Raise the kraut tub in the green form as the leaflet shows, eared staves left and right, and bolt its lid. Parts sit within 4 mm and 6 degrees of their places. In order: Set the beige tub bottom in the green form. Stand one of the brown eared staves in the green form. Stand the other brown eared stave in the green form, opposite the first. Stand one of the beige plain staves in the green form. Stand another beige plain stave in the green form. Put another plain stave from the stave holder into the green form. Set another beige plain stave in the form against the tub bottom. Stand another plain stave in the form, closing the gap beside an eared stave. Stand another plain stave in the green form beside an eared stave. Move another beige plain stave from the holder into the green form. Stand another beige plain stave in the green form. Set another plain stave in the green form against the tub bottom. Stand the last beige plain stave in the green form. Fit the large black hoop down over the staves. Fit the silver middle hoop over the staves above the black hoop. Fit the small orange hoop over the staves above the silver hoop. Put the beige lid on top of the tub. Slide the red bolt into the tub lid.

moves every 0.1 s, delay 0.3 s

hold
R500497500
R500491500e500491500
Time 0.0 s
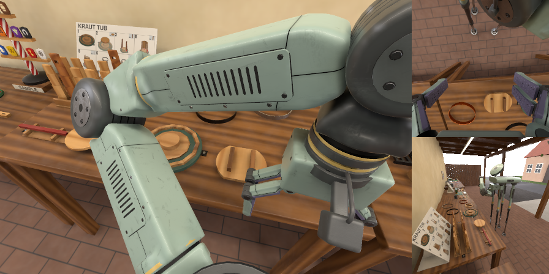C544 R532572280500600500406500533120e458549316

R500486500e500485500
R500487500e500485500
R500493500
hold
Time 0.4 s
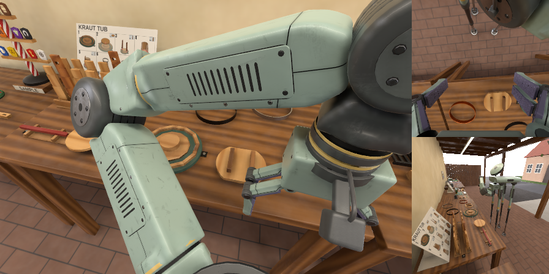C544 R532571280500600500406500533120e459550315

hold
R500499500
hold
hold
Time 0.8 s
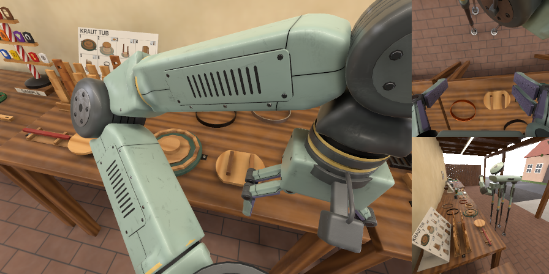C544 R532572280500600500406500533120e458549316

B500501500
B500503499
B499505498
B499508497
B499511496
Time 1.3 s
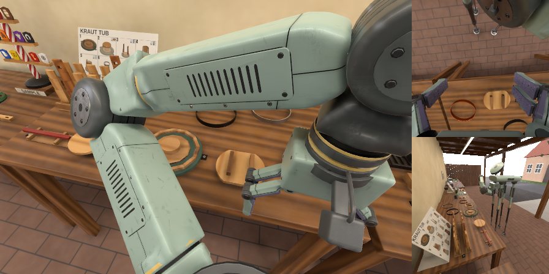C544 R532571280500600500406500533120e458549316

B498513495
B498515495
B498517494
B497520493
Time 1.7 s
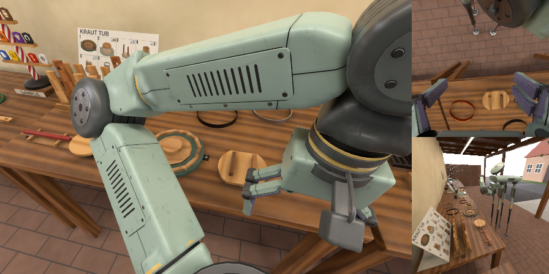C544 R532572280500600500406500533120e459549315

B497523492
B497525491
B497527490
B496529490
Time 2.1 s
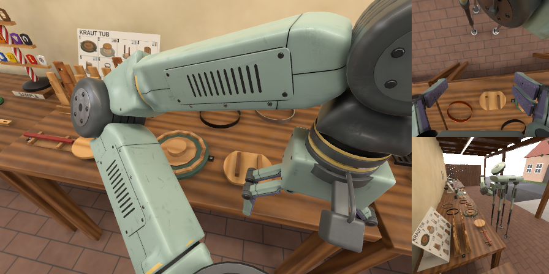C544 R532572280500600500406500533120e459549315

B496531489
B496532488
B496534488
B496536488
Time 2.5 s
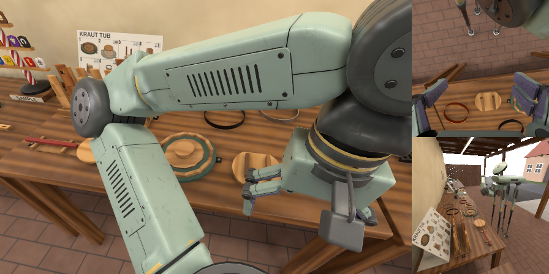C544 R532572280500600500406500533120e460549315

B495538487
B495539486
B495540485
B495542485
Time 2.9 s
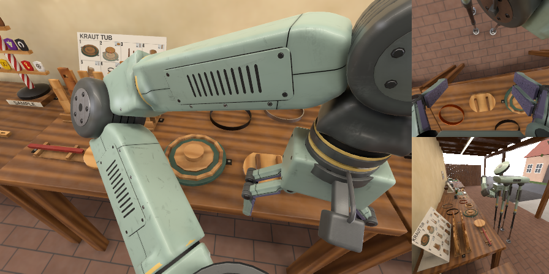C544 R532571280500600500406500533120e460549315

B495543485
B495543485
B495545484
B494545484
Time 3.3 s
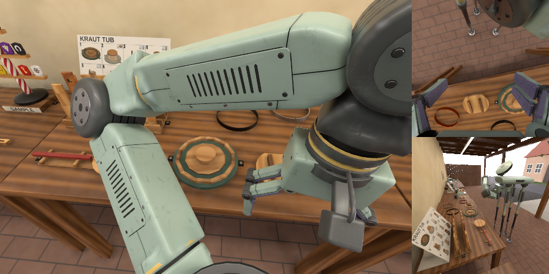C544 R532572280500600500406500533120e460549315

B494546484
B495545484
B495546483
B494546483
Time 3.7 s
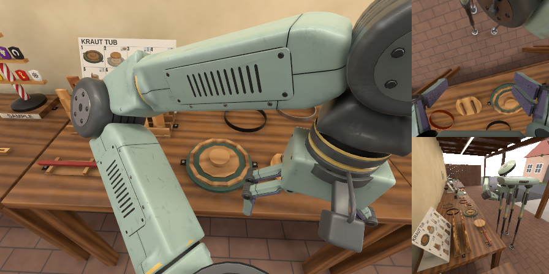C544 R532571280500600500406500533120e460548315

B494546484
B495545484
B495546484
B495546484
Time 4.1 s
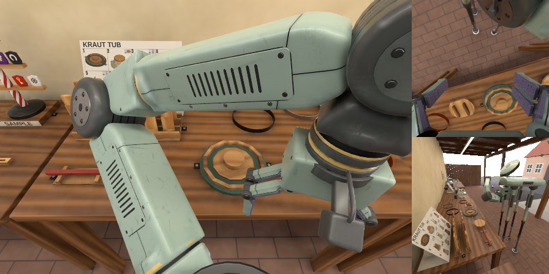C544 R532571280500600500406500533120e460549315

B494545484
B494545484
B495543485
B495541486
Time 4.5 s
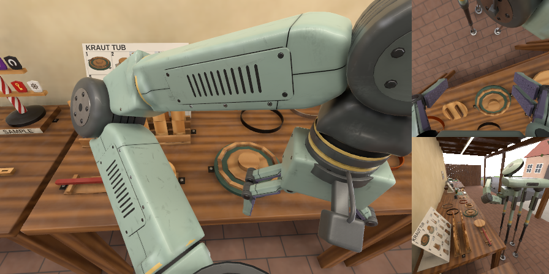C544 R532571280500600500406500533120e460549315

B495540485
B495539486
B496538486
B496537487
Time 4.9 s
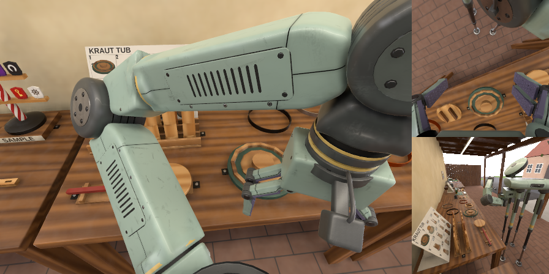C544 R532572280500600500406500533120e460549315

B496535488
B496533489
B496531489
B496529489
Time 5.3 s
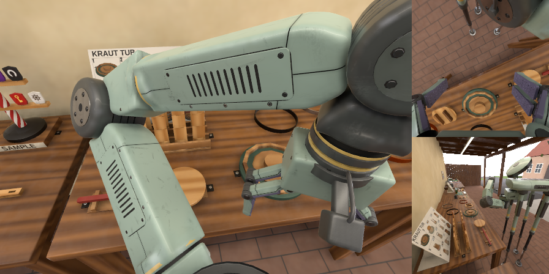C544 R532572280500600500406500533120e460549315

B496527490
B497525491
B497523492
B497521492
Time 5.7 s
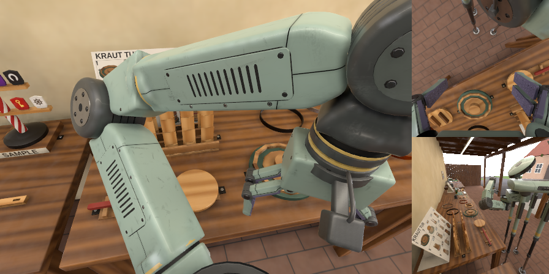C544 R532571280500600500406500533120e459549315

B498519493
B498516495
B498514496
B498511496
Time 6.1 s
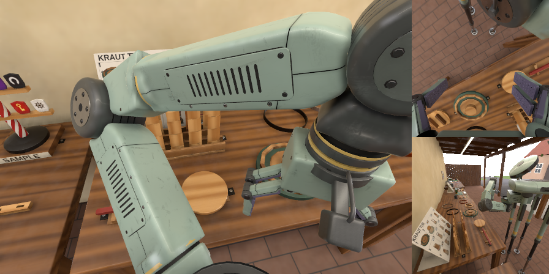C544 R532571280500600500406500533120e459549315

B499508497
B500505498
B500503499
hold
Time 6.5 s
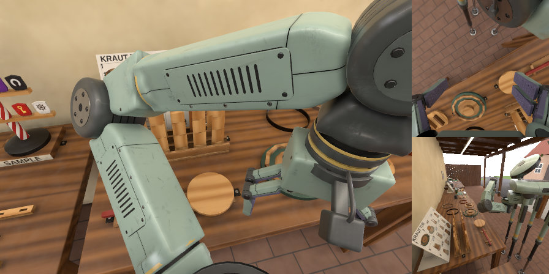C544 R532571280500600500406500533120e459549315

hold
hold
hold
hold
R504490501492500499460e493496494
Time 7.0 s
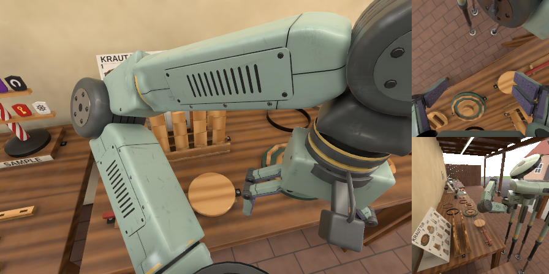C544 R532571280500600500406500533120e458549316

R509478503482500497460e494497494
R515464505471501496460e505506506
R519454506463502495460
R520450507459505496460
R518450506459509498460
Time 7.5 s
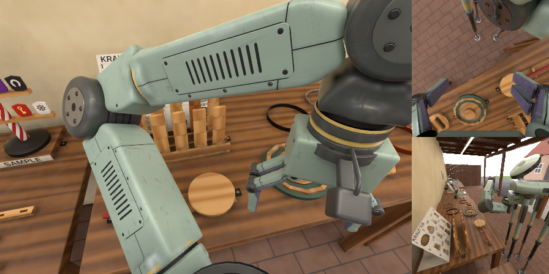C544 R534567280502599488406506532114e457548314

R516452506460514500460e541517524
R512456506464518501460
R507459504468523503500e554519521
R503465502474525503500e567533521
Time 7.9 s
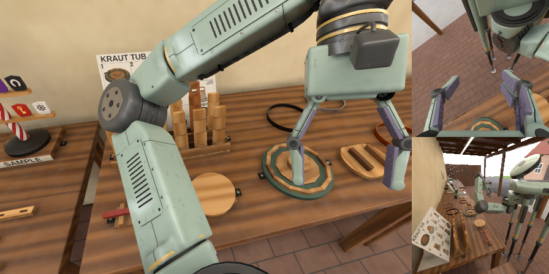C544 R542546283503576435409528529080e468554323

R499476500483521502500e587560518
R496486501490517502500
R495492503492514502500
R493491501493514501500
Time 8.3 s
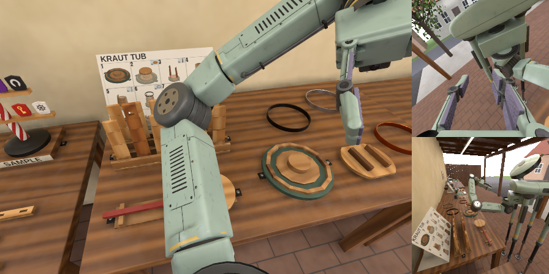C544 R545528285476538411418542540043e492563332

R494494502494514500500e604559477
R495497504496514500500e623561462
R495499507495514501500e589539464
R491499507496516500500e563520464
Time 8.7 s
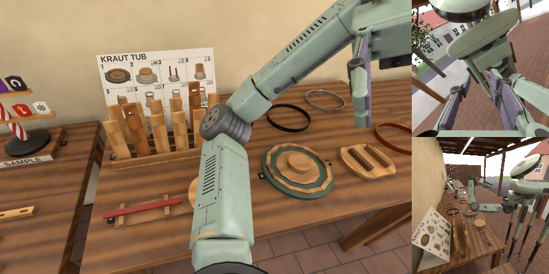C544 R543523286456526414428546552040e513577334

R486501508497519497500e557512462
R489505509498520496500e548507464
R489510511499518495500e549503457
R487515513500517493500e552500448
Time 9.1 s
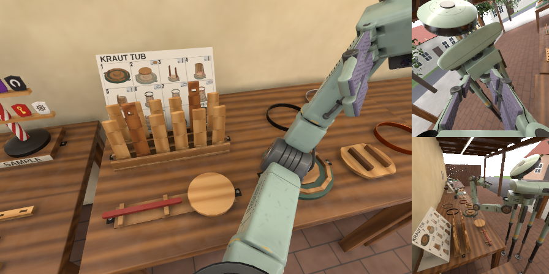C544 R540521288439523424440550562040e551593320

R491521513500515491500e550495441
R493526514500514489500e547487435
R496532514499512488500e543479429
R499535511498509488500e536470425
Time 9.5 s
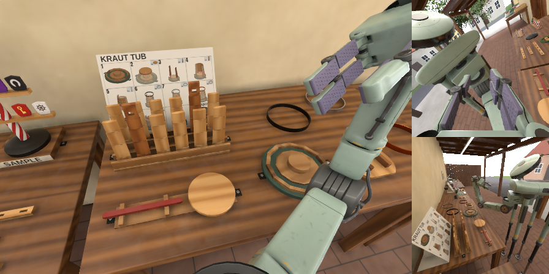C544 R535526293424527441462555574040e572595301

R503538509496506489500e528459425
R506539506494505490500
R509539503492504491500e508450441
R511539502490503494500e504438439
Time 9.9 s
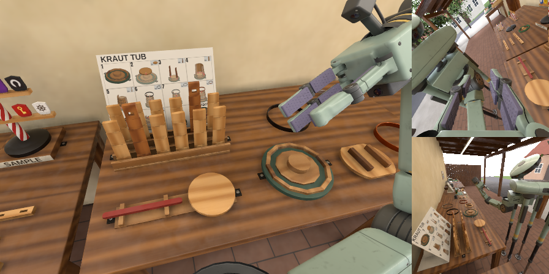C544 R533539298420538453484561578040e590587272

R512541498487507498500e499465458
R509546500482512502500e501506470
R503552505478520505500e501523466
R494554510478529508500e499531457
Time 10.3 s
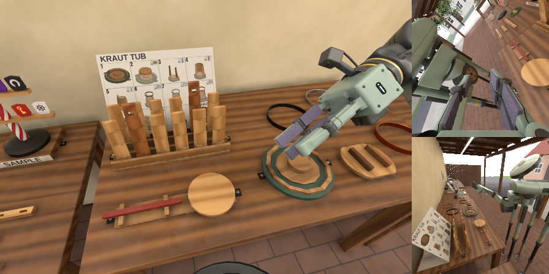C544 R536556300422541452495572570040e594567248

R488555514479536508500e495532447
R485556515479539507500
R485555514481538506500e483523441
R486552512482536505500
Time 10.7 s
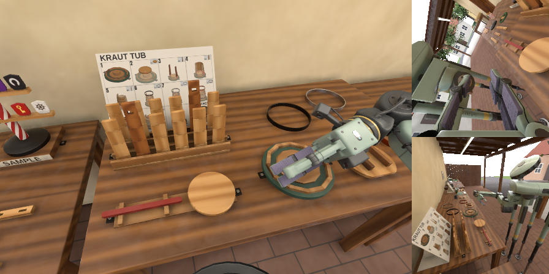C544 R537576302408521466504589545040e594574233

R489544508484530504500
R493533505488523502500
R496520503493515500500
R498511502496508500500
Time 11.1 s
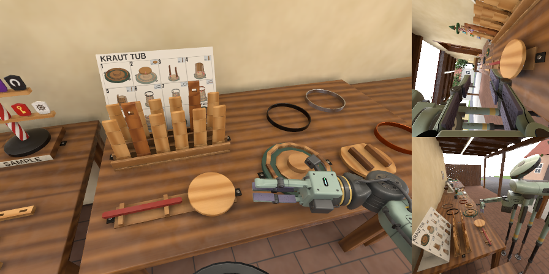C544 R531600308401507515509599513040e588585209

R499506501498504500500
hold
hold
hold
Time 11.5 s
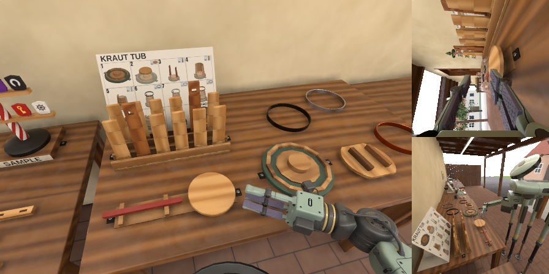C544 R528610309408507538507600498040e582588198

R498507501
R495515502
R492520504
R489521505
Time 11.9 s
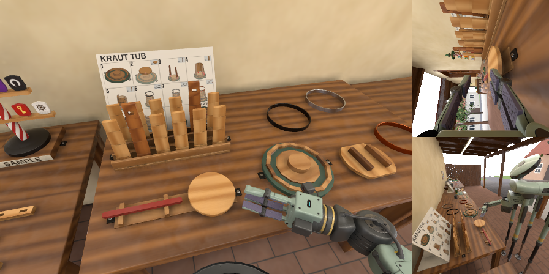C544 R528611309408508539507600497040e582587197

R487515506
R485508506
R486503506
R487501505
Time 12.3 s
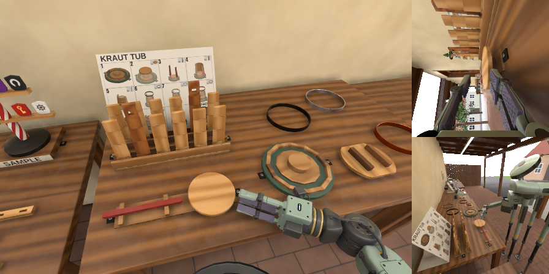C544 R525619311408507539507600497040e582592199

R491500503
R495500502
hold
hold
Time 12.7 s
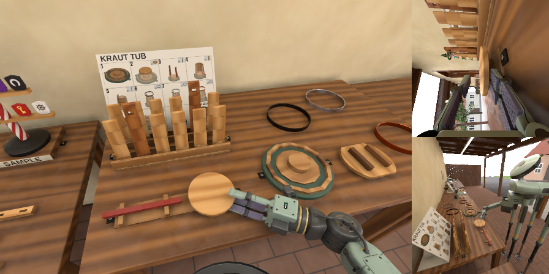C544 R519621313408508539507600497040e583594202

R500500500
hold
R500500500500500500460
hold
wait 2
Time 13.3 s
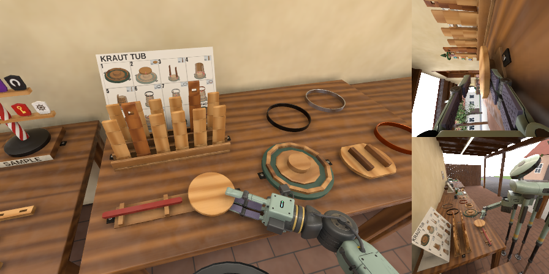C544 R518621314408508539507600497040e584595203

hold
hold
hold
hold
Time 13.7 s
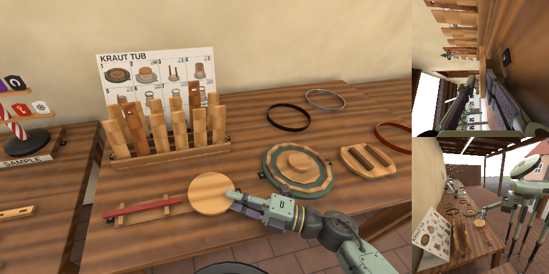C544 R518621314408508539507600497016e584595203

hold
hold
R500498500
R500490500
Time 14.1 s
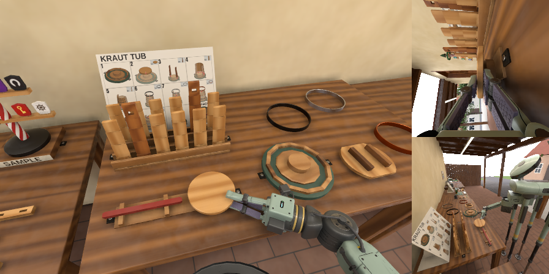C544 R518621314408508539508600497012e584594203

R503481501500501500500
R511479504500502500500
R521482507500503501500
R535490511500504501500e501494500
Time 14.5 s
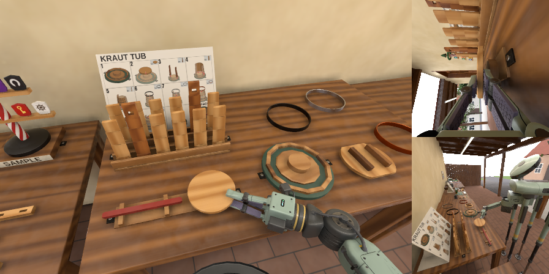C544 R518618314408508539508600497012e584594203

R548495516500506501500e502497503
R556498519500507500500e503500506
R559499520500508500500e504502509
R559499520500508500500e506500513
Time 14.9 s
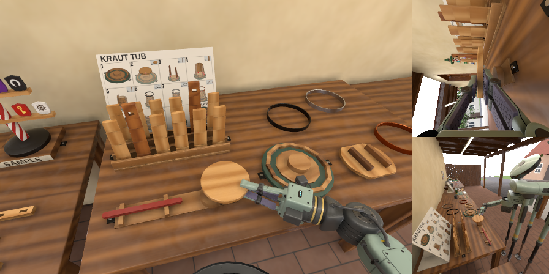C544 R529612318410508543508600496012e584590202

R559499520501508501500e507501516
R559498520501508500500e507501517
R559499520500508500500
R552499518500507500500
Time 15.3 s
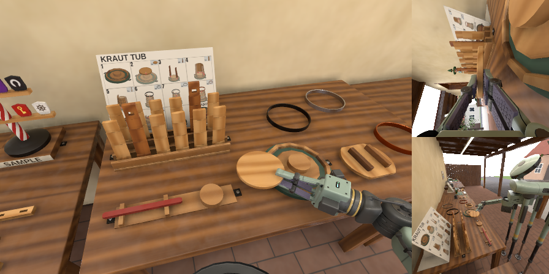C544 R555612326416509553507600495012e586589206

R545500516500506500500
R531504511500505500500
R518509507
R508509503
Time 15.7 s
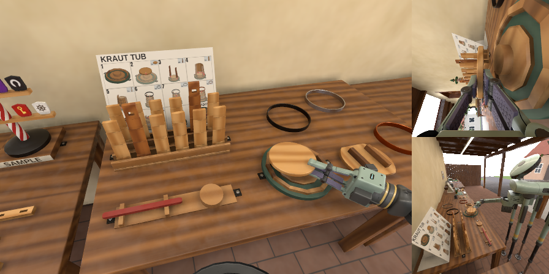C544 R579611333422508561507600495012e589590214

R502507501500501500500
hold
hold
hold
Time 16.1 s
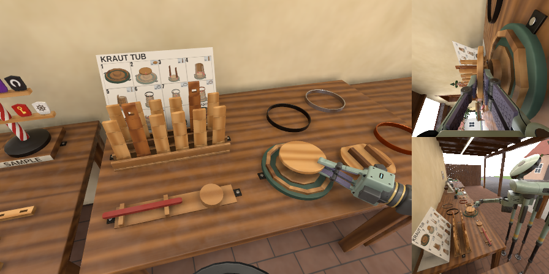C544 R586614336424508564506600495012e590592219

R500503499
R500507499
R500508499
R500506499
R500503500
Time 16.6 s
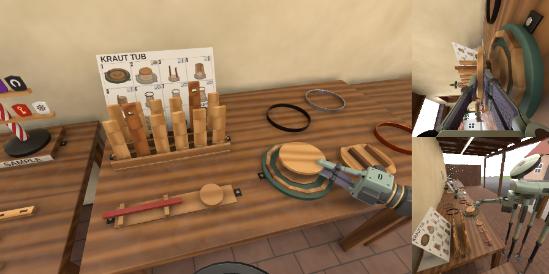C544 R586615336424509565507600494012e590592218

R500501500
hold
hold
R500500500500500500519
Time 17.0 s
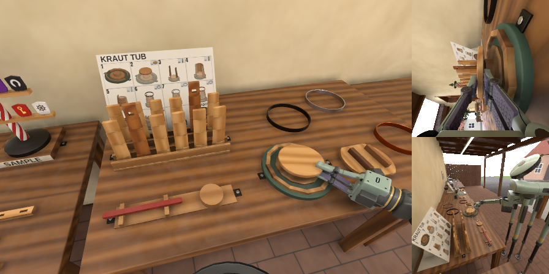C544 R586618336424509565507600495012e590594219

hold
hold
hold
hold
hold
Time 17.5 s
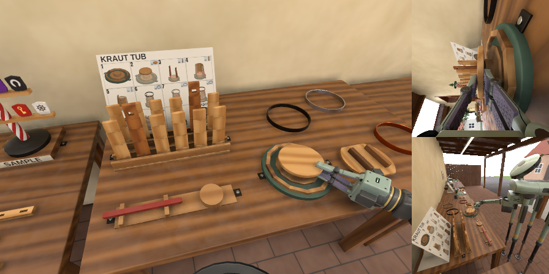C544 R586618336424508565506600495015e590594219

R504500496
R512500490
R519498485
R520494483e500493496
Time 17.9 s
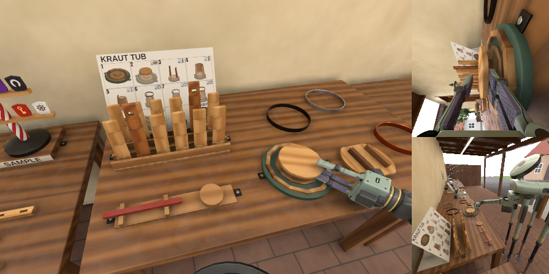C544 R586618336424508565506600495031e590594219

R516484487e501488497
R509471493e501483496
R499462498502495496500e503479502
R488460500504488490500e506475512
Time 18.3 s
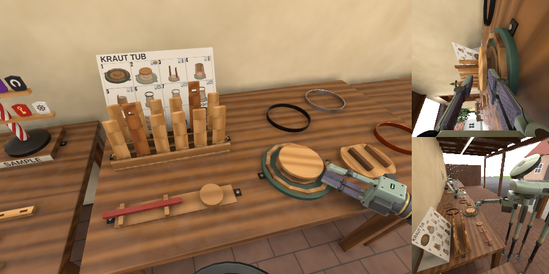C544 R593617330424508565506600495031e590593217

R477467504506480483500e508471524
R468475506509473477500e509469535
R462479507510468473500
R461482507510467472500
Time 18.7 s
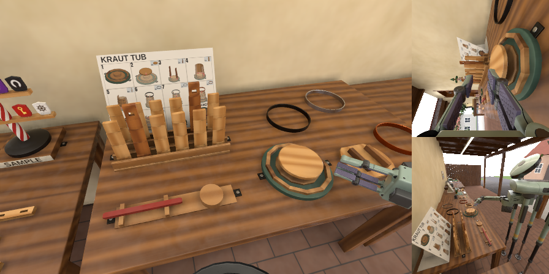C544 R593603328420512559514599498031e591584218

R462483507511467471500
R462483507511467471500
R463483507511467472500e492459535
R463482507511467471500
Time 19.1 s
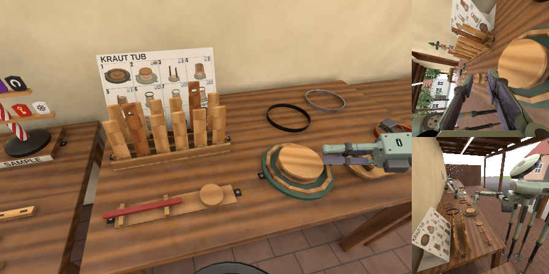C544 R578593331411540524545586525031e594570234

R464483507510468471500
R465483508510468472500
R463482509511467471500
R463482509511467472500e481472529
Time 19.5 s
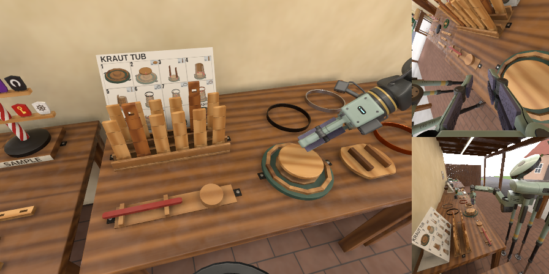C544 R562585334433574493555555563031e591552249

R459481510511467472500e479475532
R455481512511468473500e478482538
R447481513510469475500e474482541
R441483513509473480500e469484544
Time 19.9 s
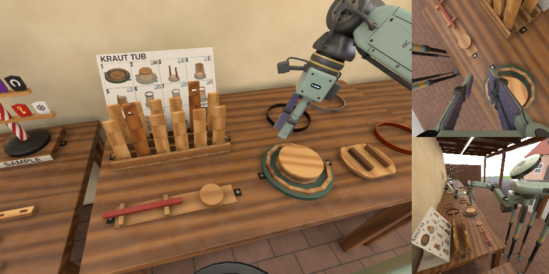C544 R546577338477596484533523592031e583538262

R437486513507479486500e467490547
R435490513504486494500e464492544
R433494513502492501500e463496542
R431496512500497506500e464507545
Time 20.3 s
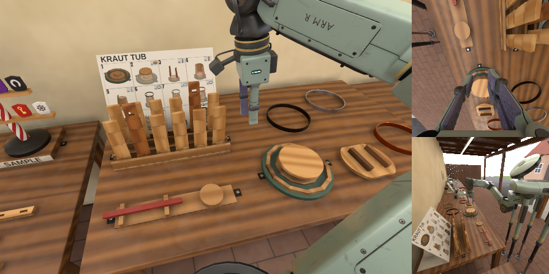C544 R524569343519598498492503600031e572530280

R433498512498500509500e463510541
R432499512498500510500
R432499512498500509500
R431498512498500509500
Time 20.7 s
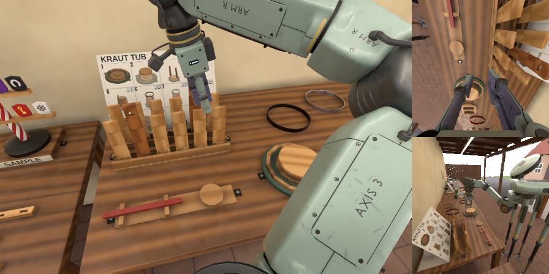C544 R495566349521598505478500598031e556529299

R439499511499501509500
R449500509499501508500
R463505507499500506500
R479515505500500504500
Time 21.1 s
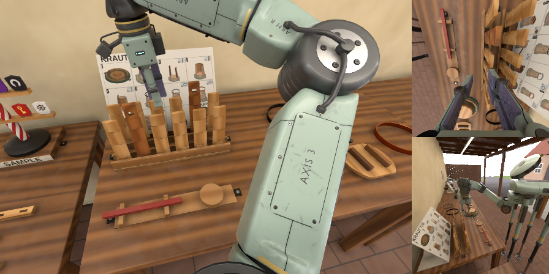C544 R465565354509600501478501598031e536530313

R491522503
R498523501
R500520501
R501513501
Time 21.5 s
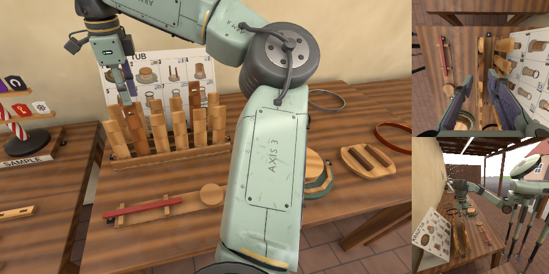C544 R448568357501600500478501598031e525532319

R501506500
hold
R500501500
hold
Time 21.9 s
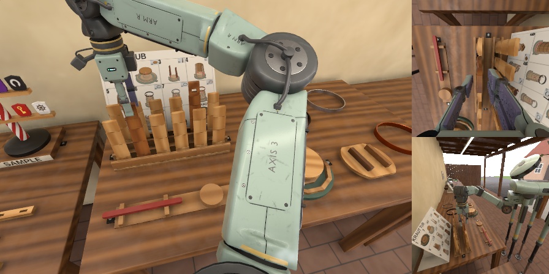C544 R448576357500600500478500598031e527536320

R500500500
R500499500500500500469
hold
hold
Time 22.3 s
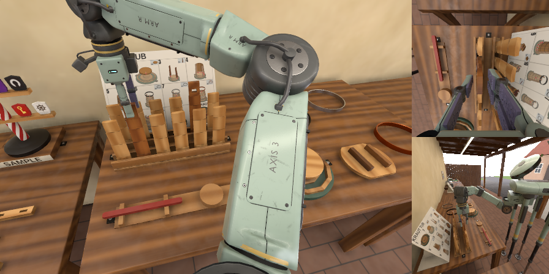C544 R448576357500600500479500598031e527536320

hold
hold
hold
hold
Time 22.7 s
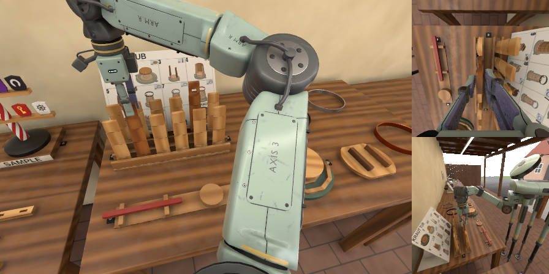C544 R448576357500600500479500598016e527536320

hold
R500499500
R500495500
R500486500
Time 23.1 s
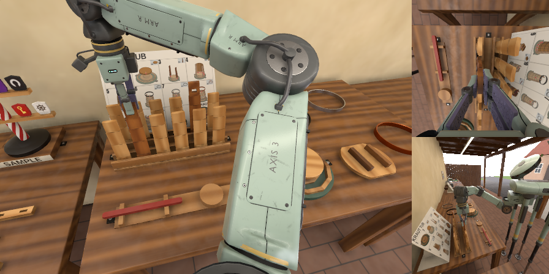C544 R448576357500600500479500598010e527536320

R500476499
R501473495
R503478489
R508488480500501500500e511502499
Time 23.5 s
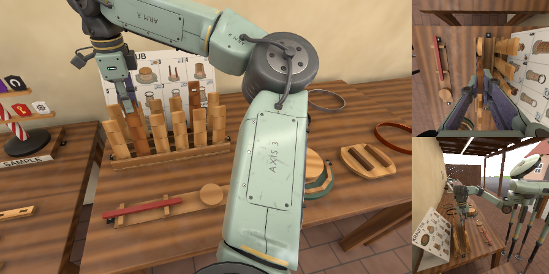C544 R448573357500600500479500598010e527535320

R514495472500502500500e520507498
R522499473499506500500
R531501481499512500500
R543501490499519500500
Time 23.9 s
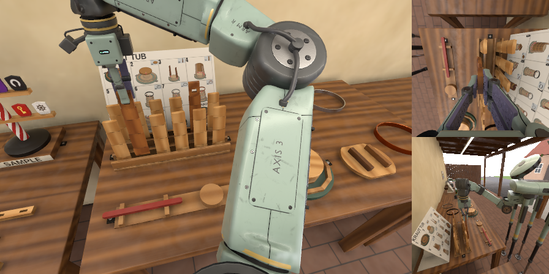C544 R449565352500600500479500598010e528532318

R554502496499524500500
R562501498499528500500
R565501498499530499500
R563502498499530499500
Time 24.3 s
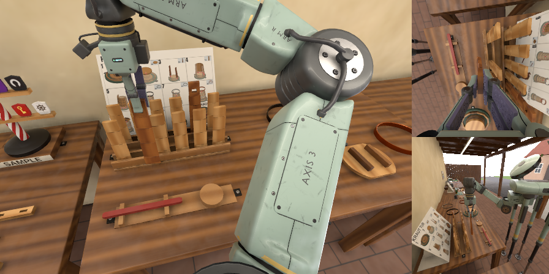C544 R462564344500600501496499600010e542532312

R563502498500530499500
R563502498500530499500
R564502497499529500500
R563501498499529500500
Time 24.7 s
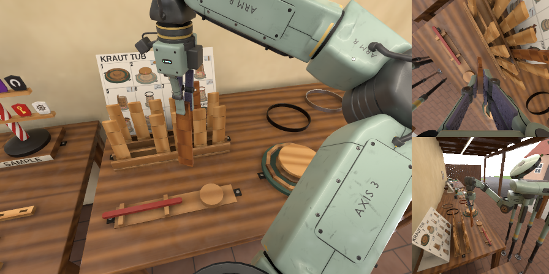C544 R489565343500600500538500593010e562533297

R563501498500530499500
R563502498500529499500
R562502498500528499500
R556503499500525499500
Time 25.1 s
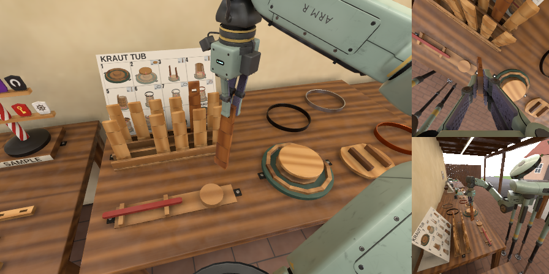C544 R516566341499600500574501567010e575534279

R544503500500518499500
R535505501500512500500
R525507503
R517507504500501499500
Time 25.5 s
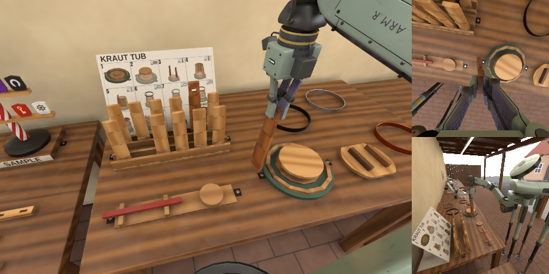C544 R542567340500600500595500532010e581535264

R510505503
R505502501
R502500500500500500500
hold
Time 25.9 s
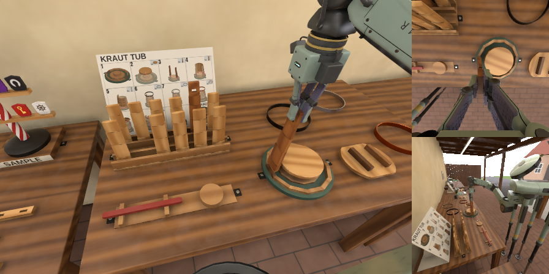C544 R554570341500600500598500521010e583537261

hold
hold
R500502500
R501504500
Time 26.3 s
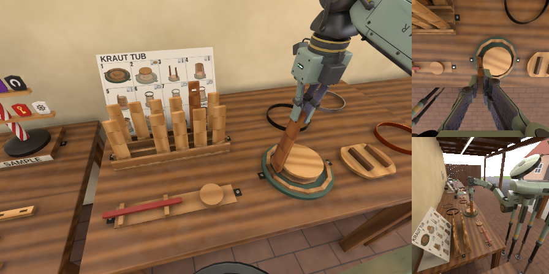C544 R556570342500600500598500521010e584538261

R502504500
R502504500
R501505500
R500505500
R500505500
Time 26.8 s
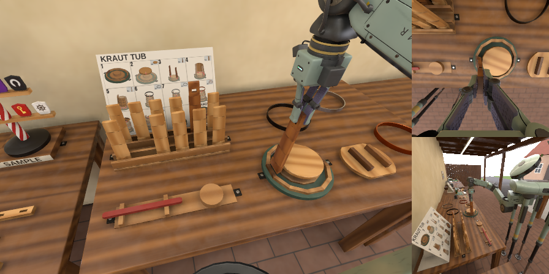C544 R556571342500600500598500521010e584538260

R500505500
R500505500
R500504500
R500503500
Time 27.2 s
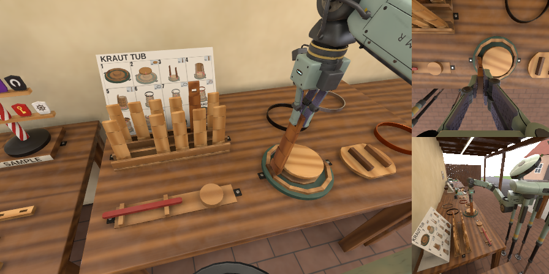C544 R557574341500600500598500521010e585539260

hold
R500500500
hold
hold
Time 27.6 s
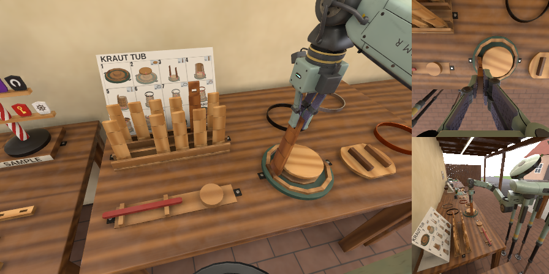C544 R557575342500600500598500521010e585540260

hold
hold
hold
R500500500500500500518
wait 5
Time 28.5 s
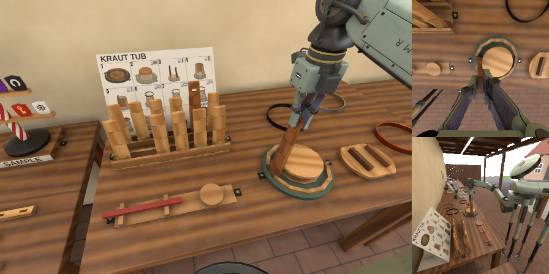C544 R557575342500600500598500521014e585540260

hold
R500492500
R500481500
R498476501500502500500
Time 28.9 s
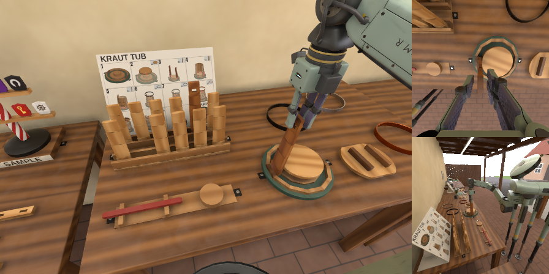C544 R557575342500600500598500521028e585540260

R495477503499504500500
R486484510500510501500
R475493518500517500500
R461499527500526500500e485493533
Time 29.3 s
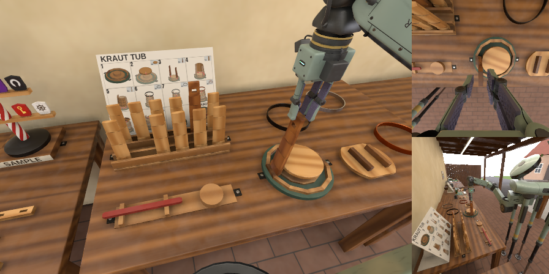C544 R556567342500600500598500519028e583537261

R452500533500533500500e481497544
R445501538500537500500e475499551
R443500539500538499500e471501553
R442500539501539499500e466500550
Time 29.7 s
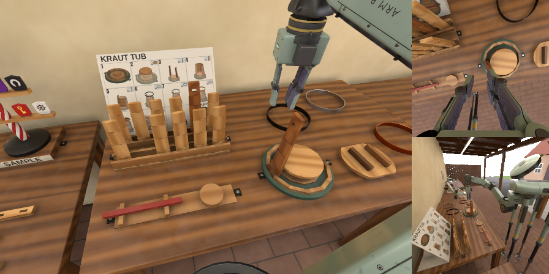C544 R543564351500600499599500489028e578532270

R444500538501539500500e462502547
R444500538501539500500e457502544
R444501538501538500500e452499539
R450501534501534500500
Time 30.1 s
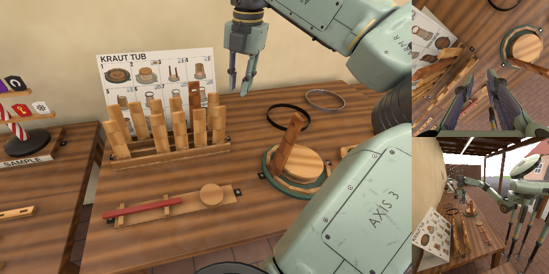C544 R519565368500600499578499437028e565532292

R459501528501528500500
R474508519501519500500
R485517511502511500500
R494523505501505500500
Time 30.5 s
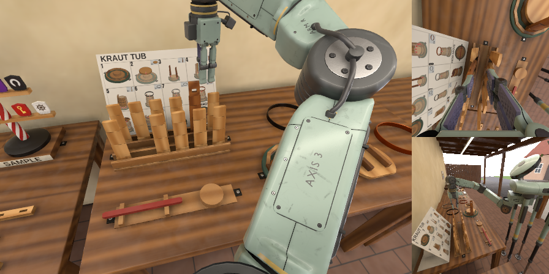C544 R497564383500600498535498406028e545531310

R499524502
R501518501
R500511500
R500505500
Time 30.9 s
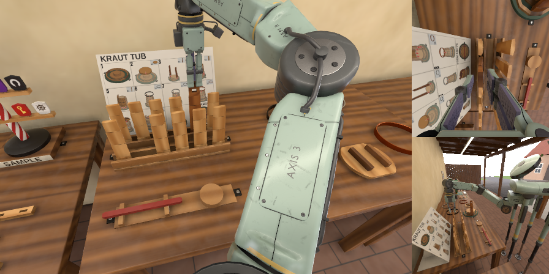C544 R490572387500600499521499402028e538533315

hold
hold
hold
R500500500500500500472
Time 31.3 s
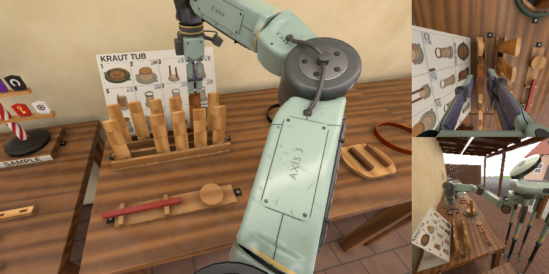C544 R491576387500600499521499402028e540536315

hold
hold
hold
hold
hold
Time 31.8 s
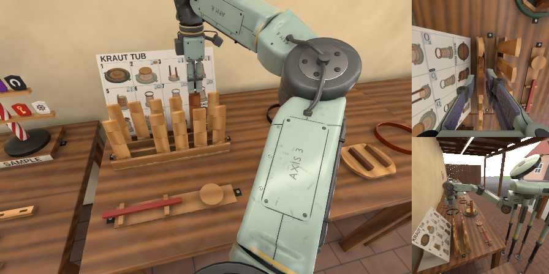C544 R491576387500600499521499402020e540536315

hold
hold
R500498500
R500496500
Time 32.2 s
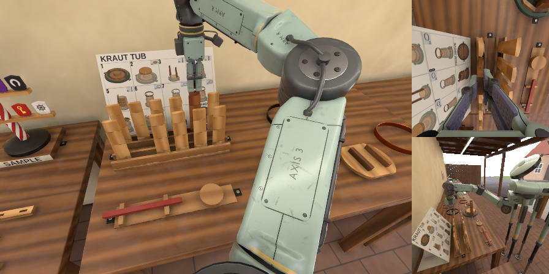C544 R491576387500600499521499402010e540536315

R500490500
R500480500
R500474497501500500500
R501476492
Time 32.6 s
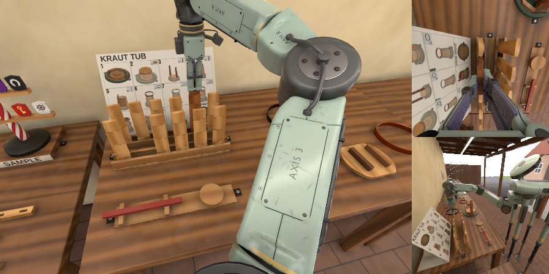C544 R491575387500600499521499402010e540535315

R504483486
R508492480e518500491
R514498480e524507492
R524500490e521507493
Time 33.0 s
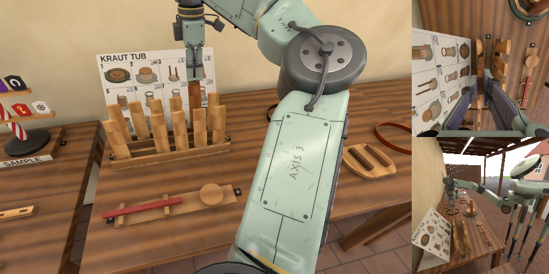C544 R491565385500600500521500402010e538531313

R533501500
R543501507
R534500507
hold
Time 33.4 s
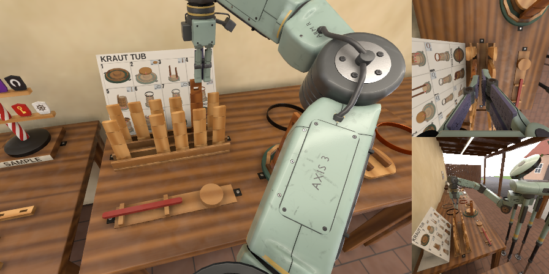C544 R499564379500600500521500402001e547532309

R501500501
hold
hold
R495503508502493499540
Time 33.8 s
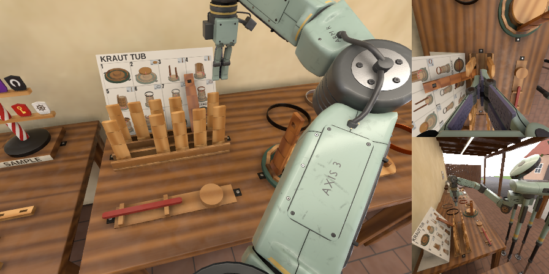C544 R510564381500600500521500402000e552534307

R488507516504484498540
R480511526507474495540
R475513532509467494540
R474512531510463493540
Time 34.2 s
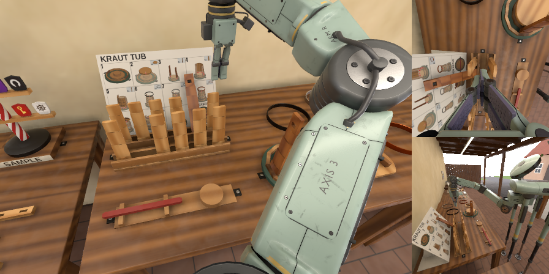C544 R508565383501600502528502404000e551534308

R477512528509461493540
R481512522508460493536
R484514518507460493500
R487518513506460495500
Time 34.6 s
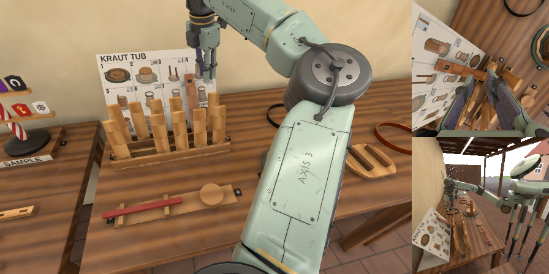C544 R498570396505599515571507430031e544537314

R488523509505459496500
R489529506503463498500
R488532504502468499500
R492529502501480500500
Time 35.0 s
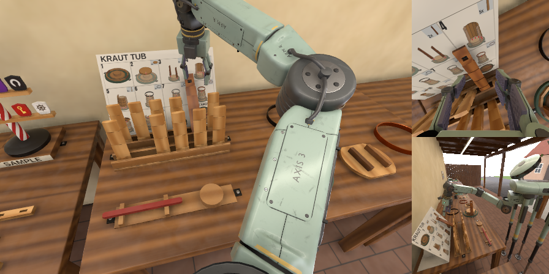C544 R492577403501596526599503483063e543542317

R497522500501492500500
R500513500500498500500
R500507500
hold
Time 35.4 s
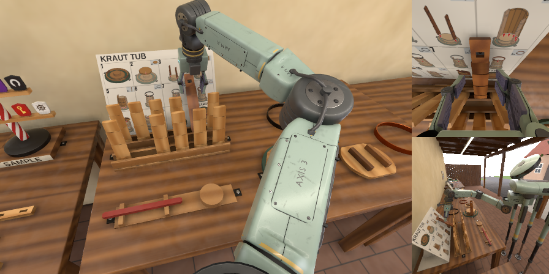C544 R488590404492596528597501522062e547551319

hold
hold
R500500500
R500501500
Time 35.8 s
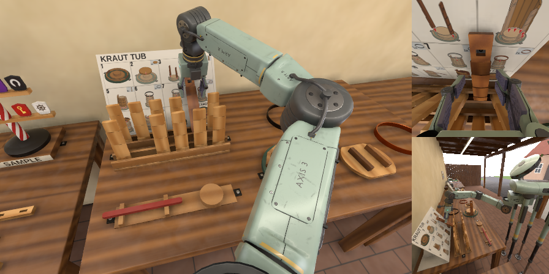C544 R488593404492596527597501523063e548553319

R500506500501501499500
R500511500
R500514500
R501514500500501500500
R501513500
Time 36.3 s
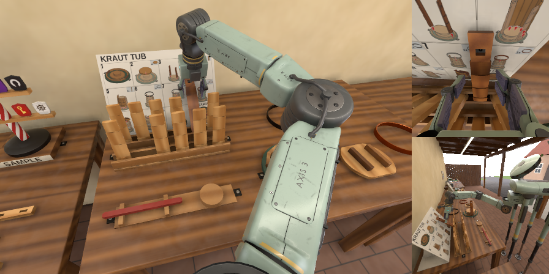C544 R488594404493596528597500522062e548553319

R500512500500500500460
R500507500500500500460
R500502500500500500460
R500500500500500500460
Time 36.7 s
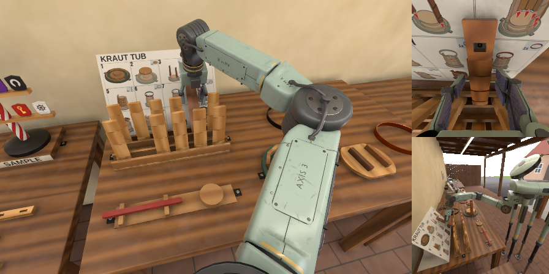C544 R488600404494596528598500521062e549556319

R500500500500500500460
R500500500500500500490
R500500500500500500490
R500500500500500500490
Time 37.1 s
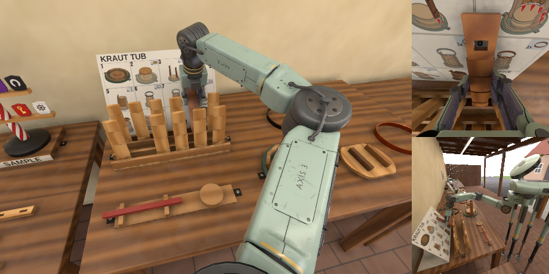C544 R488601404494596528598500522041e550556319

R500499500
R500496501
R500491501
R499482502501500500500
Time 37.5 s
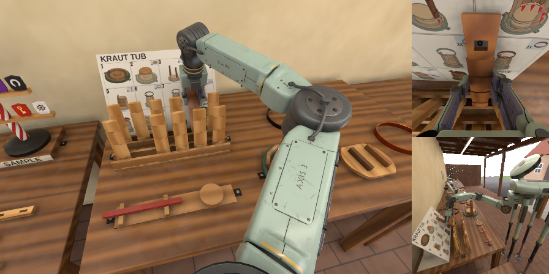C544 R488601404494596528598500522040e550556319

R499472504503500501500
R499467506510499502500
R500467507518499504500
R502468507522498506500e528499481
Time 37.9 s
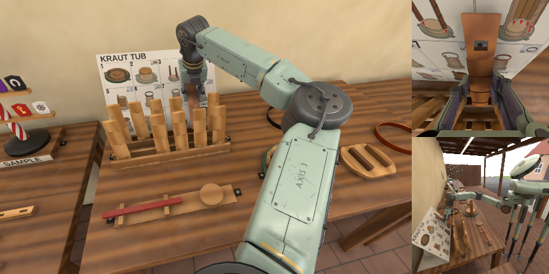C544 R488596405493595530598500521040e549555319

R505470506523497506500
R514476504520495506500
R526482503516493505500
R540487503512490505500
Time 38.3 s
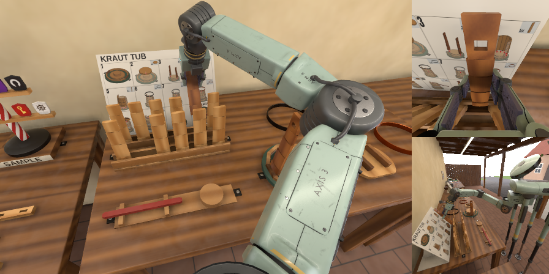C544 R488582408487584553597500524040e555551313

R549492501509488504500
R555497497508487504500
R555501493507487504500
R552508487506487504500
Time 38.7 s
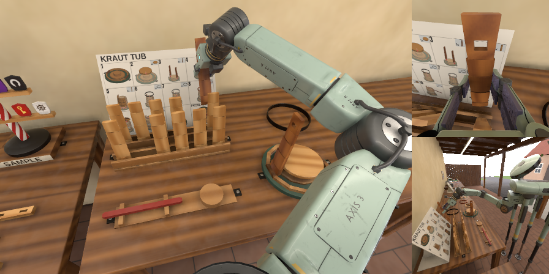C544 R501574409474568568594500535040e570557302

R548514482506487504500
R547518478506487504500
R545520476505487504500
R541520477504487503500
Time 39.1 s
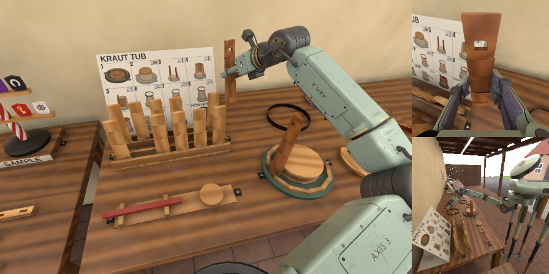C544 R524576405457559568585501553040e583573289

R538521479504488503500
R527524485503491502500
R515525491501495501500
R506525496
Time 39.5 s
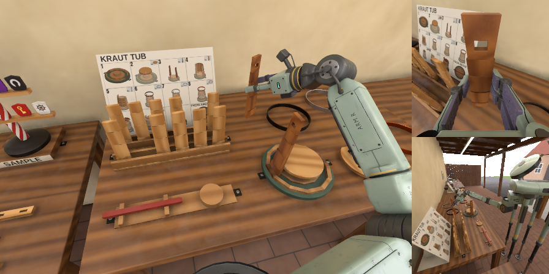C544 R543584395441551563573500568040e588591276

R502521499500499500500
R500515500
R500509500
R500504500
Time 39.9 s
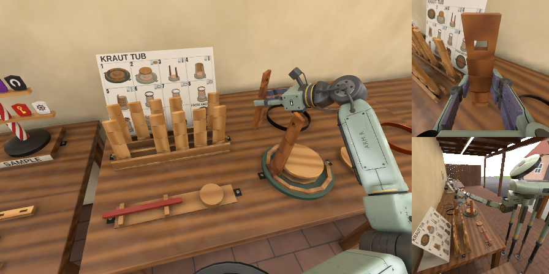C544 R550594391436548560569500573040e588601272

hold
hold
hold
R500501500
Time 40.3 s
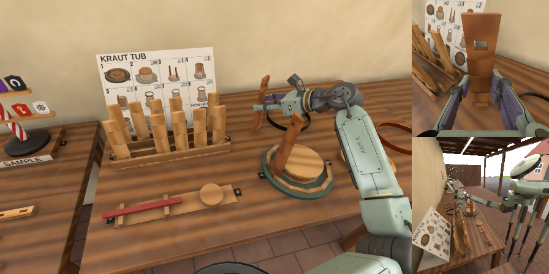C544 R550598391436548560568500573040e587604271

R499502499
R499504499
R500504500
R500504500
R500505500
R500505500
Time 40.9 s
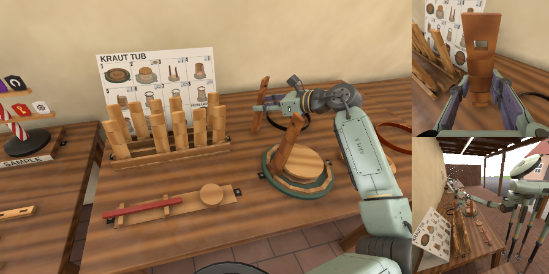C544 R549599391436548560569500573040e587604271

R500504500
R500503500
hold
R500500500
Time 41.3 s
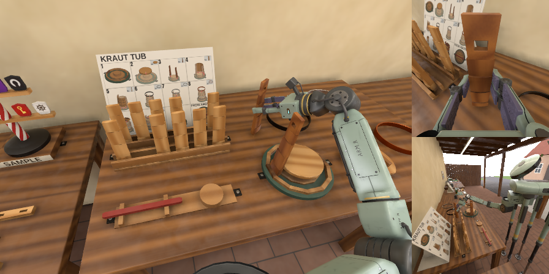C544 R549601391436548560568500573040e587605270

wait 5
R500500500500500500524
hold
hold
hold
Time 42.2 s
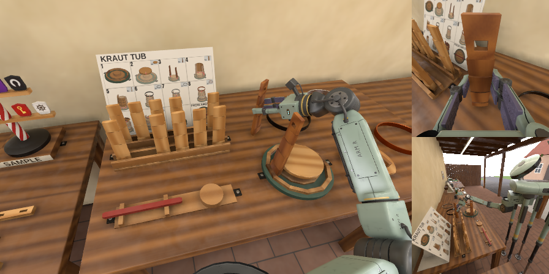C544 R549601391436548560569500573040e586606270

hold
hold
R501500499
R507500493
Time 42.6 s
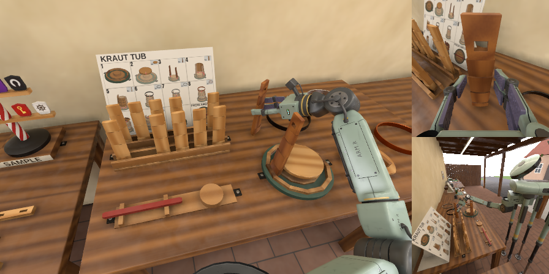C544 R549601391436548560569500573061e586606270

R514500487
R520498483499501501500
R521495482496502500464
R518486488489505499500
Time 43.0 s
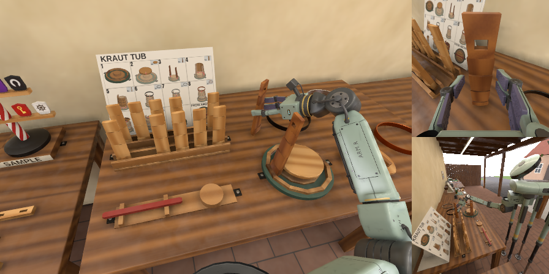C544 R550601390436548560568500573065e587606269

R514475496480508498500
R512464501472514497500
R512455503466521496500
R507452504465526495500
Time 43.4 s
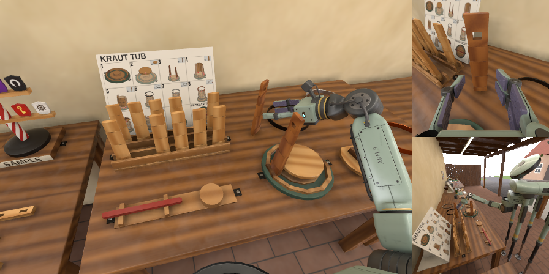C544 R559598383439552559572505570060e589602264

R502456506468529494500
R495460509471533493500
R488466510474535493500
R481475511476537492500
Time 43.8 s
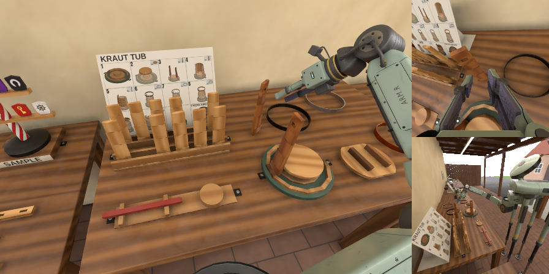C544 R564581384456579543588528539028e589569275

R477485512478538491500
R474496512480537491500
R475506510483533492500
R482517506488523494500
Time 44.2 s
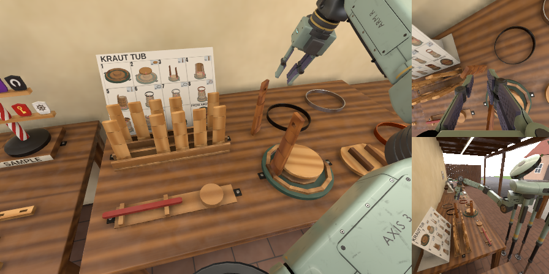C544 R559566388481596523595523480028e573543291

R490525504493513497500
R497527501
R499525500
R499517500500500500500
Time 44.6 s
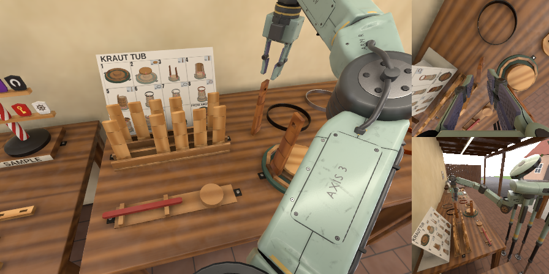C544 R549568392498600502576503435028e556537306

R499509501
R500504500
hold
R500500500
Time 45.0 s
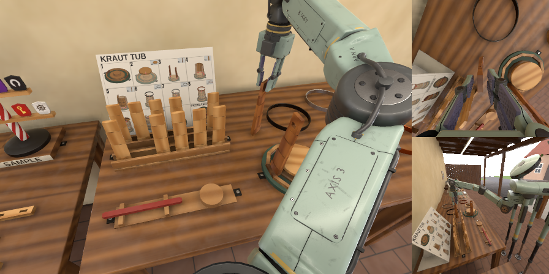C544 R548578392499600500573500431028e558541306

hold
R500500500500500500472
hold
hold
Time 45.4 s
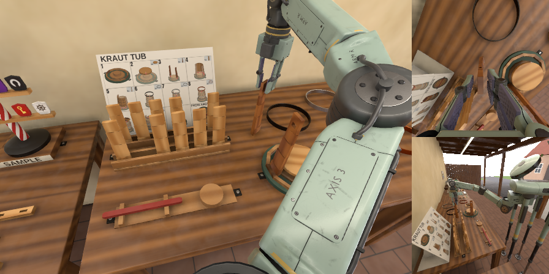C544 R548579392499600500573500431028e559541306

hold
hold
hold
hold
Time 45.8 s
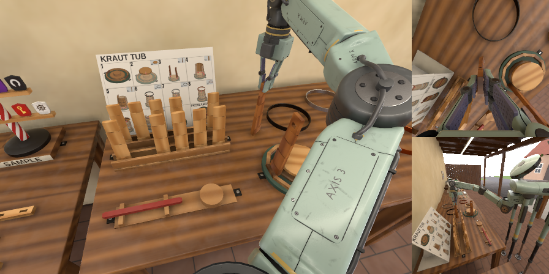C544 R548579392499600500573500431010e559541306

hold
hold
R500497500
R500493500
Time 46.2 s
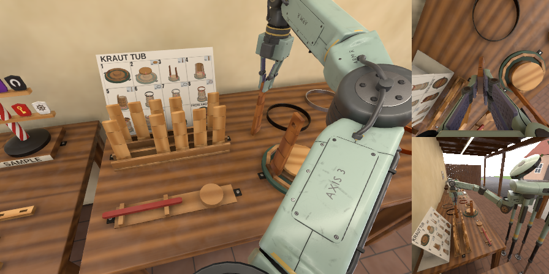C544 R548579392499600500573500431010e559541306

R500484500
R500476500
R504475498501498499500
R510480494500495499500
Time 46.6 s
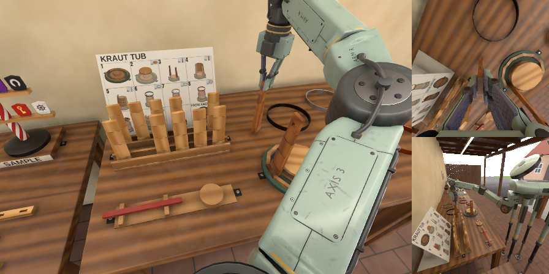C544 R548577392499600499573500431010e558541306

R521488487500490500500
R532496480500485500500
R543500474500480500500
R550500469500476500500
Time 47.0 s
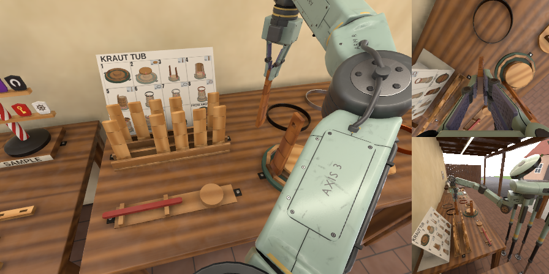C544 R551567390500600500576500435010e555537306

R553500468499475500500
R555500466499474500500
R554501466500474500500
R549500466500475500500
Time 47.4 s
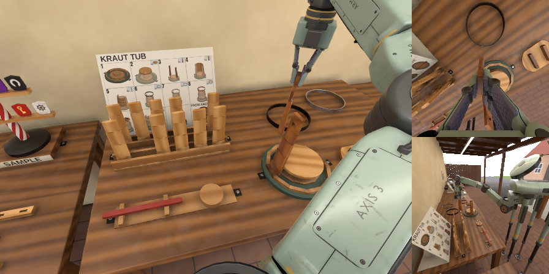C544 R570567378500600501593500462010e566537295

R540500464499476500500
R531500463499479500500
R516502468499484500500
R503504477499490500500
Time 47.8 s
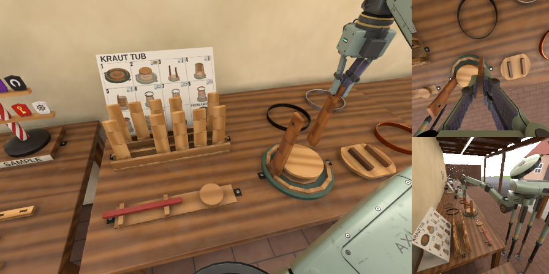C544 R592567364500600500600500499010e576538282

R492506486499495500500
R487506492500498500500
R488505496
R493503499
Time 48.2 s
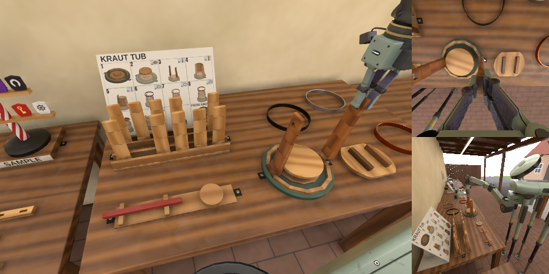C544 R598568351500600500598500520010e582539270

R496501500
hold
R500500500
hold
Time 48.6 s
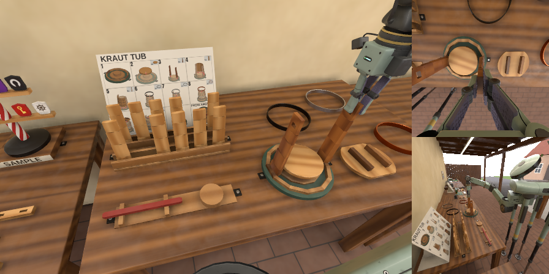C544 R594570350500600500598500521010e583540266

hold
R499501500499500500500
R498503500
R498505500
R499505500
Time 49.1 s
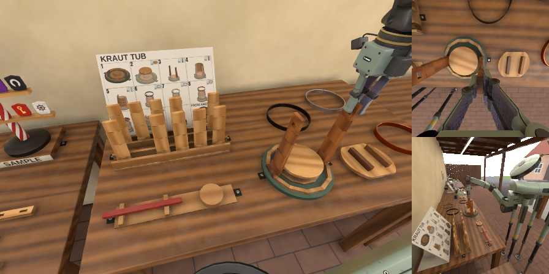C544 R593570350500600499598500521010e584540266

R499505500
R499505500
R500505500
R500504499
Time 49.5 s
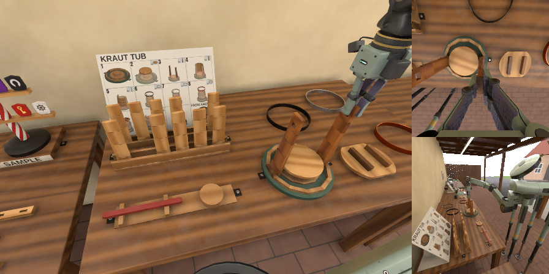C544 R593572350500600499598500521010e584541266

R500504499
R500504500
R500503500
hold
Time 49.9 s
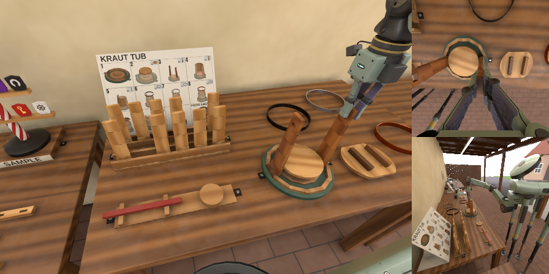C544 R593574350500600499598500521010e584542265

hold
R500501500500500500518
hold
hold
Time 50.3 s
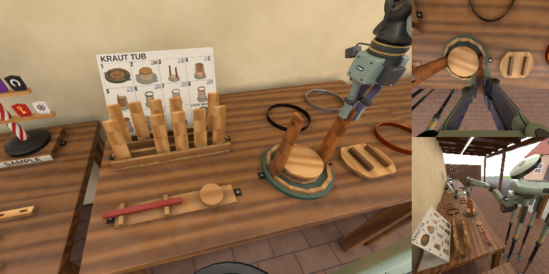C544 R593575350500600499598500521010e585542265

hold
hold
hold
R500499500
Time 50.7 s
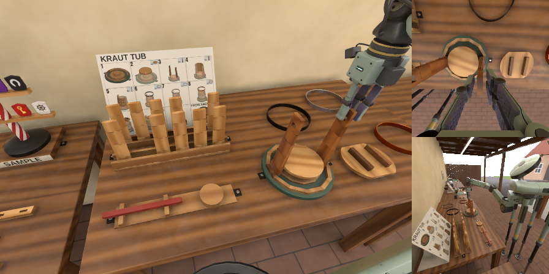C544 R593575350500600499598500521028e585542265

R500490500
R500480501
R497475501501501500500
R492477502501504500500
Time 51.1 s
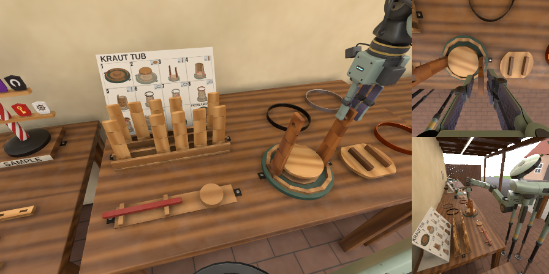C544 R593575350500600499598500521028e585542265

R481485505500510500500
R468495508500517500500
R453499512500526500500
R440499515500533500500
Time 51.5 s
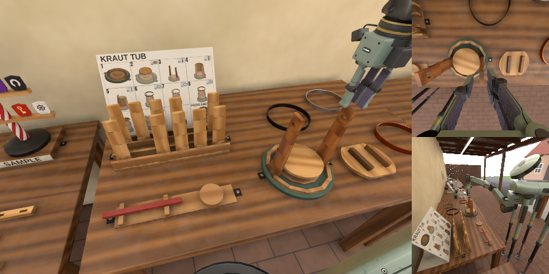C544 R590565350500600500599500516028e582538267

R435499516500535500500e486488517
R434500517500536501500e488496522
R434500517500537501500e488502529
R434500517500537501500e485501531
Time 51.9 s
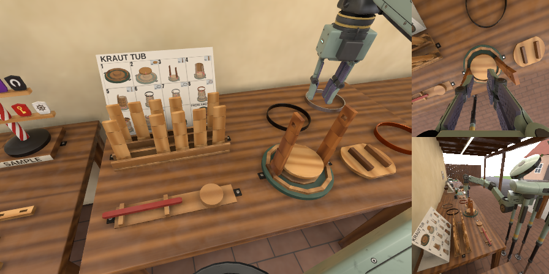C544 R569564356500600500597499476028e578533270

R435500516500536500500e481501533
R435500516500536500500e478503535
R440506515500533500500e479506534
R449512513500529501500e481503526
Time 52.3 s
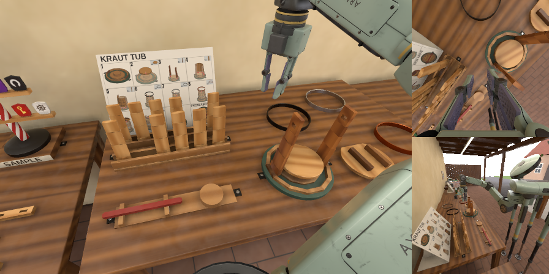C544 R540564363500600500571500429028e572532282

R462521510501522501500e487503517
R476527506501514500500e497512512
R487532503500508501500e506523512
R494534502500504501500e509523508
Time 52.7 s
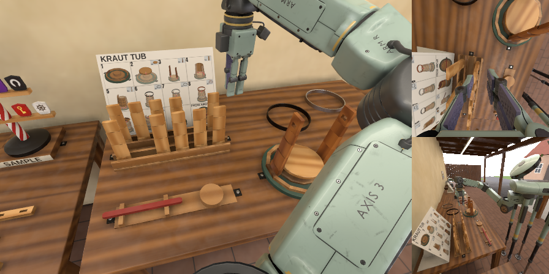C544 R516568369500600499532499405028e563533296

R498532501e508517503
R500525500e507513501
R500516500e505508500
R500510500
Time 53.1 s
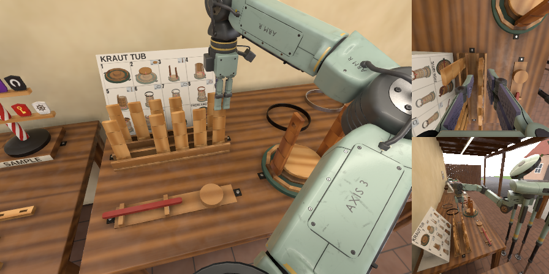C544 R510582371500600499521499402028e563540301

hold
hold
hold
R500500500500500500472
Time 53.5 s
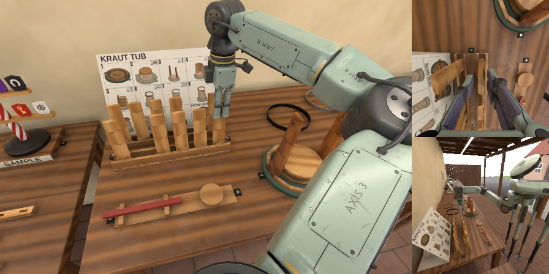C544 R510588371500600500521500402028e565543301

hold
hold
hold
hold
hold
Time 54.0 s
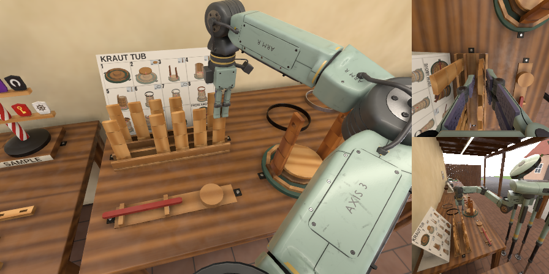C544 R510588371500600500521500402019e565544301

hold
hold
R500498500
R500495500
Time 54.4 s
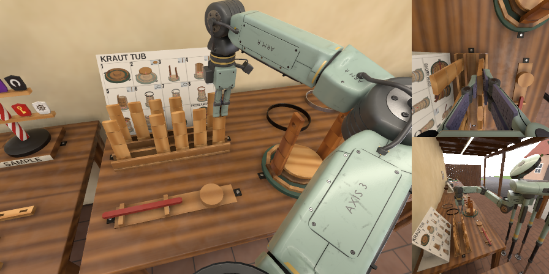C544 R510588371500600500521500402010e565544301

R500487500
R500476500
R504470500500498500500
R510474500500493500500
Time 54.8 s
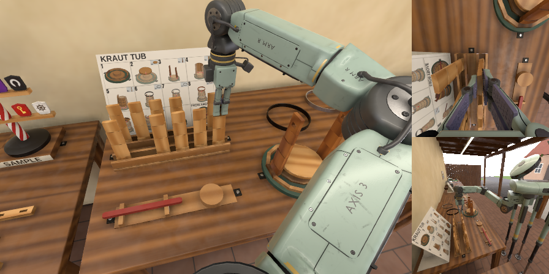C544 R510587371500600500521500402010e565543301

R521482500500485500500
R536492500500475500500
R548500501500467500500
R556503501500461500500
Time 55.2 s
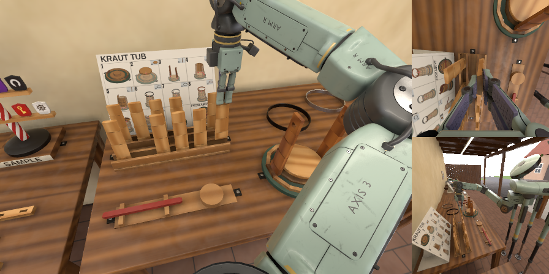C544 R514576371500600500529500404010e563539300

R560504501500458500500
R563504501500456500500e517509483
R564504501501455499500e514504483
R561504500501456499500e511506487
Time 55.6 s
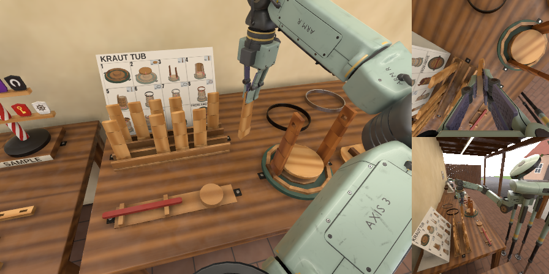C544 R535575371499600500572500431010e570543295

R563504500500456499500e508503489
R563504500500456500500e505498491
R559503496501457499500
R556503489501458499500
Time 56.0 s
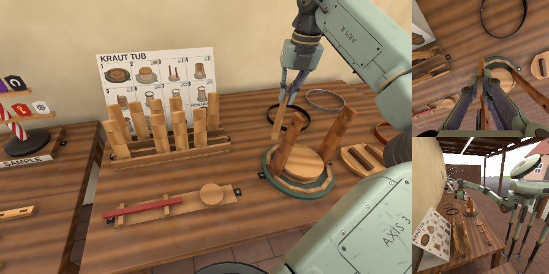C544 R562577371499600500600501490010e577547288

R544503483500464499500
R527504481500474499500
R510505482500484499500e509497479
R497507484500492500500e507493479
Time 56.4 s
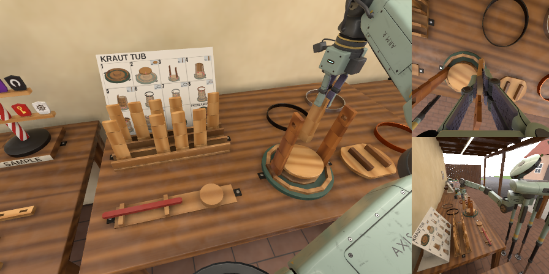C544 R587579368499600500587501550010e580548284

R491507488500497500500e505496484
R493505492
R496502496
hold
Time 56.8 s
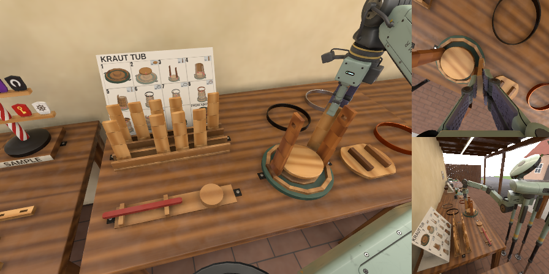C544 R591581360500600500574500567010e584548275

hold
hold
R500501500
R499502499
R498504499
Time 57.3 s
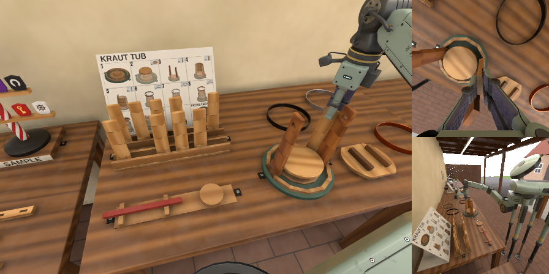C544 R589582359500600500574500567010e585548272

R498505499499501501500
R499505499
R499505500
R500505500
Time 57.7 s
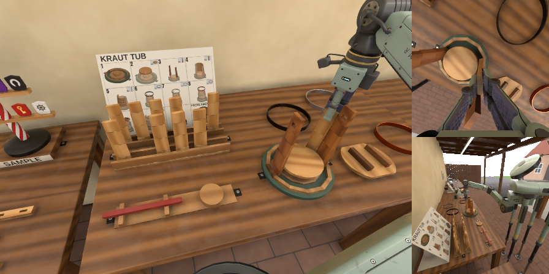C544 R588584358500600500574500567010e585548272

R500504500
R500504499
R500505499
R500504500
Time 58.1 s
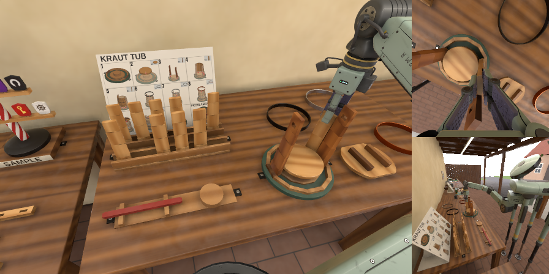C544 R588586358499600499574501567010e585549272

hold
R500500500
R500500500
hold
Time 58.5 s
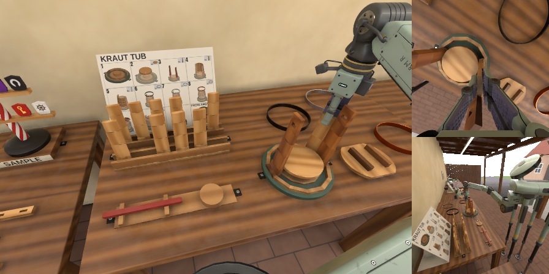C544 R588587358500600499575501567010e586550272

hold
hold
hold
R499500500500500500518
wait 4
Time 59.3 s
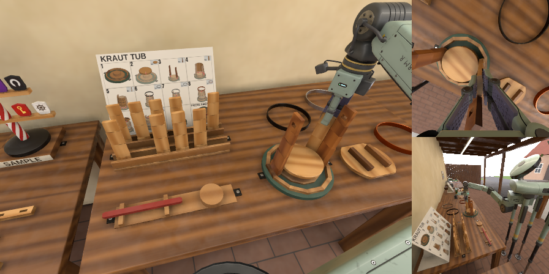C544 R588587358500600499575501567011e586550272

hold
R500495500
R500486500
R500473501501499500500
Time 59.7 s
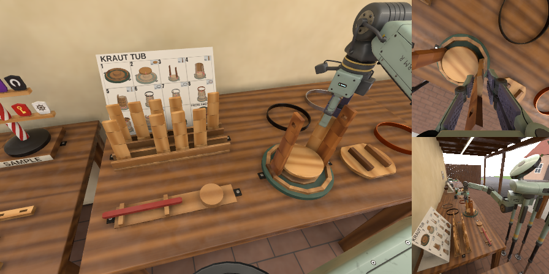C544 R588587358500600499575501567028e586550272

R500461500
R499457500
R496463501500502499500
R489475504500508499500
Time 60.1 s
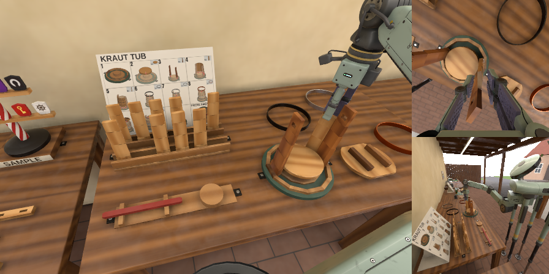C544 R588579358499600500574501567028e585547272

R479487508500516500500
R466495513500525500500
R454499518500533500500
R446500521500539500500
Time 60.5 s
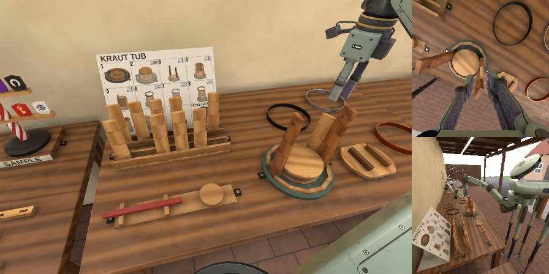C544 R585565359500600500579500561028e580539276

R444500522500541500500
R442500522500542500500
R443500522501542500500
R443500522501542501500e477497528
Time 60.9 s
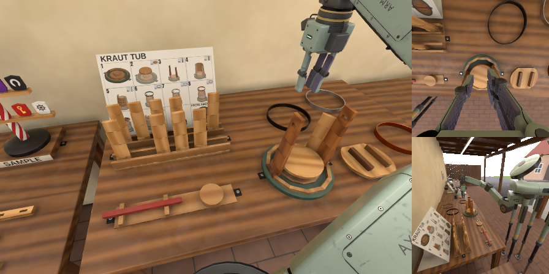C544 R564564367500600500599500514028e574535282

R442500522501543501500e475501530
R443500522500543501500e471499529
R443500521500542500500e469502530
R446504520501540500500e470504528
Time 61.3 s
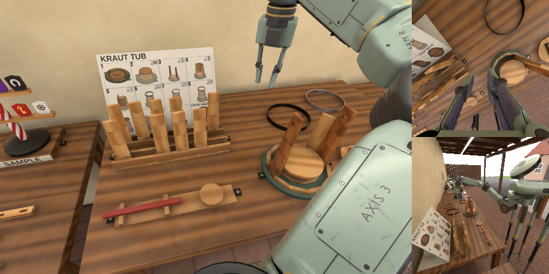C544 R539564377500600500588500453028e564531293

R455512518501534500500
R464519514501527500500
R476525509501518500500
R486530505500511501500
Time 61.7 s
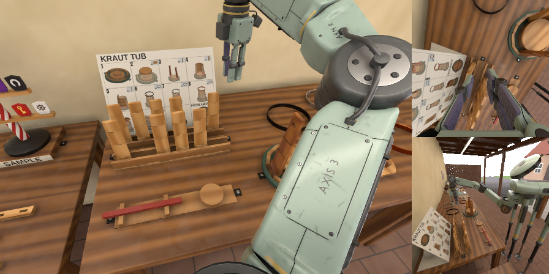C544 R516566386500600500545500411028e551532306

R494533503500505501500
R498532502
R500526501501501500500
R500519500
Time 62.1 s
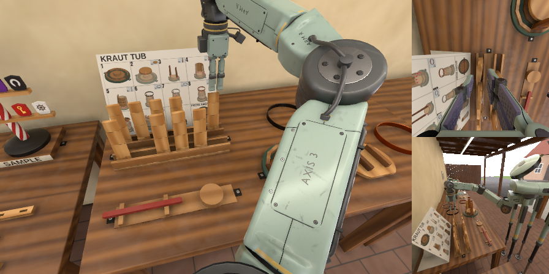C544 R506577390500600500522500403028e546535312

R500511499
R500505499
R500502500
hold
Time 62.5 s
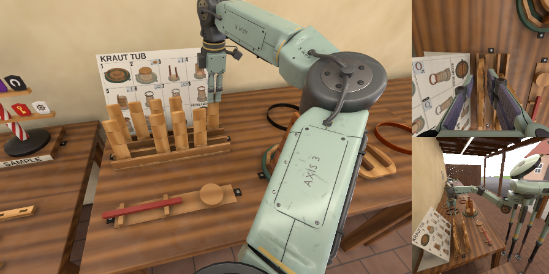C544 R506587390500600500521500402028e549539312

hold
hold
R500499500500500500472
hold
R500500500
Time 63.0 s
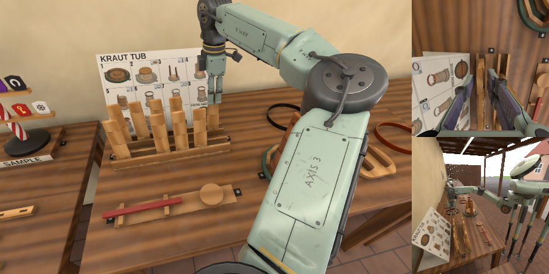C544 R506588390500600501521501402028e550540312

hold
hold
hold
hold
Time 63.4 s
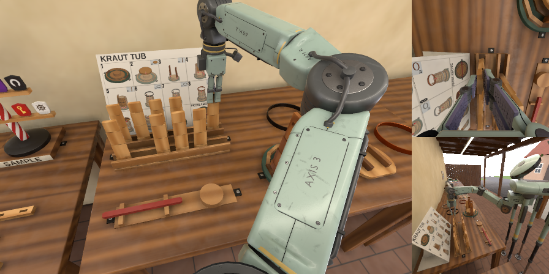C544 R506588390500600501521501402011e550540312

hold
R500499500
R500495500
R500487500
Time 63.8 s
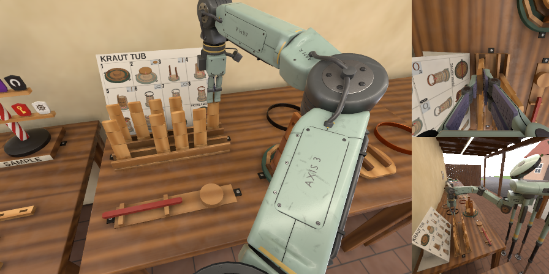C544 R506588390500600501521501402010e550540312

R500475500
R503470499499496500500
R509472498499490500500
R520482495500481500500
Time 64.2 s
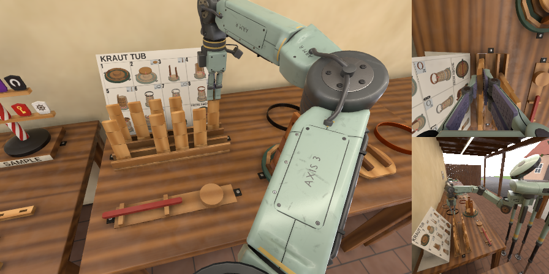C544 R506585390500600501521501402010e549539312

R533493492500470500500
R541500490500462500500
R544503490500457500500
R544503490500456500500
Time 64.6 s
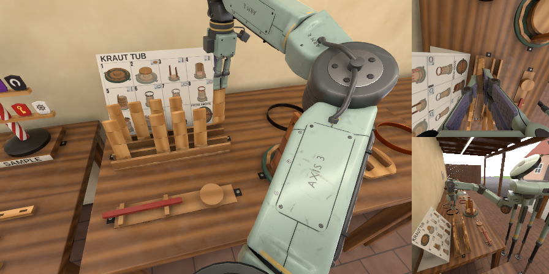C544 R512574389500600500542500409010e549535310

R545503489499456500500
R545503489499456499500
R545503489500455499500
R546503489500455500500
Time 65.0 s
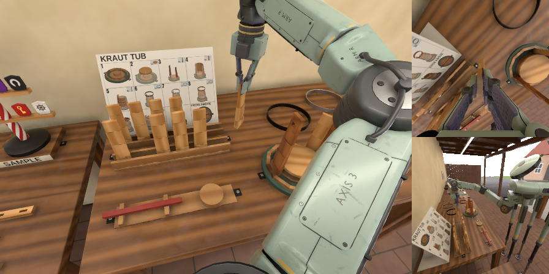C544 R531575384500600501587501452010e560539303

R546503489500455500500
R545503489500455500500
R545503489500455500500
R544503489500456500500
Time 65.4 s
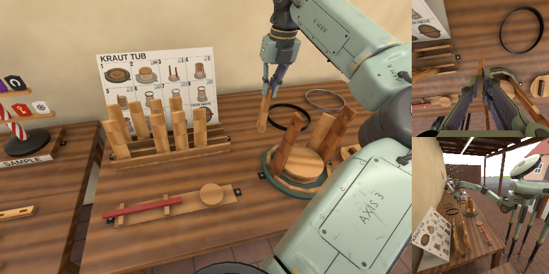C544 R551577379500600500599500515010e569543296

R545503489500456499500
R541503489500460499500
R531504487500468500500e508498485
R519506485500478500500e509496482
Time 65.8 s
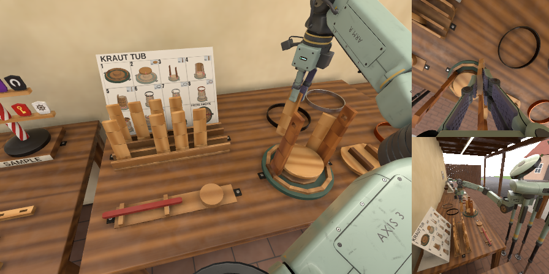C544 R570578374499600501568500573010e576548290

R507507482500488499500
R499507484
R497505490500499500500
R498502495
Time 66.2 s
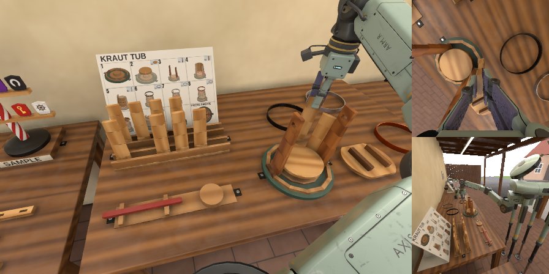C544 R582580368499600500532500595010e580548283

hold
hold
R500500500
hold
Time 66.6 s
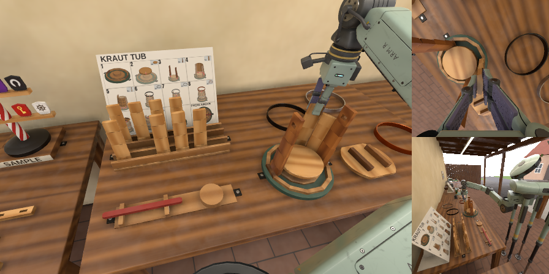C544 R581582364500600501530500595010e583549278

R500501499
R500502498
R500504498499500501500
R499505498
R499505499
R500504499
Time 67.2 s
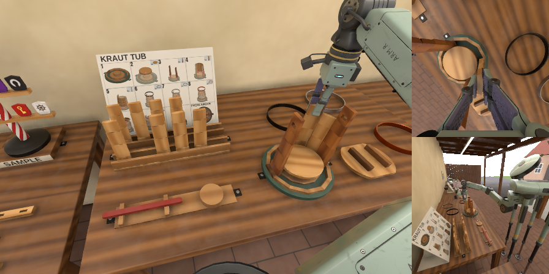C544 R581583364500600500530500595010e583550278

R500504499
R500505499
R500506500
R500505500
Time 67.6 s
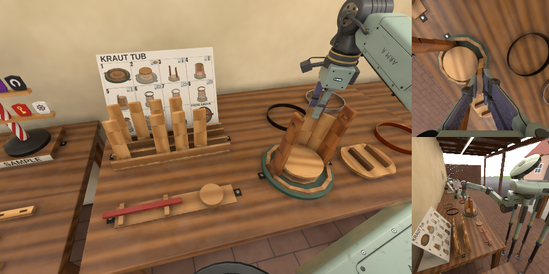C544 R581585363499600500530501595010e584551277

R500504500
hold
hold
R500500500
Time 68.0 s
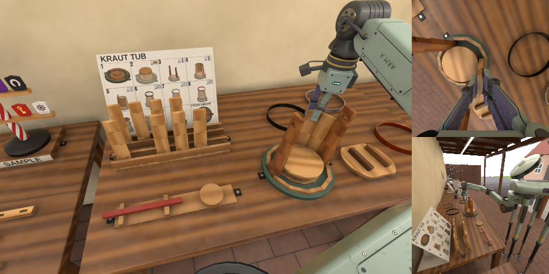C544 R581587363499600500530501595010e584552277

hold
hold
hold
R500500500500500500518
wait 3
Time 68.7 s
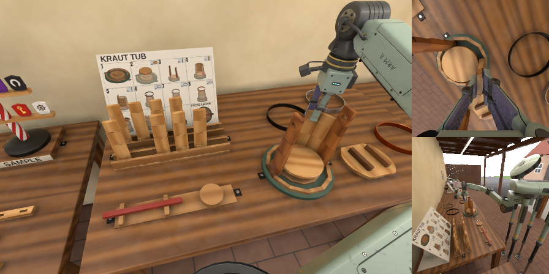C544 R581587363499600500530501595010e585552277

hold
hold
R500497500
R500487500
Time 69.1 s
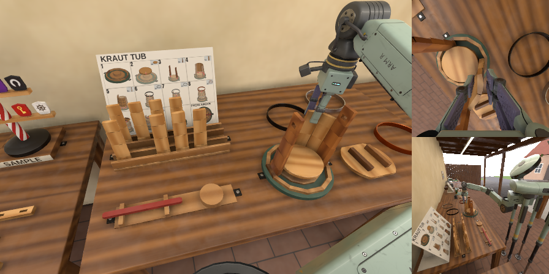C544 R581587363499600500530501595028e585552277

R500475500
R499461500500501499500
R496455500500503499500
R489462500500509499500
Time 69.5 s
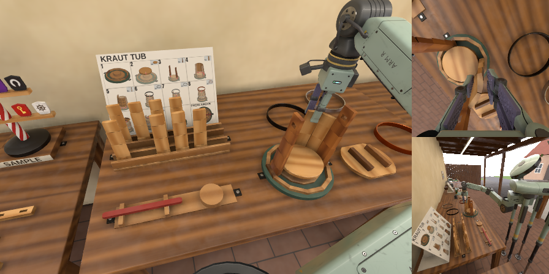C544 R581585363499600500530501595028e584551277

R479473501500519500500
R466486502500530500500
R456495502500538500500
R451499502500542500500
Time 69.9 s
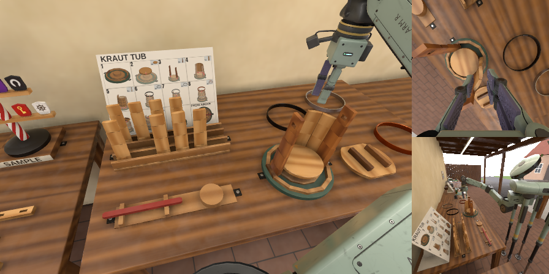C544 R578568363500600500536500593028e579542280

R449500503500545500500
R449500502500545500500
R450500502500545501500e488491510
R449500502500545501500e489497514
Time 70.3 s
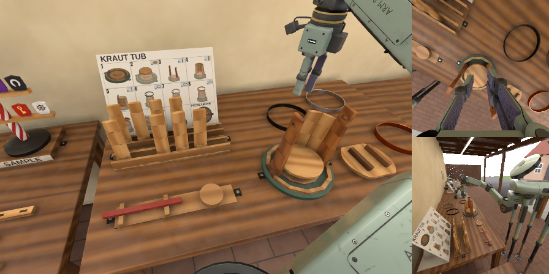C544 R561564364500600500579500562028e575536281

R450500503500545501500e489500518
R449500503500545501500e487502520
R449500502500545500500e485501520
R449500502500545500500e483501522
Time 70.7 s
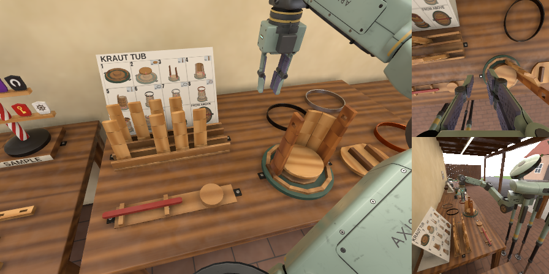C544 R539564365500600500600500499028e570531285

R449501502500545500500e481501522
R451507502500544501500e481504522
R457514502501539501500e485510522
R466523502501531500500e491514519
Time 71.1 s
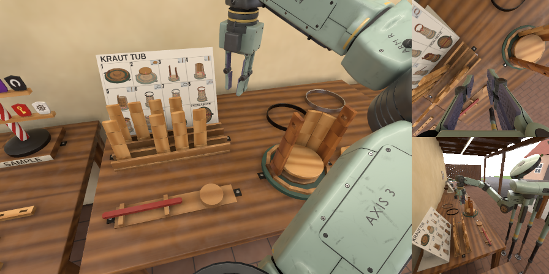C544 R517564366500600500578499438028e563532294

R478529502500520500500e497512512
R488533501500512501500e503512507
R494534500500506501500
R498531500
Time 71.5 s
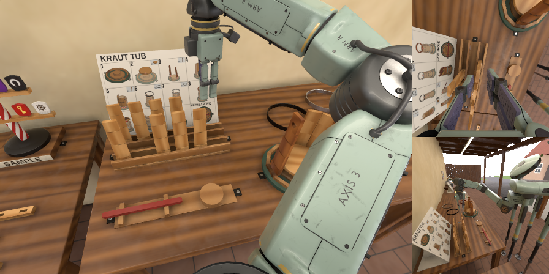C544 R498570367501600500532500405028e557535303

R500524500
R500514500
R500508500
hold
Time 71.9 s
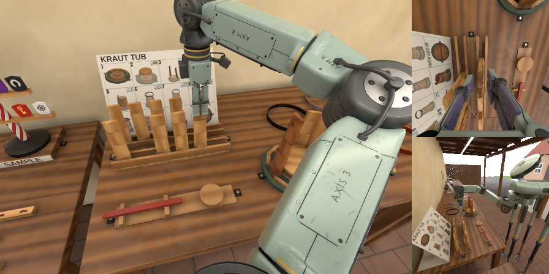C544 R495584367500600500521500402028e558540306

hold
hold
R500500500500500500472
R500500500
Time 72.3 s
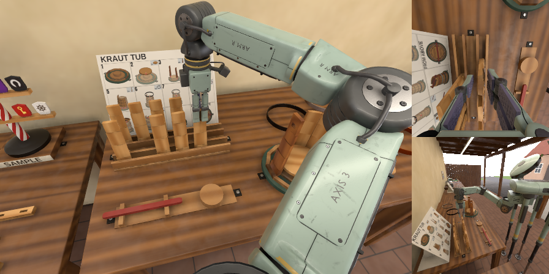C544 R495589367500600500521500402028e559542306

hold
hold
hold
hold
hold
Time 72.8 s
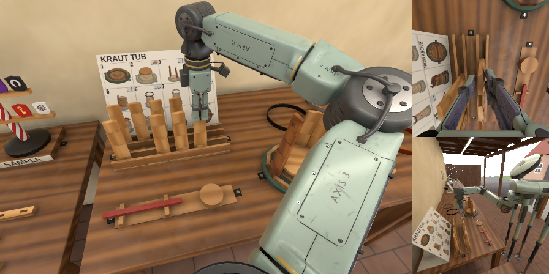C544 R495589367500600500521500402017e559542306

hold
R500499500
R500495500
R500488500
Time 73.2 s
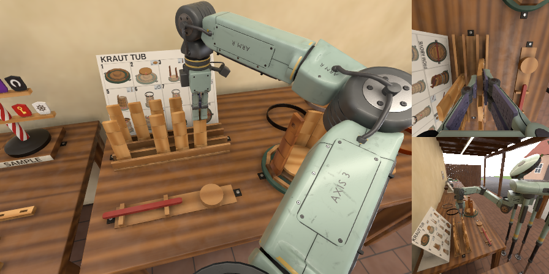C544 R495589367500600500521500402010e559542306

R501477500
R503470500500497500500
R509472500500488500500
R518481501500478500500
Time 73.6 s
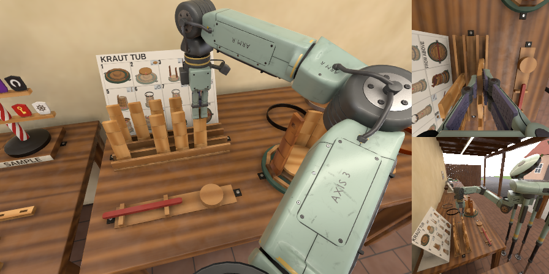C544 R495586367500600500521500402010e559541306

R528491502500467500500
R534499502500460500500
R537502503500455500500
R536503503500455499500
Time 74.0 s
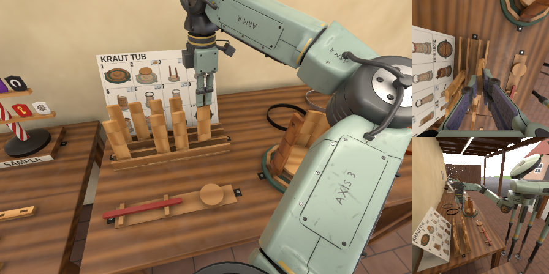C544 R499575368500600500538500408010e559538304

R538503503500454499500e515509489
R537503502500454500500e514506488
R537503502500454500500e513502486
R537502502500454500500e511500486
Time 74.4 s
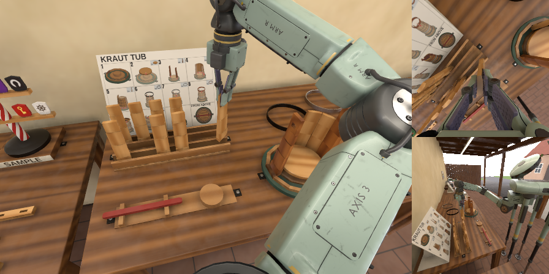C544 R514576369500600500585500448010e566545301

R537502502500455499500e510502488
R536502502500455499500e509499487
R537502503500455500500e508501489
R537502502500455500500e508502489
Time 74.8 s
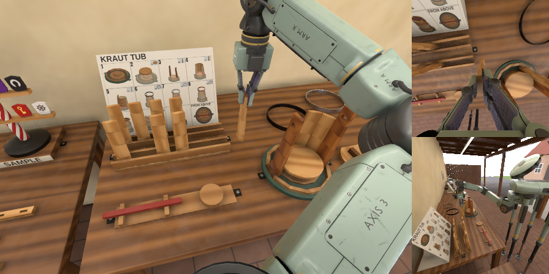C544 R530577369499600500599501514010e572546295

R537503502500454500500e507500489
R536502503501455500500e506502492
R537502503501454500500e505503495
R536503501500456499500e504498492
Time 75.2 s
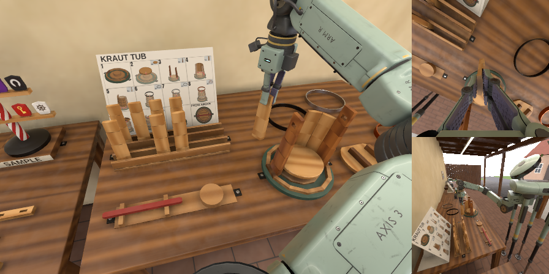C544 R546578370499600500568501573010e575547290

R531504498500462499500e505499491
R526505493500470499500e507504490
R518507487500482500500e510506485
R509508484500492500500
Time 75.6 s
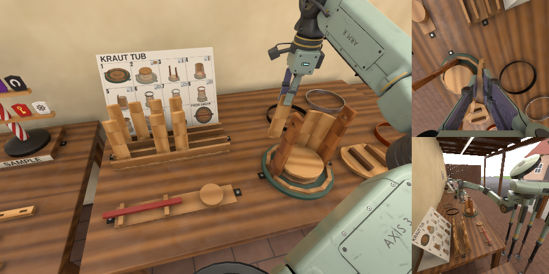C544 R562579371499600500509500600010e577547287

R504505488
R501503494
R500501498
R500500499
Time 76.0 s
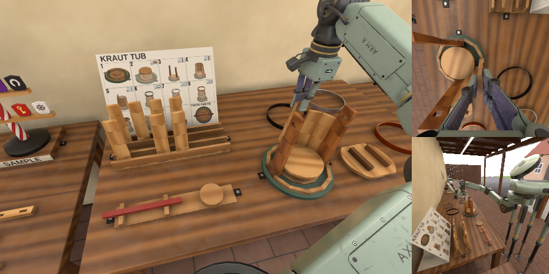C544 R570582366500600500479500598010e581549281

hold
hold
R500500500
R500502499
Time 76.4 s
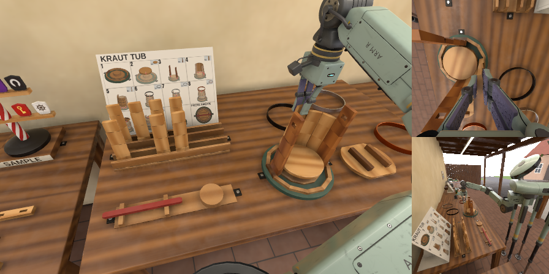C544 R571582365500600500478500598010e582549280

R500504498500501500500
R501505498
R501505499
R500505499
R500505499
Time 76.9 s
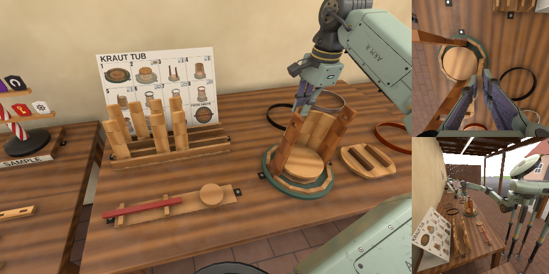C544 R571583364500600500479500598010e583550279

R500505499
R500505500
R500505500
R500504500
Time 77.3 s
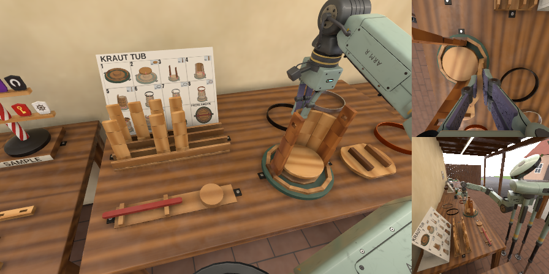C544 R571586364500600500479500598010e583551278

R500500500
hold
hold
hold
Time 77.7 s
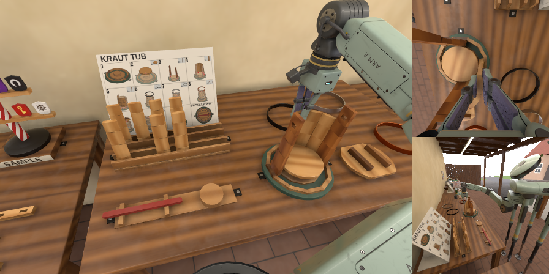C544 R571587364500600500479500598010e584552278

hold
hold
R500500500500500500518
hold
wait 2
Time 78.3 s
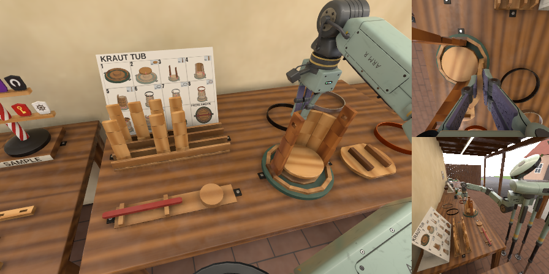C544 R571587364500600500479500598010e584551278

hold
hold
hold
R500494500
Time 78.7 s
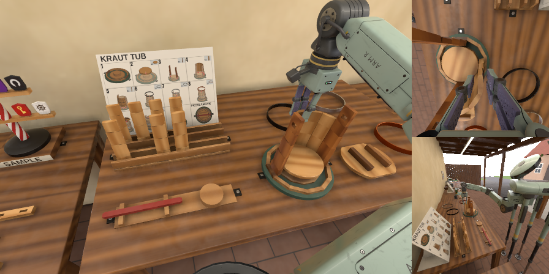C544 R571587364500600500479500598028e584551278

R500483500
R498474500500501500500
R495471500500504500500
R486477500500513500500
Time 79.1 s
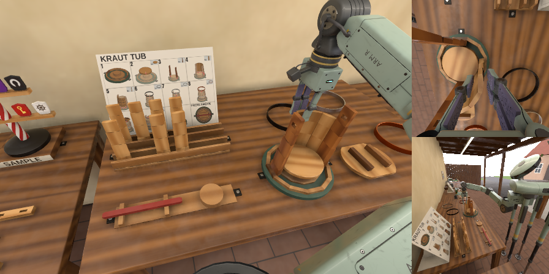C544 R571585364500600500479500598028e584551278

R475486500500524500500
R466494500500533500500
R460498500500540500500
R457500500500542500500
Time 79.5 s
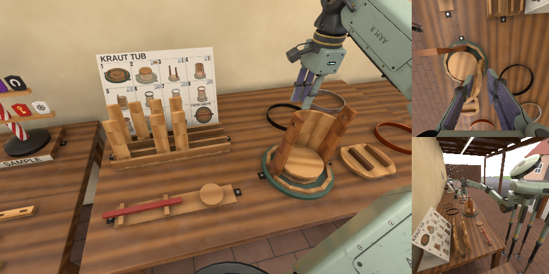C544 R567574364500600500493500600028e581545280

R456500500500543500500
R457500500500543501500
R458500500500542501500e490493510
R457500500500544501500e491499515
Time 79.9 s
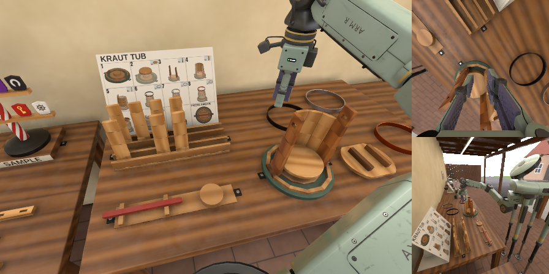C544 R549573364501600500550500587028e577539281

R457500500500543501500e490502517
R458500500500542500500e488499516
R456500500500543500500e486499518
R456499500500544500500e486502520
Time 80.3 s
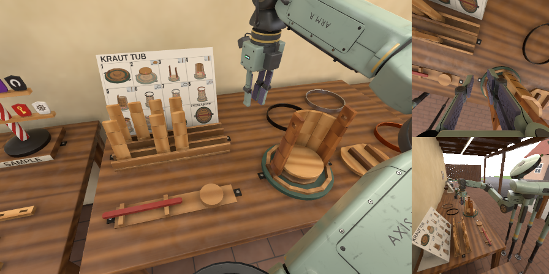C544 R531573364500600500592500540028e572536286

R457500500500543501500e485502520
R457500500500543501500e483503521
R457500500500543500500e480499519
R458500500500543500500e479499519
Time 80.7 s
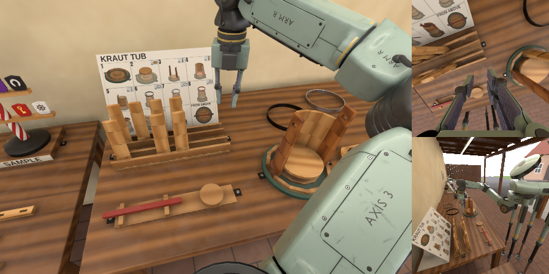C544 R512573364500600500597500477028e566535294

R457500500500543500500e478502521
R461503500500539501500e479503519
R464507500500536501500e481499514
R475515500500526500500e489506512
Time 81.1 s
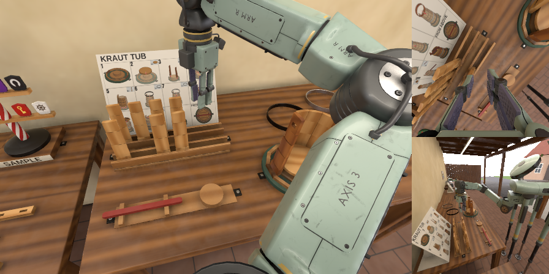C544 R493573364500600500565500424028e558535303

R485524499500515500500e497518513
R494528500500506500500e504521509
R499525500
R500517500
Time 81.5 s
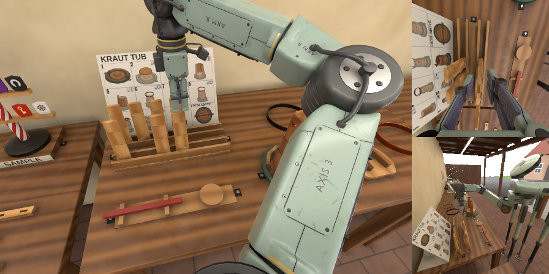C544 R480578364500600500524500403028e550536310

R500511500
R500505500
hold
hold
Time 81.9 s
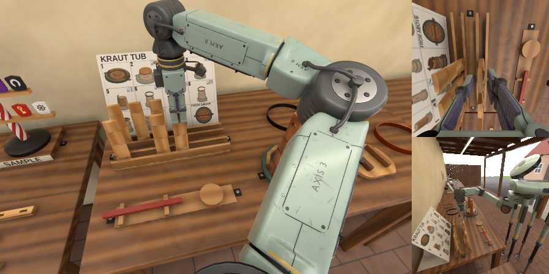C544 R479587364500600500522500402028e551543313

R500500500500500501472
hold
hold
hold
hold
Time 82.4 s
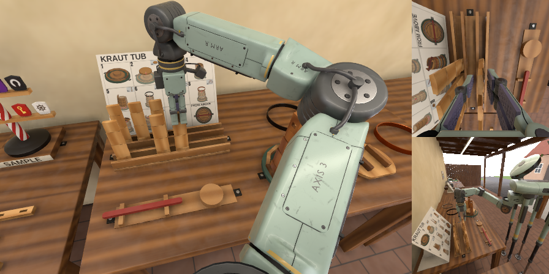C544 R479588364500600500522500402028e552544313

hold
hold
hold
R500499500
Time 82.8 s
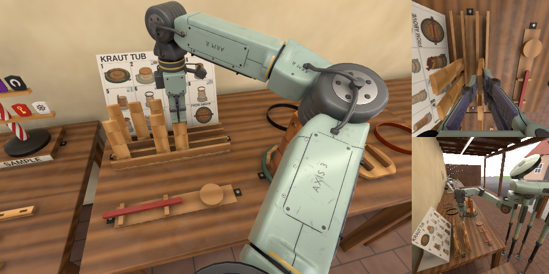C544 R479588364499600500522500402011e552544313

R500496500
R500490500
R500480500
R502471500501498499500
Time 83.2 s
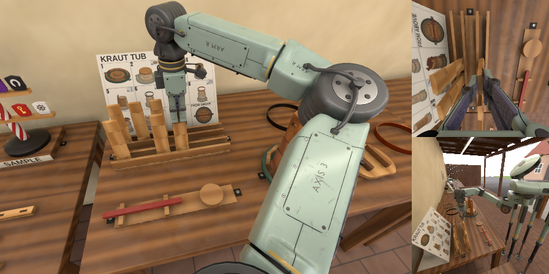C544 R479588364499600500522500402010e552544313

R507471500501491499500
R514478500500481500500
R523489501500470500500
R529497501500462500500
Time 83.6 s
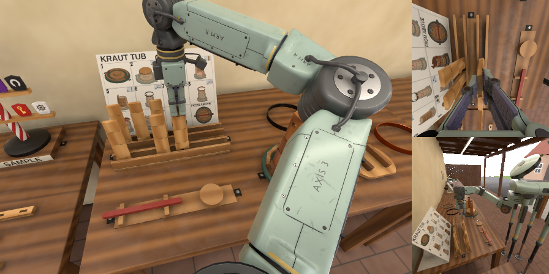C544 R479580364500600500523500403010e550540312

R531501501500458500500e519520496
R532502501500457499500e518511491
R532503501500456499500e517504488
R531502500500456499500e517499485
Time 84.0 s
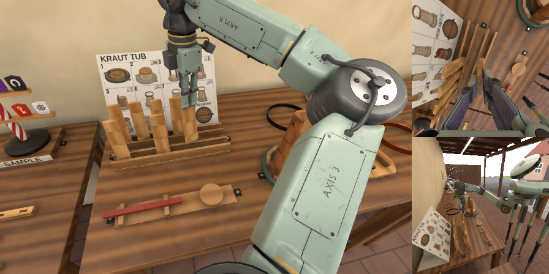C544 R488574364499600501560501420010e555542309

R531502500500457500500e516501485
R532502501499457500500e515504486
R533502501500456500500e515501485
R532502501500457499500e514500485
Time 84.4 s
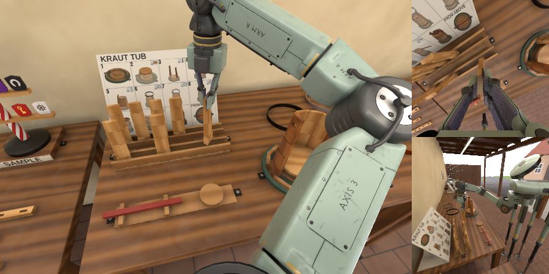C544 R502575364500600501597500474010e563545304

R532502500500456499500e513499484
R531502501500457500500e511500486
R533502501500455500500e511498484
R532502501500456500500e511503487
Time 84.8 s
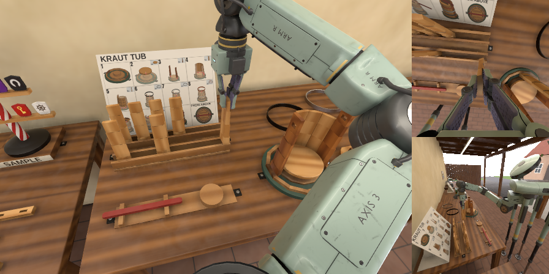C544 R516576365500600500593500538010e569546298

R532502501500456500500e509499486
R532502501500456500500e509501487
R532502500501456499500e508501488
R531502501501457499500e507500488
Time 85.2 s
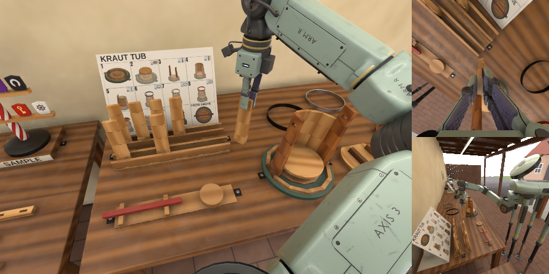C544 R530577365499600500551500586010e574546292

R532502501500455499500e507503490
R531502500500457500500e506501491
R530504497500463500500e506498488
R528505494500471500500
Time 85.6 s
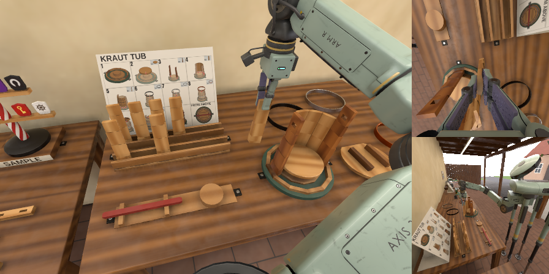C544 R544578365500600500488500599010e578546286

R522506490500483500500
R515507489500493499500
R509505491
R504503495
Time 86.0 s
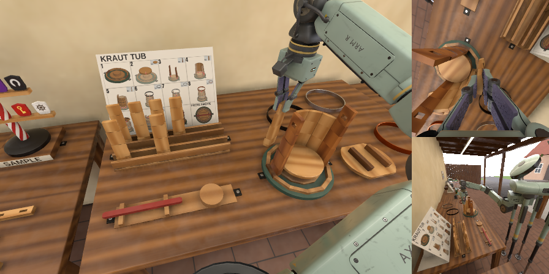C544 R557580364499600500438499578010e581547281

R502501498
hold
hold
hold
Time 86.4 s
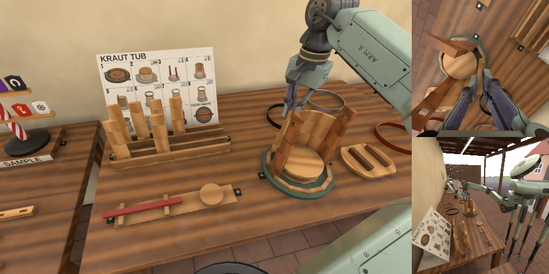C544 R562582360500600500433500574010e583549277

R500501500500500501500
R500503499
R501505499
R501505499
R501505499
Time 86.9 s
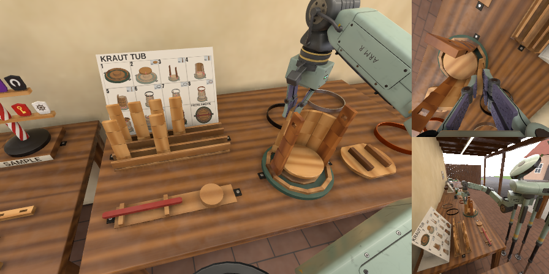C544 R562582360500600500433500574010e584549277

R500505499
R500505500
R500505500e499494498
R500505500e499492496
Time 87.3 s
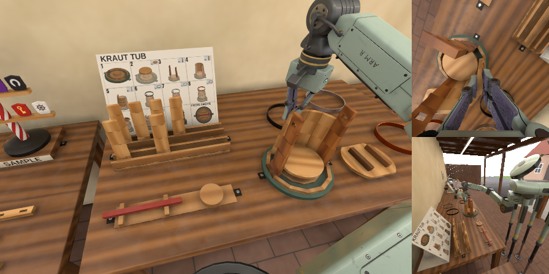C544 R562584359499600500433499574010e584551276

R500505500e499493496
Re500496497
R500502500
R500500500
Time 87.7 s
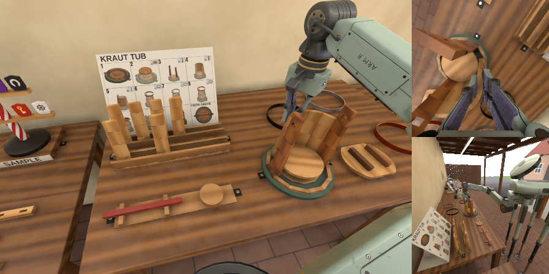C544 R562587359500600500433500574010e584549275

hold
hold
hold
hold
hold
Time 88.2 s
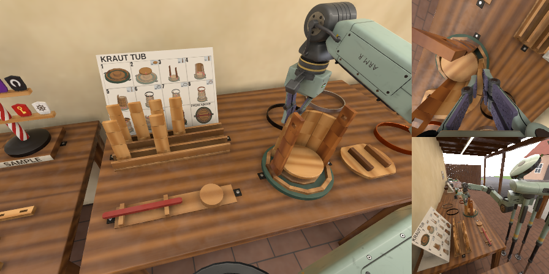C544 R562587359500600500433500574010e584548274

R500500500500500500518
hold
hold
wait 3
R500495500
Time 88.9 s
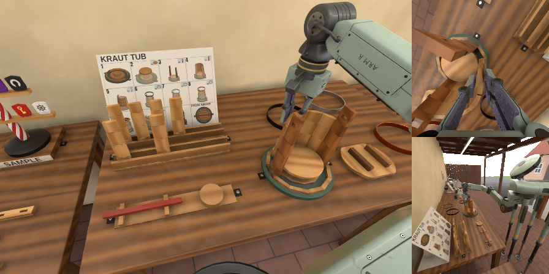C544 R562587359500600500433500574023e584548274

R500485500
R499471500
R499459500
R496457501500504500500
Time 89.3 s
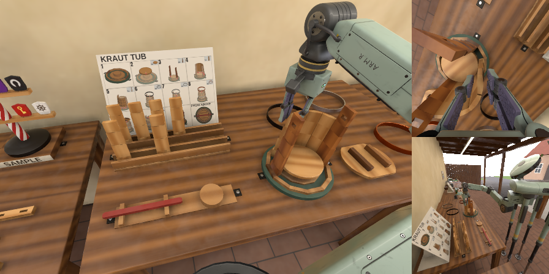C544 R562587359499600500433500574028e584548274

R488464504500514500500
R479476506499525500500
R471488508499534500500
R466496509500540499500
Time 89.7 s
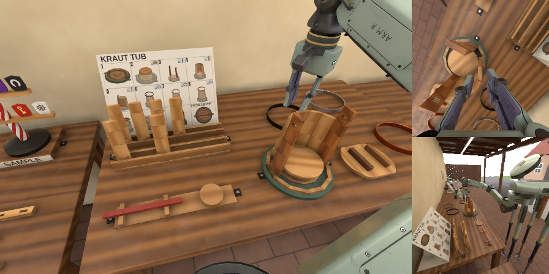C544 R562571359499600500435499576028e580541276

R464500510500544499500e487493513
R463500510500545500500e487496516
R463500510500545501500e488500518
R464499509500544500500e487498517
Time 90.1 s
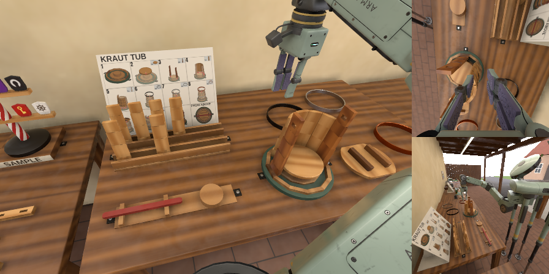C544 R550565363500600500476500597028e574533281

R464500509500543500500e487501519
R464500510500543500500e485500518
R463500510500545500500e484502520
R464500509501545500500e484500518
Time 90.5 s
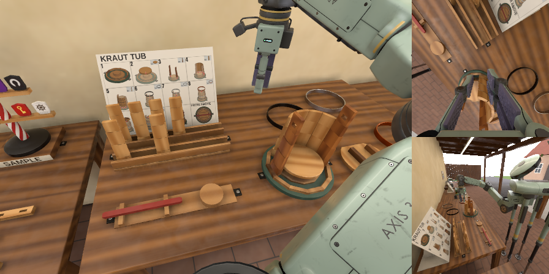C544 R534564367500600499542501591028e568531289

R464500510501544500500e483502519
R464500510500543500500e480500519
R463500510500545501500e478499519
R464500509500545500500e478501518
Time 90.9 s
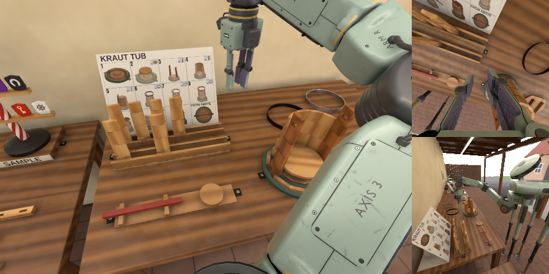C544 R518564371500600500589500546028e561532297

R464500509500544500500e476499517
R464500510501544500500e476502518
R463500510501545500500e474501517
R464504509500544500500
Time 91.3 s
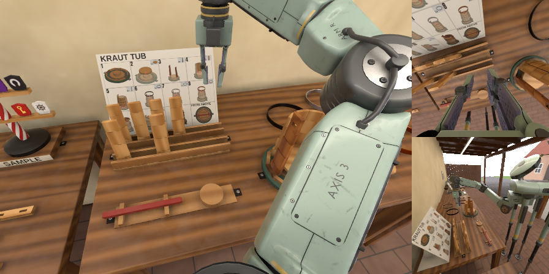C544 R503564375500600499598500482028e551532306

R465509509500543500500e475504515
R468516509500539500500e481511515
R475525507500530500500e489511511
R483530504501520500500
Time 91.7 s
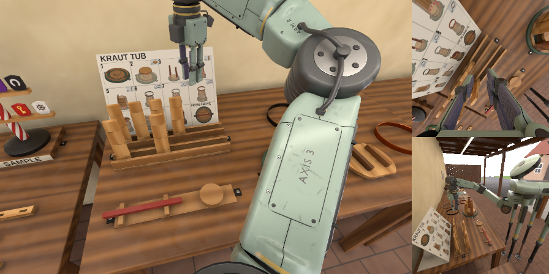C544 R487565380500600499567500426028e540531312

R491533502501511500500
R496531501500505501500
R499528500500502501500
R500520500
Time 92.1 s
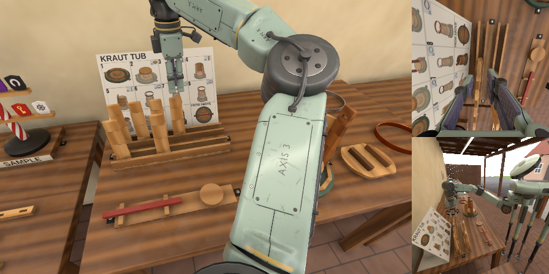C544 R476575383500600499526499403028e534536318

R500512500
R500507500
hold
hold
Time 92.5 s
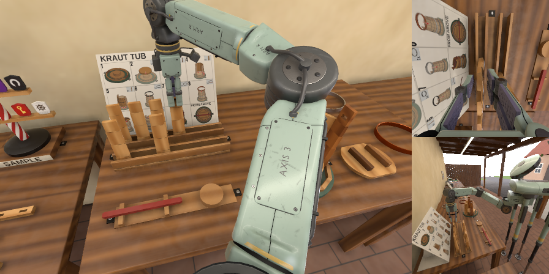C544 R475586383500600500522500402028e537540319

hold
R500500500500500500472
hold
hold
hold
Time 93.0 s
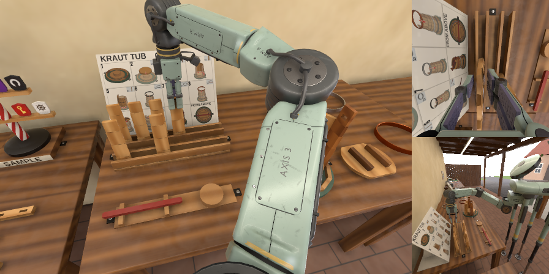C544 R475588383500600500522500402028e537541319

hold
hold
hold
hold
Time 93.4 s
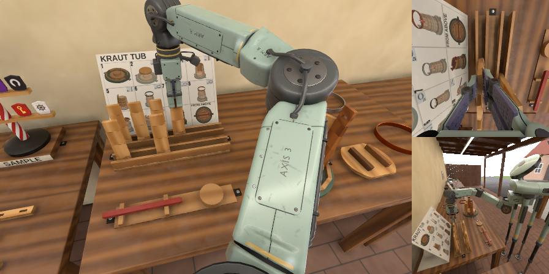C544 R475588383500600500522500402011e537541319

R500498500
R500494500
R500486500
R500475500
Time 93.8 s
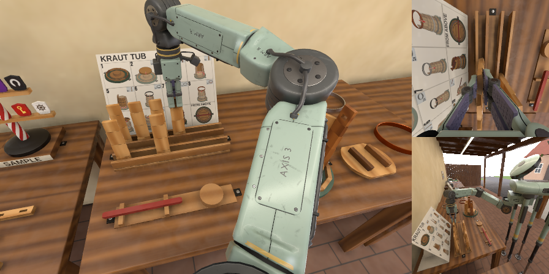C544 R475588383500600500522500402010e537541319

R503470499500495500500
R509473496500485500500
R517483494500474500500
R524493492500463500500
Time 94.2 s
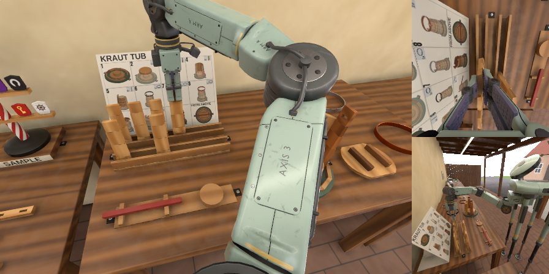C544 R475580383499600500523500403010e536538319

R527499490500457500500
R527501489500456500500
R528502489500455499500
R528502489500455499500
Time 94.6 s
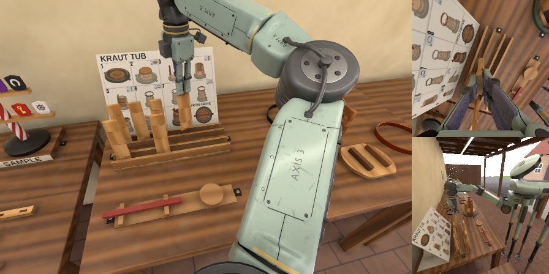C544 R483574380499600500562500422010e540537316

R528502490499455500500
R528502490499454500500e522517493
R528502490500454500500e522514490
R528502489500454500500e521503484
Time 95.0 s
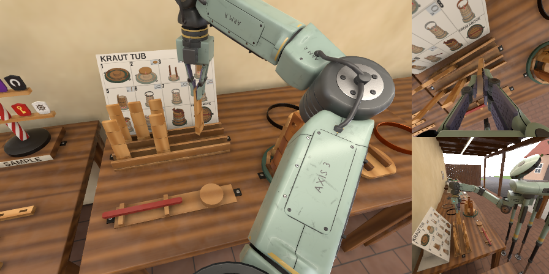C544 R495575375500600501597500477010e551541311

R528502489499455500500e520501483
R528501489500455499500e518498482
R528502490500454500500e518500482
R528502489499455500500e517502482
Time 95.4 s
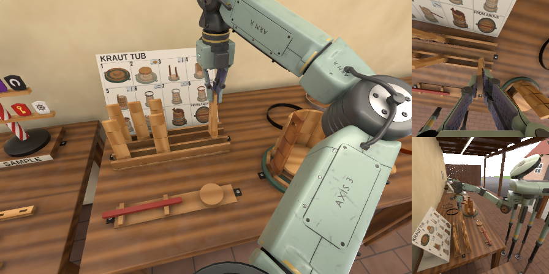C544 R507576371500600500590500543010e561545306

R529502489499454500500e517501481
R528502489500454499500e516499479
R527501490500455500500e514498480
R528502490500455500500e514504482
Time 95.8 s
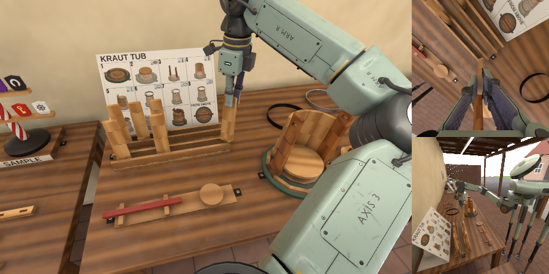C544 R519577366500600500542500591010e569546298

R528502490500456500500e513501480
R528502489500455499500e513501480
R528501489500454499500e511497479
R527502490500455500500e511501480
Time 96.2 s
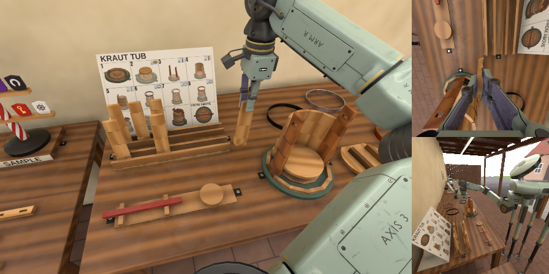C544 R531578361499600500477500597010e575546290

R528502490499457500500e509498479
R528503489499462500500e509500480
R527505490500471499500
R523508492500485499500
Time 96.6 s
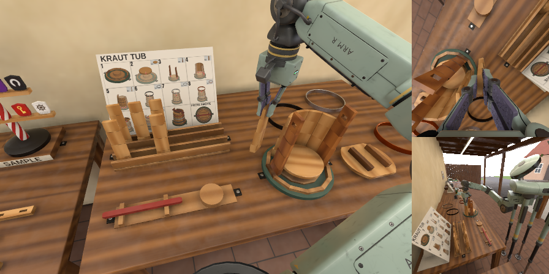C544 R543579357500600500421499562010e581546281

R518507495500494500500e505499486
R511504497e501492488
R506502498e500493492
hold
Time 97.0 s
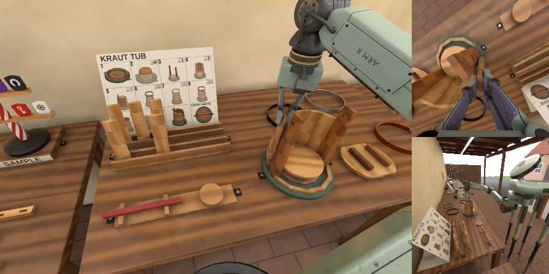C544 R554581353500600500405500531010e585548273

hold
hold
R501500500
R501502500
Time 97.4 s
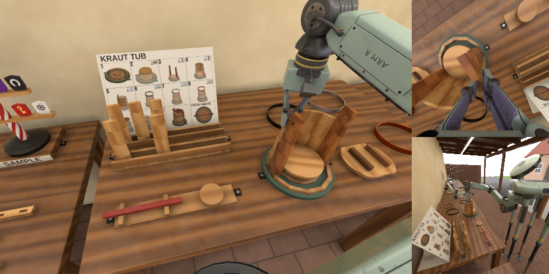C544 R556582352500600500405500530010e585546270

R502504499
R502505499500501499500
R502505499
R501505500
R500505500
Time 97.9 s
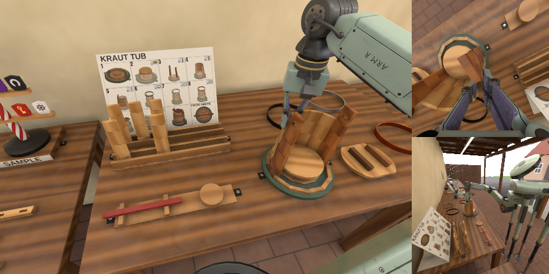C544 R557583352500600500405500530010e585547270

R500505500
R500504500
R501504500
R501504500
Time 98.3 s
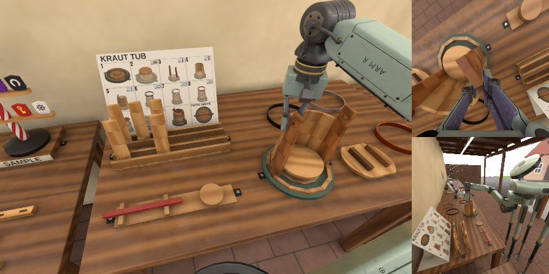C544 R557586352501600500405501531010e586547269

hold
R500501500
hold
hold
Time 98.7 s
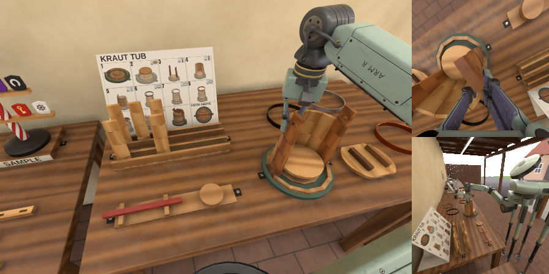C544 R557587352500600500405500531010e586549269

R500501500500500500518
hold
hold
hold
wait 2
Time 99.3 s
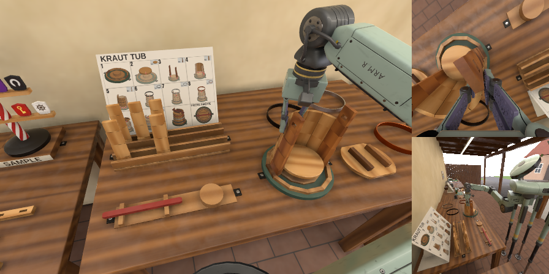C544 R557587352500600500405500531018e586549269

R500495500
R500485500
R500471500
R500458500
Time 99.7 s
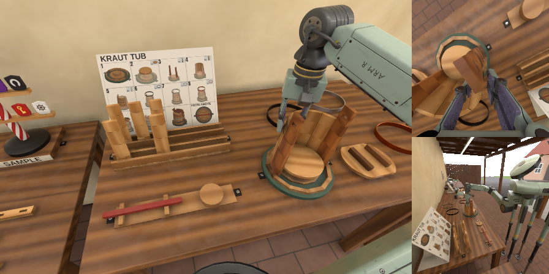C544 R557587352500600500405500531028e586549269

R498456500499501500500
R495463501499505500500
R488476501500514500500
R479488502500526500500e489481501
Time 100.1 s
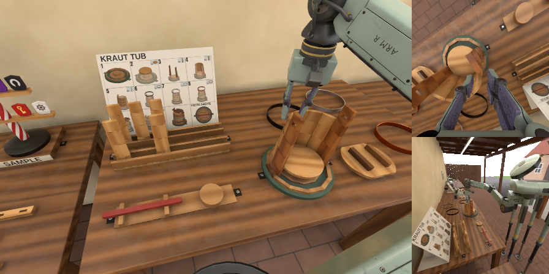C544 R557573352500600500405500531028e584543270

R472495502500536500500e487479502
R468499503500541500500e490489507
R467500503500543500500e492496511
R466500503500544501500e493499514
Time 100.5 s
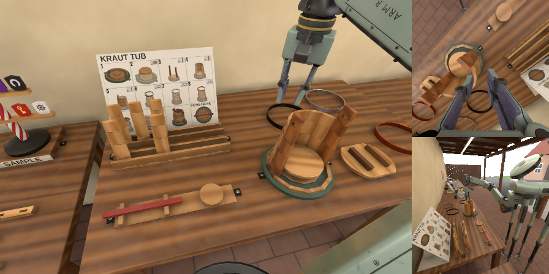C544 R551564352500600500418500557028e579535272

R465500503500545501500e493501516
R466500503500544500500e492499516
R466501503500544500500e491500517
R466500503500544500500e491504520
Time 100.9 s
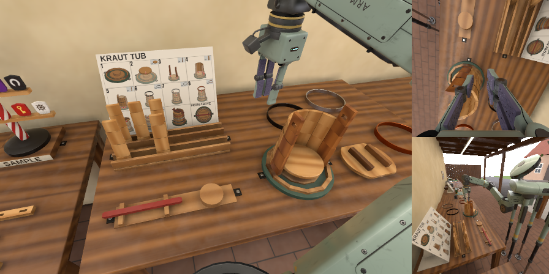C544 R536564354500600500468500595028e575531276

R467500503500544500500e490503519
R467500503500544500500e488500517
R466500503501544500500e487500518
R465500503501545500500e485498517
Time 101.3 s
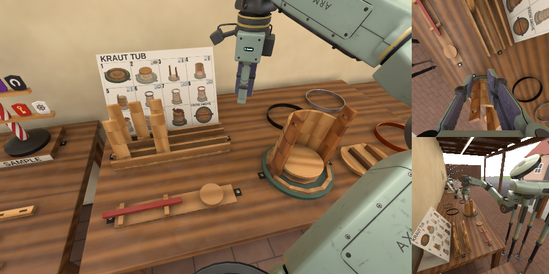C544 R521564355500600500533500595028e571532284

R466500503500545501500e485499518
R466500503500545501500e484504522
R466500503500544500500e483502520
R466500503500544500500e481501519
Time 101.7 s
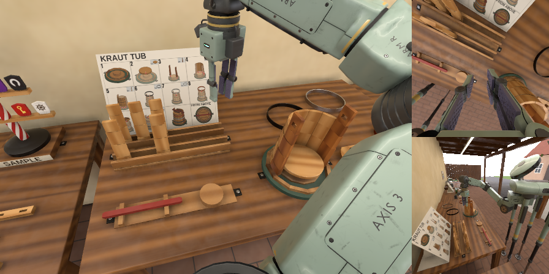C544 R507564356501600500584500555028e565531292

R465500503500544500500e480501519
R466500503500545500500e479499517
R466501503501544500500e479498515
R466501503501544500500e478499514
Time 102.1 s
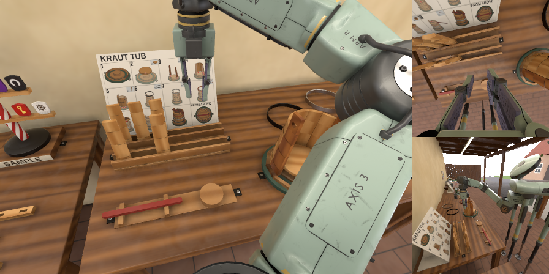C544 R492564358500600500600500492028e557532301

R466503503500544501500e478504517
R467509503500543501500e479503515
R470517503500539500500e483508515
R475524502501532500500e488512514
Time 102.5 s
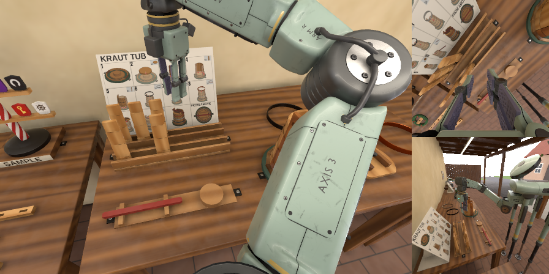C544 R477564359500600500573500432028e547531308

R483530501501523500500
R492532501500512500500
R496532500500505501500
R498528500500502501500
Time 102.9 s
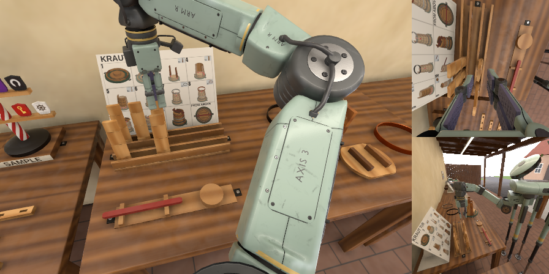C544 R465573360500600500529500404028e540535315

R500521500
R501512500
R500505500
R500502500
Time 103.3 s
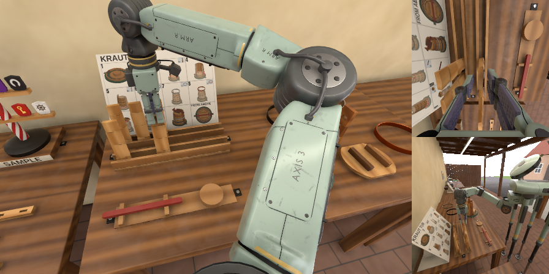C544 R463586360500600500521500402028e541539317

hold
hold
hold
R500500500500500500472
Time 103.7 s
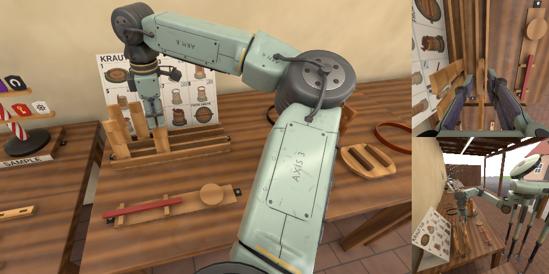C544 R463588360500600500521500402028e541541317

hold
hold
hold
hold
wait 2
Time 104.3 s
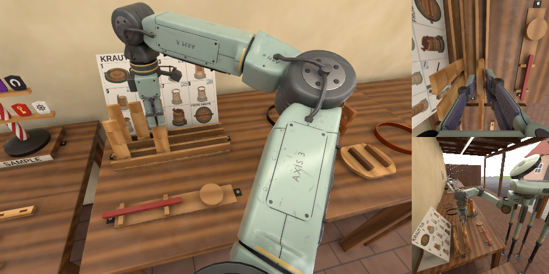C544 R463588360500600500521500402016e542541317

hold
R500498500
R500495500
R500487500
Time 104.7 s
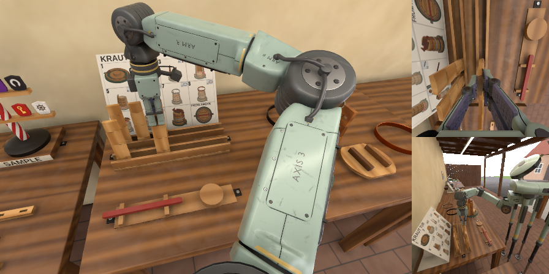C544 R463588360500600500521500402010e542541317

R500475500
R504469498500499500500
R510472496500498500500
R521482492500495500500e515497490
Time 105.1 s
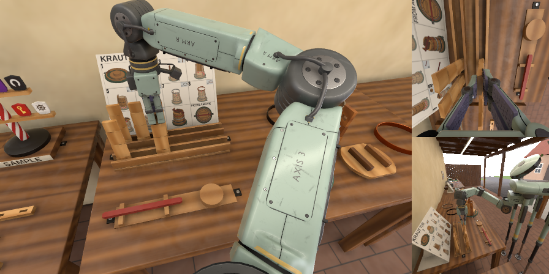C544 R463586360500600500521500402010e541539317

R536492487500492500500e530504485
R548499482500490500500e542509478
R559501478499488499500e549512471
R564503476499487499500e550516466
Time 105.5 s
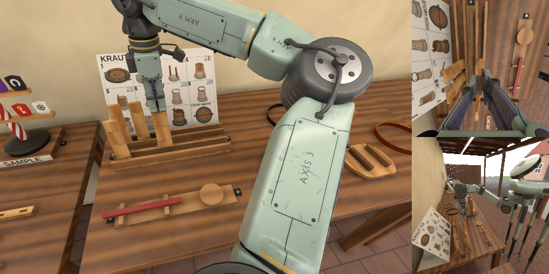C544 R468574359500600500525500403010e543535313

R563503476499487500500e547518464
R564503475499486500500e544518459
R564502475499486499500e538508451
R565503475499486499500e533500442
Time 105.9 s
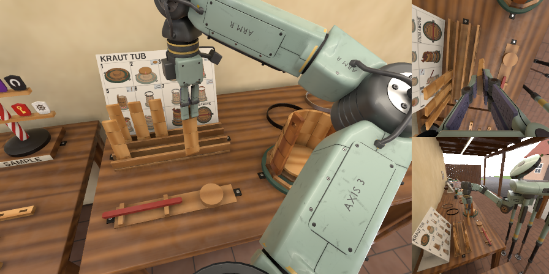C544 R492574350500600501541501409010e563540301

R564502476499487499500e527496438
R565502475499487499500e522498438
R563502476500486500500e516499440
R563503476500486500500e512503443
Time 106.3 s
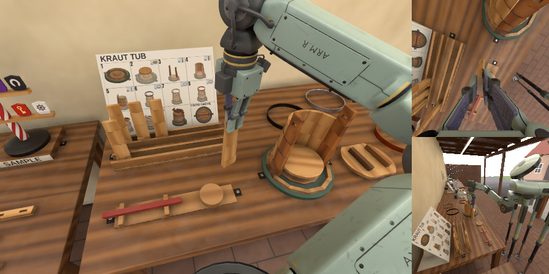C544 R519576339499600500559501419010e581545280

R563502476499487499500e506501448
R565502478499487499500e501498451
R565502483500486499500e499498460
R566502492500486499500e497495473
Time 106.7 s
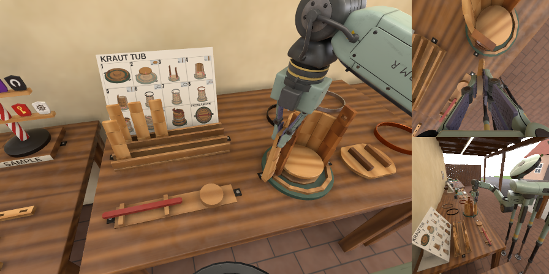C544 R547577328499600501574501433010e588546253

R565502506500486499500e499498494
R557502520500487499500e502503515
R549503532500488499500e503505532
R534503536500490499500e502505538
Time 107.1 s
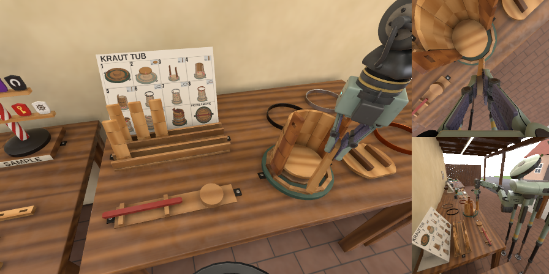C544 R575578321499600500586501449010e588545236

R518504533500492498500
R503505525501495498500
R491507516501498499500
R486507510
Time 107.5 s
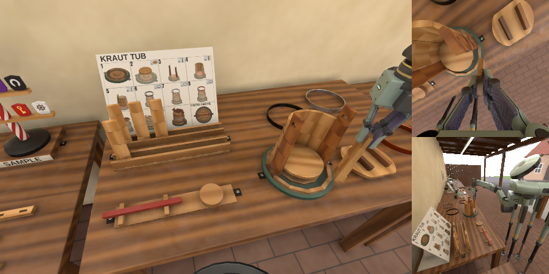C544 R596579332498600499594501465010e589547247

R488505506
R494502503
R497501501
hold
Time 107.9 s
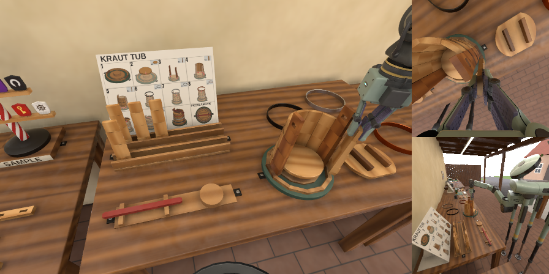C544 R595582339500600500595500470010e589548253

hold
hold
R500500500
R499502500
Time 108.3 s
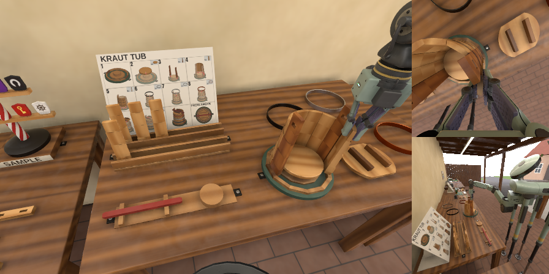C544 R593582340500600500595500470010e589548254

R499504500
R499505500
R499505500
R499505500
R499504500
R500504500
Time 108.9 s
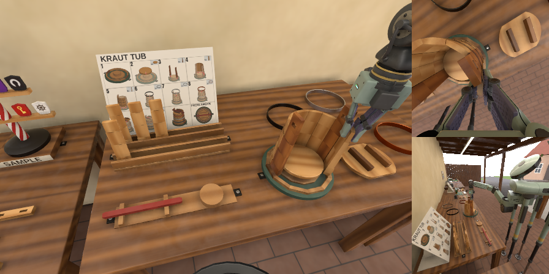C544 R593584340500600500595500469010e590549254

R500505501
R500505501
R499504500500500500500
hold
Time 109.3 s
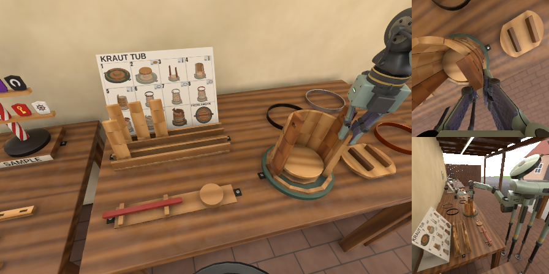C544 R592586340500600500595500469010e590550253

hold
hold
R500501500500500501518
hold
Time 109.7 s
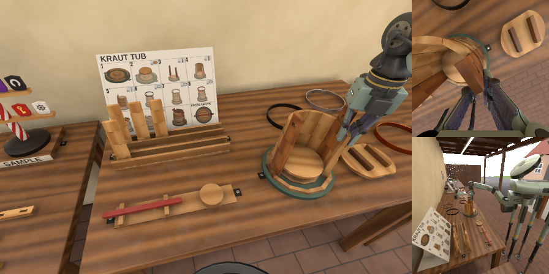C544 R592587340500600500595500469010e590551253

hold
hold
hold
hold
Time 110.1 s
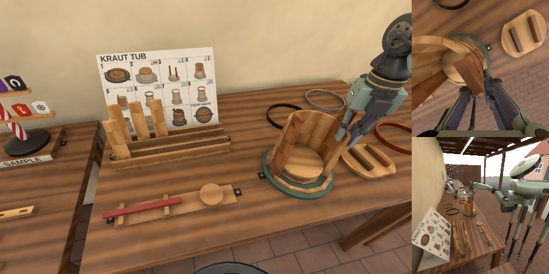C544 R592588340499600500595501469020e590551253

R500495500
R500485500
R500472500
R500459500
R499456500
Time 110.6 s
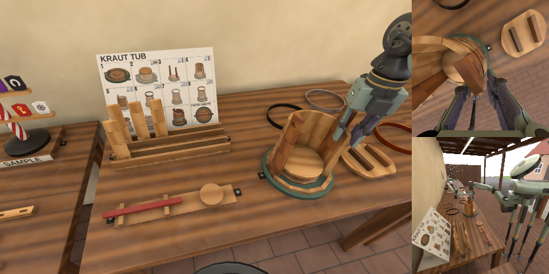C544 R592587340499600500595501469028e590550253

R495463502500501499500
R488476504500502499500
R476487507500505500500
R462495511499509500500
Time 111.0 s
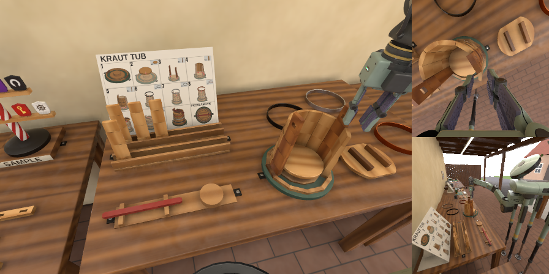C544 R592571340499600500595501469028e587543256

R449499516499512500500
R441500518500513500500
R436500518500514500500
R437500518500514500500
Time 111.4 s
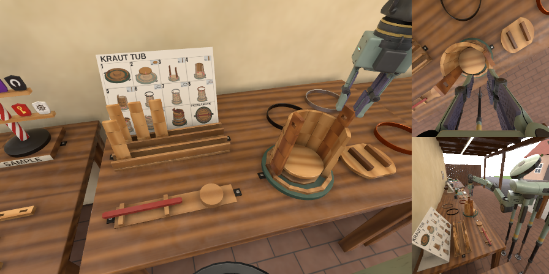C544 R582564343500600500593500462028e584537260

R436500519500514501500e486497531
R436500519501515501500e486501534
R438500519501515501500e482500536
R436500519500514500500e478501540
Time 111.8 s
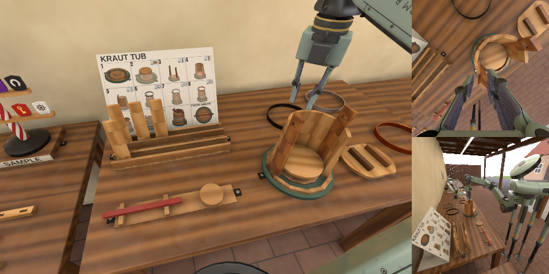C544 R556564351501600499583499444028e578532269

R437500518500514500500e474499539
R437500519500514501500e472503540
R437500518501514501500e467502539
R436501519501515500500e462500537
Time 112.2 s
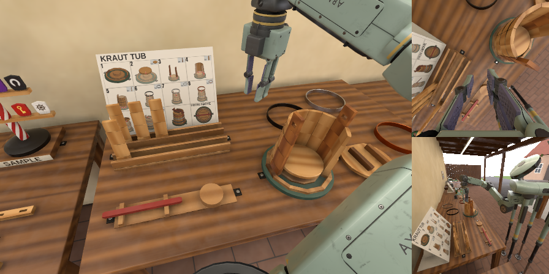C544 R528564359500600500569499427028e570531285

R437500519501515500500e459504537
R437500518501514501500e455503535
R438501519500514501500e451500529
R441503518501514500500e450499524
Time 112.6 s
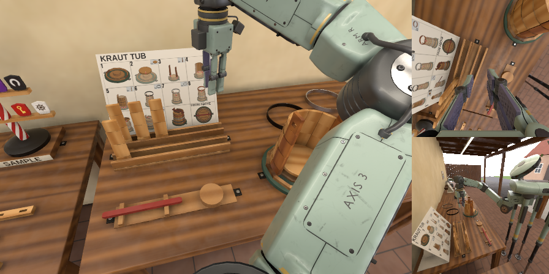C544 R500564368500600499551499414028e555532302

R448510516501512500500
R459517512501509501500
R473525509501506501500
R485530506501504500500
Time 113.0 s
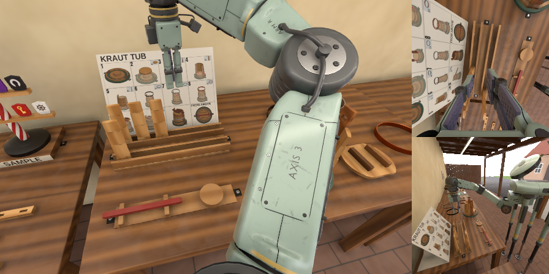C544 R473565376500600499532499405028e534532316

R493533503
R497532502
R500528501
R501521500
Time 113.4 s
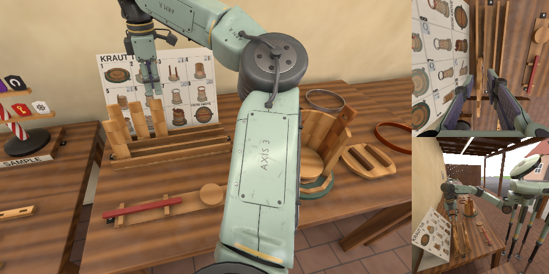C544 R460575380501600499522499402028e524536321

R501512500
R500505500
R500502500
hold
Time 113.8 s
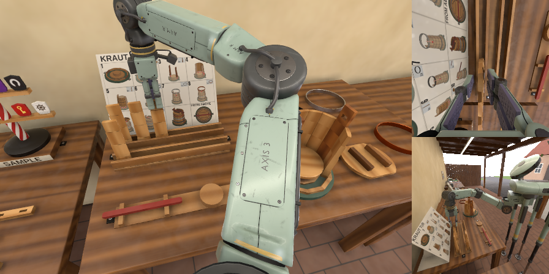C544 R459587380500600500522500402028e527541323

hold
hold
R500500500500500500472
hold
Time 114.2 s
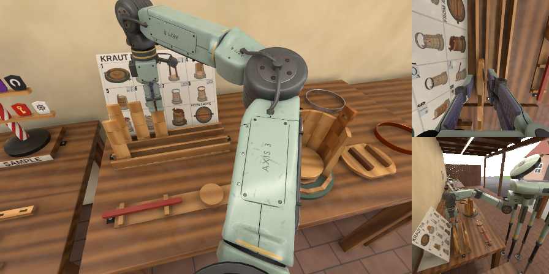C544 R459588380500600500522500402028e528542323

hold
hold
hold
hold
hold
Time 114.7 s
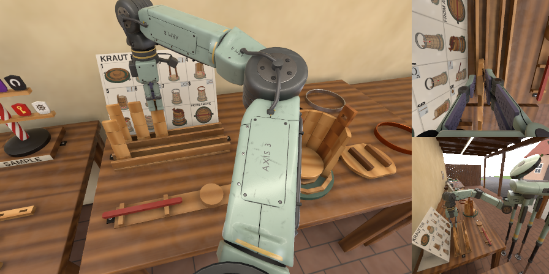C544 R459588380500600500522500402015e528542323

hold
R500498500
R500495500
R500487500
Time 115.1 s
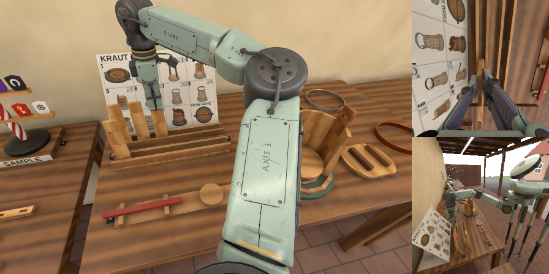C544 R459588380500600500522500402010e528542323

R500475500
R503469498
R509473494500499500500
R520482489500498500500
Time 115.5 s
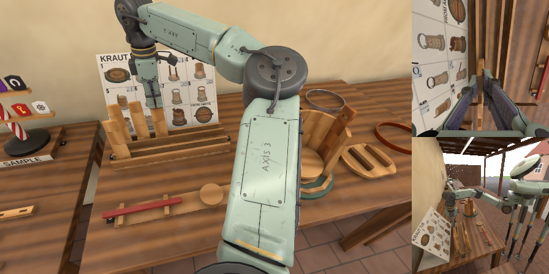C544 R459586380500600500522500402010e527540323

R532492482500497500500
R544498475500495500500
R552501470499494500500
R558502467499493500500e556505469
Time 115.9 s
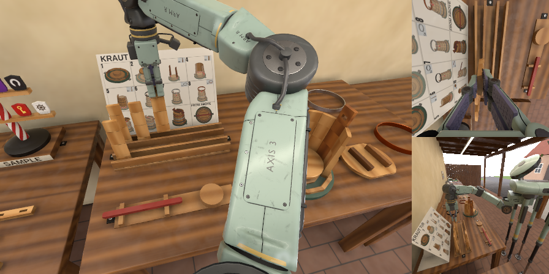C544 R464575377500600500523500403010e529535319

R560503466499493500500
R560503466498493500500
R559503466498493500500
R559502467499493499500
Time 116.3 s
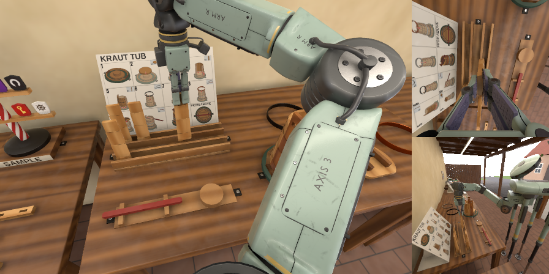C544 R485574365500600501531501405010e552535308

R561502466499493499500e540517454
R559502466499493500500e536521455
R559503466499493500500e530515449
R560503466499493500500e523505442
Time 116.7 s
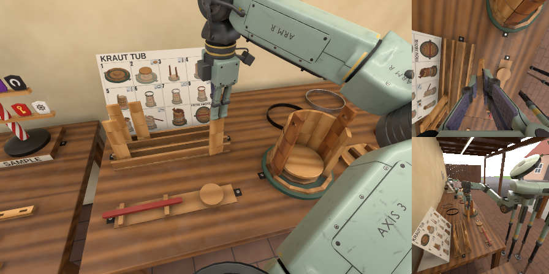C544 R510576350500600501541501409010e572539288

R560503466499493499500e518503438
R559502468499493499500e511501441
R561502470499493500500e505498442
R563502475499494500500e502500451
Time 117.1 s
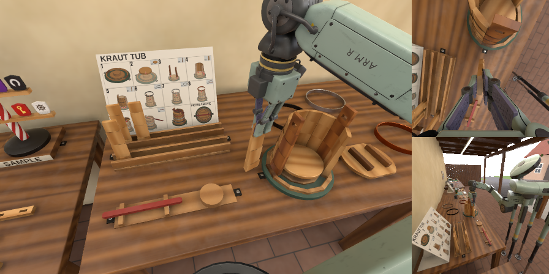C544 R536577336499600501550501413010e586545265

R565502483500494499500e498497462
R562503494500493499500e498498478
R558502505500494499500
R548503514500495499500
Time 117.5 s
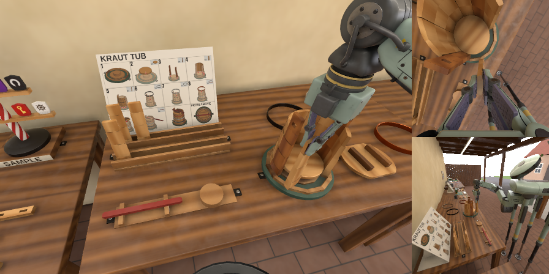C544 R562578323499600500558501419010e589546241

R531504518500496499500
R514505519
R499507518
R492508515500499499500
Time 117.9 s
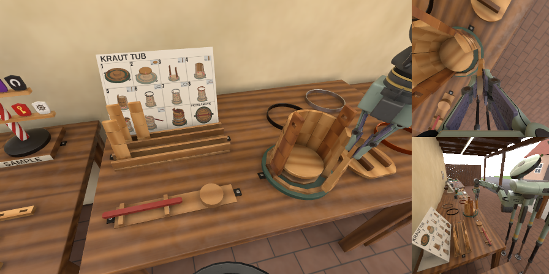C544 R587579323499600500566501424010e589547237

R492505510
R496502505
hold
R499500501
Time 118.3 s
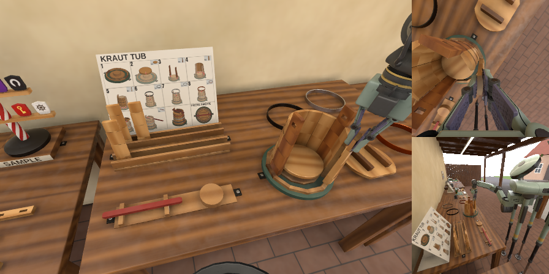C544 R589582330500600500567500426010e590547244

hold
hold
R500501500
R499503501
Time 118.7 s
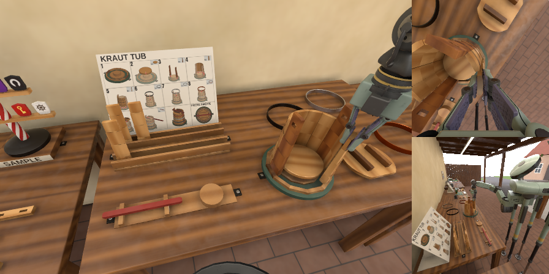C544 R588582331500600500568500426010e590548245

R499504501501501500500
R499505501
R499505501
R499505501
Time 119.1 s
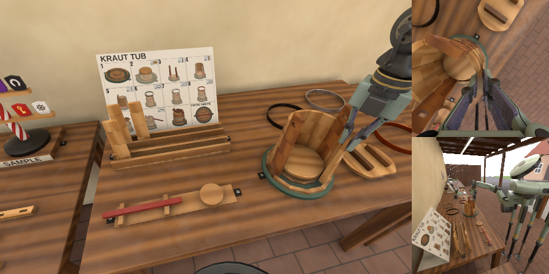C544 R587583332500600500568500426010e590548245

R499504501
R500504500
R500505500
R500505500
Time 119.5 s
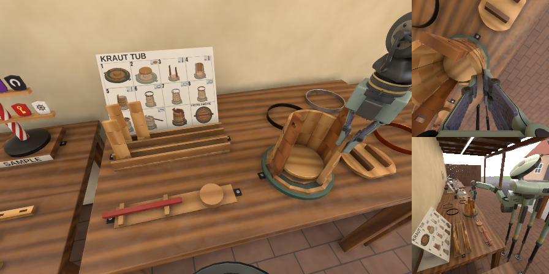C544 R587585332500600501567500426010e590549245

R500504500
hold
R500500500
hold
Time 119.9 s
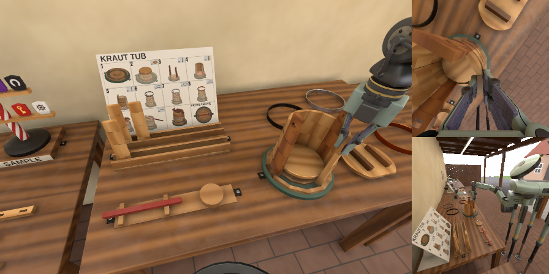C544 R587587332500600501567500426010e590550245

hold
hold
hold
hold
R500500500500500500518
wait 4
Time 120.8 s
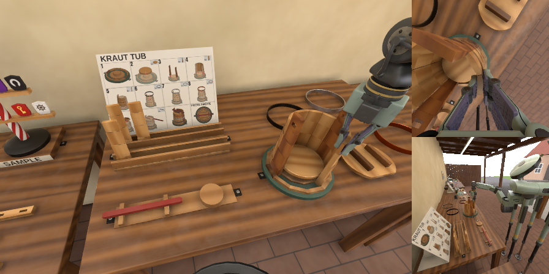C544 R587587332500600501567500426012e590550245

hold
hold
R500493500500500501500
R500482500
R500469500
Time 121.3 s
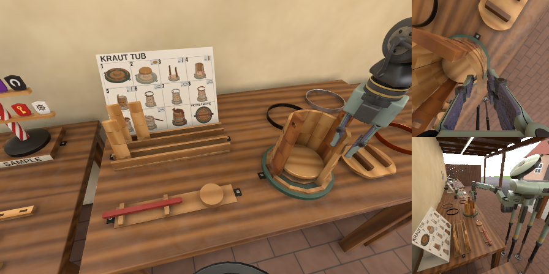C544 R587587332500600501567500426028e590550245

R499457500499500500500
R494456502
R486466505499501500500
R473480509500503500500
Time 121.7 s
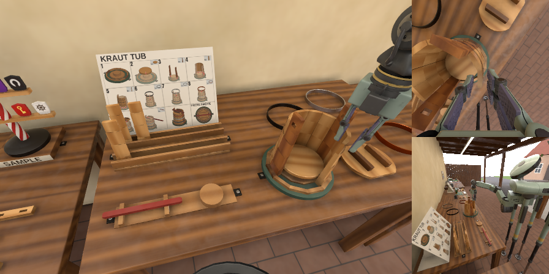C544 R587580332499600501567501426028e589546246

R459491512500505500500
R447497516500506500500
R439499519500506500500
R435500520500506500500
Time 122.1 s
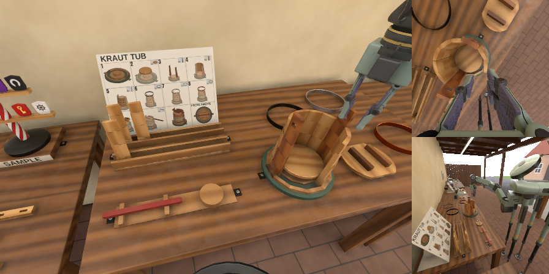C544 R581565334499600500565501424028e585538251

R434500520500507500500e488494535
R436500520500507501500e488501541
R436500520500507501500e486504544
R435499520500507501500e481502546
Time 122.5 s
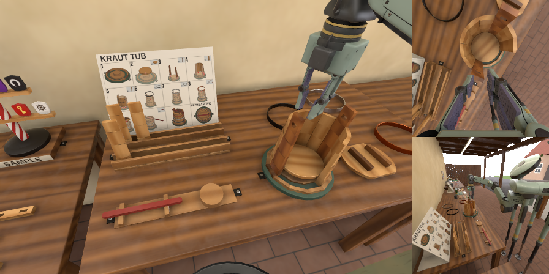C544 R555564342500600500558500419028e580531260

R435499520500506501500e476498544
R435500520500506500500e472502546
R436500519501507500500e468500543
R434500520501507501500e462500543
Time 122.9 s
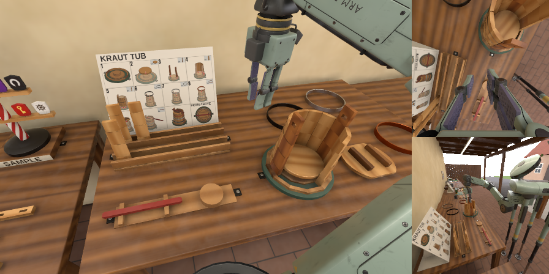C544 R528564351500600500549500413028e574532279

R435500520501507501500e458504544
R436500520500507500500e455502537
R435500521501507500500e449497532
R434500521501507501500
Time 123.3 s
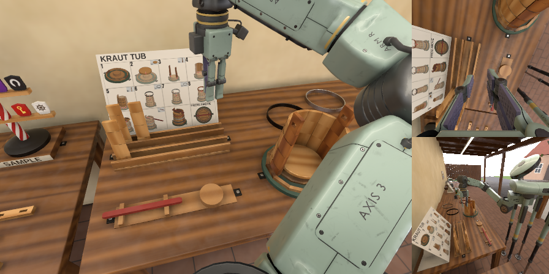C544 R499564360500600499541500409028e559531298

R435500520501507501500
R440504519501506500500
R447509517501505500500
R458518514501504501500
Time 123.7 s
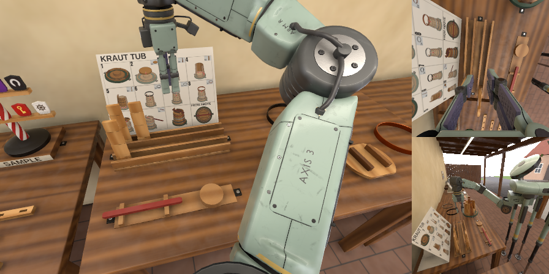C544 R472564368500600499531499405028e537531314

R473526510501503501500
R485532507
R493535504501501500500
R498532502
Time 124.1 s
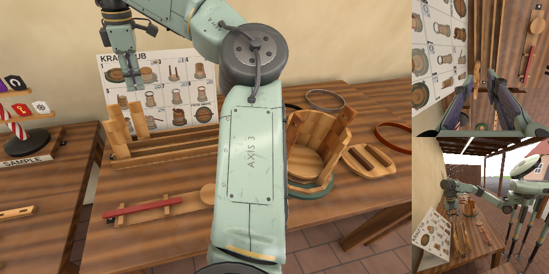C544 R448568375500600499523499403028e515533321

R500527501
R501520501
R501511500
R500504500
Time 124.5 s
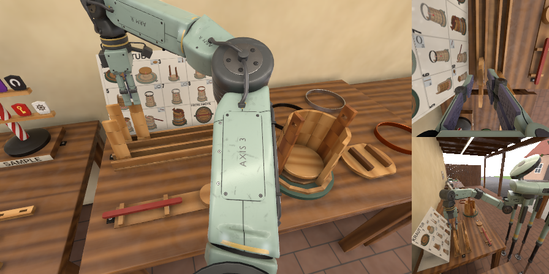C544 R443582377500600499521499402028e514539324

hold
hold
R500500500500500500472
hold
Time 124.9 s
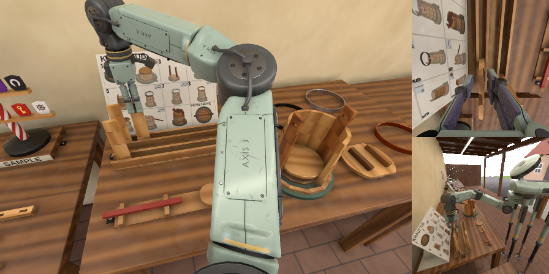C544 R444587377500600500521500402028e516541325

hold
hold
hold
hold
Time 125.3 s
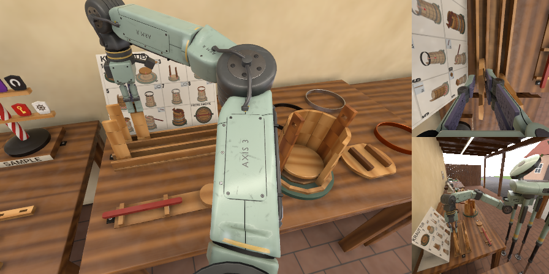C544 R444587377500600500521500402017e516541325

hold
hold
hold
R500498500
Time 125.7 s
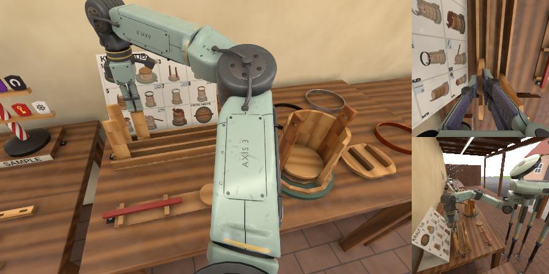C544 R444587377500600500521500402010e516541325

R500494500
R500485500
R500474500
R504470497
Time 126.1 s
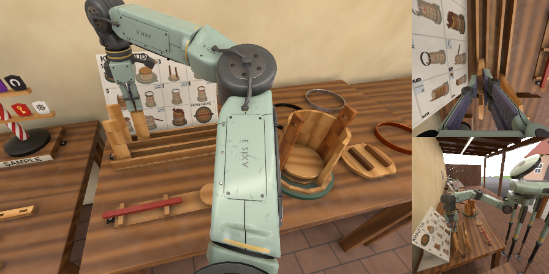C544 R444587377500600500521500402010e516541325

R511473495
R524483490
R536494484e540495489
R548500478e553498485
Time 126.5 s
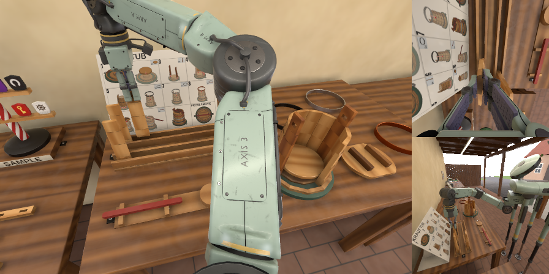C544 R445576376500600500521500402010e515537324

R556502474e560510484
R561503472e562514480
R563503472e560511473
R562502472
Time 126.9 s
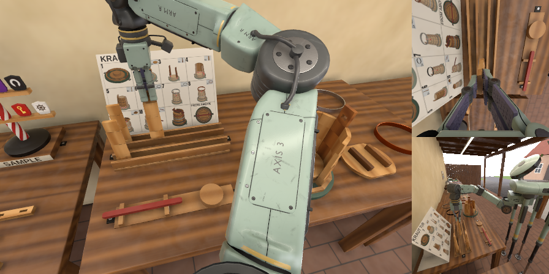C544 R461574369500600501521501402010e530534318

R561502472
R563503471
R563503471e544506453
R562503472
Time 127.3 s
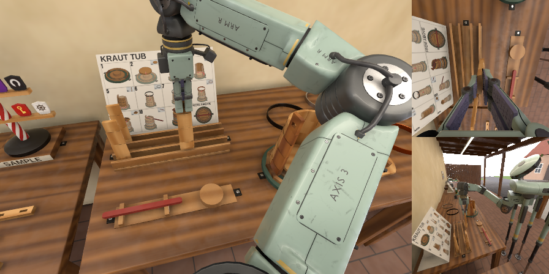C544 R488575356500600501521501402010e555538307

R562503471
R562502471
R562502472e527509445
R562503472e519499439
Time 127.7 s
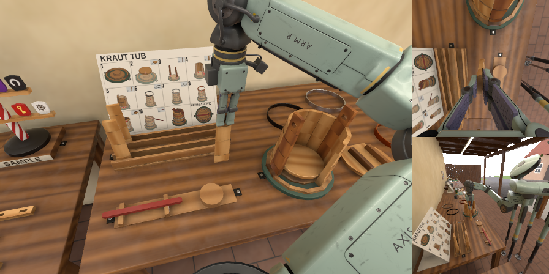C544 R514576344499600501521501402010e575541287

R561503472e514499438
R562502472e508498441
R563502474e505503448
R560502480e500499457
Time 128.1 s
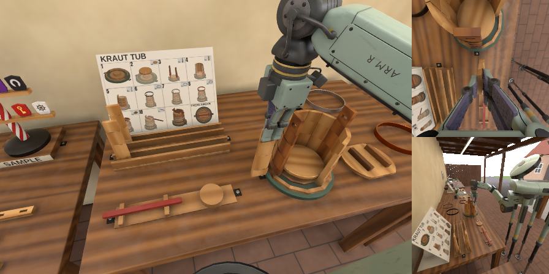C544 R541577331499600500521500402010e587545263

R558503486e498498468
R548503495e499500484
R534504503
R518505511
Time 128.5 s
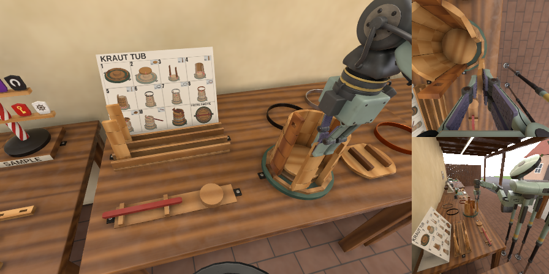C544 R567578321499600500521500402010e589545240

R505507516
R499507516
R498505511
R499502505
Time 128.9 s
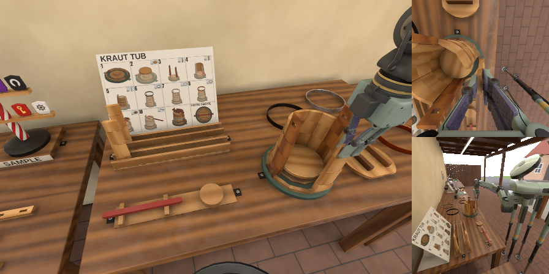C544 R580580323499600500521500402010e589546237

hold
hold
hold
R499501501
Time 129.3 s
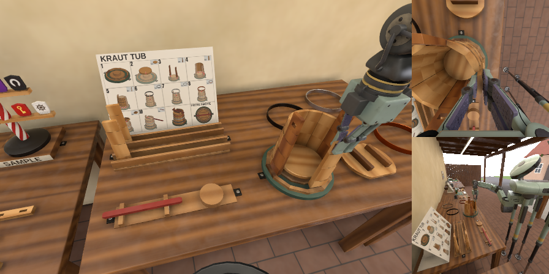C544 R579582327500600500521500402010e589546241

R499503502501500501500
R499504502
R500505501501500500500
R499505501
R500505500
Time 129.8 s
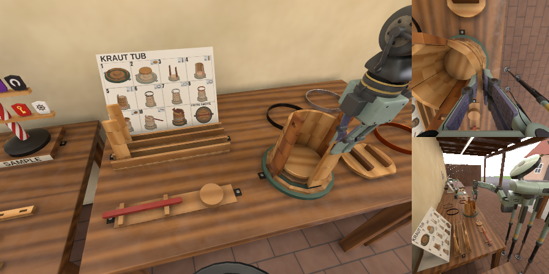C544 R579583328499600501521501402010e589547241

R500505501
R500506501
R500504500
hold
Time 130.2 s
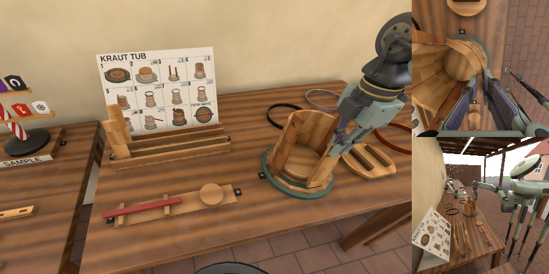C544 R579585328499600501521501402010e590548241

hold
R500500500500500500518
hold
hold
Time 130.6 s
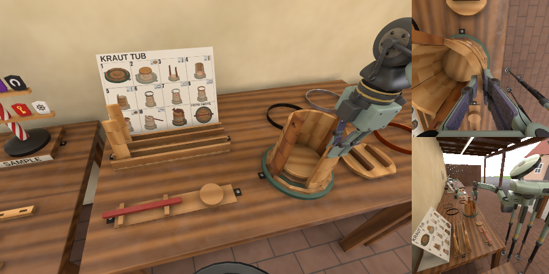C544 R579586328499600501521501402010e590549241

hold
hold
hold
hold
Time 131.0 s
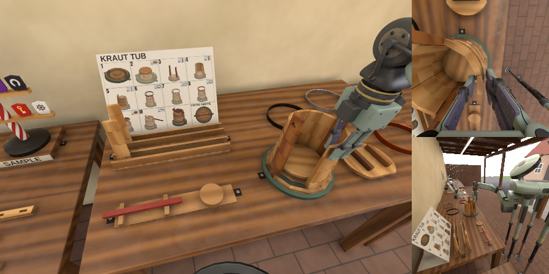C544 R579586328499600501521501402027e590549241

R500493500
R500483500
R498470500
R495460501499500500500
R487460503
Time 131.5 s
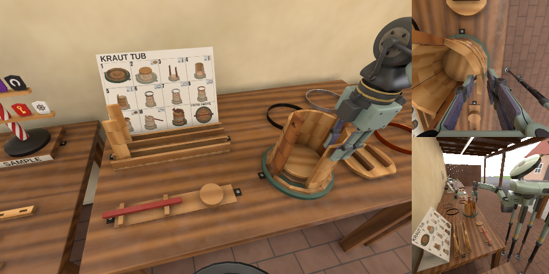C544 R579585328499600501521501402028e590548241

R476467504
R463478506
R450489509e492487518
R441497510e492488522
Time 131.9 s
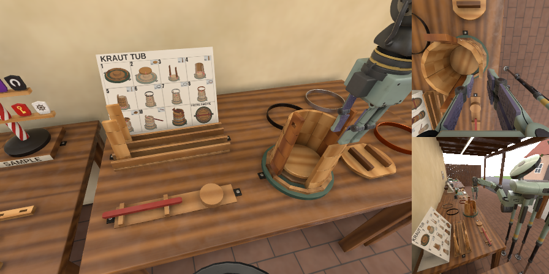C544 R576570328499600501521501402028e587540244

R437499511
R436500511e491494533
R436500511e491499539
R436501511e489502545
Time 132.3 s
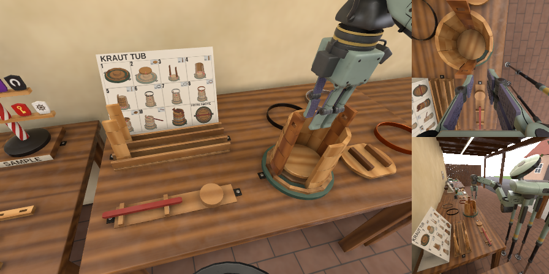C544 R556564332500600500521500402028e583534251

R434500511e484499546
R435500511e480502549
R435500511e474500549
R437500511e471503550
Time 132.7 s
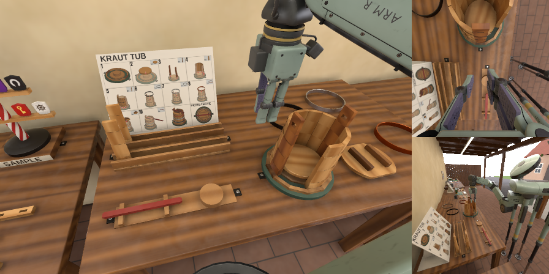C544 R528564337500600500521500402028e578531267

R435500511e465501548
R435501511e460495541
R437500511e456501542
R434500512e451503541
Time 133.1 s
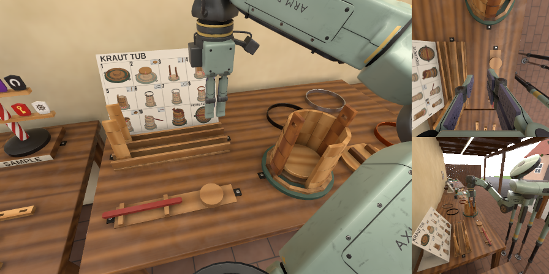C544 R500564342500600500521500402028e567531289

R436501512e449498532
R436500511e446494525
R437500511e444495521
R443505511
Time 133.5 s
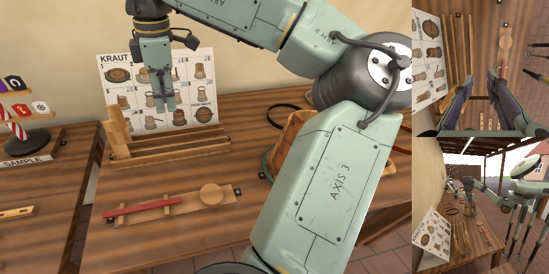C544 R472564347500600500521500402028e548531307

R451512509
R463520507
R475527506
R486532504
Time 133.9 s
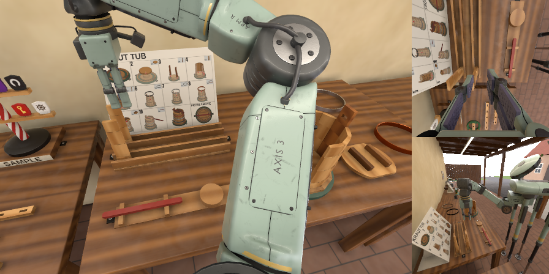C544 R445565351500600499521499402028e524529317

R495534503
R498531501
R500526501500500500500
R500518500
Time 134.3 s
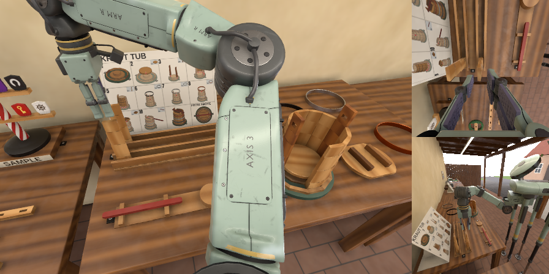C544 R433575353500600500521500402028e515533321

R501510500
R501505500
hold
hold
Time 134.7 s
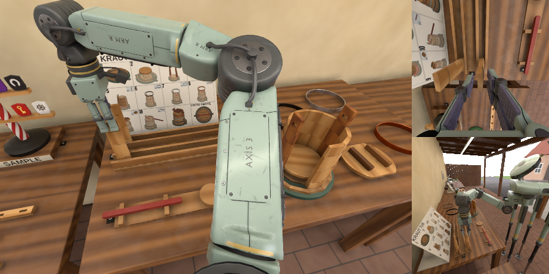C544 R432586353500600500521500402028e516537323

R500499501500500500472
hold
R500500500
hold
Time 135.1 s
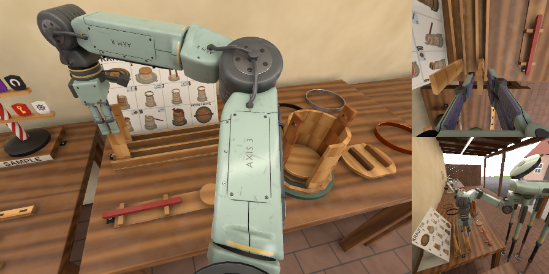C544 R432588354500600500521500402028e517538324

hold
hold
hold
hold
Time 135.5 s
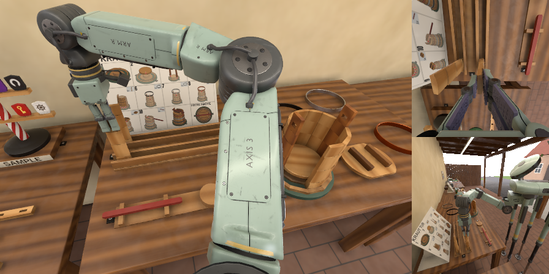C544 R432588354500600500521500402011e517538324

hold
R500498500
R500494500
R500485500
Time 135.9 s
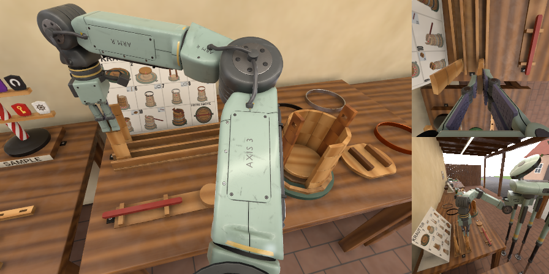C544 R432588354500600500521500402010e517538324

R500475500e496493497
R504471499
R510474497500501500500
R523482494500503500500
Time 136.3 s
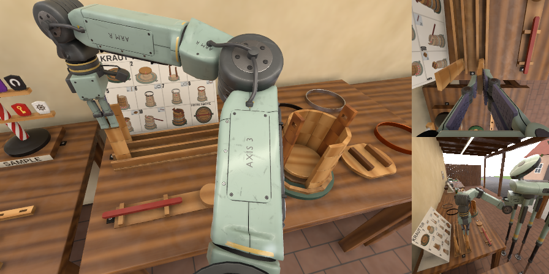C544 R432583354500600500521500402010e516537323

R536492491500504500500
R548499489500505500500
R555502487499506500500e552501482
R559502486499507499500e554504479
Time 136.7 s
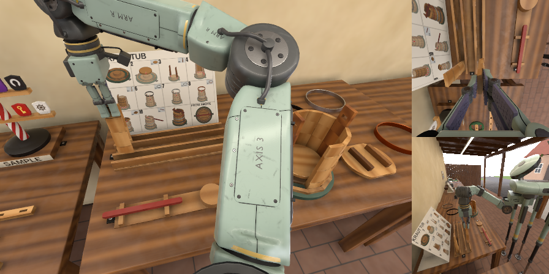C544 R439574352500600500518500402010e520533320

R561503486499507499500
R562503485499507499500
R560503485499507500500
R560502486499507500500e546511465
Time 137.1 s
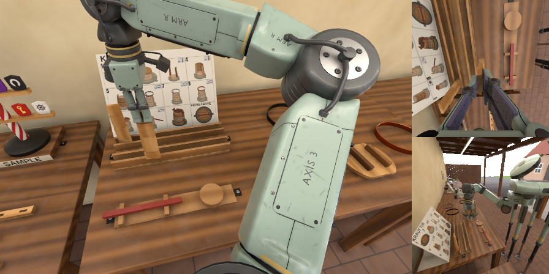C544 R463574346499600501509501400010e541532312

R562502486499507499500e543514464
R561503486499506499500
R560503485499506499500
R560503485499507499500
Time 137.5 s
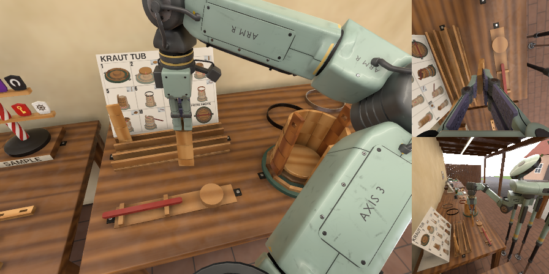C544 R489575340499600501499501400010e563535297

R561503486499507500500
R559502486499506500500e522505449
R561502486500507499500e518504448
R560502485500507499500e513504450
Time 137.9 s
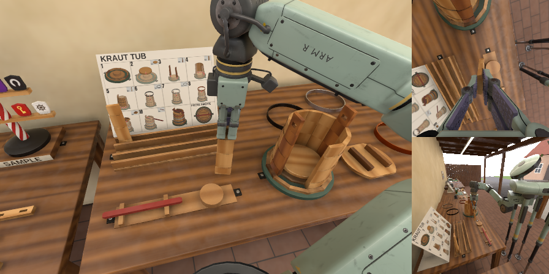C544 R515577333499600500489500401010e579541279

R560503486500507499500e507500451
R559503486500507499500e505502456
R555502487500506500500
R547503491499505500500e502504474
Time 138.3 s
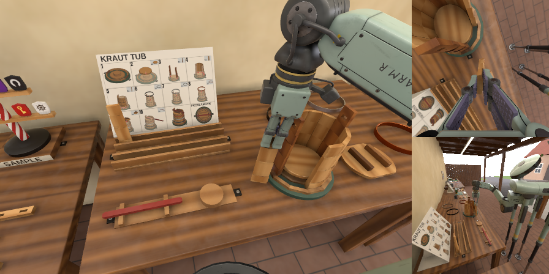C544 R541578327499600500479500402010e587544257

R536504498499504499500e497494483
R523505507e496490495
R513507514
R507507514
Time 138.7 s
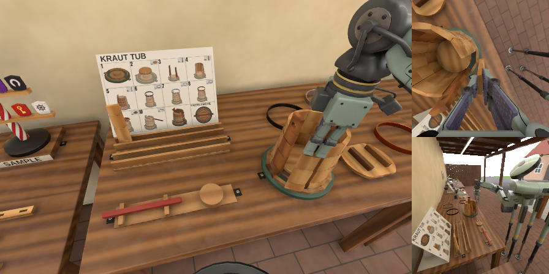C544 R563579322499600500471500404010e589546241

R503505509
R501501505501500500500
R500500502
hold
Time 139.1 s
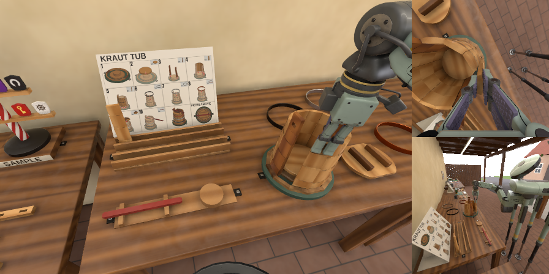C544 R568582327500600499470499405010e588544242

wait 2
R500501500
R500503501500501500500
R500504502
R500505502
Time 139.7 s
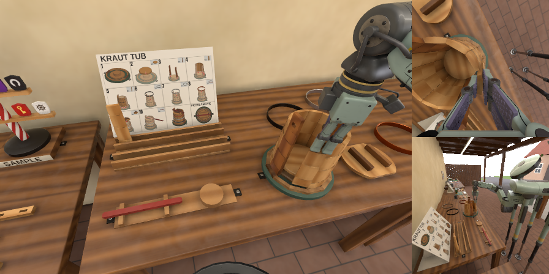C544 R569582327500600500470500405010e589545243

R500505501
R500505500
R500504500
R500504500
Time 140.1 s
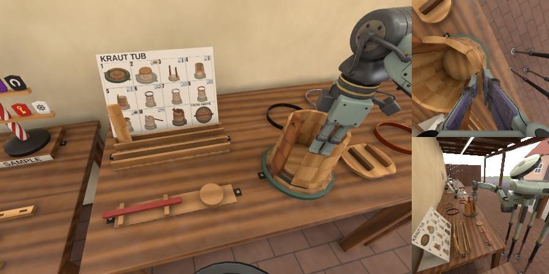C544 R569584328500600500469500405010e589545243

R500505501
R500505501
R500503500
R500500500
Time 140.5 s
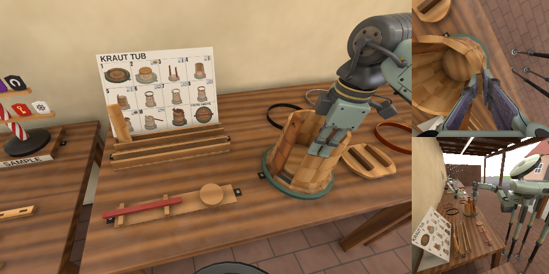C544 R569586328500600500469500405010e589546243

hold
hold
hold
hold
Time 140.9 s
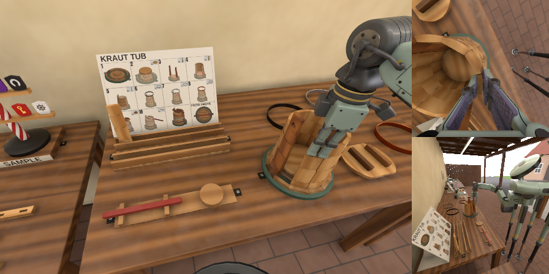C544 R569587328500600500469500405010e589546243

hold
R500500500500500500518
hold
hold
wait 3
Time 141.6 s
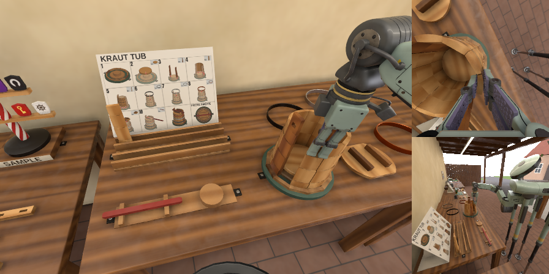C544 R569587328500600500469500405015e589546243

R500499500
R500490500
R500478500
R500465500
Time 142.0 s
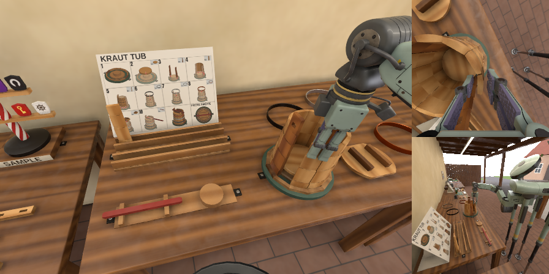C544 R569587328500600500469500405028e589546243

R499457500
R491460502499499500500
R482471505499498500500
R469483511500496500500
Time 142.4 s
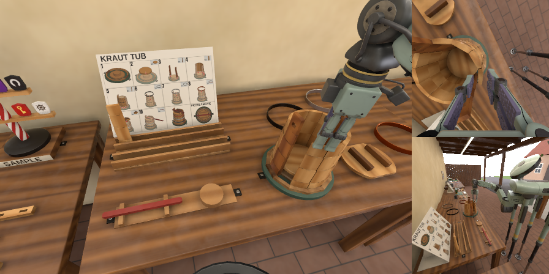C544 R569575328500600500469500405028e588542244

R456493514500495500500e493491524
R445498517500494500500
R439499520500493500500e488490536
R438500520500493501500e489500546
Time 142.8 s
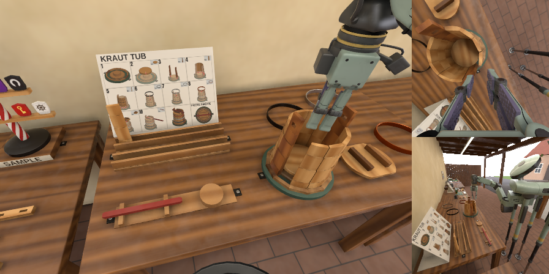C544 R559564332500600500473500404028e583534249

R435501520500493501500e486502549
R436501520500494501500e479495546
R435499520501493500500e475501551
R437499520501493500500e472504551
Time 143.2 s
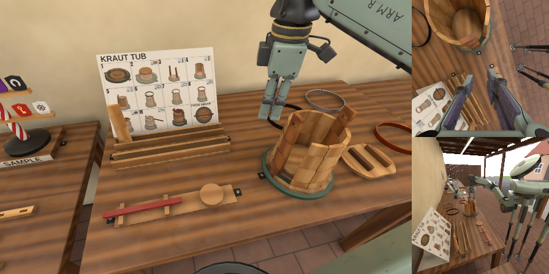C544 R533564340500600499483499401028e579531265

R436501521500493501500e466498546
R435500520500493501500e460493541
R435500520501493501500e457496540
R437500521501494501500e455507544
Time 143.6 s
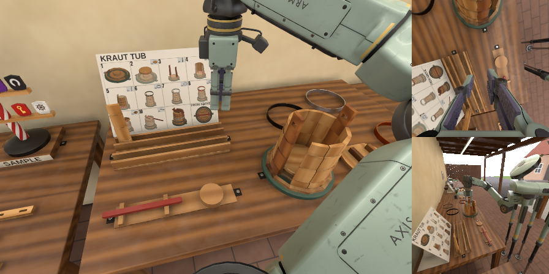C544 R505564349500600499493499400028e568531287

R438500520501494501500e452509541
R437501520501493501500e447505533
R436500520501493500500e441502527
R435500521501493500500
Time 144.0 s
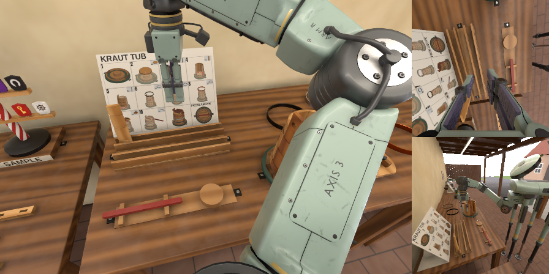C544 R477564358500600499503499400028e549530306

R437501521501493501500
R444506519501494501500
R452513516501495501500
R465522513502496500500
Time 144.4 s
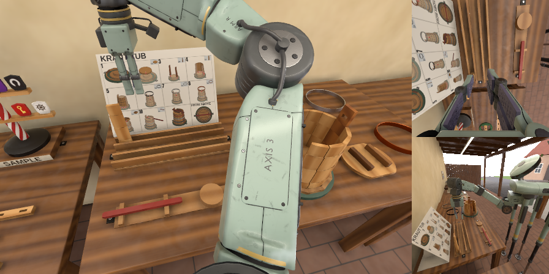C544 R449564366500600499514499401028e524532319

R478529509
R488533506501499501500
R495534503
R499531501
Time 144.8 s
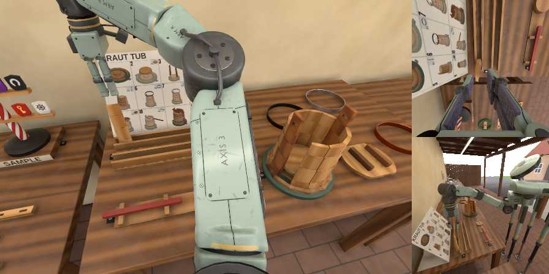C544 R430570372501600499520499402028e502536324

R500524501
R500517501
R501510500
hold
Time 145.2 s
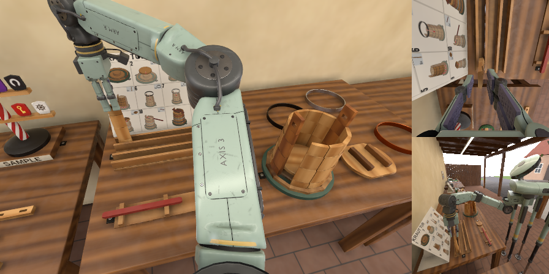C544 R428584373500600500521500402028e503542326

hold
hold
R500500501
R500500501500500500472
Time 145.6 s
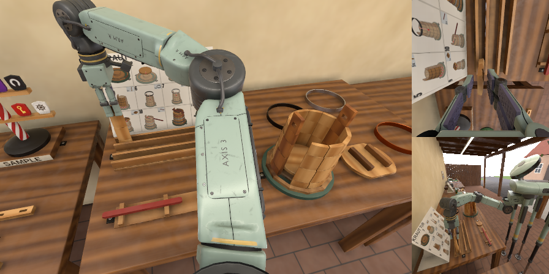C544 R428588373500600500521500402028e504544327

hold
hold
hold
hold
hold
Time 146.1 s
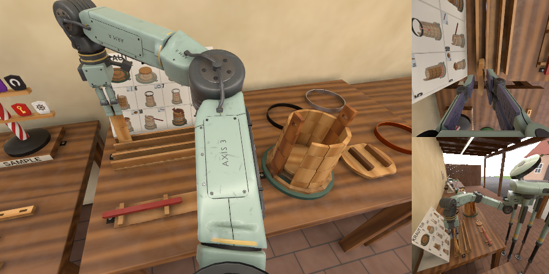C544 R428588373500600500521500402021e504544327

hold
hold
hold
R500497500
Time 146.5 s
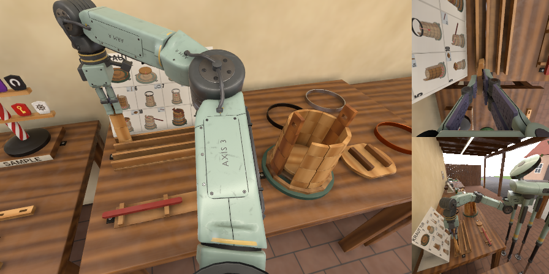C544 R428588373500600500521500402010e504544327

R500493500
R500483499
R500473499
R505471498500501500500
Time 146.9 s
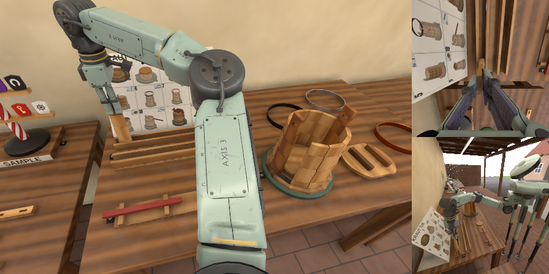C544 R428587373500600500521500402010e504544327

R511475496500502500500
R524484492500505500500
R536494487500508500500
R547500484500511500500e554496492
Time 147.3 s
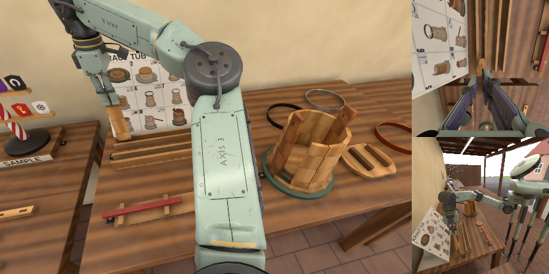C544 R429578373499600500520500402010e502540325

R554502481499513499500
R557503480498514499500
R559503479499514500500
R557502480499513500500
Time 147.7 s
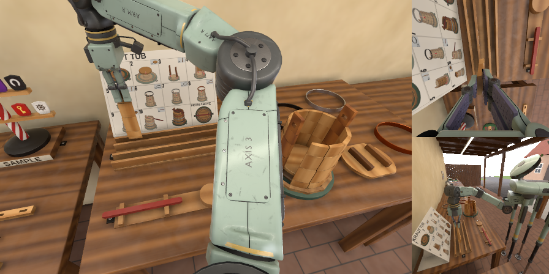C544 R443574368499600501509501400010e519536322

R558502479499514500500e551500471
R559502479499514500500
R557503480499513500500
R558503480498514499500
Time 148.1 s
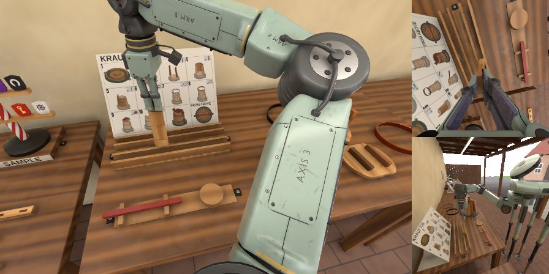C544 R468575359499600501489501401010e543533312

R557502480498514499500e539505461
R558502480499514500500e537508459
R559503479500514500500e535508455
R559503479499514499500e530508454
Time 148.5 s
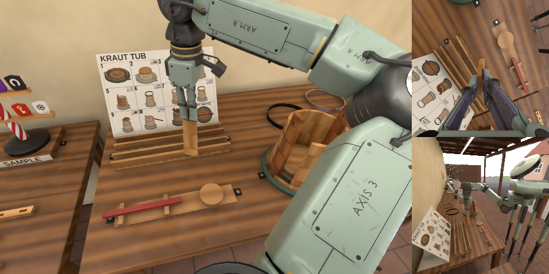C544 R492576350499600501469500405010e563534296

R558502479499514499500e526509454
R557502480499513500500
R557502481500513500500
R556503481500513500500e512503453
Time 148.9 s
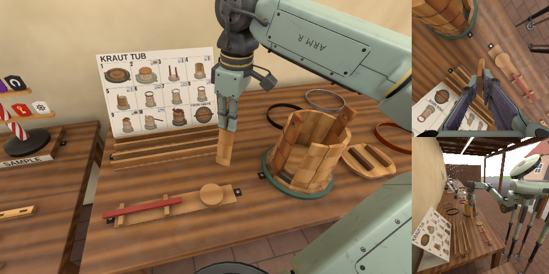C544 R517577341499600501450500413010e578538277

R552502482499512499500e505495455
R543503488499510499500e502496468
R535505496500507499500
R524507504500503500500
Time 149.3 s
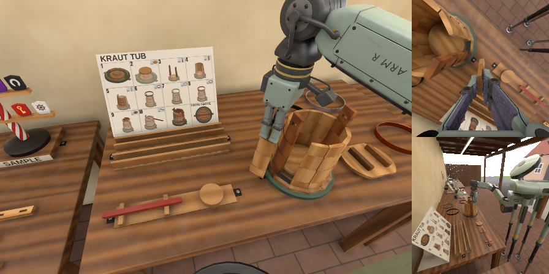C544 R542578332499600501434500425010e586541257

R518508509
R510506509
R505503506
R502501502
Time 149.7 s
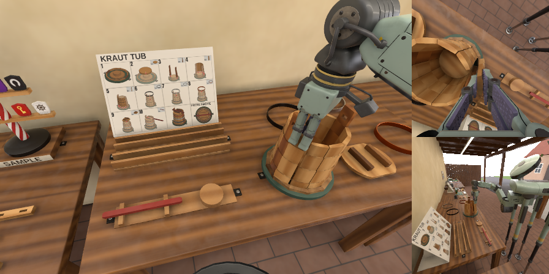C544 R557580330499600500426499432010e587541247

hold
hold
R500500500
R501502501500501499500
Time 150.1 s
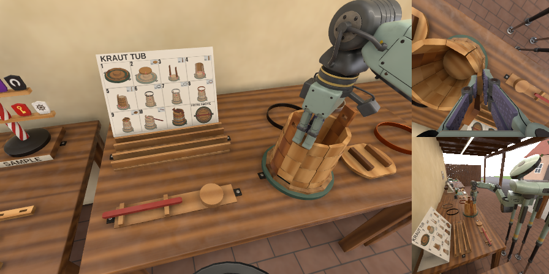C544 R560582332499600500426500432010e587542249

R502504502
R501505502
R501505501501500500500
R501505500
R501505500
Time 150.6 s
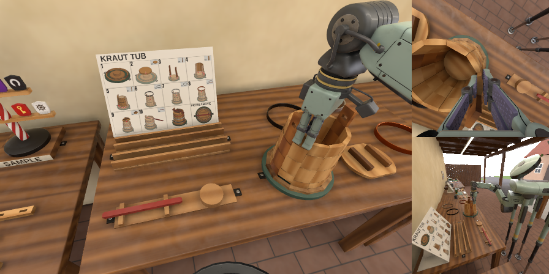C544 R561583333500600500426500433010e587542249

R500504500
R500505500
R501505500
R501504500
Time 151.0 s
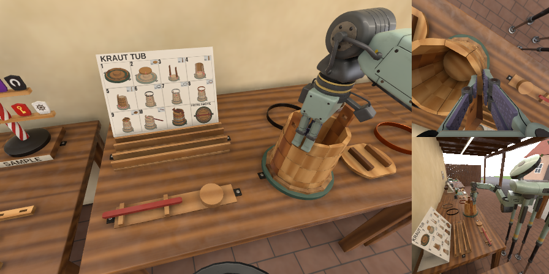C544 R561585333500600501426501433010e588543249

hold
R500500500
hold
hold
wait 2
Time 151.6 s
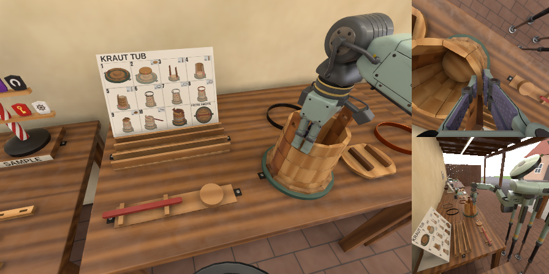C544 R561587333500600501426501433010e588544248

hold
R500500500500500500518
hold
hold
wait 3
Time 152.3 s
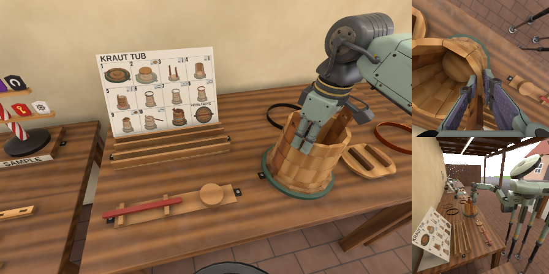C544 R561587333500600501426501433018e588544248

hold
R500492500
R500481500
R500466500
R499455500
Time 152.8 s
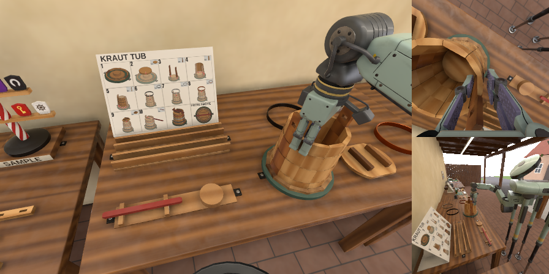C544 R561587333500600501426501433028e588544248

R499458500
R500468500
R500483501
hold
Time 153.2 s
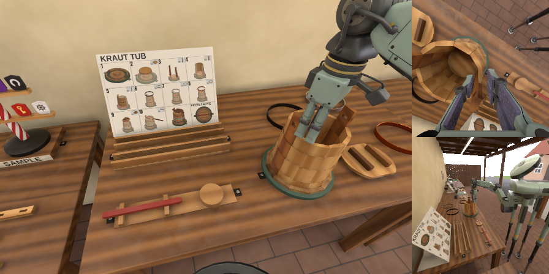C544 R561573333500600501426501433028e585538249

R500500500
hold
hold
R500500500 B502498500
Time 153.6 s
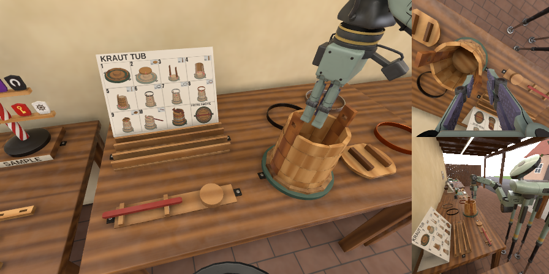C544 R561564333500600501426501433028e583534251

B508492500
B516485500
B523477500
B528472500
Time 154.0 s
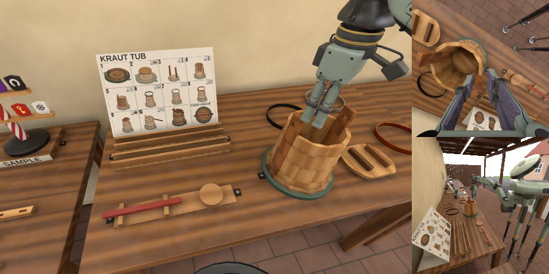C544 R561564333500600501426501433028e583534250

B533467500
B538463500
B540461500
B540460500
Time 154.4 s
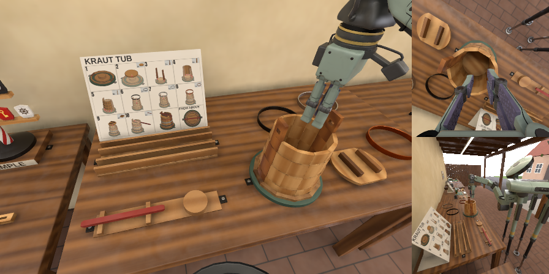C544 R561564333500600501426501433028e581534249

B539460500
B537462500
B535466500
B530471500
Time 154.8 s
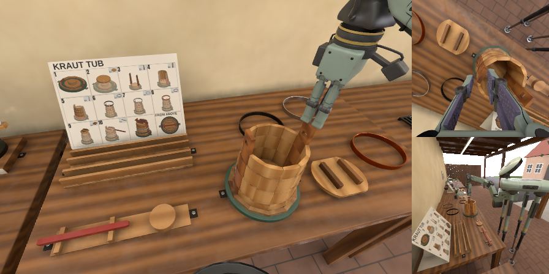C544 R561564333500600501426501433028e580533249

B524477500
B516484501
B509491500
hold
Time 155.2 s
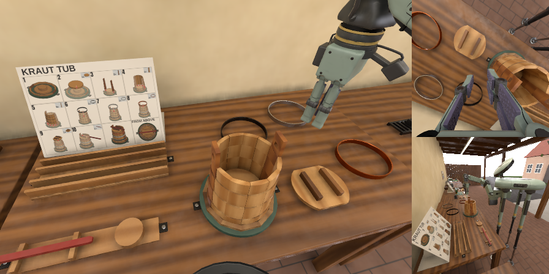C544 R561564333500600501426501433028e581533249

hold
hold
hold
hold
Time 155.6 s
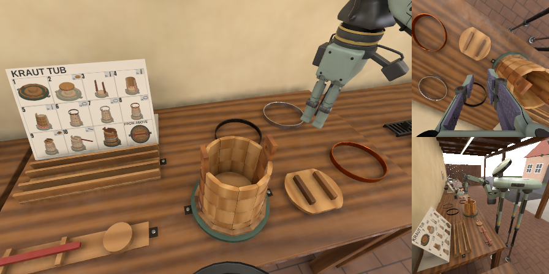C544 R561564333500600501426501433028e583534250

hold
hold
R496507505500495500503
R491517511500489500500
R486528519500483500500
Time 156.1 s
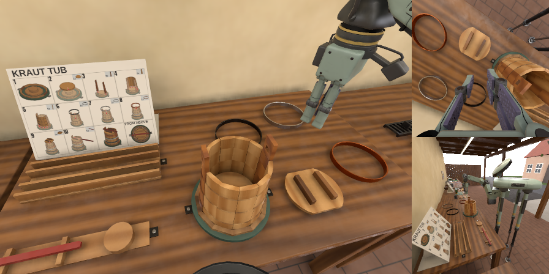C544 R561564333500600501426501433028e583534250

R481536525500477500500
R477542528500472500500
R475546530500470500500
R475548532500469500500e500529539
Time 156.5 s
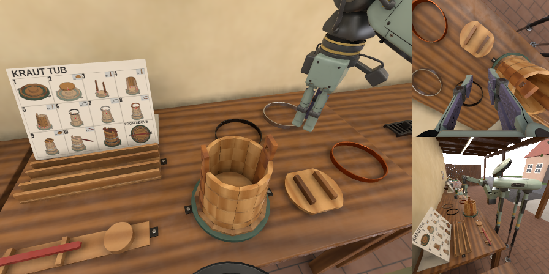C544 R558571338500600501437501423031e584537255

R474548532500469500500e498531539
R476546531501470500500
R477544529501472500500
R483540522501479500500
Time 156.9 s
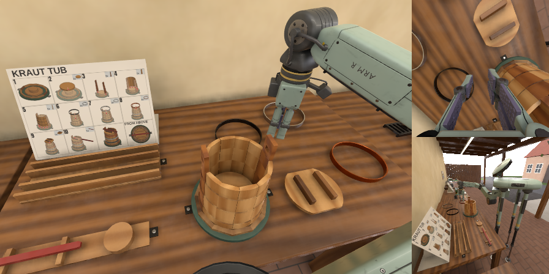C544 R547591351500600500476500403031e585548271

R490534513501487500500
R495527507501493500500
R498519503
R499512501
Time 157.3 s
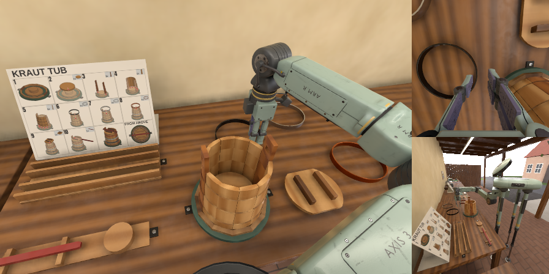C544 R538610363500600499515499401031e583559285

R501507500
R501503500
hold
hold
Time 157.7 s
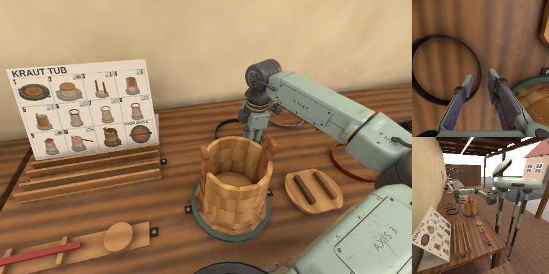C544 R536619365500600500521500402031e582564287

R500506499
R499511499
R499513499
R499511499
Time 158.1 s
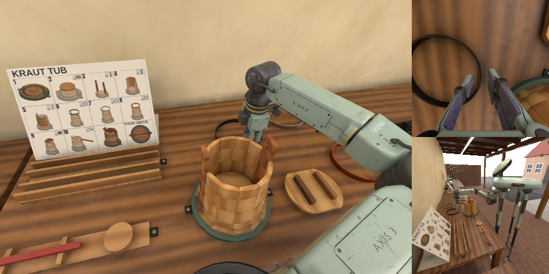C544 R537620365500600500521500402031e583564287

R500508499
R500504500500500500469
hold
hold
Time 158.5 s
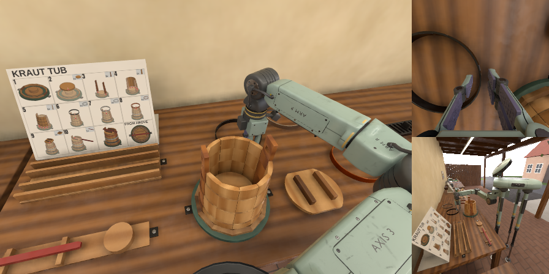C544 R536625364500600500521500402031e583566287

R500500500
hold
hold
hold
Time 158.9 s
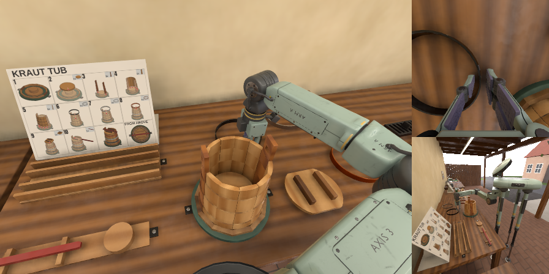C544 R536626364500600500521500402020e583567287

hold
hold
hold
hold
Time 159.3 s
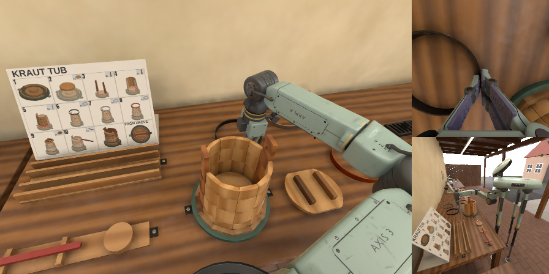C544 R536626364500600500521500402003e583567287

R500497500
R500492500
R500482500
R500471499
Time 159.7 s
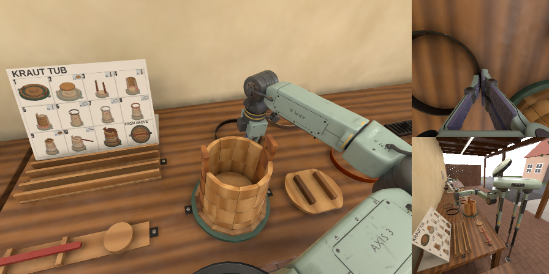C544 R536626364500600500521500402002e583567287

R499460495e499484496
R498451491501500500500
R497444487
R497440485501500500500
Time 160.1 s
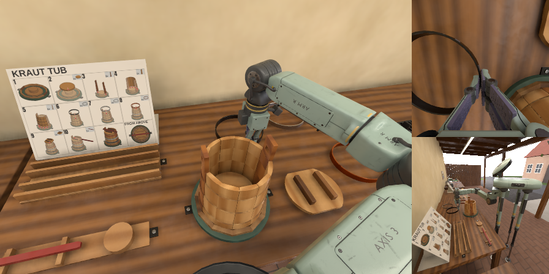C544 R536617364500600500521500402002e583563287

R497440485
R497440485
R497443484e494476492
R496449482501500501500
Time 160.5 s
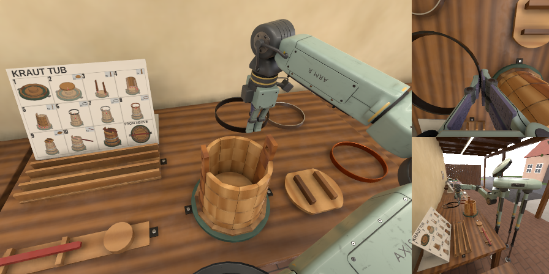C544 R535592358500600501521501402002e582552283

R495461477
R494472470
R492486460
R490495453500500500500
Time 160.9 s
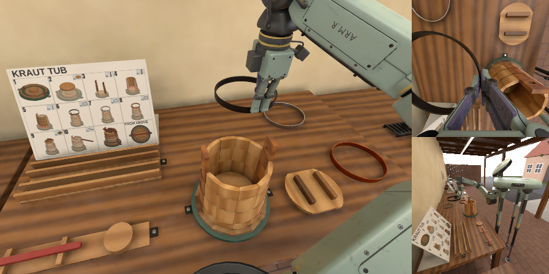C544 R533569350499600502521503402002e579541279

R490499450e511503469
R490500448e510505470
R490501448
R490500449
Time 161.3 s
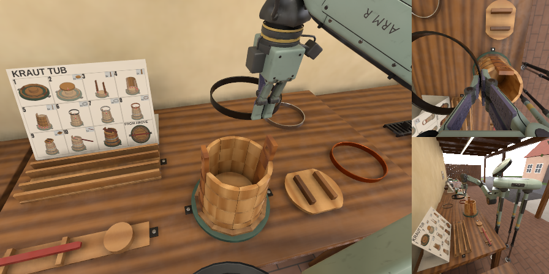C544 R529563332500600503521503402002e581537268

R490500452
R491500456
R493500466e503505482
R495500476
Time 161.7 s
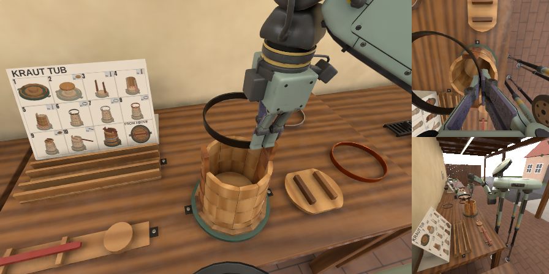C544 R525563310500600503521503402002e585538254

R497501486
R498500493
R499500497
hold
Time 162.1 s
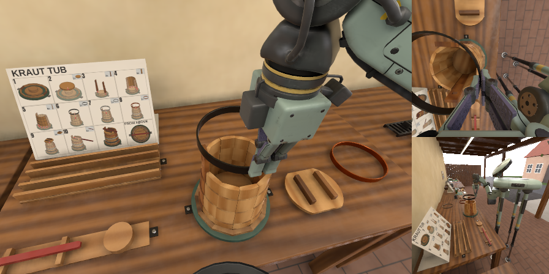C544 R522563297500600503521503402002e586540244

hold
hold
R500504500
R501509501
R501514501501500499500
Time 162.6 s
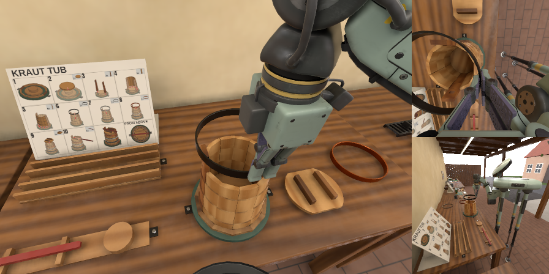C544 R522563296500600502521502402002e586540243

R500518500
R499520500
R500521500
R500518500e505511500
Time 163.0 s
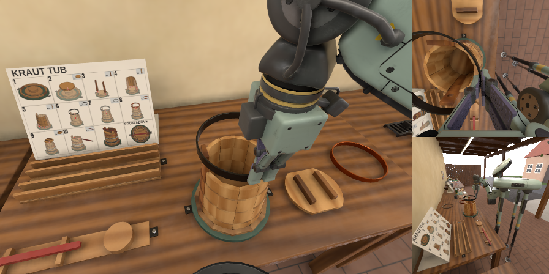C544 R522567296500600502521502402002e587541243

R500513500e503509503
R500510500500500500500e502506501
R500508500499500500510
R500504500
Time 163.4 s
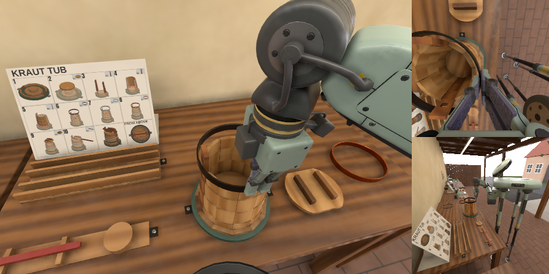C544 R522576296501600503521502402002e589546242

hold
hold
hold
hold
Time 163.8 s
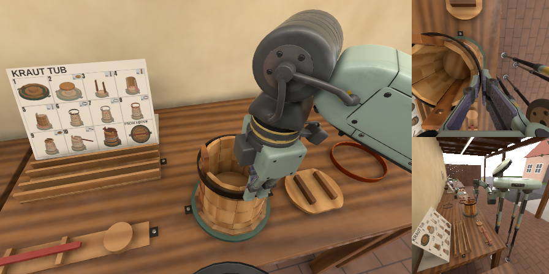C544 R522579296501600501521501402008e590547243

R500489500
R500478501
R502470504499500500500
R506469509498500500514
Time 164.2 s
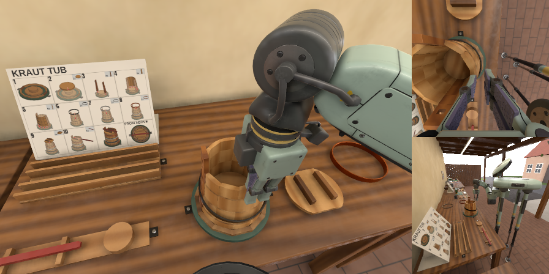C544 R522579296501600502521502402016e590547243

R513477519
R520487530e496492508
R528495542e496491508
R533499551500500500500
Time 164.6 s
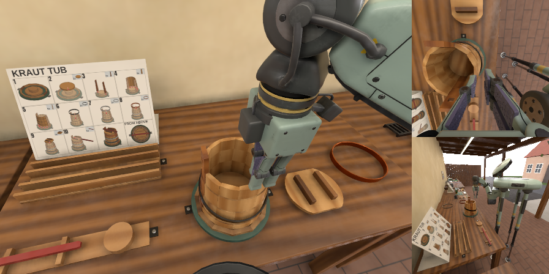C544 R523567298500600501521500402016e587541244

R537502555
R538505557
R537511556
R535518554e499513530
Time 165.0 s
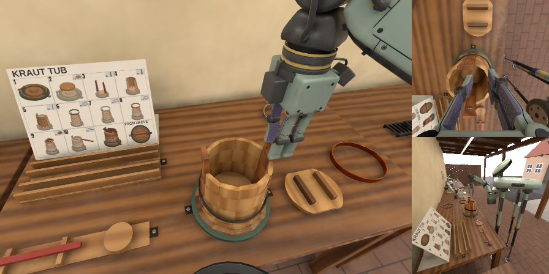C544 R534564314499600499521499402030e586539250

R534526552e500517530
R533533550
R532536548e496508523
R531536547e493505523
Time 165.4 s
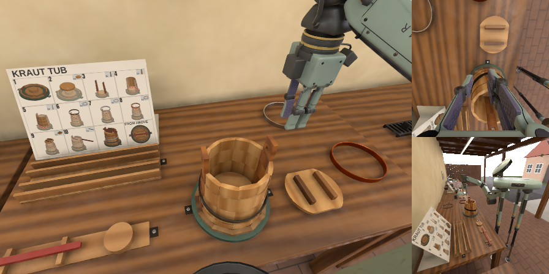C544 R550568338499600499521499402030e585542263

R532536549
R531536548
R531536547
R532537548
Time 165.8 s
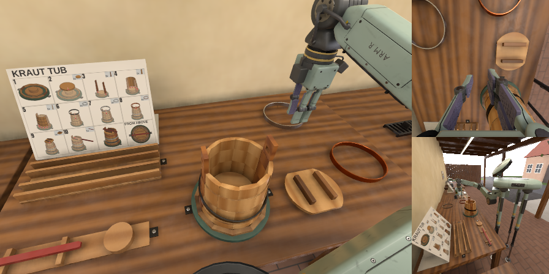C544 R564583359499600499521499402030e583547275

R531537548
R529536546
R524534537
R517532526
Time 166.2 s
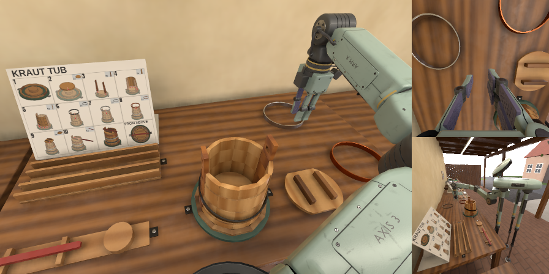C544 R578598379499600499521499402030e578555292

R510528515
R505524508
R502517503
R501509501
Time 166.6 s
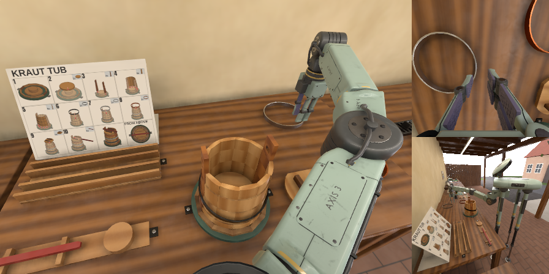C544 R588612394499600499521499402030e565563309

R500504501
hold
hold
hold
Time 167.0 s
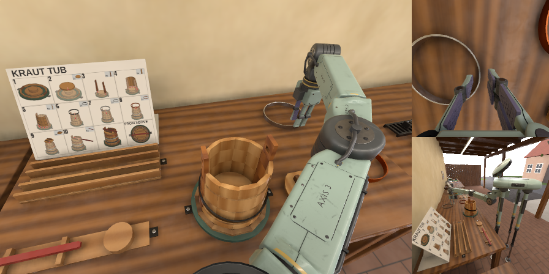C544 R589619396500600500521500402030e565567310

R499490499500499500500
R496481497500497500486
R487478493499492501500
R477481488497485502500
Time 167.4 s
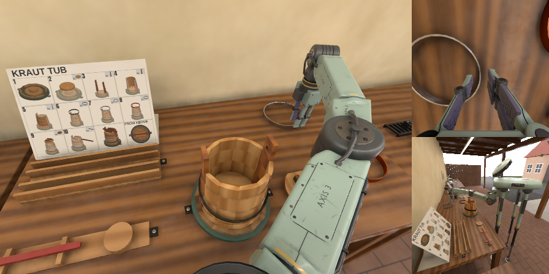C544 R589620397500600500521500402030e565567310

R464483482496477502500
R455483477497472502500
R451483473498469503500
R450484471498469503500
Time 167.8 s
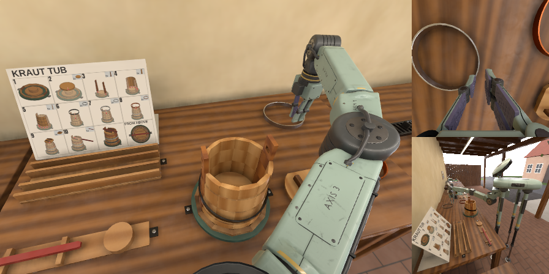C544 R584612394499600498533498406016e567563307

R450483471499469502500
R450483471500470501500e506481485
R448483471500470501500e503481487
R450484472500472501500
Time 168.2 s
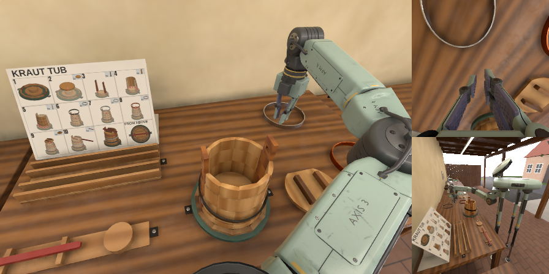C544 R563604383498600495571497429016e574558298

R449484471500473502500
R449483471500474501500
R449482472500475501500
R450483473499477501500
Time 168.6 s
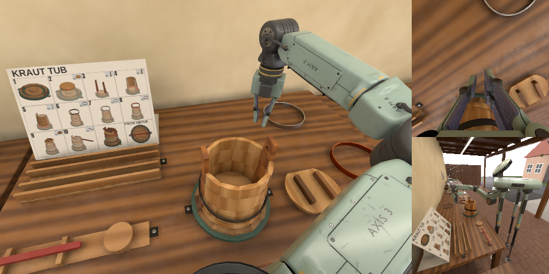C544 R542597371501600495594498466016e576551292

R453485474499480502500
R460489477499484502500
R472498480499489501500
R483507482499493501500
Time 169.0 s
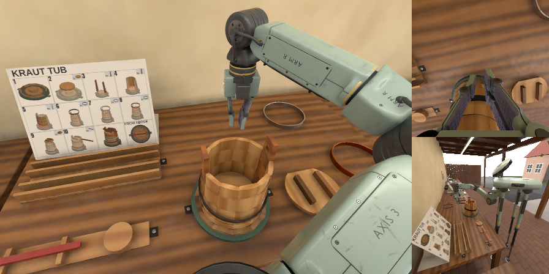C544 R520590358502600497600498503016e575547292

R493514486
R499516489500499501500
R501512493
R501507497
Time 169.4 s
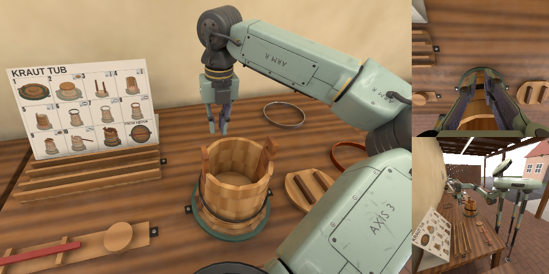C544 R507589349502600496598499520016e573546294

hold
R500501500
hold
hold
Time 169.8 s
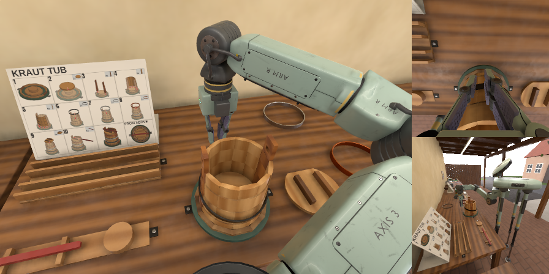C544 R507594346501600497598500521016e575549292

R501502495
R502504491499500500500
R502504491
R501503494
hold
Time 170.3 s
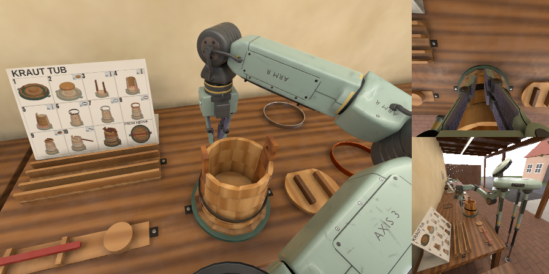C544 R507594345501600496598500521016e576549291

hold
hold
R501501500
R501504499
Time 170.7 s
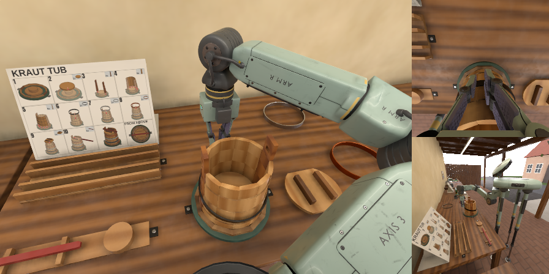C544 R508596342501600496598500521016e577550290

R500505499
R500505500
R500505500
R500506501
R500506501
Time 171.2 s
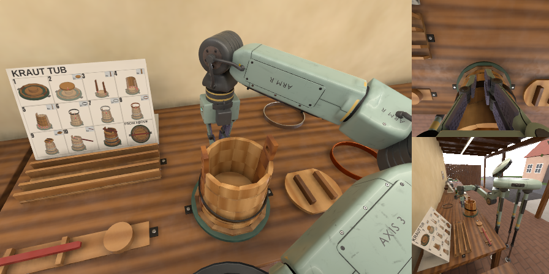C544 R508597342501600496598500521016e577550290

R500505501
R500505501
R500505501
R500505501
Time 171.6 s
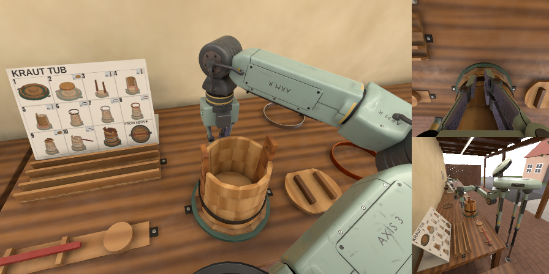C544 R508600342501600495598500521016e578552290

R500505501501501500500
R499506501
R499507501
R500501500
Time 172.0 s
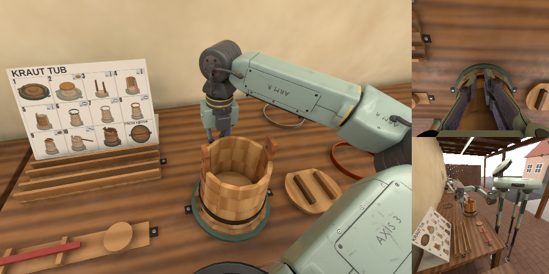C544 R508602343501600496598500521016e578552290

R500500500
hold
hold
hold
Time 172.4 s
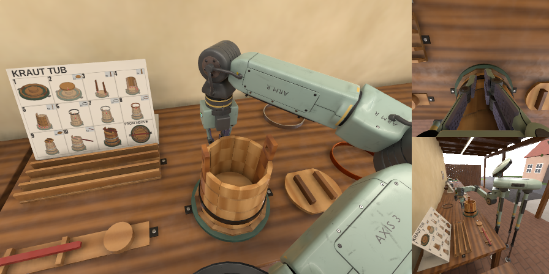C544 R508602343502600496598499521016e577552290

hold
R498496503
R498492507
R498490514
R500491520500502500514
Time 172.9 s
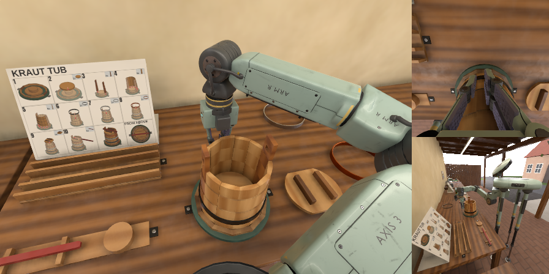C544 R508601343501600496598500520016e578552290

R509496522500507500500
R521502522500512500500
R535508523500517499500
R545511527500522499500
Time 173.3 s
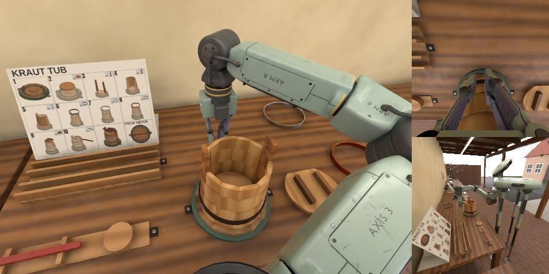C544 R508598350501600496598500518019e575551293

R550512529499525499500
R552512530499526500500
R550512529499525500500
R551512529499525499500
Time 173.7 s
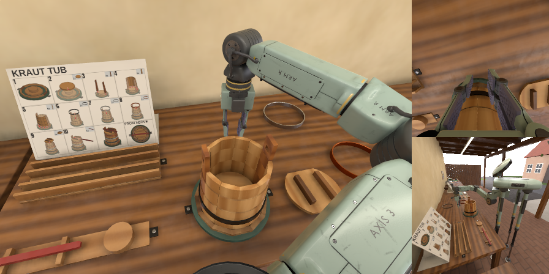C544 R524601361500600495599499490030e576552292

R551511530499526498500
R551511530499526498500
R552511531500527498500
R551511530501528498500
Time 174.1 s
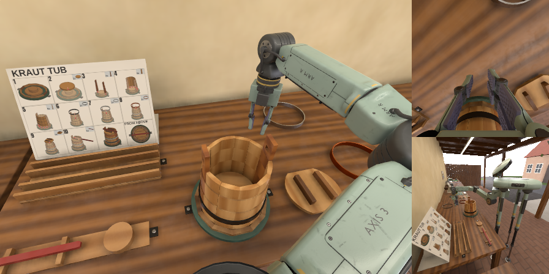C544 R546606373498600492589498454030e577554292

R551511530503530497500
R551511530504531496500
R545511525504529496500
R537511520504525497500
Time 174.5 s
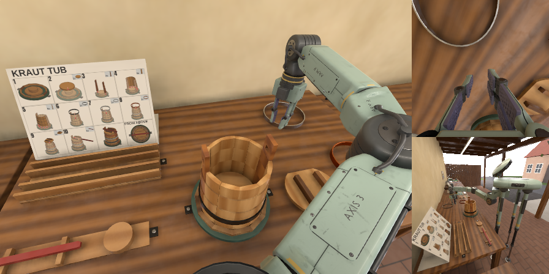C544 R568611386496600492562497422030e573558300

R523513513504516497500
R512515508503509498500
R505512504
R501507502501501499500
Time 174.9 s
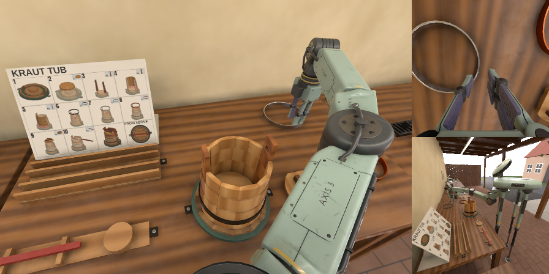C544 R587616395498600498527499404030e565562309

R500503501
hold
hold
hold
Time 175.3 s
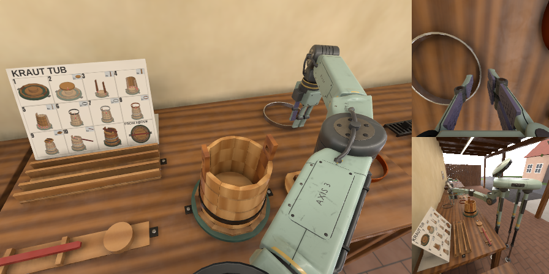C544 R589620397499600500522500402030e565565310

R500506500
R500511499
R500513499
R501510500
R501506500
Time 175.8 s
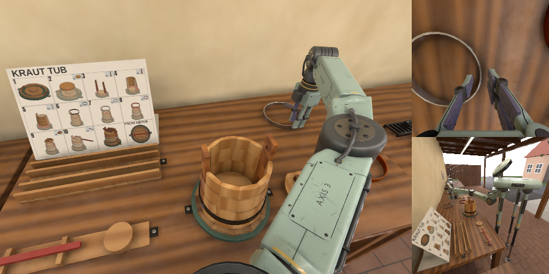C544 R589622397500600500522500402030e565566310

R500503500500500500470
R500502500
hold
hold
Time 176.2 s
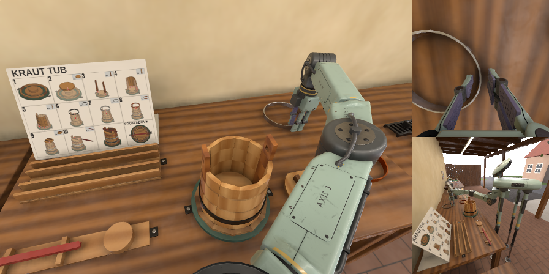C544 R589626397499600500522500402030e566568309

hold
hold
hold
hold
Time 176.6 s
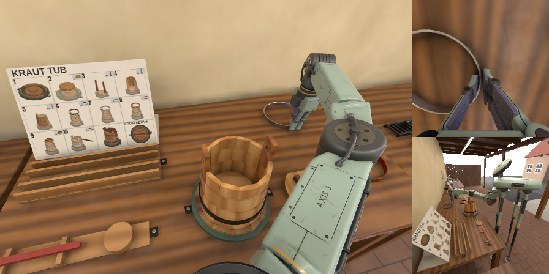C544 R589626397500600500522500402006e566568309

R500499500
R500496500
R500491500
R499480499
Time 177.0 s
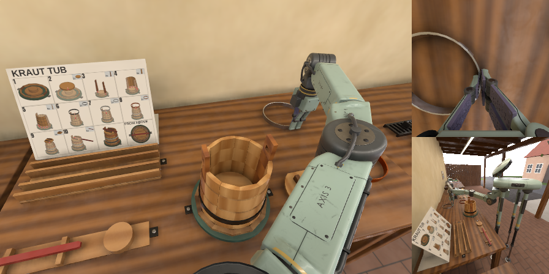C544 R589626397500600500522500402003e566568309

R497470496
R491465487
R485465476
R479463466
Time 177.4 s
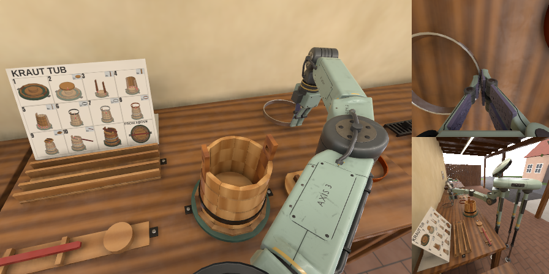C544 R589620396500600500522500402003e565566309

R473458459
R471456456500500501500e520474457
R471457455
R470457455500500502500
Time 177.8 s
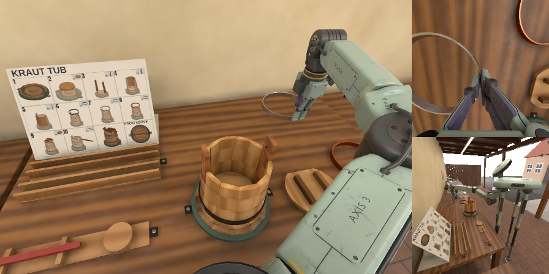C544 R581604385501600501522501402003e574556297

R470456455
R471456456500500501500
R470457456
R470460455e499481468
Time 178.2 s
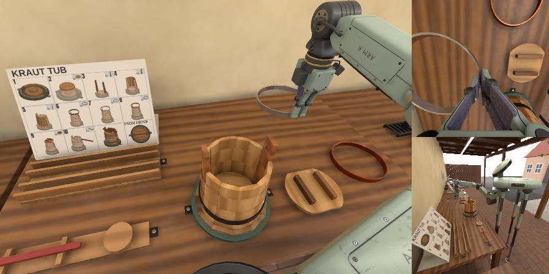C544 R568586366500600502522502402003e580544279

R469465453e504495474
R469477454e507502475
R469488453500500502500e506501472
R468495452
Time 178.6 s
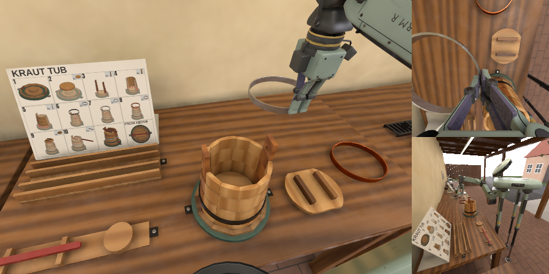C544 R555568346501600503522503402003e581533264

R468498452
R468500453e505506479
R468500452499500501500e508513487
R470500454e505509486
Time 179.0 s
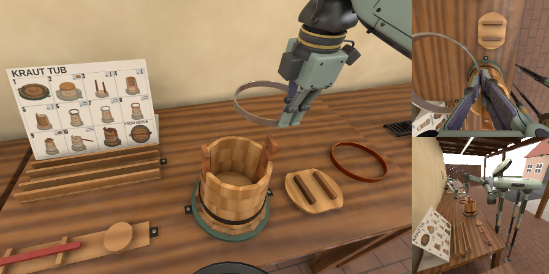C544 R541563326500600503522503402003e583533251

R472500457e500501483
R477499466
R484499476
R490499485e501502498
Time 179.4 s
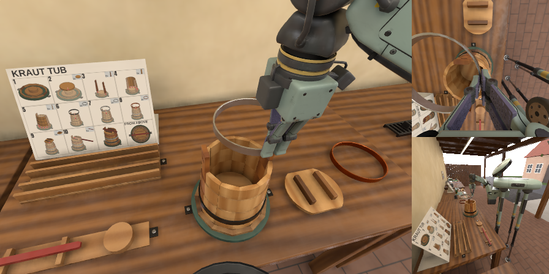C544 R528563306500600503522503402003e584536243

R494499492e503506505
Re503505505
R499500500
hold
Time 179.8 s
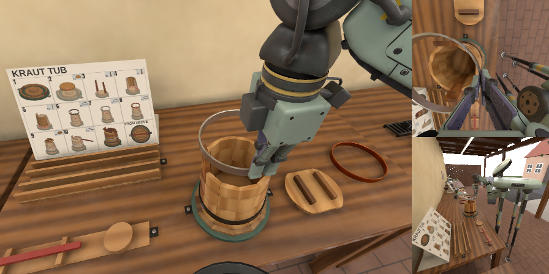C544 R522563297500600502522502402003e584535238

hold
R500504500502501500500
R499509501503501500500
R499514501
R500518500
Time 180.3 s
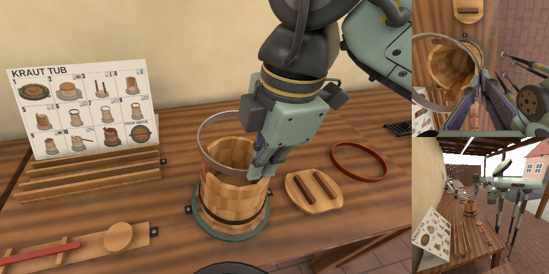C544 R521563296499600502522502402003e585536240

R500521500
R500520500
R500517500
R500513500
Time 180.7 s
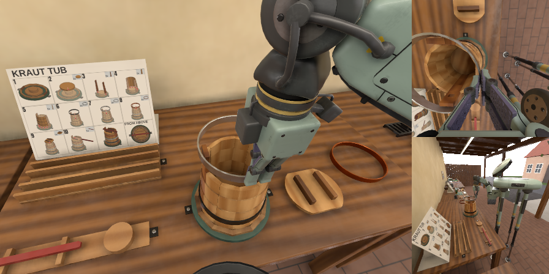C544 R521569297499600504521504402003e586539238

R500510500500500500500e501505503
R500508500499500499510e502504504
R500504500e501502502
Re500499499
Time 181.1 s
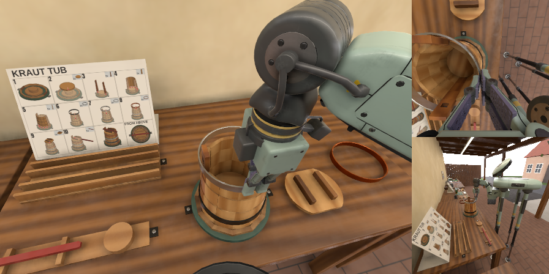C544 R521577297499600504521504402003e587542238

hold
hold
hold
R500496500
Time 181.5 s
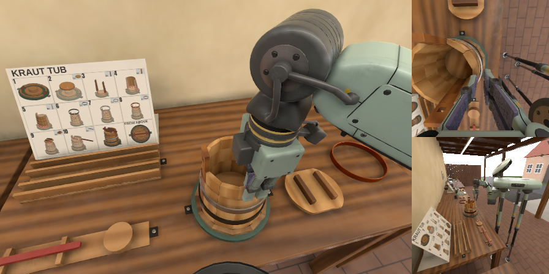C544 R521579297500600503521503402016e587542239

R500492500
R500491500
R500493500
R500496500
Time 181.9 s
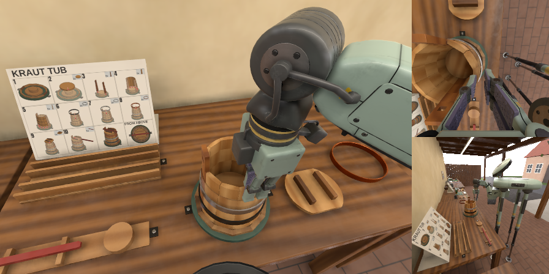C544 R521578297500600503521503402016e587542238

hold
hold
B499500500
B490499500
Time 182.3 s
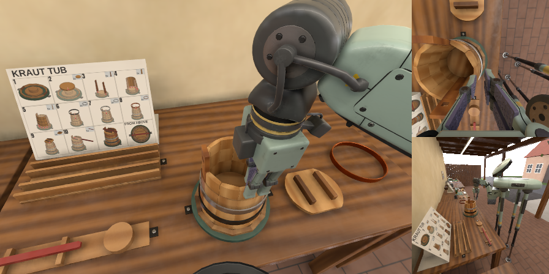C544 R521576297500600503521503402016e587541239

B476498499
B464497499
B462497499
B471497499
B486498499
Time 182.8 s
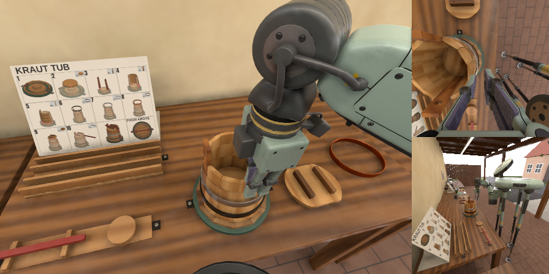C544 R521576297500600503521503402016e587541240

hold
hold
hold
hold
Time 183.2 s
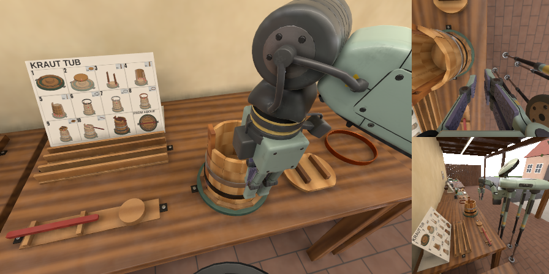C544 R521575297500600504521504402016e587541239

hold
hold
R500489500499500500514
R502479501498499500500
R509475504498499500500
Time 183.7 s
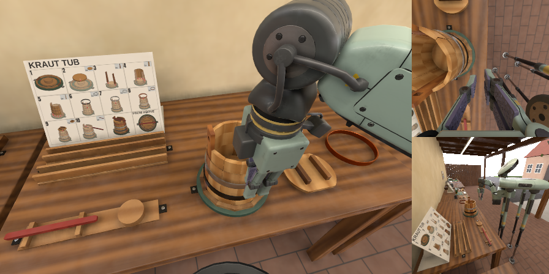C544 R521576297500600503521503402016e587541239

R517477508498499500500
R530485514
R542495520499500500500e503507494
R552505524e503508488
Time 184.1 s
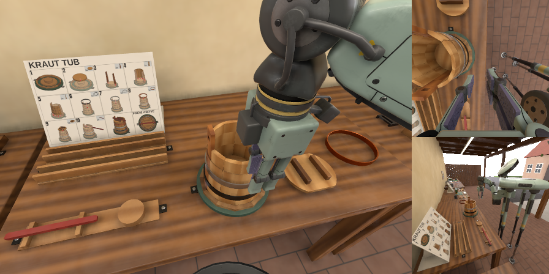C544 R523568297500600501522501402030e586538239

R556513526e500502483
R557520526e502506489
R556524526e505512496
R556527526e502506498
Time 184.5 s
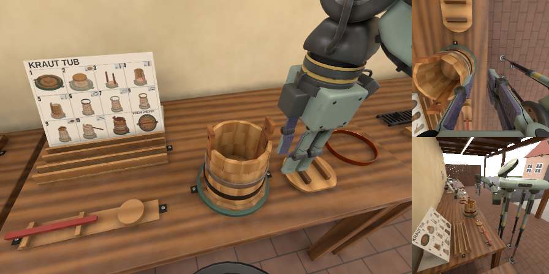C544 R540565305499600499522500402030e587541237

R556528526e502505501
R555527525e506513508
R556528526
R555528526
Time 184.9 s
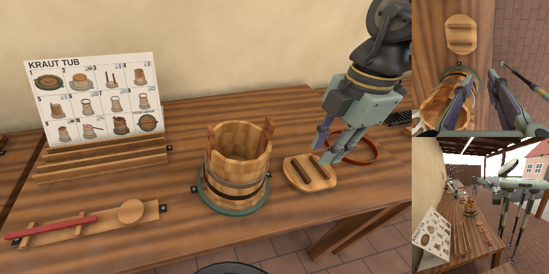C544 R564575316499600499522499402030e588543235

R554528526
R555528527
R556528527
R554527526
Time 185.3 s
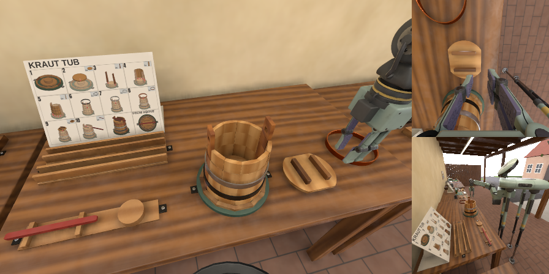C544 R588587327499600499522499402030e590550241

R554528525
R554528525
R551527525
R542527521
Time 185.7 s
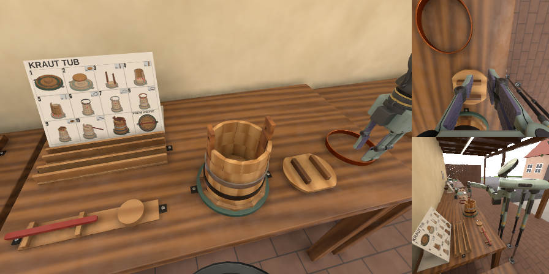C544 R611598338498600499522499402030e592556253

R529528515
R517525509
R508522504
R503515502
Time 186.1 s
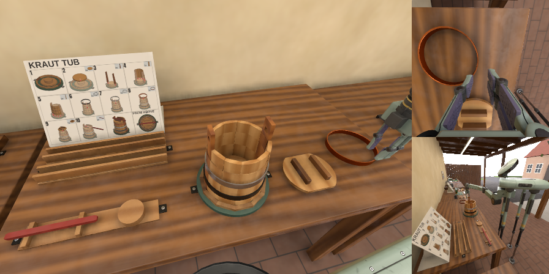C544 R632610347498600499522500402030e590563270

R500509501
hold
R500501500
hold
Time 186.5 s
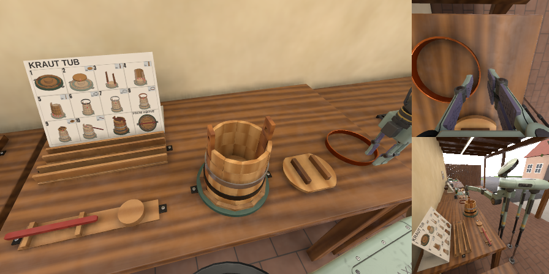C544 R637619350499600500522500402030e589567274

hold
R500506500
R500511500
R500513500
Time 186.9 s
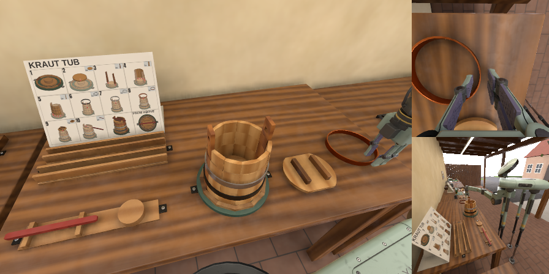C544 R637620350500600500522500402030e589568274

R500511500
R500507500
R500504500500500500470
hold
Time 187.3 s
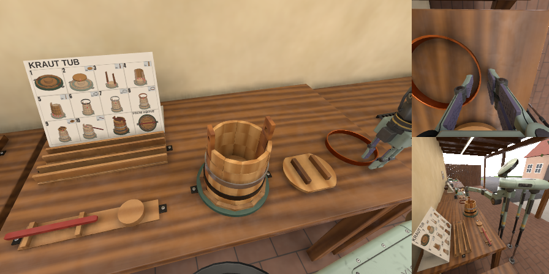C544 R637624350500600500522500402030e590569273

hold
hold
hold
hold
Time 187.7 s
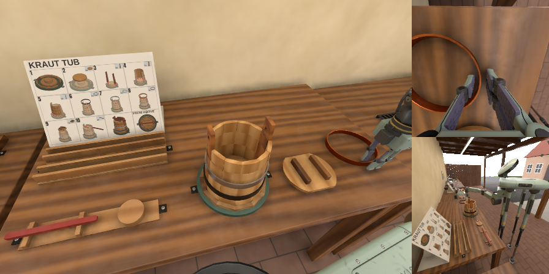C544 R637626350500600500522500402021e590571273

hold
hold
hold
R500496500
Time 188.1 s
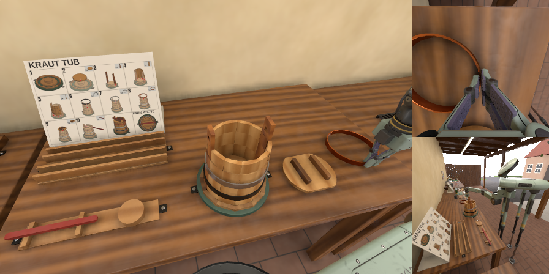C544 R637626350500600500522500402003e590571273

R500491500
R499481500
R496472499
R487467495501500500500
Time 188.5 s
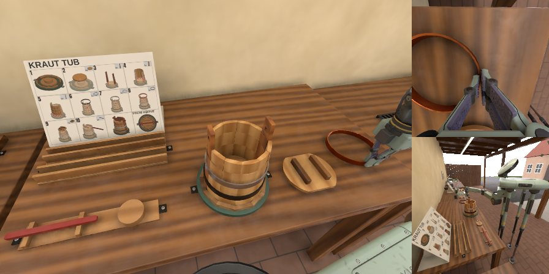C544 R637625350500600499522499402003e590570273

R476465492
R464462488
R455459485
R452457484
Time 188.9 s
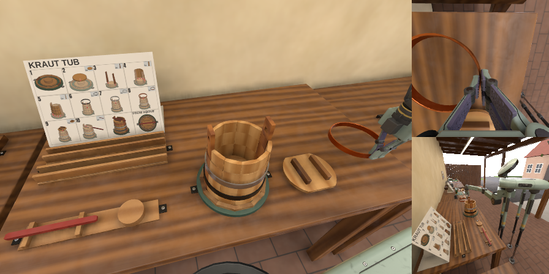C544 R633613348501600500522500402003e590565271

R451456484501500502500e500483476
R451457484e498483479
R452457484
R452456484
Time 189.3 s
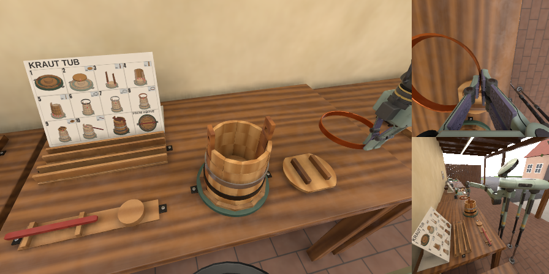C544 R614595342501600501522500402003e591556258

R450456484500500501500
R449459483501500501500
R450465482
R449476481
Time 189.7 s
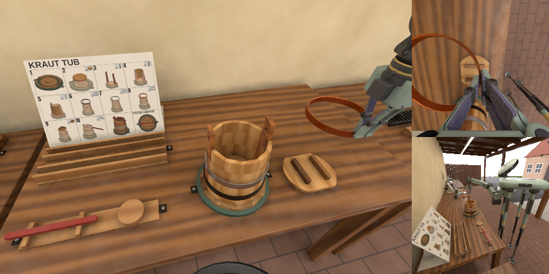C544 R593577335501600502522501402003e589547250

R448487480
R448495479e498496490
R448498478e500501494
R448500478e500501497
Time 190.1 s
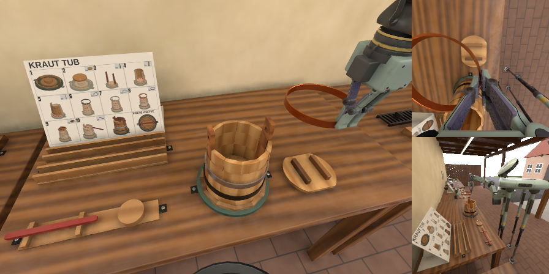C544 R572564328501600503522502402003e585538244

R449500478e500500501
R448500478e499498503
R450500479500500502500e499497506
R457501481501500502500e498497504
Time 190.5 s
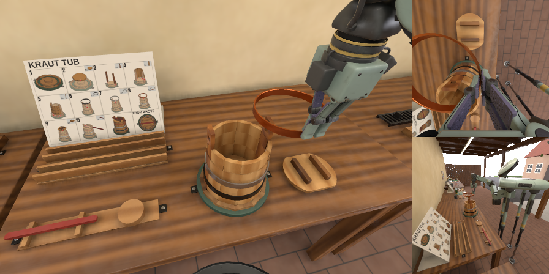C544 R549563318501600503522502402003e584536241

R467503484503500502500e500499498
R481509487508500504500
R492514489513500505500
R499516490516500505500
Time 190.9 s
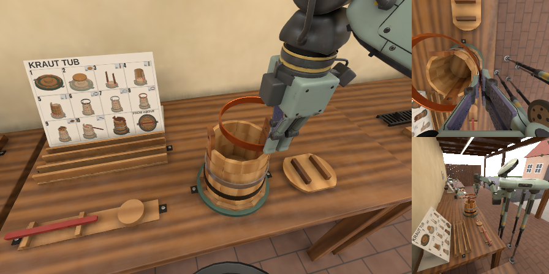C544 R530564310501600504522504402003e584534242

R501514492515500504500
R501511494511500503500
R501506496506500502500
R500503499503500501500
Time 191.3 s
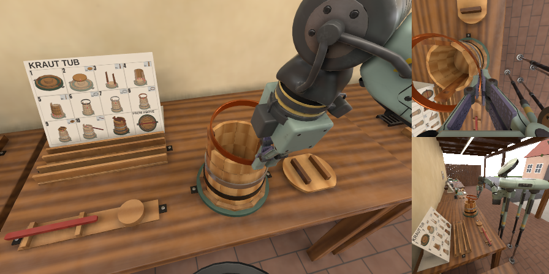C544 R527570305495597523521524405003e587543233

hold
hold
hold
R499499506
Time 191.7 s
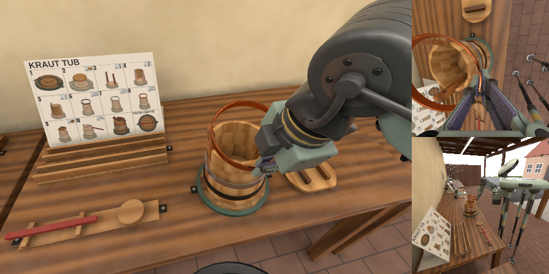C544 R527573304493595531520532407003e589551226

R497500512
R496500515
R495500515500500499500
R496498513498500499500
R497497511494500498500
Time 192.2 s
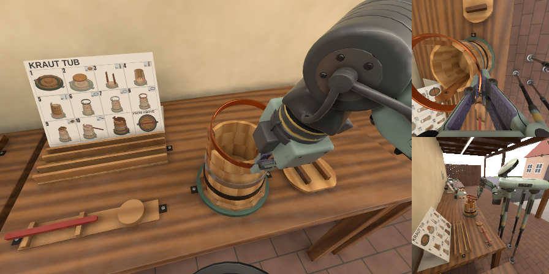C544 R526573306493595531520532407003e589550229

R498496508490500497500
R499496504487500497500
R499498502486500497500
R500501501488500497500
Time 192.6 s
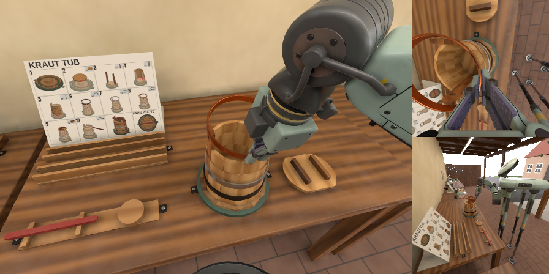C544 R525572312495596526521526406003e588544236

R500507500493500498500
R500511499497500499500
R500513499499500499500e502505504
R500513500
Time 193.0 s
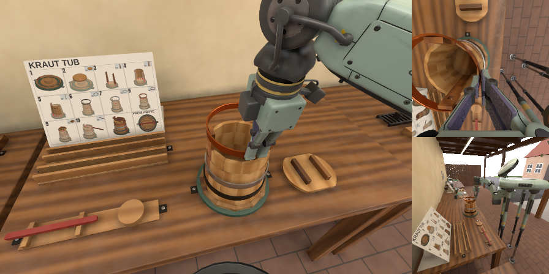C544 R524572314499600506522506403003e584534246

R500511500500500500500
R500509500499500500510
R500505500
hold
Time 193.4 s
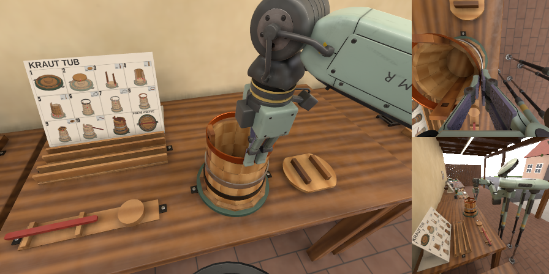C544 R524577313501600503522502402003e584535247

R500500500
hold
hold
R500490500
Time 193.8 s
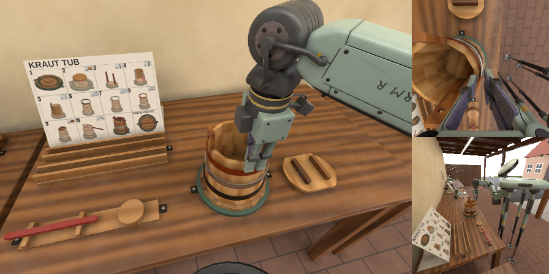C544 R524579313501600502522501402016e584536248

R501479500499500501500
R504470502499498501500
R508469504499495500540
R518476509499489499540
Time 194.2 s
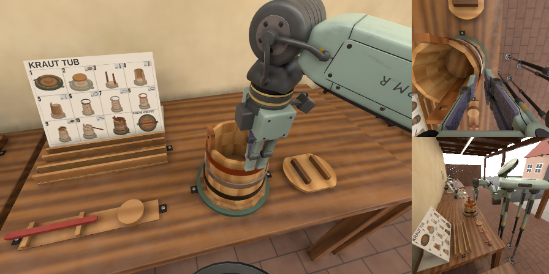C544 R524576313500600502522501402016e584535248

R529486514499483500540
R542495520499476500540
R551502525500470500540e509519505
R554512527500466499540e505510497
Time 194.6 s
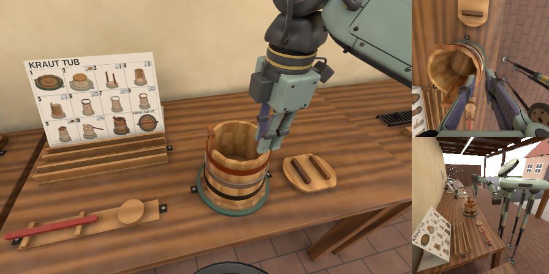C544 R530565316500600500533500406023e583533249

R552521524501465499540e505510495
R547534522501464499540e506513495
R542545520501465499540e507516495
R538551518501466499533e508520497
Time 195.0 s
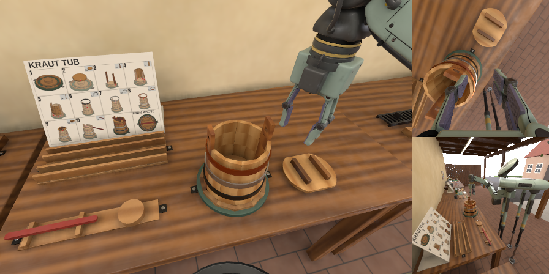C544 R552567326499600499571500430058e587541252

R535553517501466499500e507520498
R534553516501466499500e508526500
R532551515501468499500
R524546512501476499500
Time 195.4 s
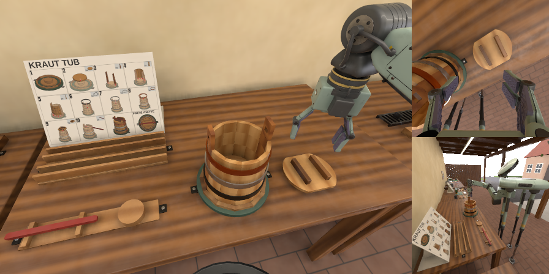C544 R569586335499600499597501474093e590548250

R516540507501484499500
R509531504501491499500
R504523502
R501515501
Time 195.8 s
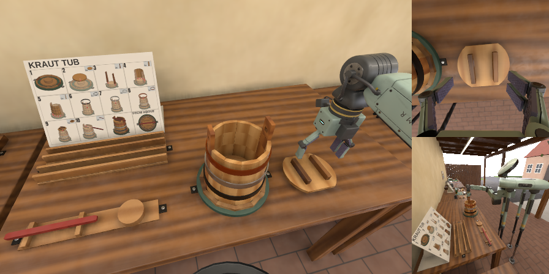C544 R581607340500600499599501516104e593560252

R500508500500500500500
R500503500
hold
hold
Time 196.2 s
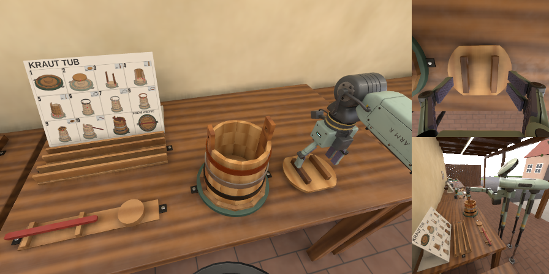C544 R583616341500600500598500521104e594566252

hold
R499506500
R499513500500499500500
R500515501
R500513501
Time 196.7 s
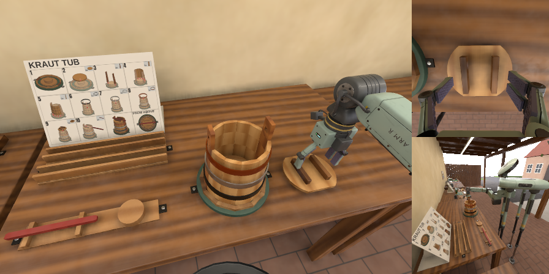C544 R583616341500600500598500521104e594566252

R499509500
R499506500500499500460
R500502500500499500460
R500501500500500500460
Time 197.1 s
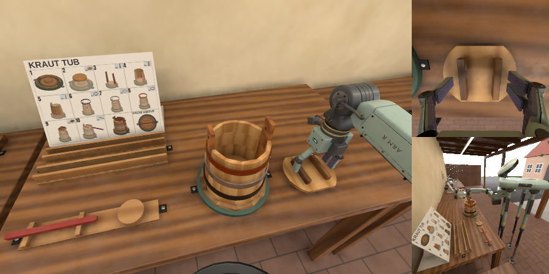C544 R583622341500600500598500522104e594569252

R500500500500500500460
R500500500500500500460
R500500500500500500460
R500500500500500500490
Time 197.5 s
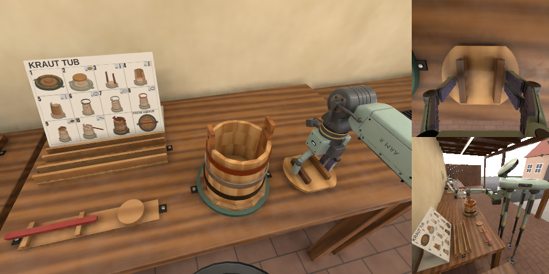C544 R583623341500600500597500522094e594569252

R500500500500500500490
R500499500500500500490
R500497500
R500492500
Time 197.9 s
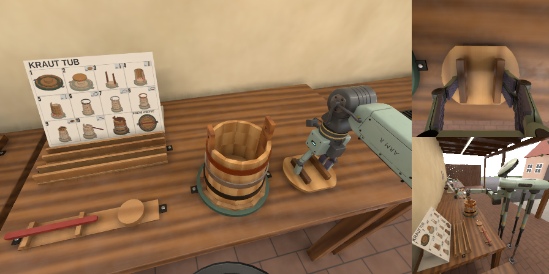C544 R583624341500600500597500522082e594569252

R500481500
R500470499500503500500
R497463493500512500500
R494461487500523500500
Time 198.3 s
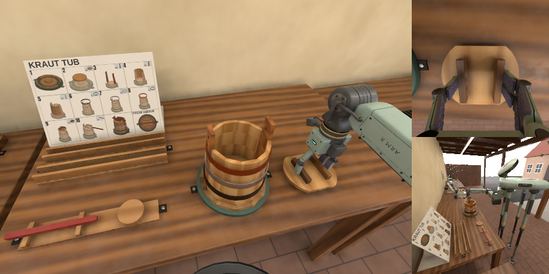C544 R583622341500600500597500522082e594569252

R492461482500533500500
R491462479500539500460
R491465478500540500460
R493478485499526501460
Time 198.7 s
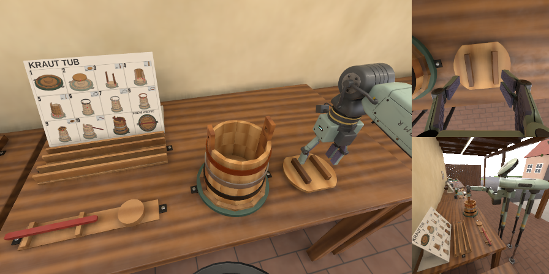C544 R581608338500600500600500505081e593560250

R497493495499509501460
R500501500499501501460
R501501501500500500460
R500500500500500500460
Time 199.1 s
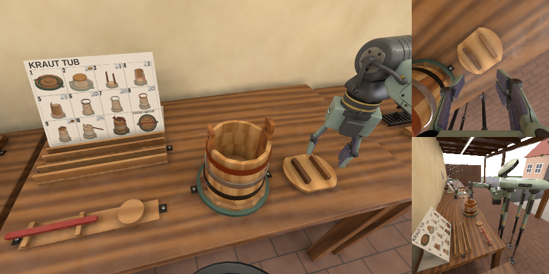C544 R578594331501600501590500455061e591550243

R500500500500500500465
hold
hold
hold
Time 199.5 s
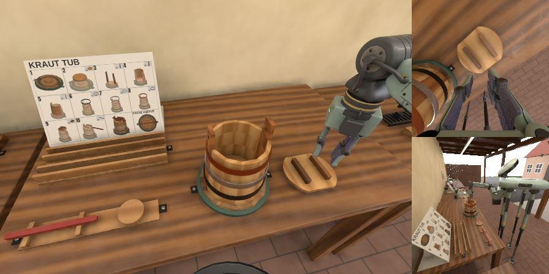C544 R578594330500600500589500454026e591550243

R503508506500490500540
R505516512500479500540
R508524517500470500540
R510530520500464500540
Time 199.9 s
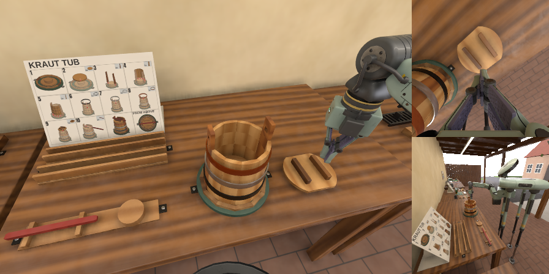C544 R578594330500600500589500454000e590550243

R508531518500467500540
R506530513500474500540
R504525508501485499540
R502521504501493499540
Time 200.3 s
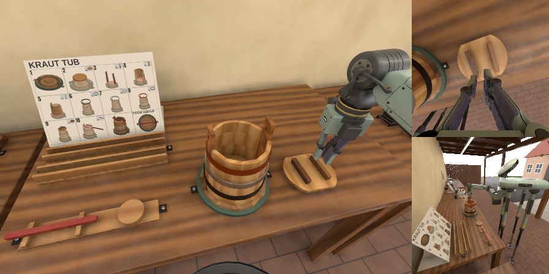C544 R581603337500600500600500494018e593558249

R500513501500498500540
R500507500500500500540
R500503500500500500540
R500501500500500500533
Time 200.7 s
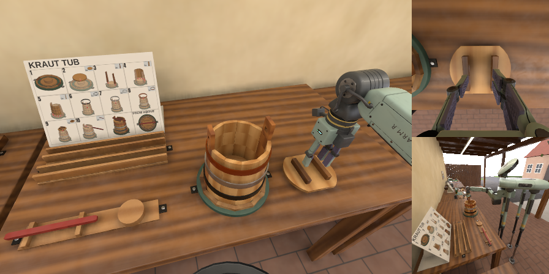C544 R583615341500600500598500520054e594565252

hold
hold
hold
hold
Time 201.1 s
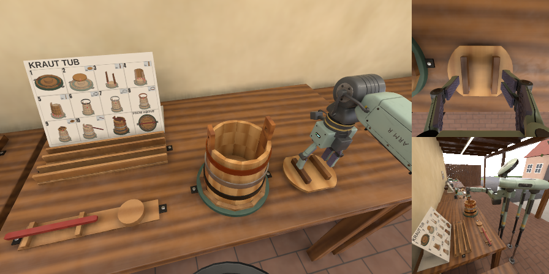C544 R583617341500600500598500521089e594565252

R500501500
R500506500
R500512500
R500514500
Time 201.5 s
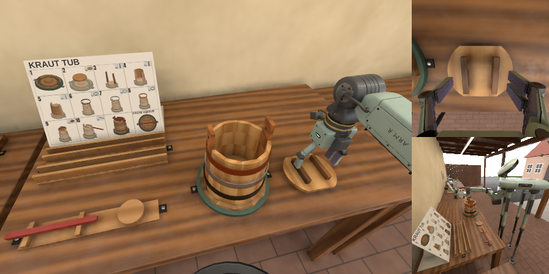C544 R583617341500600500598500521104e594565252

R500513500
R500509500
R500505500501500500460
R500502500501500500460
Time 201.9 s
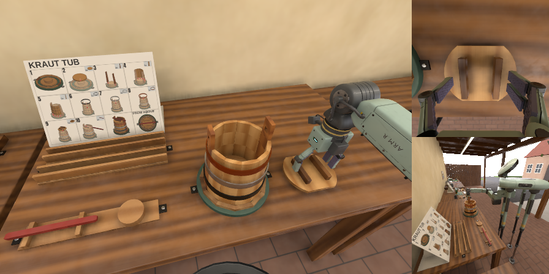C544 R583621341500600500598500521104e594567252

R500501500500500500460
R500500500500500500460
R500500500500500500460
R500500500500500500460
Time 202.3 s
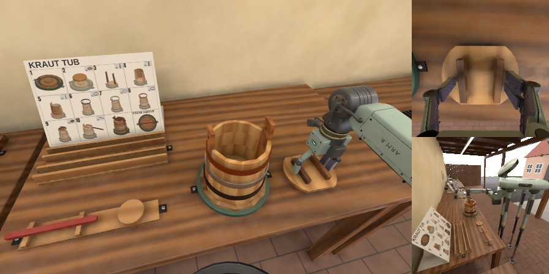C544 R583623341500600500598500521093e594569252

R500500500500500500490
R500500500500500500490
R500499500500500500490
R500497500
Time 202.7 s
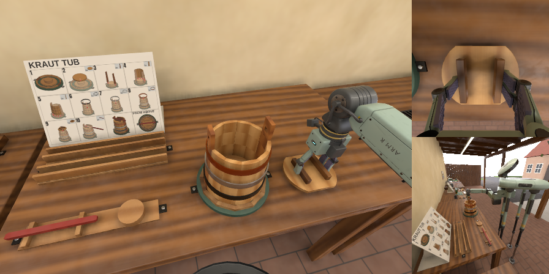C544 R583623341500600500598500521082e594569252

R500492500
R500481500
R499471499500502500500
R497463493500512500500
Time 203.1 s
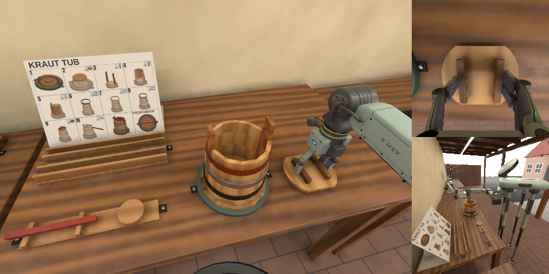C544 R583623341500600500598500521082e594569252

R495459487500523500500
R492459482500532500500
R490461479499539500500
R489464477499541501500
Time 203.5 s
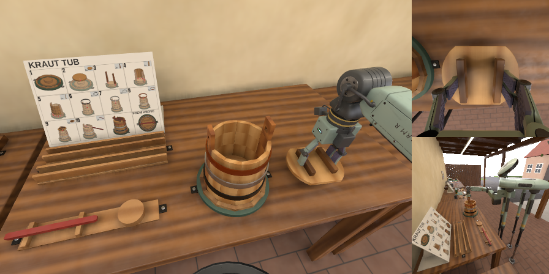C544 R582610339500600500600500509082e593563251

R489463476500542501500
R490463477500542500500e489472479
R488463477499542500500e488473480
R484465476499541501500e492484484
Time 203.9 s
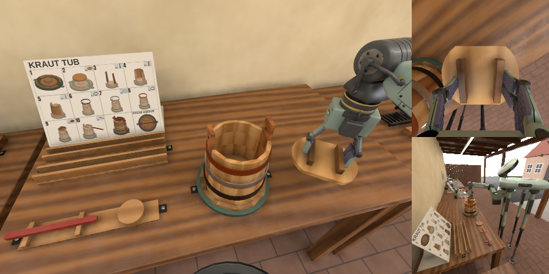C544 R578594330500600500588500453082e591551243

R479466475500538501500e496494486
R469475476500529500500e498498490
R460484479499519500500e498497494
R454493482499509501500e500500500
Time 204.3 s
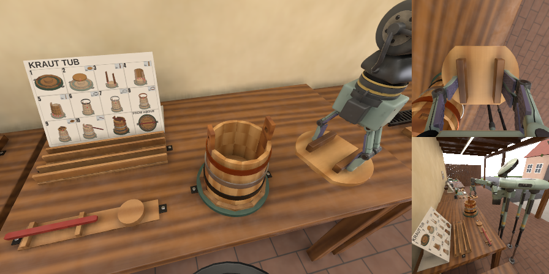C544 R572578320500600500545500410082e586540235

R450498483e499498502
R449500484e500498507
R449500485e500497511
R454501488e500497516
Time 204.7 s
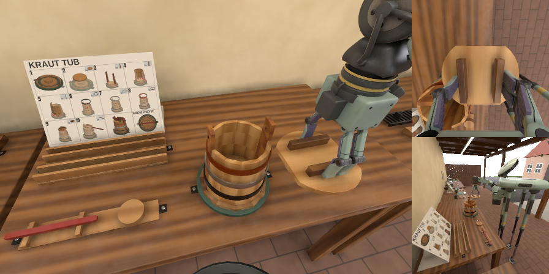C544 R554572311501600500521500402082e585539231

R459501493e498493518
R469500505e496490522
R477500516e498495530
R487501522e501503534
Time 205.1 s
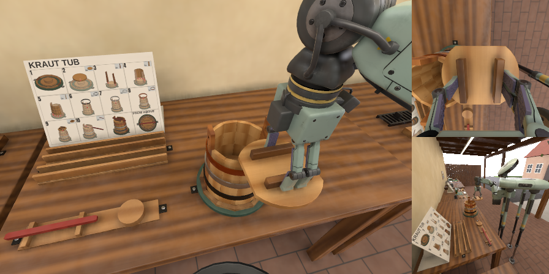C544 R533572305501600500521500402082e585538235

R493501521e501504528
R497500513e499501515
R498500508
hold
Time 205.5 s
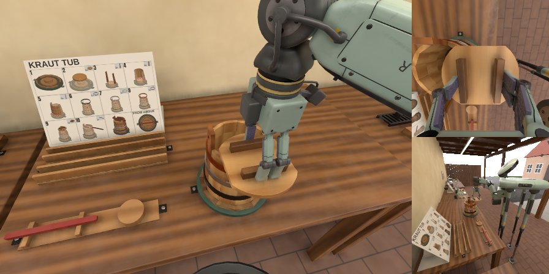C544 R525573312500600499522499402082e584536247

hold
hold
R499500504500500499500
R498501509501500499500
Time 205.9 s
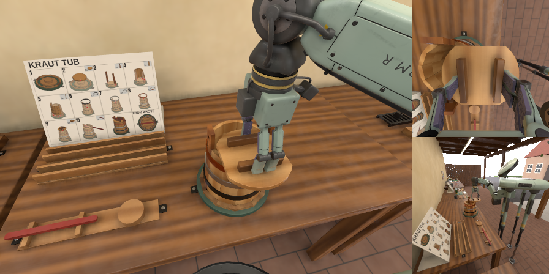C544 R524573315500600500522500402082e584536252

R498502512501500499500
R498501514
R497500516
R496499517
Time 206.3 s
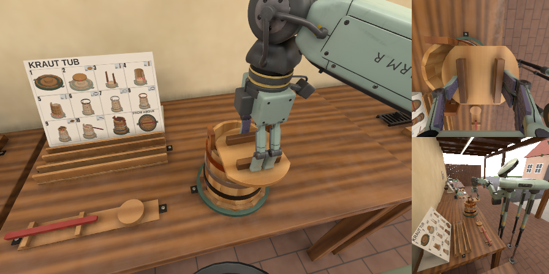C544 R524573318501600500522500402082e583535253

R496499517e498505521
R496500517e501513526
R496501517e499509523
R496500517e496502517
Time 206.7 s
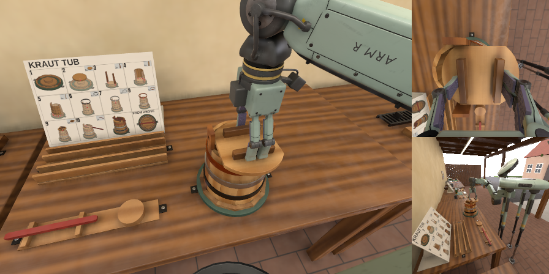C544 R522574325501600500522500402082e582533259

R497502513
R498505509
R499507504
R499507501500500500515
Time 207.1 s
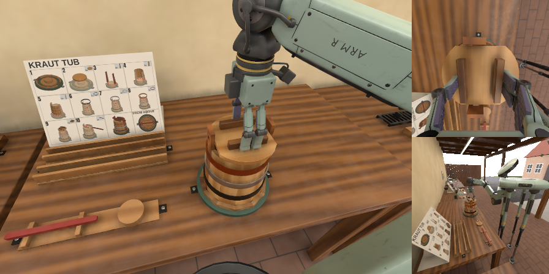C544 R521574332501600500522500402082e581537268

R500505499
hold
hold
hold
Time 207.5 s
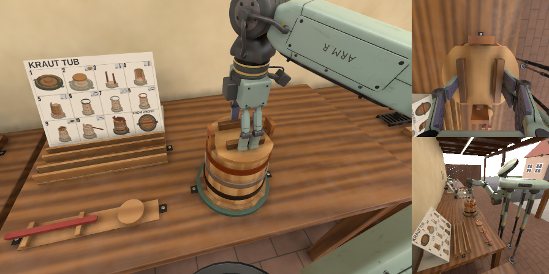C544 R520577334501600500522500402084e581537270

hold
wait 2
R500488500
R499477500
R495471499500497501500
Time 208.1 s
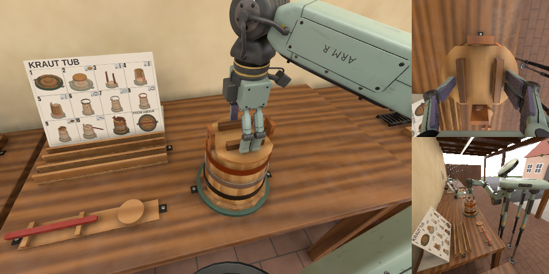C544 R520577333501600501522500402097e581537270

R489472497499493501460
R477482493499486501460
R463492489500478500460
R449498485500469500460e485501532
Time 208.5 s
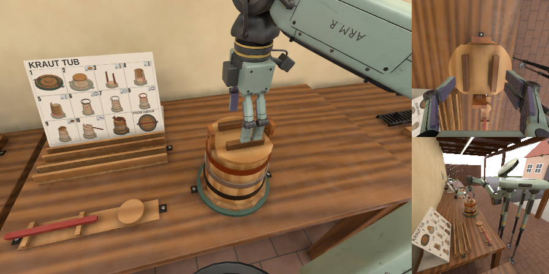C544 R519568333500600501525501403097e579534270

R440501482500463500460e479502541
R436506481500461500461e474501544
R436511480500460500500e468502545
R437517481499460501500e464506546
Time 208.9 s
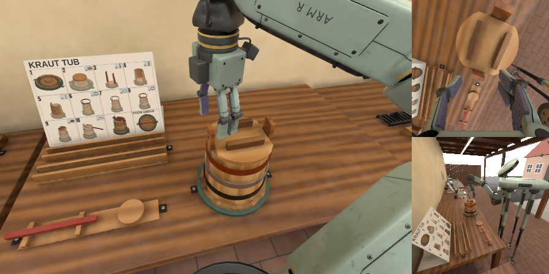C544 R501564328500600500559500419070e574532279

R438522482499460501500e460509546
R438526482500459501500
R439526481500460501500
R439526481500460501500
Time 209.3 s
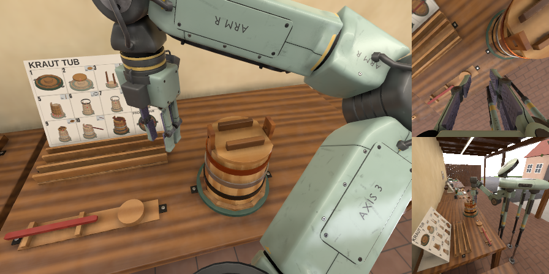C544 R473570320501600500594499467035e560533299

R439526482500460501500e440515534
R438527482499459500500e433518531
R438527482498460498500e428518524
R438527482497460495500
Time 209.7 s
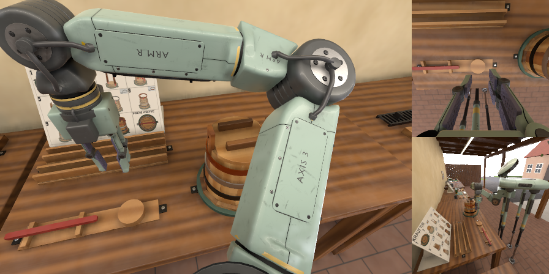C544 R447581312501600500596499527035e538536316

R439527482497459493500
R440526483497460492500
R439527482496460492500
R440527482496461492500
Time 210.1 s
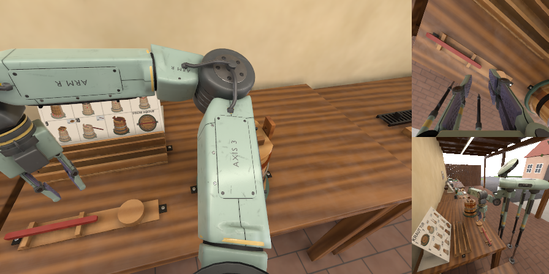C544 R421592304508600498564496577035e507543327

R444526484497463493500e430509473
R453526487498469495500e446507474
R464527490499476496500e461511479
R479527495500486498500e477508487
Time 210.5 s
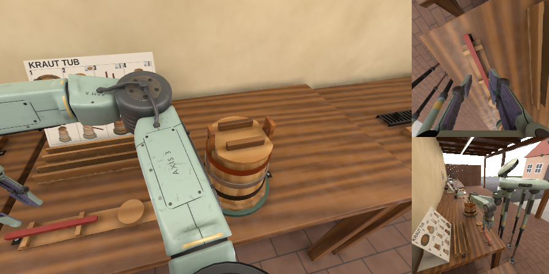C544 R395603296522598500510498600035e472551323

R490524499500493500500e490500493
R496517502e498498498
R499510501
hold
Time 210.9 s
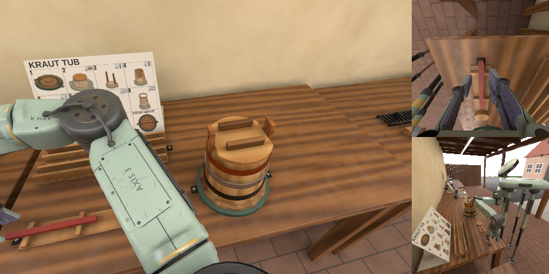C544 R382614292527596506479500598035e453555314

hold
hold
R500506501
R500512501
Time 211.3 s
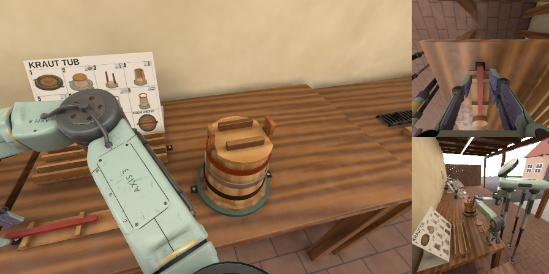C544 R381617292526596506478500598035e452555313

R500513500
R500511500
R500508500
R500505500500500500465
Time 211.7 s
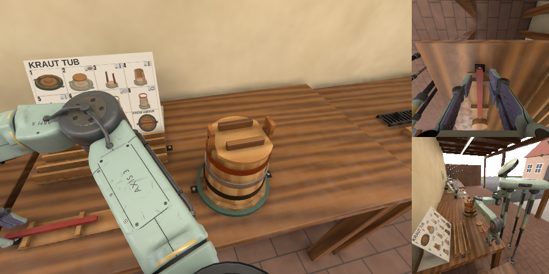C544 R381621293526596506478500598035e452556314

hold
hold
hold
hold
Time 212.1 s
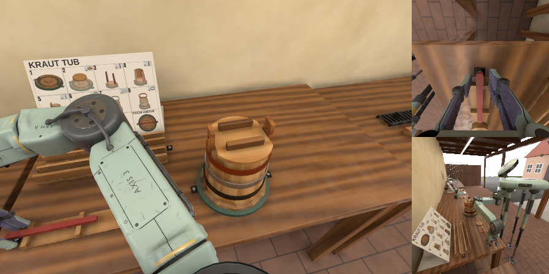C544 R381624293526596506478500598034e452558314

hold
hold
hold
R500499500
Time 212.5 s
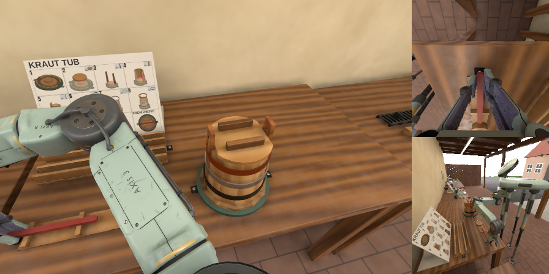C544 R381624292526596506478500598014e452558314

R500496500
R500492500
R501482500
R502472501
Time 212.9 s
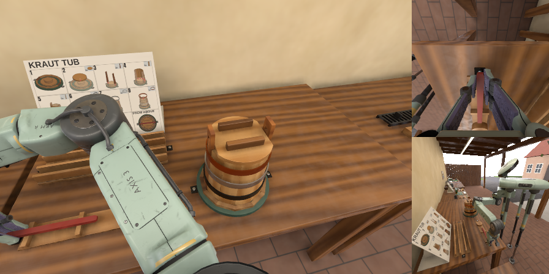C544 R381623292526596506478500598014e452558314

R509467504
R519469508
R533470514
R543470518
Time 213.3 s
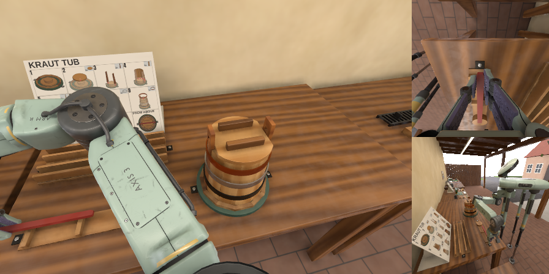C544 R382614293525597506478500598013e453554314

R549469520
R552468522
R553467523
R554467523
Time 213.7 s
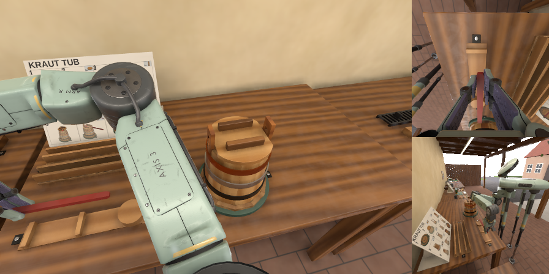C544 R397601299525597506478499598013e466546319

R553468522
R552471521
R547477518
R540485514
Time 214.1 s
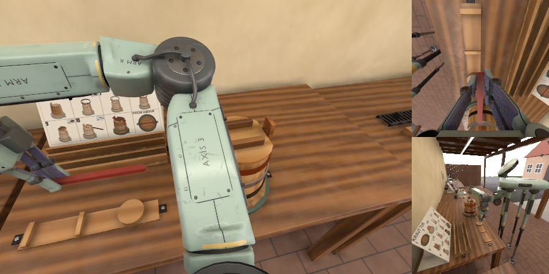C544 R420587308525597506478499598013e490538323

R534492510
R532495509
R527498507
R522499506
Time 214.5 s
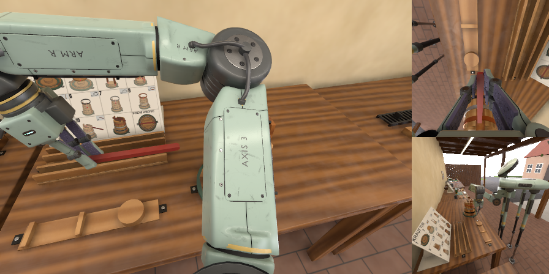C544 R439578315525597506478500598013e510534323

R514500504
R508500502
hold
R501500500
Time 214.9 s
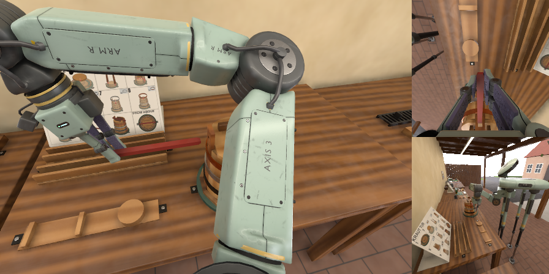C544 R450577318525597506478500598013e522535321

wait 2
R501500501
R503501502
R504501502500501499500
R504500502
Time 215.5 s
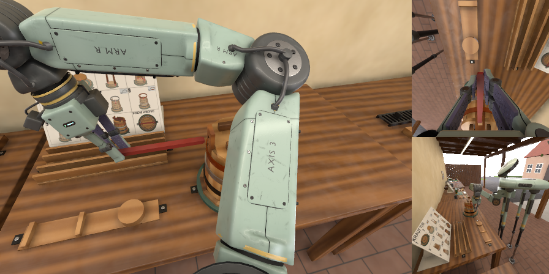C544 R451578318526596506478500598013e524536321

R504500502
R505500501
R505500501
R505500501
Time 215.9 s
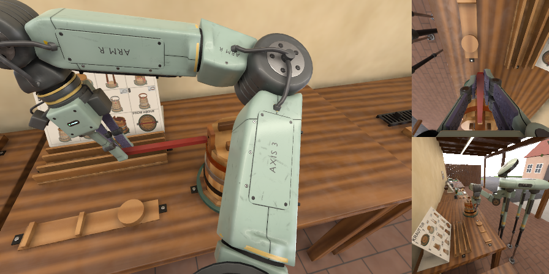C544 R453578319527596506479500598013e525536321

R505500501
R505500501
hold
R501500500
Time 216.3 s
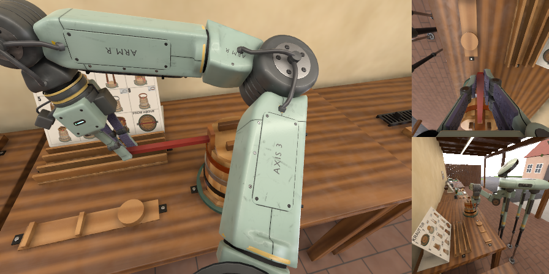C544 R455578320527596506479500598013e527536320

hold
hold
R510500502
R521500504
R528500506
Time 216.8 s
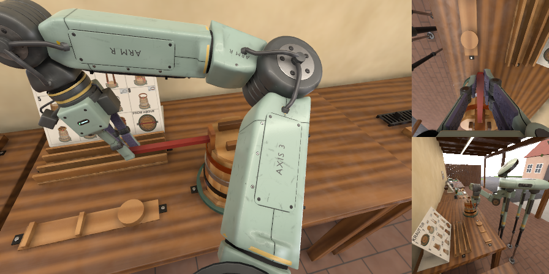C544 R456578320527596506479500598013e529537320

R529499507e528503490
R530499507e530501487
R530500506e529501486
R531500507e528501484
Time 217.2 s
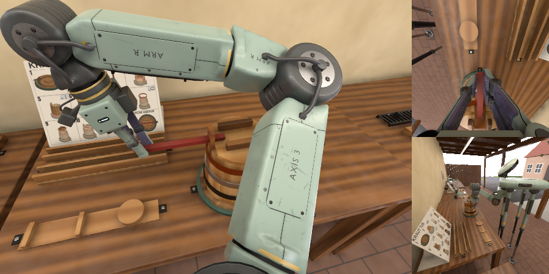C544 R465578322526596506479500598013e536538319

R530500507e527501483
R526500506e523501485
R523500505e519501487
R515500503e513501491
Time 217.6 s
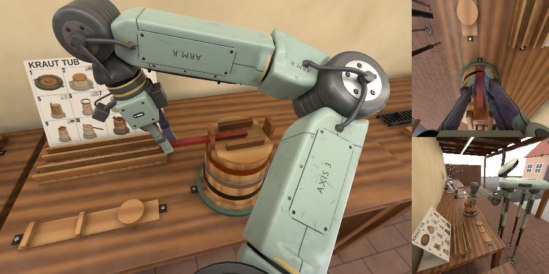C544 R479578325526596506479500598013e549539312

R508500502e507499494
R503500501e502499498
hold
hold
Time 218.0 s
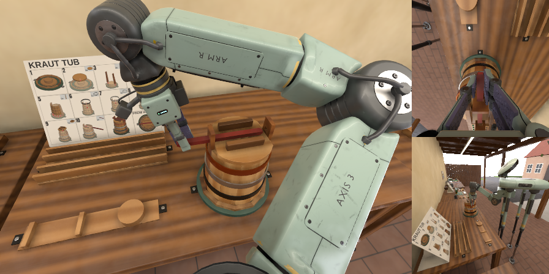C544 R487578326526596506479500598013e557540307

hold
R501499500
R503499500500499501500e504495493
R505500501e506492489
R506500501e506493490
R505500501e505494492
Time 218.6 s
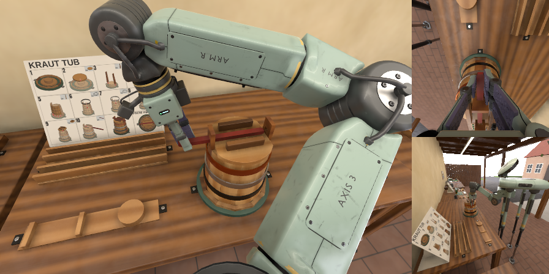C544 R488578326527596506479500598013e558540306

R505500501
R505500501
R505500501
R505500501
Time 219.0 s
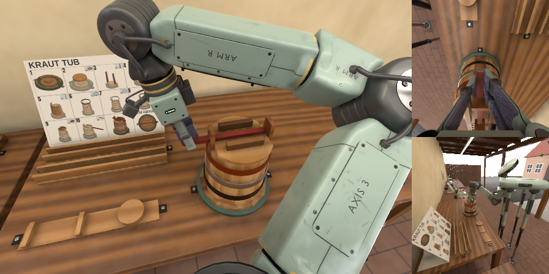C544 R490578327526596506478500598013e560537302

R506500501
R505500501
hold
hold
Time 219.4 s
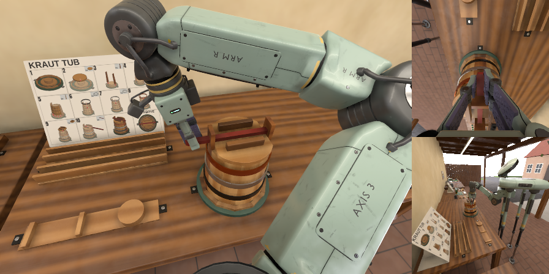C544 R492578327526596506478500598013e562537301

hold
R500500500500500500511
hold
hold
hold
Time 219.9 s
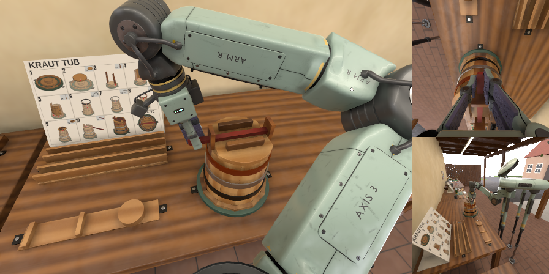C544 R493578328526596506478500598013e563538300

hold
hold
R494500499
R485500497
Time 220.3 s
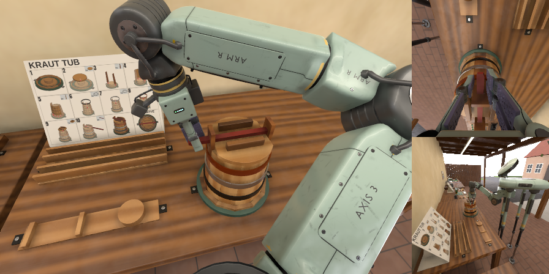C544 R493578328526596506478500598025e563538300

R477500495
R474500493
R479501490
R490502486
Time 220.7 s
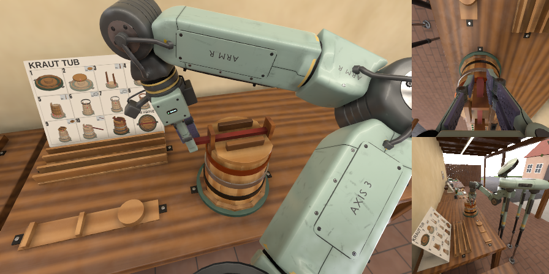C544 R489578327526596506478500598025e560537301

R500503487
R508502493
R513501499
R515500503
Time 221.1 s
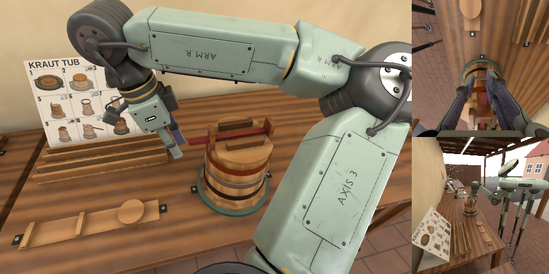C544 R482579322526596506478500598025e554533304

R513500503
R509500502
R505500501
hold
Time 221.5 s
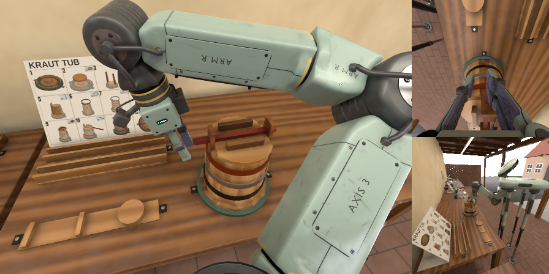C544 R488579322525597506478500598025e559535302

hold
hold
R492497498
R482494496500500501540
R475485495499500505540
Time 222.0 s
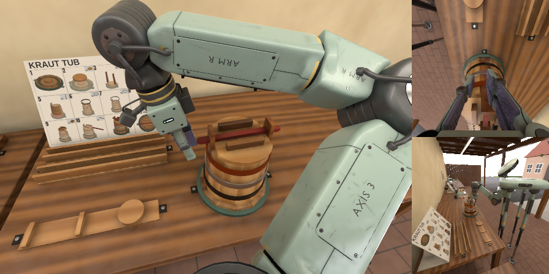C544 R489579322526597506478500598025e561536301

R473477494498500510540
R473473493497500513540
R473471494496500514540
R478477496497500511540
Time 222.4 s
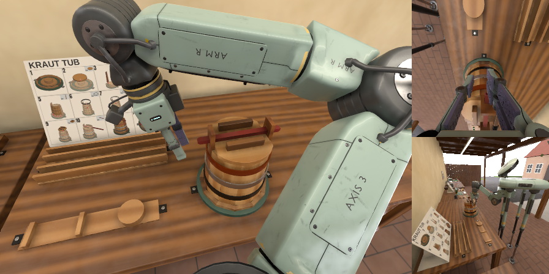C544 R483576321523597505478500598029e557534303

R485485497498500507540
R491490497499500505540
R496495499500500503540
R499499500500500501540
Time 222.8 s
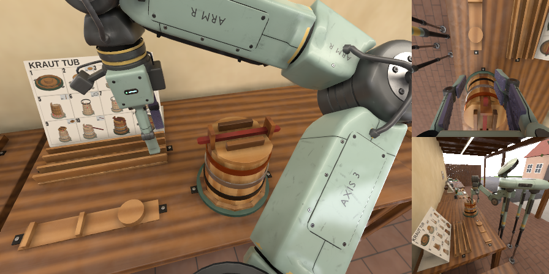C544 R472564318505600501478500598063e553533305

hold
R500500500
hold
hold
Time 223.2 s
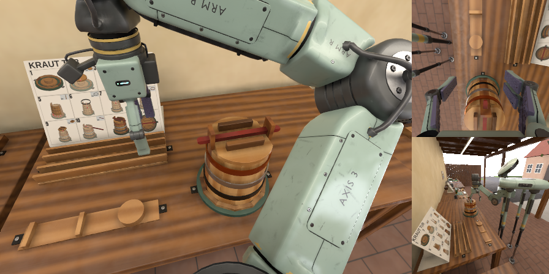C544 R469561318500600500478500598098e553533305

hold
hold
hold
hold
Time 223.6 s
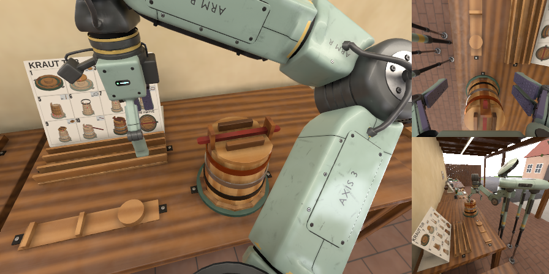C544 R469561318500600500478500598120e553532305

hold
hold
hold
hold
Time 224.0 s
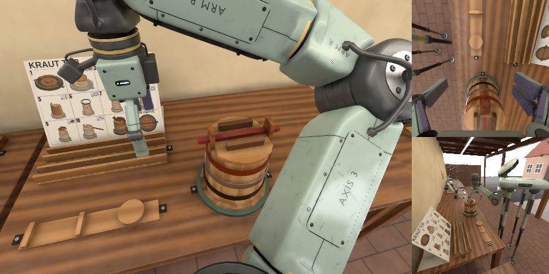C544 R469561318500600500478500598120e553532305

hold
hold
hold
hold
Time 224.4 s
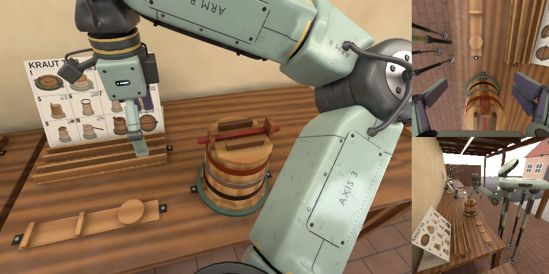C544 R469561318500600500478500598120e553532305

done
